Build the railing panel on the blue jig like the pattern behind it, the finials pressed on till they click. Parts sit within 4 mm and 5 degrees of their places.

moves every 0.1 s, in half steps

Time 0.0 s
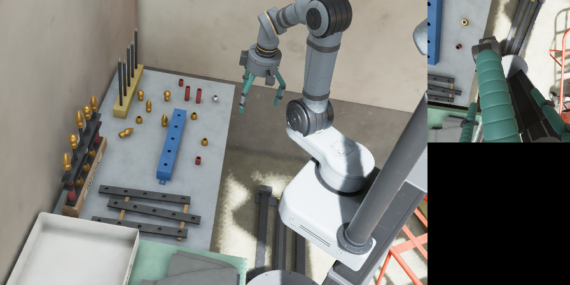C546 R566758542500600500561500579128e589649501

hold
B501498504
B504493515
B508486529
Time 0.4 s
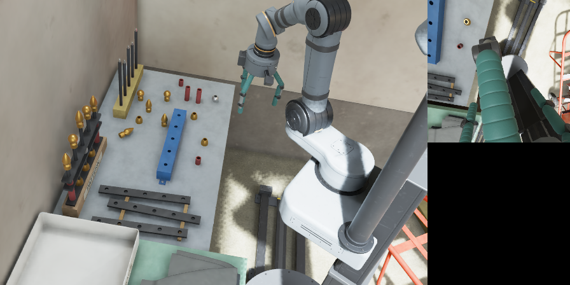C546 R563758542500600500558500581128e588649502

B512479543
B514473555
B515467564
B515464570
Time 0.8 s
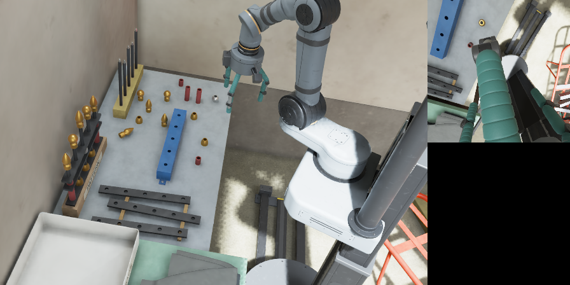C546 R551758543500600500544500590128e582649507

B514462572
B512461572
B509463568
B506467561
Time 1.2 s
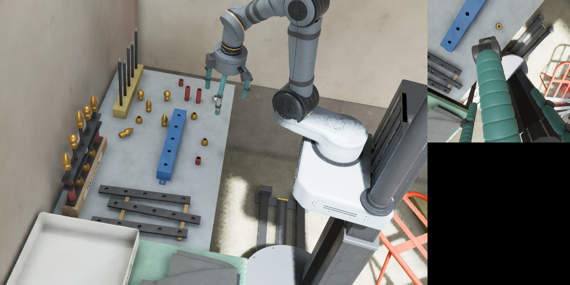C546 R539758541501600500523500597128e577649512

B503473551
B502479539
B501486526
B500494511
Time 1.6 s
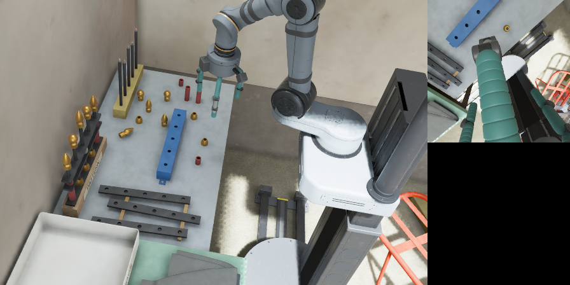C546 R535758539500600500513500599128e575649514

hold
hold
hold
hold
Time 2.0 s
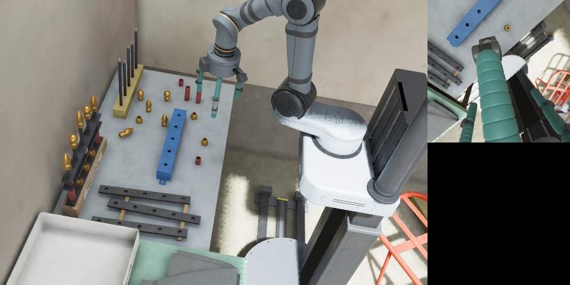C546 R535758538500600500513500599128e575649514

hold
R500506500e500506500
R500520498e500520500
R500534500e500534500
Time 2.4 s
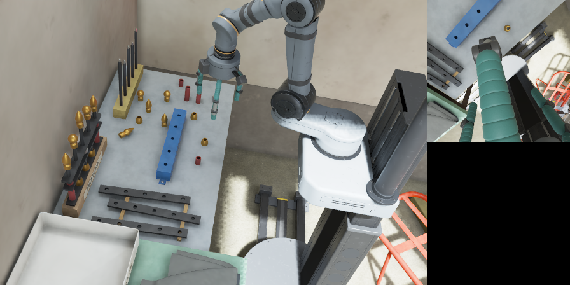C546 R535761538500600500513500599128e575651514

R500544500e498542500
R500552500e495544503
R500548500e497542503
R500542500e500540500
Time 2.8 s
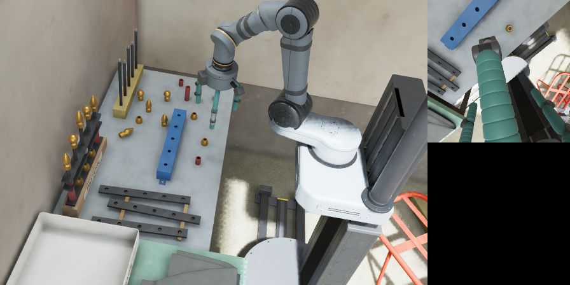C546 R535772538500600500513500599128e574660515

R500538500e502540498
R500540500e500542500
R500542500e500542500
R500542500e500542500
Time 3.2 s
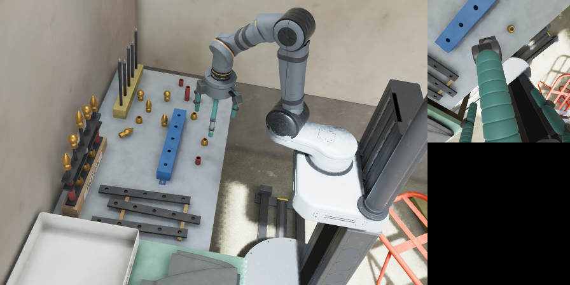C546 R535781538500600500513500599128e574669515

R500540500e500542500
R500540500e500540500
R500534500e503540497
R500522500e509534496
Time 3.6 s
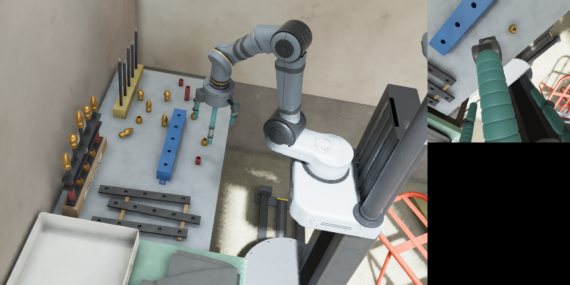C546 R535789538500600500513500599128e574678514

hold
hold
hold
hold
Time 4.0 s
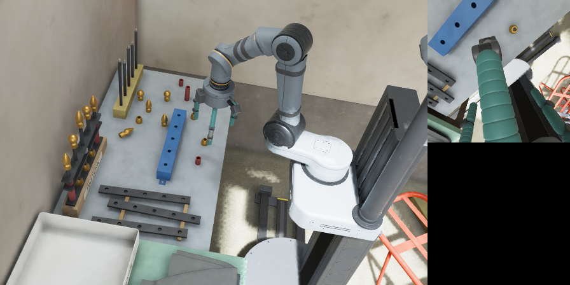C546 R535789538500600500513500599128e575681514

hold
R490506490500506500460
R475514479500514500460
R457526462500522500460
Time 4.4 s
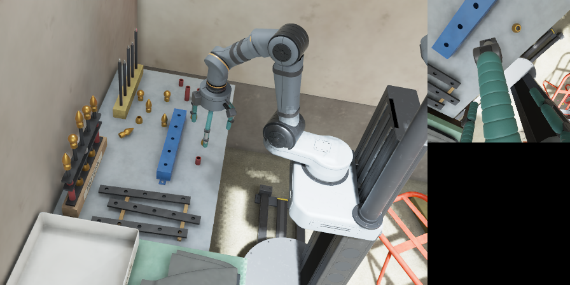C546 R531791535500600500520500598121e573681514

R442536451500530500460
R435540445500534500460
R434540441500536500460
R434538441500536502464
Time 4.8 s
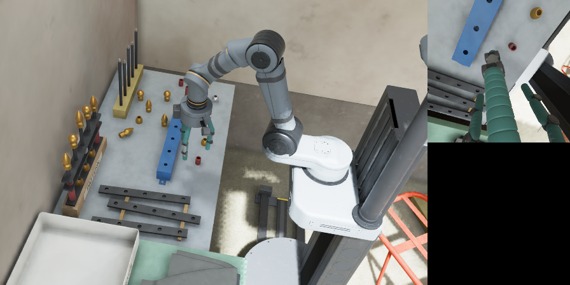C546 R517800523502600500545500589086e558685509

R432538443500536502500
R432540443500536502500
R432540441500536502500
R432540441501536504500
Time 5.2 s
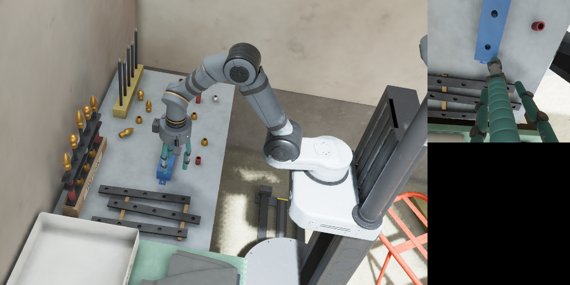C546 R502809510502600500568499573064e544692503

R432538443501536504500
R434538443500536502500
R435538445498534502500
R444534451498530502500
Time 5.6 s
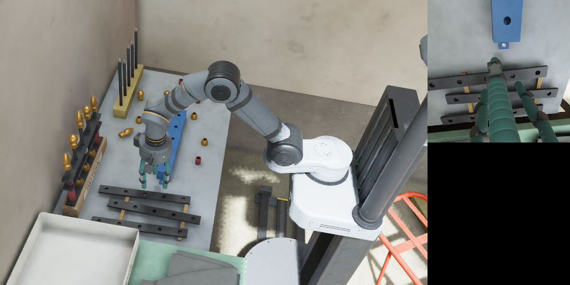C546 R488817498501600500585499553064e532702495

R455526463500524502500
R470516474500516502500
R481510486498508502500
R490504494498504502500
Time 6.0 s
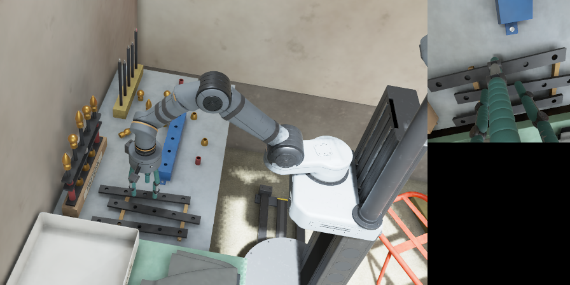C546 R482820494501600500590499544064e526709491

hold
hold
hold
R500510500500500500492
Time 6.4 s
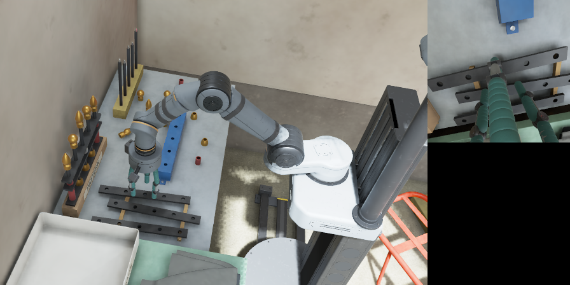C546 R482821493501600500590500543064e526709491

R500520500
R500528500500498502500
R500532500500498502497
R500526500
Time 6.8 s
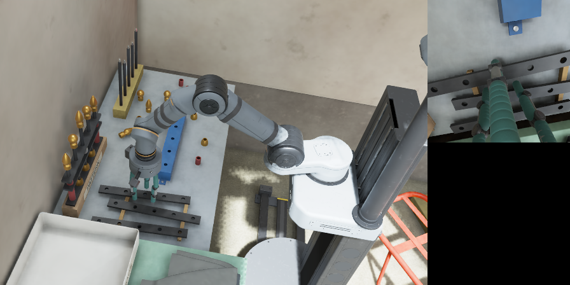C546 R482827493500600500590500544055e524711491

R500516500
R500508500
hold
hold
R500498500500500500460
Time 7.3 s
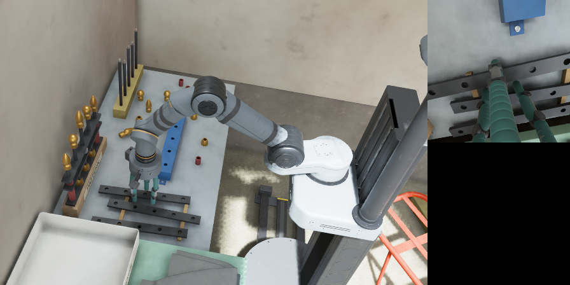C546 R482828493500600500590500544055e523713491

R500500500500500500460
R500500500500500500460
R500500500500500500460
R500500500500500500490
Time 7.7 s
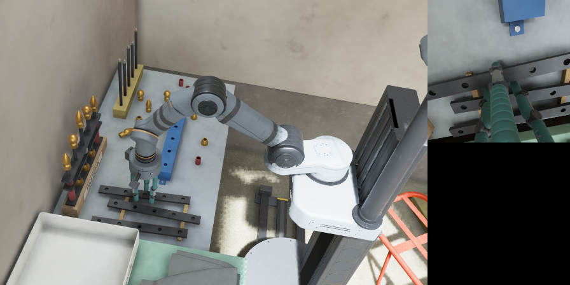C546 R482828493500600500590500544045e524713491

R500500500500500500490
R500500500500500500490
hold
hold
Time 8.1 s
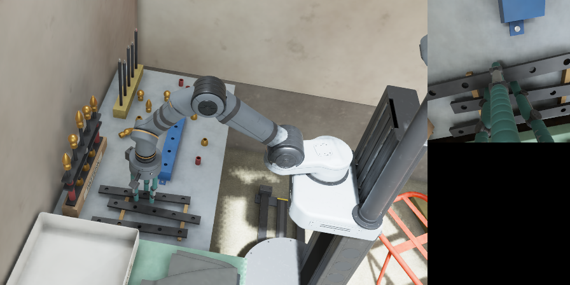C546 R482828493500600500590500544044e524713491

hold
R500480500
R500460502
R502444510500494500500
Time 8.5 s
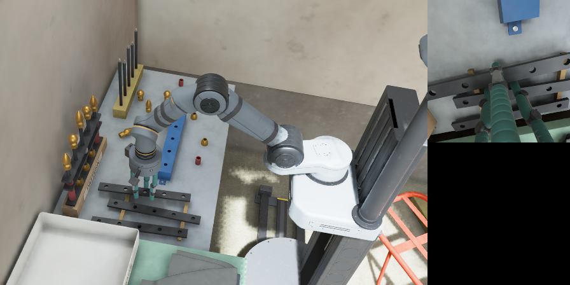C546 R482823494500600500590500544044e525710491

R508438519500486500500
R512452536500476500500
R517470550500466500500
R519484557500462500500
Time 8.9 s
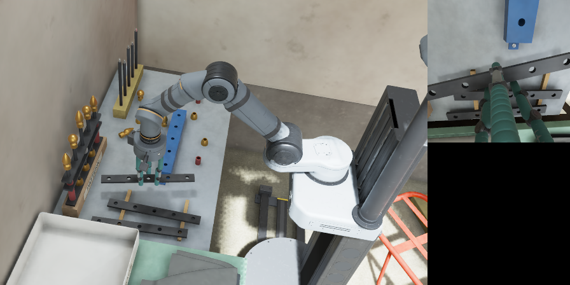C546 R485815502500600500578500562044e530704496

R519490557500464500500
R520490555502464500500
R518490555502462500500
R519490557500462500500
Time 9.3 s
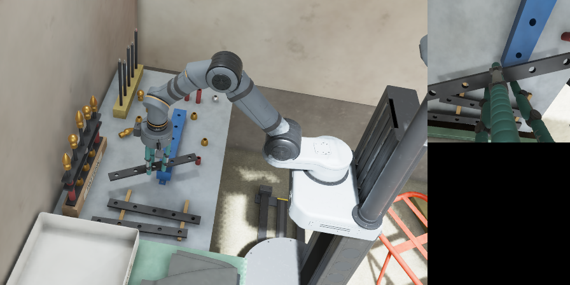C546 R489813514500600500557500582044e533701504

R521490557500464498500
R521490557500464498500
R518490555500462500500
R518490555500462502500
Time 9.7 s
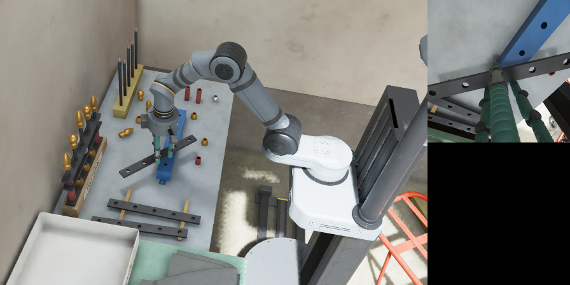C546 R493812527500600499531501595044e536700513

R519490557502464500500
R521490557502464500500
R518490555500462500500
R520490555500462500500
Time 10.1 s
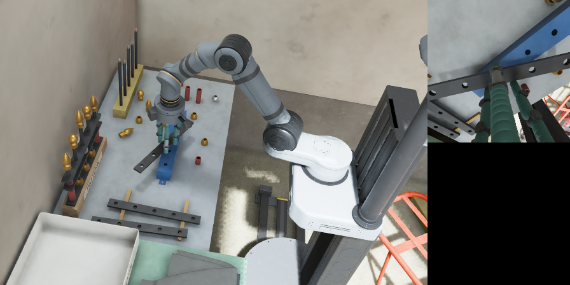C546 R498810539500600500502500600044e539699522

R519490557500462500500
R518490555500464500500
R518490555500464500500
R516490548500468502500
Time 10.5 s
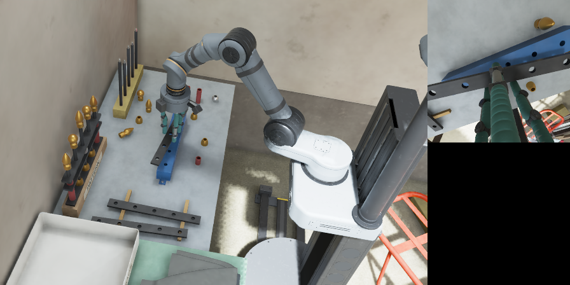C546 R502809551500600499474501597044e542698530

R514492538500474502500
R510494527502482500500
R505496515502490500500
R501496506
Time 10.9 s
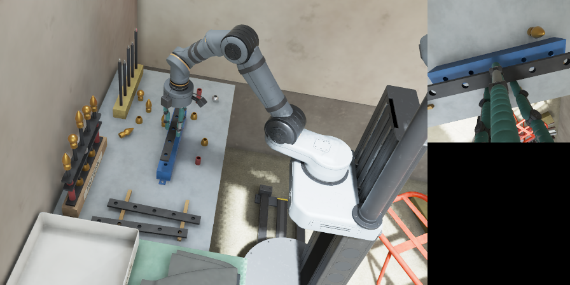C546 R503808556500600500462500593044e544698534

R502496502500498500500
hold
R500496500
R500498500
R500510500
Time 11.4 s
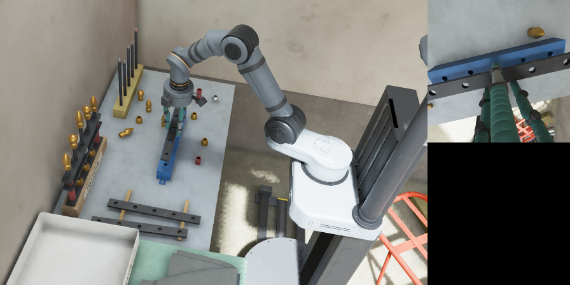C546 R504808557500600500462500592044e544699534

R500526500
R500540500
R500546500
R502536500
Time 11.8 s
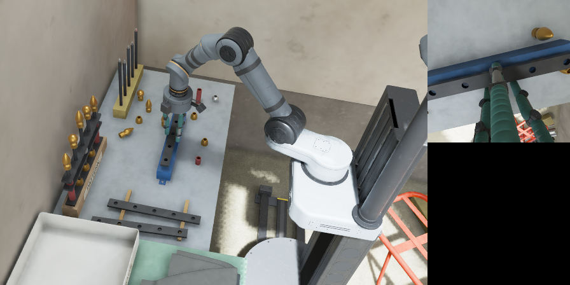C546 R503817557501600500462501592044e540703536

R502518500
R502504498
R500498498
hold
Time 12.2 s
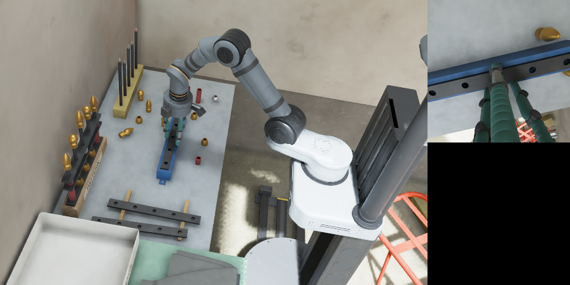C546 R503820557500600500462500592044e539704537

R500498500
R500500500500500500511
hold
hold
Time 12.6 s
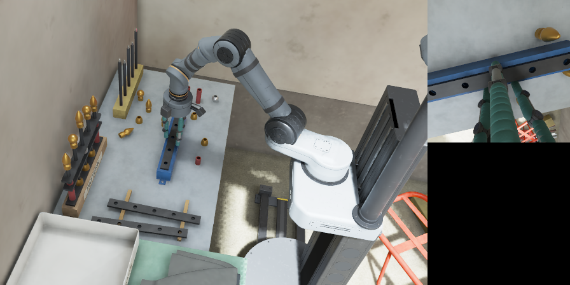C546 R503820557500600500462500592053e539704537

hold
hold
hold
R502484500
R502466502
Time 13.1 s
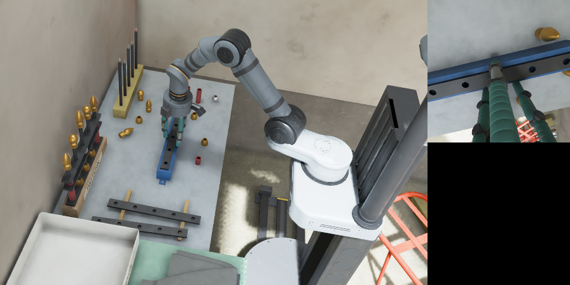C546 R504819557500600500462500592055e540703536

R503454505
R505454515500506502500
R515470540500518502500
R528490565501528504491
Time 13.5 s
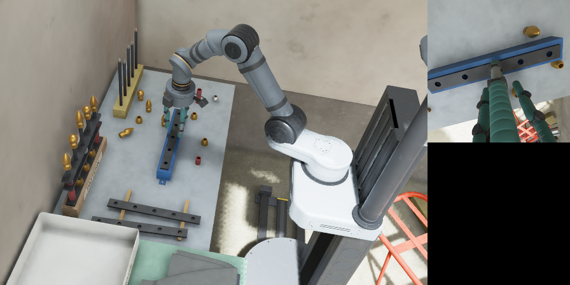C546 R505810561499600500468499595055e545699537

R534506581501532506500
R535512587503534505500
R535516585503536503500
R534518583503536505500
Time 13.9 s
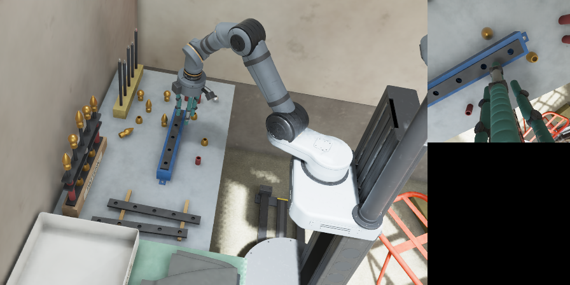C546 R513812579496600502493497600046e550700548

R534524581503536505500
R533530575503532505500
R523534560505528505500
R518536543503524503500
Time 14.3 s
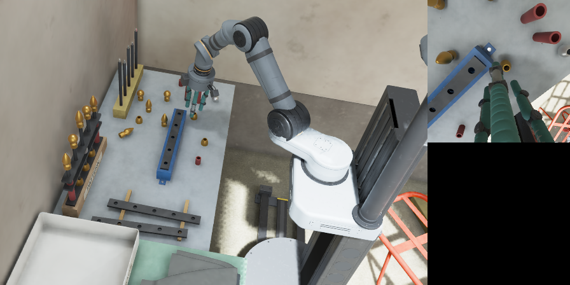C546 R520818595493600506518496598046e553705558

R512528526502516502500
R507518515502510502500
R501508506
hold
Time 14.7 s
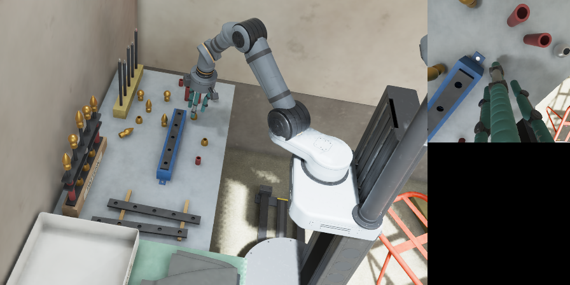C546 R521823599492599507526495596046e553708561

hold
hold
R500508500500500500493
R500518500
R498528500
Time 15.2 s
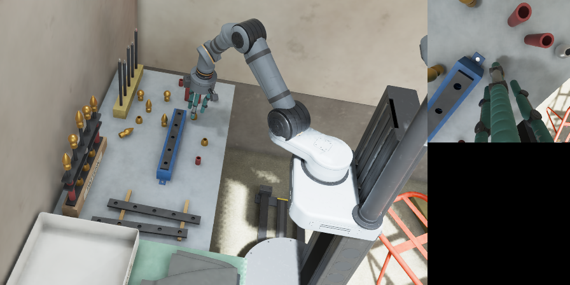C546 R521825599492599507526495596042e553709562

R498532500500500500496
R500526500
R500514500
R500506500
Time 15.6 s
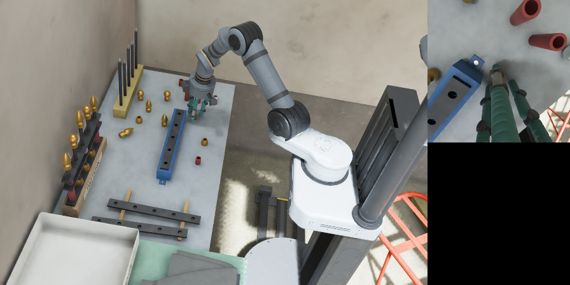C546 R521830599492599507526495596038e551712563

hold
hold
R500500500500500500462
hold
hold
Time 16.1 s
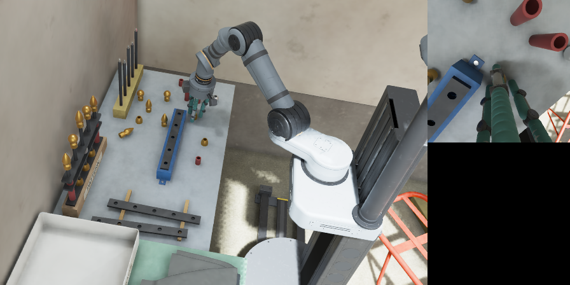C546 R521830599492599507526495596034e551713563

hold
hold
hold
hold
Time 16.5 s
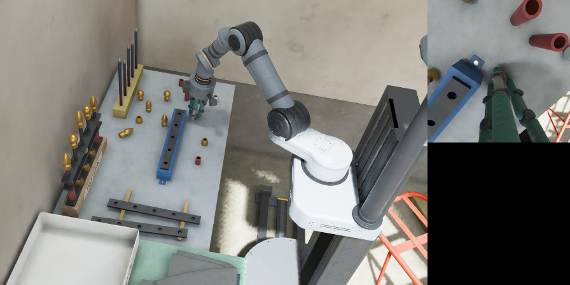C546 R521831599492599507526495596026e551713563

hold
hold
hold
R502482500
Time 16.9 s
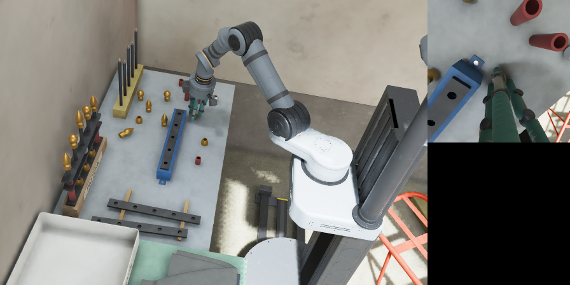C546 R521831599492599507526495596025e551713563

R500462498500502500500
R496444491500510500500
R488438482500520500500
R480450472500530500500
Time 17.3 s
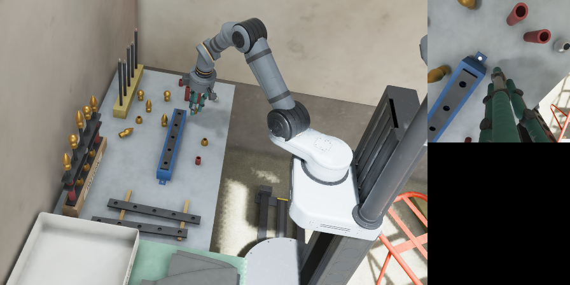C546 R520820597492599508534495594025e553706558

R476466464500536498500
R473476459500536498500
R470480455500538500500
R469488453500538500500
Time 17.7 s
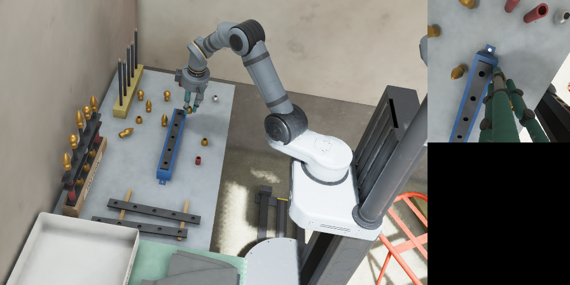C546 R514814588495599510558495581025e549703549

R469494453500536500500
R470498455502536500500
R469502453500536500500
R473504459500532500500
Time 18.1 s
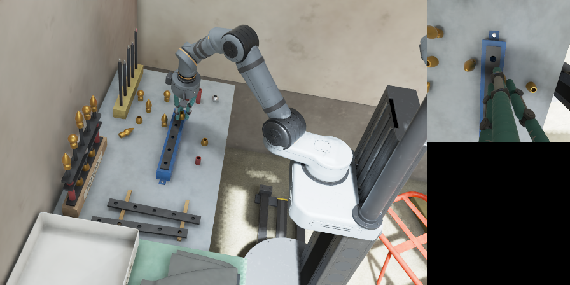C546 R508813578499599511578494562025e544703540

R479506468500526500500
R487504478500518500500
R493502487500510502500
R497500495
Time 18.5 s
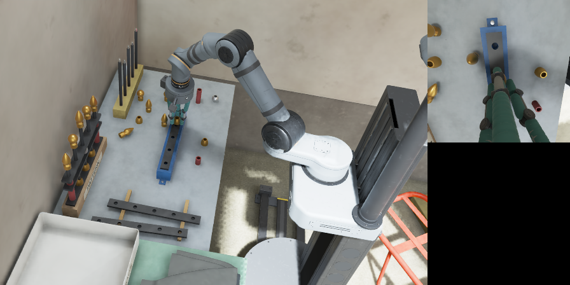C546 R504814573500599512587494550025e541704536

hold
hold
R500508500
R500514500498500500500
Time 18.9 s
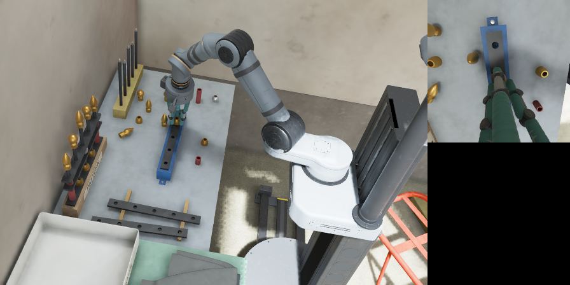C546 R504814573500599512587494550025e541704537

R500516500
R498514500
hold
R500502500
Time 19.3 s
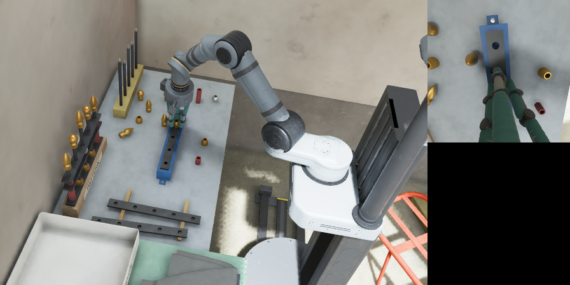C546 R504817573499599511587495550025e540706538

hold
hold
R500500500500502500512
hold
R500500500500500500500
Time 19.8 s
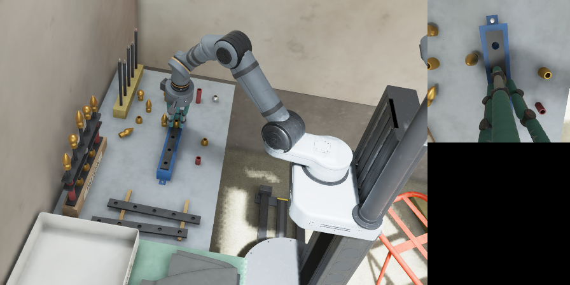C546 R504817573499599511587495549031e540706538

hold
hold
hold
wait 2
R500486500
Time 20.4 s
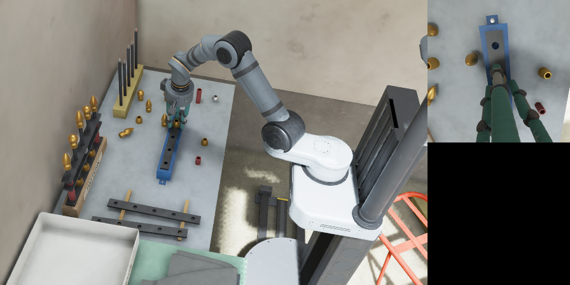C546 R504817573500599511587495549038e540706538

R500470500
R500454500
R506450499500498500500
R520468496498492498500
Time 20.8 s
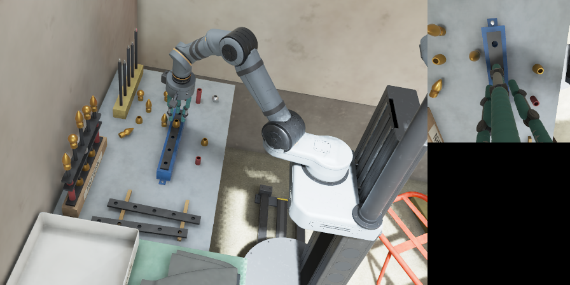C546 R505807572499599511586495550037e543701535

R537496490496486499508
R556524484493478497500
R573542478491470498500
R577550477491468498500
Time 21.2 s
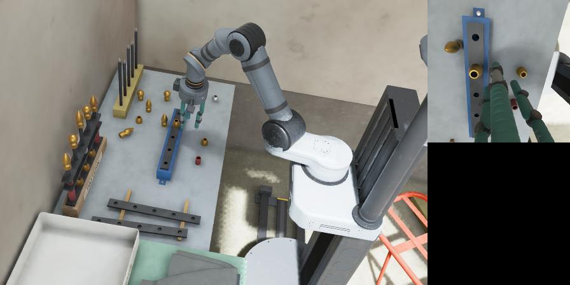C546 R518814568499600505575497566046e548698537

R575550480493470497500
R564542482493474497500
R550532485493480497500
R535522490495488497500
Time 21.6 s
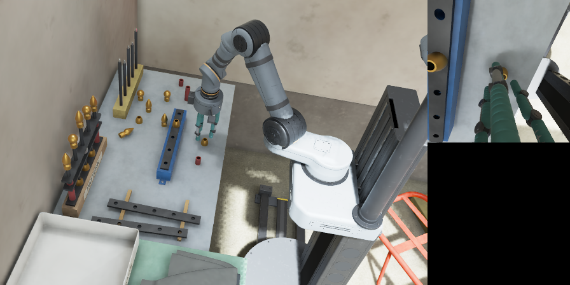C546 R531822565499600501562500578046e552698542

R519514494498492498500
R509506496
hold
hold
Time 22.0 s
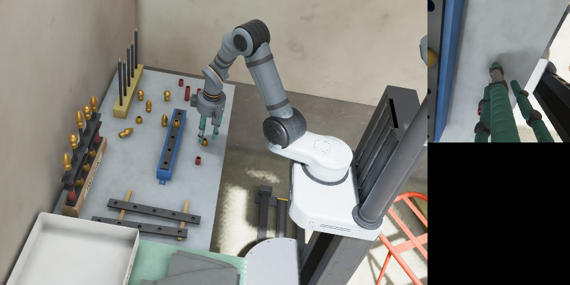C546 R533823564500600500560500580046e552698543

hold
R498510500500500500493
R498520500
R500528500
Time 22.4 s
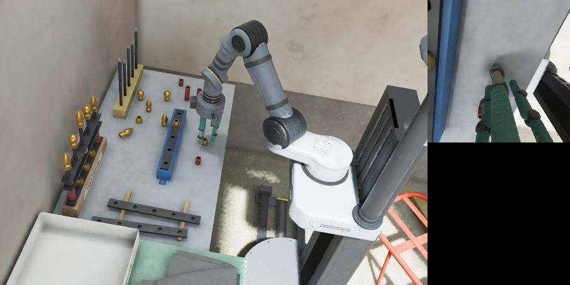C546 R532826564500600500560500580038e551700544

R500530500
R500524500
R500516500
hold
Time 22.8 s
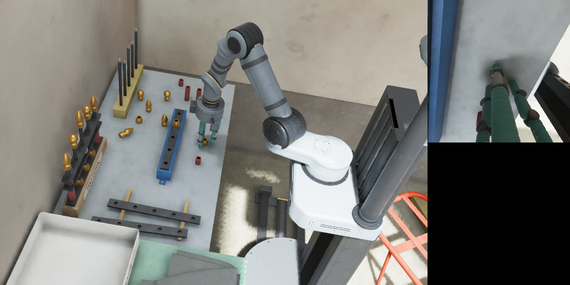C546 R532831564500600500560500580039e548703547

R500502500
hold
R500500500500500500461
hold
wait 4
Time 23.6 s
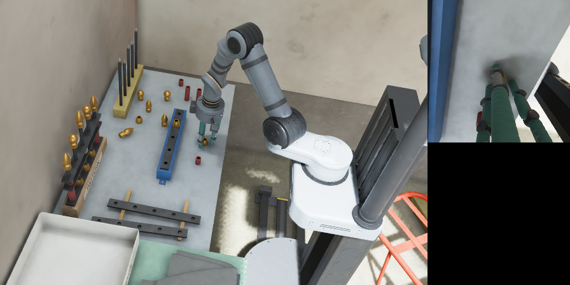C546 R532831564500600500560500580035e548703547

hold
hold
hold
hold
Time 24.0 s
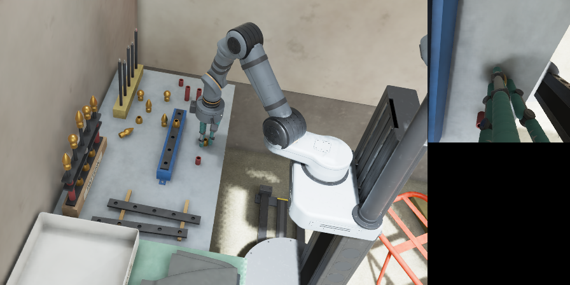C546 R532831564500600500560500580026e548703547

hold
hold
hold
hold
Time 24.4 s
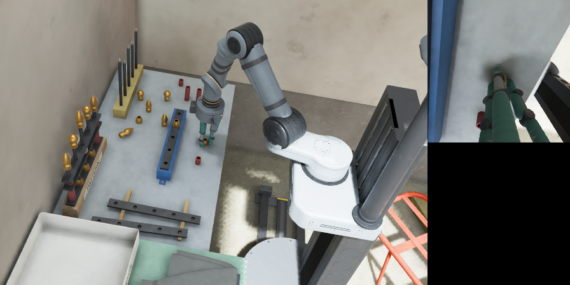C546 R532831564500600500560500580025e548703547

R500482500
R495462497500498500500
R475450481500488498500
R451448462500476498500
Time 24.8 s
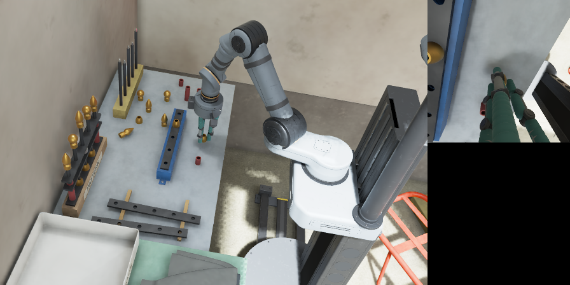C546 R529823561500600500555500583025e550699542

R429456448500468500500
R420466442500464500500
R418474442500462500500
R418478442498464500500
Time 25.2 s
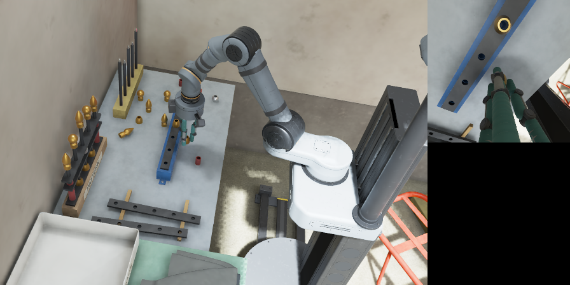C546 R512815549501600500531499595025e545697530

R427486448498468502500
R442494459500474502500
R463500471500482502500
R476502483498490502500
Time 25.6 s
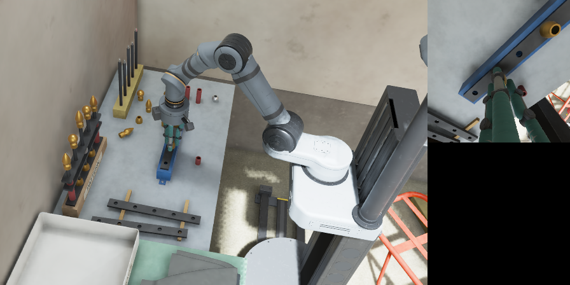C546 R500814541500600501513499599025e539699524

R490502494498496500500
R498502498500498500500
hold
hold
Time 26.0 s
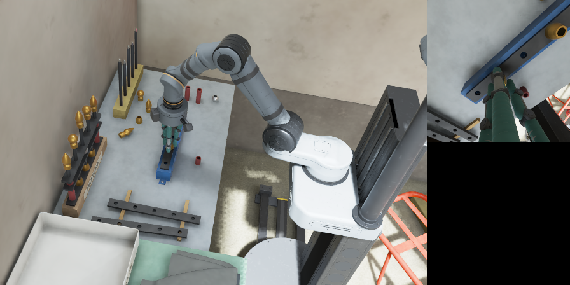C546 R499815540500600500512500599025e538700523

R500506502
R500512502
R500516502
R500514500
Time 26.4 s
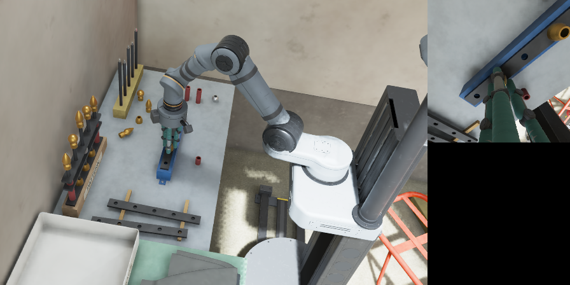C546 R500817541500600500512500599025e537701524

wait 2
R500500500
hold
R500500500500500500512
hold
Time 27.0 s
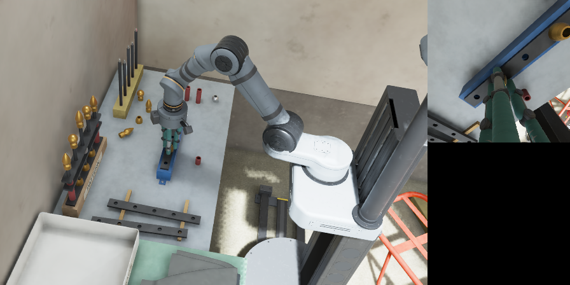C546 R500818541500600500512500599026e537702524

hold
hold
hold
hold
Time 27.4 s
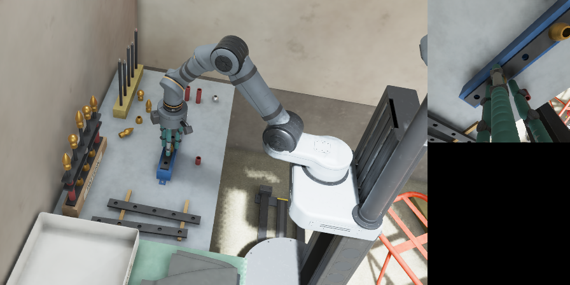C546 R500818541500600500512500599037e537702524

R500484500
R500466500
R500452500
R500446500
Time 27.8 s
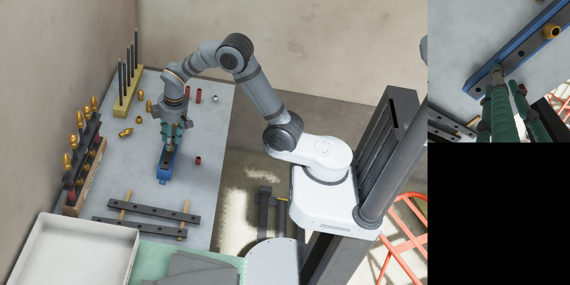C546 R499810541500600501512500599037e540698523

R500456500
R500474500500500500500
R500490500
R500496500
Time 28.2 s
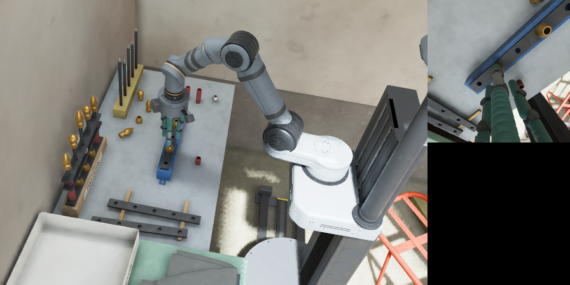C546 R500805541500600501512500599037e543695522

hold
hold
hold
B500491500
B500476500
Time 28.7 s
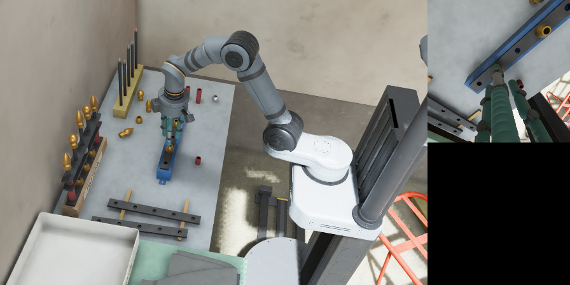C546 R500804541500600501512499599037e543695523

B500460500
B500451499
B500448499
B500453500
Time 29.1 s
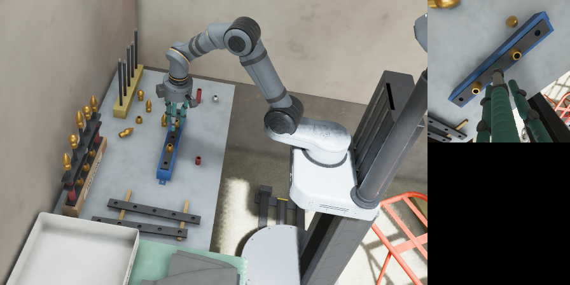C546 R503805564500600500512500599037e546695547

B500464500
B500480500
hold
hold
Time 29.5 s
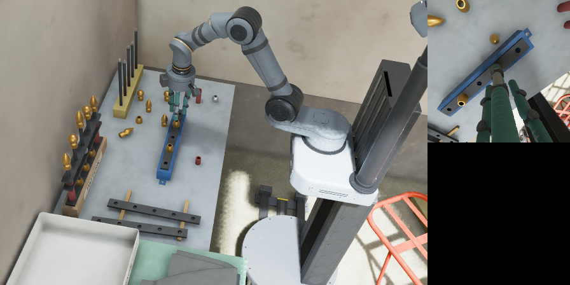C546 R504805572500600500512500599037e547695553

hold
hold
hold
hold
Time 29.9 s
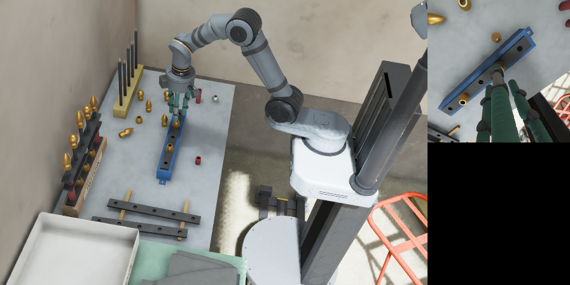C546 R504805571500600500512500599038e547695552

hold
hold
hold
R487504505500502500508
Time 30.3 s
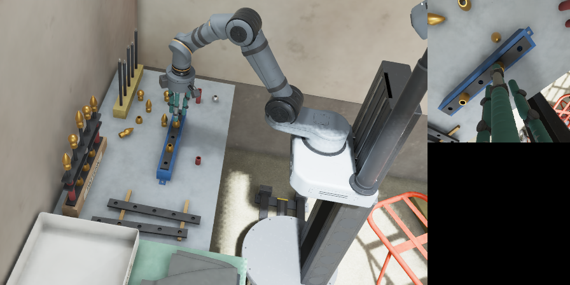C546 R504805571500600501512500599037e547695552

R470508513500506502500
R445514522501510504500
R427520530501512506500
R417528534502514508500
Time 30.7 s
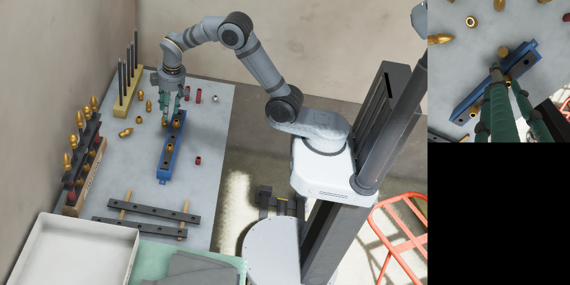C546 R493807576498600501519499598045e540702555

R416536537502516508500
R419544534502516508500
R427548530502514508500
R438544526502512508500
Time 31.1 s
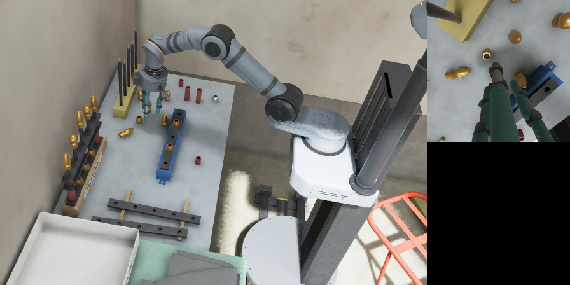C546 R476816583494600502530500595045e529718560

R451536521502510508500
R468524515501506506500
R481514508503504503500
R491506504
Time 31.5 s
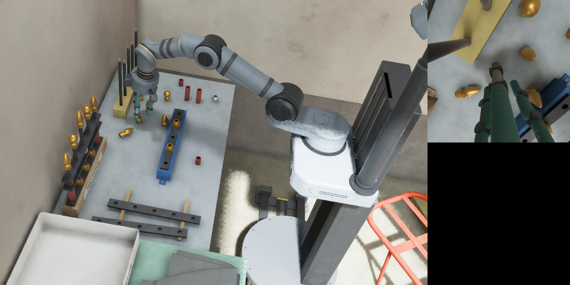C546 R468822587491600504536499593045e526728562

R496502501500500502500
hold
hold
hold
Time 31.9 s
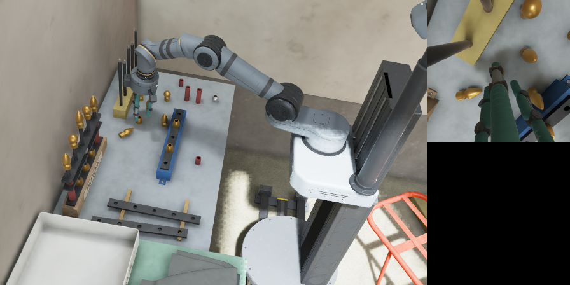C546 R468822587491599504536500593046e525728562

R498508500500500500494
R498520500
R498528500
R498532500
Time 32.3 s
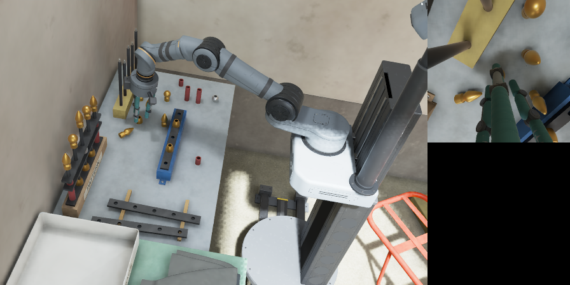C546 R468826587491599504536500593039e525731563

R500526500
R500516500500500502500
hold
hold
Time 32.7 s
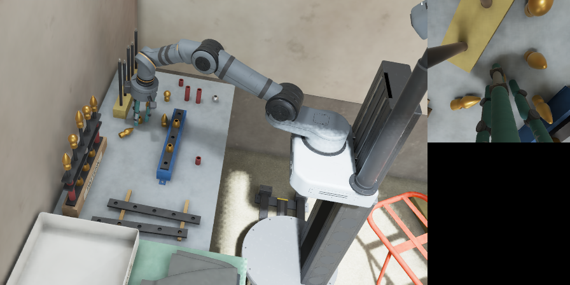C546 R468830587490599504536500593039e524733563

hold
R500502500500500500460
hold
hold
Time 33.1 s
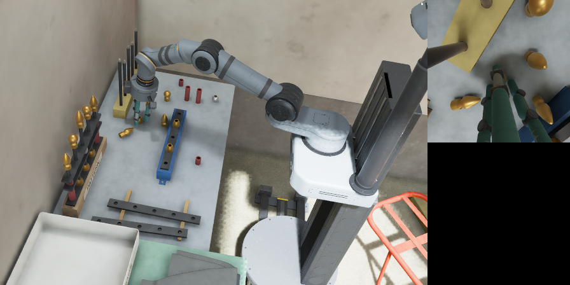C546 R467830587490599504536500593030e524733563

hold
hold
hold
hold
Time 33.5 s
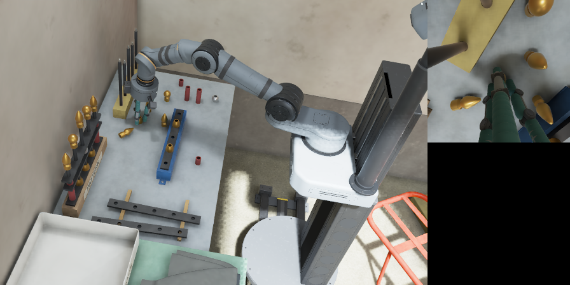C546 R467830587490599504536500593026e524733563

hold
hold
hold
R500484500
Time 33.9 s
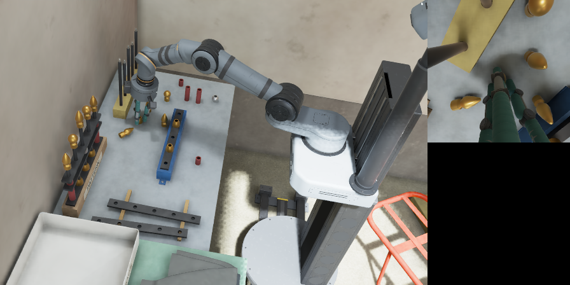C546 R468830587490599504536500593025e524733563

R503468497
R519454484500496500500
R536448468500492500500
R555456451500488498500
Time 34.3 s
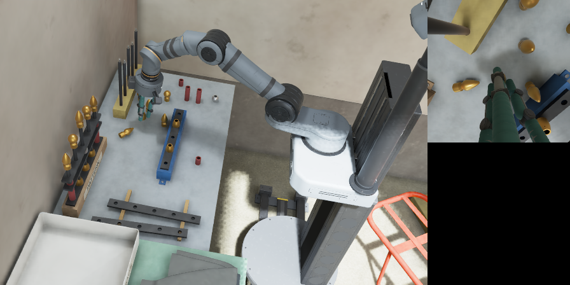C546 R473820582489599504532500595025e528721560

R567470440500486498500
R573476439500484498500
R576478436499484496500
R574480437499486496500
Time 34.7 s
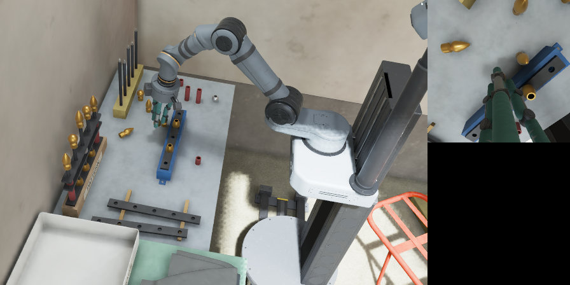C546 R488815569488599503520500598025e537704552

R571484440500486498500
R560492448500486498500
R548498459499490496500
R533504472499494496500
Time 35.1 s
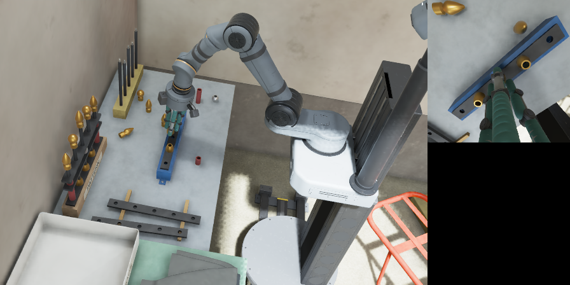C546 R500813558489599502512499599025e545696545

R519506484500496498500
R509504494
hold
hold
hold
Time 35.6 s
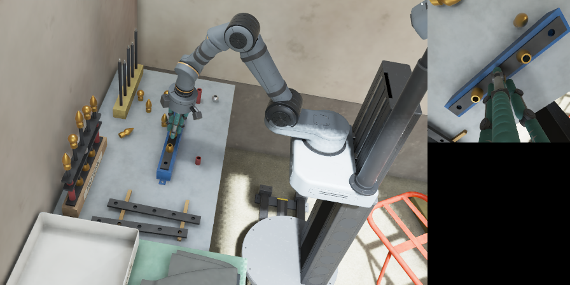C546 R502814557489599502511499599025e545695544

R500506500
R500512500
R500516500
R500514500
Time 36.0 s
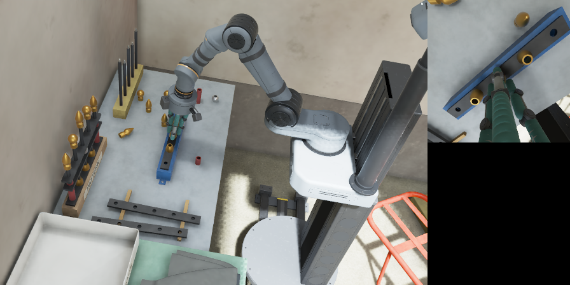C546 R502816557489599502511499599025e544696544

hold
R500502500
hold
hold
R500500500500500500512
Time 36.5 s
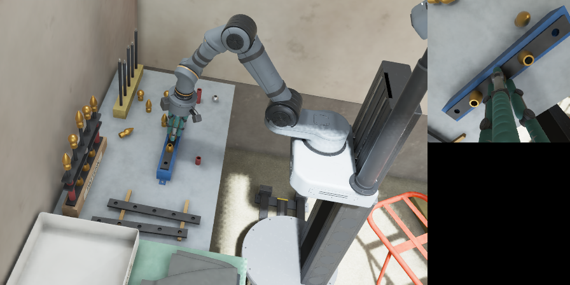C546 R502817557489599502511499599025e543697544

hold
hold
hold
hold
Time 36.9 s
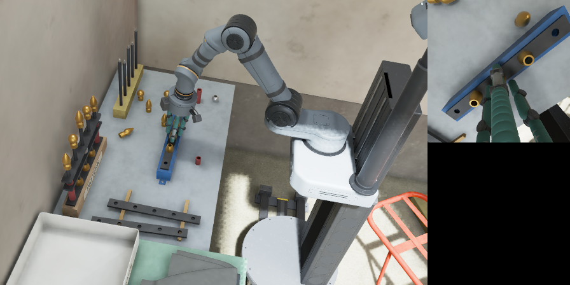C546 R502817557489599502511499599038e543697544

hold
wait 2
R500484500
R500466500
R498448502500500502500
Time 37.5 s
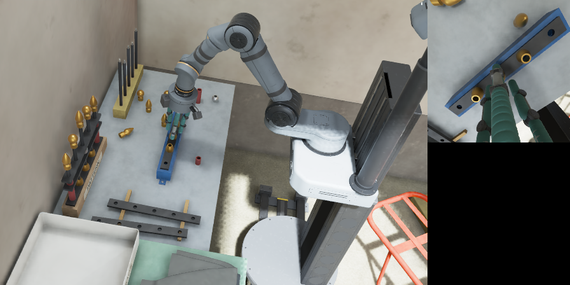C546 R502812557489599502511499599038e545695544

R494442510497502505500
R478452529490508510500
R464468549483514516503
R456480561480518521500
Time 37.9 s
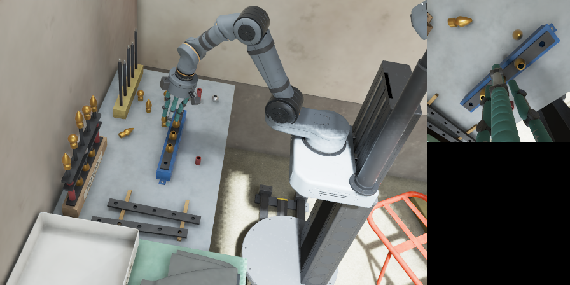C546 R496803564480598495518509598040e552691549

R453486566480518523500
R453488566480518523500
R452490564478520523500
R451488566479520525500
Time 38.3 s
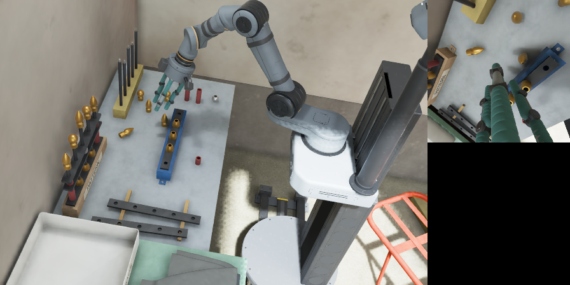C546 R486800578463591485528527592041e552695563

R451486568479518525500
R451486568479520525500
R451488568479520525500
R451488568481520525500
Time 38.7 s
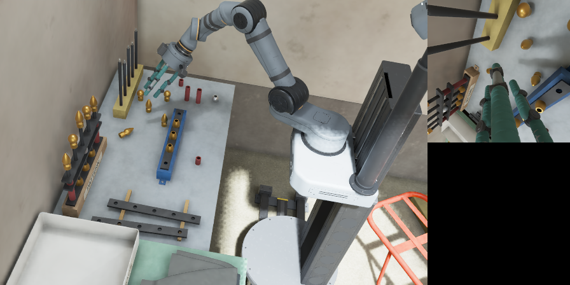C546 R476797593445580478534546582041e552701578

R454488569481520525500
R453488567481520525500
R455488565481520525500
R461490556482516522500
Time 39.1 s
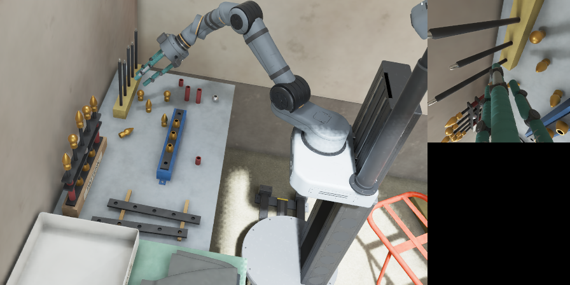C546 R466794607429566476535563569041e552710589

R469492546487514517500
R478494531492510512500
R487498517495506507500
R494500510
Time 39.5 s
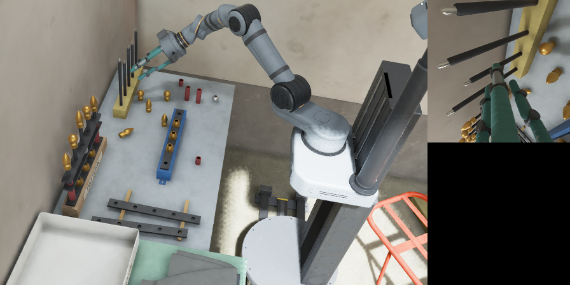C546 R462793613423559477534570563040e552715594

hold
R500500500
hold
hold
hold
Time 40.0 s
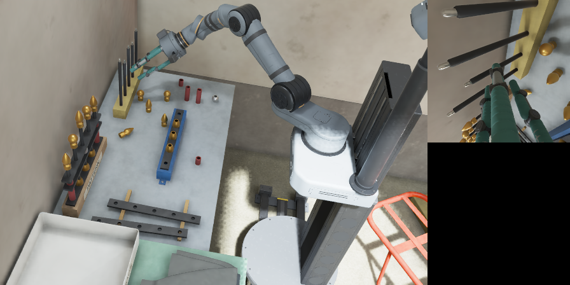C546 R462793613423559477534570563041e552716595

R485506495498500500491
R468510493
R454516487
R452518486
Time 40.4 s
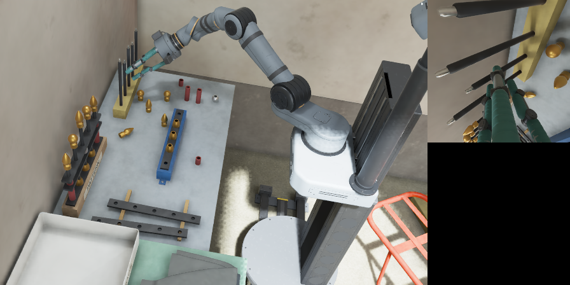C546 R456795611423559476534570562032e548720594

R463514488
R476508495
R489502498
hold
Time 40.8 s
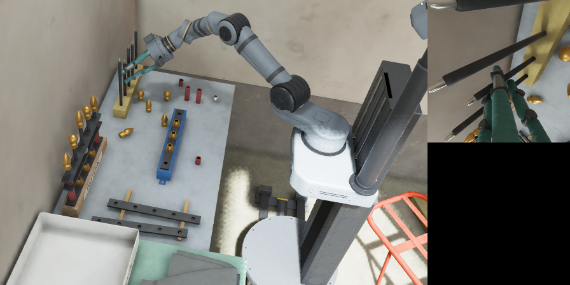C546 R450797610423559476534570562032e545724593

hold
R500500500500502500468
hold
hold
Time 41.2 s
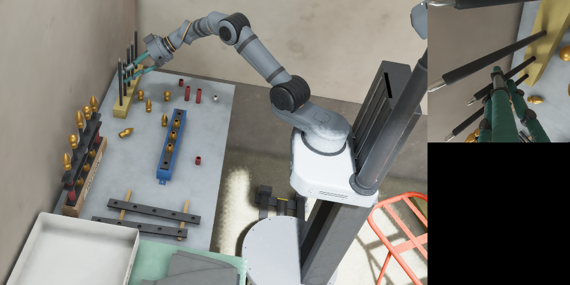C546 R450797609422559477535570562023e544724592

hold
hold
hold
hold
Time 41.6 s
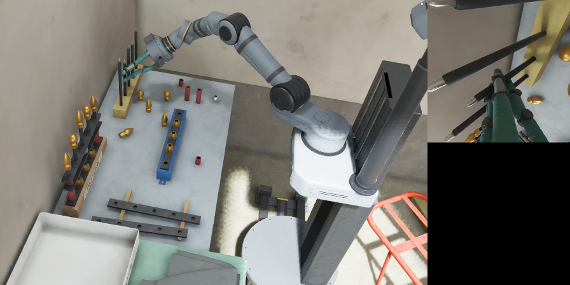C546 R450797610422559477535570562019e544724592

hold
hold
hold
R500484500
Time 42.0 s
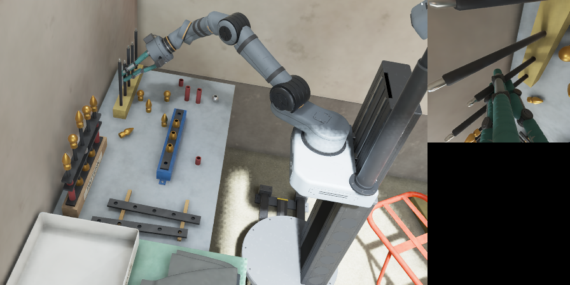C546 R450797610422559477535570562019e544724592

R500462500
R500428500
R502404498500498502500
R507396486500492502500
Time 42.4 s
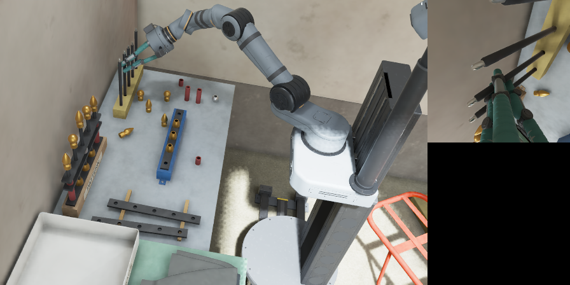C546 R450783610422559477534570562019e547716590

R511402477500488500500
R517420468500486500500
R524442458500484500500
R532470440498480500500
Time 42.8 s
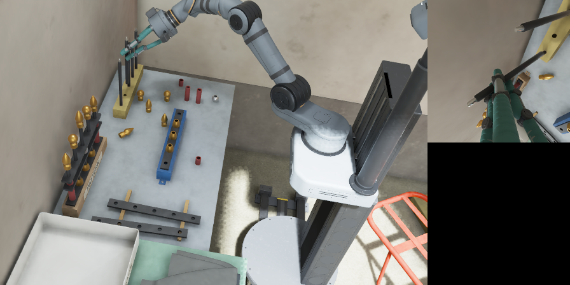C546 R454766603425559470528570566019e552708587

R542496421498478500500
R548512410498478500500
R551520405500476500500
R552524403500474498500
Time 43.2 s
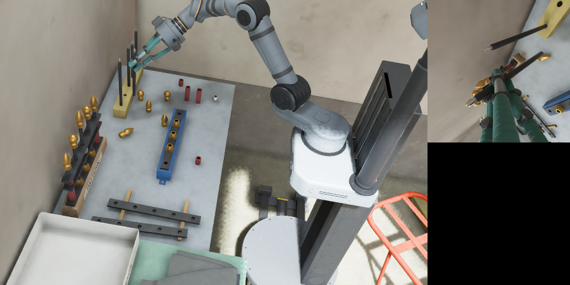C546 R464767584430558458517570569019e556700581

R553526405500474498500
R553526405500474498500
R555524404500476498500
R553524405500476498500
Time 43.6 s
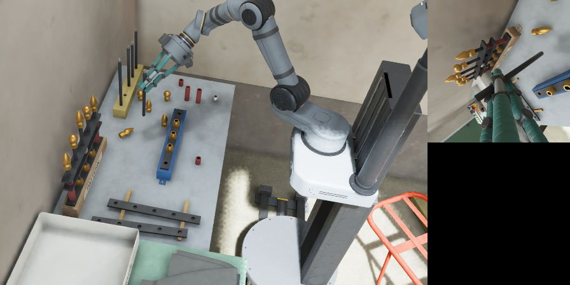C546 R475772564439559447505570571019e558695574

R553524405498474498500
R553526405498474498500
R553524406500476500500
R553524406500476500500
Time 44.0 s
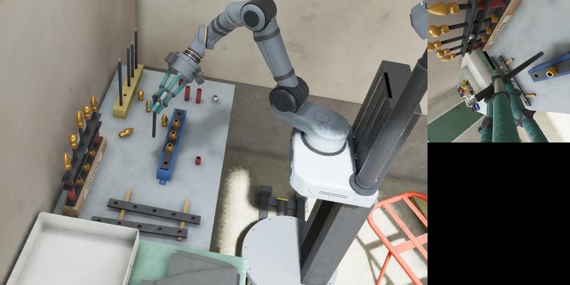C546 R486778543449558437493570571019e558692568

R550522411500476498500
R543520425500480498500
R536516439500484498500
R526510458500488500500
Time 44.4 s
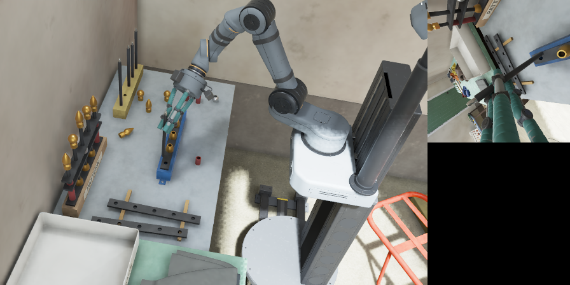C546 R496782526459559430483570569019e557691562

R515506474500492500500
R508502488
hold
hold
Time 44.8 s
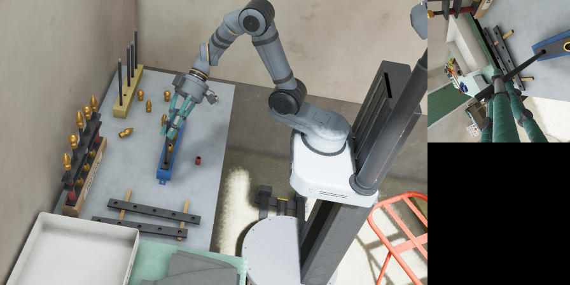C546 R498783523462559429481570568019e556691561

hold
R498506502
R500514502
R500518502
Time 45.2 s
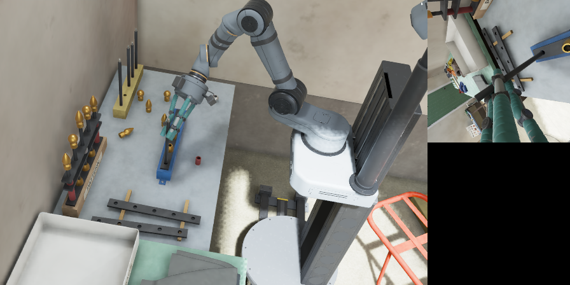C546 R498785523462559429480570568019e555692562

R500518500
R500518500
R500514500
R502508500
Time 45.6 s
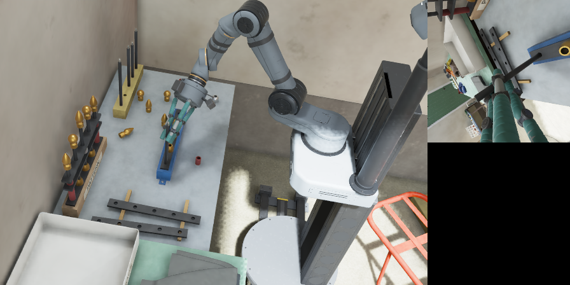C546 R497788523462559429481570568019e552694563

hold
hold
hold
R500510502
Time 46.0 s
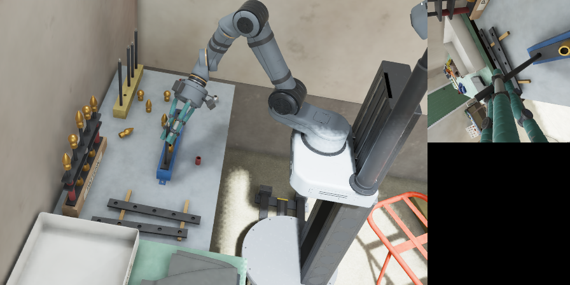C546 R498789523462559429481570568019e552694563

R500522502
R500530500
R500534500
R500528500
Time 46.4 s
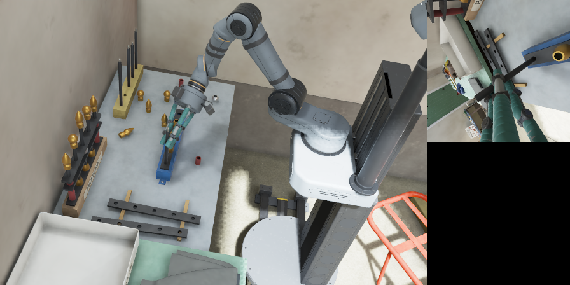C546 R497796523462559428481571568019e548698565

R500516500
R500506500
hold
hold
R500500500500500500511
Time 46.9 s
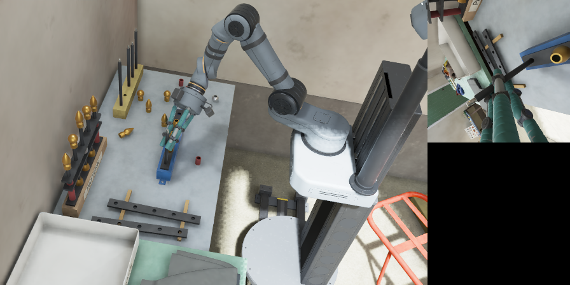C546 R497797523462559429481570568019e546700565

hold
hold
hold
hold
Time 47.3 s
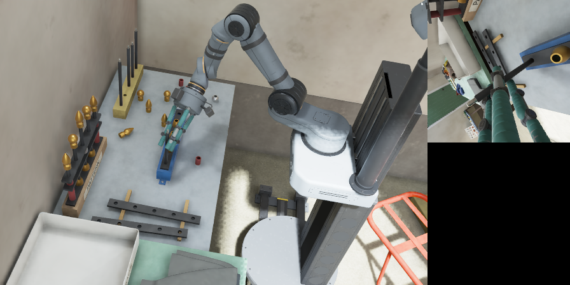C546 R497797523462559429481570568030e546700565

hold
hold
hold
R509496514
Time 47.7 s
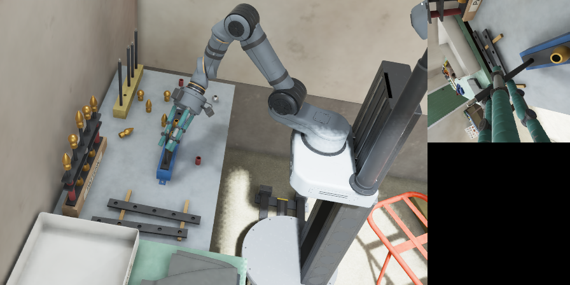C546 R497797523462559429481570568030e546700565

R517488531
R525480550
R528476563500502500500
R511480579500510500500
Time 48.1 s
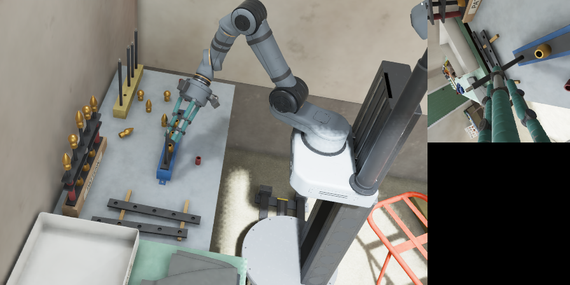C546 R502793533461559429481570569030e553697571

R487488591500518500510
R468496595500526500500
R457500595500530500500
R453502596500532500500
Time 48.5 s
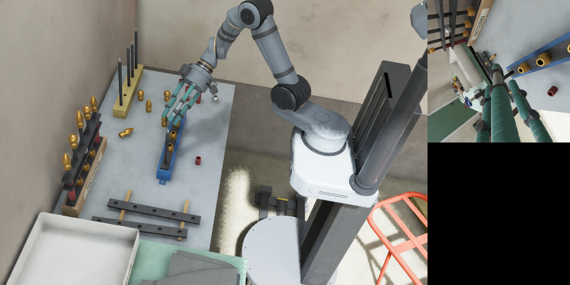C546 R497791553449559437494570571040e558698580

R453502596500532500500
R454502598500532500500
R454502598502532500500
R454500598502534502500
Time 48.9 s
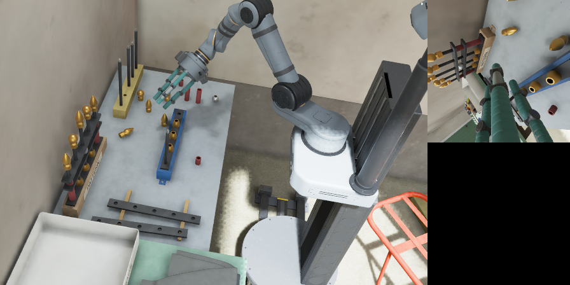C546 R487792575436559450511570570040e559701587

R453500596500534502500
R454502598500534502500
R454502598502532502500
R453502596502532500500
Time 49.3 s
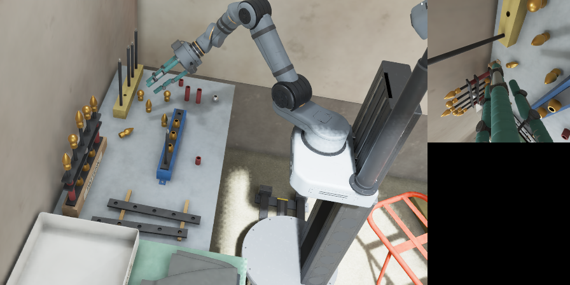C546 R477792596426558467526571566040e558706591

R453500596502534500500
R453500596502534502500
R453502594502532502500
R447506577500526502500
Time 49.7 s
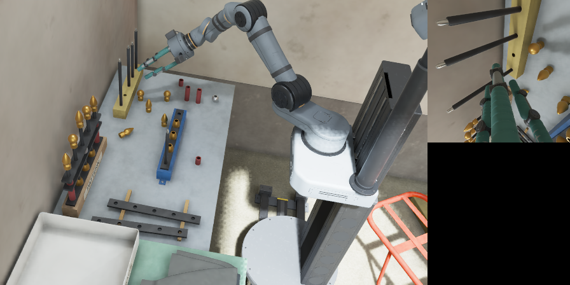C546 R467793617420559485541570558040e556711595

R441510556500522502500
R440516525
R444516504502506500500
R456514495
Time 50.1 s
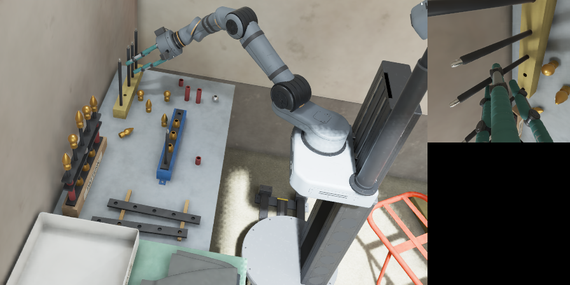C546 R456796625419559493546571553040e549720595

R470508494
R487504495
hold
hold
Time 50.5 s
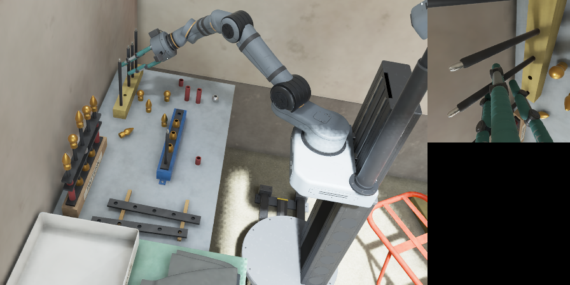C546 R452797624419559493547570554040e547722594

hold
R498500500500500500460
hold
R500500500
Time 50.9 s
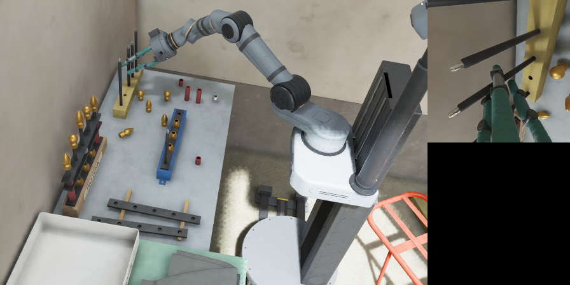C546 R451797624419559494547570554031e547723594

hold
hold
hold
hold
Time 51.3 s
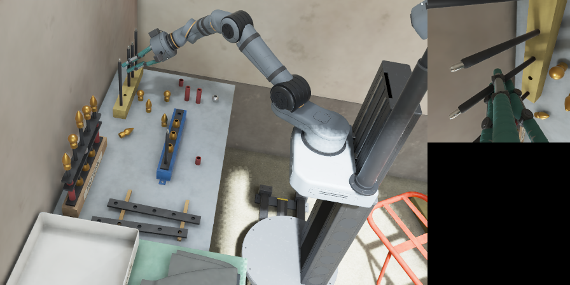C546 R452797625419559494547570554020e547722594

hold
hold
hold
R500482500
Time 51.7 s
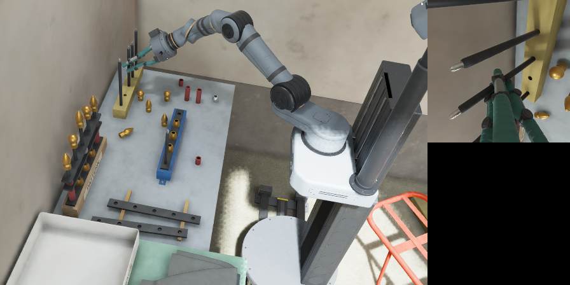C546 R452797625419559494547570554019e547722594

R500462500
R500436500
R501418496500498502500
R510422481500494500500
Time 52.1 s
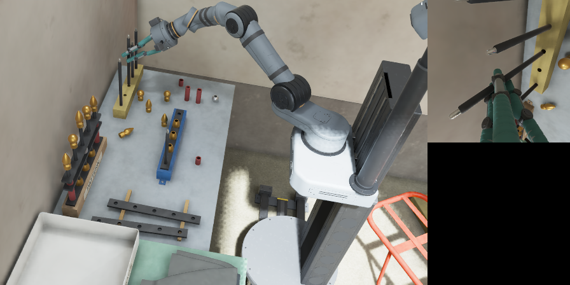C546 R452782624419559493546570554019e549716592

R521442463500486500500
R533468437500478500500
R547488416500470500500
R553498405498466500500
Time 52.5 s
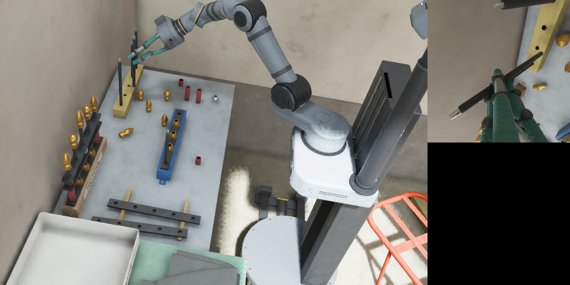C546 R460776609422559480536570562019e555706588

R555500404498464500500
R555502404500464500500
R554502402500464498500
R554500402498464498500
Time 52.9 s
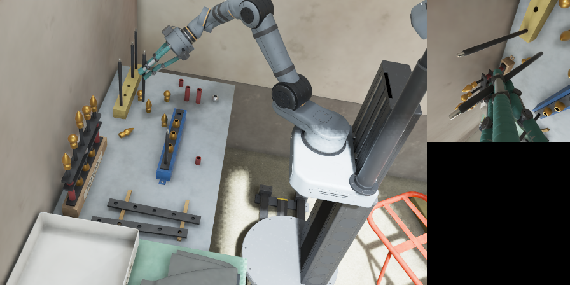C546 R472777588429559461520570569019e559700585

R555500404498464500500
R555502404500464500500
R557502404500464498500e509486486
R556500402500464498500e507488486
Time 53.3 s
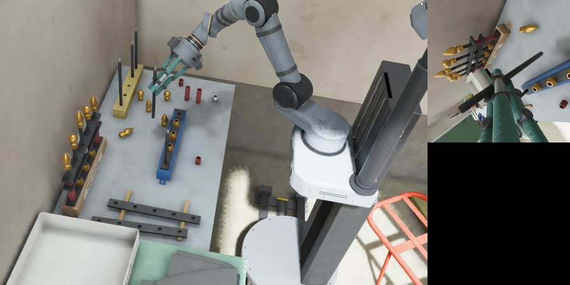C546 R483777567442559444502570572019e561696581

R555500406498464500500
R555500406498464500500
R554502408500466500500
R546500420500470500500
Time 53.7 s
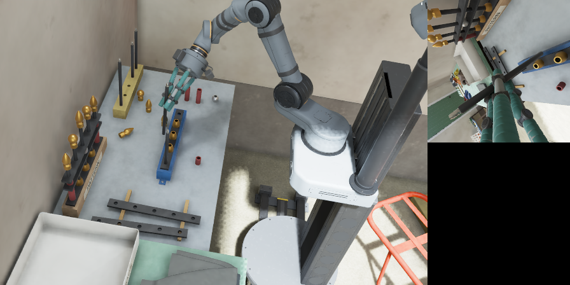C546 R495777548457559432484570570019e562693576

R537500437498476498500
R525500456498484498500
R516500472500490500500
R510500488500494500500
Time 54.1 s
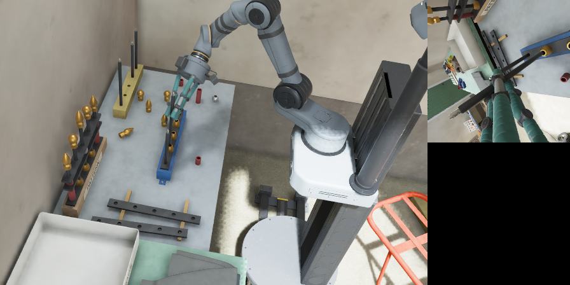C546 R500777539465559427477570568019e562692572

hold
hold
hold
R500506500
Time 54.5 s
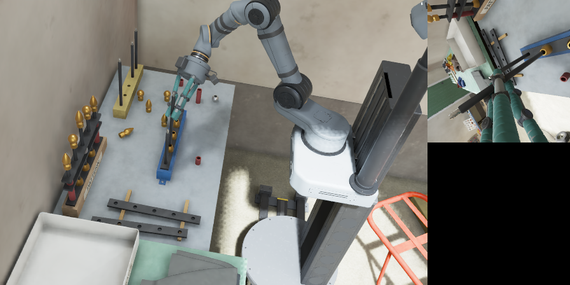C546 R500777539466559427477570567019e562692572

R500514498
R500520498
R500524500
R500526502
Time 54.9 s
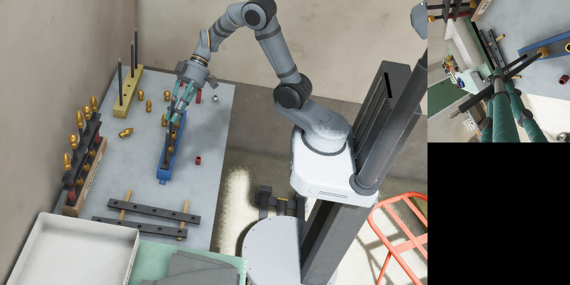C546 R500782539466559427477570567019e559694573

R500526502
R500522502
R500520500
R500518500
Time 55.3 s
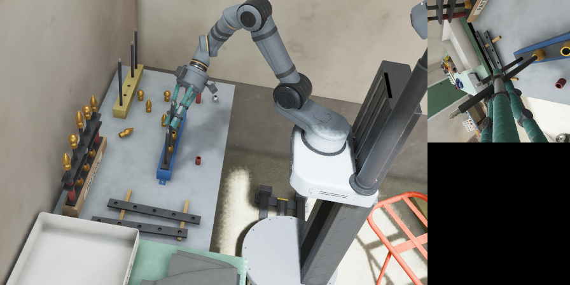C546 R500787539465559427477570567019e556697575

R500514500
hold
hold
R502500500
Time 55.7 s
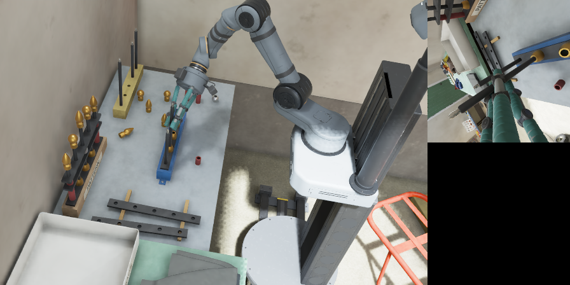C546 R500788539465559427477570567019e555698576

hold
R500502500
R500508502
R500518502
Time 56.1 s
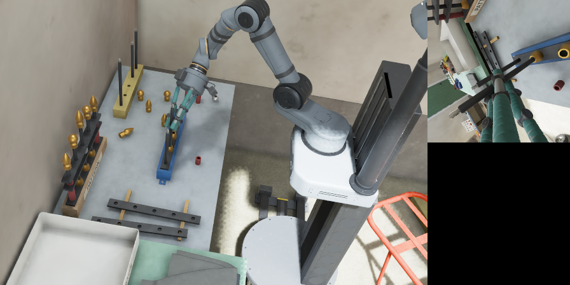C546 R500790539465559427477570567019e555698576

R500530500
R500536500
R500528500
R500516500
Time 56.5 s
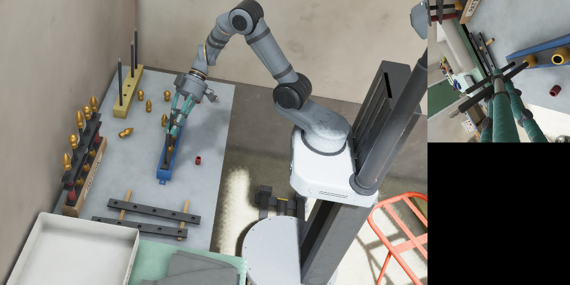C546 R500797539465559427477570567019e551702578

R500506500502500500500
hold
hold
R500500502500500500511
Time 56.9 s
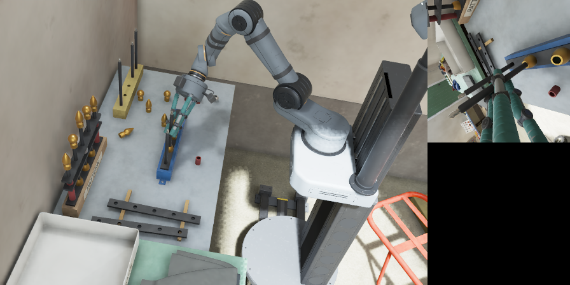C546 R500797539466559427477570568019e551703578

hold
hold
hold
hold
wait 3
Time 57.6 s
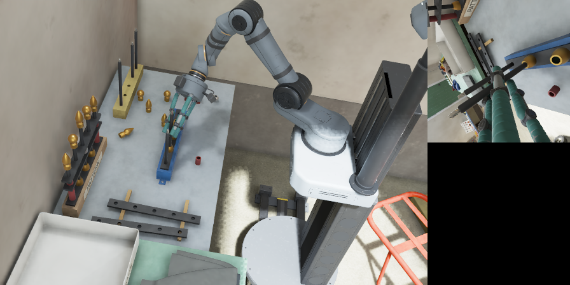C546 R500797539465559427477570568030e551703578

R507494513
R515488530
R523482548
R523478560500502500500
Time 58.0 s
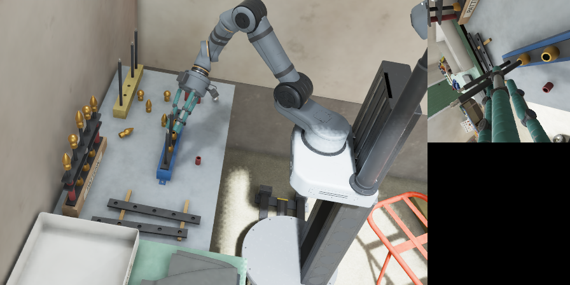C546 R503795545465559427477570568030e554702581

R503480569500510500500
R476486569500518500510
R451496568500528500500
R437502567498534500500
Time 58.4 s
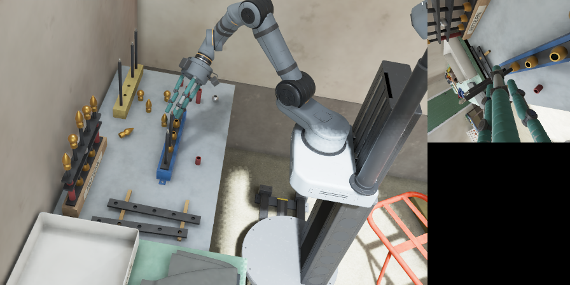C546 R499792560456559432486570570035e559702587

R431502566500536500500
R428502565500536500500
R428502565500538502500
R429502567502538502500
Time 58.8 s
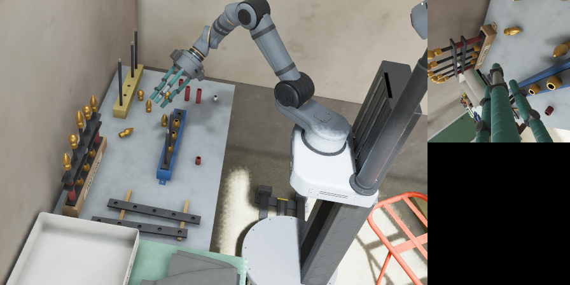C546 R484792575440559445505571571040e557705589

R429502567502538502500
R430500564500538502500
R431502566500538500500
R430504562502536500500
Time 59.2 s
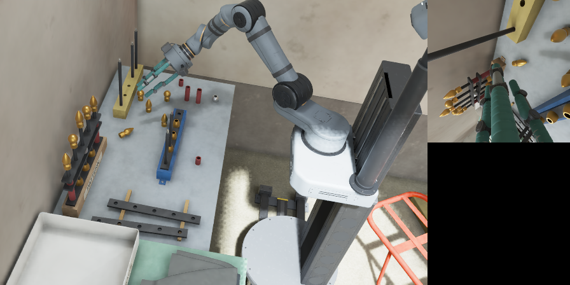C546 R469792589428558463523571567040e553708589

R427508549502530502500
R429510530502522502500
R436516508502514500500
R445516493
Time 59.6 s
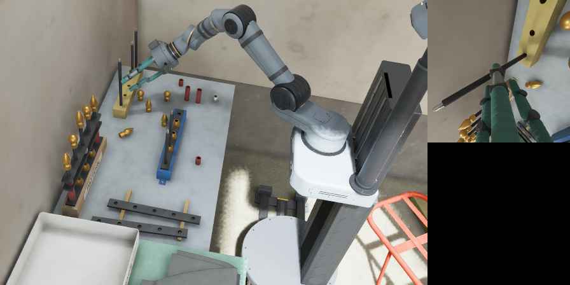C546 R454795596423559476534570563040e546713586

R459514489
R474508491
R489504494
hold
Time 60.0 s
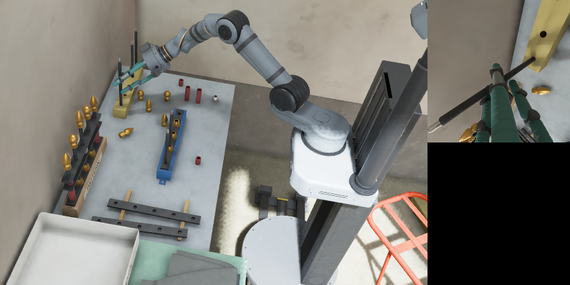C546 R448797595423559477534570563040e542717585

R500500498
hold
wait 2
R500500500500500500460
hold
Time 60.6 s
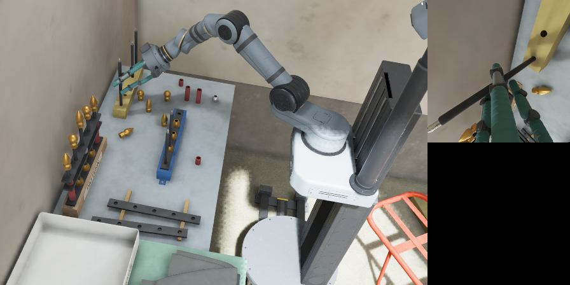C546 R448797595422559477534570563040e542717584

hold
hold
hold
hold
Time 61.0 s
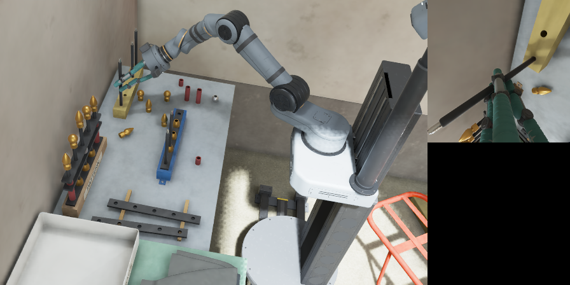C546 R448797595422559477534570563020e542717584

hold
hold
hold
hold
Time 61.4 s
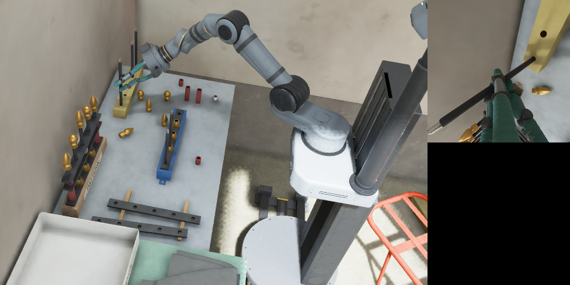C546 R448797595423559477535570563019e542717584

hold
hold
R500482500
R500460500
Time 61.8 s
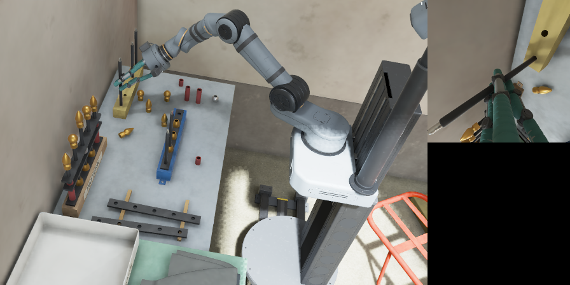C546 R448795595423559477535570563019e543716584

R500430500
R503414497500498502500
R521422485500492502500
R543444470500482500500
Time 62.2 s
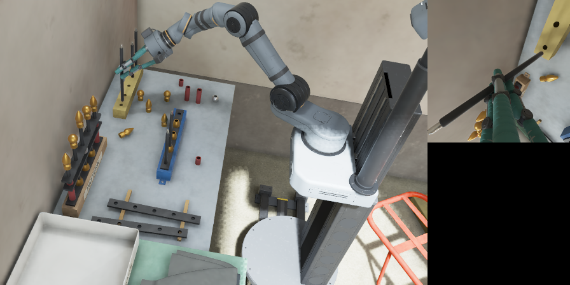C546 R451779592423559474532570564019e548707581

R565470451498472500500
R582492437498464500500
R590500433498460500500
R593500431500458498500
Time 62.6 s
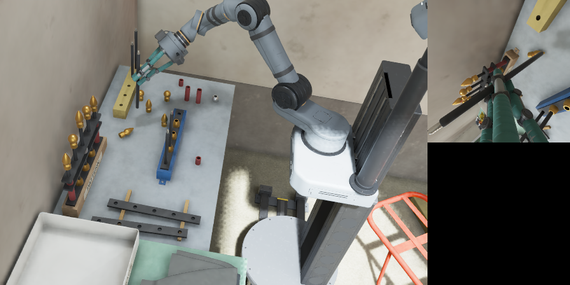C546 R468776579432559456515570570019e556700582

R593502431500458498500
R593502431500460498500
R592500433498460498500
R590500433498460498500
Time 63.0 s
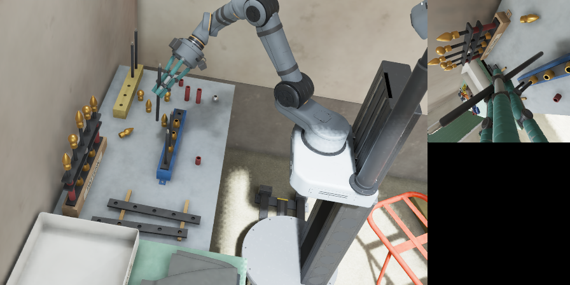C546 R488776565448559438495570572019e562696582

R580500444500464498500
R565500453500470500500
R546502467498480500500
R526502480498488498500
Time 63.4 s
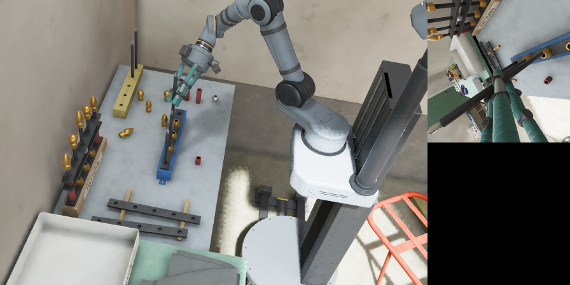C546 R501777556460559430482570569019e565694581

R512500491
R503500497500496500500
hold
hold
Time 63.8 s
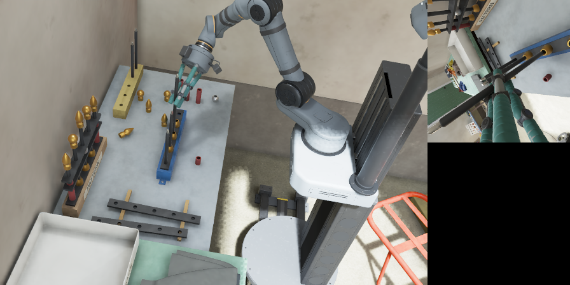C546 R502777555462559429481570569019e564694581

R500506500
R502514500
R502520500
R502524500
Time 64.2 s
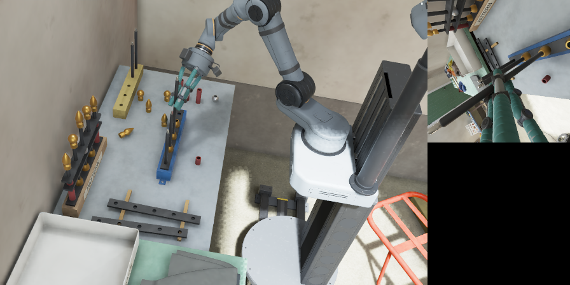C546 R502780555462559429481570569019e563695582

R500526500
R498526502
R500524502
R500520502
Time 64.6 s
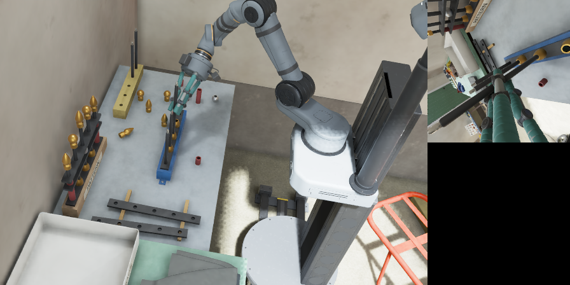C546 R502786555462559429481570569019e561698584

R500516500
R500514500
hold
hold
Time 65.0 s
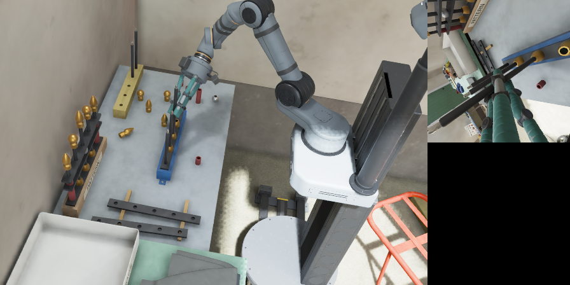C546 R502788555462559429481570569019e559700585

hold
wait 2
R500510500
R502522500
R500530500
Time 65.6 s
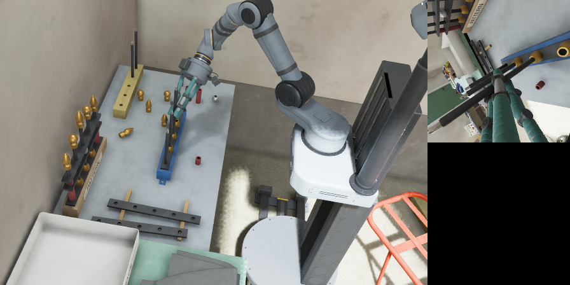C546 R502791555462559429481570569019e558701585

R500534500
R500528500
R500516500
R502506502
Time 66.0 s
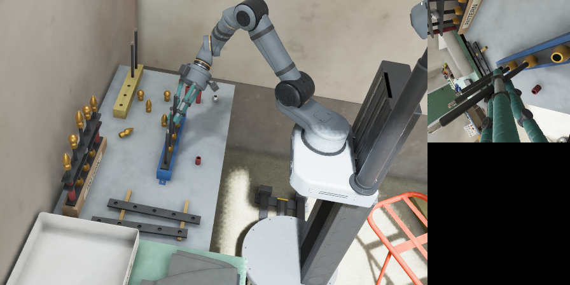C546 R501797555462559429481570568019e555705587

hold
hold
R500500500
R500500500500500500511
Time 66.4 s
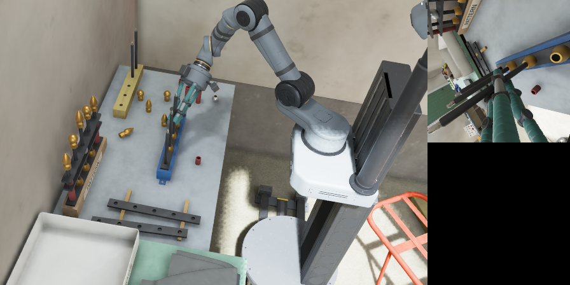C546 R502797555462559429481570568019e556705587

hold
hold
hold
hold
hold
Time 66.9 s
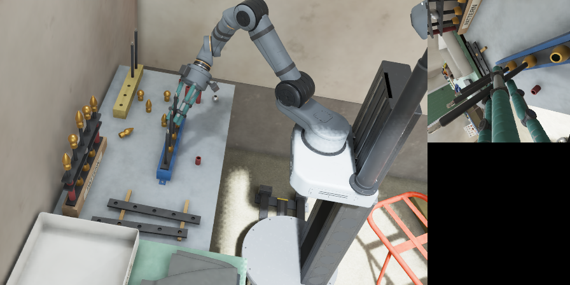C546 R502797555462559429481570569030e556705587

R507494515
R517488531
R528480551
R529476565500504500500
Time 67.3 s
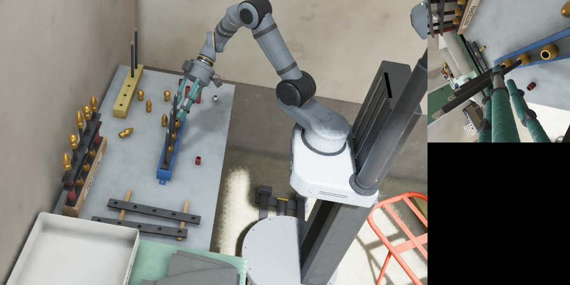C546 R505794561462559429481570569030e559704591

R508480582500514500500
R483488590500524500510
R465496592500532500500
R454500590500536500500
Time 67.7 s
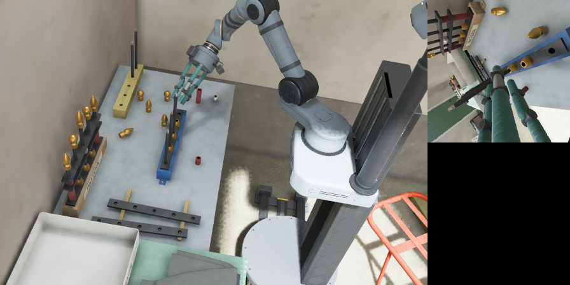C546 R503791580451559436492570571035e566705597

R452502590500538500500
R452502590500540502500
R452502590502540502500
R452502590502540500500
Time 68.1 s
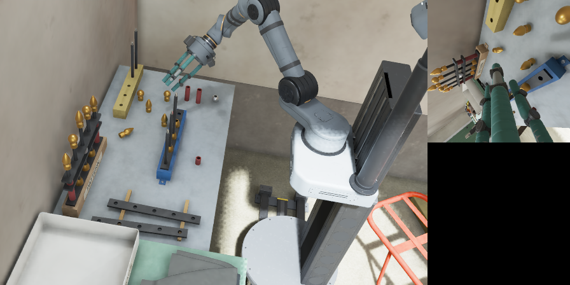C546 R493792600435559452512570570040e567708602

R452502590500538500500
R452502590500538502500
R453502592502540502500
R455502592502540502500
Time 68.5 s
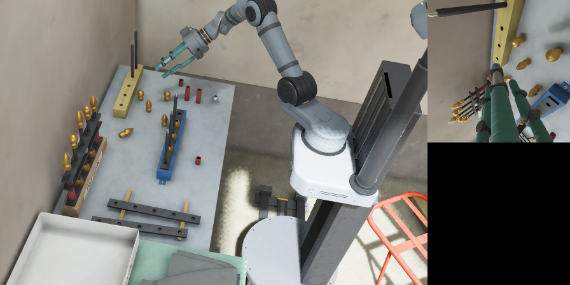C546 R483792620424559472531570564040e565711604

R454500590502540500500
R455502592502540500500
R452502590502540502500
R452502588502538502500
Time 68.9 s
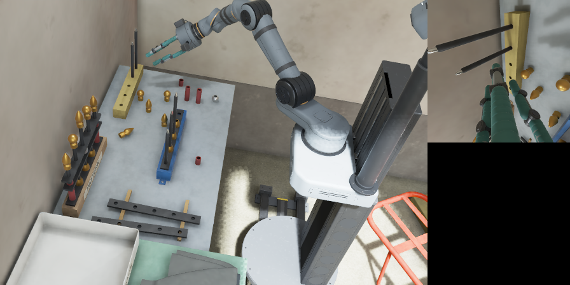C546 R474792640419559494547570553040e562716605

R448506579500534500500
R442510564500528502500
R439516538502516502500
R440518517
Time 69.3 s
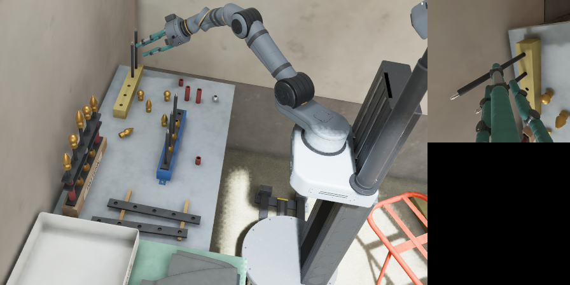C546 R462795653420559509556570543040e555727605

R454514506
R470510502
R484504500
hold
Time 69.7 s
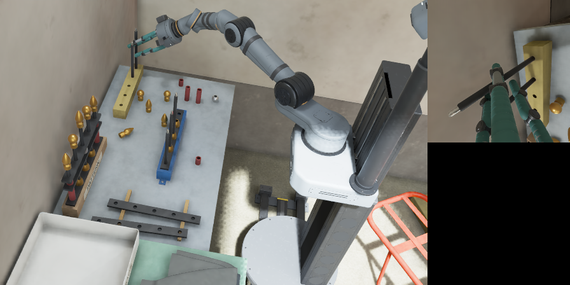C546 R455797654420559510557570543040e551734605

R498500500500502500500
hold
hold
R500500500500500500460
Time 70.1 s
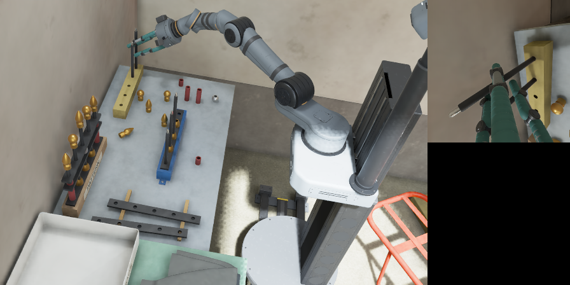C546 R455797655420559510557570543040e551734605

hold
hold
hold
hold
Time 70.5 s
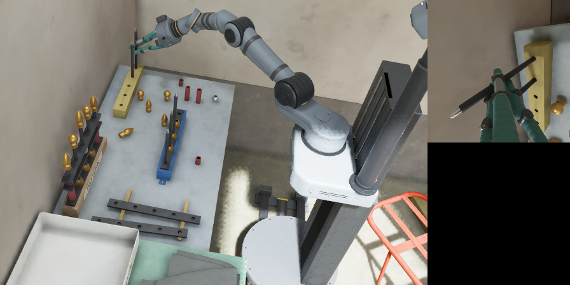C546 R455797655420559510557570543020e551734605

hold
hold
hold
hold
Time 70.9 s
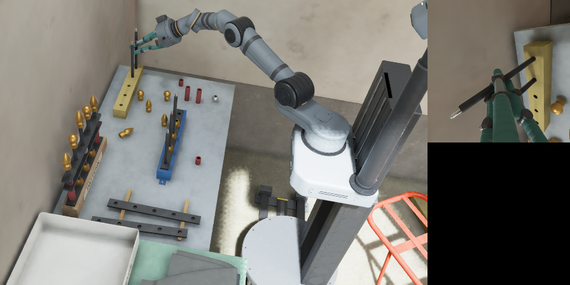C546 R455797655420559510557570543019e551734605

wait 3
R498500498
hold
hold
R498484498
R498464498
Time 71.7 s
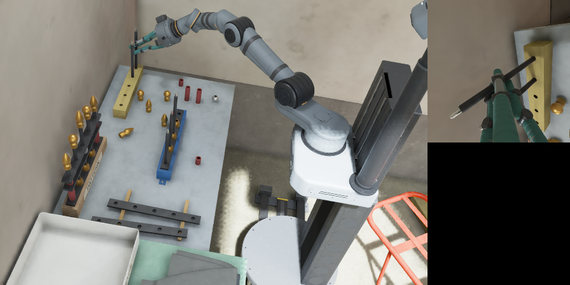C546 R455796655420559510557570543019e551734605

R500434498
R503416495500498502500
R511422483500494502500
R520442469500488500500
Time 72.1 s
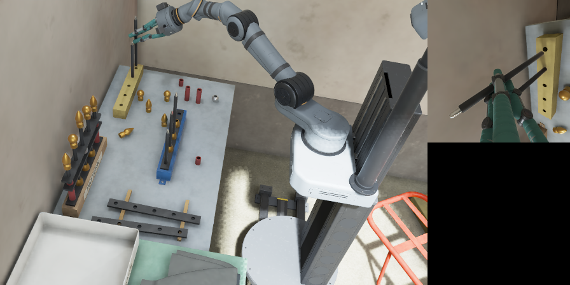C546 R456779652419559508556570545019e554722602

R535466443500478500500
R548486420500470500500
R554496408498466500500
R555500404498464498500e538458496
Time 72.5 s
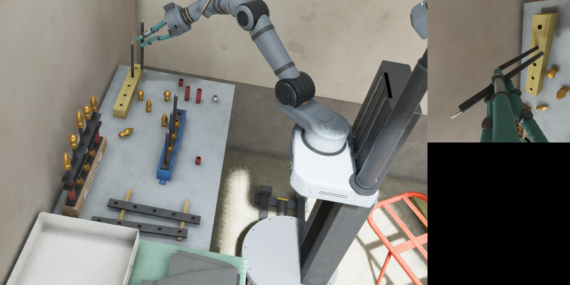C546 R465776637419558494546570554019e560712600

R555502404500464498500
R557500406500464500500
R557500404498464500500
R557502404498464498500
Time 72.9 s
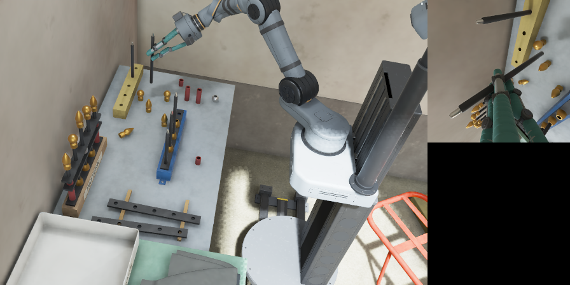C546 R476776616423558474531570564019e567704597

R558502408500464498500
R556500408500464498500
R555500406498462498500
R557500406498462500500
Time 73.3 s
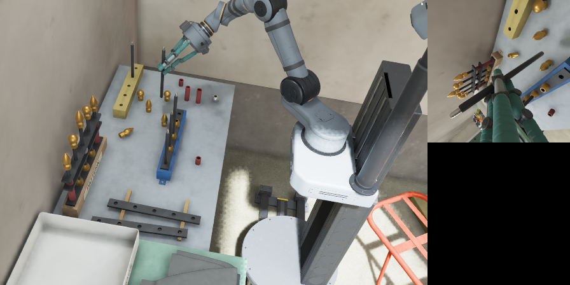C546 R488776596433559455514570570019e570699594

R558502408498464500500
R555500412500466498500
R547500422500470498500
R537502437498476500500
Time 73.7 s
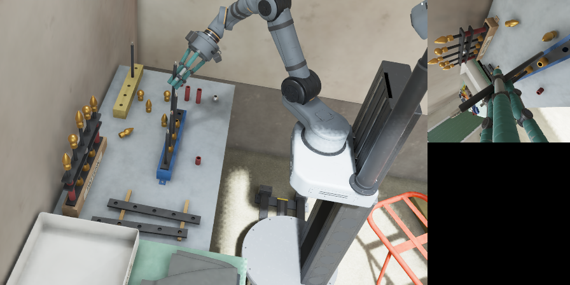C546 R500776578445559441498570572019e572695590

R526502460498484500500
R517500476500490498500
R508500488500494500500
hold
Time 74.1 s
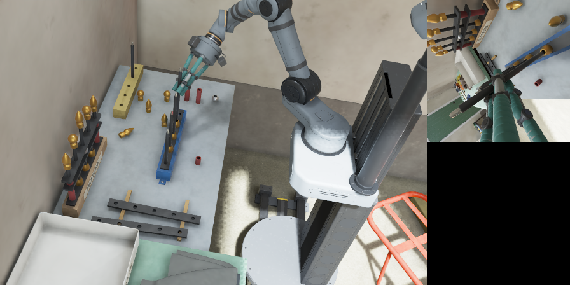C546 R504777571451559436491570571019e572695589

hold
hold
hold
hold
R500506500
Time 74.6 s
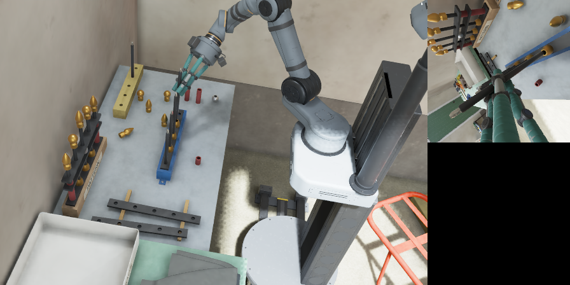C546 R504777571451559436491570571019e572695589

R500514498
R500520500
R502524500
R502526502
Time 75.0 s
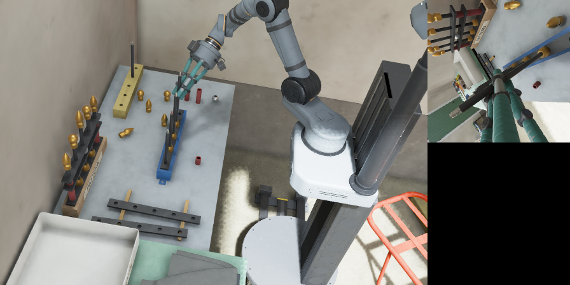C546 R504782571451558436491570571019e571697590

R500526502
R500522502500500498500
R500520500
R500518500
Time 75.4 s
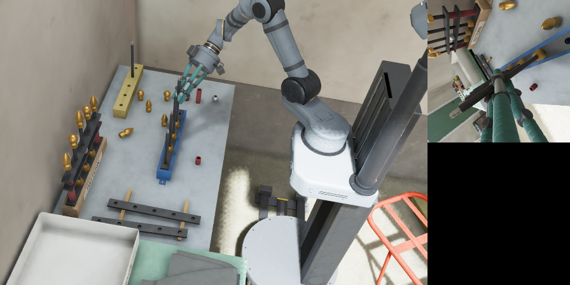C546 R503787571451559435491571570019e568699592

R502514500
R502508500
R500502500
hold
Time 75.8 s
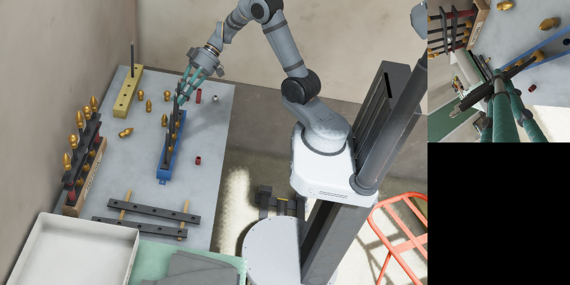C546 R504788571451559435492571570019e567700593

hold
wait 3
R502498502
hold
hold
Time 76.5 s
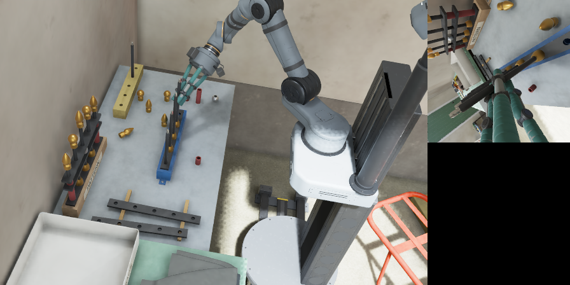C546 R504788571451558435491571570019e568700593

hold
R500510500
R502522500
R500532500
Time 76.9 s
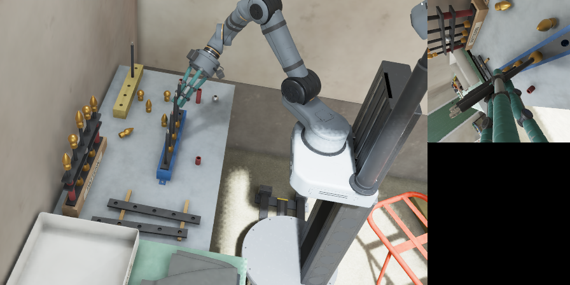C546 R504791571451558435491571570019e567702594

R500534500
R500528500
R502516500
R502506500
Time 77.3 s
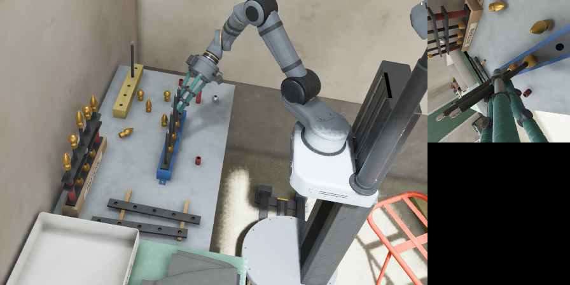C546 R504797571451558435491571570019e564705596

hold
hold
R500500500500500500511
hold
hold
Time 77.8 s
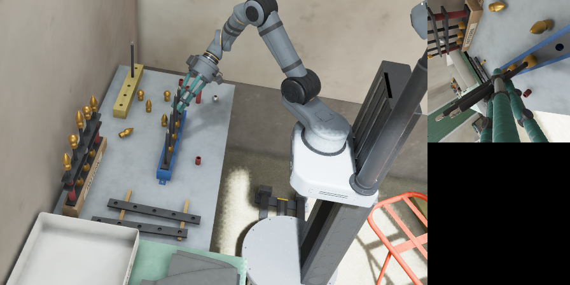C546 R504797571451558435491570570023e564705596

hold
hold
hold
hold
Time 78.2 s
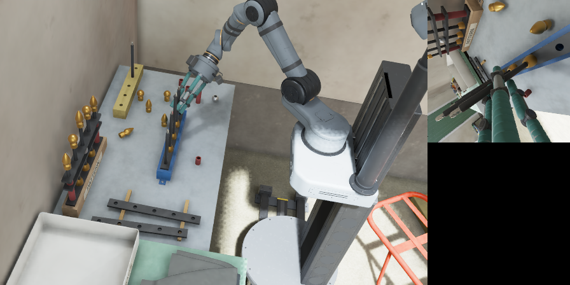C546 R504797571451558435491570570030e564705596

hold
R511494514
R520488528
R532480544
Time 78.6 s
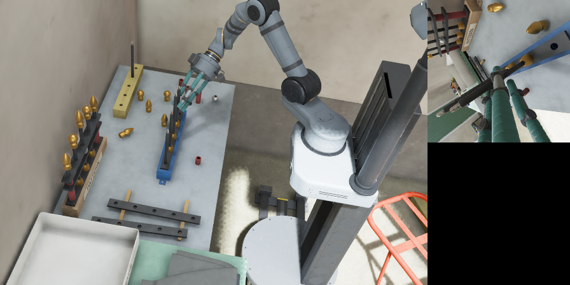C546 R506795574451559436491570571030e566705597

R537478555
R514482566500510500500
R482488576500520500510
R452496578500528500500
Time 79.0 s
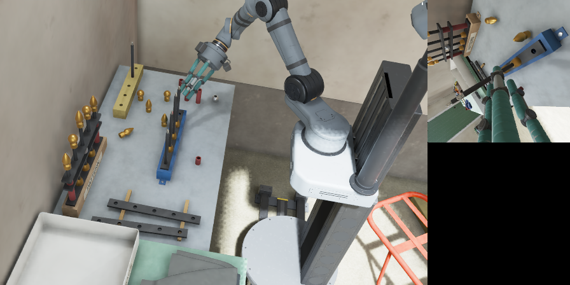C546 R509791588446559439497570571031e573705603

R434500582500534500500
R428502583500536500500
R428502583500536500500
R426502584502538502500
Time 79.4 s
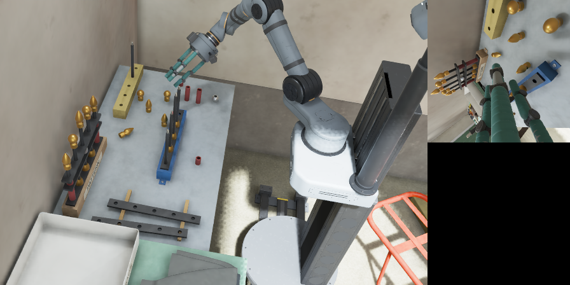C546 R494792606433559454514571569040e570709606

R426502584502538502500
R426502584502538502500
R426502584502538502500
R427502586502540500500
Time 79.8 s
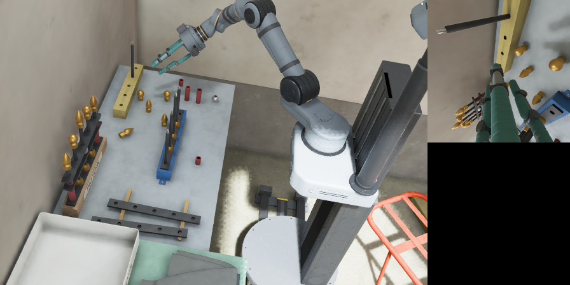C546 R479792625423559474532570563040e564715606

R428502581502538500500
R428506565502530502500
R428510546502524502500
R434516525
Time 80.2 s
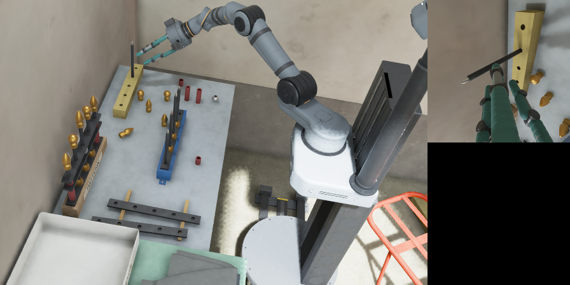C546 R464794639420559491545570555040e557724606

R440518505502506502500
R454516498
R471510496500502502500
R485504499
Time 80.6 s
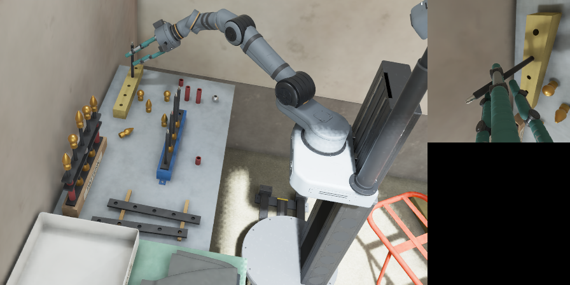C546 R454797640419559493546570554040e551732605

hold
hold
hold
hold
R500500500500500500460
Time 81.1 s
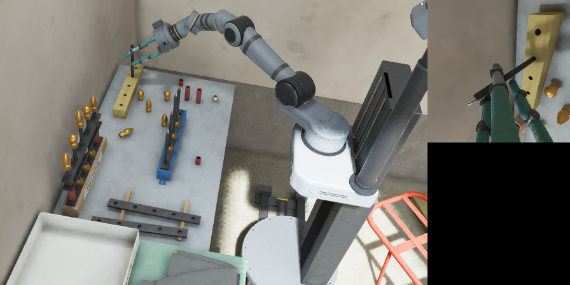C546 R453797640419559493546570554040e551733604

hold
hold
hold
hold
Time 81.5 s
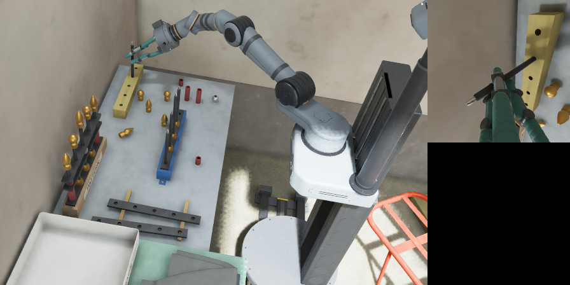C546 R453797640419559493546570554020e551733604

hold
hold
hold
hold
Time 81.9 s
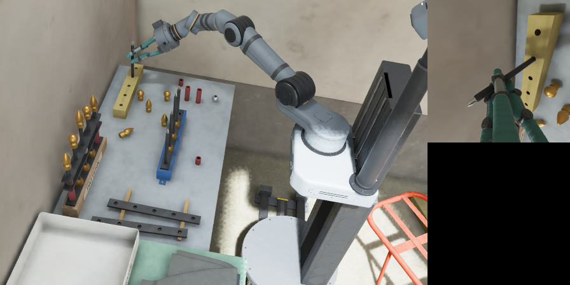C546 R453797640419559493546570554019e551733604

hold
R500482500
R500462500
R500434500
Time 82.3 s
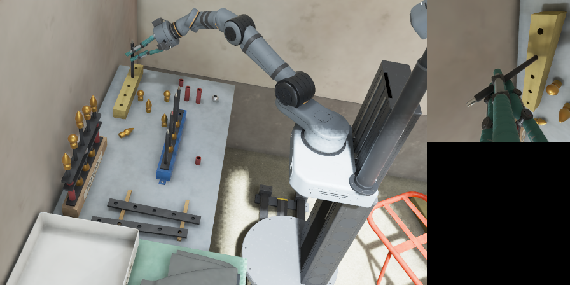C546 R453793640419559493547570554019e551731604

R502418498
R514426487500494500500
R529446471500488500500
R549472452500478500500
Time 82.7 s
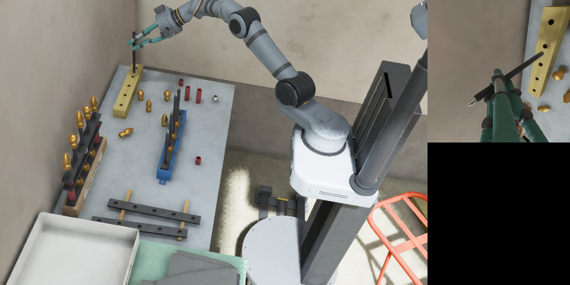C546 R456778636420559490544570556019e554721602

R569494432500470500500
R577506422498466500500
R579510419498464500500
R579512421500464498500
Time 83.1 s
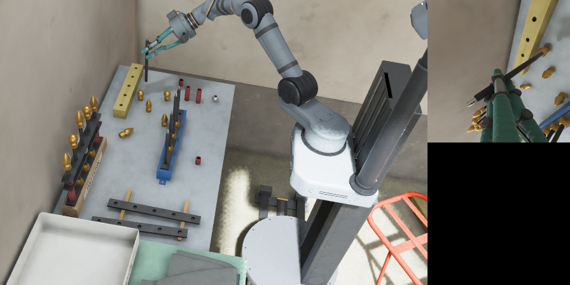C546 R472778621423558473530570565019e563710601

R579510421500464498500
R579510421498462498500
R579510421498462498500e530488506
R579512423498464500500
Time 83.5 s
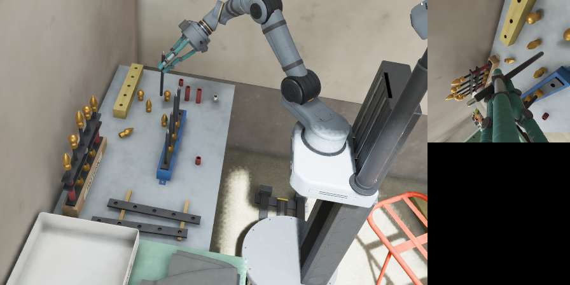C546 R488781604433559454513570570019e569705601

R578508426498466500500
R566508436498470498500
R552508448500476498500
R537506463500482500500
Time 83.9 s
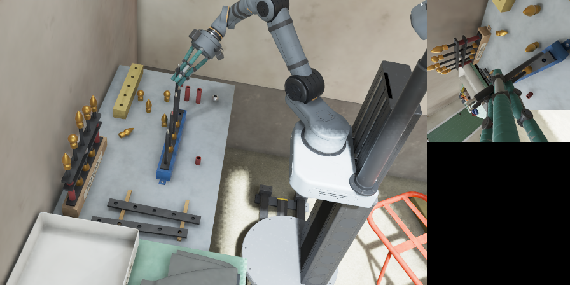C546 R502782590444559441499570571019e574702600

R524502478500488500500
R510502492
R503502497
hold
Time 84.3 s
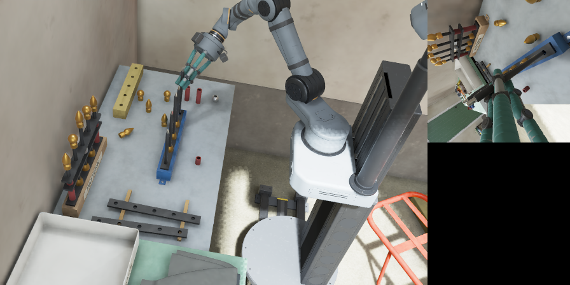C546 R506783587448559438495570571019e574702599

hold
R500506500
R500512500
R500518500
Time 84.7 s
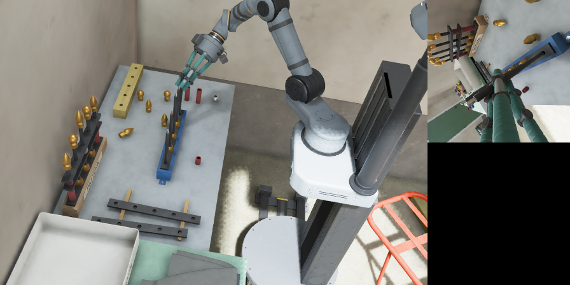C546 R506785587447559438495570571019e574702600

R500518500
R500518500
R500514500
R500508500
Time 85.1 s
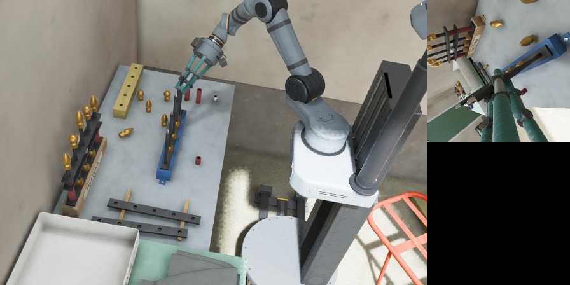C546 R506788587447559438495570571019e572704601

hold
hold
hold
R502510500
R502520500
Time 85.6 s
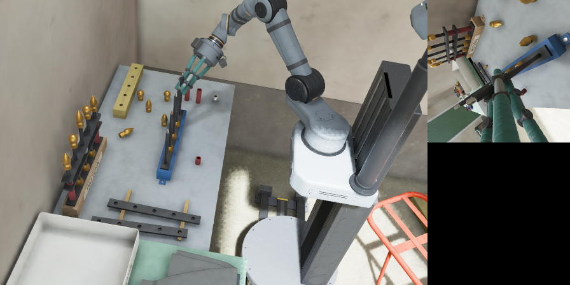C546 R506790587447559438495570571019e571706602

R500530502
R500534502
R500528500
R500516500
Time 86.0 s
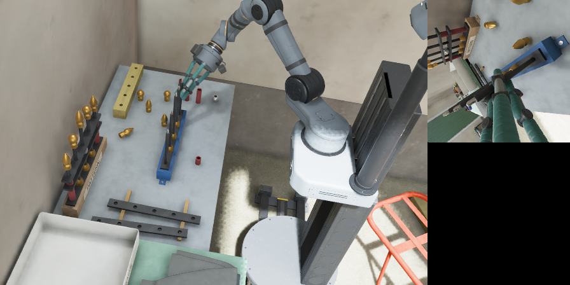C546 R506796587447558438495570571019e570709604

R500506500
hold
hold
R500500500500500500511
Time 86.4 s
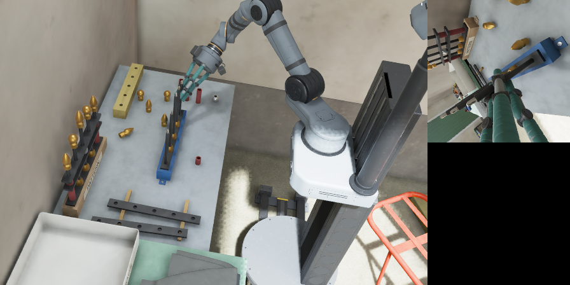C546 R506797587447559438495570571019e569709604

hold
hold
hold
hold
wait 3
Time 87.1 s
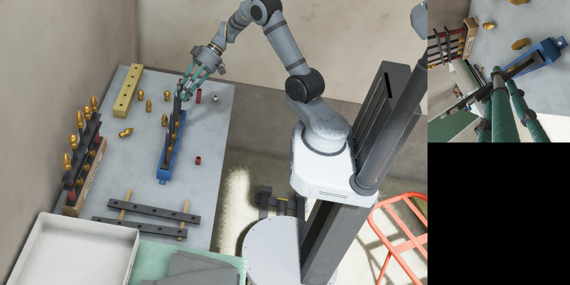C546 R506797587447559438495570571030e569709604

R511494514
R524488527
R536480543
R540478551502500498500
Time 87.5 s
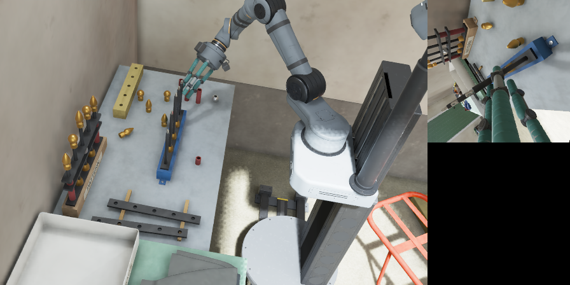C546 R510794593447559438495570571030e574708607

R531492550508500492500
R518508543515498486508
R505520540522500479500
R498526539527500476500
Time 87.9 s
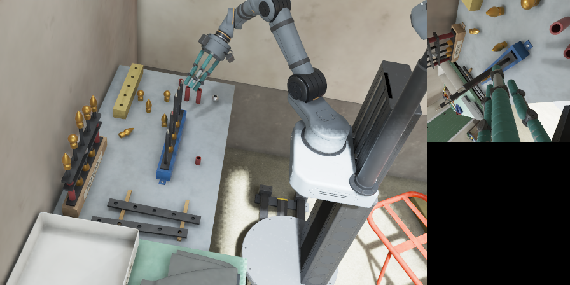C546 R515795603454570445502563578037e576707607

R496528536529500475500
R496528536531500475500
R494528536531500475500
R494528536530500477500
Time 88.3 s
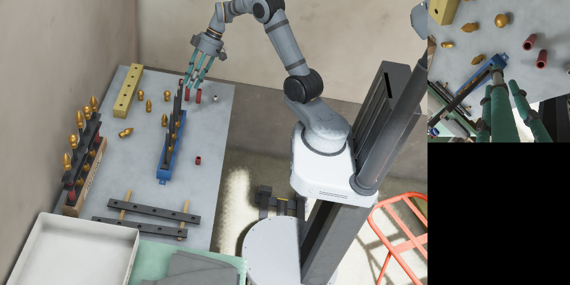C546 R514801611469587463512542590038e570706601

R495528534530500477500
R496528536529500475500
R494526536529502475500
R493526534530502477500
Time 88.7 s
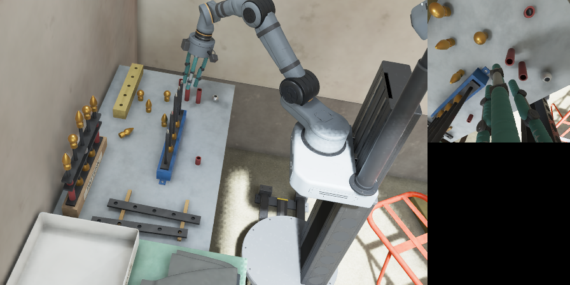C546 R513807619486597482518520596038e561708596

R496522529526500480500
R497518523521500483500
R498512517516500488500
R498508511508500492500
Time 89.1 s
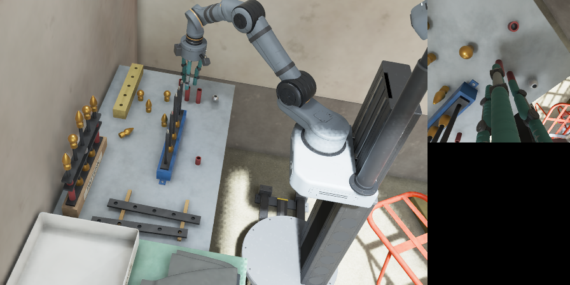C546 R512811625498600498519502598038e554711592

hold
R500500502502500500500
hold
hold
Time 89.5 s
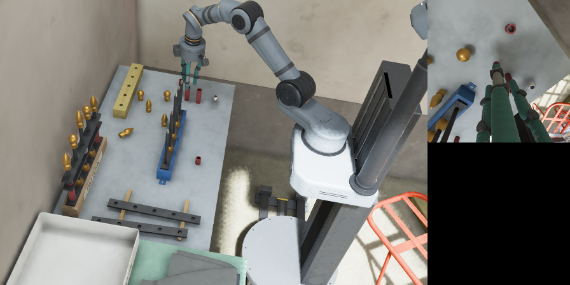C546 R513811625500600500520500598038e553711592

hold
hold
R500514498500500500493
R500526498
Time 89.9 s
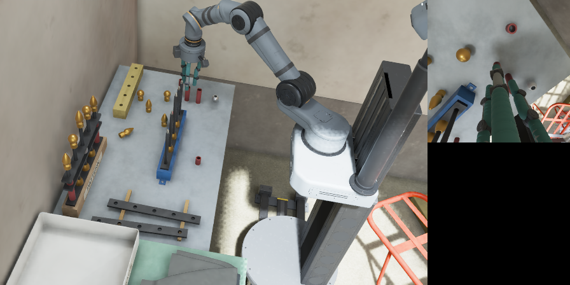C546 R513813625500600500519500598033e553712592

R500538500
R500542500
R502534500
R500520500
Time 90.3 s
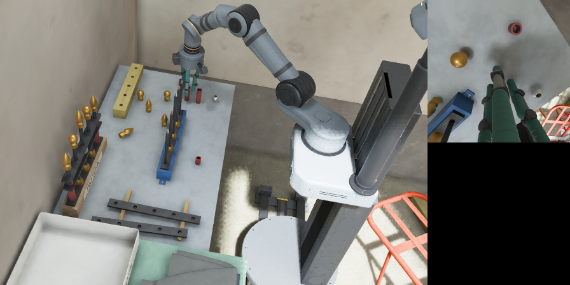C546 R513821625500600500519500598031e551716594

R500508500
R500502500
hold
R500500500500500500469
hold
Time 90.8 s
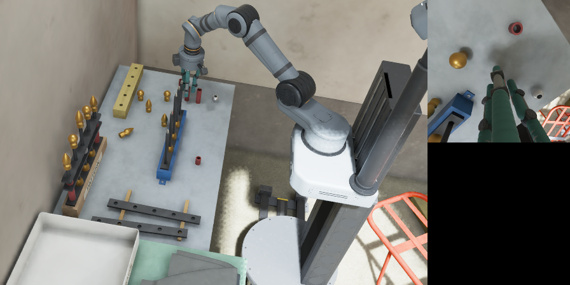C546 R513822625500600500520500598029e551716594

hold
hold
hold
hold
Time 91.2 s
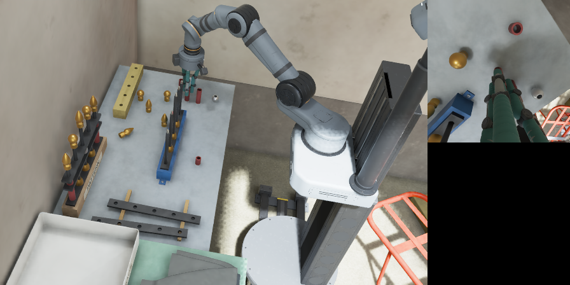C546 R513822625500600500519500598018e551716594

hold
hold
hold
hold
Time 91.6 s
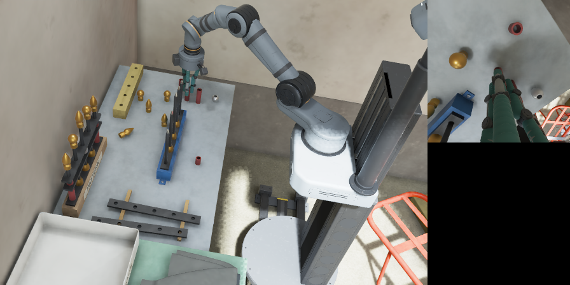C546 R513822625500600500519500598018e551716594

R500482500
R500460498
R500430490500496500500
R498408480500492500500
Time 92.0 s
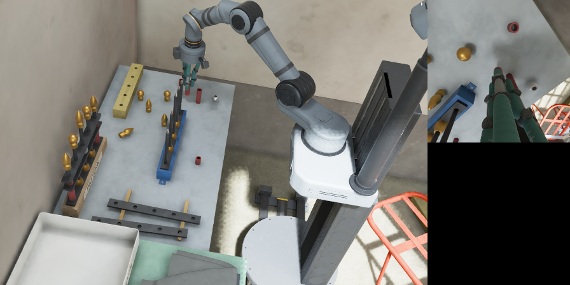C546 R512811624499600500518500598018e553711592

R495400466500490498500
R491402457500488498500
R489404451500488498500
R490406447500488498500
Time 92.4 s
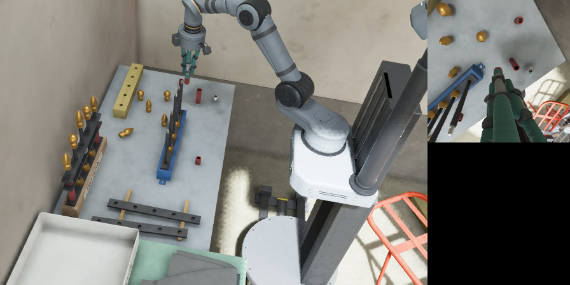C546 R511789615500600501509499600018e557701583

R490408445500488498500
R490410443498488498500
R488414437498488498500
R487422433500488500500
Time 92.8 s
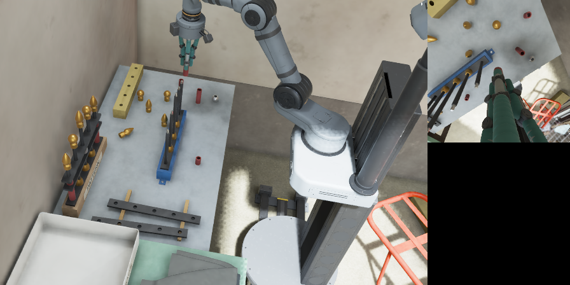C546 R508770602500600500500500600018e559695574

R487444431500488500500
R488466437500490498500
R492486455500494498500
R496494470498496500500
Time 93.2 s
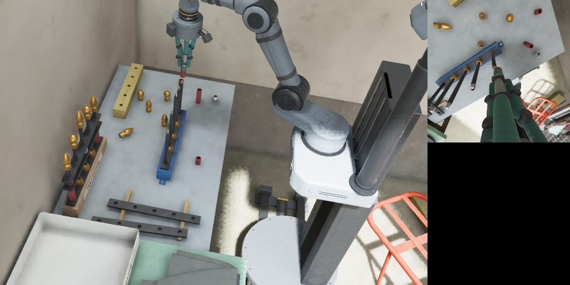C546 R506764590500600501494499600018e559691566

R499498486498498500500
hold
hold
hold
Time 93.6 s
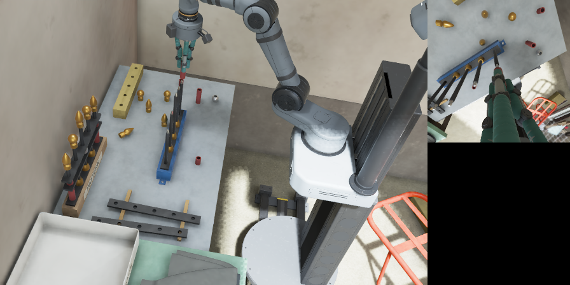C546 R506763589500600500493500600018e560691565

R498510500
R498520500498500500500
R500524500
R500522502
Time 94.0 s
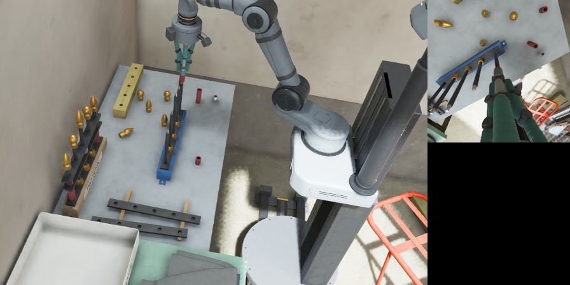C546 R506768589500600499493501600018e559692566

R500520500
R500518500
R500516498
R500512500
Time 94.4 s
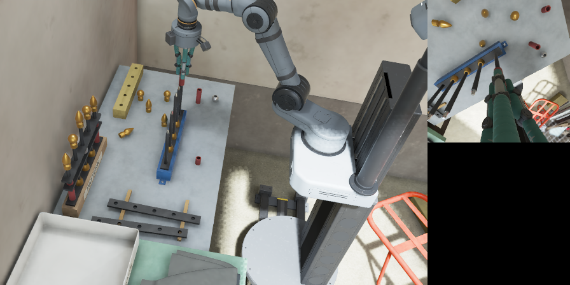C546 R506772589500600499493501600018e559692566

R500508500
hold
hold
hold
R500516500
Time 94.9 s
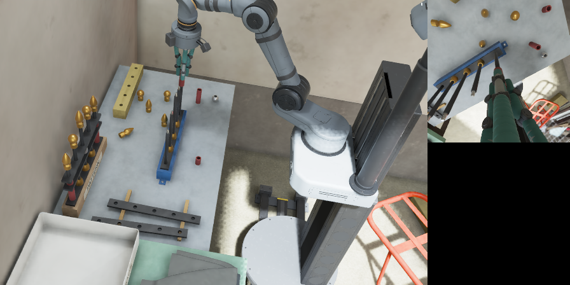C546 R506772589500600499493501600018e559692566

R500538500
R502566500
R500586500
R500596500
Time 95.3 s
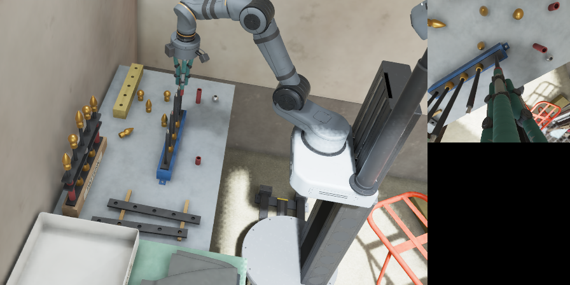C546 R506786589500600499493501600018e556694567

R500596500
R500586502e480526519
R502570502
R502546502
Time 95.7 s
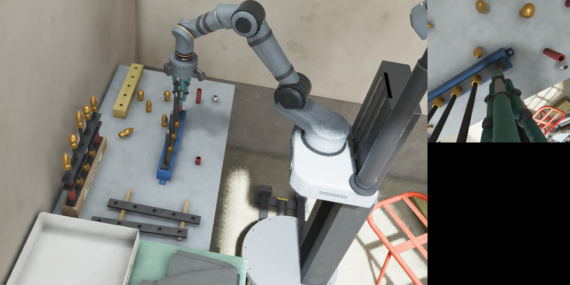C546 R506805589500600499493501600018e551700571

R500528500
R500512498
hold
hold
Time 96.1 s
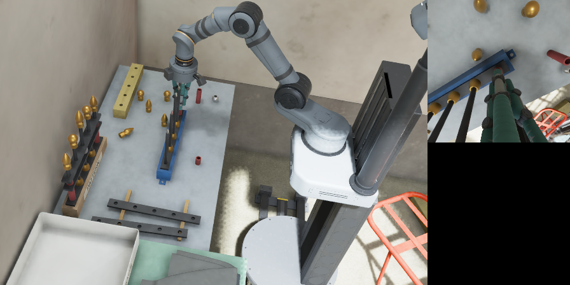C546 R506809589500600499493501600018e550701571

R500500500500500500512
hold
hold
hold
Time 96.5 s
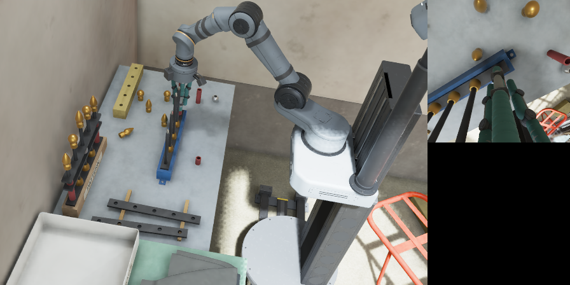C546 R506809589500600499493501600030e550701571

hold
hold
R500480500
R500456500
R500426500
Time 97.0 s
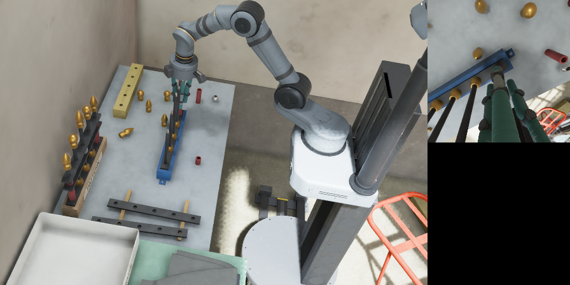C546 R506804589500600499493501600030e552699570

R500404500
R500392500
R500394500
R500406502
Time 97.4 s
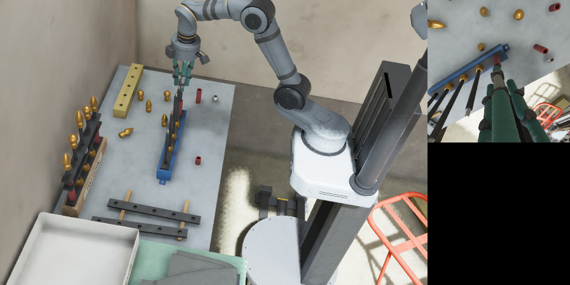C546 R506782589499600499493501600030e558693567

R503426505500504498500
R513462524500512498500
R524496544500522498508
R531530557500532498500
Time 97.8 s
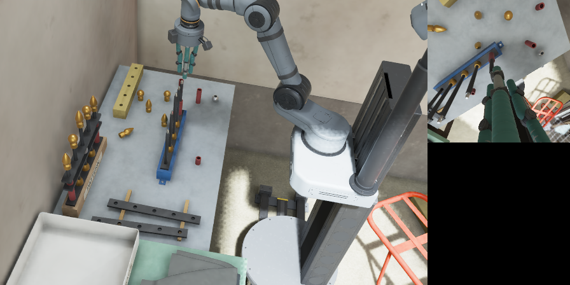C546 R509772594500600499502501600030e561692569

R532552561500536500500
R531566557500538500500
R530574553500540500500
R528576551502540500500
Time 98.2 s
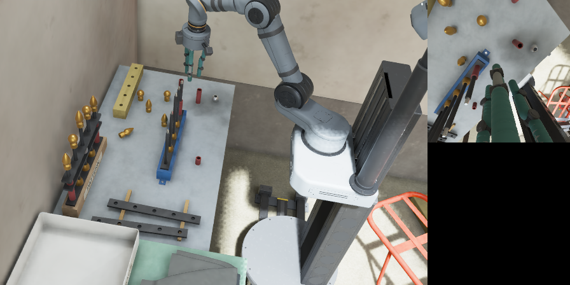C546 R515786606500600499530501595038e562694576

R528576551502538500500
R527576549502538502500
R527574549502538502500
R524564544500534500500
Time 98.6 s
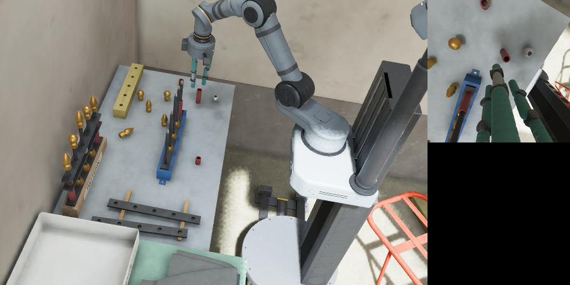C546 R521803617500600500557500582038e560699585

R518552535500526500500
R511536524502518502500
R507520513502512502500
R503508505
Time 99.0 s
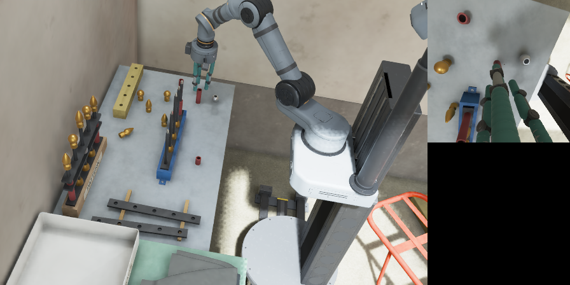C546 R524811623500600500569500573038e559704590

R500502502
hold
hold
R500512500500500500493
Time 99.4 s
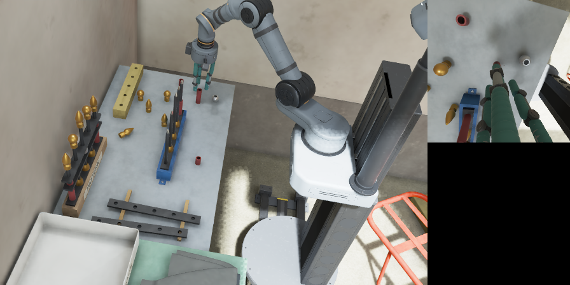C546 R524812623500600500569500572038e559704590

R500526500
R500538500
R500542498
R500532498
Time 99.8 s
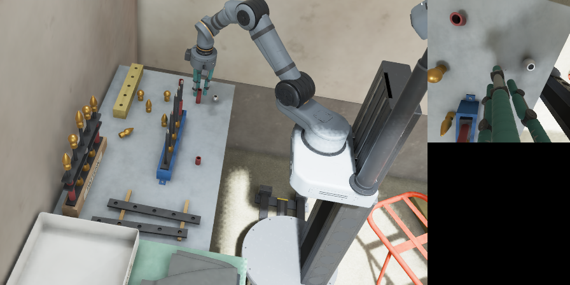C546 R524820623500600500569500572031e557707592

R500520500
hold
hold
R500500500
R500500500500500500469
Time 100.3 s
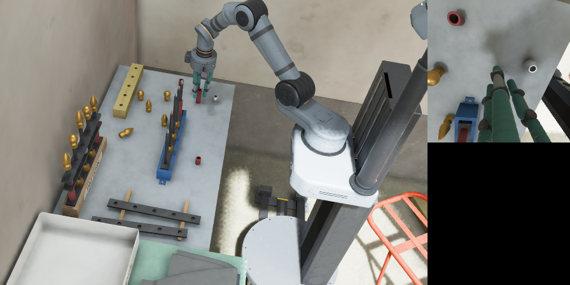C546 R524822623500600500569500572031e556709593

hold
hold
hold
hold
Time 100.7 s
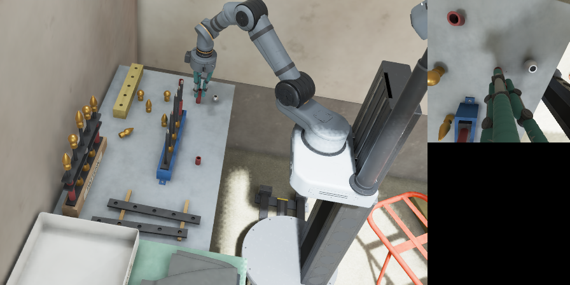C546 R524822623500600500569500572019e556709593

hold
hold
hold
hold
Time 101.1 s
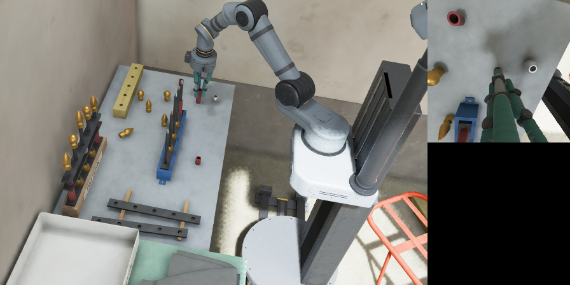C546 R524822623500600500569500572018e556709593

hold
R500482500
R499462496500498500500
R495438479500494500500
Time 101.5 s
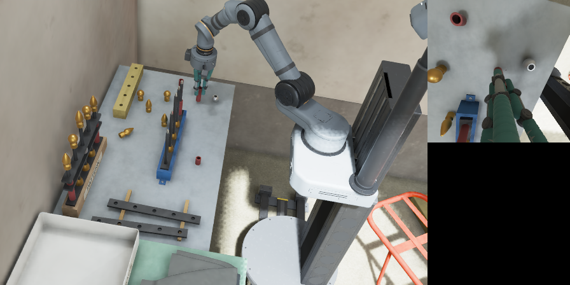C546 R524816622500600500568500573018e559704590

R489420457500490500500
R482416438500484498500
R482424428500482498500
R479426425500482498500
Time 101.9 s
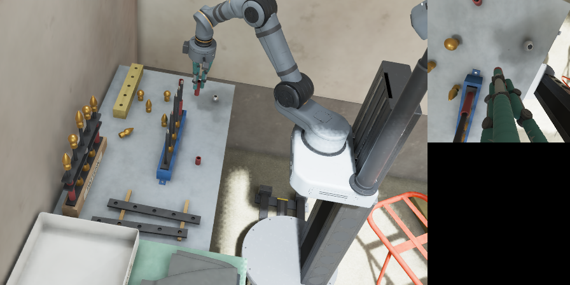C546 R521801611499600501561500580018e561696580

R479426425500482498500
R479426425498482498500
R479428425498480498500
R479428425498480500500
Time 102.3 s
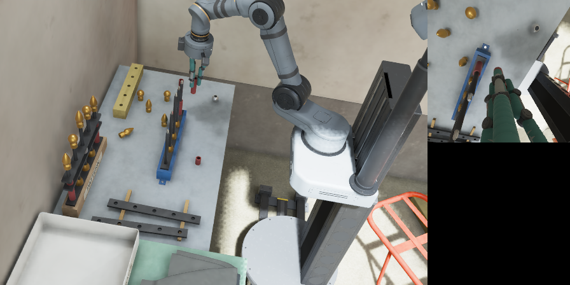C546 R517785594500600500549500587018e564689568

R479426425500482500500
R479426425500482498500
R479428423500482498500
R479430425500482498500
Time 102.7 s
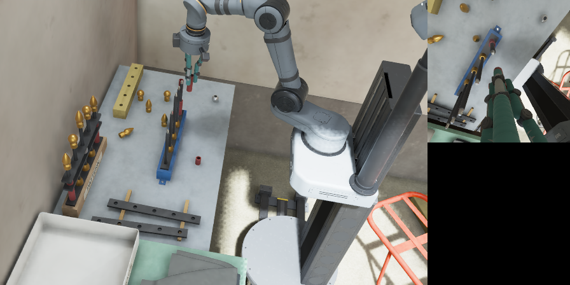C546 R512768578500600501536499593018e567686557

R479430425498482500500
R479432423498482500500
R479438423500482500500
R480458429500484498500
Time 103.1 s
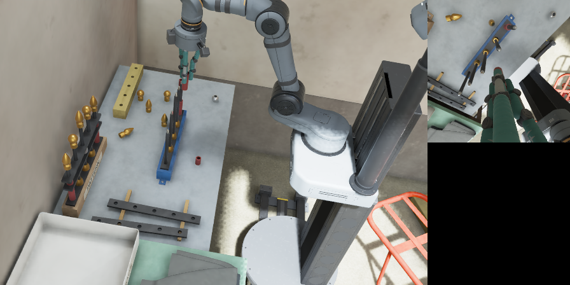C546 R508753561500600500523500597018e565685549

R481478432500486498500
R478502425500484500500
R475518413500484500500
R476532407500482500500e480506465
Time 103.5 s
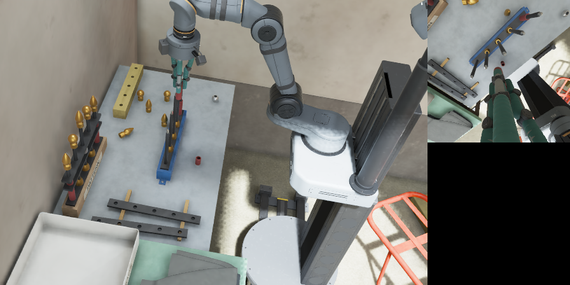C546 R503753545501600500512499599018e561686541

R474542409498482500500
R480540427498484502500
R485536440498488502500
R489524459498492500500
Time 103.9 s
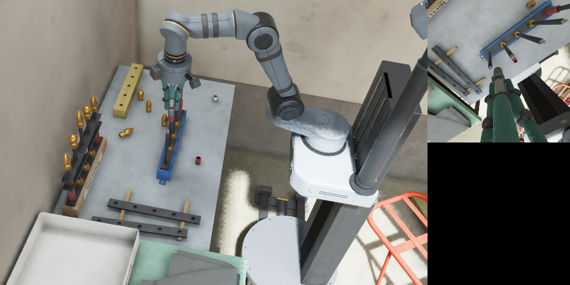C546 R498761528500600501500499600018e557687534

R493514475498494500500
R496506491
hold
hold
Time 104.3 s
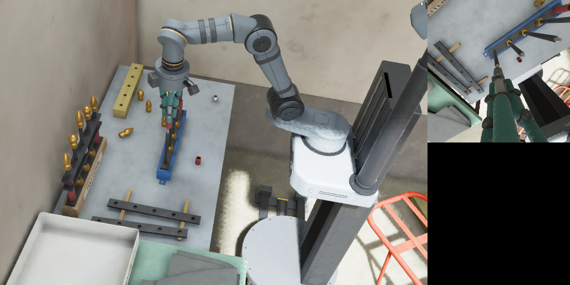C546 R498763524500600500497500600018e555688533

hold
R500510502
R498522502
R500524500
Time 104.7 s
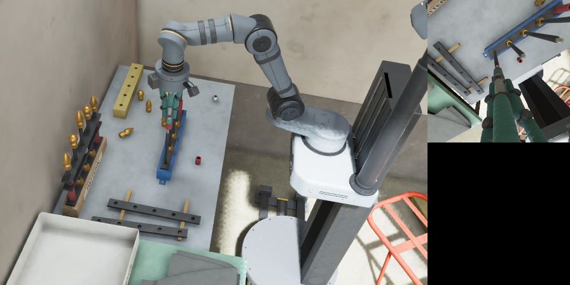C546 R497766525500600500497500600018e555688533

R500522500
R500520500
R500518500
R500516500
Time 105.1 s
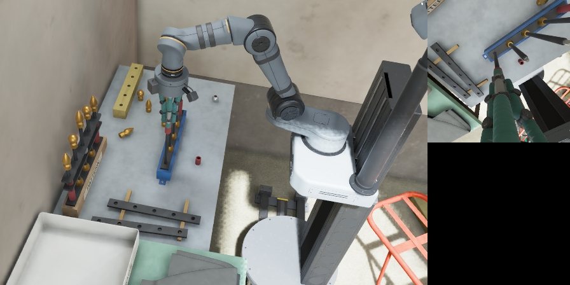C546 R497770525500600500497500600018e555689533

R500514500
hold
hold
hold
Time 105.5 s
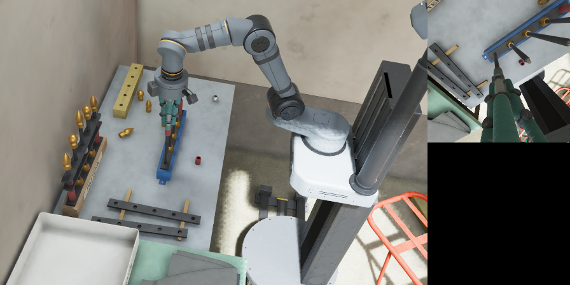C546 R497772525500600500497500600018e554689533

R500518500
R500540500
R500566500
R500586500
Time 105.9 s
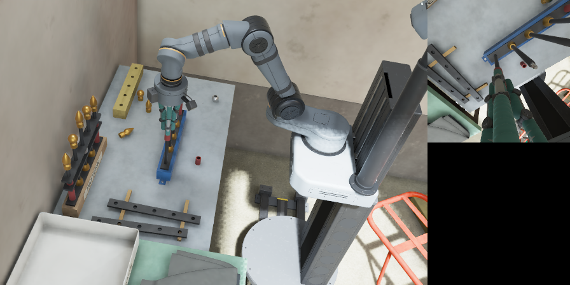C546 R497781525500600500497500600018e553690533

R500596500
R500596500498500500500
R500586500
R500570500
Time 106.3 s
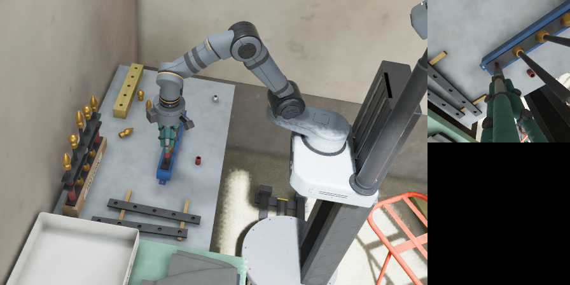C546 R497801525501600500497500600018e545695533

R502548500
R502526500
R500510502
hold
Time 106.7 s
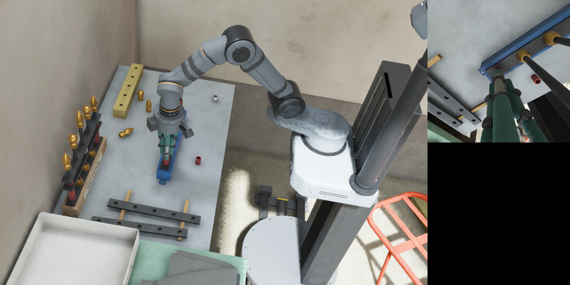C546 R497808525500600499497501600018e542698532

R500500500
hold
R500500500500500500512
R500500500
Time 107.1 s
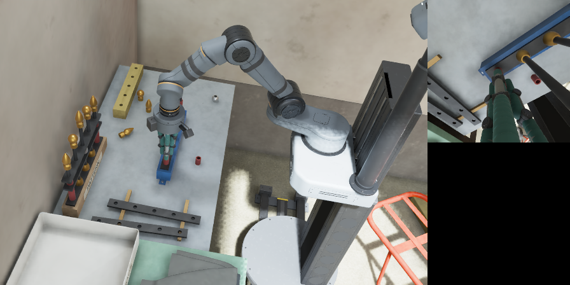C546 R497808525500600499497501600019e542698532

hold
hold
hold
hold
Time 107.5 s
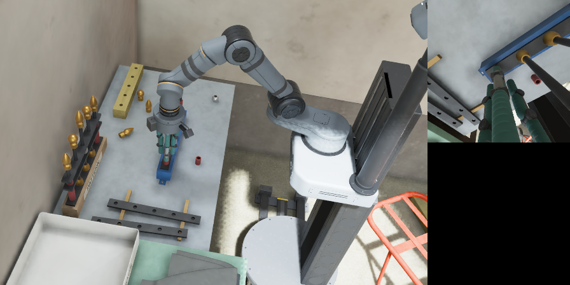C546 R497809525500600499497501600030e542698532

hold
R500482500
R500462500
R500432500
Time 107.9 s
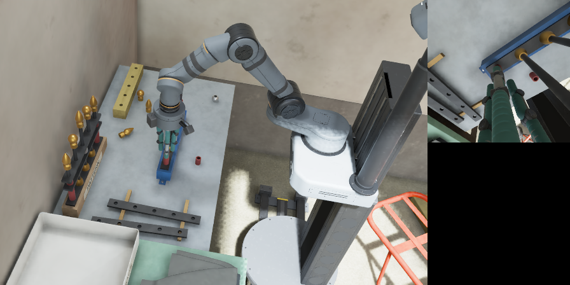C546 R497803525500600499497501600030e544696533

R500410500
R500398500
R500400500
R500412500
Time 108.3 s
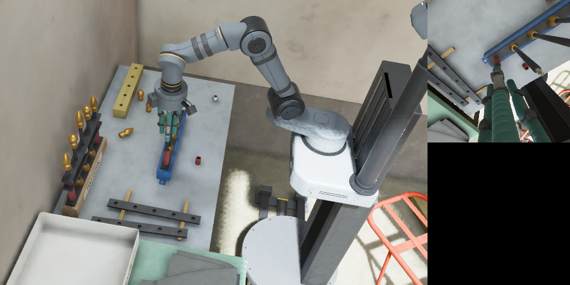C546 R497781525500600499497501600030e552690533

R500428498
R500454492
R498482480502502500534
R494522462502506500500
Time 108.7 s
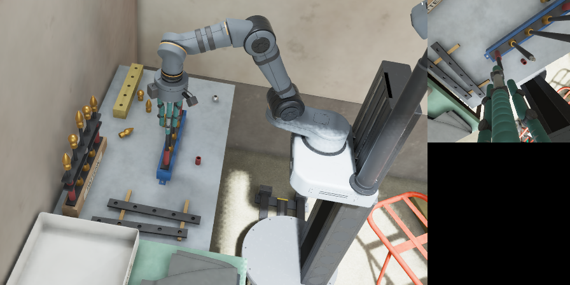C546 R497773522500600500499500600034e554689532

R492554446500508498500
R492574436500506500500
R492580434500506500500
R493580432500508500500
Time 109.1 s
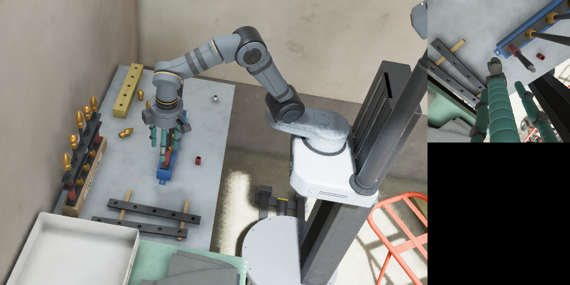C546 R495789508501600500504500600064e548693524

R492582434500508502500
R492582434500508502500
R491580432498508502500
R491578432498508502500
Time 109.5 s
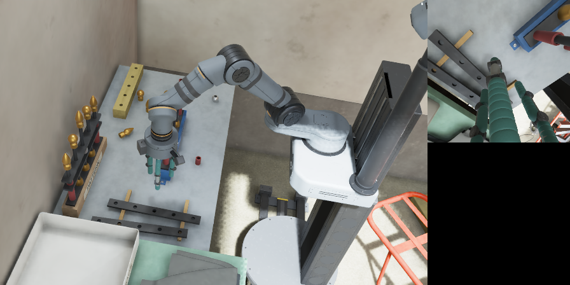C546 R493807494501600501510499599064e540701513

R492576436500508502500
R492568444500506502500
R492554455498504502500
R496536470498504502500
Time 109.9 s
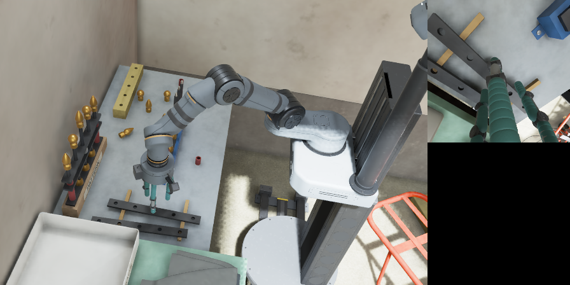C546 R492821483501600501514499599064e534711502

R498522482
R498510492
hold
hold
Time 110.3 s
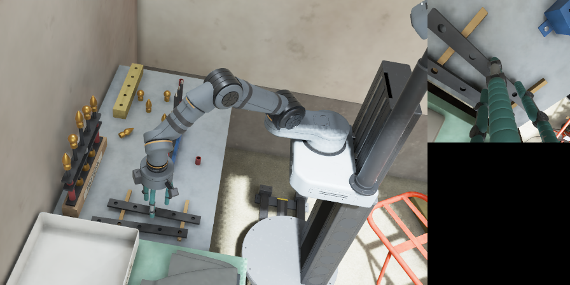C546 R492823481500600501515499599064e533713500

hold
R500514500500500500492
R500526500500500498491
R500526500
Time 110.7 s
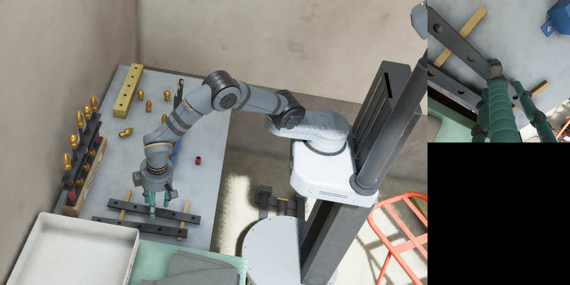C546 R492826481501600501515499599055e532714500

R498520500
R500512500
hold
hold
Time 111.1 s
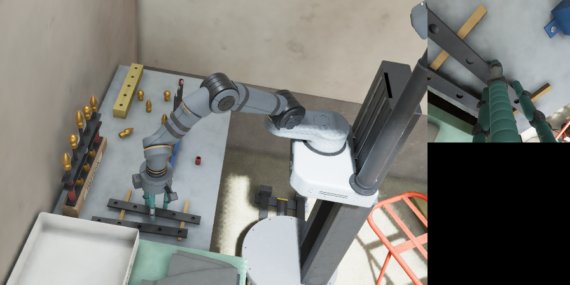C546 R492829481501600501515499599055e531716500

R500498500500500502460
R500498500500500502460
R500500500500500500460
R500502500500500498460
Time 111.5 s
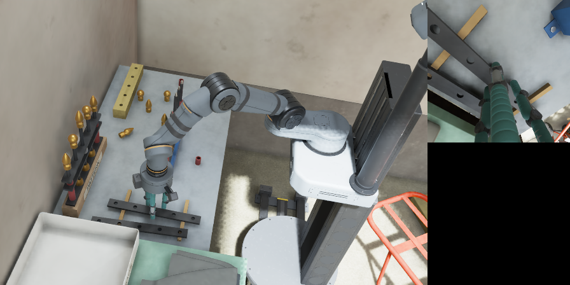C546 R491828481500600501515499599045e531716500

R500502500500500500490
R500502500500500500490
R500502500500500500490
hold
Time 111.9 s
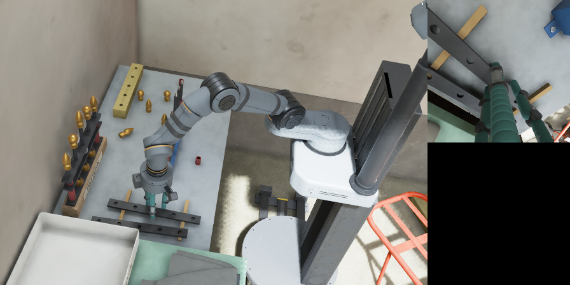C546 R492828481500600500515500599044e531716500

hold
hold
R500482500
R500458502500502500500
R501426512500510500500
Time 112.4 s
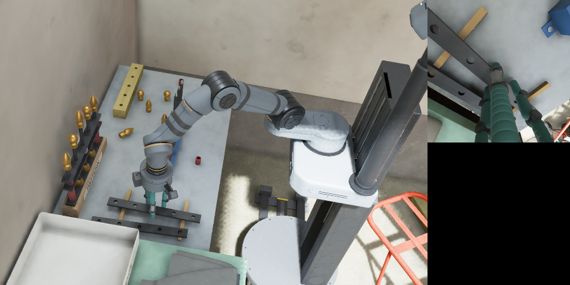C546 R491825481500600501516499599044e533714500

R506402525500518500500
R507402540500528500500
R507416550500536500500
R506426556500538500500
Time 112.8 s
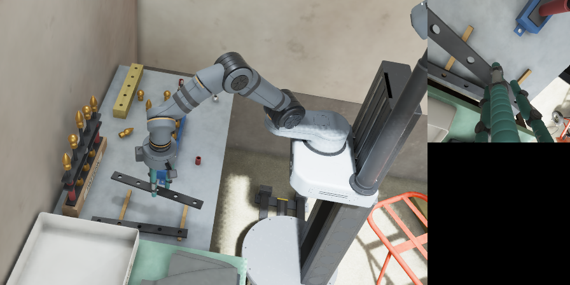C546 R493806489500600501535499594044e540702508

R508426556500538500500e529466549
R510426555500538500500e531470547
R508428556500538500500e529470539
R508428554500540500500
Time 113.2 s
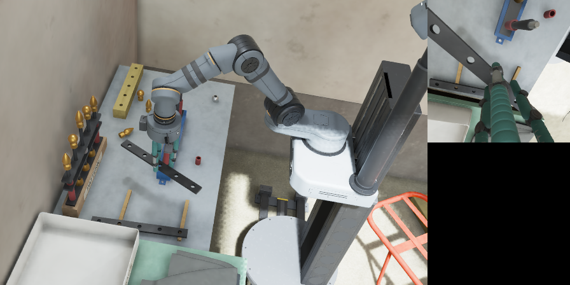C546 R495790501500600500561500580044e546694518

R508428556500540500500
R509430559500538500500
R509434561500538500500
R510440563500538500500
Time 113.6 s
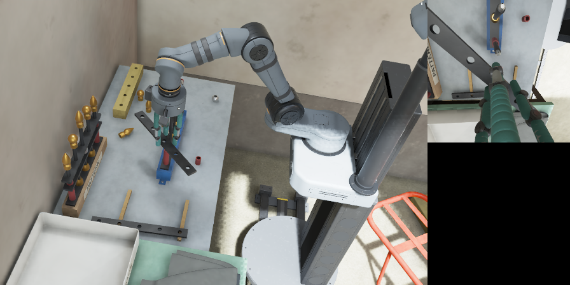C546 R497775514500600500582500558044e553689525

R511446567502538500500
R510452574502538500500
R510456576500538500500
R511458579500538500500
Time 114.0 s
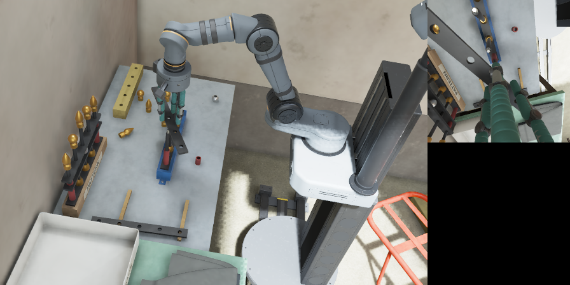C546 R499765529500600500595499532044e557687533

R513462579500538500500
R511472579500538500500
R511482579502536500500
R512494573502532500500
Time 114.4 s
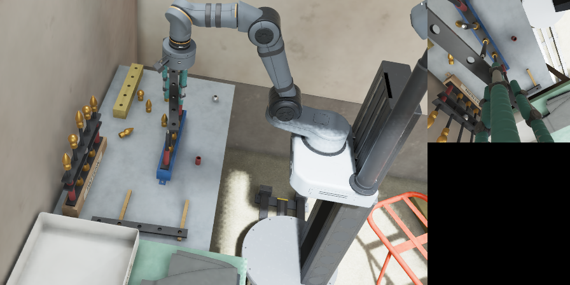C546 R502759547501600500600499503044e560686541

R511504559500528502500
R507506540500518502500
R503502524502510500500
R502500510
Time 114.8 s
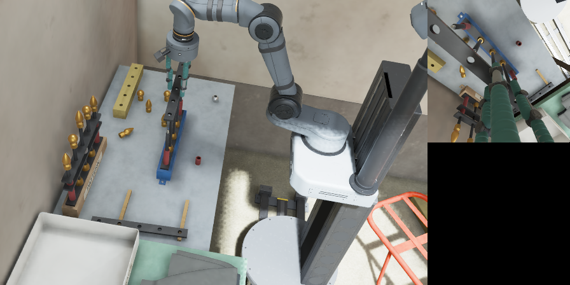C546 R504761556501600500599499488044e561686545

hold
hold
hold
R500506498
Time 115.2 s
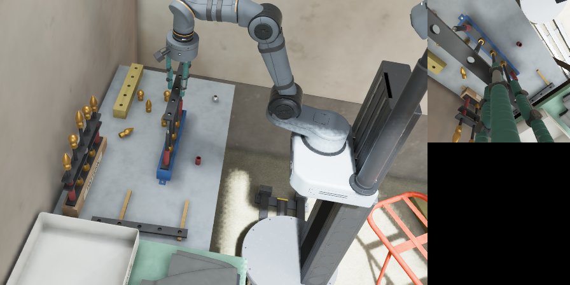C546 R504761557501600500599499487044e561686545

R500516498500502502500
R500522500
R502524500
R502526500
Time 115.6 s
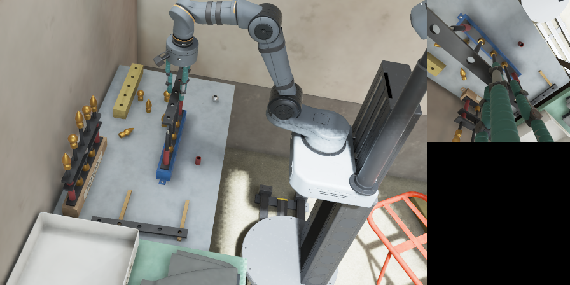C546 R504766557500600501599500486044e561686545

R500528500
R500526500
R502526500
R502522500
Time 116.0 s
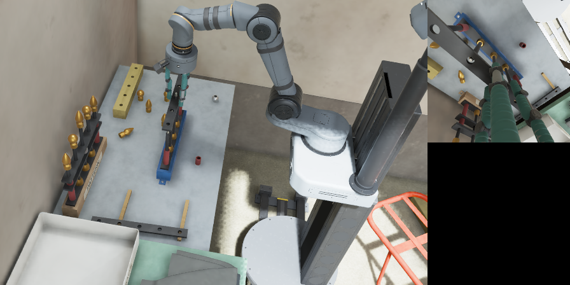C546 R504774557500600501599500486044e559686545

R502518500
hold
hold
hold
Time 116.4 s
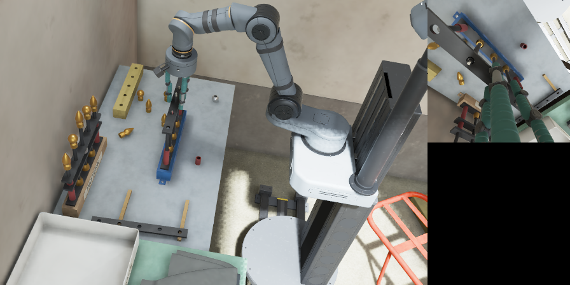C546 R504776557500600501599500486044e559687545

hold
R500508500
R500518500
R502526500
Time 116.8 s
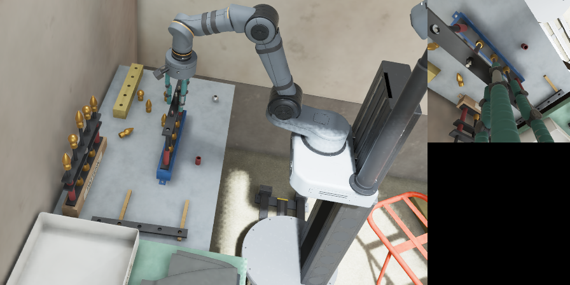C546 R503779557500600501599500486044e558687545

R502532500
R502550500
R500568500
R500572500
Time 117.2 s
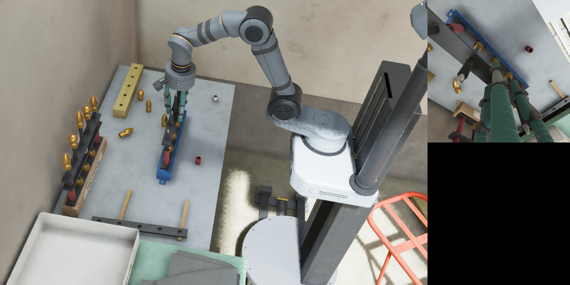C546 R504792557500600501599500486044e554689546

R500562500
R502542500
R502522500
R502506500
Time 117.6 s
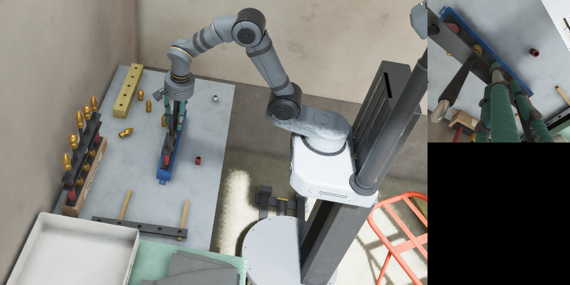C546 R504801557500600500599500487044e550692546

hold
R500498500
hold
hold
R500500500500500500512
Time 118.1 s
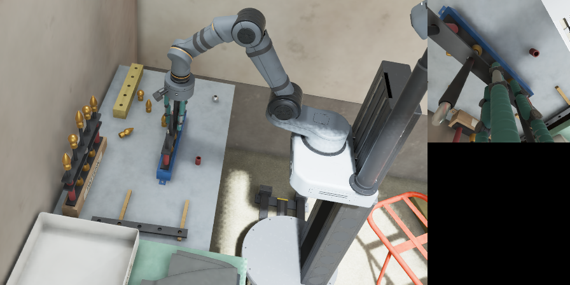C546 R504801557500600500599500487044e550692547

hold
hold
hold
hold
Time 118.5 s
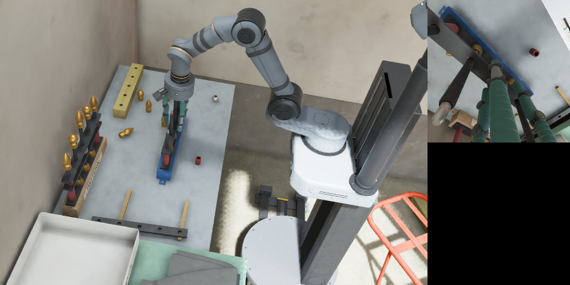C546 R504801557500600500599500487056e550692547

hold
R500484500
R500462500
R500432500
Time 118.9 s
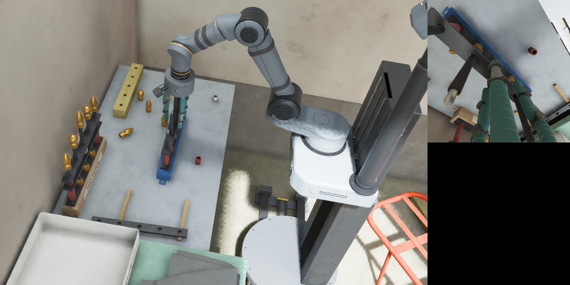C546 R504795557500600500599500487056e552691546

R502408500
R500396500
R500396500
R500400500
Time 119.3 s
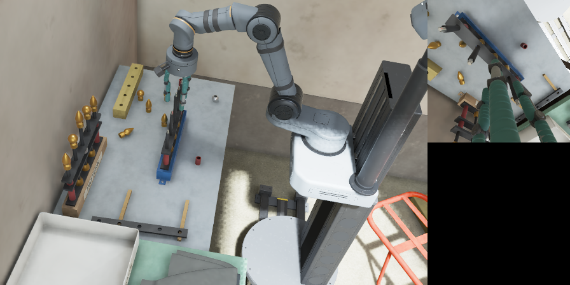C546 R504772557499600500599501487056e559686545

R500406500
R501424504
R501448514500498498500
R501482543500494498500
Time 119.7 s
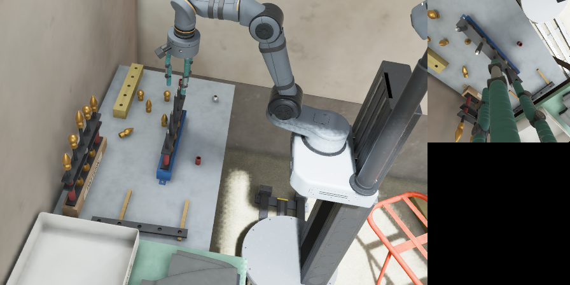C546 R504758559500600500599501488056e561686545

R502510573502492500482
R502530592502492502500e495510552
R501538598502490502500
R501540598502490502500
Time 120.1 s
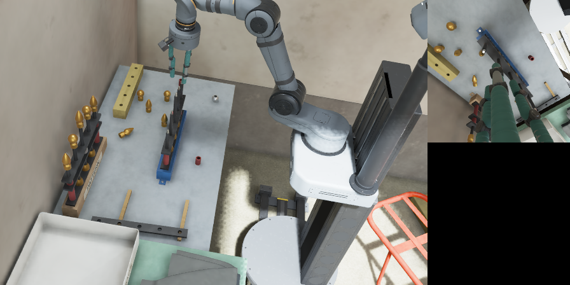C546 R504764579499600502600501495038e560688555

R501542598502490502500
R502548594503490503500
R504554591503490503500
R502560585503490503500
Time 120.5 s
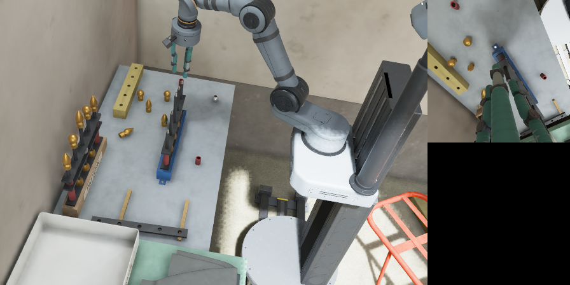C546 R505775599498600503600502503038e557693567

R499566582505490503500
R501572578505490503500
R501572578503490503500
R501570578503490503500
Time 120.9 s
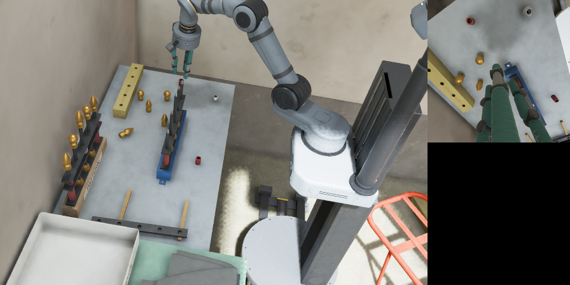C546 R505791616496600504599503511038e554700578

R501572578505490503500
R500572576505488503500
R501572578503490503500
R499570578503490503500
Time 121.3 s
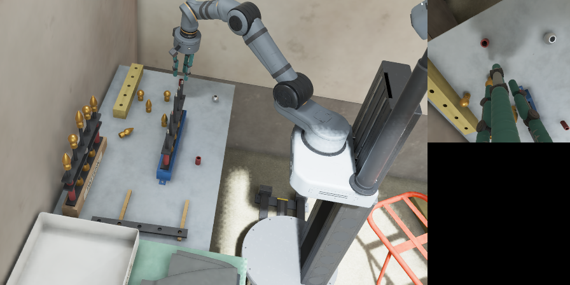C546 R506807633495600506598504519038e551712591

R500570576503490503500
R498560564505492503500
R499548551505494503500
R497530535502494502500
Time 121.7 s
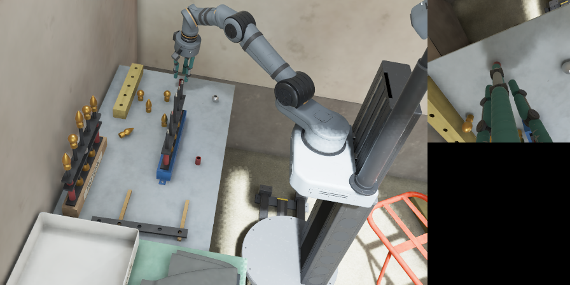C546 R506819646494600507597505525038e550726600

R499518523
R498508509
R498502502
hold
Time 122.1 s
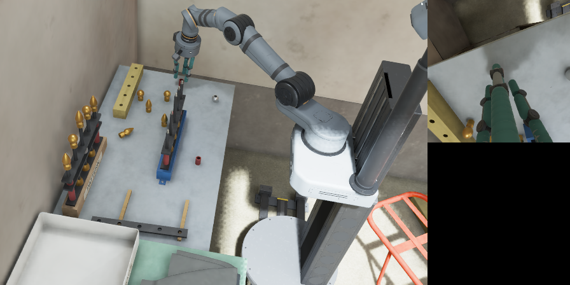C546 R506821648493600507597505525038e550730603

hold
R498512500500500500493
R498524498
R500534498
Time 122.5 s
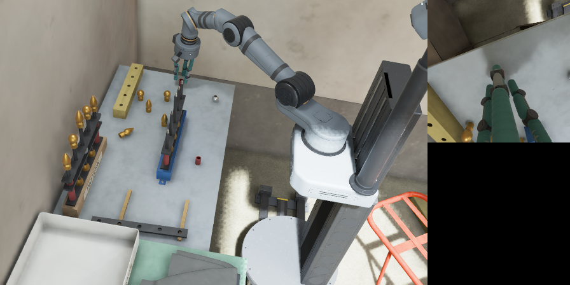C546 R505825648493600507597505526031e549733603

R500536500500500502495
R500530500
R500518500
R500508500
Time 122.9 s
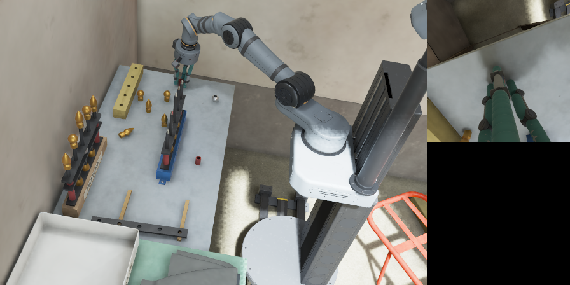C546 R505830648493599507597505526030e549735603

hold
R500500500
R500500500500500500470
hold
hold
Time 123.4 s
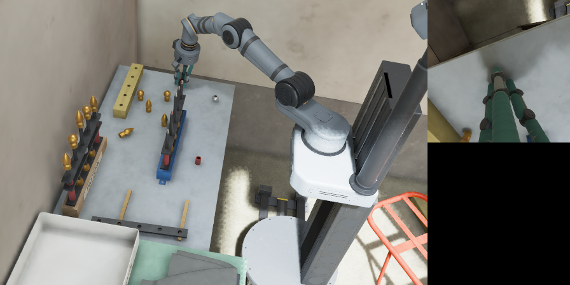C546 R505830648492599507597505526022e549735603

hold
hold
hold
hold
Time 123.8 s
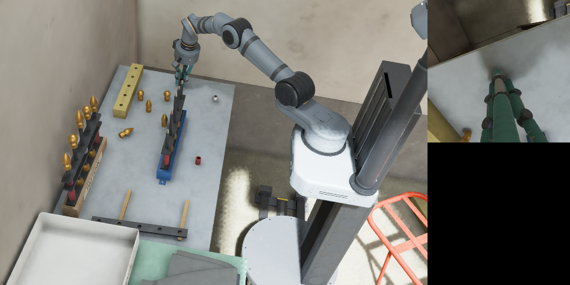C546 R505830648492599507597505526018e549735603

hold
hold
hold
R500482500
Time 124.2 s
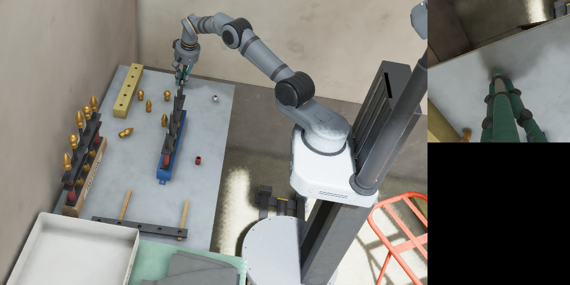C546 R505829648493599507597505525018e549735603

R499462496500498500500
R501438475500490498500
R500422453499482496500
R500418433499476494500
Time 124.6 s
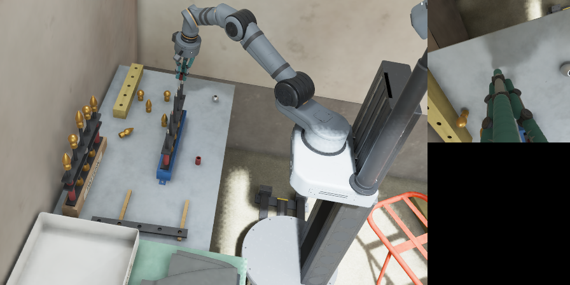C546 R505815641493599507594505534018e550724599

R503424421499470494500
R503428418497468495500
R503428418497468495500
R502428418497468495500
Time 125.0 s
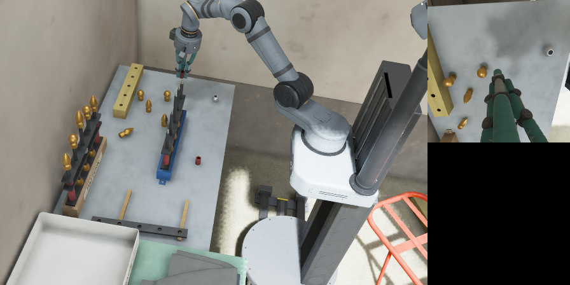C546 R505799624494600505583502556018e553707588

R502428416496468493500
R500426416496468493500
R501428418497468495500e517464455
R501430420497470495500e518470459
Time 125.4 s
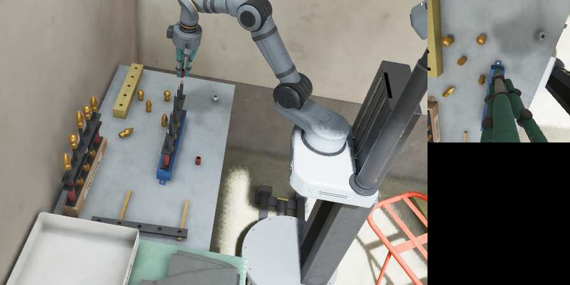C546 R506784606497600502568500574018e557697576

R503432421497470495500
R500444426497472495500
R499460437497478495500
R499474457499486496500
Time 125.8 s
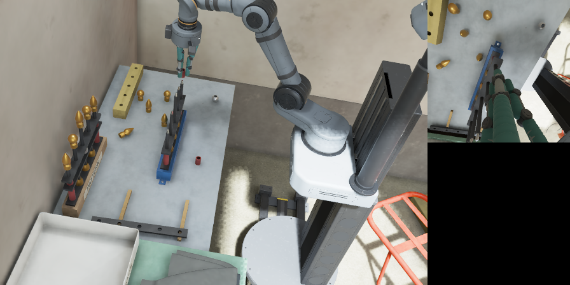C546 R506772591500600501553500585018e559692568

R500486473500490498500
R501496487
hold
R500500500
hold
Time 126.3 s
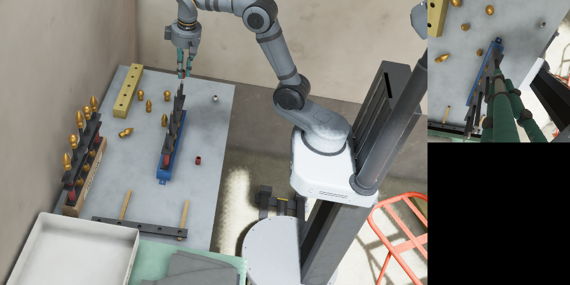C546 R506771589500600500550499586018e559692566

R500500500
R500510500498500502500
R502520500497500507500
R500524502
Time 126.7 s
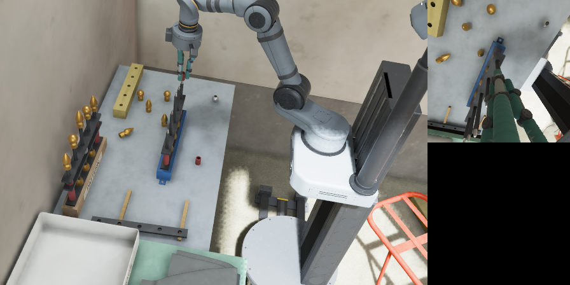C546 R506774589498600500550502586018e560691566

R500522500498500502500
R500522498
R500520500
R500516500
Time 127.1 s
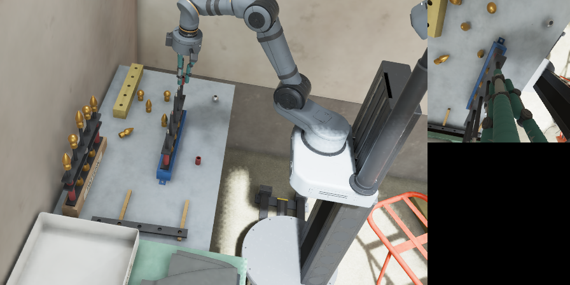C546 R506779589497600499550502586018e560691567

R500514502
R500508500
hold
hold
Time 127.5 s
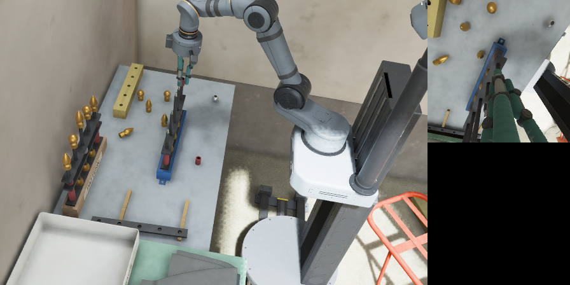C546 R506780589497600499550502586018e560692567

R500510500
R500526500
R500546500
R500558500
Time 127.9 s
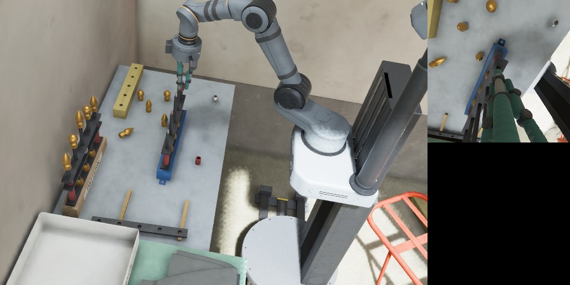C546 R506788589498600499550502586018e558693568

R500554500
R500544500
R500532500
R500518500
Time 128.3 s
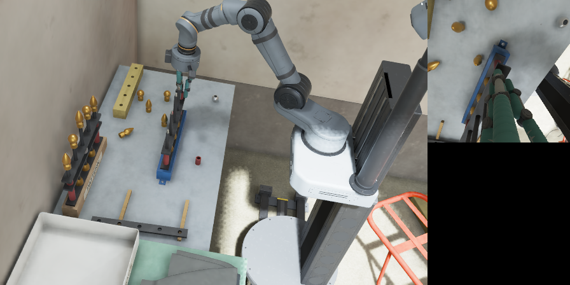C546 R506797589497600499550502586018e556695569

R500508500
hold
hold
R500500500500500500512
hold
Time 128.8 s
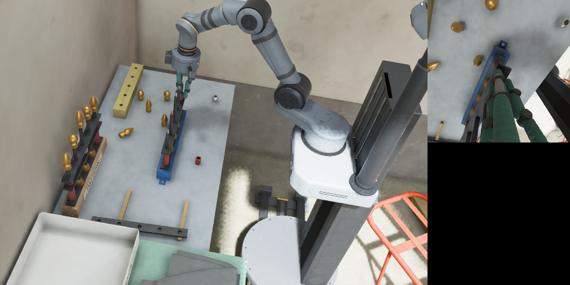C546 R506797589497600499550502586019e555695569

hold
hold
hold
hold
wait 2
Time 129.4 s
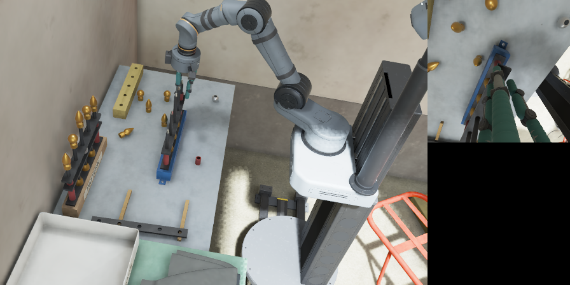C546 R506797589497600499550502586030e555695569

R500482500
R500458500
R500428500
R500408500
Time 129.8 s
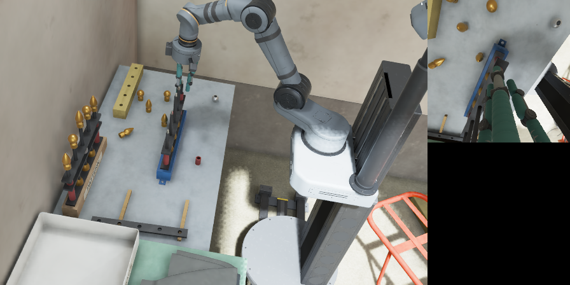C546 R506786589497600499550502586030e558693568

R500408500
R502422502
R513452514500494498500
R527484529502488500518
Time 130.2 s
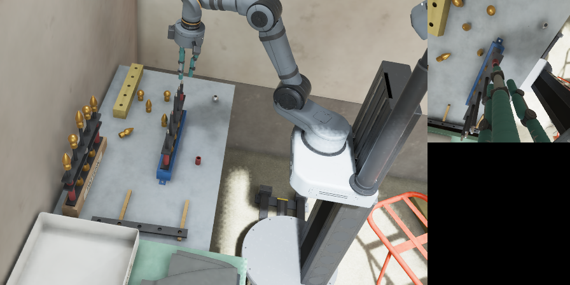C546 R508772591497600499548502588030e562690567

R543522546504480499500
R553554556504474499500
R554572558504472501500
R551578556506472501500
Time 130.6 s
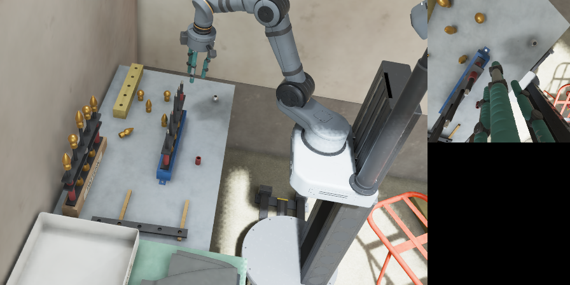C546 R519784603497600502530499595048e568689572

R550580552506472501500
R550580552504472501500
R550580552504472501500
R551580554506470501500
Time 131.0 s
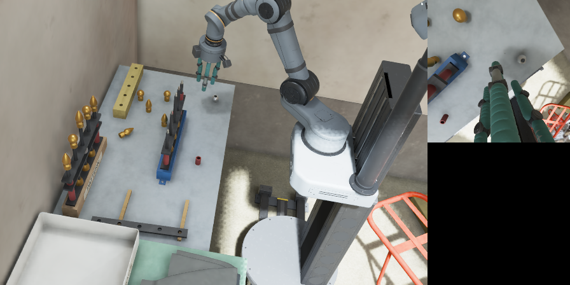C546 R531804616495600505505495600048e571693584

R550580552506470501500
R548576551506474501500
R542566544506478501500
R534554535504480501500
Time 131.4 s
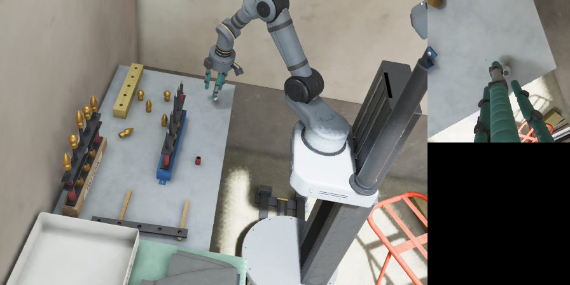C546 R540818624494600507489492599048e571698592

R522538526502486500500
R514522515502492500500
R506508507
R502502500
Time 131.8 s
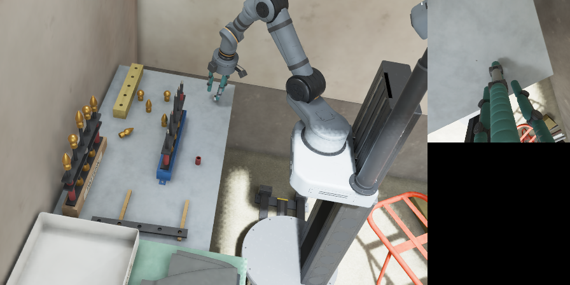C546 R542822627493599508483491598048e572701597

hold
hold
R500510500500500500493
R500520500
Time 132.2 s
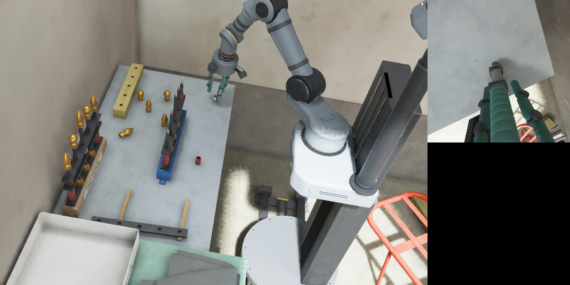C546 R542823627494599508483491598045e572702597

R500530500
R500534500500500500497
R500526500
R500516500
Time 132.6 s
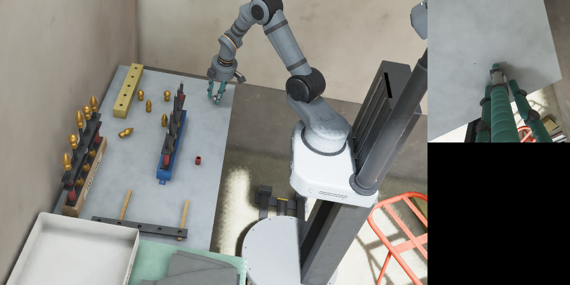C546 R542829627494599508483491598040e569706600

hold
R500502498
hold
R500500500500500500460
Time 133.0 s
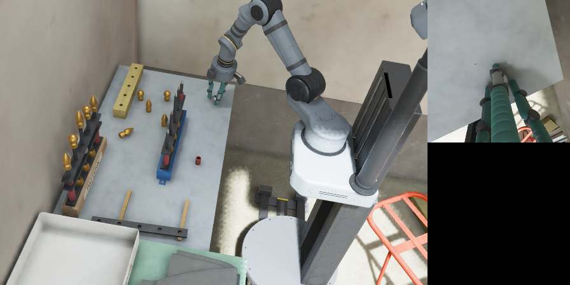C546 R542830627494599508484491598040e568706600

hold
hold
hold
hold
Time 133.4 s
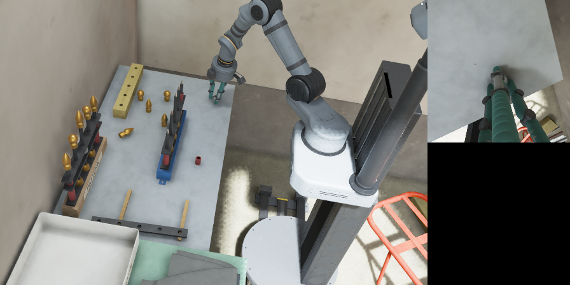C546 R542830627494599508484491598028e569706600

hold
hold
hold
hold
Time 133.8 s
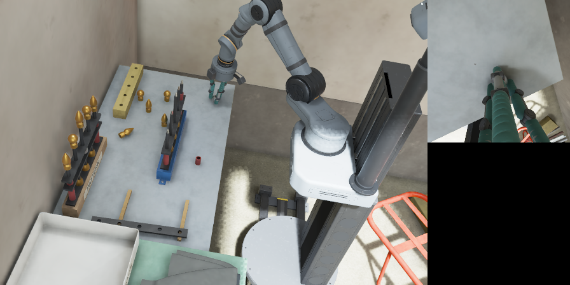C546 R542830627493599508484491598027e569706600

hold
R500482500
R497460497
R487436478500494500500
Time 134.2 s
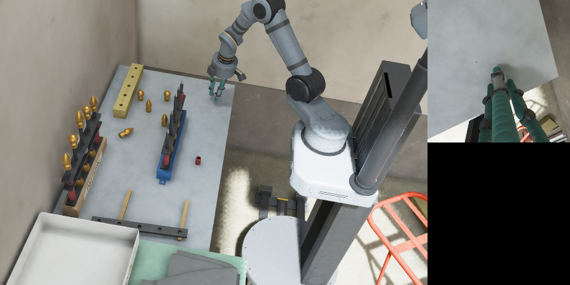C546 R541822626493599508482491598027e571701596

R476420456500490500500
R466418440500486500500
R460424431500484498500
R458428427498484498500
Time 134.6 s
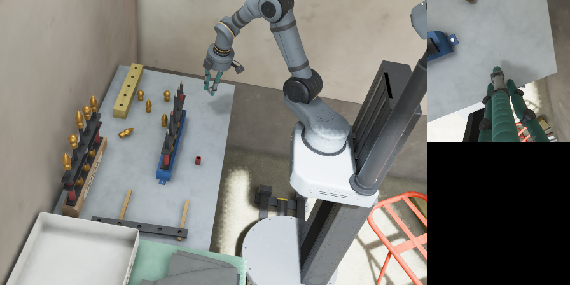C546 R534807613492599508473490596027e573693585

R458428427498484500500
R458428427498484500500
R458428427500484500500e512480452
R458428427500484500500
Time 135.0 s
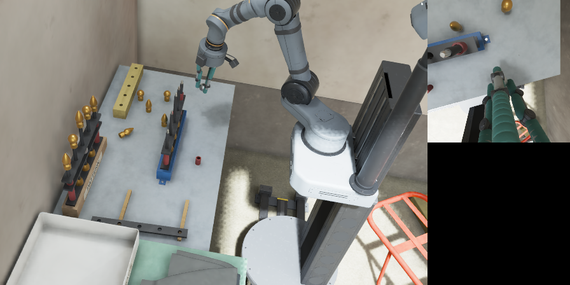C546 R525791597491599507461490592027e576687572

R460428429498484500500
R458428429498484500500
R458430427498484500500
R458430427500484500500
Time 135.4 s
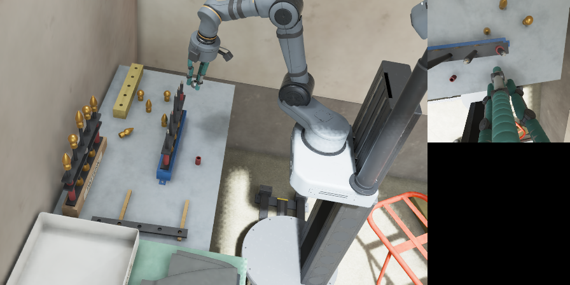C546 R516775582490599505451491587027e577684563

R458432427500484500500
R455438424500484500500
R454448422498484500500
R458460427498486500500
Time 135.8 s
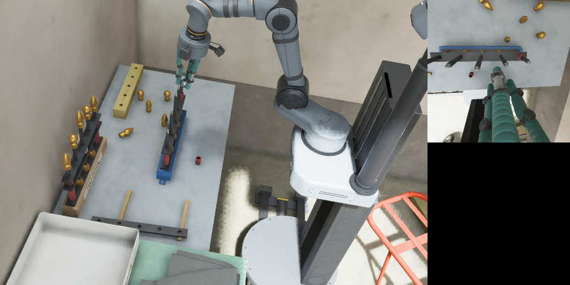C546 R506761563490599503440491579027e571684554

R464472440500490500500
R475484458500492500500
R484492475
R494498489498498500500
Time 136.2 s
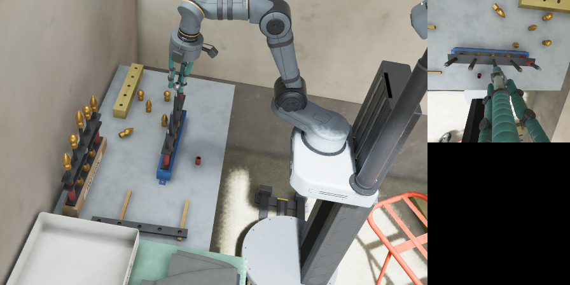C546 R502759557490599503437491577027e568685550

hold
R500500500
hold
R500502500
R500510500
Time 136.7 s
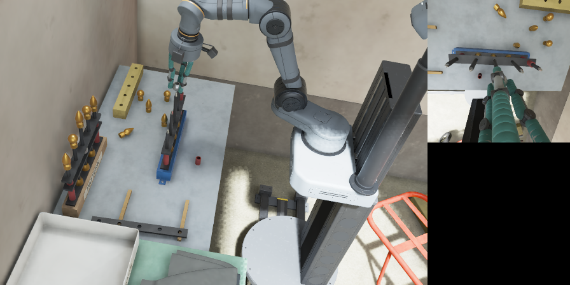C546 R502759557490599503437491577027e568685551

R500520500
R500522500502500500500
R500522500
R500520500
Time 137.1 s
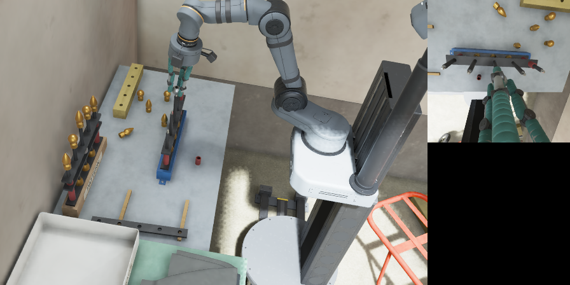C546 R502764557490599504437491577027e567685550

R500520500
R500516500
R502512500
R500508500
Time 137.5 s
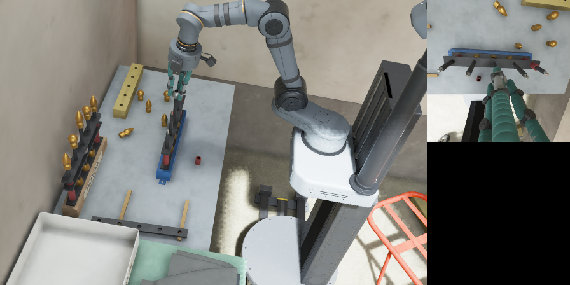C546 R502768557490599504437491577027e567685551

R500502500
hold
hold
R500512500
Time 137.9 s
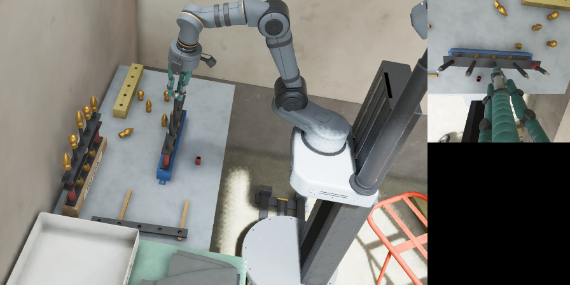C546 R502768557490599504437491577027e567685551

R500530500
R500554500
R500572500
R500580500
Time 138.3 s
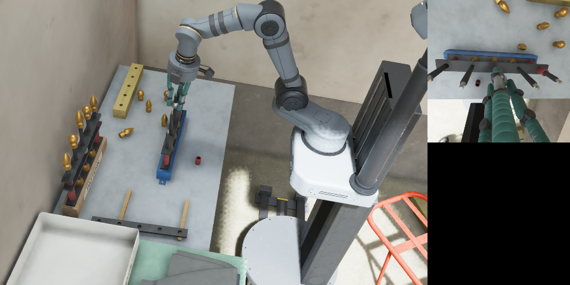C546 R502781557490599504436491577027e564687551

R500580500
R500568500
R502554500
R502536500
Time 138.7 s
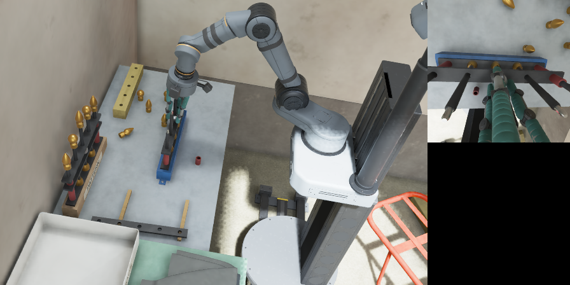C546 R502795557490599504436491577027e558690552

R500520500
R500508500
hold
hold
hold
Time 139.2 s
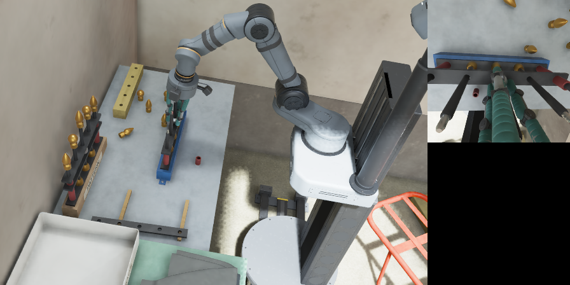C546 R502797557490599504436491577027e557691552

R500500500500500498512
hold
hold
hold
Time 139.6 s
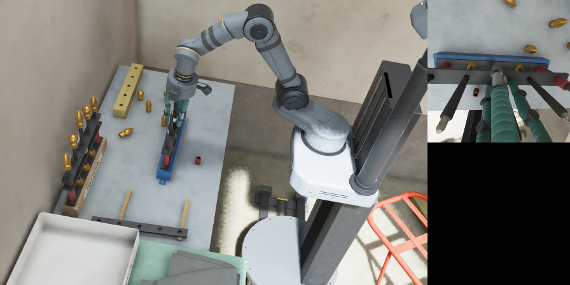C546 R502797557491600503436492577039e557691552

hold
hold
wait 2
R500482500
R500458502
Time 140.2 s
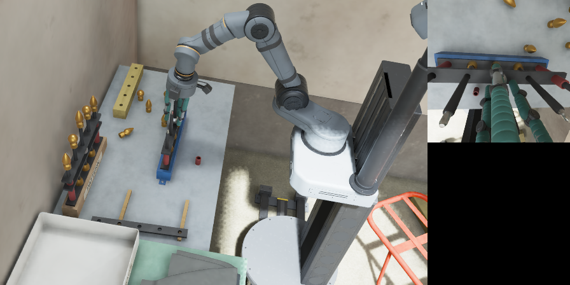C546 R502795557491600503436492577039e558690552

R500428500
R500404500
R500394500
R500394500
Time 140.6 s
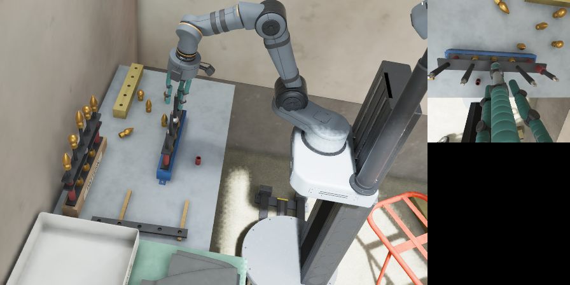C546 R502771557490599503436491577039e566685551

R500406500
R500422498
R503450497500498500500
R510482492500492498500
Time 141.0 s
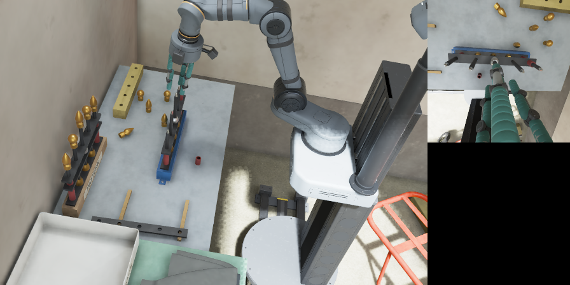C546 R502760556490599503435491576039e568684550

R523526483501482496500
R532566477501474496500
R537590473501470496500
R537598473499468496500
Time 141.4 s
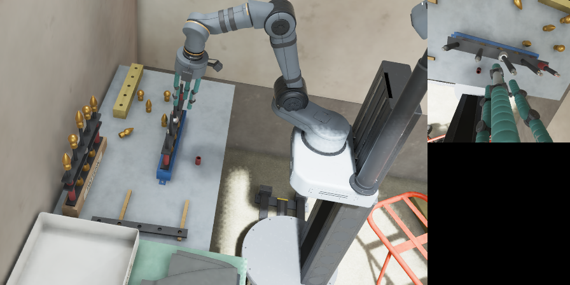C546 R509775551493600502421493561039e570684549

R537600473499468496500
R537600473499468496500
R535598474499468496500
R535598474499468496500
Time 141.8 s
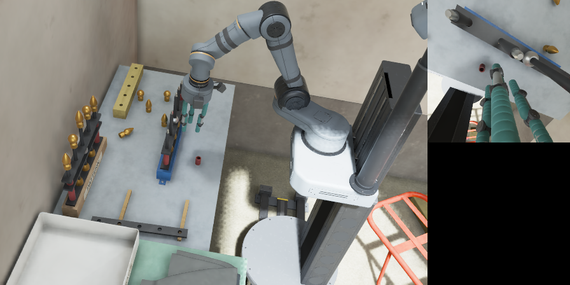C546 R517797545496600501409496540039e567686548

R535598474499468496500e462528494
R536594476499468496500
R532582479499472496500
R525566482500478498500
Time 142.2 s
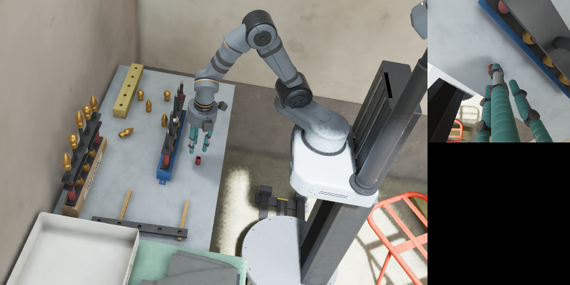C546 R524816540499600500402499519039e557692546

R515546486500484498500
R509526494500490500500
R505512497
hold
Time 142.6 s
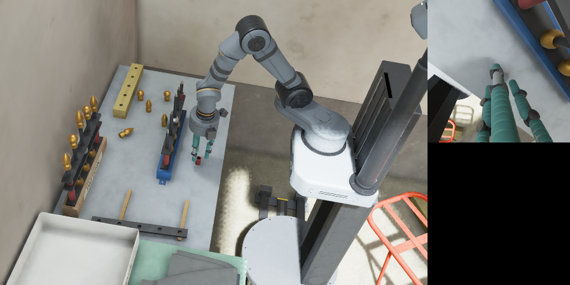C546 R526822539499600500401499512039e553696544

hold
hold
R498510500500500500492
R498524500
R498534500
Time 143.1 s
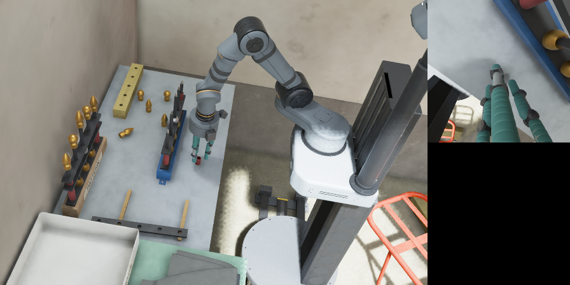C546 R526824539500600500401500512035e551697543

R500536500500500500495
R500530500
R500518500
R500508500
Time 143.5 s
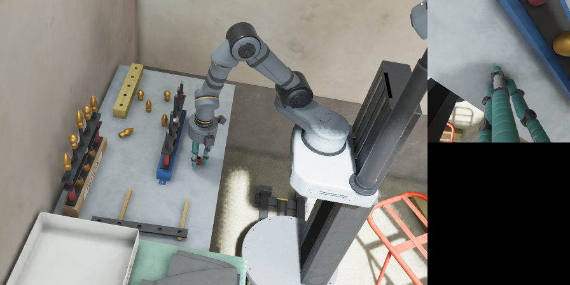C546 R526831539500600500401500512030e547702542

hold
hold
R500500500500500500470
hold
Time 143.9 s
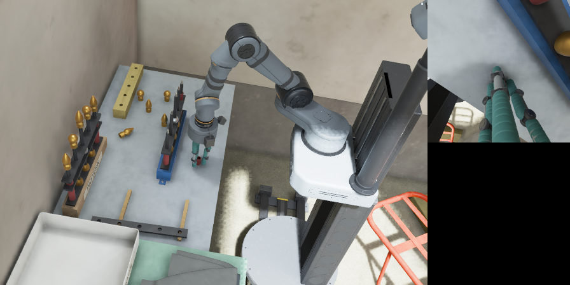C546 R526831539500600500401500512025e547702542

hold
hold
hold
hold
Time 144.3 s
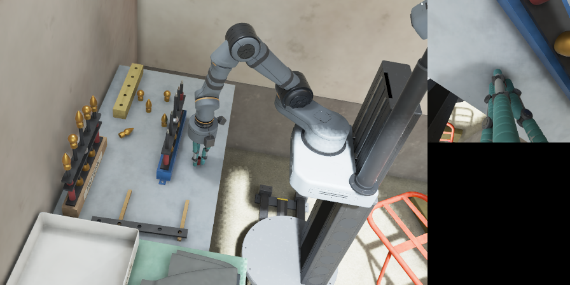C546 R526831539500600500401500512018e547702542

hold
hold
hold
hold
R500480500
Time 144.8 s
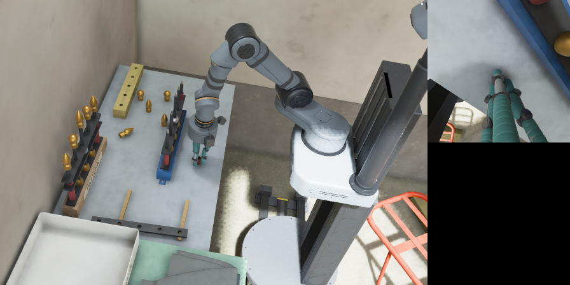C546 R526831539500600500401500512017e547702542

R500458500500502500500
R493430495500508498500
R484406491500514498500
R475396487500520500500
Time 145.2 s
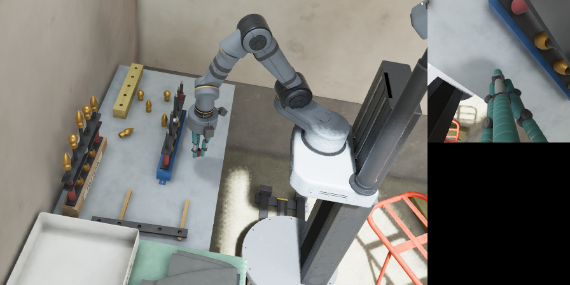C546 R524816538500600500402500518017e556693544

R468396484500524500500
R466396483500526498500
R464396483500526498500
R461398482500526500500
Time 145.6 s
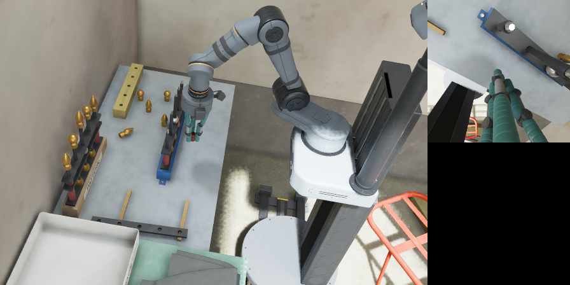C546 R517793535500600499407500536017e565686543

R459402480500524500500
R454416477502524500500
R449432474502522500500
R443460472500520500500
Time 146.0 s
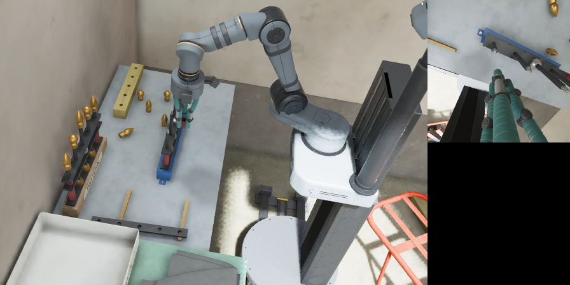C546 R508775530500600500415500552017e564686540

R438482470500518500500
R450496476500514500500
R468500484500508502500
hold
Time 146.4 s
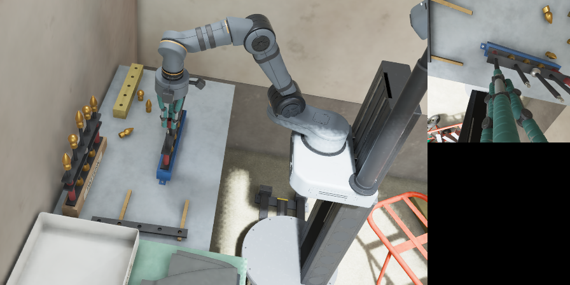C546 R497773525500600500420500561017e555690535

R498498498
hold
hold
hold
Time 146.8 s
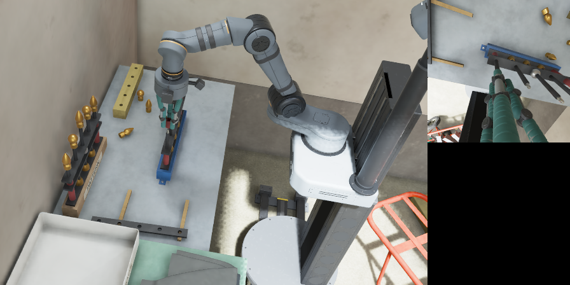C546 R497772525500600500420500561017e555689535

hold
R500510500500500498500
R500522500497500497500
R500526500
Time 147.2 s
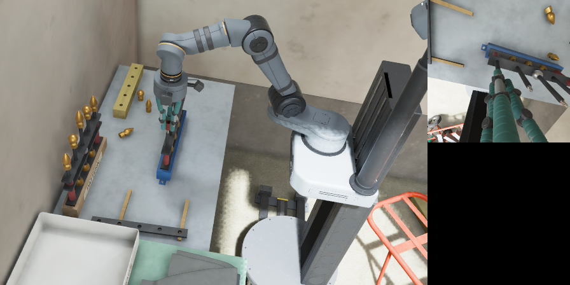C546 R497776525501600499420502561017e553690535

R500522500
R500518500
R500518500
R500518500
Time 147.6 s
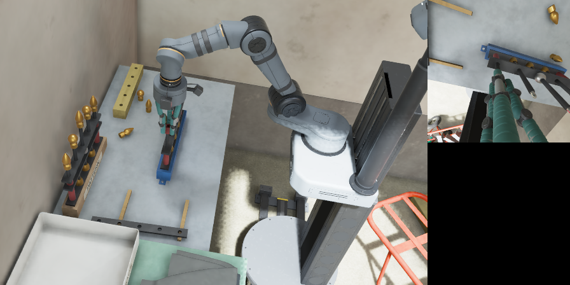C546 R497780525501600499420502561017e552691535

R500516500
hold
hold
hold
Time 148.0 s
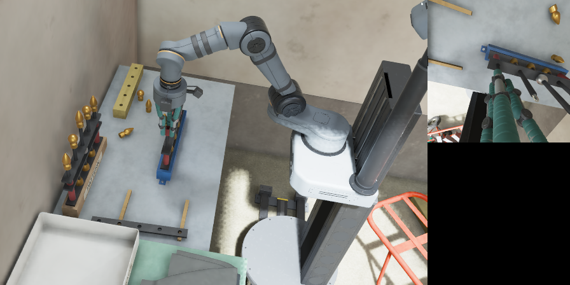C546 R497781525501600499420502561017e552691535

R500512500
R500526500
R500544500
R500556500
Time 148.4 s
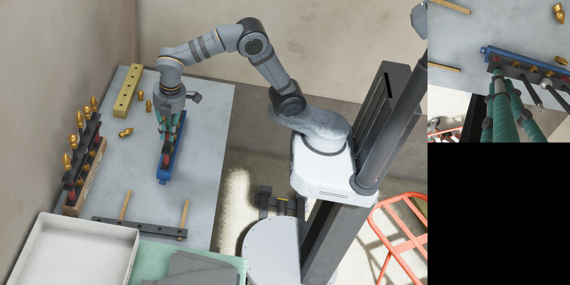C546 R497789525502600499421502561017e550693535

R500556500
R500546500
R500530500
R502518500
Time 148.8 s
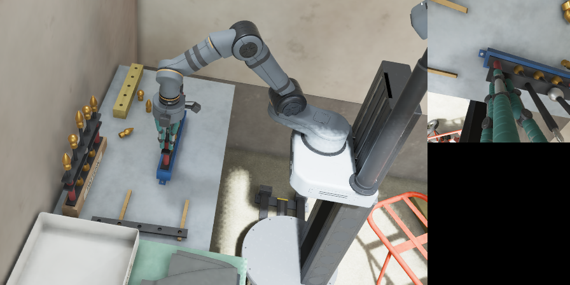C546 R497797525501600499420502561017e547695535

R500508500
hold
hold
R500500500500500500512
hold
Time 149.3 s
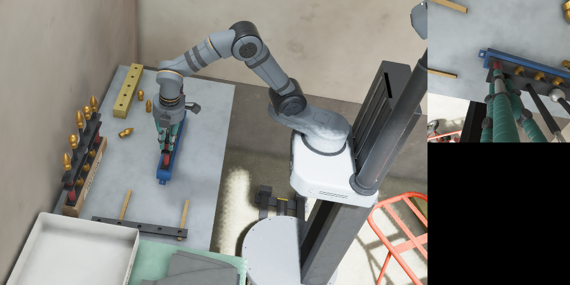C546 R497798525501600499420502561018e547696535

hold
hold
hold
hold
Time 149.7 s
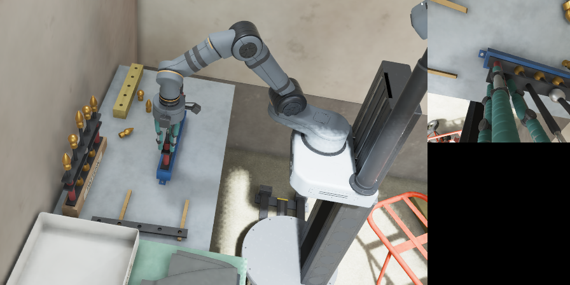C546 R497798525501600499420502561030e547696535

R500482500
R500458500
R500426500
R500406500
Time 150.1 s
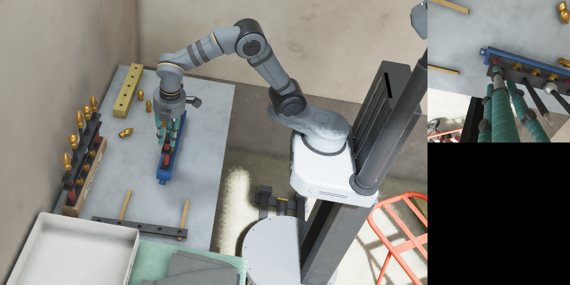C546 R497789525501600499420501561030e550693535

R502406500
R499420496
R495450477502492500500
R489482457502482500534
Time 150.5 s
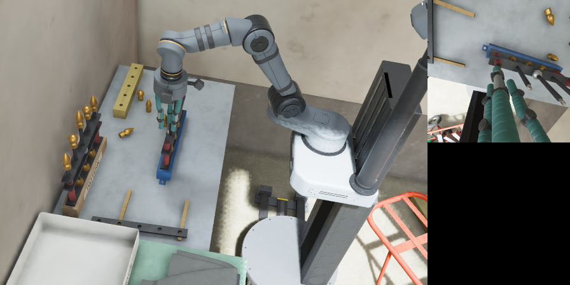C546 R497772522500600499418501557030e553690532

R484520436502470498500
R479546425500464500500
R479562423500462500500
R480566429500462500500
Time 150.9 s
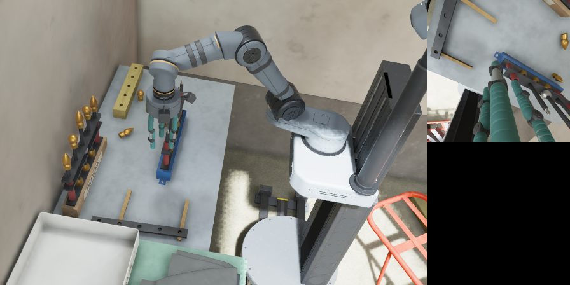C546 R493780508502600500407501537054e547695525

R480570429498462502500
R480570429498462502500
R480570429500462502500
R482570426498462502500
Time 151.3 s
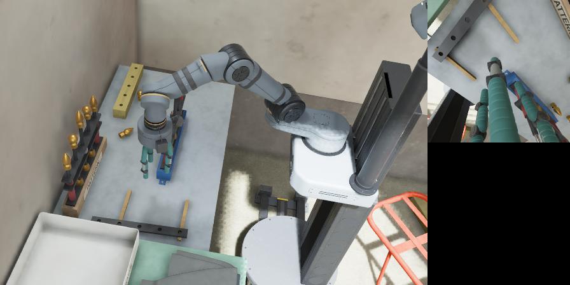C546 R489795493502600501400502509064e539704514

R480570429498460502500
R479570431498460502500
R480570429498462502500
R481568431498464502500
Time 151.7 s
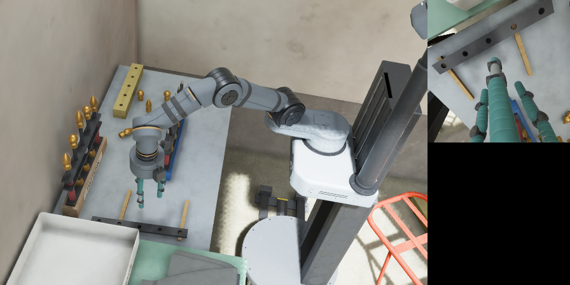C546 R484811477501600501402501479064e532716501

R483558440498468502500
R485548452498474502500
R489532468498482502500
R493520479500488502500
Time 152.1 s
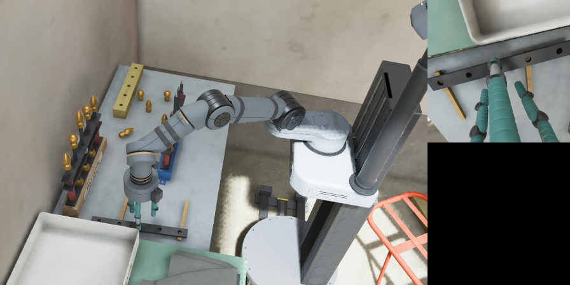C546 R481822466501600500408501460064e529726493

R496508491
hold
R498500502
hold
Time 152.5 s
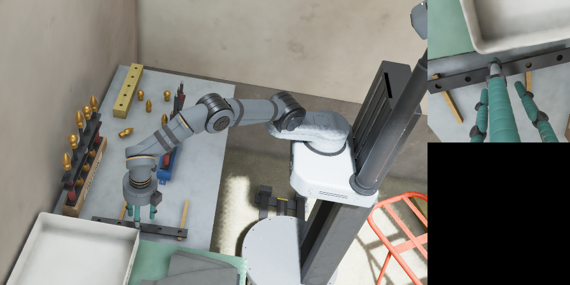C546 R481823465500600501409501458064e529728491

R500504500500500500492
R500516500498500500500e497514507
R500528500
R500530502
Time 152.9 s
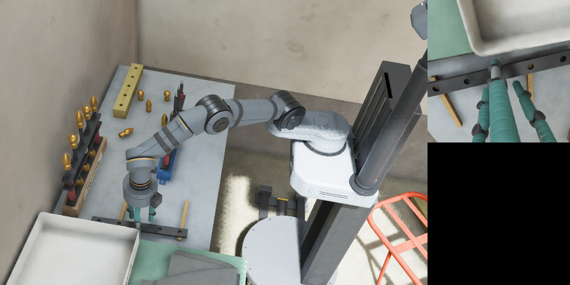C546 R481826465500600500409500458056e528730492

R500526500
R500514498
hold
R500500500
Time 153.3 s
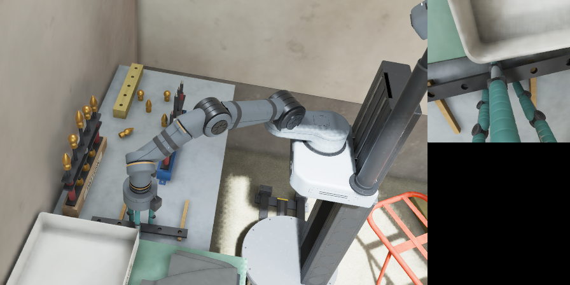C546 R481829465500600500409500458056e528732492

R500500500500500500460
R500500500500500500460
R500500500500500500460
R500500500500500500460
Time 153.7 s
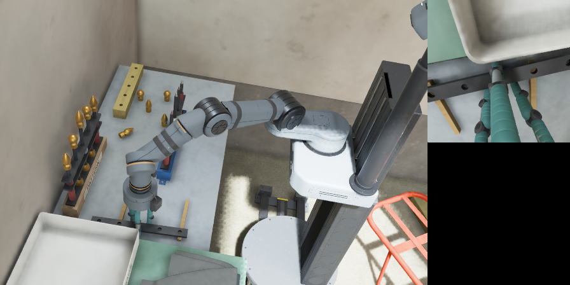C546 R481829465500600500409500458045e528732492

R500500502500500500460
R500500502500500500490
R500500500500500500490
R500500500500500500490
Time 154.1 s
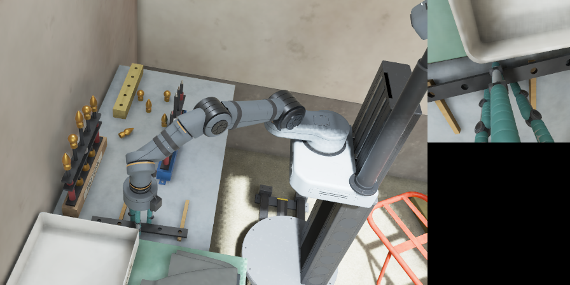C546 R481829465500600500409500458044e528732492

hold
hold
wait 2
R500482500
R501460504500502500500
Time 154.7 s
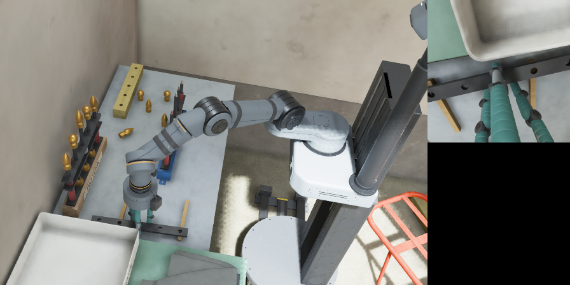C546 R481828465500600500409500458044e528732492

R503430512500508500500
R508412527500514500500
R510414547500524500500
R514426564500534500500
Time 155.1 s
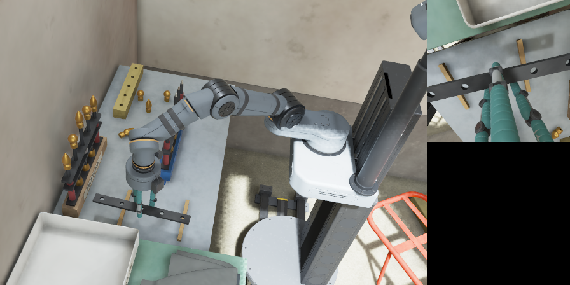C546 R483811473500600500404500471044e531720498

R518436572500538498500
R518438572500538498500
R517440570500538500500
R519440568500536500500
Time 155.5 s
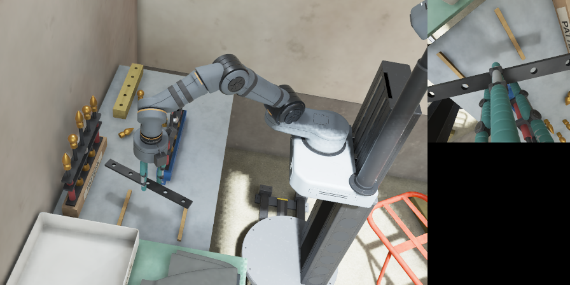C546 R486798488499600500400499500044e537707510

R519440569500536498500
R517440570500538498500
R516440572500538500500
R517440570500536500500
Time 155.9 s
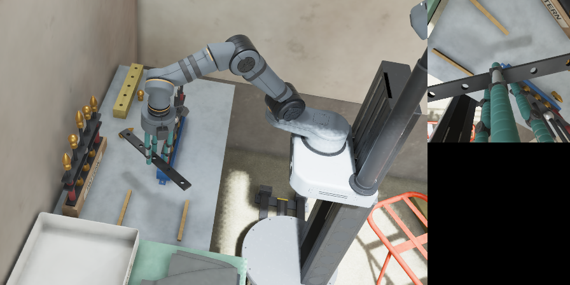C546 R490786504499600500404500528044e544698521

R517440570500538500500
R517440570502538500500
R517442570502536500500
R518446572500536498500
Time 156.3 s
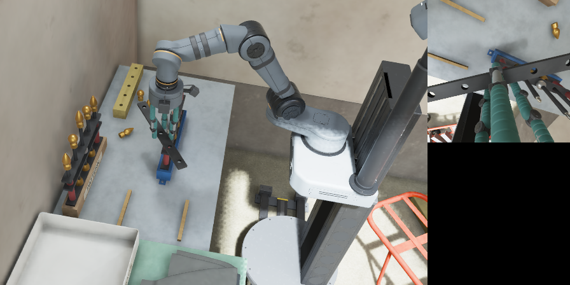C546 R494773519499600500416499554044e551692530

R517448576500538500500
R517452578500538500500
R519456580500538500500
R519460580500536500500
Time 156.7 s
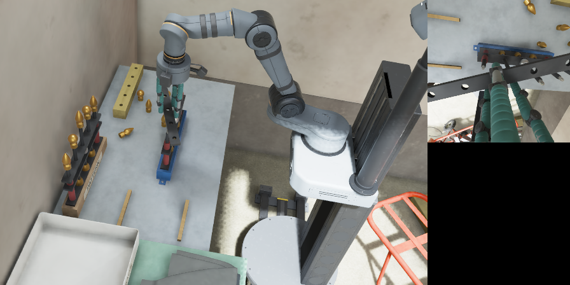C546 R498764536500600500435500576044e557688539

R520470582500536500500
R520480582500536500500
R518490572502530500500
R515500558502524500500
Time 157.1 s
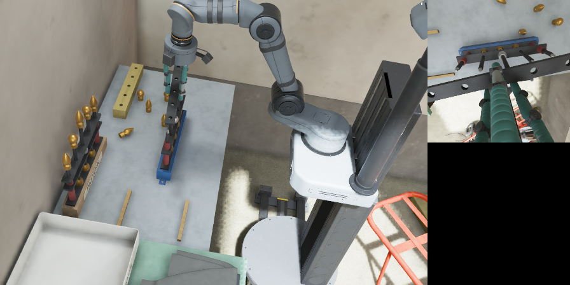C546 R502761552500600500456500590044e561687546

R510504537500516500500
R505504521500510500500
R502500510
hold
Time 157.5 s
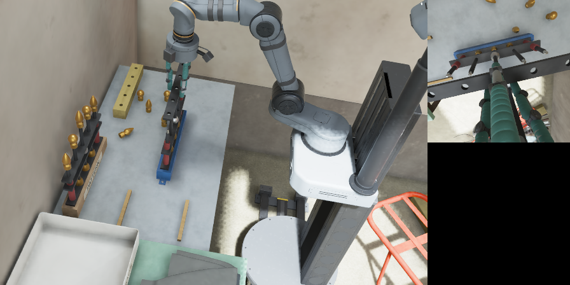C546 R503762557500600500462500592044e562687549

hold
R502506500
R502518500
R500524500
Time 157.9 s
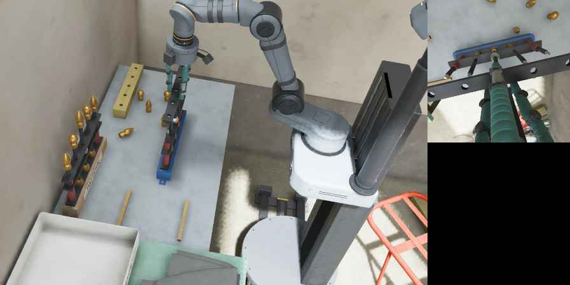C546 R504765557500600500462500592044e562687549

R500526500
R502526498
R502526500e500502508
R500526500
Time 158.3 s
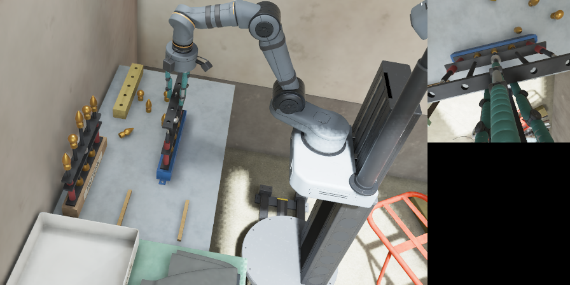C546 R503772557500600500462500592044e561687550

R500526500
R502522500
R502516498
R502508500
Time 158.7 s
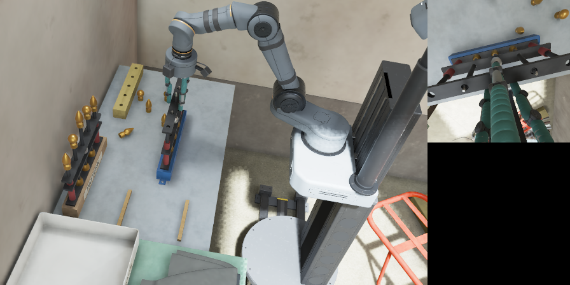C546 R503777557500600500462500592044e560688551

hold
hold
R500494500
R500496500
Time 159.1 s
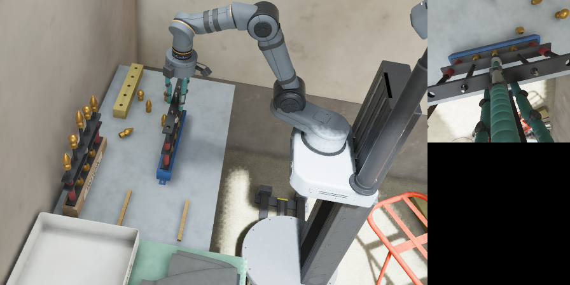C546 R503777557500600500462500592044e560688551

R500506500
R500518500
R500526500
R500530500
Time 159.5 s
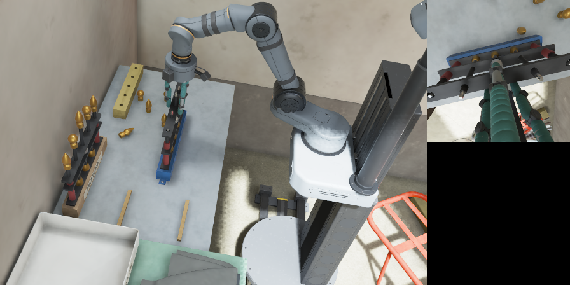C546 R503783557500600500462500592044e558689551

R502540500
R502550500
R500540500
R500524500
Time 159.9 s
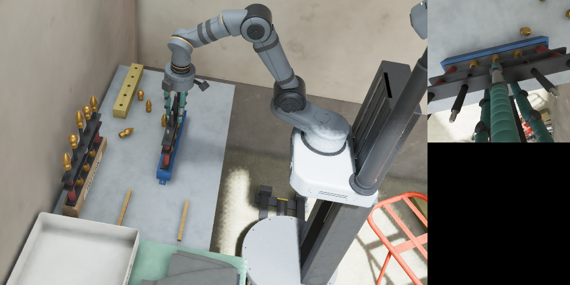C546 R503792557500600500462500592044e555691551

hold
R502498500
hold
hold
R500500500500500500511
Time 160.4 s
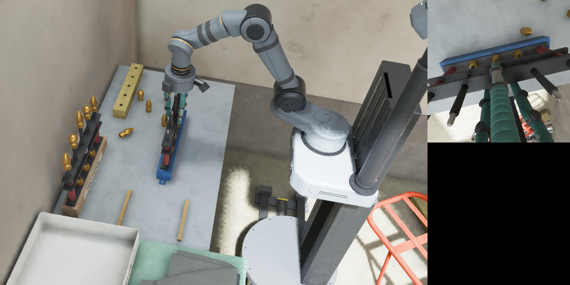C546 R503792557500600500462500592044e555691551

hold
hold
hold
hold
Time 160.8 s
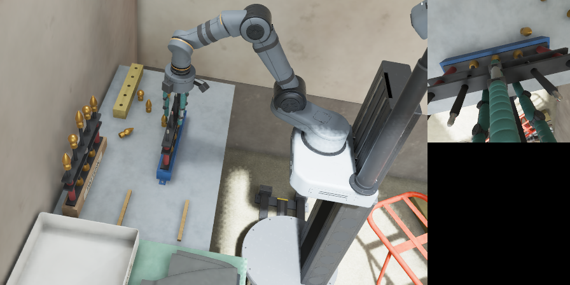C546 R503792557500600500462500592055e555691551

hold
R502482500
R500458500
R500426500
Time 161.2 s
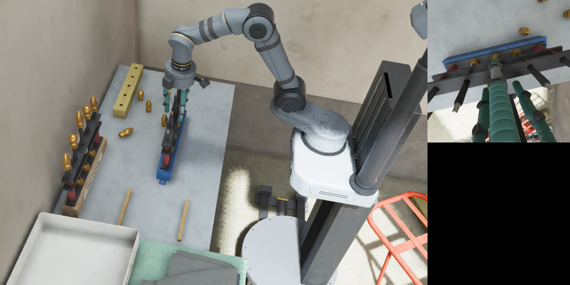C546 R503786557500600500461500592055e557690551

R500404500
R500396500
R500402500
R499418504
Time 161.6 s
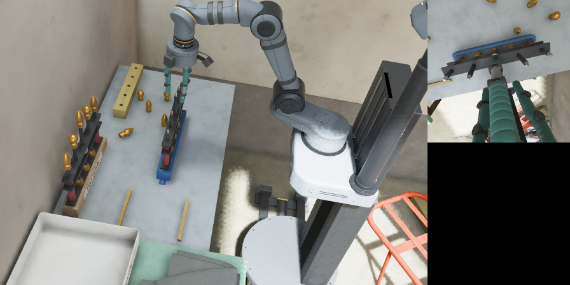C546 R503764557499600500462500592055e562687550

R499442515500502500500
R493480544497502503500
R490512576493502504493
R486532597491502506500
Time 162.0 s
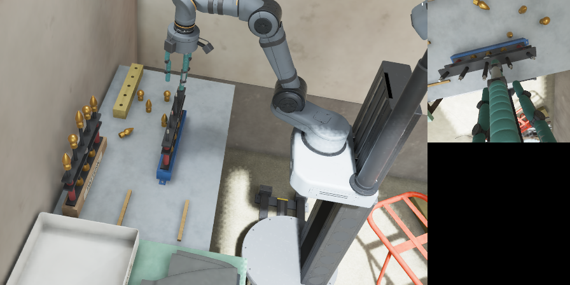C546 R502761568497600497463502593054e561688555

R485542601491502506500
R487546599492502508500
R486550597493502508500
R487558593493502508500
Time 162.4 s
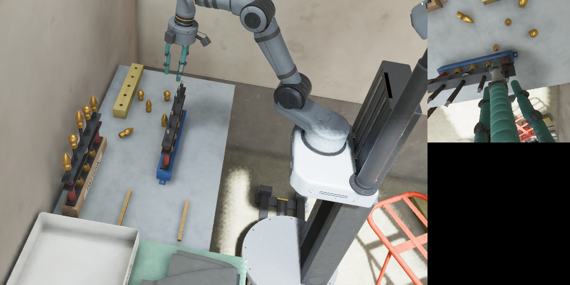C546 R499772590492599490464506593048e558694569

R486566587492502508500
R487576581492502510500
R490584574494502510500
R490588566493502508500
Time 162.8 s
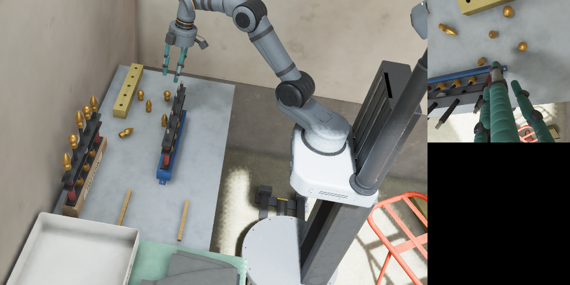C546 R497789606487598484464511593048e554704584

R488590560492502508500
R490594559492502510500
R490592557494502510500
R491580551493502508500
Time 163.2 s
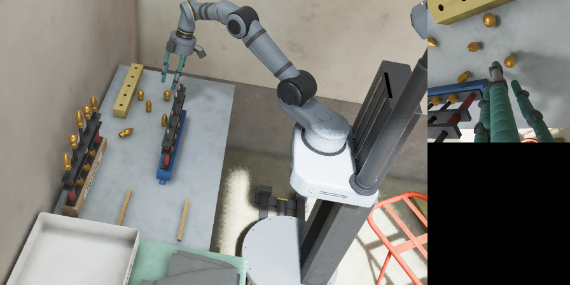C546 R495809619482596477465515592048e551719597

R492566541495502507500
R494546528497502505500
R496526517
R497512507
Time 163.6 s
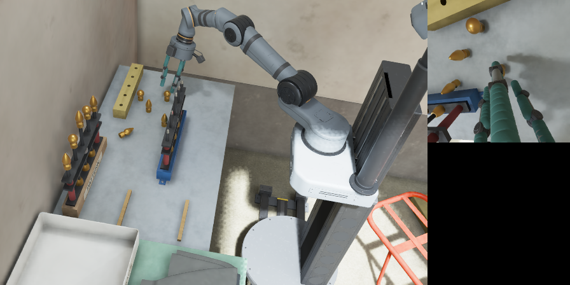C546 R494817624479595475465517592048e550732603

hold
hold
hold
R498510498500500502492
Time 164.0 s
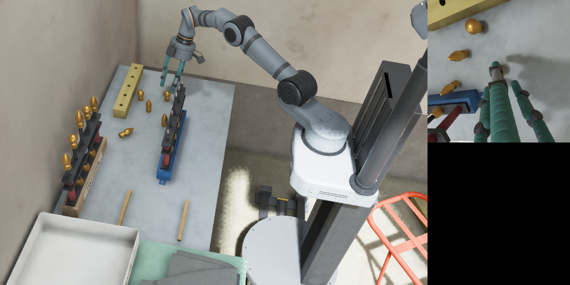C546 R494818624479595476465516592048e550732603

R495520495
R492530492
R492534490
R494526491
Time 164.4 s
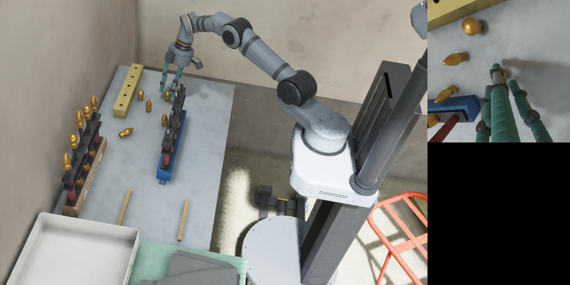C546 R493824623478595475465516592040e549734603

R497516495
hold
R498502500
hold
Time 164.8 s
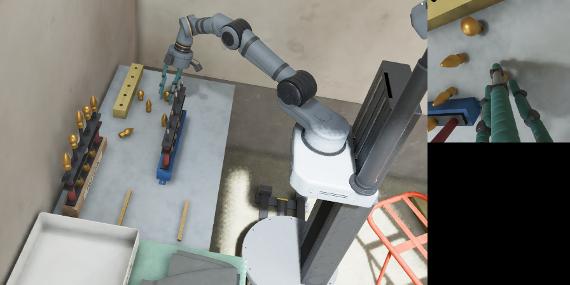C546 R492826622478595475465516592040e549735603

R500500500500500500460
hold
hold
hold
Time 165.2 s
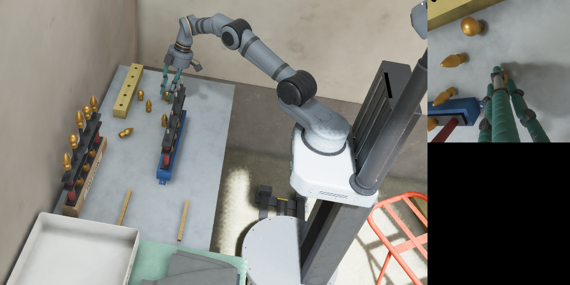C546 R492826622478594476465516592028e549735603

hold
hold
hold
hold
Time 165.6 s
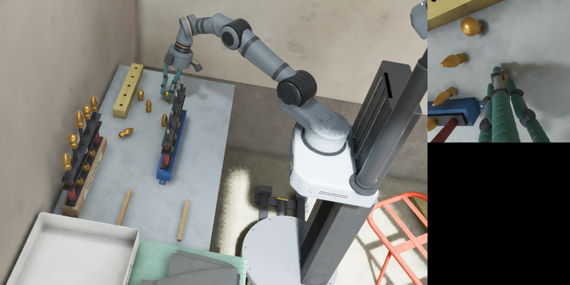C546 R492826622478594475465516592027e549735603

hold
hold
R500482500
R502460498500502500500
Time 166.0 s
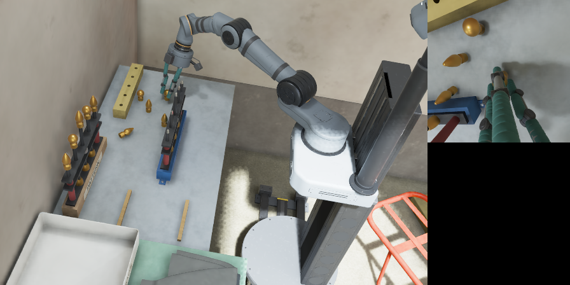C546 R492823622478594476465516592027e549734603

R504432483500510500500
R509414465500518500500
R512406450500524498500
R514410442498528498500
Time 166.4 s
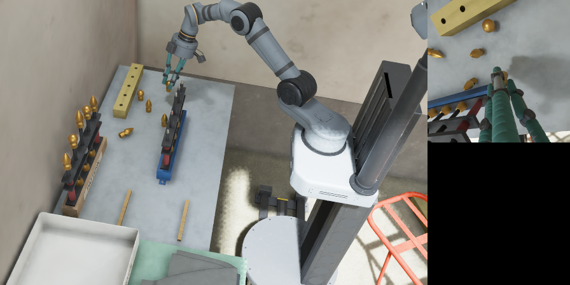C546 R494805614474594480480515597027e553715596

R515412437498530498500e541410442
R515412437498530498500
R517412439498532498500
R515412437498532498500
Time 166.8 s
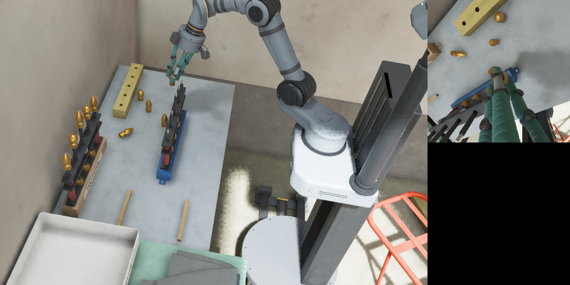C546 R498785601470594486503516599027e563696582

R515414435498530498500
R515416435498530498500
R518422431498530498500
R518434424500530498500
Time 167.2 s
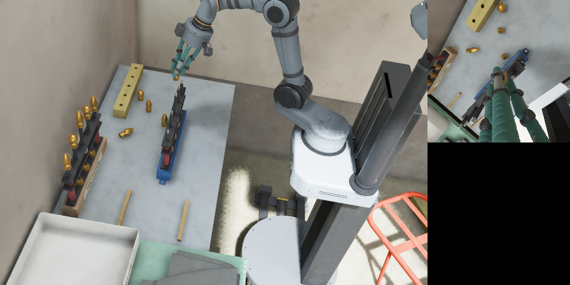C546 R501768586467594493526516595027e574685566

R517452429500526498500
R513466438500522498500
R509482457498516500500
R506492472498510500500
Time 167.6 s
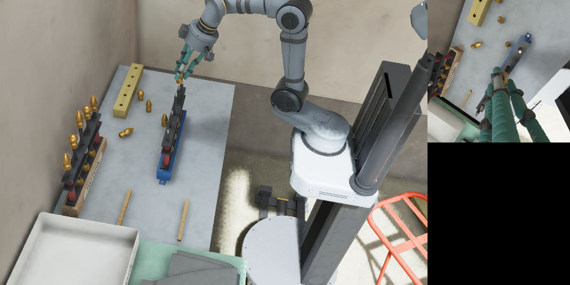C546 R504762574466594498540516590027e581681553

R503498487
R501500496500500498500
hold
hold
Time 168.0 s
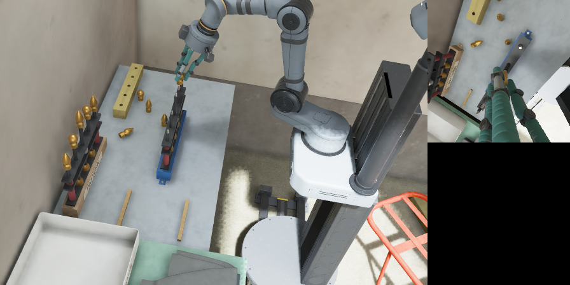C546 R504762573467594498541516590027e582681552

R500504500
R500510500
R500516500500500498500
R500516500
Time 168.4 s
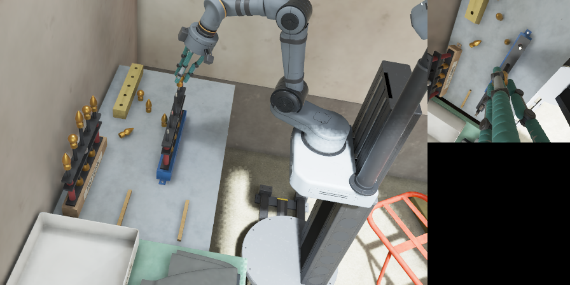C546 R504764573468595498541516590027e581681553

R498514500
R500512500
hold
R500502500502500500500
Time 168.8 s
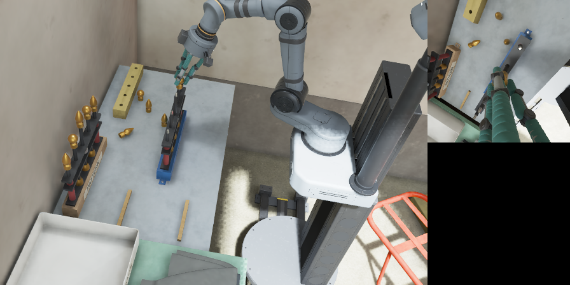C546 R504766573468595498541516590027e580681553

hold
hold
R500508500
R500518500
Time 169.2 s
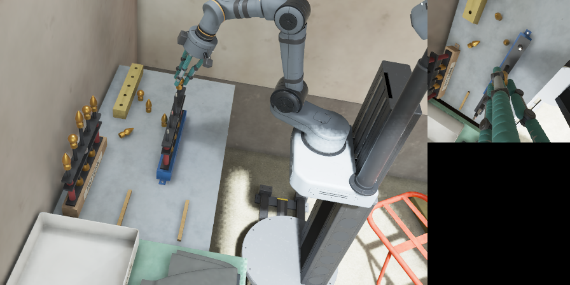C546 R504767573468595498541515590027e580681553

R500524500
R502524500
R504530499
R504534499
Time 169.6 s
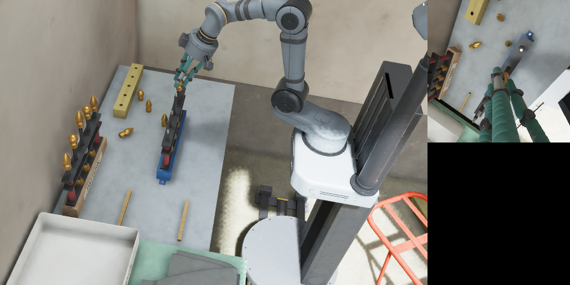C546 R504769573465593499540516590026e580681553

R504536499
hold
hold
R502524500
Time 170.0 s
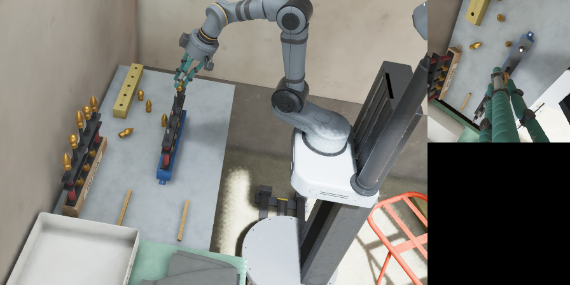C546 R504769573464593499540516590026e581681553

R502514500
R502498500
R504484499
R504476499
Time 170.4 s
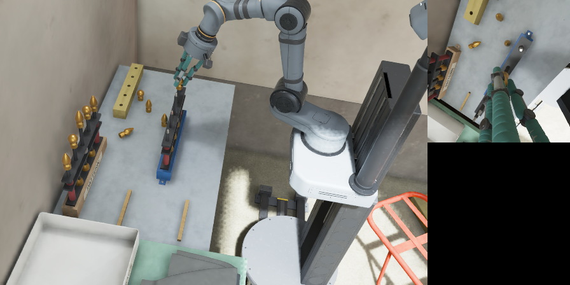C546 R504767573467594498541516590026e581681553

R504478499
hold
hold
hold
hold
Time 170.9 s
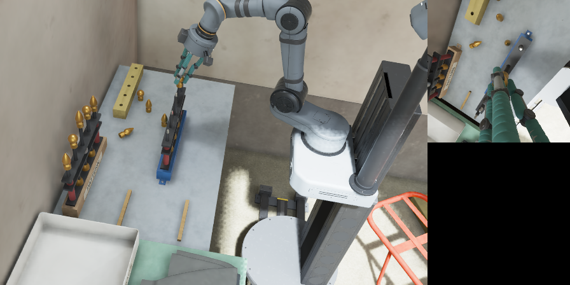C546 R504765573467594498541516590026e581681552

R504508499
R504516499
R502516500
R502514500
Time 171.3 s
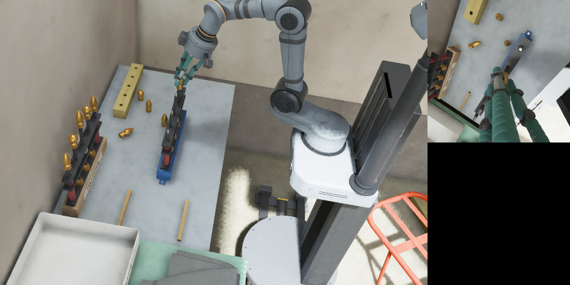C546 R504768573467594498541516590026e580681553

hold
hold
hold
R502500500500500498513
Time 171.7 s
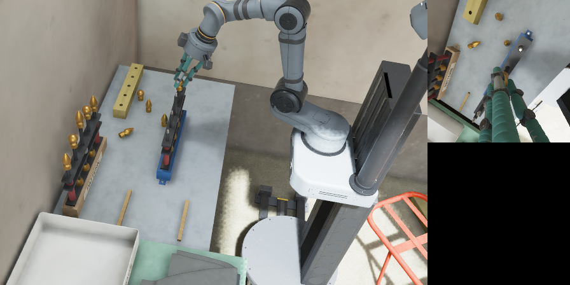C546 R504769573467594498541516590026e580681553

hold
hold
R500500500
hold
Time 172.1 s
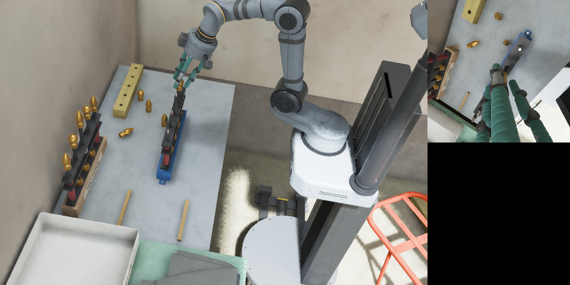C546 R504769573467595498541516590039e580681553

hold
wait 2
R506484499
R512464499
R517450502
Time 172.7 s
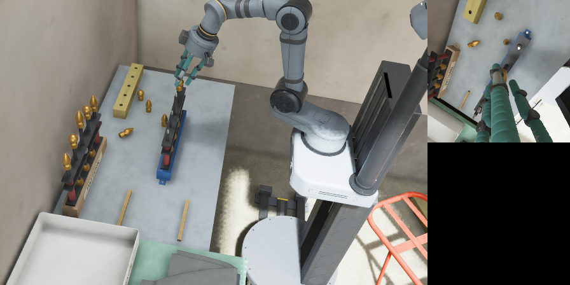C546 R505765573467595498541516590039e582681552

R516450507
R498472521
R479502535498502500508
R460536550498504502500
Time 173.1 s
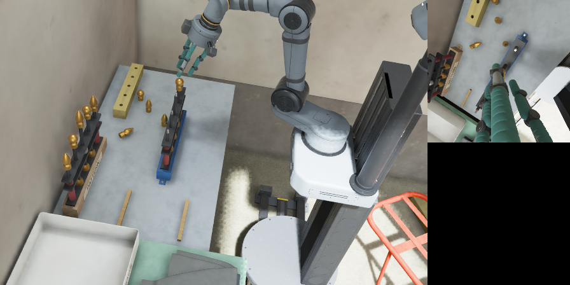C546 R505759577467594498541516590040e582681554

R449560558501504504500
R448572561501506504500
R450576560501506506500
R451576558501504506500
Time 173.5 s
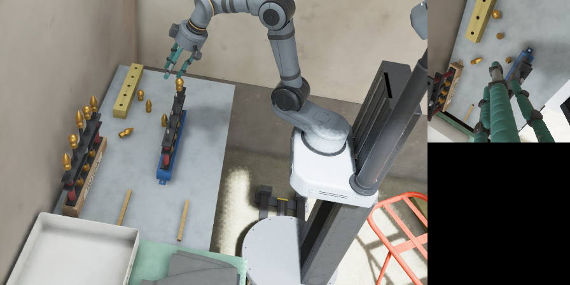C546 R494773590465594499544517588047e569686564

R453578557501504506500
R451578558501506506500
R451578558501506506500
R452580553501506506500
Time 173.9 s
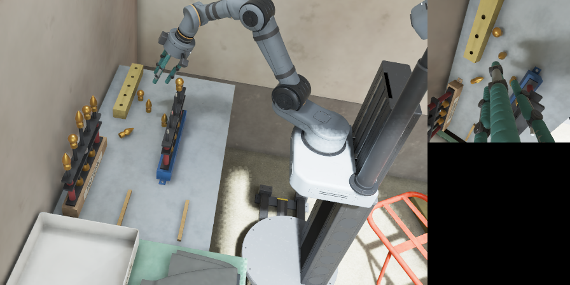C546 R484790602463593500546519587047e556696574

R454584553501506506500
R456584551501504506500
R458582550501504506500
R462570543501504506500
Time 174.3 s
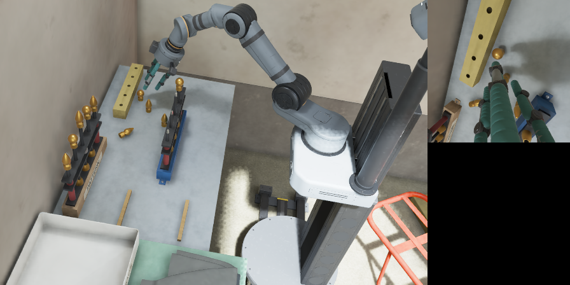C546 R474808613460592501549520585047e546712584

R469558535501504506500
R478538523
R487524515501502504500
R493510508
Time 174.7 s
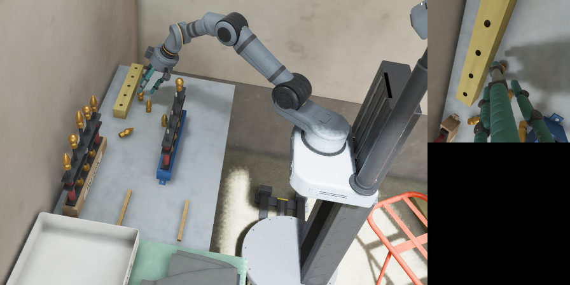C546 R469818619458591502550521584047e542722588

hold
hold
R496508499500500500492
R492518500
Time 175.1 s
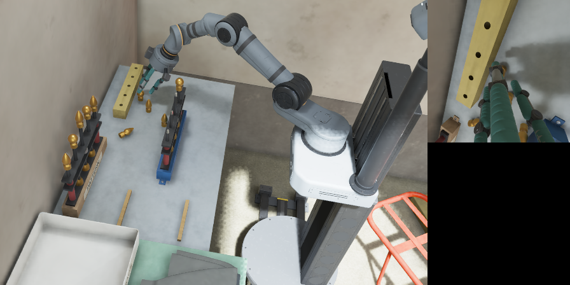C546 R469818619458591502550521584046e542722588

R486528501
R484530501
R488524503
R494514501
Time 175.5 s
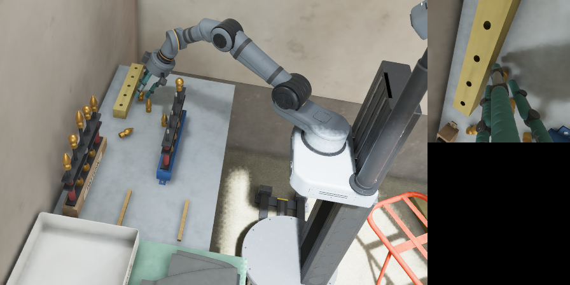C546 R466824619458591502550521584039e539728589

R498506500
hold
hold
R500500500500500500460
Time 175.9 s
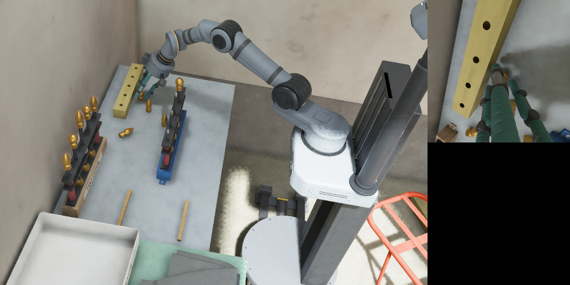C546 R466825619458591502550521584040e539729589

hold
hold
hold
hold
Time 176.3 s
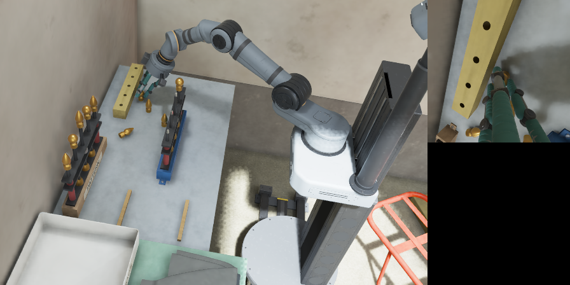C546 R466825619458591502550521584027e539729589

hold
hold
hold
hold
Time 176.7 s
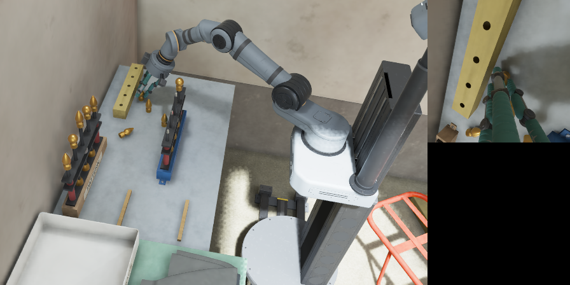C546 R466825619458591502550522584026e539729589

hold
R500484500
R502464498
R507436484
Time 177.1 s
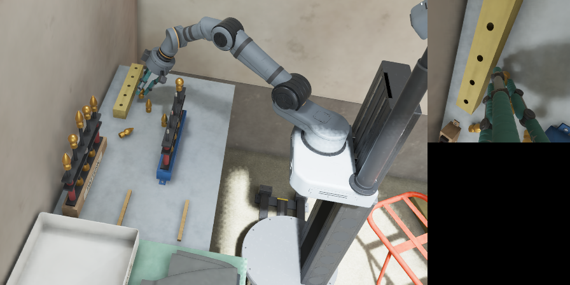C546 R466820619458591502550522584026e540727588

R515418466500496502500
R522414450500494502500
R526418441500492500500
R525420437498492500500
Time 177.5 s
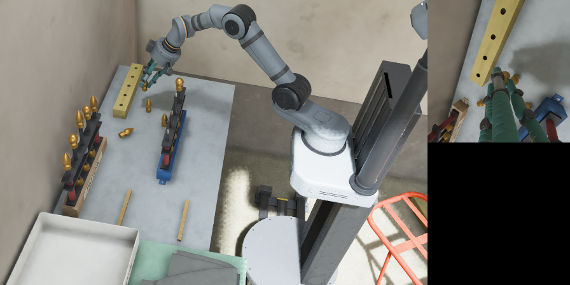C546 R471801608456590501546522586026e546709581

R527420437498492500500
R529422434498492500500
R528424432498492500500
R530426430498492500500
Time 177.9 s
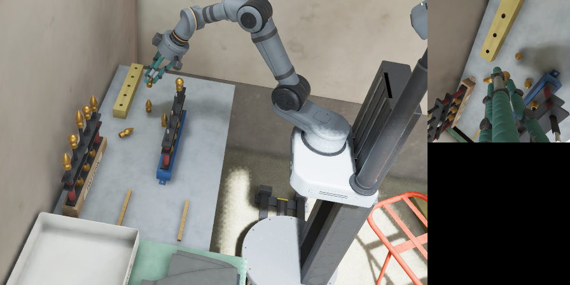C546 R477784594454589498541523588026e556695571

R531430428498492500500
R533432425498492502500
R534434421498492502500
R536440421500492500500
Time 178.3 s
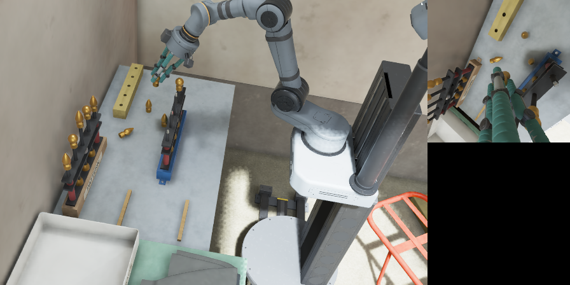C546 R484770578452588496536524590026e568686560

R535446417500490500500
R536456412498490500500e557480461
R540466409498492500500
R542478409498492500500
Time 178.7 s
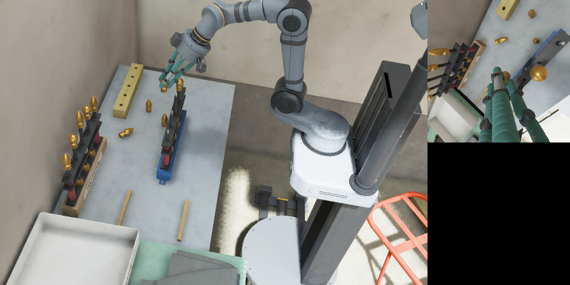C546 R493761559452587493530524592026e581681550

R539488408498492500500
R534498419498494500500
R529502434498494500500
R519504457
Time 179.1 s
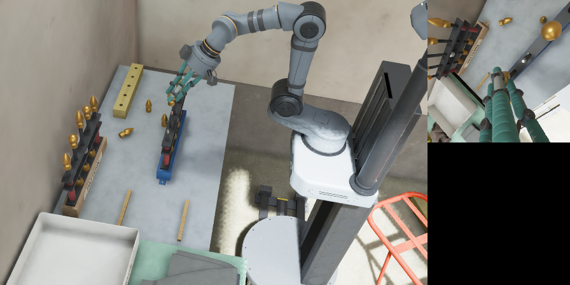C546 R500760543451587490525525593026e591680543

R511504475500496500500
R506502489
hold
hold
hold
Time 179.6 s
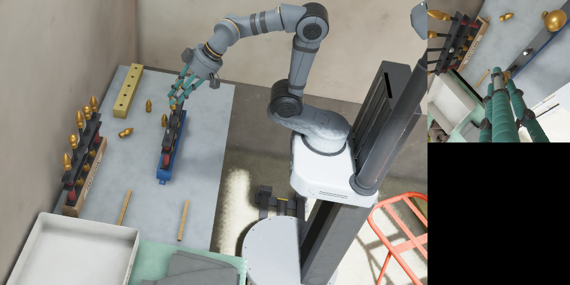C546 R501761541451587489524525594026e592680542

R498506500
R500512500500500498500
R500514500
R500514500498500498500
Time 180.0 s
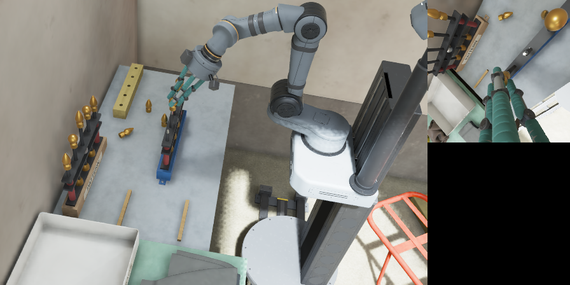C546 R500763541452587489525525594026e591680542

R500514500
R500514500
hold
hold
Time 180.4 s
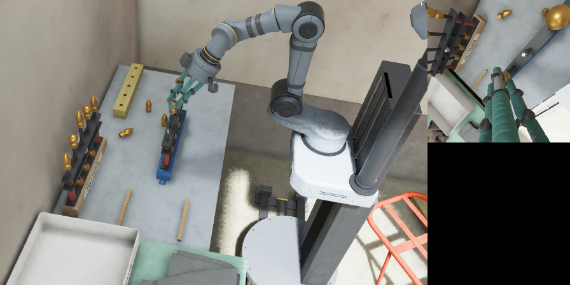C546 R500766541452587488525526593026e590680542

hold
R500510500
R500520500
R500524500
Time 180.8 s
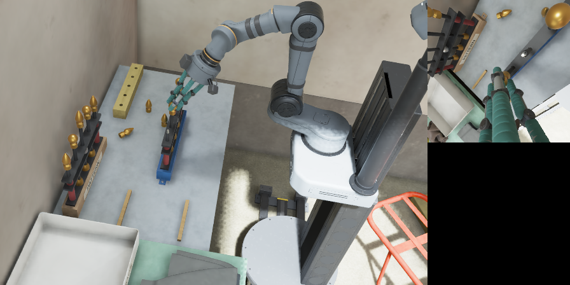C546 R500768541452587488524526593026e589680543

R500522502
R504530499
R502536500
R502536500
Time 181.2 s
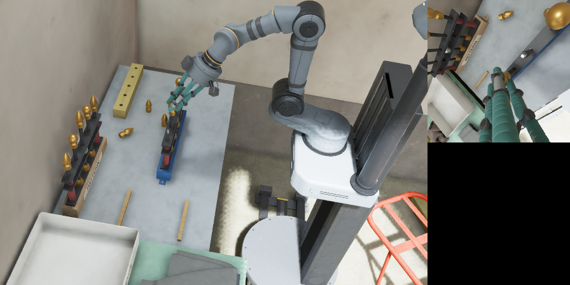C546 R500768541449585488524527593026e589680543

hold
hold
R502524500
R502512500
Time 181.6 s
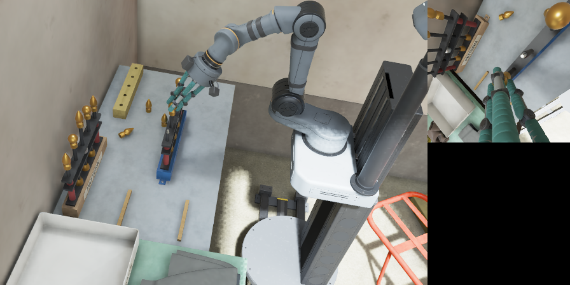C546 R500768541449585488524527593026e589680543

R502496500
R502480500
R500472500
R502478500
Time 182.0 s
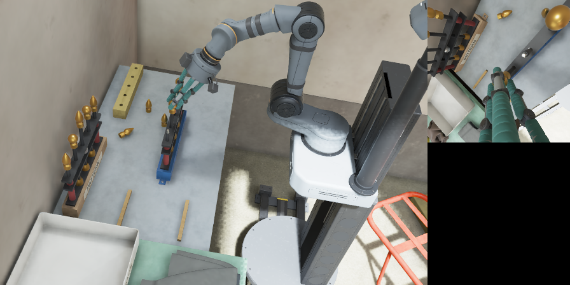C546 R500765541452587488525526593026e590680542

R502490500
R500494500
hold
hold
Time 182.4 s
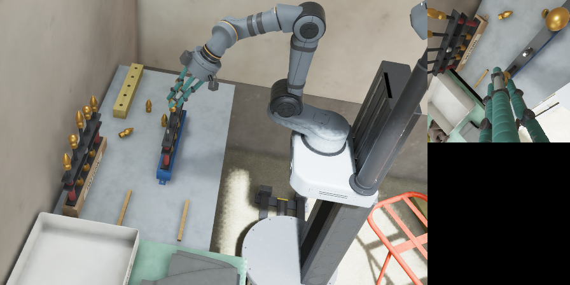C546 R500764541452587488525526593026e590680542

hold
R502510500
R502518500
R502520500
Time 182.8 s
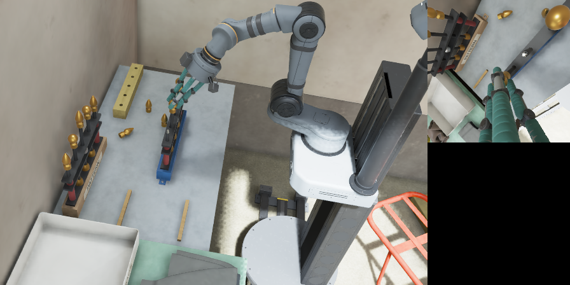C546 R500766541452587488525526593026e590680542

R500514500
R500508502
hold
hold
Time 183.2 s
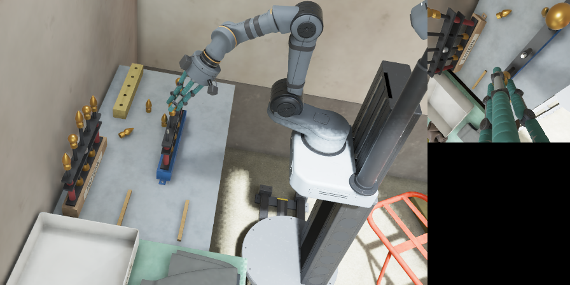C546 R500768541452587488524526593026e589680543

R502498500
R502500500502500500512
hold
hold
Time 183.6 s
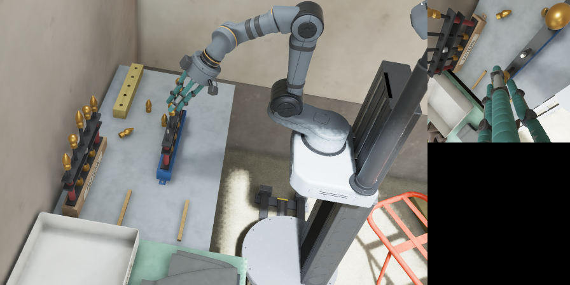C546 R501768541452587489525525594034e589680543

hold
hold
hold
hold
hold
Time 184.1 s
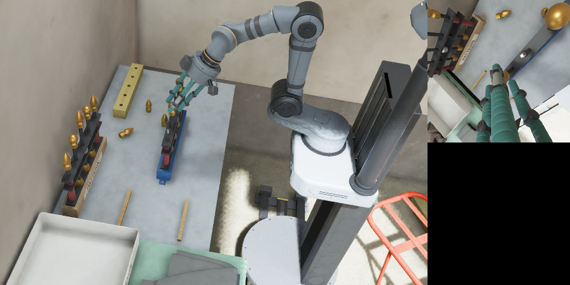C546 R501768541452587489525525594038e589680542

R508484500
R517468504
R524456507
R521456510498504498500
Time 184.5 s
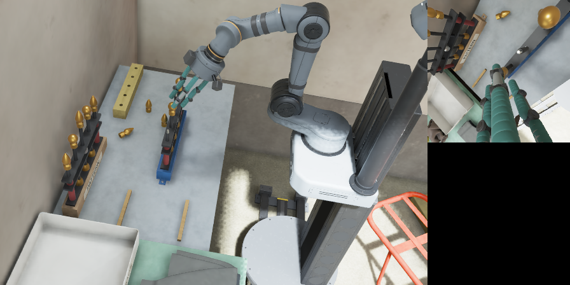C546 R504762542452587489525525594038e594680542

R500470516497510497500
R473492524497518495513
R444514533494526493500
R427528540492532492500
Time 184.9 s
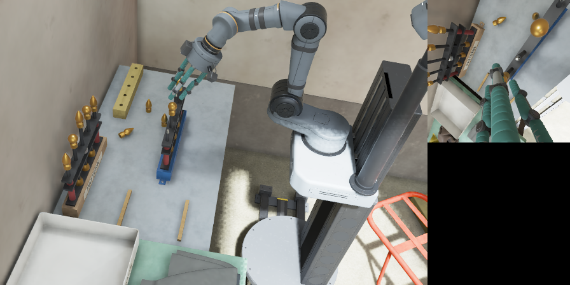C546 R499759547454589492537527589043e589680542

R427542540492534492500
R432552537494534491500
R441564531494536493500
R451576527492536493500
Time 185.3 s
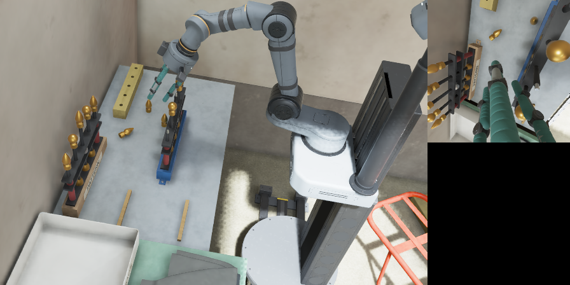C546 R485770555460592498561528574051e568683544

R454580524492536493500
R456582524494536493500
R456584522494536493500
R456584522494536493500
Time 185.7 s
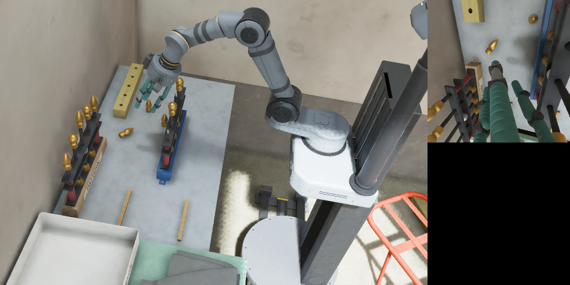C546 R475788560467594502580527553051e550692545

R456584524492536493500
R458584523492536493500
R458582523494534493500
R458580522494534493500
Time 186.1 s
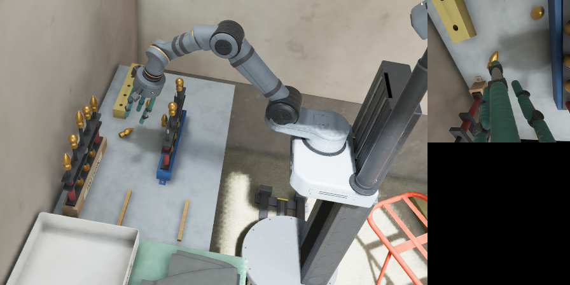C546 R466806566474597505593523529051e534707548

R463570518494530493500
R470558515495524495500
R480538511498516498500
R487522507498510500500
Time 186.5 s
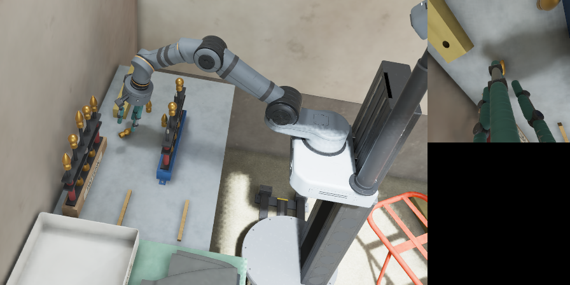C546 R459819569480598505598519510051e525722550

R492508502
R498502500
hold
hold
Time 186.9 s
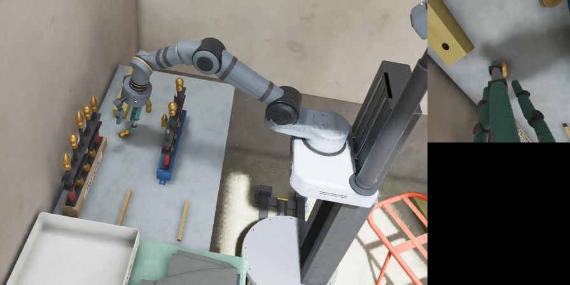C546 R458820570480598505598520508051e524723551

R500512500500500500493
R500524500
R498534500
R498538500500500500497
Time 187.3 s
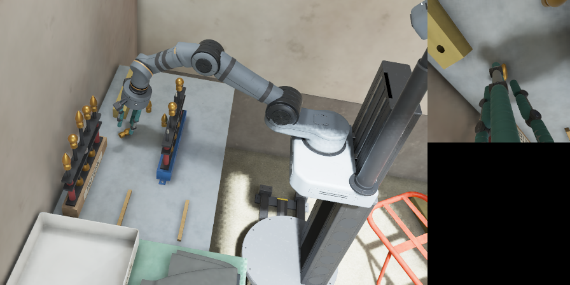C546 R458825570480598505598519508044e523726551

R500530500
R500518500
R500508500
hold
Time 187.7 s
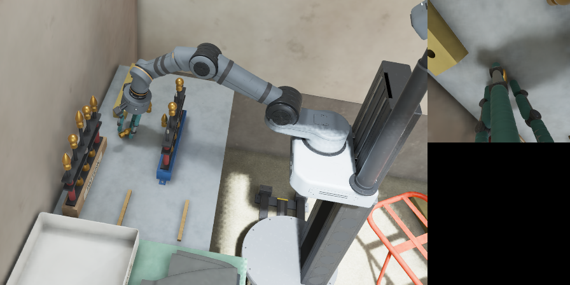C546 R458829570480598505598519508043e522729551

hold
R500500500500500500460
R500500500500500500460
R500500500500500500460
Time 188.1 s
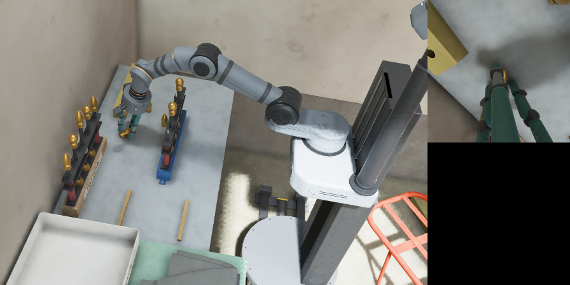C546 R458829570480598505598519508035e522729551

R500500500500500500461
hold
hold
hold
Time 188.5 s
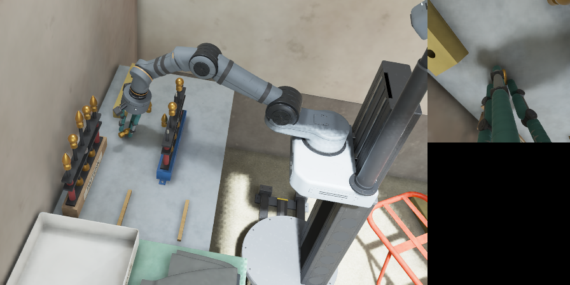C546 R458829570480598505598519508031e522729551

hold
hold
hold
R502480500
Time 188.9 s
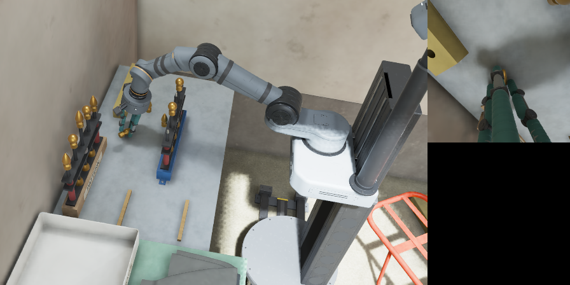C546 R458829570480598505598519508030e522729551

R504458499504498499500
R513436495512496491500
R527426490521492485500
R532426489529490481500
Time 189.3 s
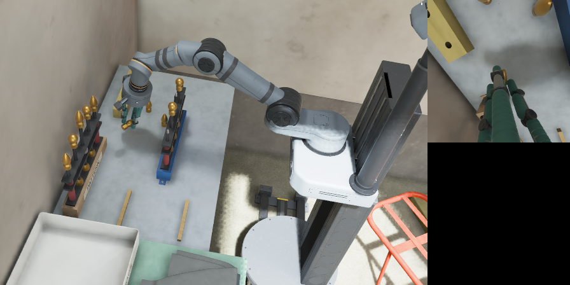C546 R462815569486598515598512514030e524720546

R536436488532490479500
R535442490534490478500
R535442490534490478500
R536440488534492478500
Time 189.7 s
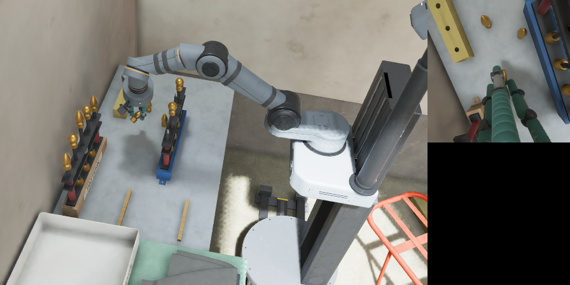C546 R470802566498593538597493523030e526715534

R536440488534492478500
R535442490534490478500
R535442490532490479500
R534440488532490479500
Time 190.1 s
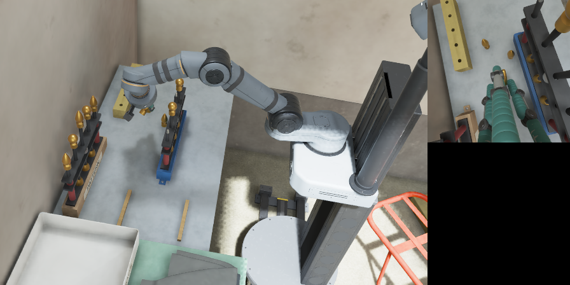C546 R477789564507581559593473525030e527712523

R536440488534490478500
R536440488534490478500
R534440486534490478500
R534440488534490478500
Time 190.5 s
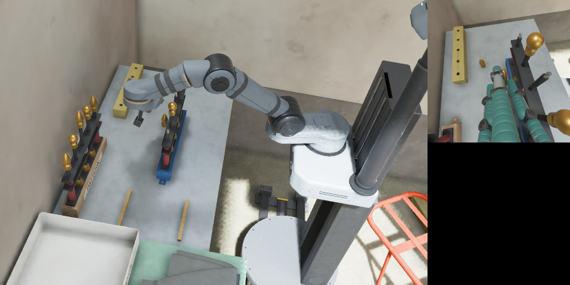C546 R484776561513563577585453524030e529710513

R534440488534492478500
R534440486534492478500
R534440486534490478500
R538442486532490479500
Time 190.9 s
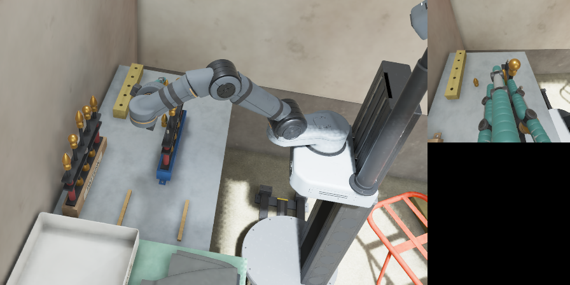C546 R492762559514540591575436517030e532708504

R539446483532492479500
R535460484529492481500
R532474485523494485500
R525488491516496490500
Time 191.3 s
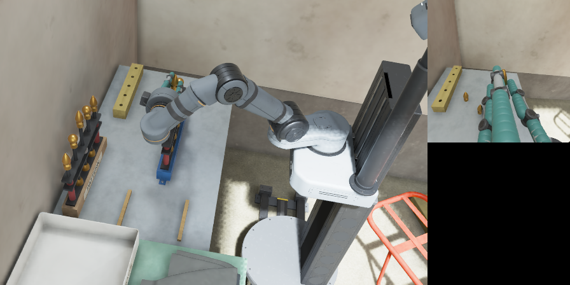C546 R499755555512521597566425508030e536706498

R517496494511498494500
hold
hold
hold
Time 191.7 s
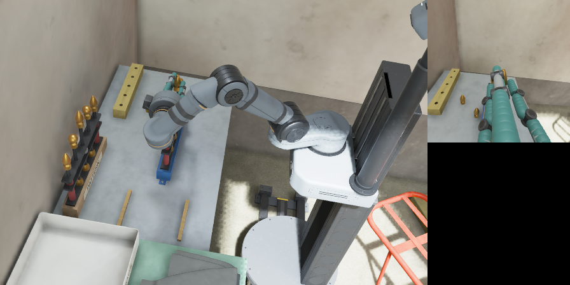C546 R501755555512517598564423505030e536706496

R500506500
R500512500
R498516500
R498516502498500500500
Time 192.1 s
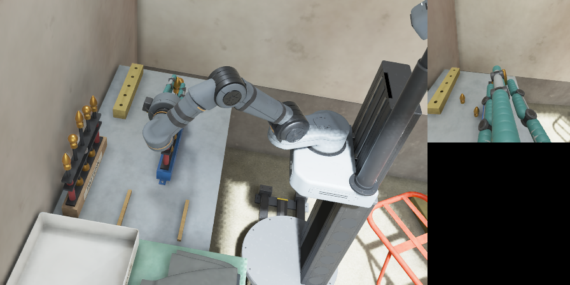C546 R500757555512517598564423505030e535708496

R500514502
R502512500
hold
hold
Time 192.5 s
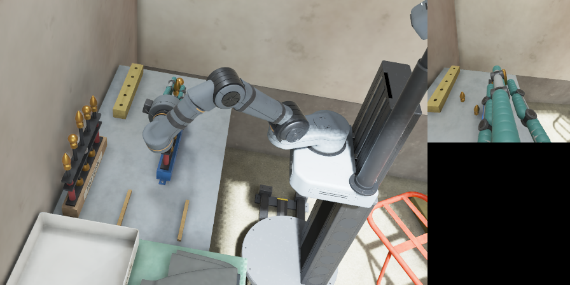C546 R501759555512518598564424506030e534708496

R498500500
hold
R500502500
R500508500500500498500
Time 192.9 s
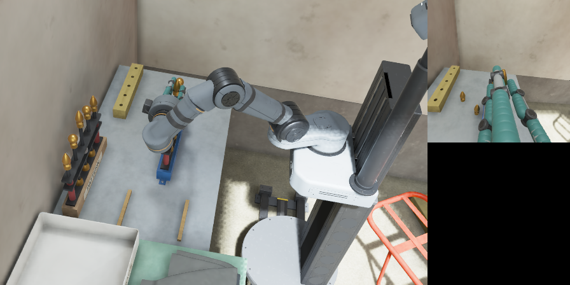C546 R500760555512518598564424506030e534709496

R500512500498500498500
R500516500
R500516500
R502518500498500498500
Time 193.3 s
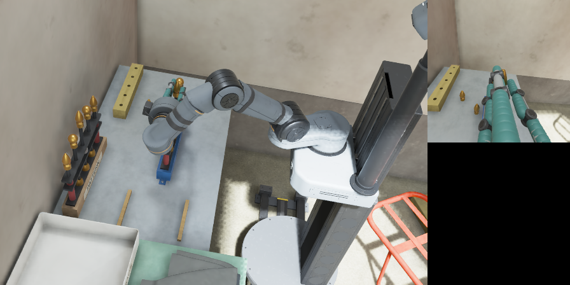C546 R501761555512517598564424506030e533710496

R500522500
hold
R498522502
R498522502
hold
R498520502
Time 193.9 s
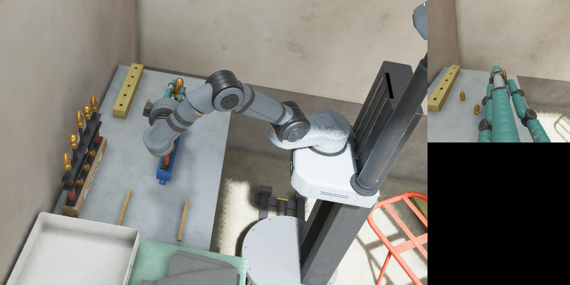C546 R501762555512517598564423505030e533711496

R498512502
R498504502
R500492502
R502480500
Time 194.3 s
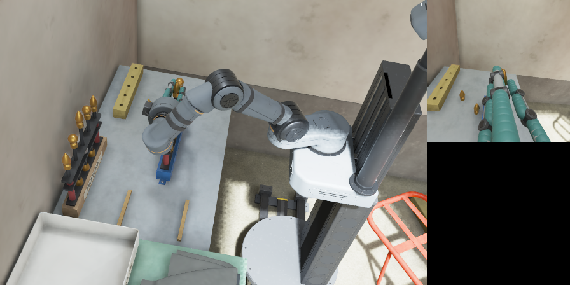C546 R500761555512518598564423506030e534709496

R502476500
R502482498
R500492498
R500496498
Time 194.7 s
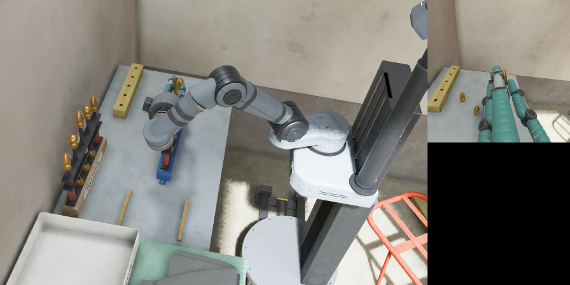C546 R500758555512519597564423507030e535707497

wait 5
R502500498
hold
hold
hold
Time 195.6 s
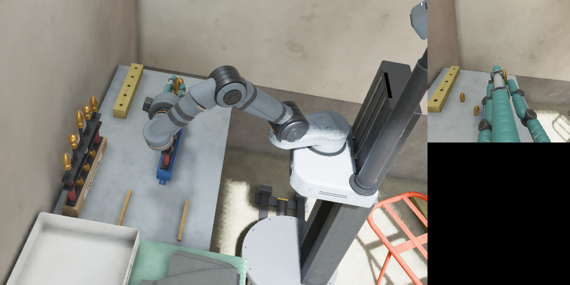C546 R501757555512518598564423507030e535707497

R500510500
R500520500
R500520498
R500516498
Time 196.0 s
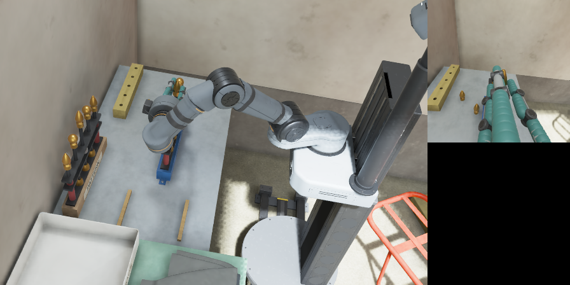C546 R500761555512519597564423506030e534709496

hold
R502502500
hold
hold
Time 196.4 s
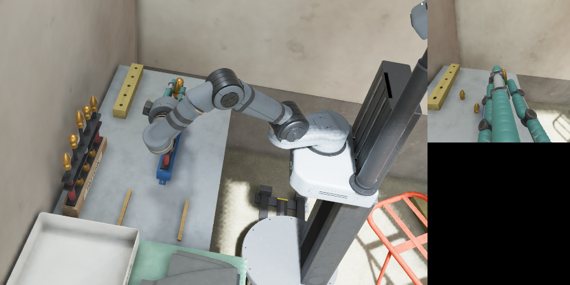C546 R501761555512519598564423507030e534709496

R500502500498500498511
hold
hold
R500500500500500500500
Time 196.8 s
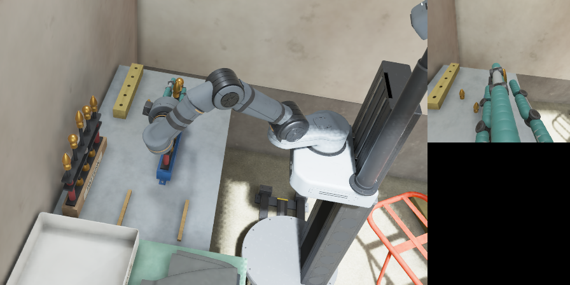C546 R501762555512519597563423507042e534709496

hold
hold
R498498482
R496494462
R494488442
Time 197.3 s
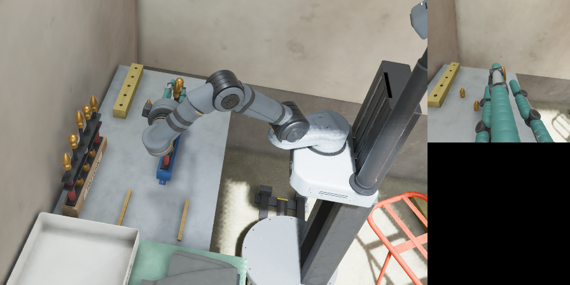C546 R500761551512519597564423507042e534710494

R491480432
R492460444
R496438464
R499428486
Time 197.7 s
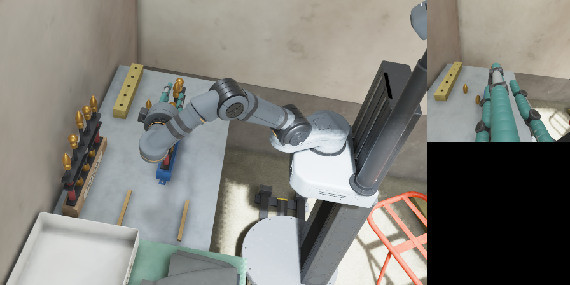C546 R499753539512520597564423508042e537710487

R502434498
R500452500
R498470500
R498486502
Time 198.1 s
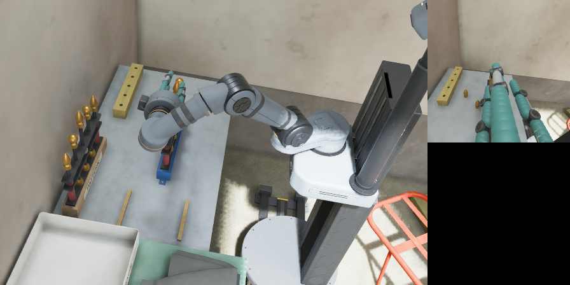C546 R499742539512520597564423508042e540706487

R500496502
hold
hold
hold
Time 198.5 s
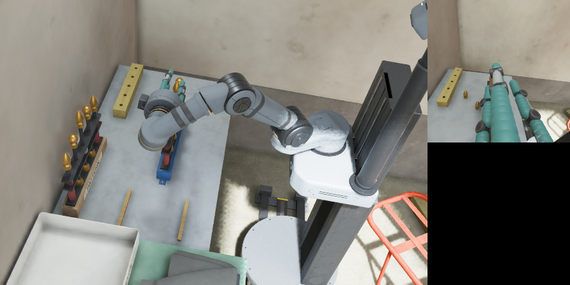C546 R499741539512519597564423507042e540706488

B500492500
B500479500
B500464500
B500452500
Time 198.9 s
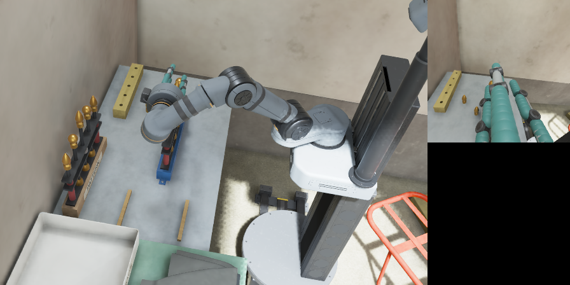C546 R500741549512519597564423507042e541706495

B500444501
B500442501
B500444501
R500500498 B500451500
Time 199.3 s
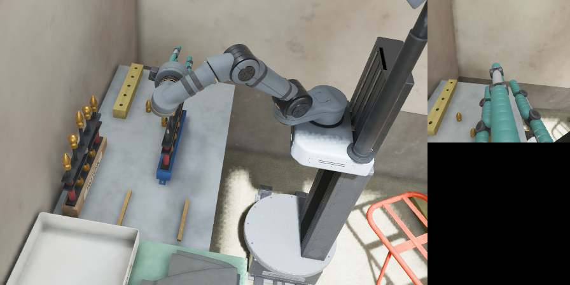C546 R503741574512519597564423507042e544706520

B500461500
B500474500
B500489500
hold
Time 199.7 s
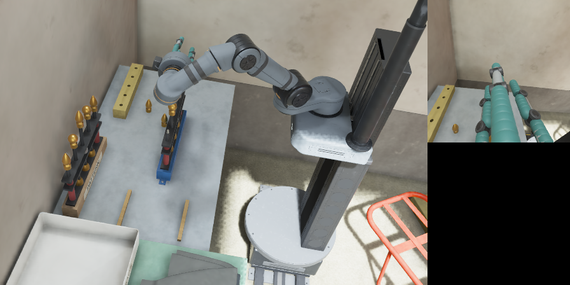C546 R505741584512519597564423508042e546706532

hold
R494504501495496497500 B500499500
R490510508489492494500
R484522512482486492500
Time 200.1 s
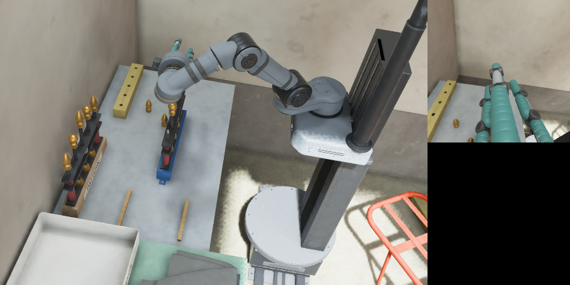C546 R503743584509524597561422514042e547704533

R479532507477482489500
R476540503472478486500
R477542505472478486500
R479544507470478486500
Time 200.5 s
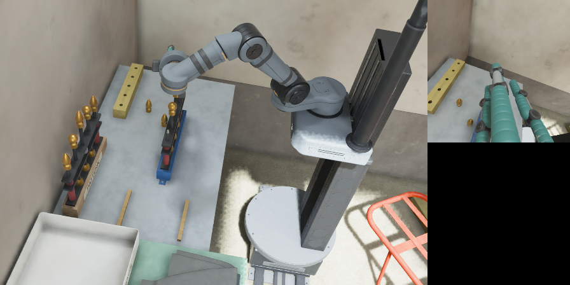C546 R498752586497542591548421538042e550699538

R480544504470478486500
R482544504472478486500
R484544503472478486500
R486544501470478486500
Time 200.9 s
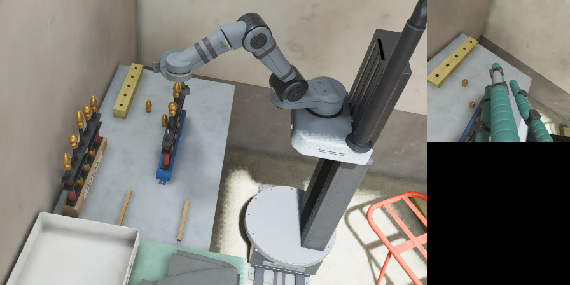C546 R494761587489561579531427561042e553695546

R488546501470478486500
R490546500470478486500
R494546499472478484500
R496546499472478486500
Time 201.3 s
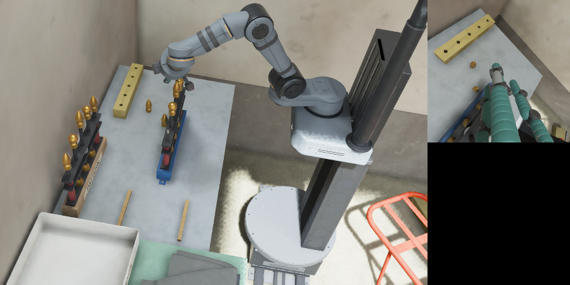C546 R492772586485577562512439578042e555692554

R496548499470478486500
R498546498470478486500
R499546496470478486500
R499548496472478486500
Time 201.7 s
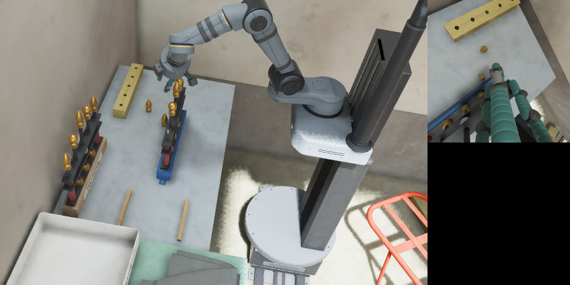C546 R492782586486590542492457590042e555691562

R499548496472478486500
R499548496470478486500
R502546498470478486500
R502546498472478484500
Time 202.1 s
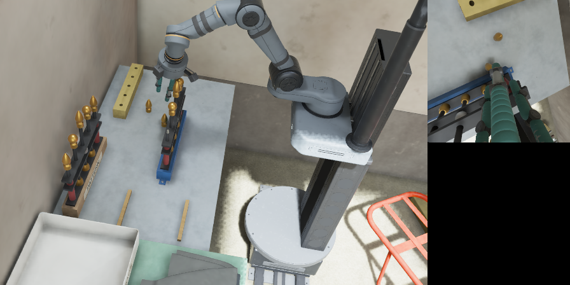C546 R492793585491598520473478594042e551693571

R502544498472480486500
R502540498475482487500
R502532498479484490500
R500520498487490495500
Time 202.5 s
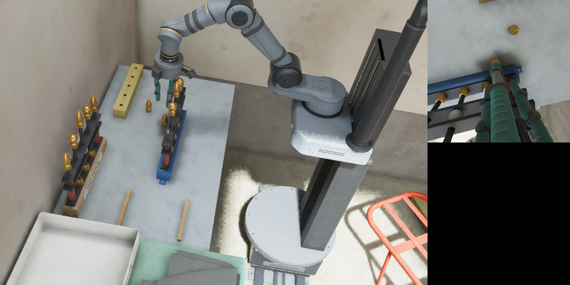C546 R492800584499600503460497592042e545699580

R500512498491494496500
hold
hold
R502500500
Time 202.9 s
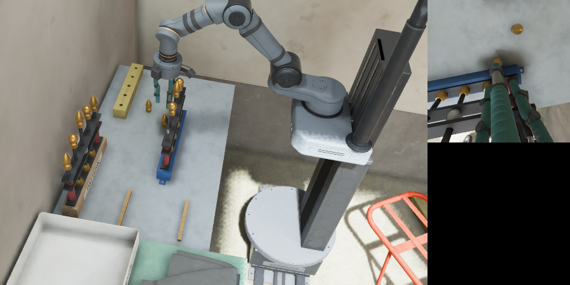C546 R492802584500600500458500591042e543700582

R502500500
R500502500500500500493
R500518502
R501536504
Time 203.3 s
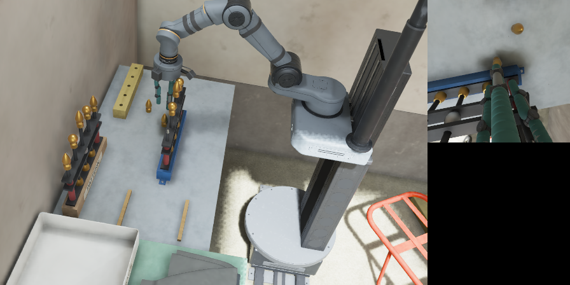C546 R492804584500600500458500591035e543701582

R501552504
R500560502
R500562500
R500558498
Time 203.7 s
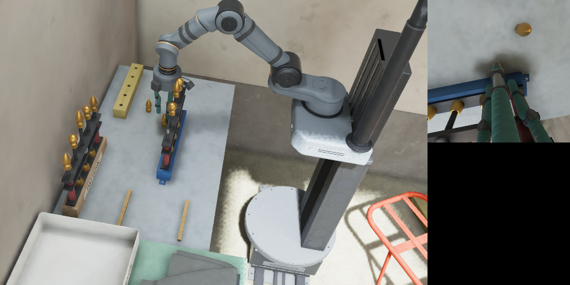C546 R492817585500600500458500591035e538706582

R500544500
R500528500
R500512500
hold
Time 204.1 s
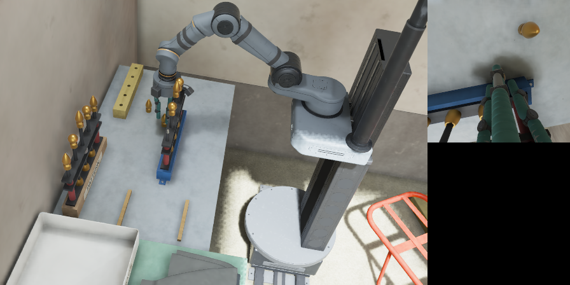C546 R492823585500600500458500591035e536710582

hold
R500500500500500500465
hold
hold
hold
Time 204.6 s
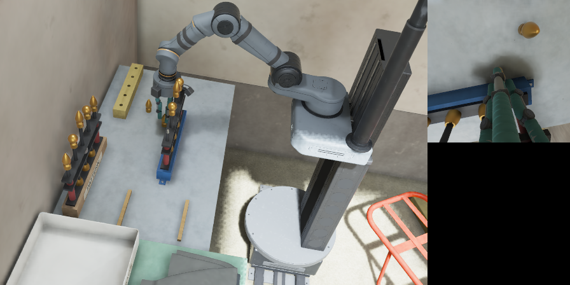C546 R492823585500600500458500591023e536710582

hold
hold
hold
hold
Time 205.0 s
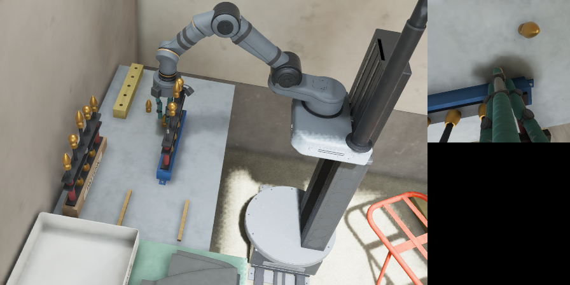C546 R492823585500600500458500591022e536710582

hold
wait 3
R498498502
hold
hold
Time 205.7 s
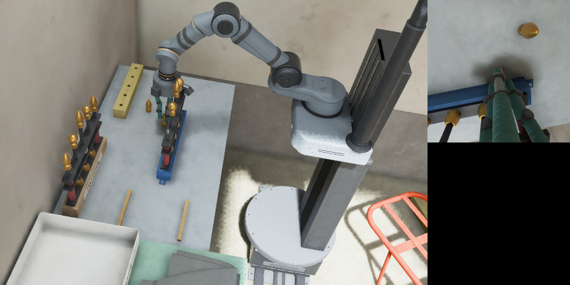C546 R492822585500600500458500591022e536710582

hold
R500486500
R500466500
R502438500
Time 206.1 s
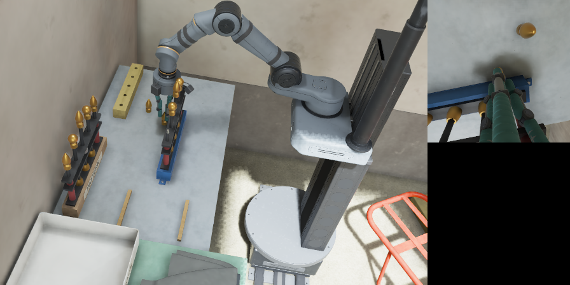C546 R492817585500600500458500591022e539706582

R502418500
R500406500
R502402500
R506402501
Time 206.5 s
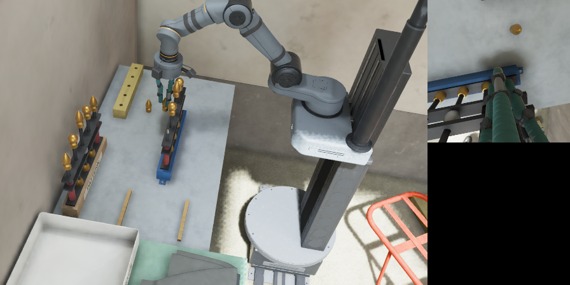C546 R492799585499600500458500591022e545699582

R509402502
R511402504
R515404505
R522410508
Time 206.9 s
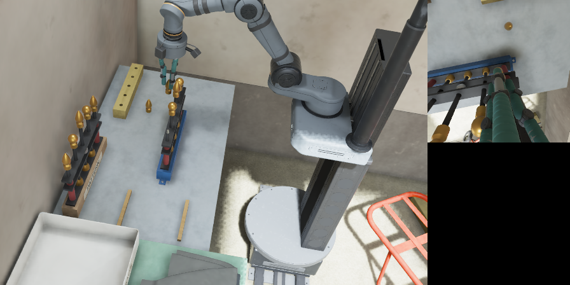C546 R495778586499600500458500591022e553693582

R531418510
R540442514
R544468515
R535486513
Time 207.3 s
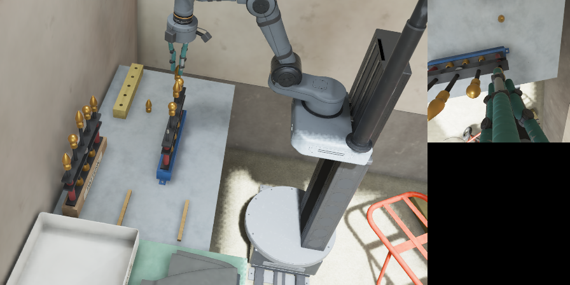C546 R503765588499600500458500591022e561688583

R524494507
R511500504
hold
R500500500
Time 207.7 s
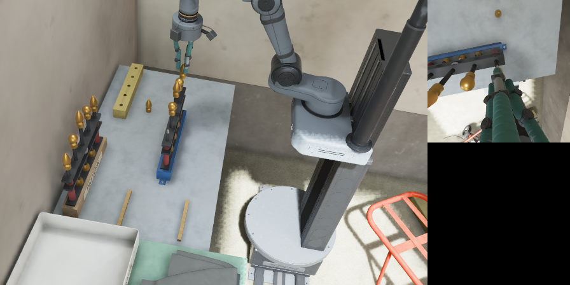C546 R506764589500600500459500591022e564686584

hold
R500500500
R500506500
R500512500
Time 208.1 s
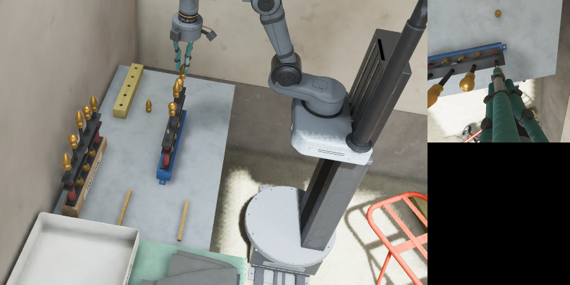C546 R506765589500600500458500591022e564686584

R500514500
R500514500
R500514500
R500514500
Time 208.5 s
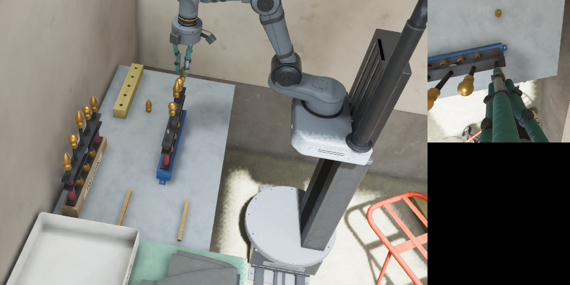C546 R506768589500600500459500591022e564687584

hold
hold
hold
R500510500
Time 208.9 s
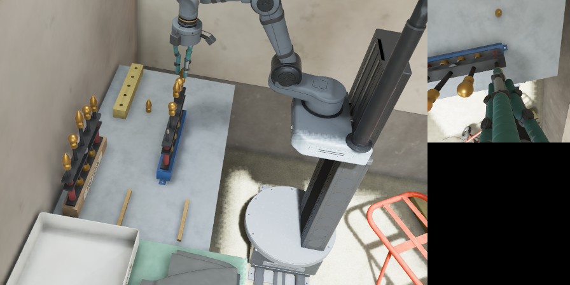C546 R506769589500600500458500591022e563687584

R500520500
R500522500
R500520500
R500528500
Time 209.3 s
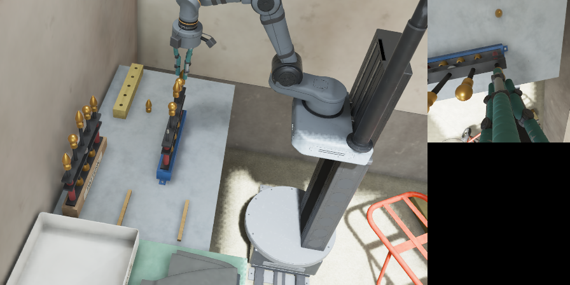C546 R506771589499600500459500591022e563687584

R500534500
R498534500
hold
hold
R498524500
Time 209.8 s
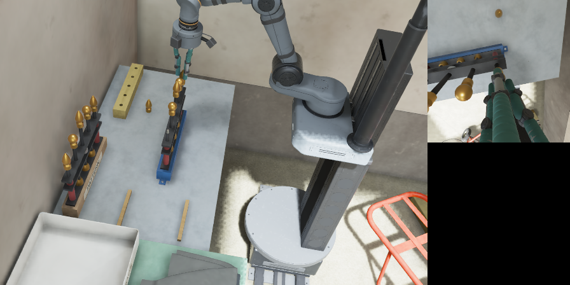C546 R506771589499600500459499591022e563687584

R498512500
R500496500
R500482500
R500474500
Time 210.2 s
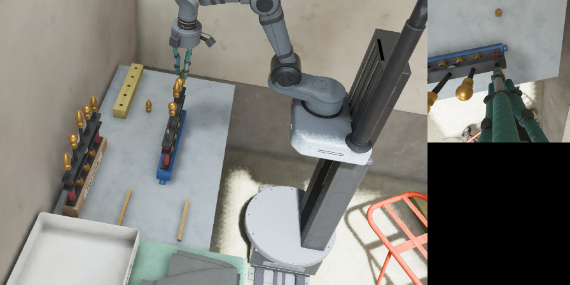C546 R506770589500600500458500591022e563687584

R500478500
R500490500
R500496500
hold
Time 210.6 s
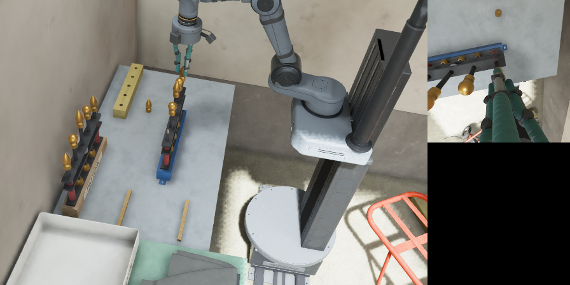C546 R506767589500600500459500591022e564687584

hold
hold
R500508500
R500518500
R500520500
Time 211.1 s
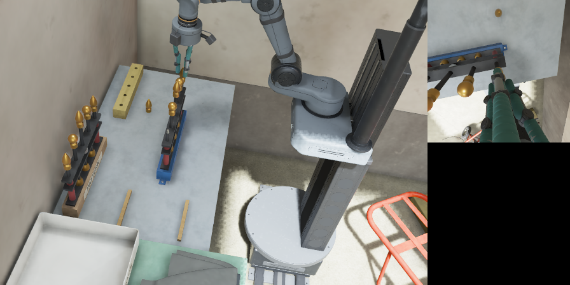C546 R506769589500600500458500591022e563687584

R500514500
R500506500
R502502500
hold
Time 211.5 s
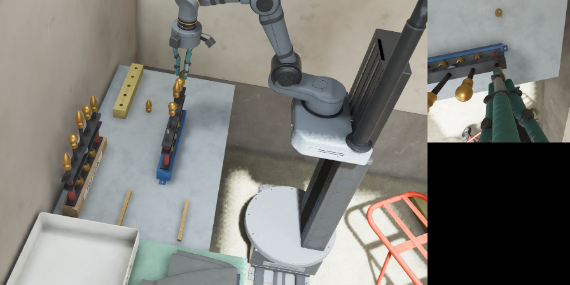C546 R506771589500600500459500591022e563687584

hold
hold
hold
R500502500500500500512
hold
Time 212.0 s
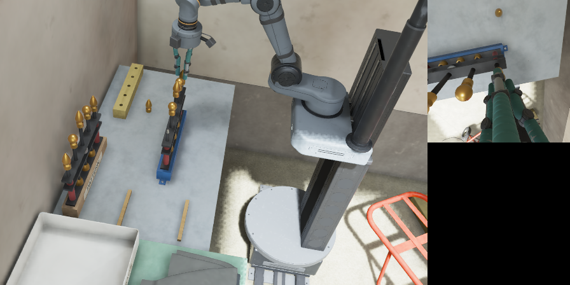C546 R506771589500600500459500591024e563687584

hold
hold
hold
hold
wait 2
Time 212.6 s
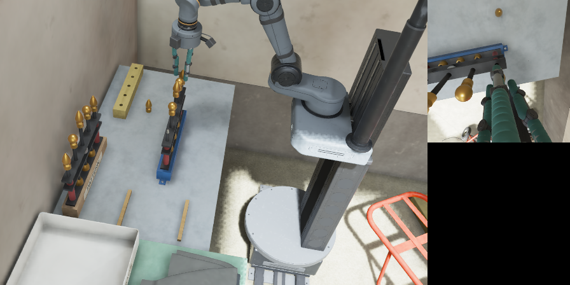C546 R506772589500600500459500591034e563687584

R500480500
R500460500
R500440500
R500430500
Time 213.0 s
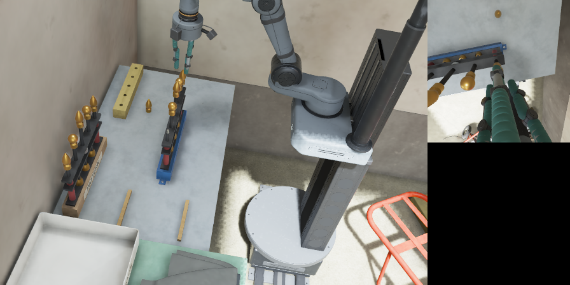C546 R506762589500600500458500591034e564686584

R498442500500502500500
R493468504500504500500
R477510509500512500500
R461550517500520502508
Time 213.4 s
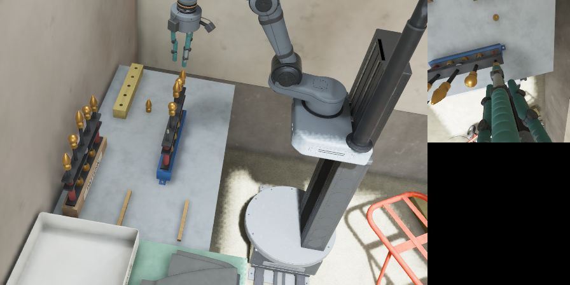C546 R503758591499600500465500594034e562687584

R451578521499526504500
R450590523499528506500
R448594525499530506500
R448594524499528506500
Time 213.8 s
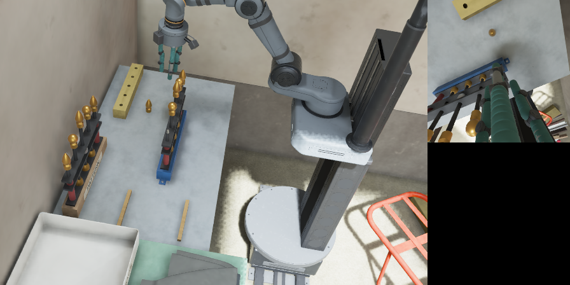C546 R492778596497600500485499599042e553693587

R446594524500528508500
R448594524500530508500
R452592523502530508500
R455594520502528508500
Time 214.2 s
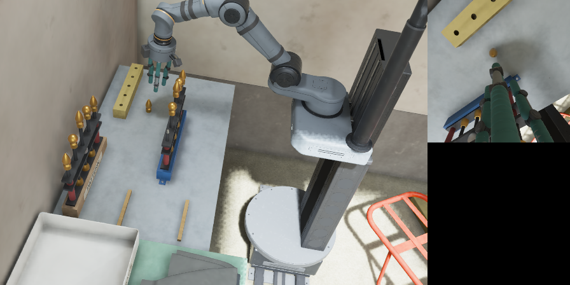C546 R481798601493600502507499600042e542703589

R462584514499524506500
R472570512499520506500
R482548510501514506500
R489528504501508504500
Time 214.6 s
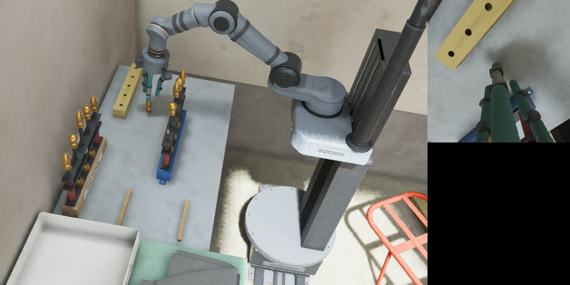C546 R476812603491600503519499598042e535712591

R494512501
hold
hold
R502512500500500500493
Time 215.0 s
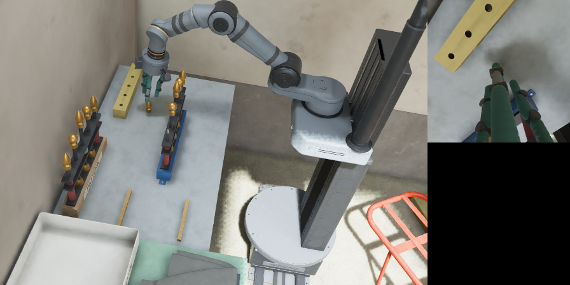C546 R475813603490599503520499598042e534713591

R502526500
R500538500
R500540500500500500497
R500532500
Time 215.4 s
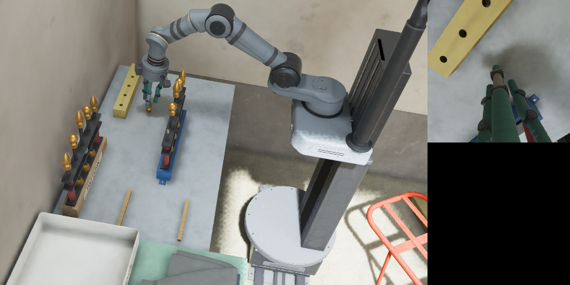C546 R475821603490600503520499598034e532717591

R500520500
hold
hold
hold
R500500500500500500466
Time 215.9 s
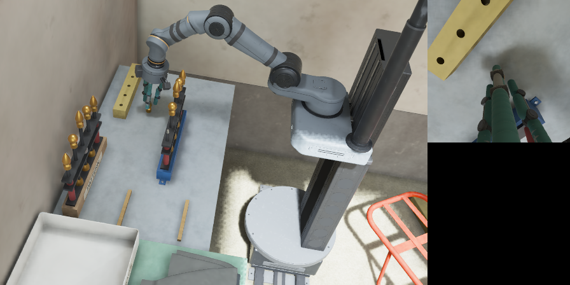C546 R475822603490599503520499598034e531718591

hold
hold
hold
hold
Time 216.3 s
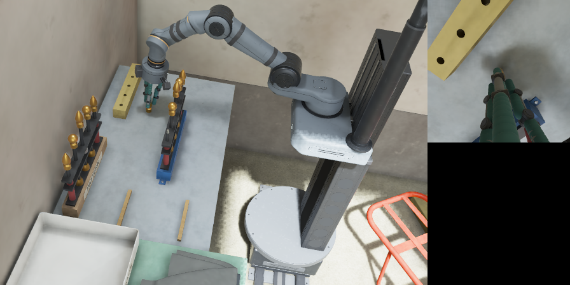C546 R475822603490599503520499598022e531718591

hold
hold
hold
hold
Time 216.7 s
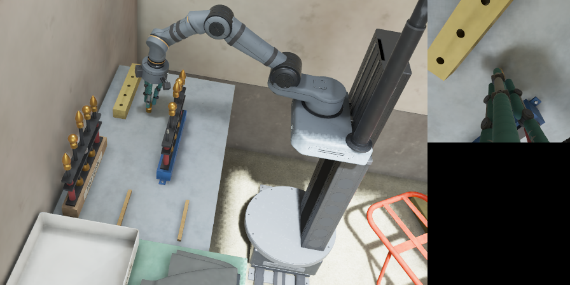C546 R475822603490599503520499598021e531718591

hold
R500484500
R500462498
R502432489500498500500
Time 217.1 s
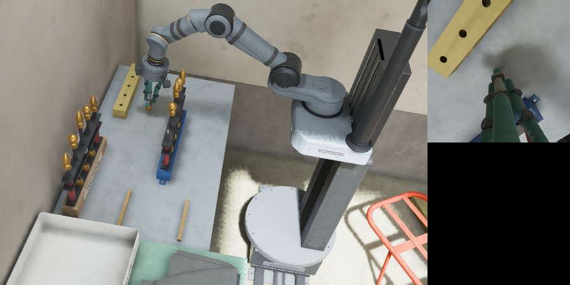C546 R475819603490599503520499598021e533716591

R506410478500496500500
R511402467500494500500
R515406456500494500500
R516414441500494498500
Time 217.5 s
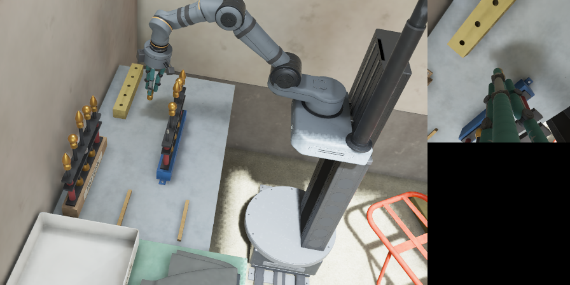C546 R477798597489599502517500599021e540704586

R520422432500494498500
R521426426500492498500
R522428424500492498500
R522428422502494498500
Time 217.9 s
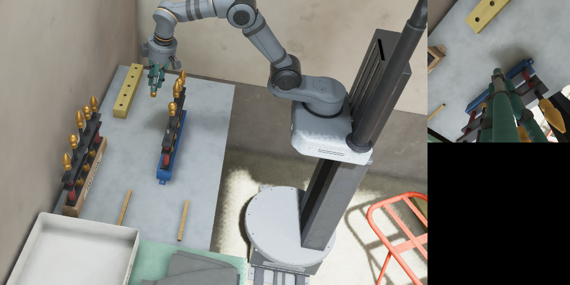C546 R482782581489599502511500599021e547696577

R522430422502494498500
R522430422500492500500
R522430424500492500500
R522432422500494498500
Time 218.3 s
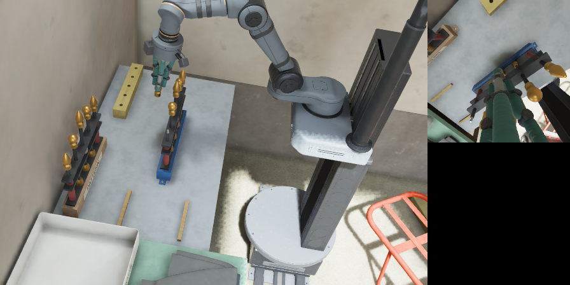C546 R487766565489599502506499600021e553692568

R523436417500494498500
R523442415500492500500
R523448417500492500500
R522466422500494498500
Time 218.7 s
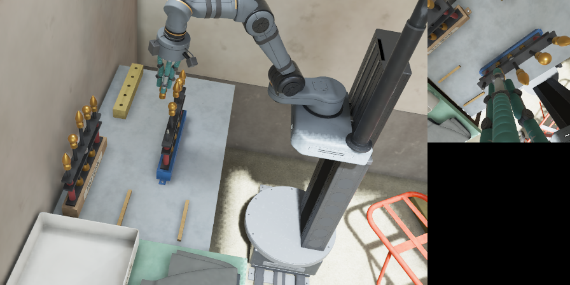C546 R492753546489599501501499600021e556691559

R521488428500496498500
R517518435500496500500
R516542443500494500500
R516552450500494500500
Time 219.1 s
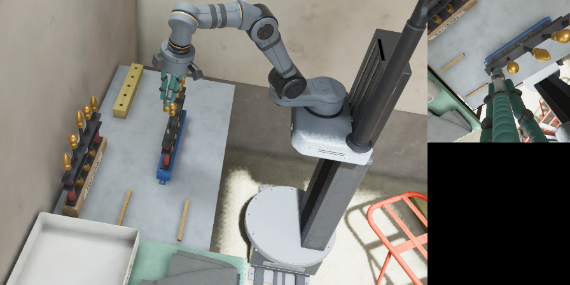C546 R496756532490599501497498600021e558691551

R512550459498496500500
R508536472498496500500
R505522485
R503510493
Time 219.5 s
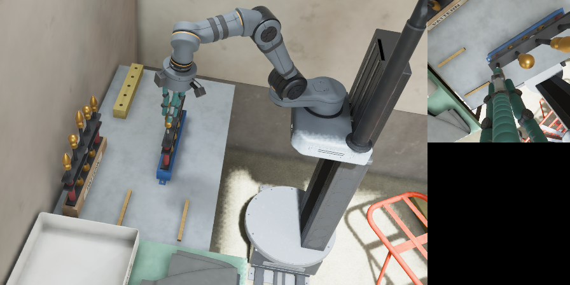C546 R498764525490599501495499600021e559691548

hold
hold
hold
R500504500
R498510500502500498500
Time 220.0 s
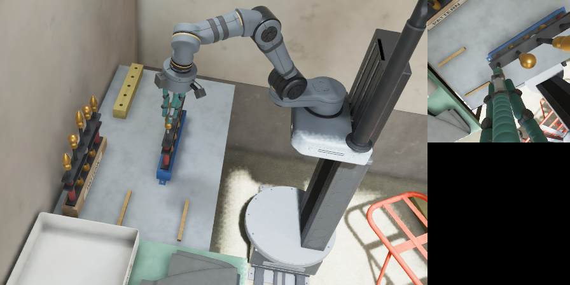C546 R498765525489599500494499600021e559690548

R498516498501500496500
R498516498
R500514500
R502512502500500500500
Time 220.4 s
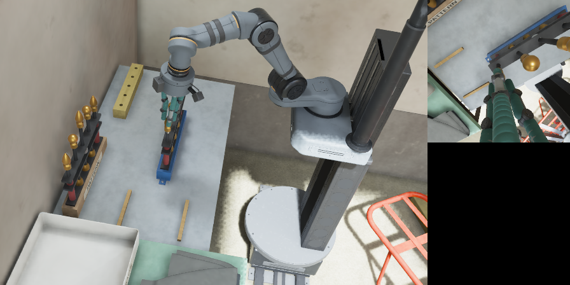C546 R497768525492600501494498600021e557692548

hold
hold
hold
R500508500
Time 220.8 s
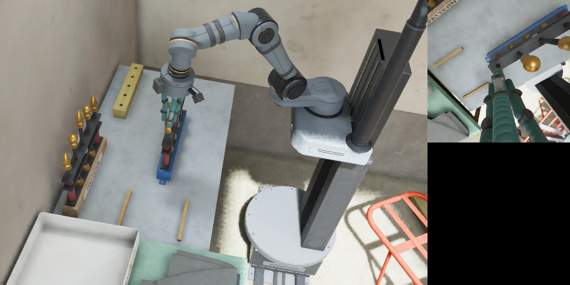C546 R498769525492600501494498600021e557692548

R500518500
R500524500
R500522500
R500528500
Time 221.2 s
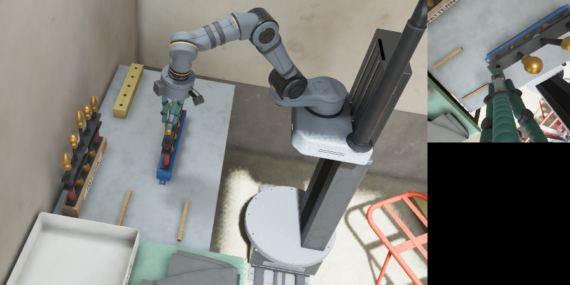C546 R498771525491600501494498600021e557692548

R498534498
R496536499
hold
hold
R498524498
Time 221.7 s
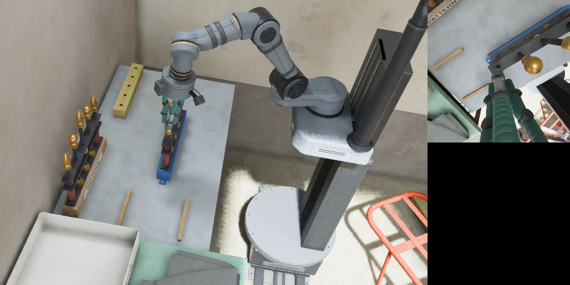C546 R498771525490599501494499600021e557692548

R498512498
R498498498
R500484500
R500476500
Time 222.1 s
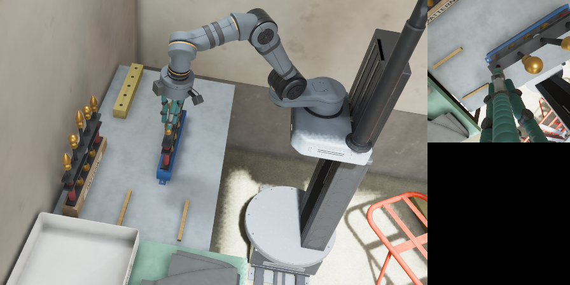C546 R497770525492600501494498600020e557692548

R500478500
R500490500
hold
hold
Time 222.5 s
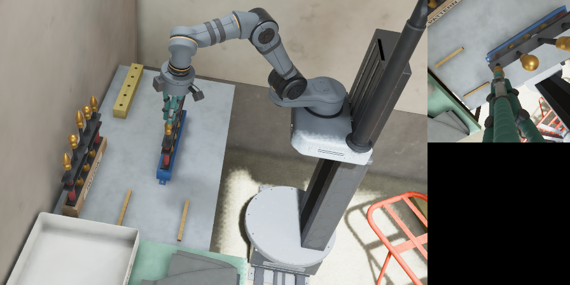C546 R497767525491600501494498600009e557692548

hold
R500500500500500500524
hold
hold
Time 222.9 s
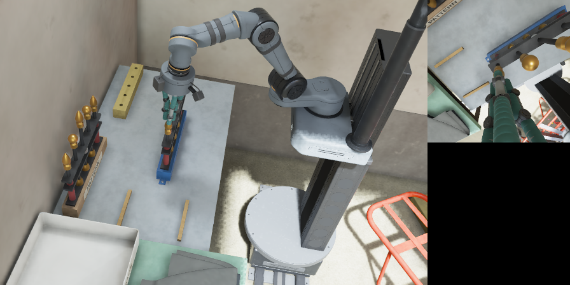C546 R497767525491600501494498600016e557692548

hold
hold
hold
R500508500
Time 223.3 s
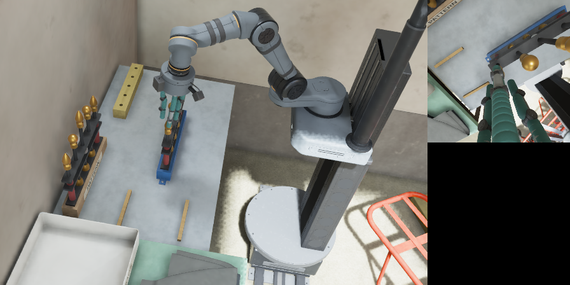C546 R497767525491600501494498600033e557692548

R500520500
R500526500
R500524500
R500518500
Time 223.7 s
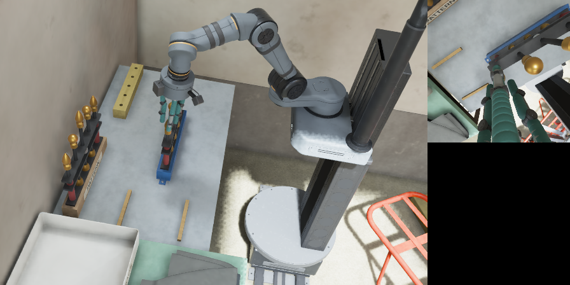C546 R498772525492600501494498600033e557692548

hold
hold
R500500500
R500500500500500500467
hold
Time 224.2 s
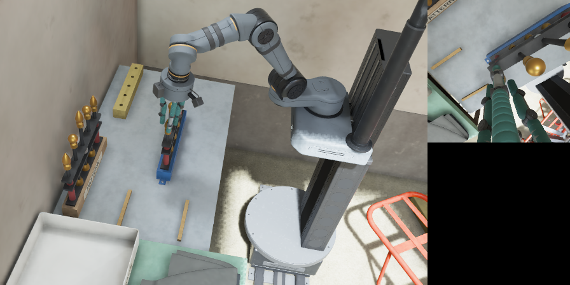C546 R498773525492600501494498600032e557692548

hold
hold
hold
hold
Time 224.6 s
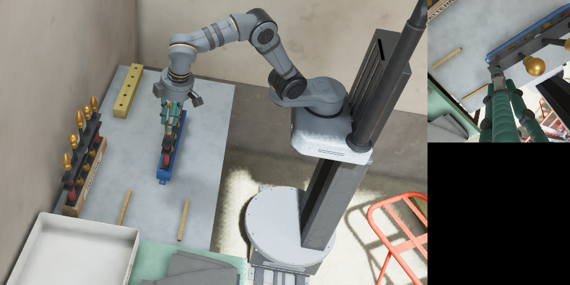C546 R498773525492600501494498600024e557692548

hold
hold
hold
hold
R500492500
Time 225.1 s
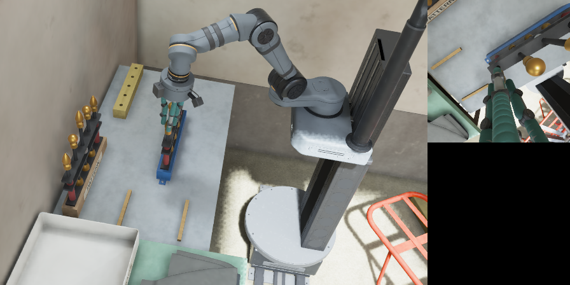C546 R498773525492600501494498600024e557692548

R500482500
R500480500
R500484500
hold
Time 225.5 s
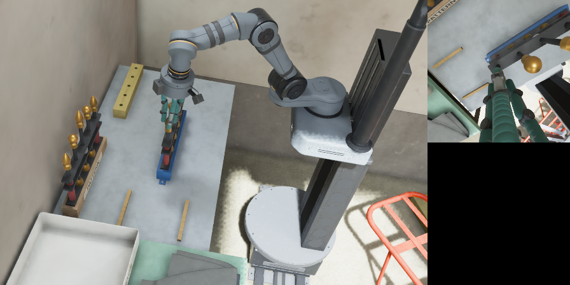C546 R497770525492600501494498600024e557692548

R500496500
hold
hold
R500506500
R500516500
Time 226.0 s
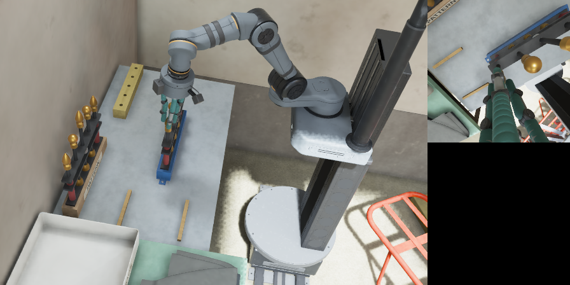C546 R497770525492600501494498600024e557692548

R500518500
R500514500
hold
hold
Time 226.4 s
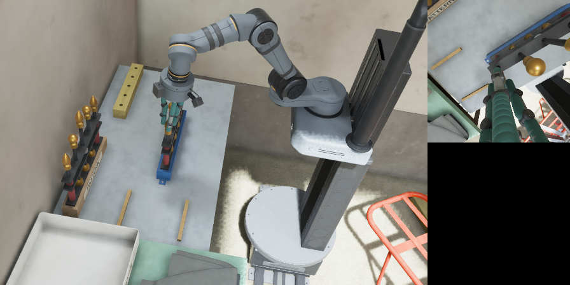C546 R497773525492600501494498600024e557692548

hold
R500502500500500500512
hold
hold
hold
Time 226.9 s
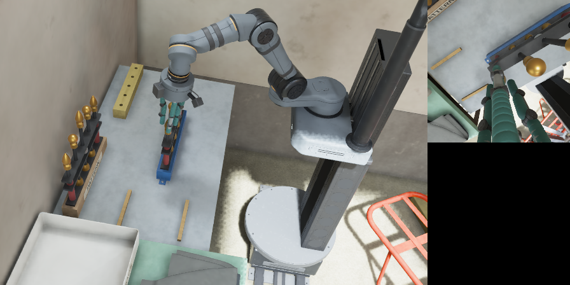C546 R497773525492600501494498600036e557692548

hold
hold
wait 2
R500486500
R500468500
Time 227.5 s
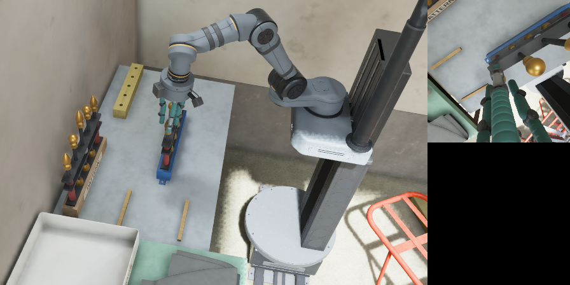C546 R497772525492600501494498600036e557692548

R500446500
R502430500
R508430498
R516438499
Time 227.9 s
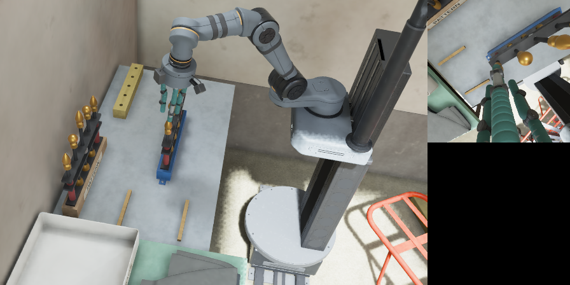C546 R498758525491600501494499600036e558691547

R540450495
R564460492502500500524
R566470492
R554478493
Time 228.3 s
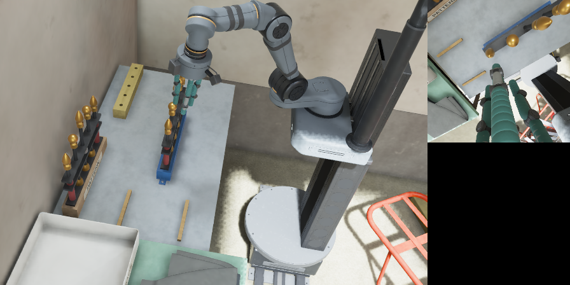C546 R509749524491600501494498600042e567686549

R536488494
R522496497
R510498500500500498500
R504500499
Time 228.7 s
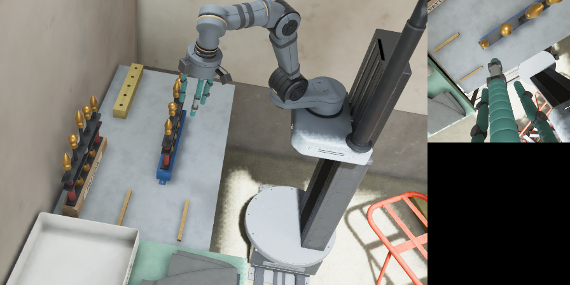C546 R515747523491600501494498600060e572684550

hold
hold
hold
hold
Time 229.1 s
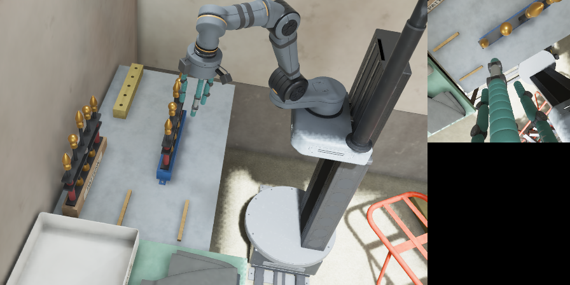C546 R515747523491600501494498600060e572684549

hold
hold
hold
hold
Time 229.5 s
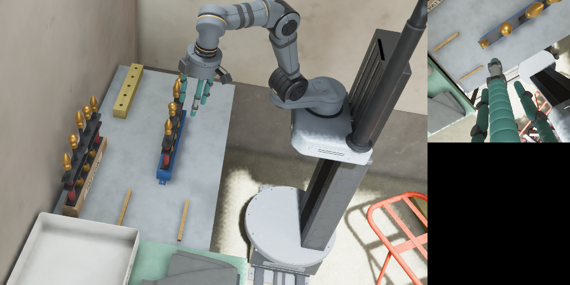C546 R515747523491600501494498600060e572684549

hold
hold
hold
hold
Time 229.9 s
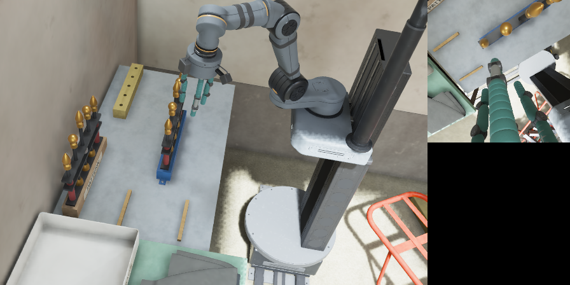C546 R515747523491600501494498600060e572684549

done
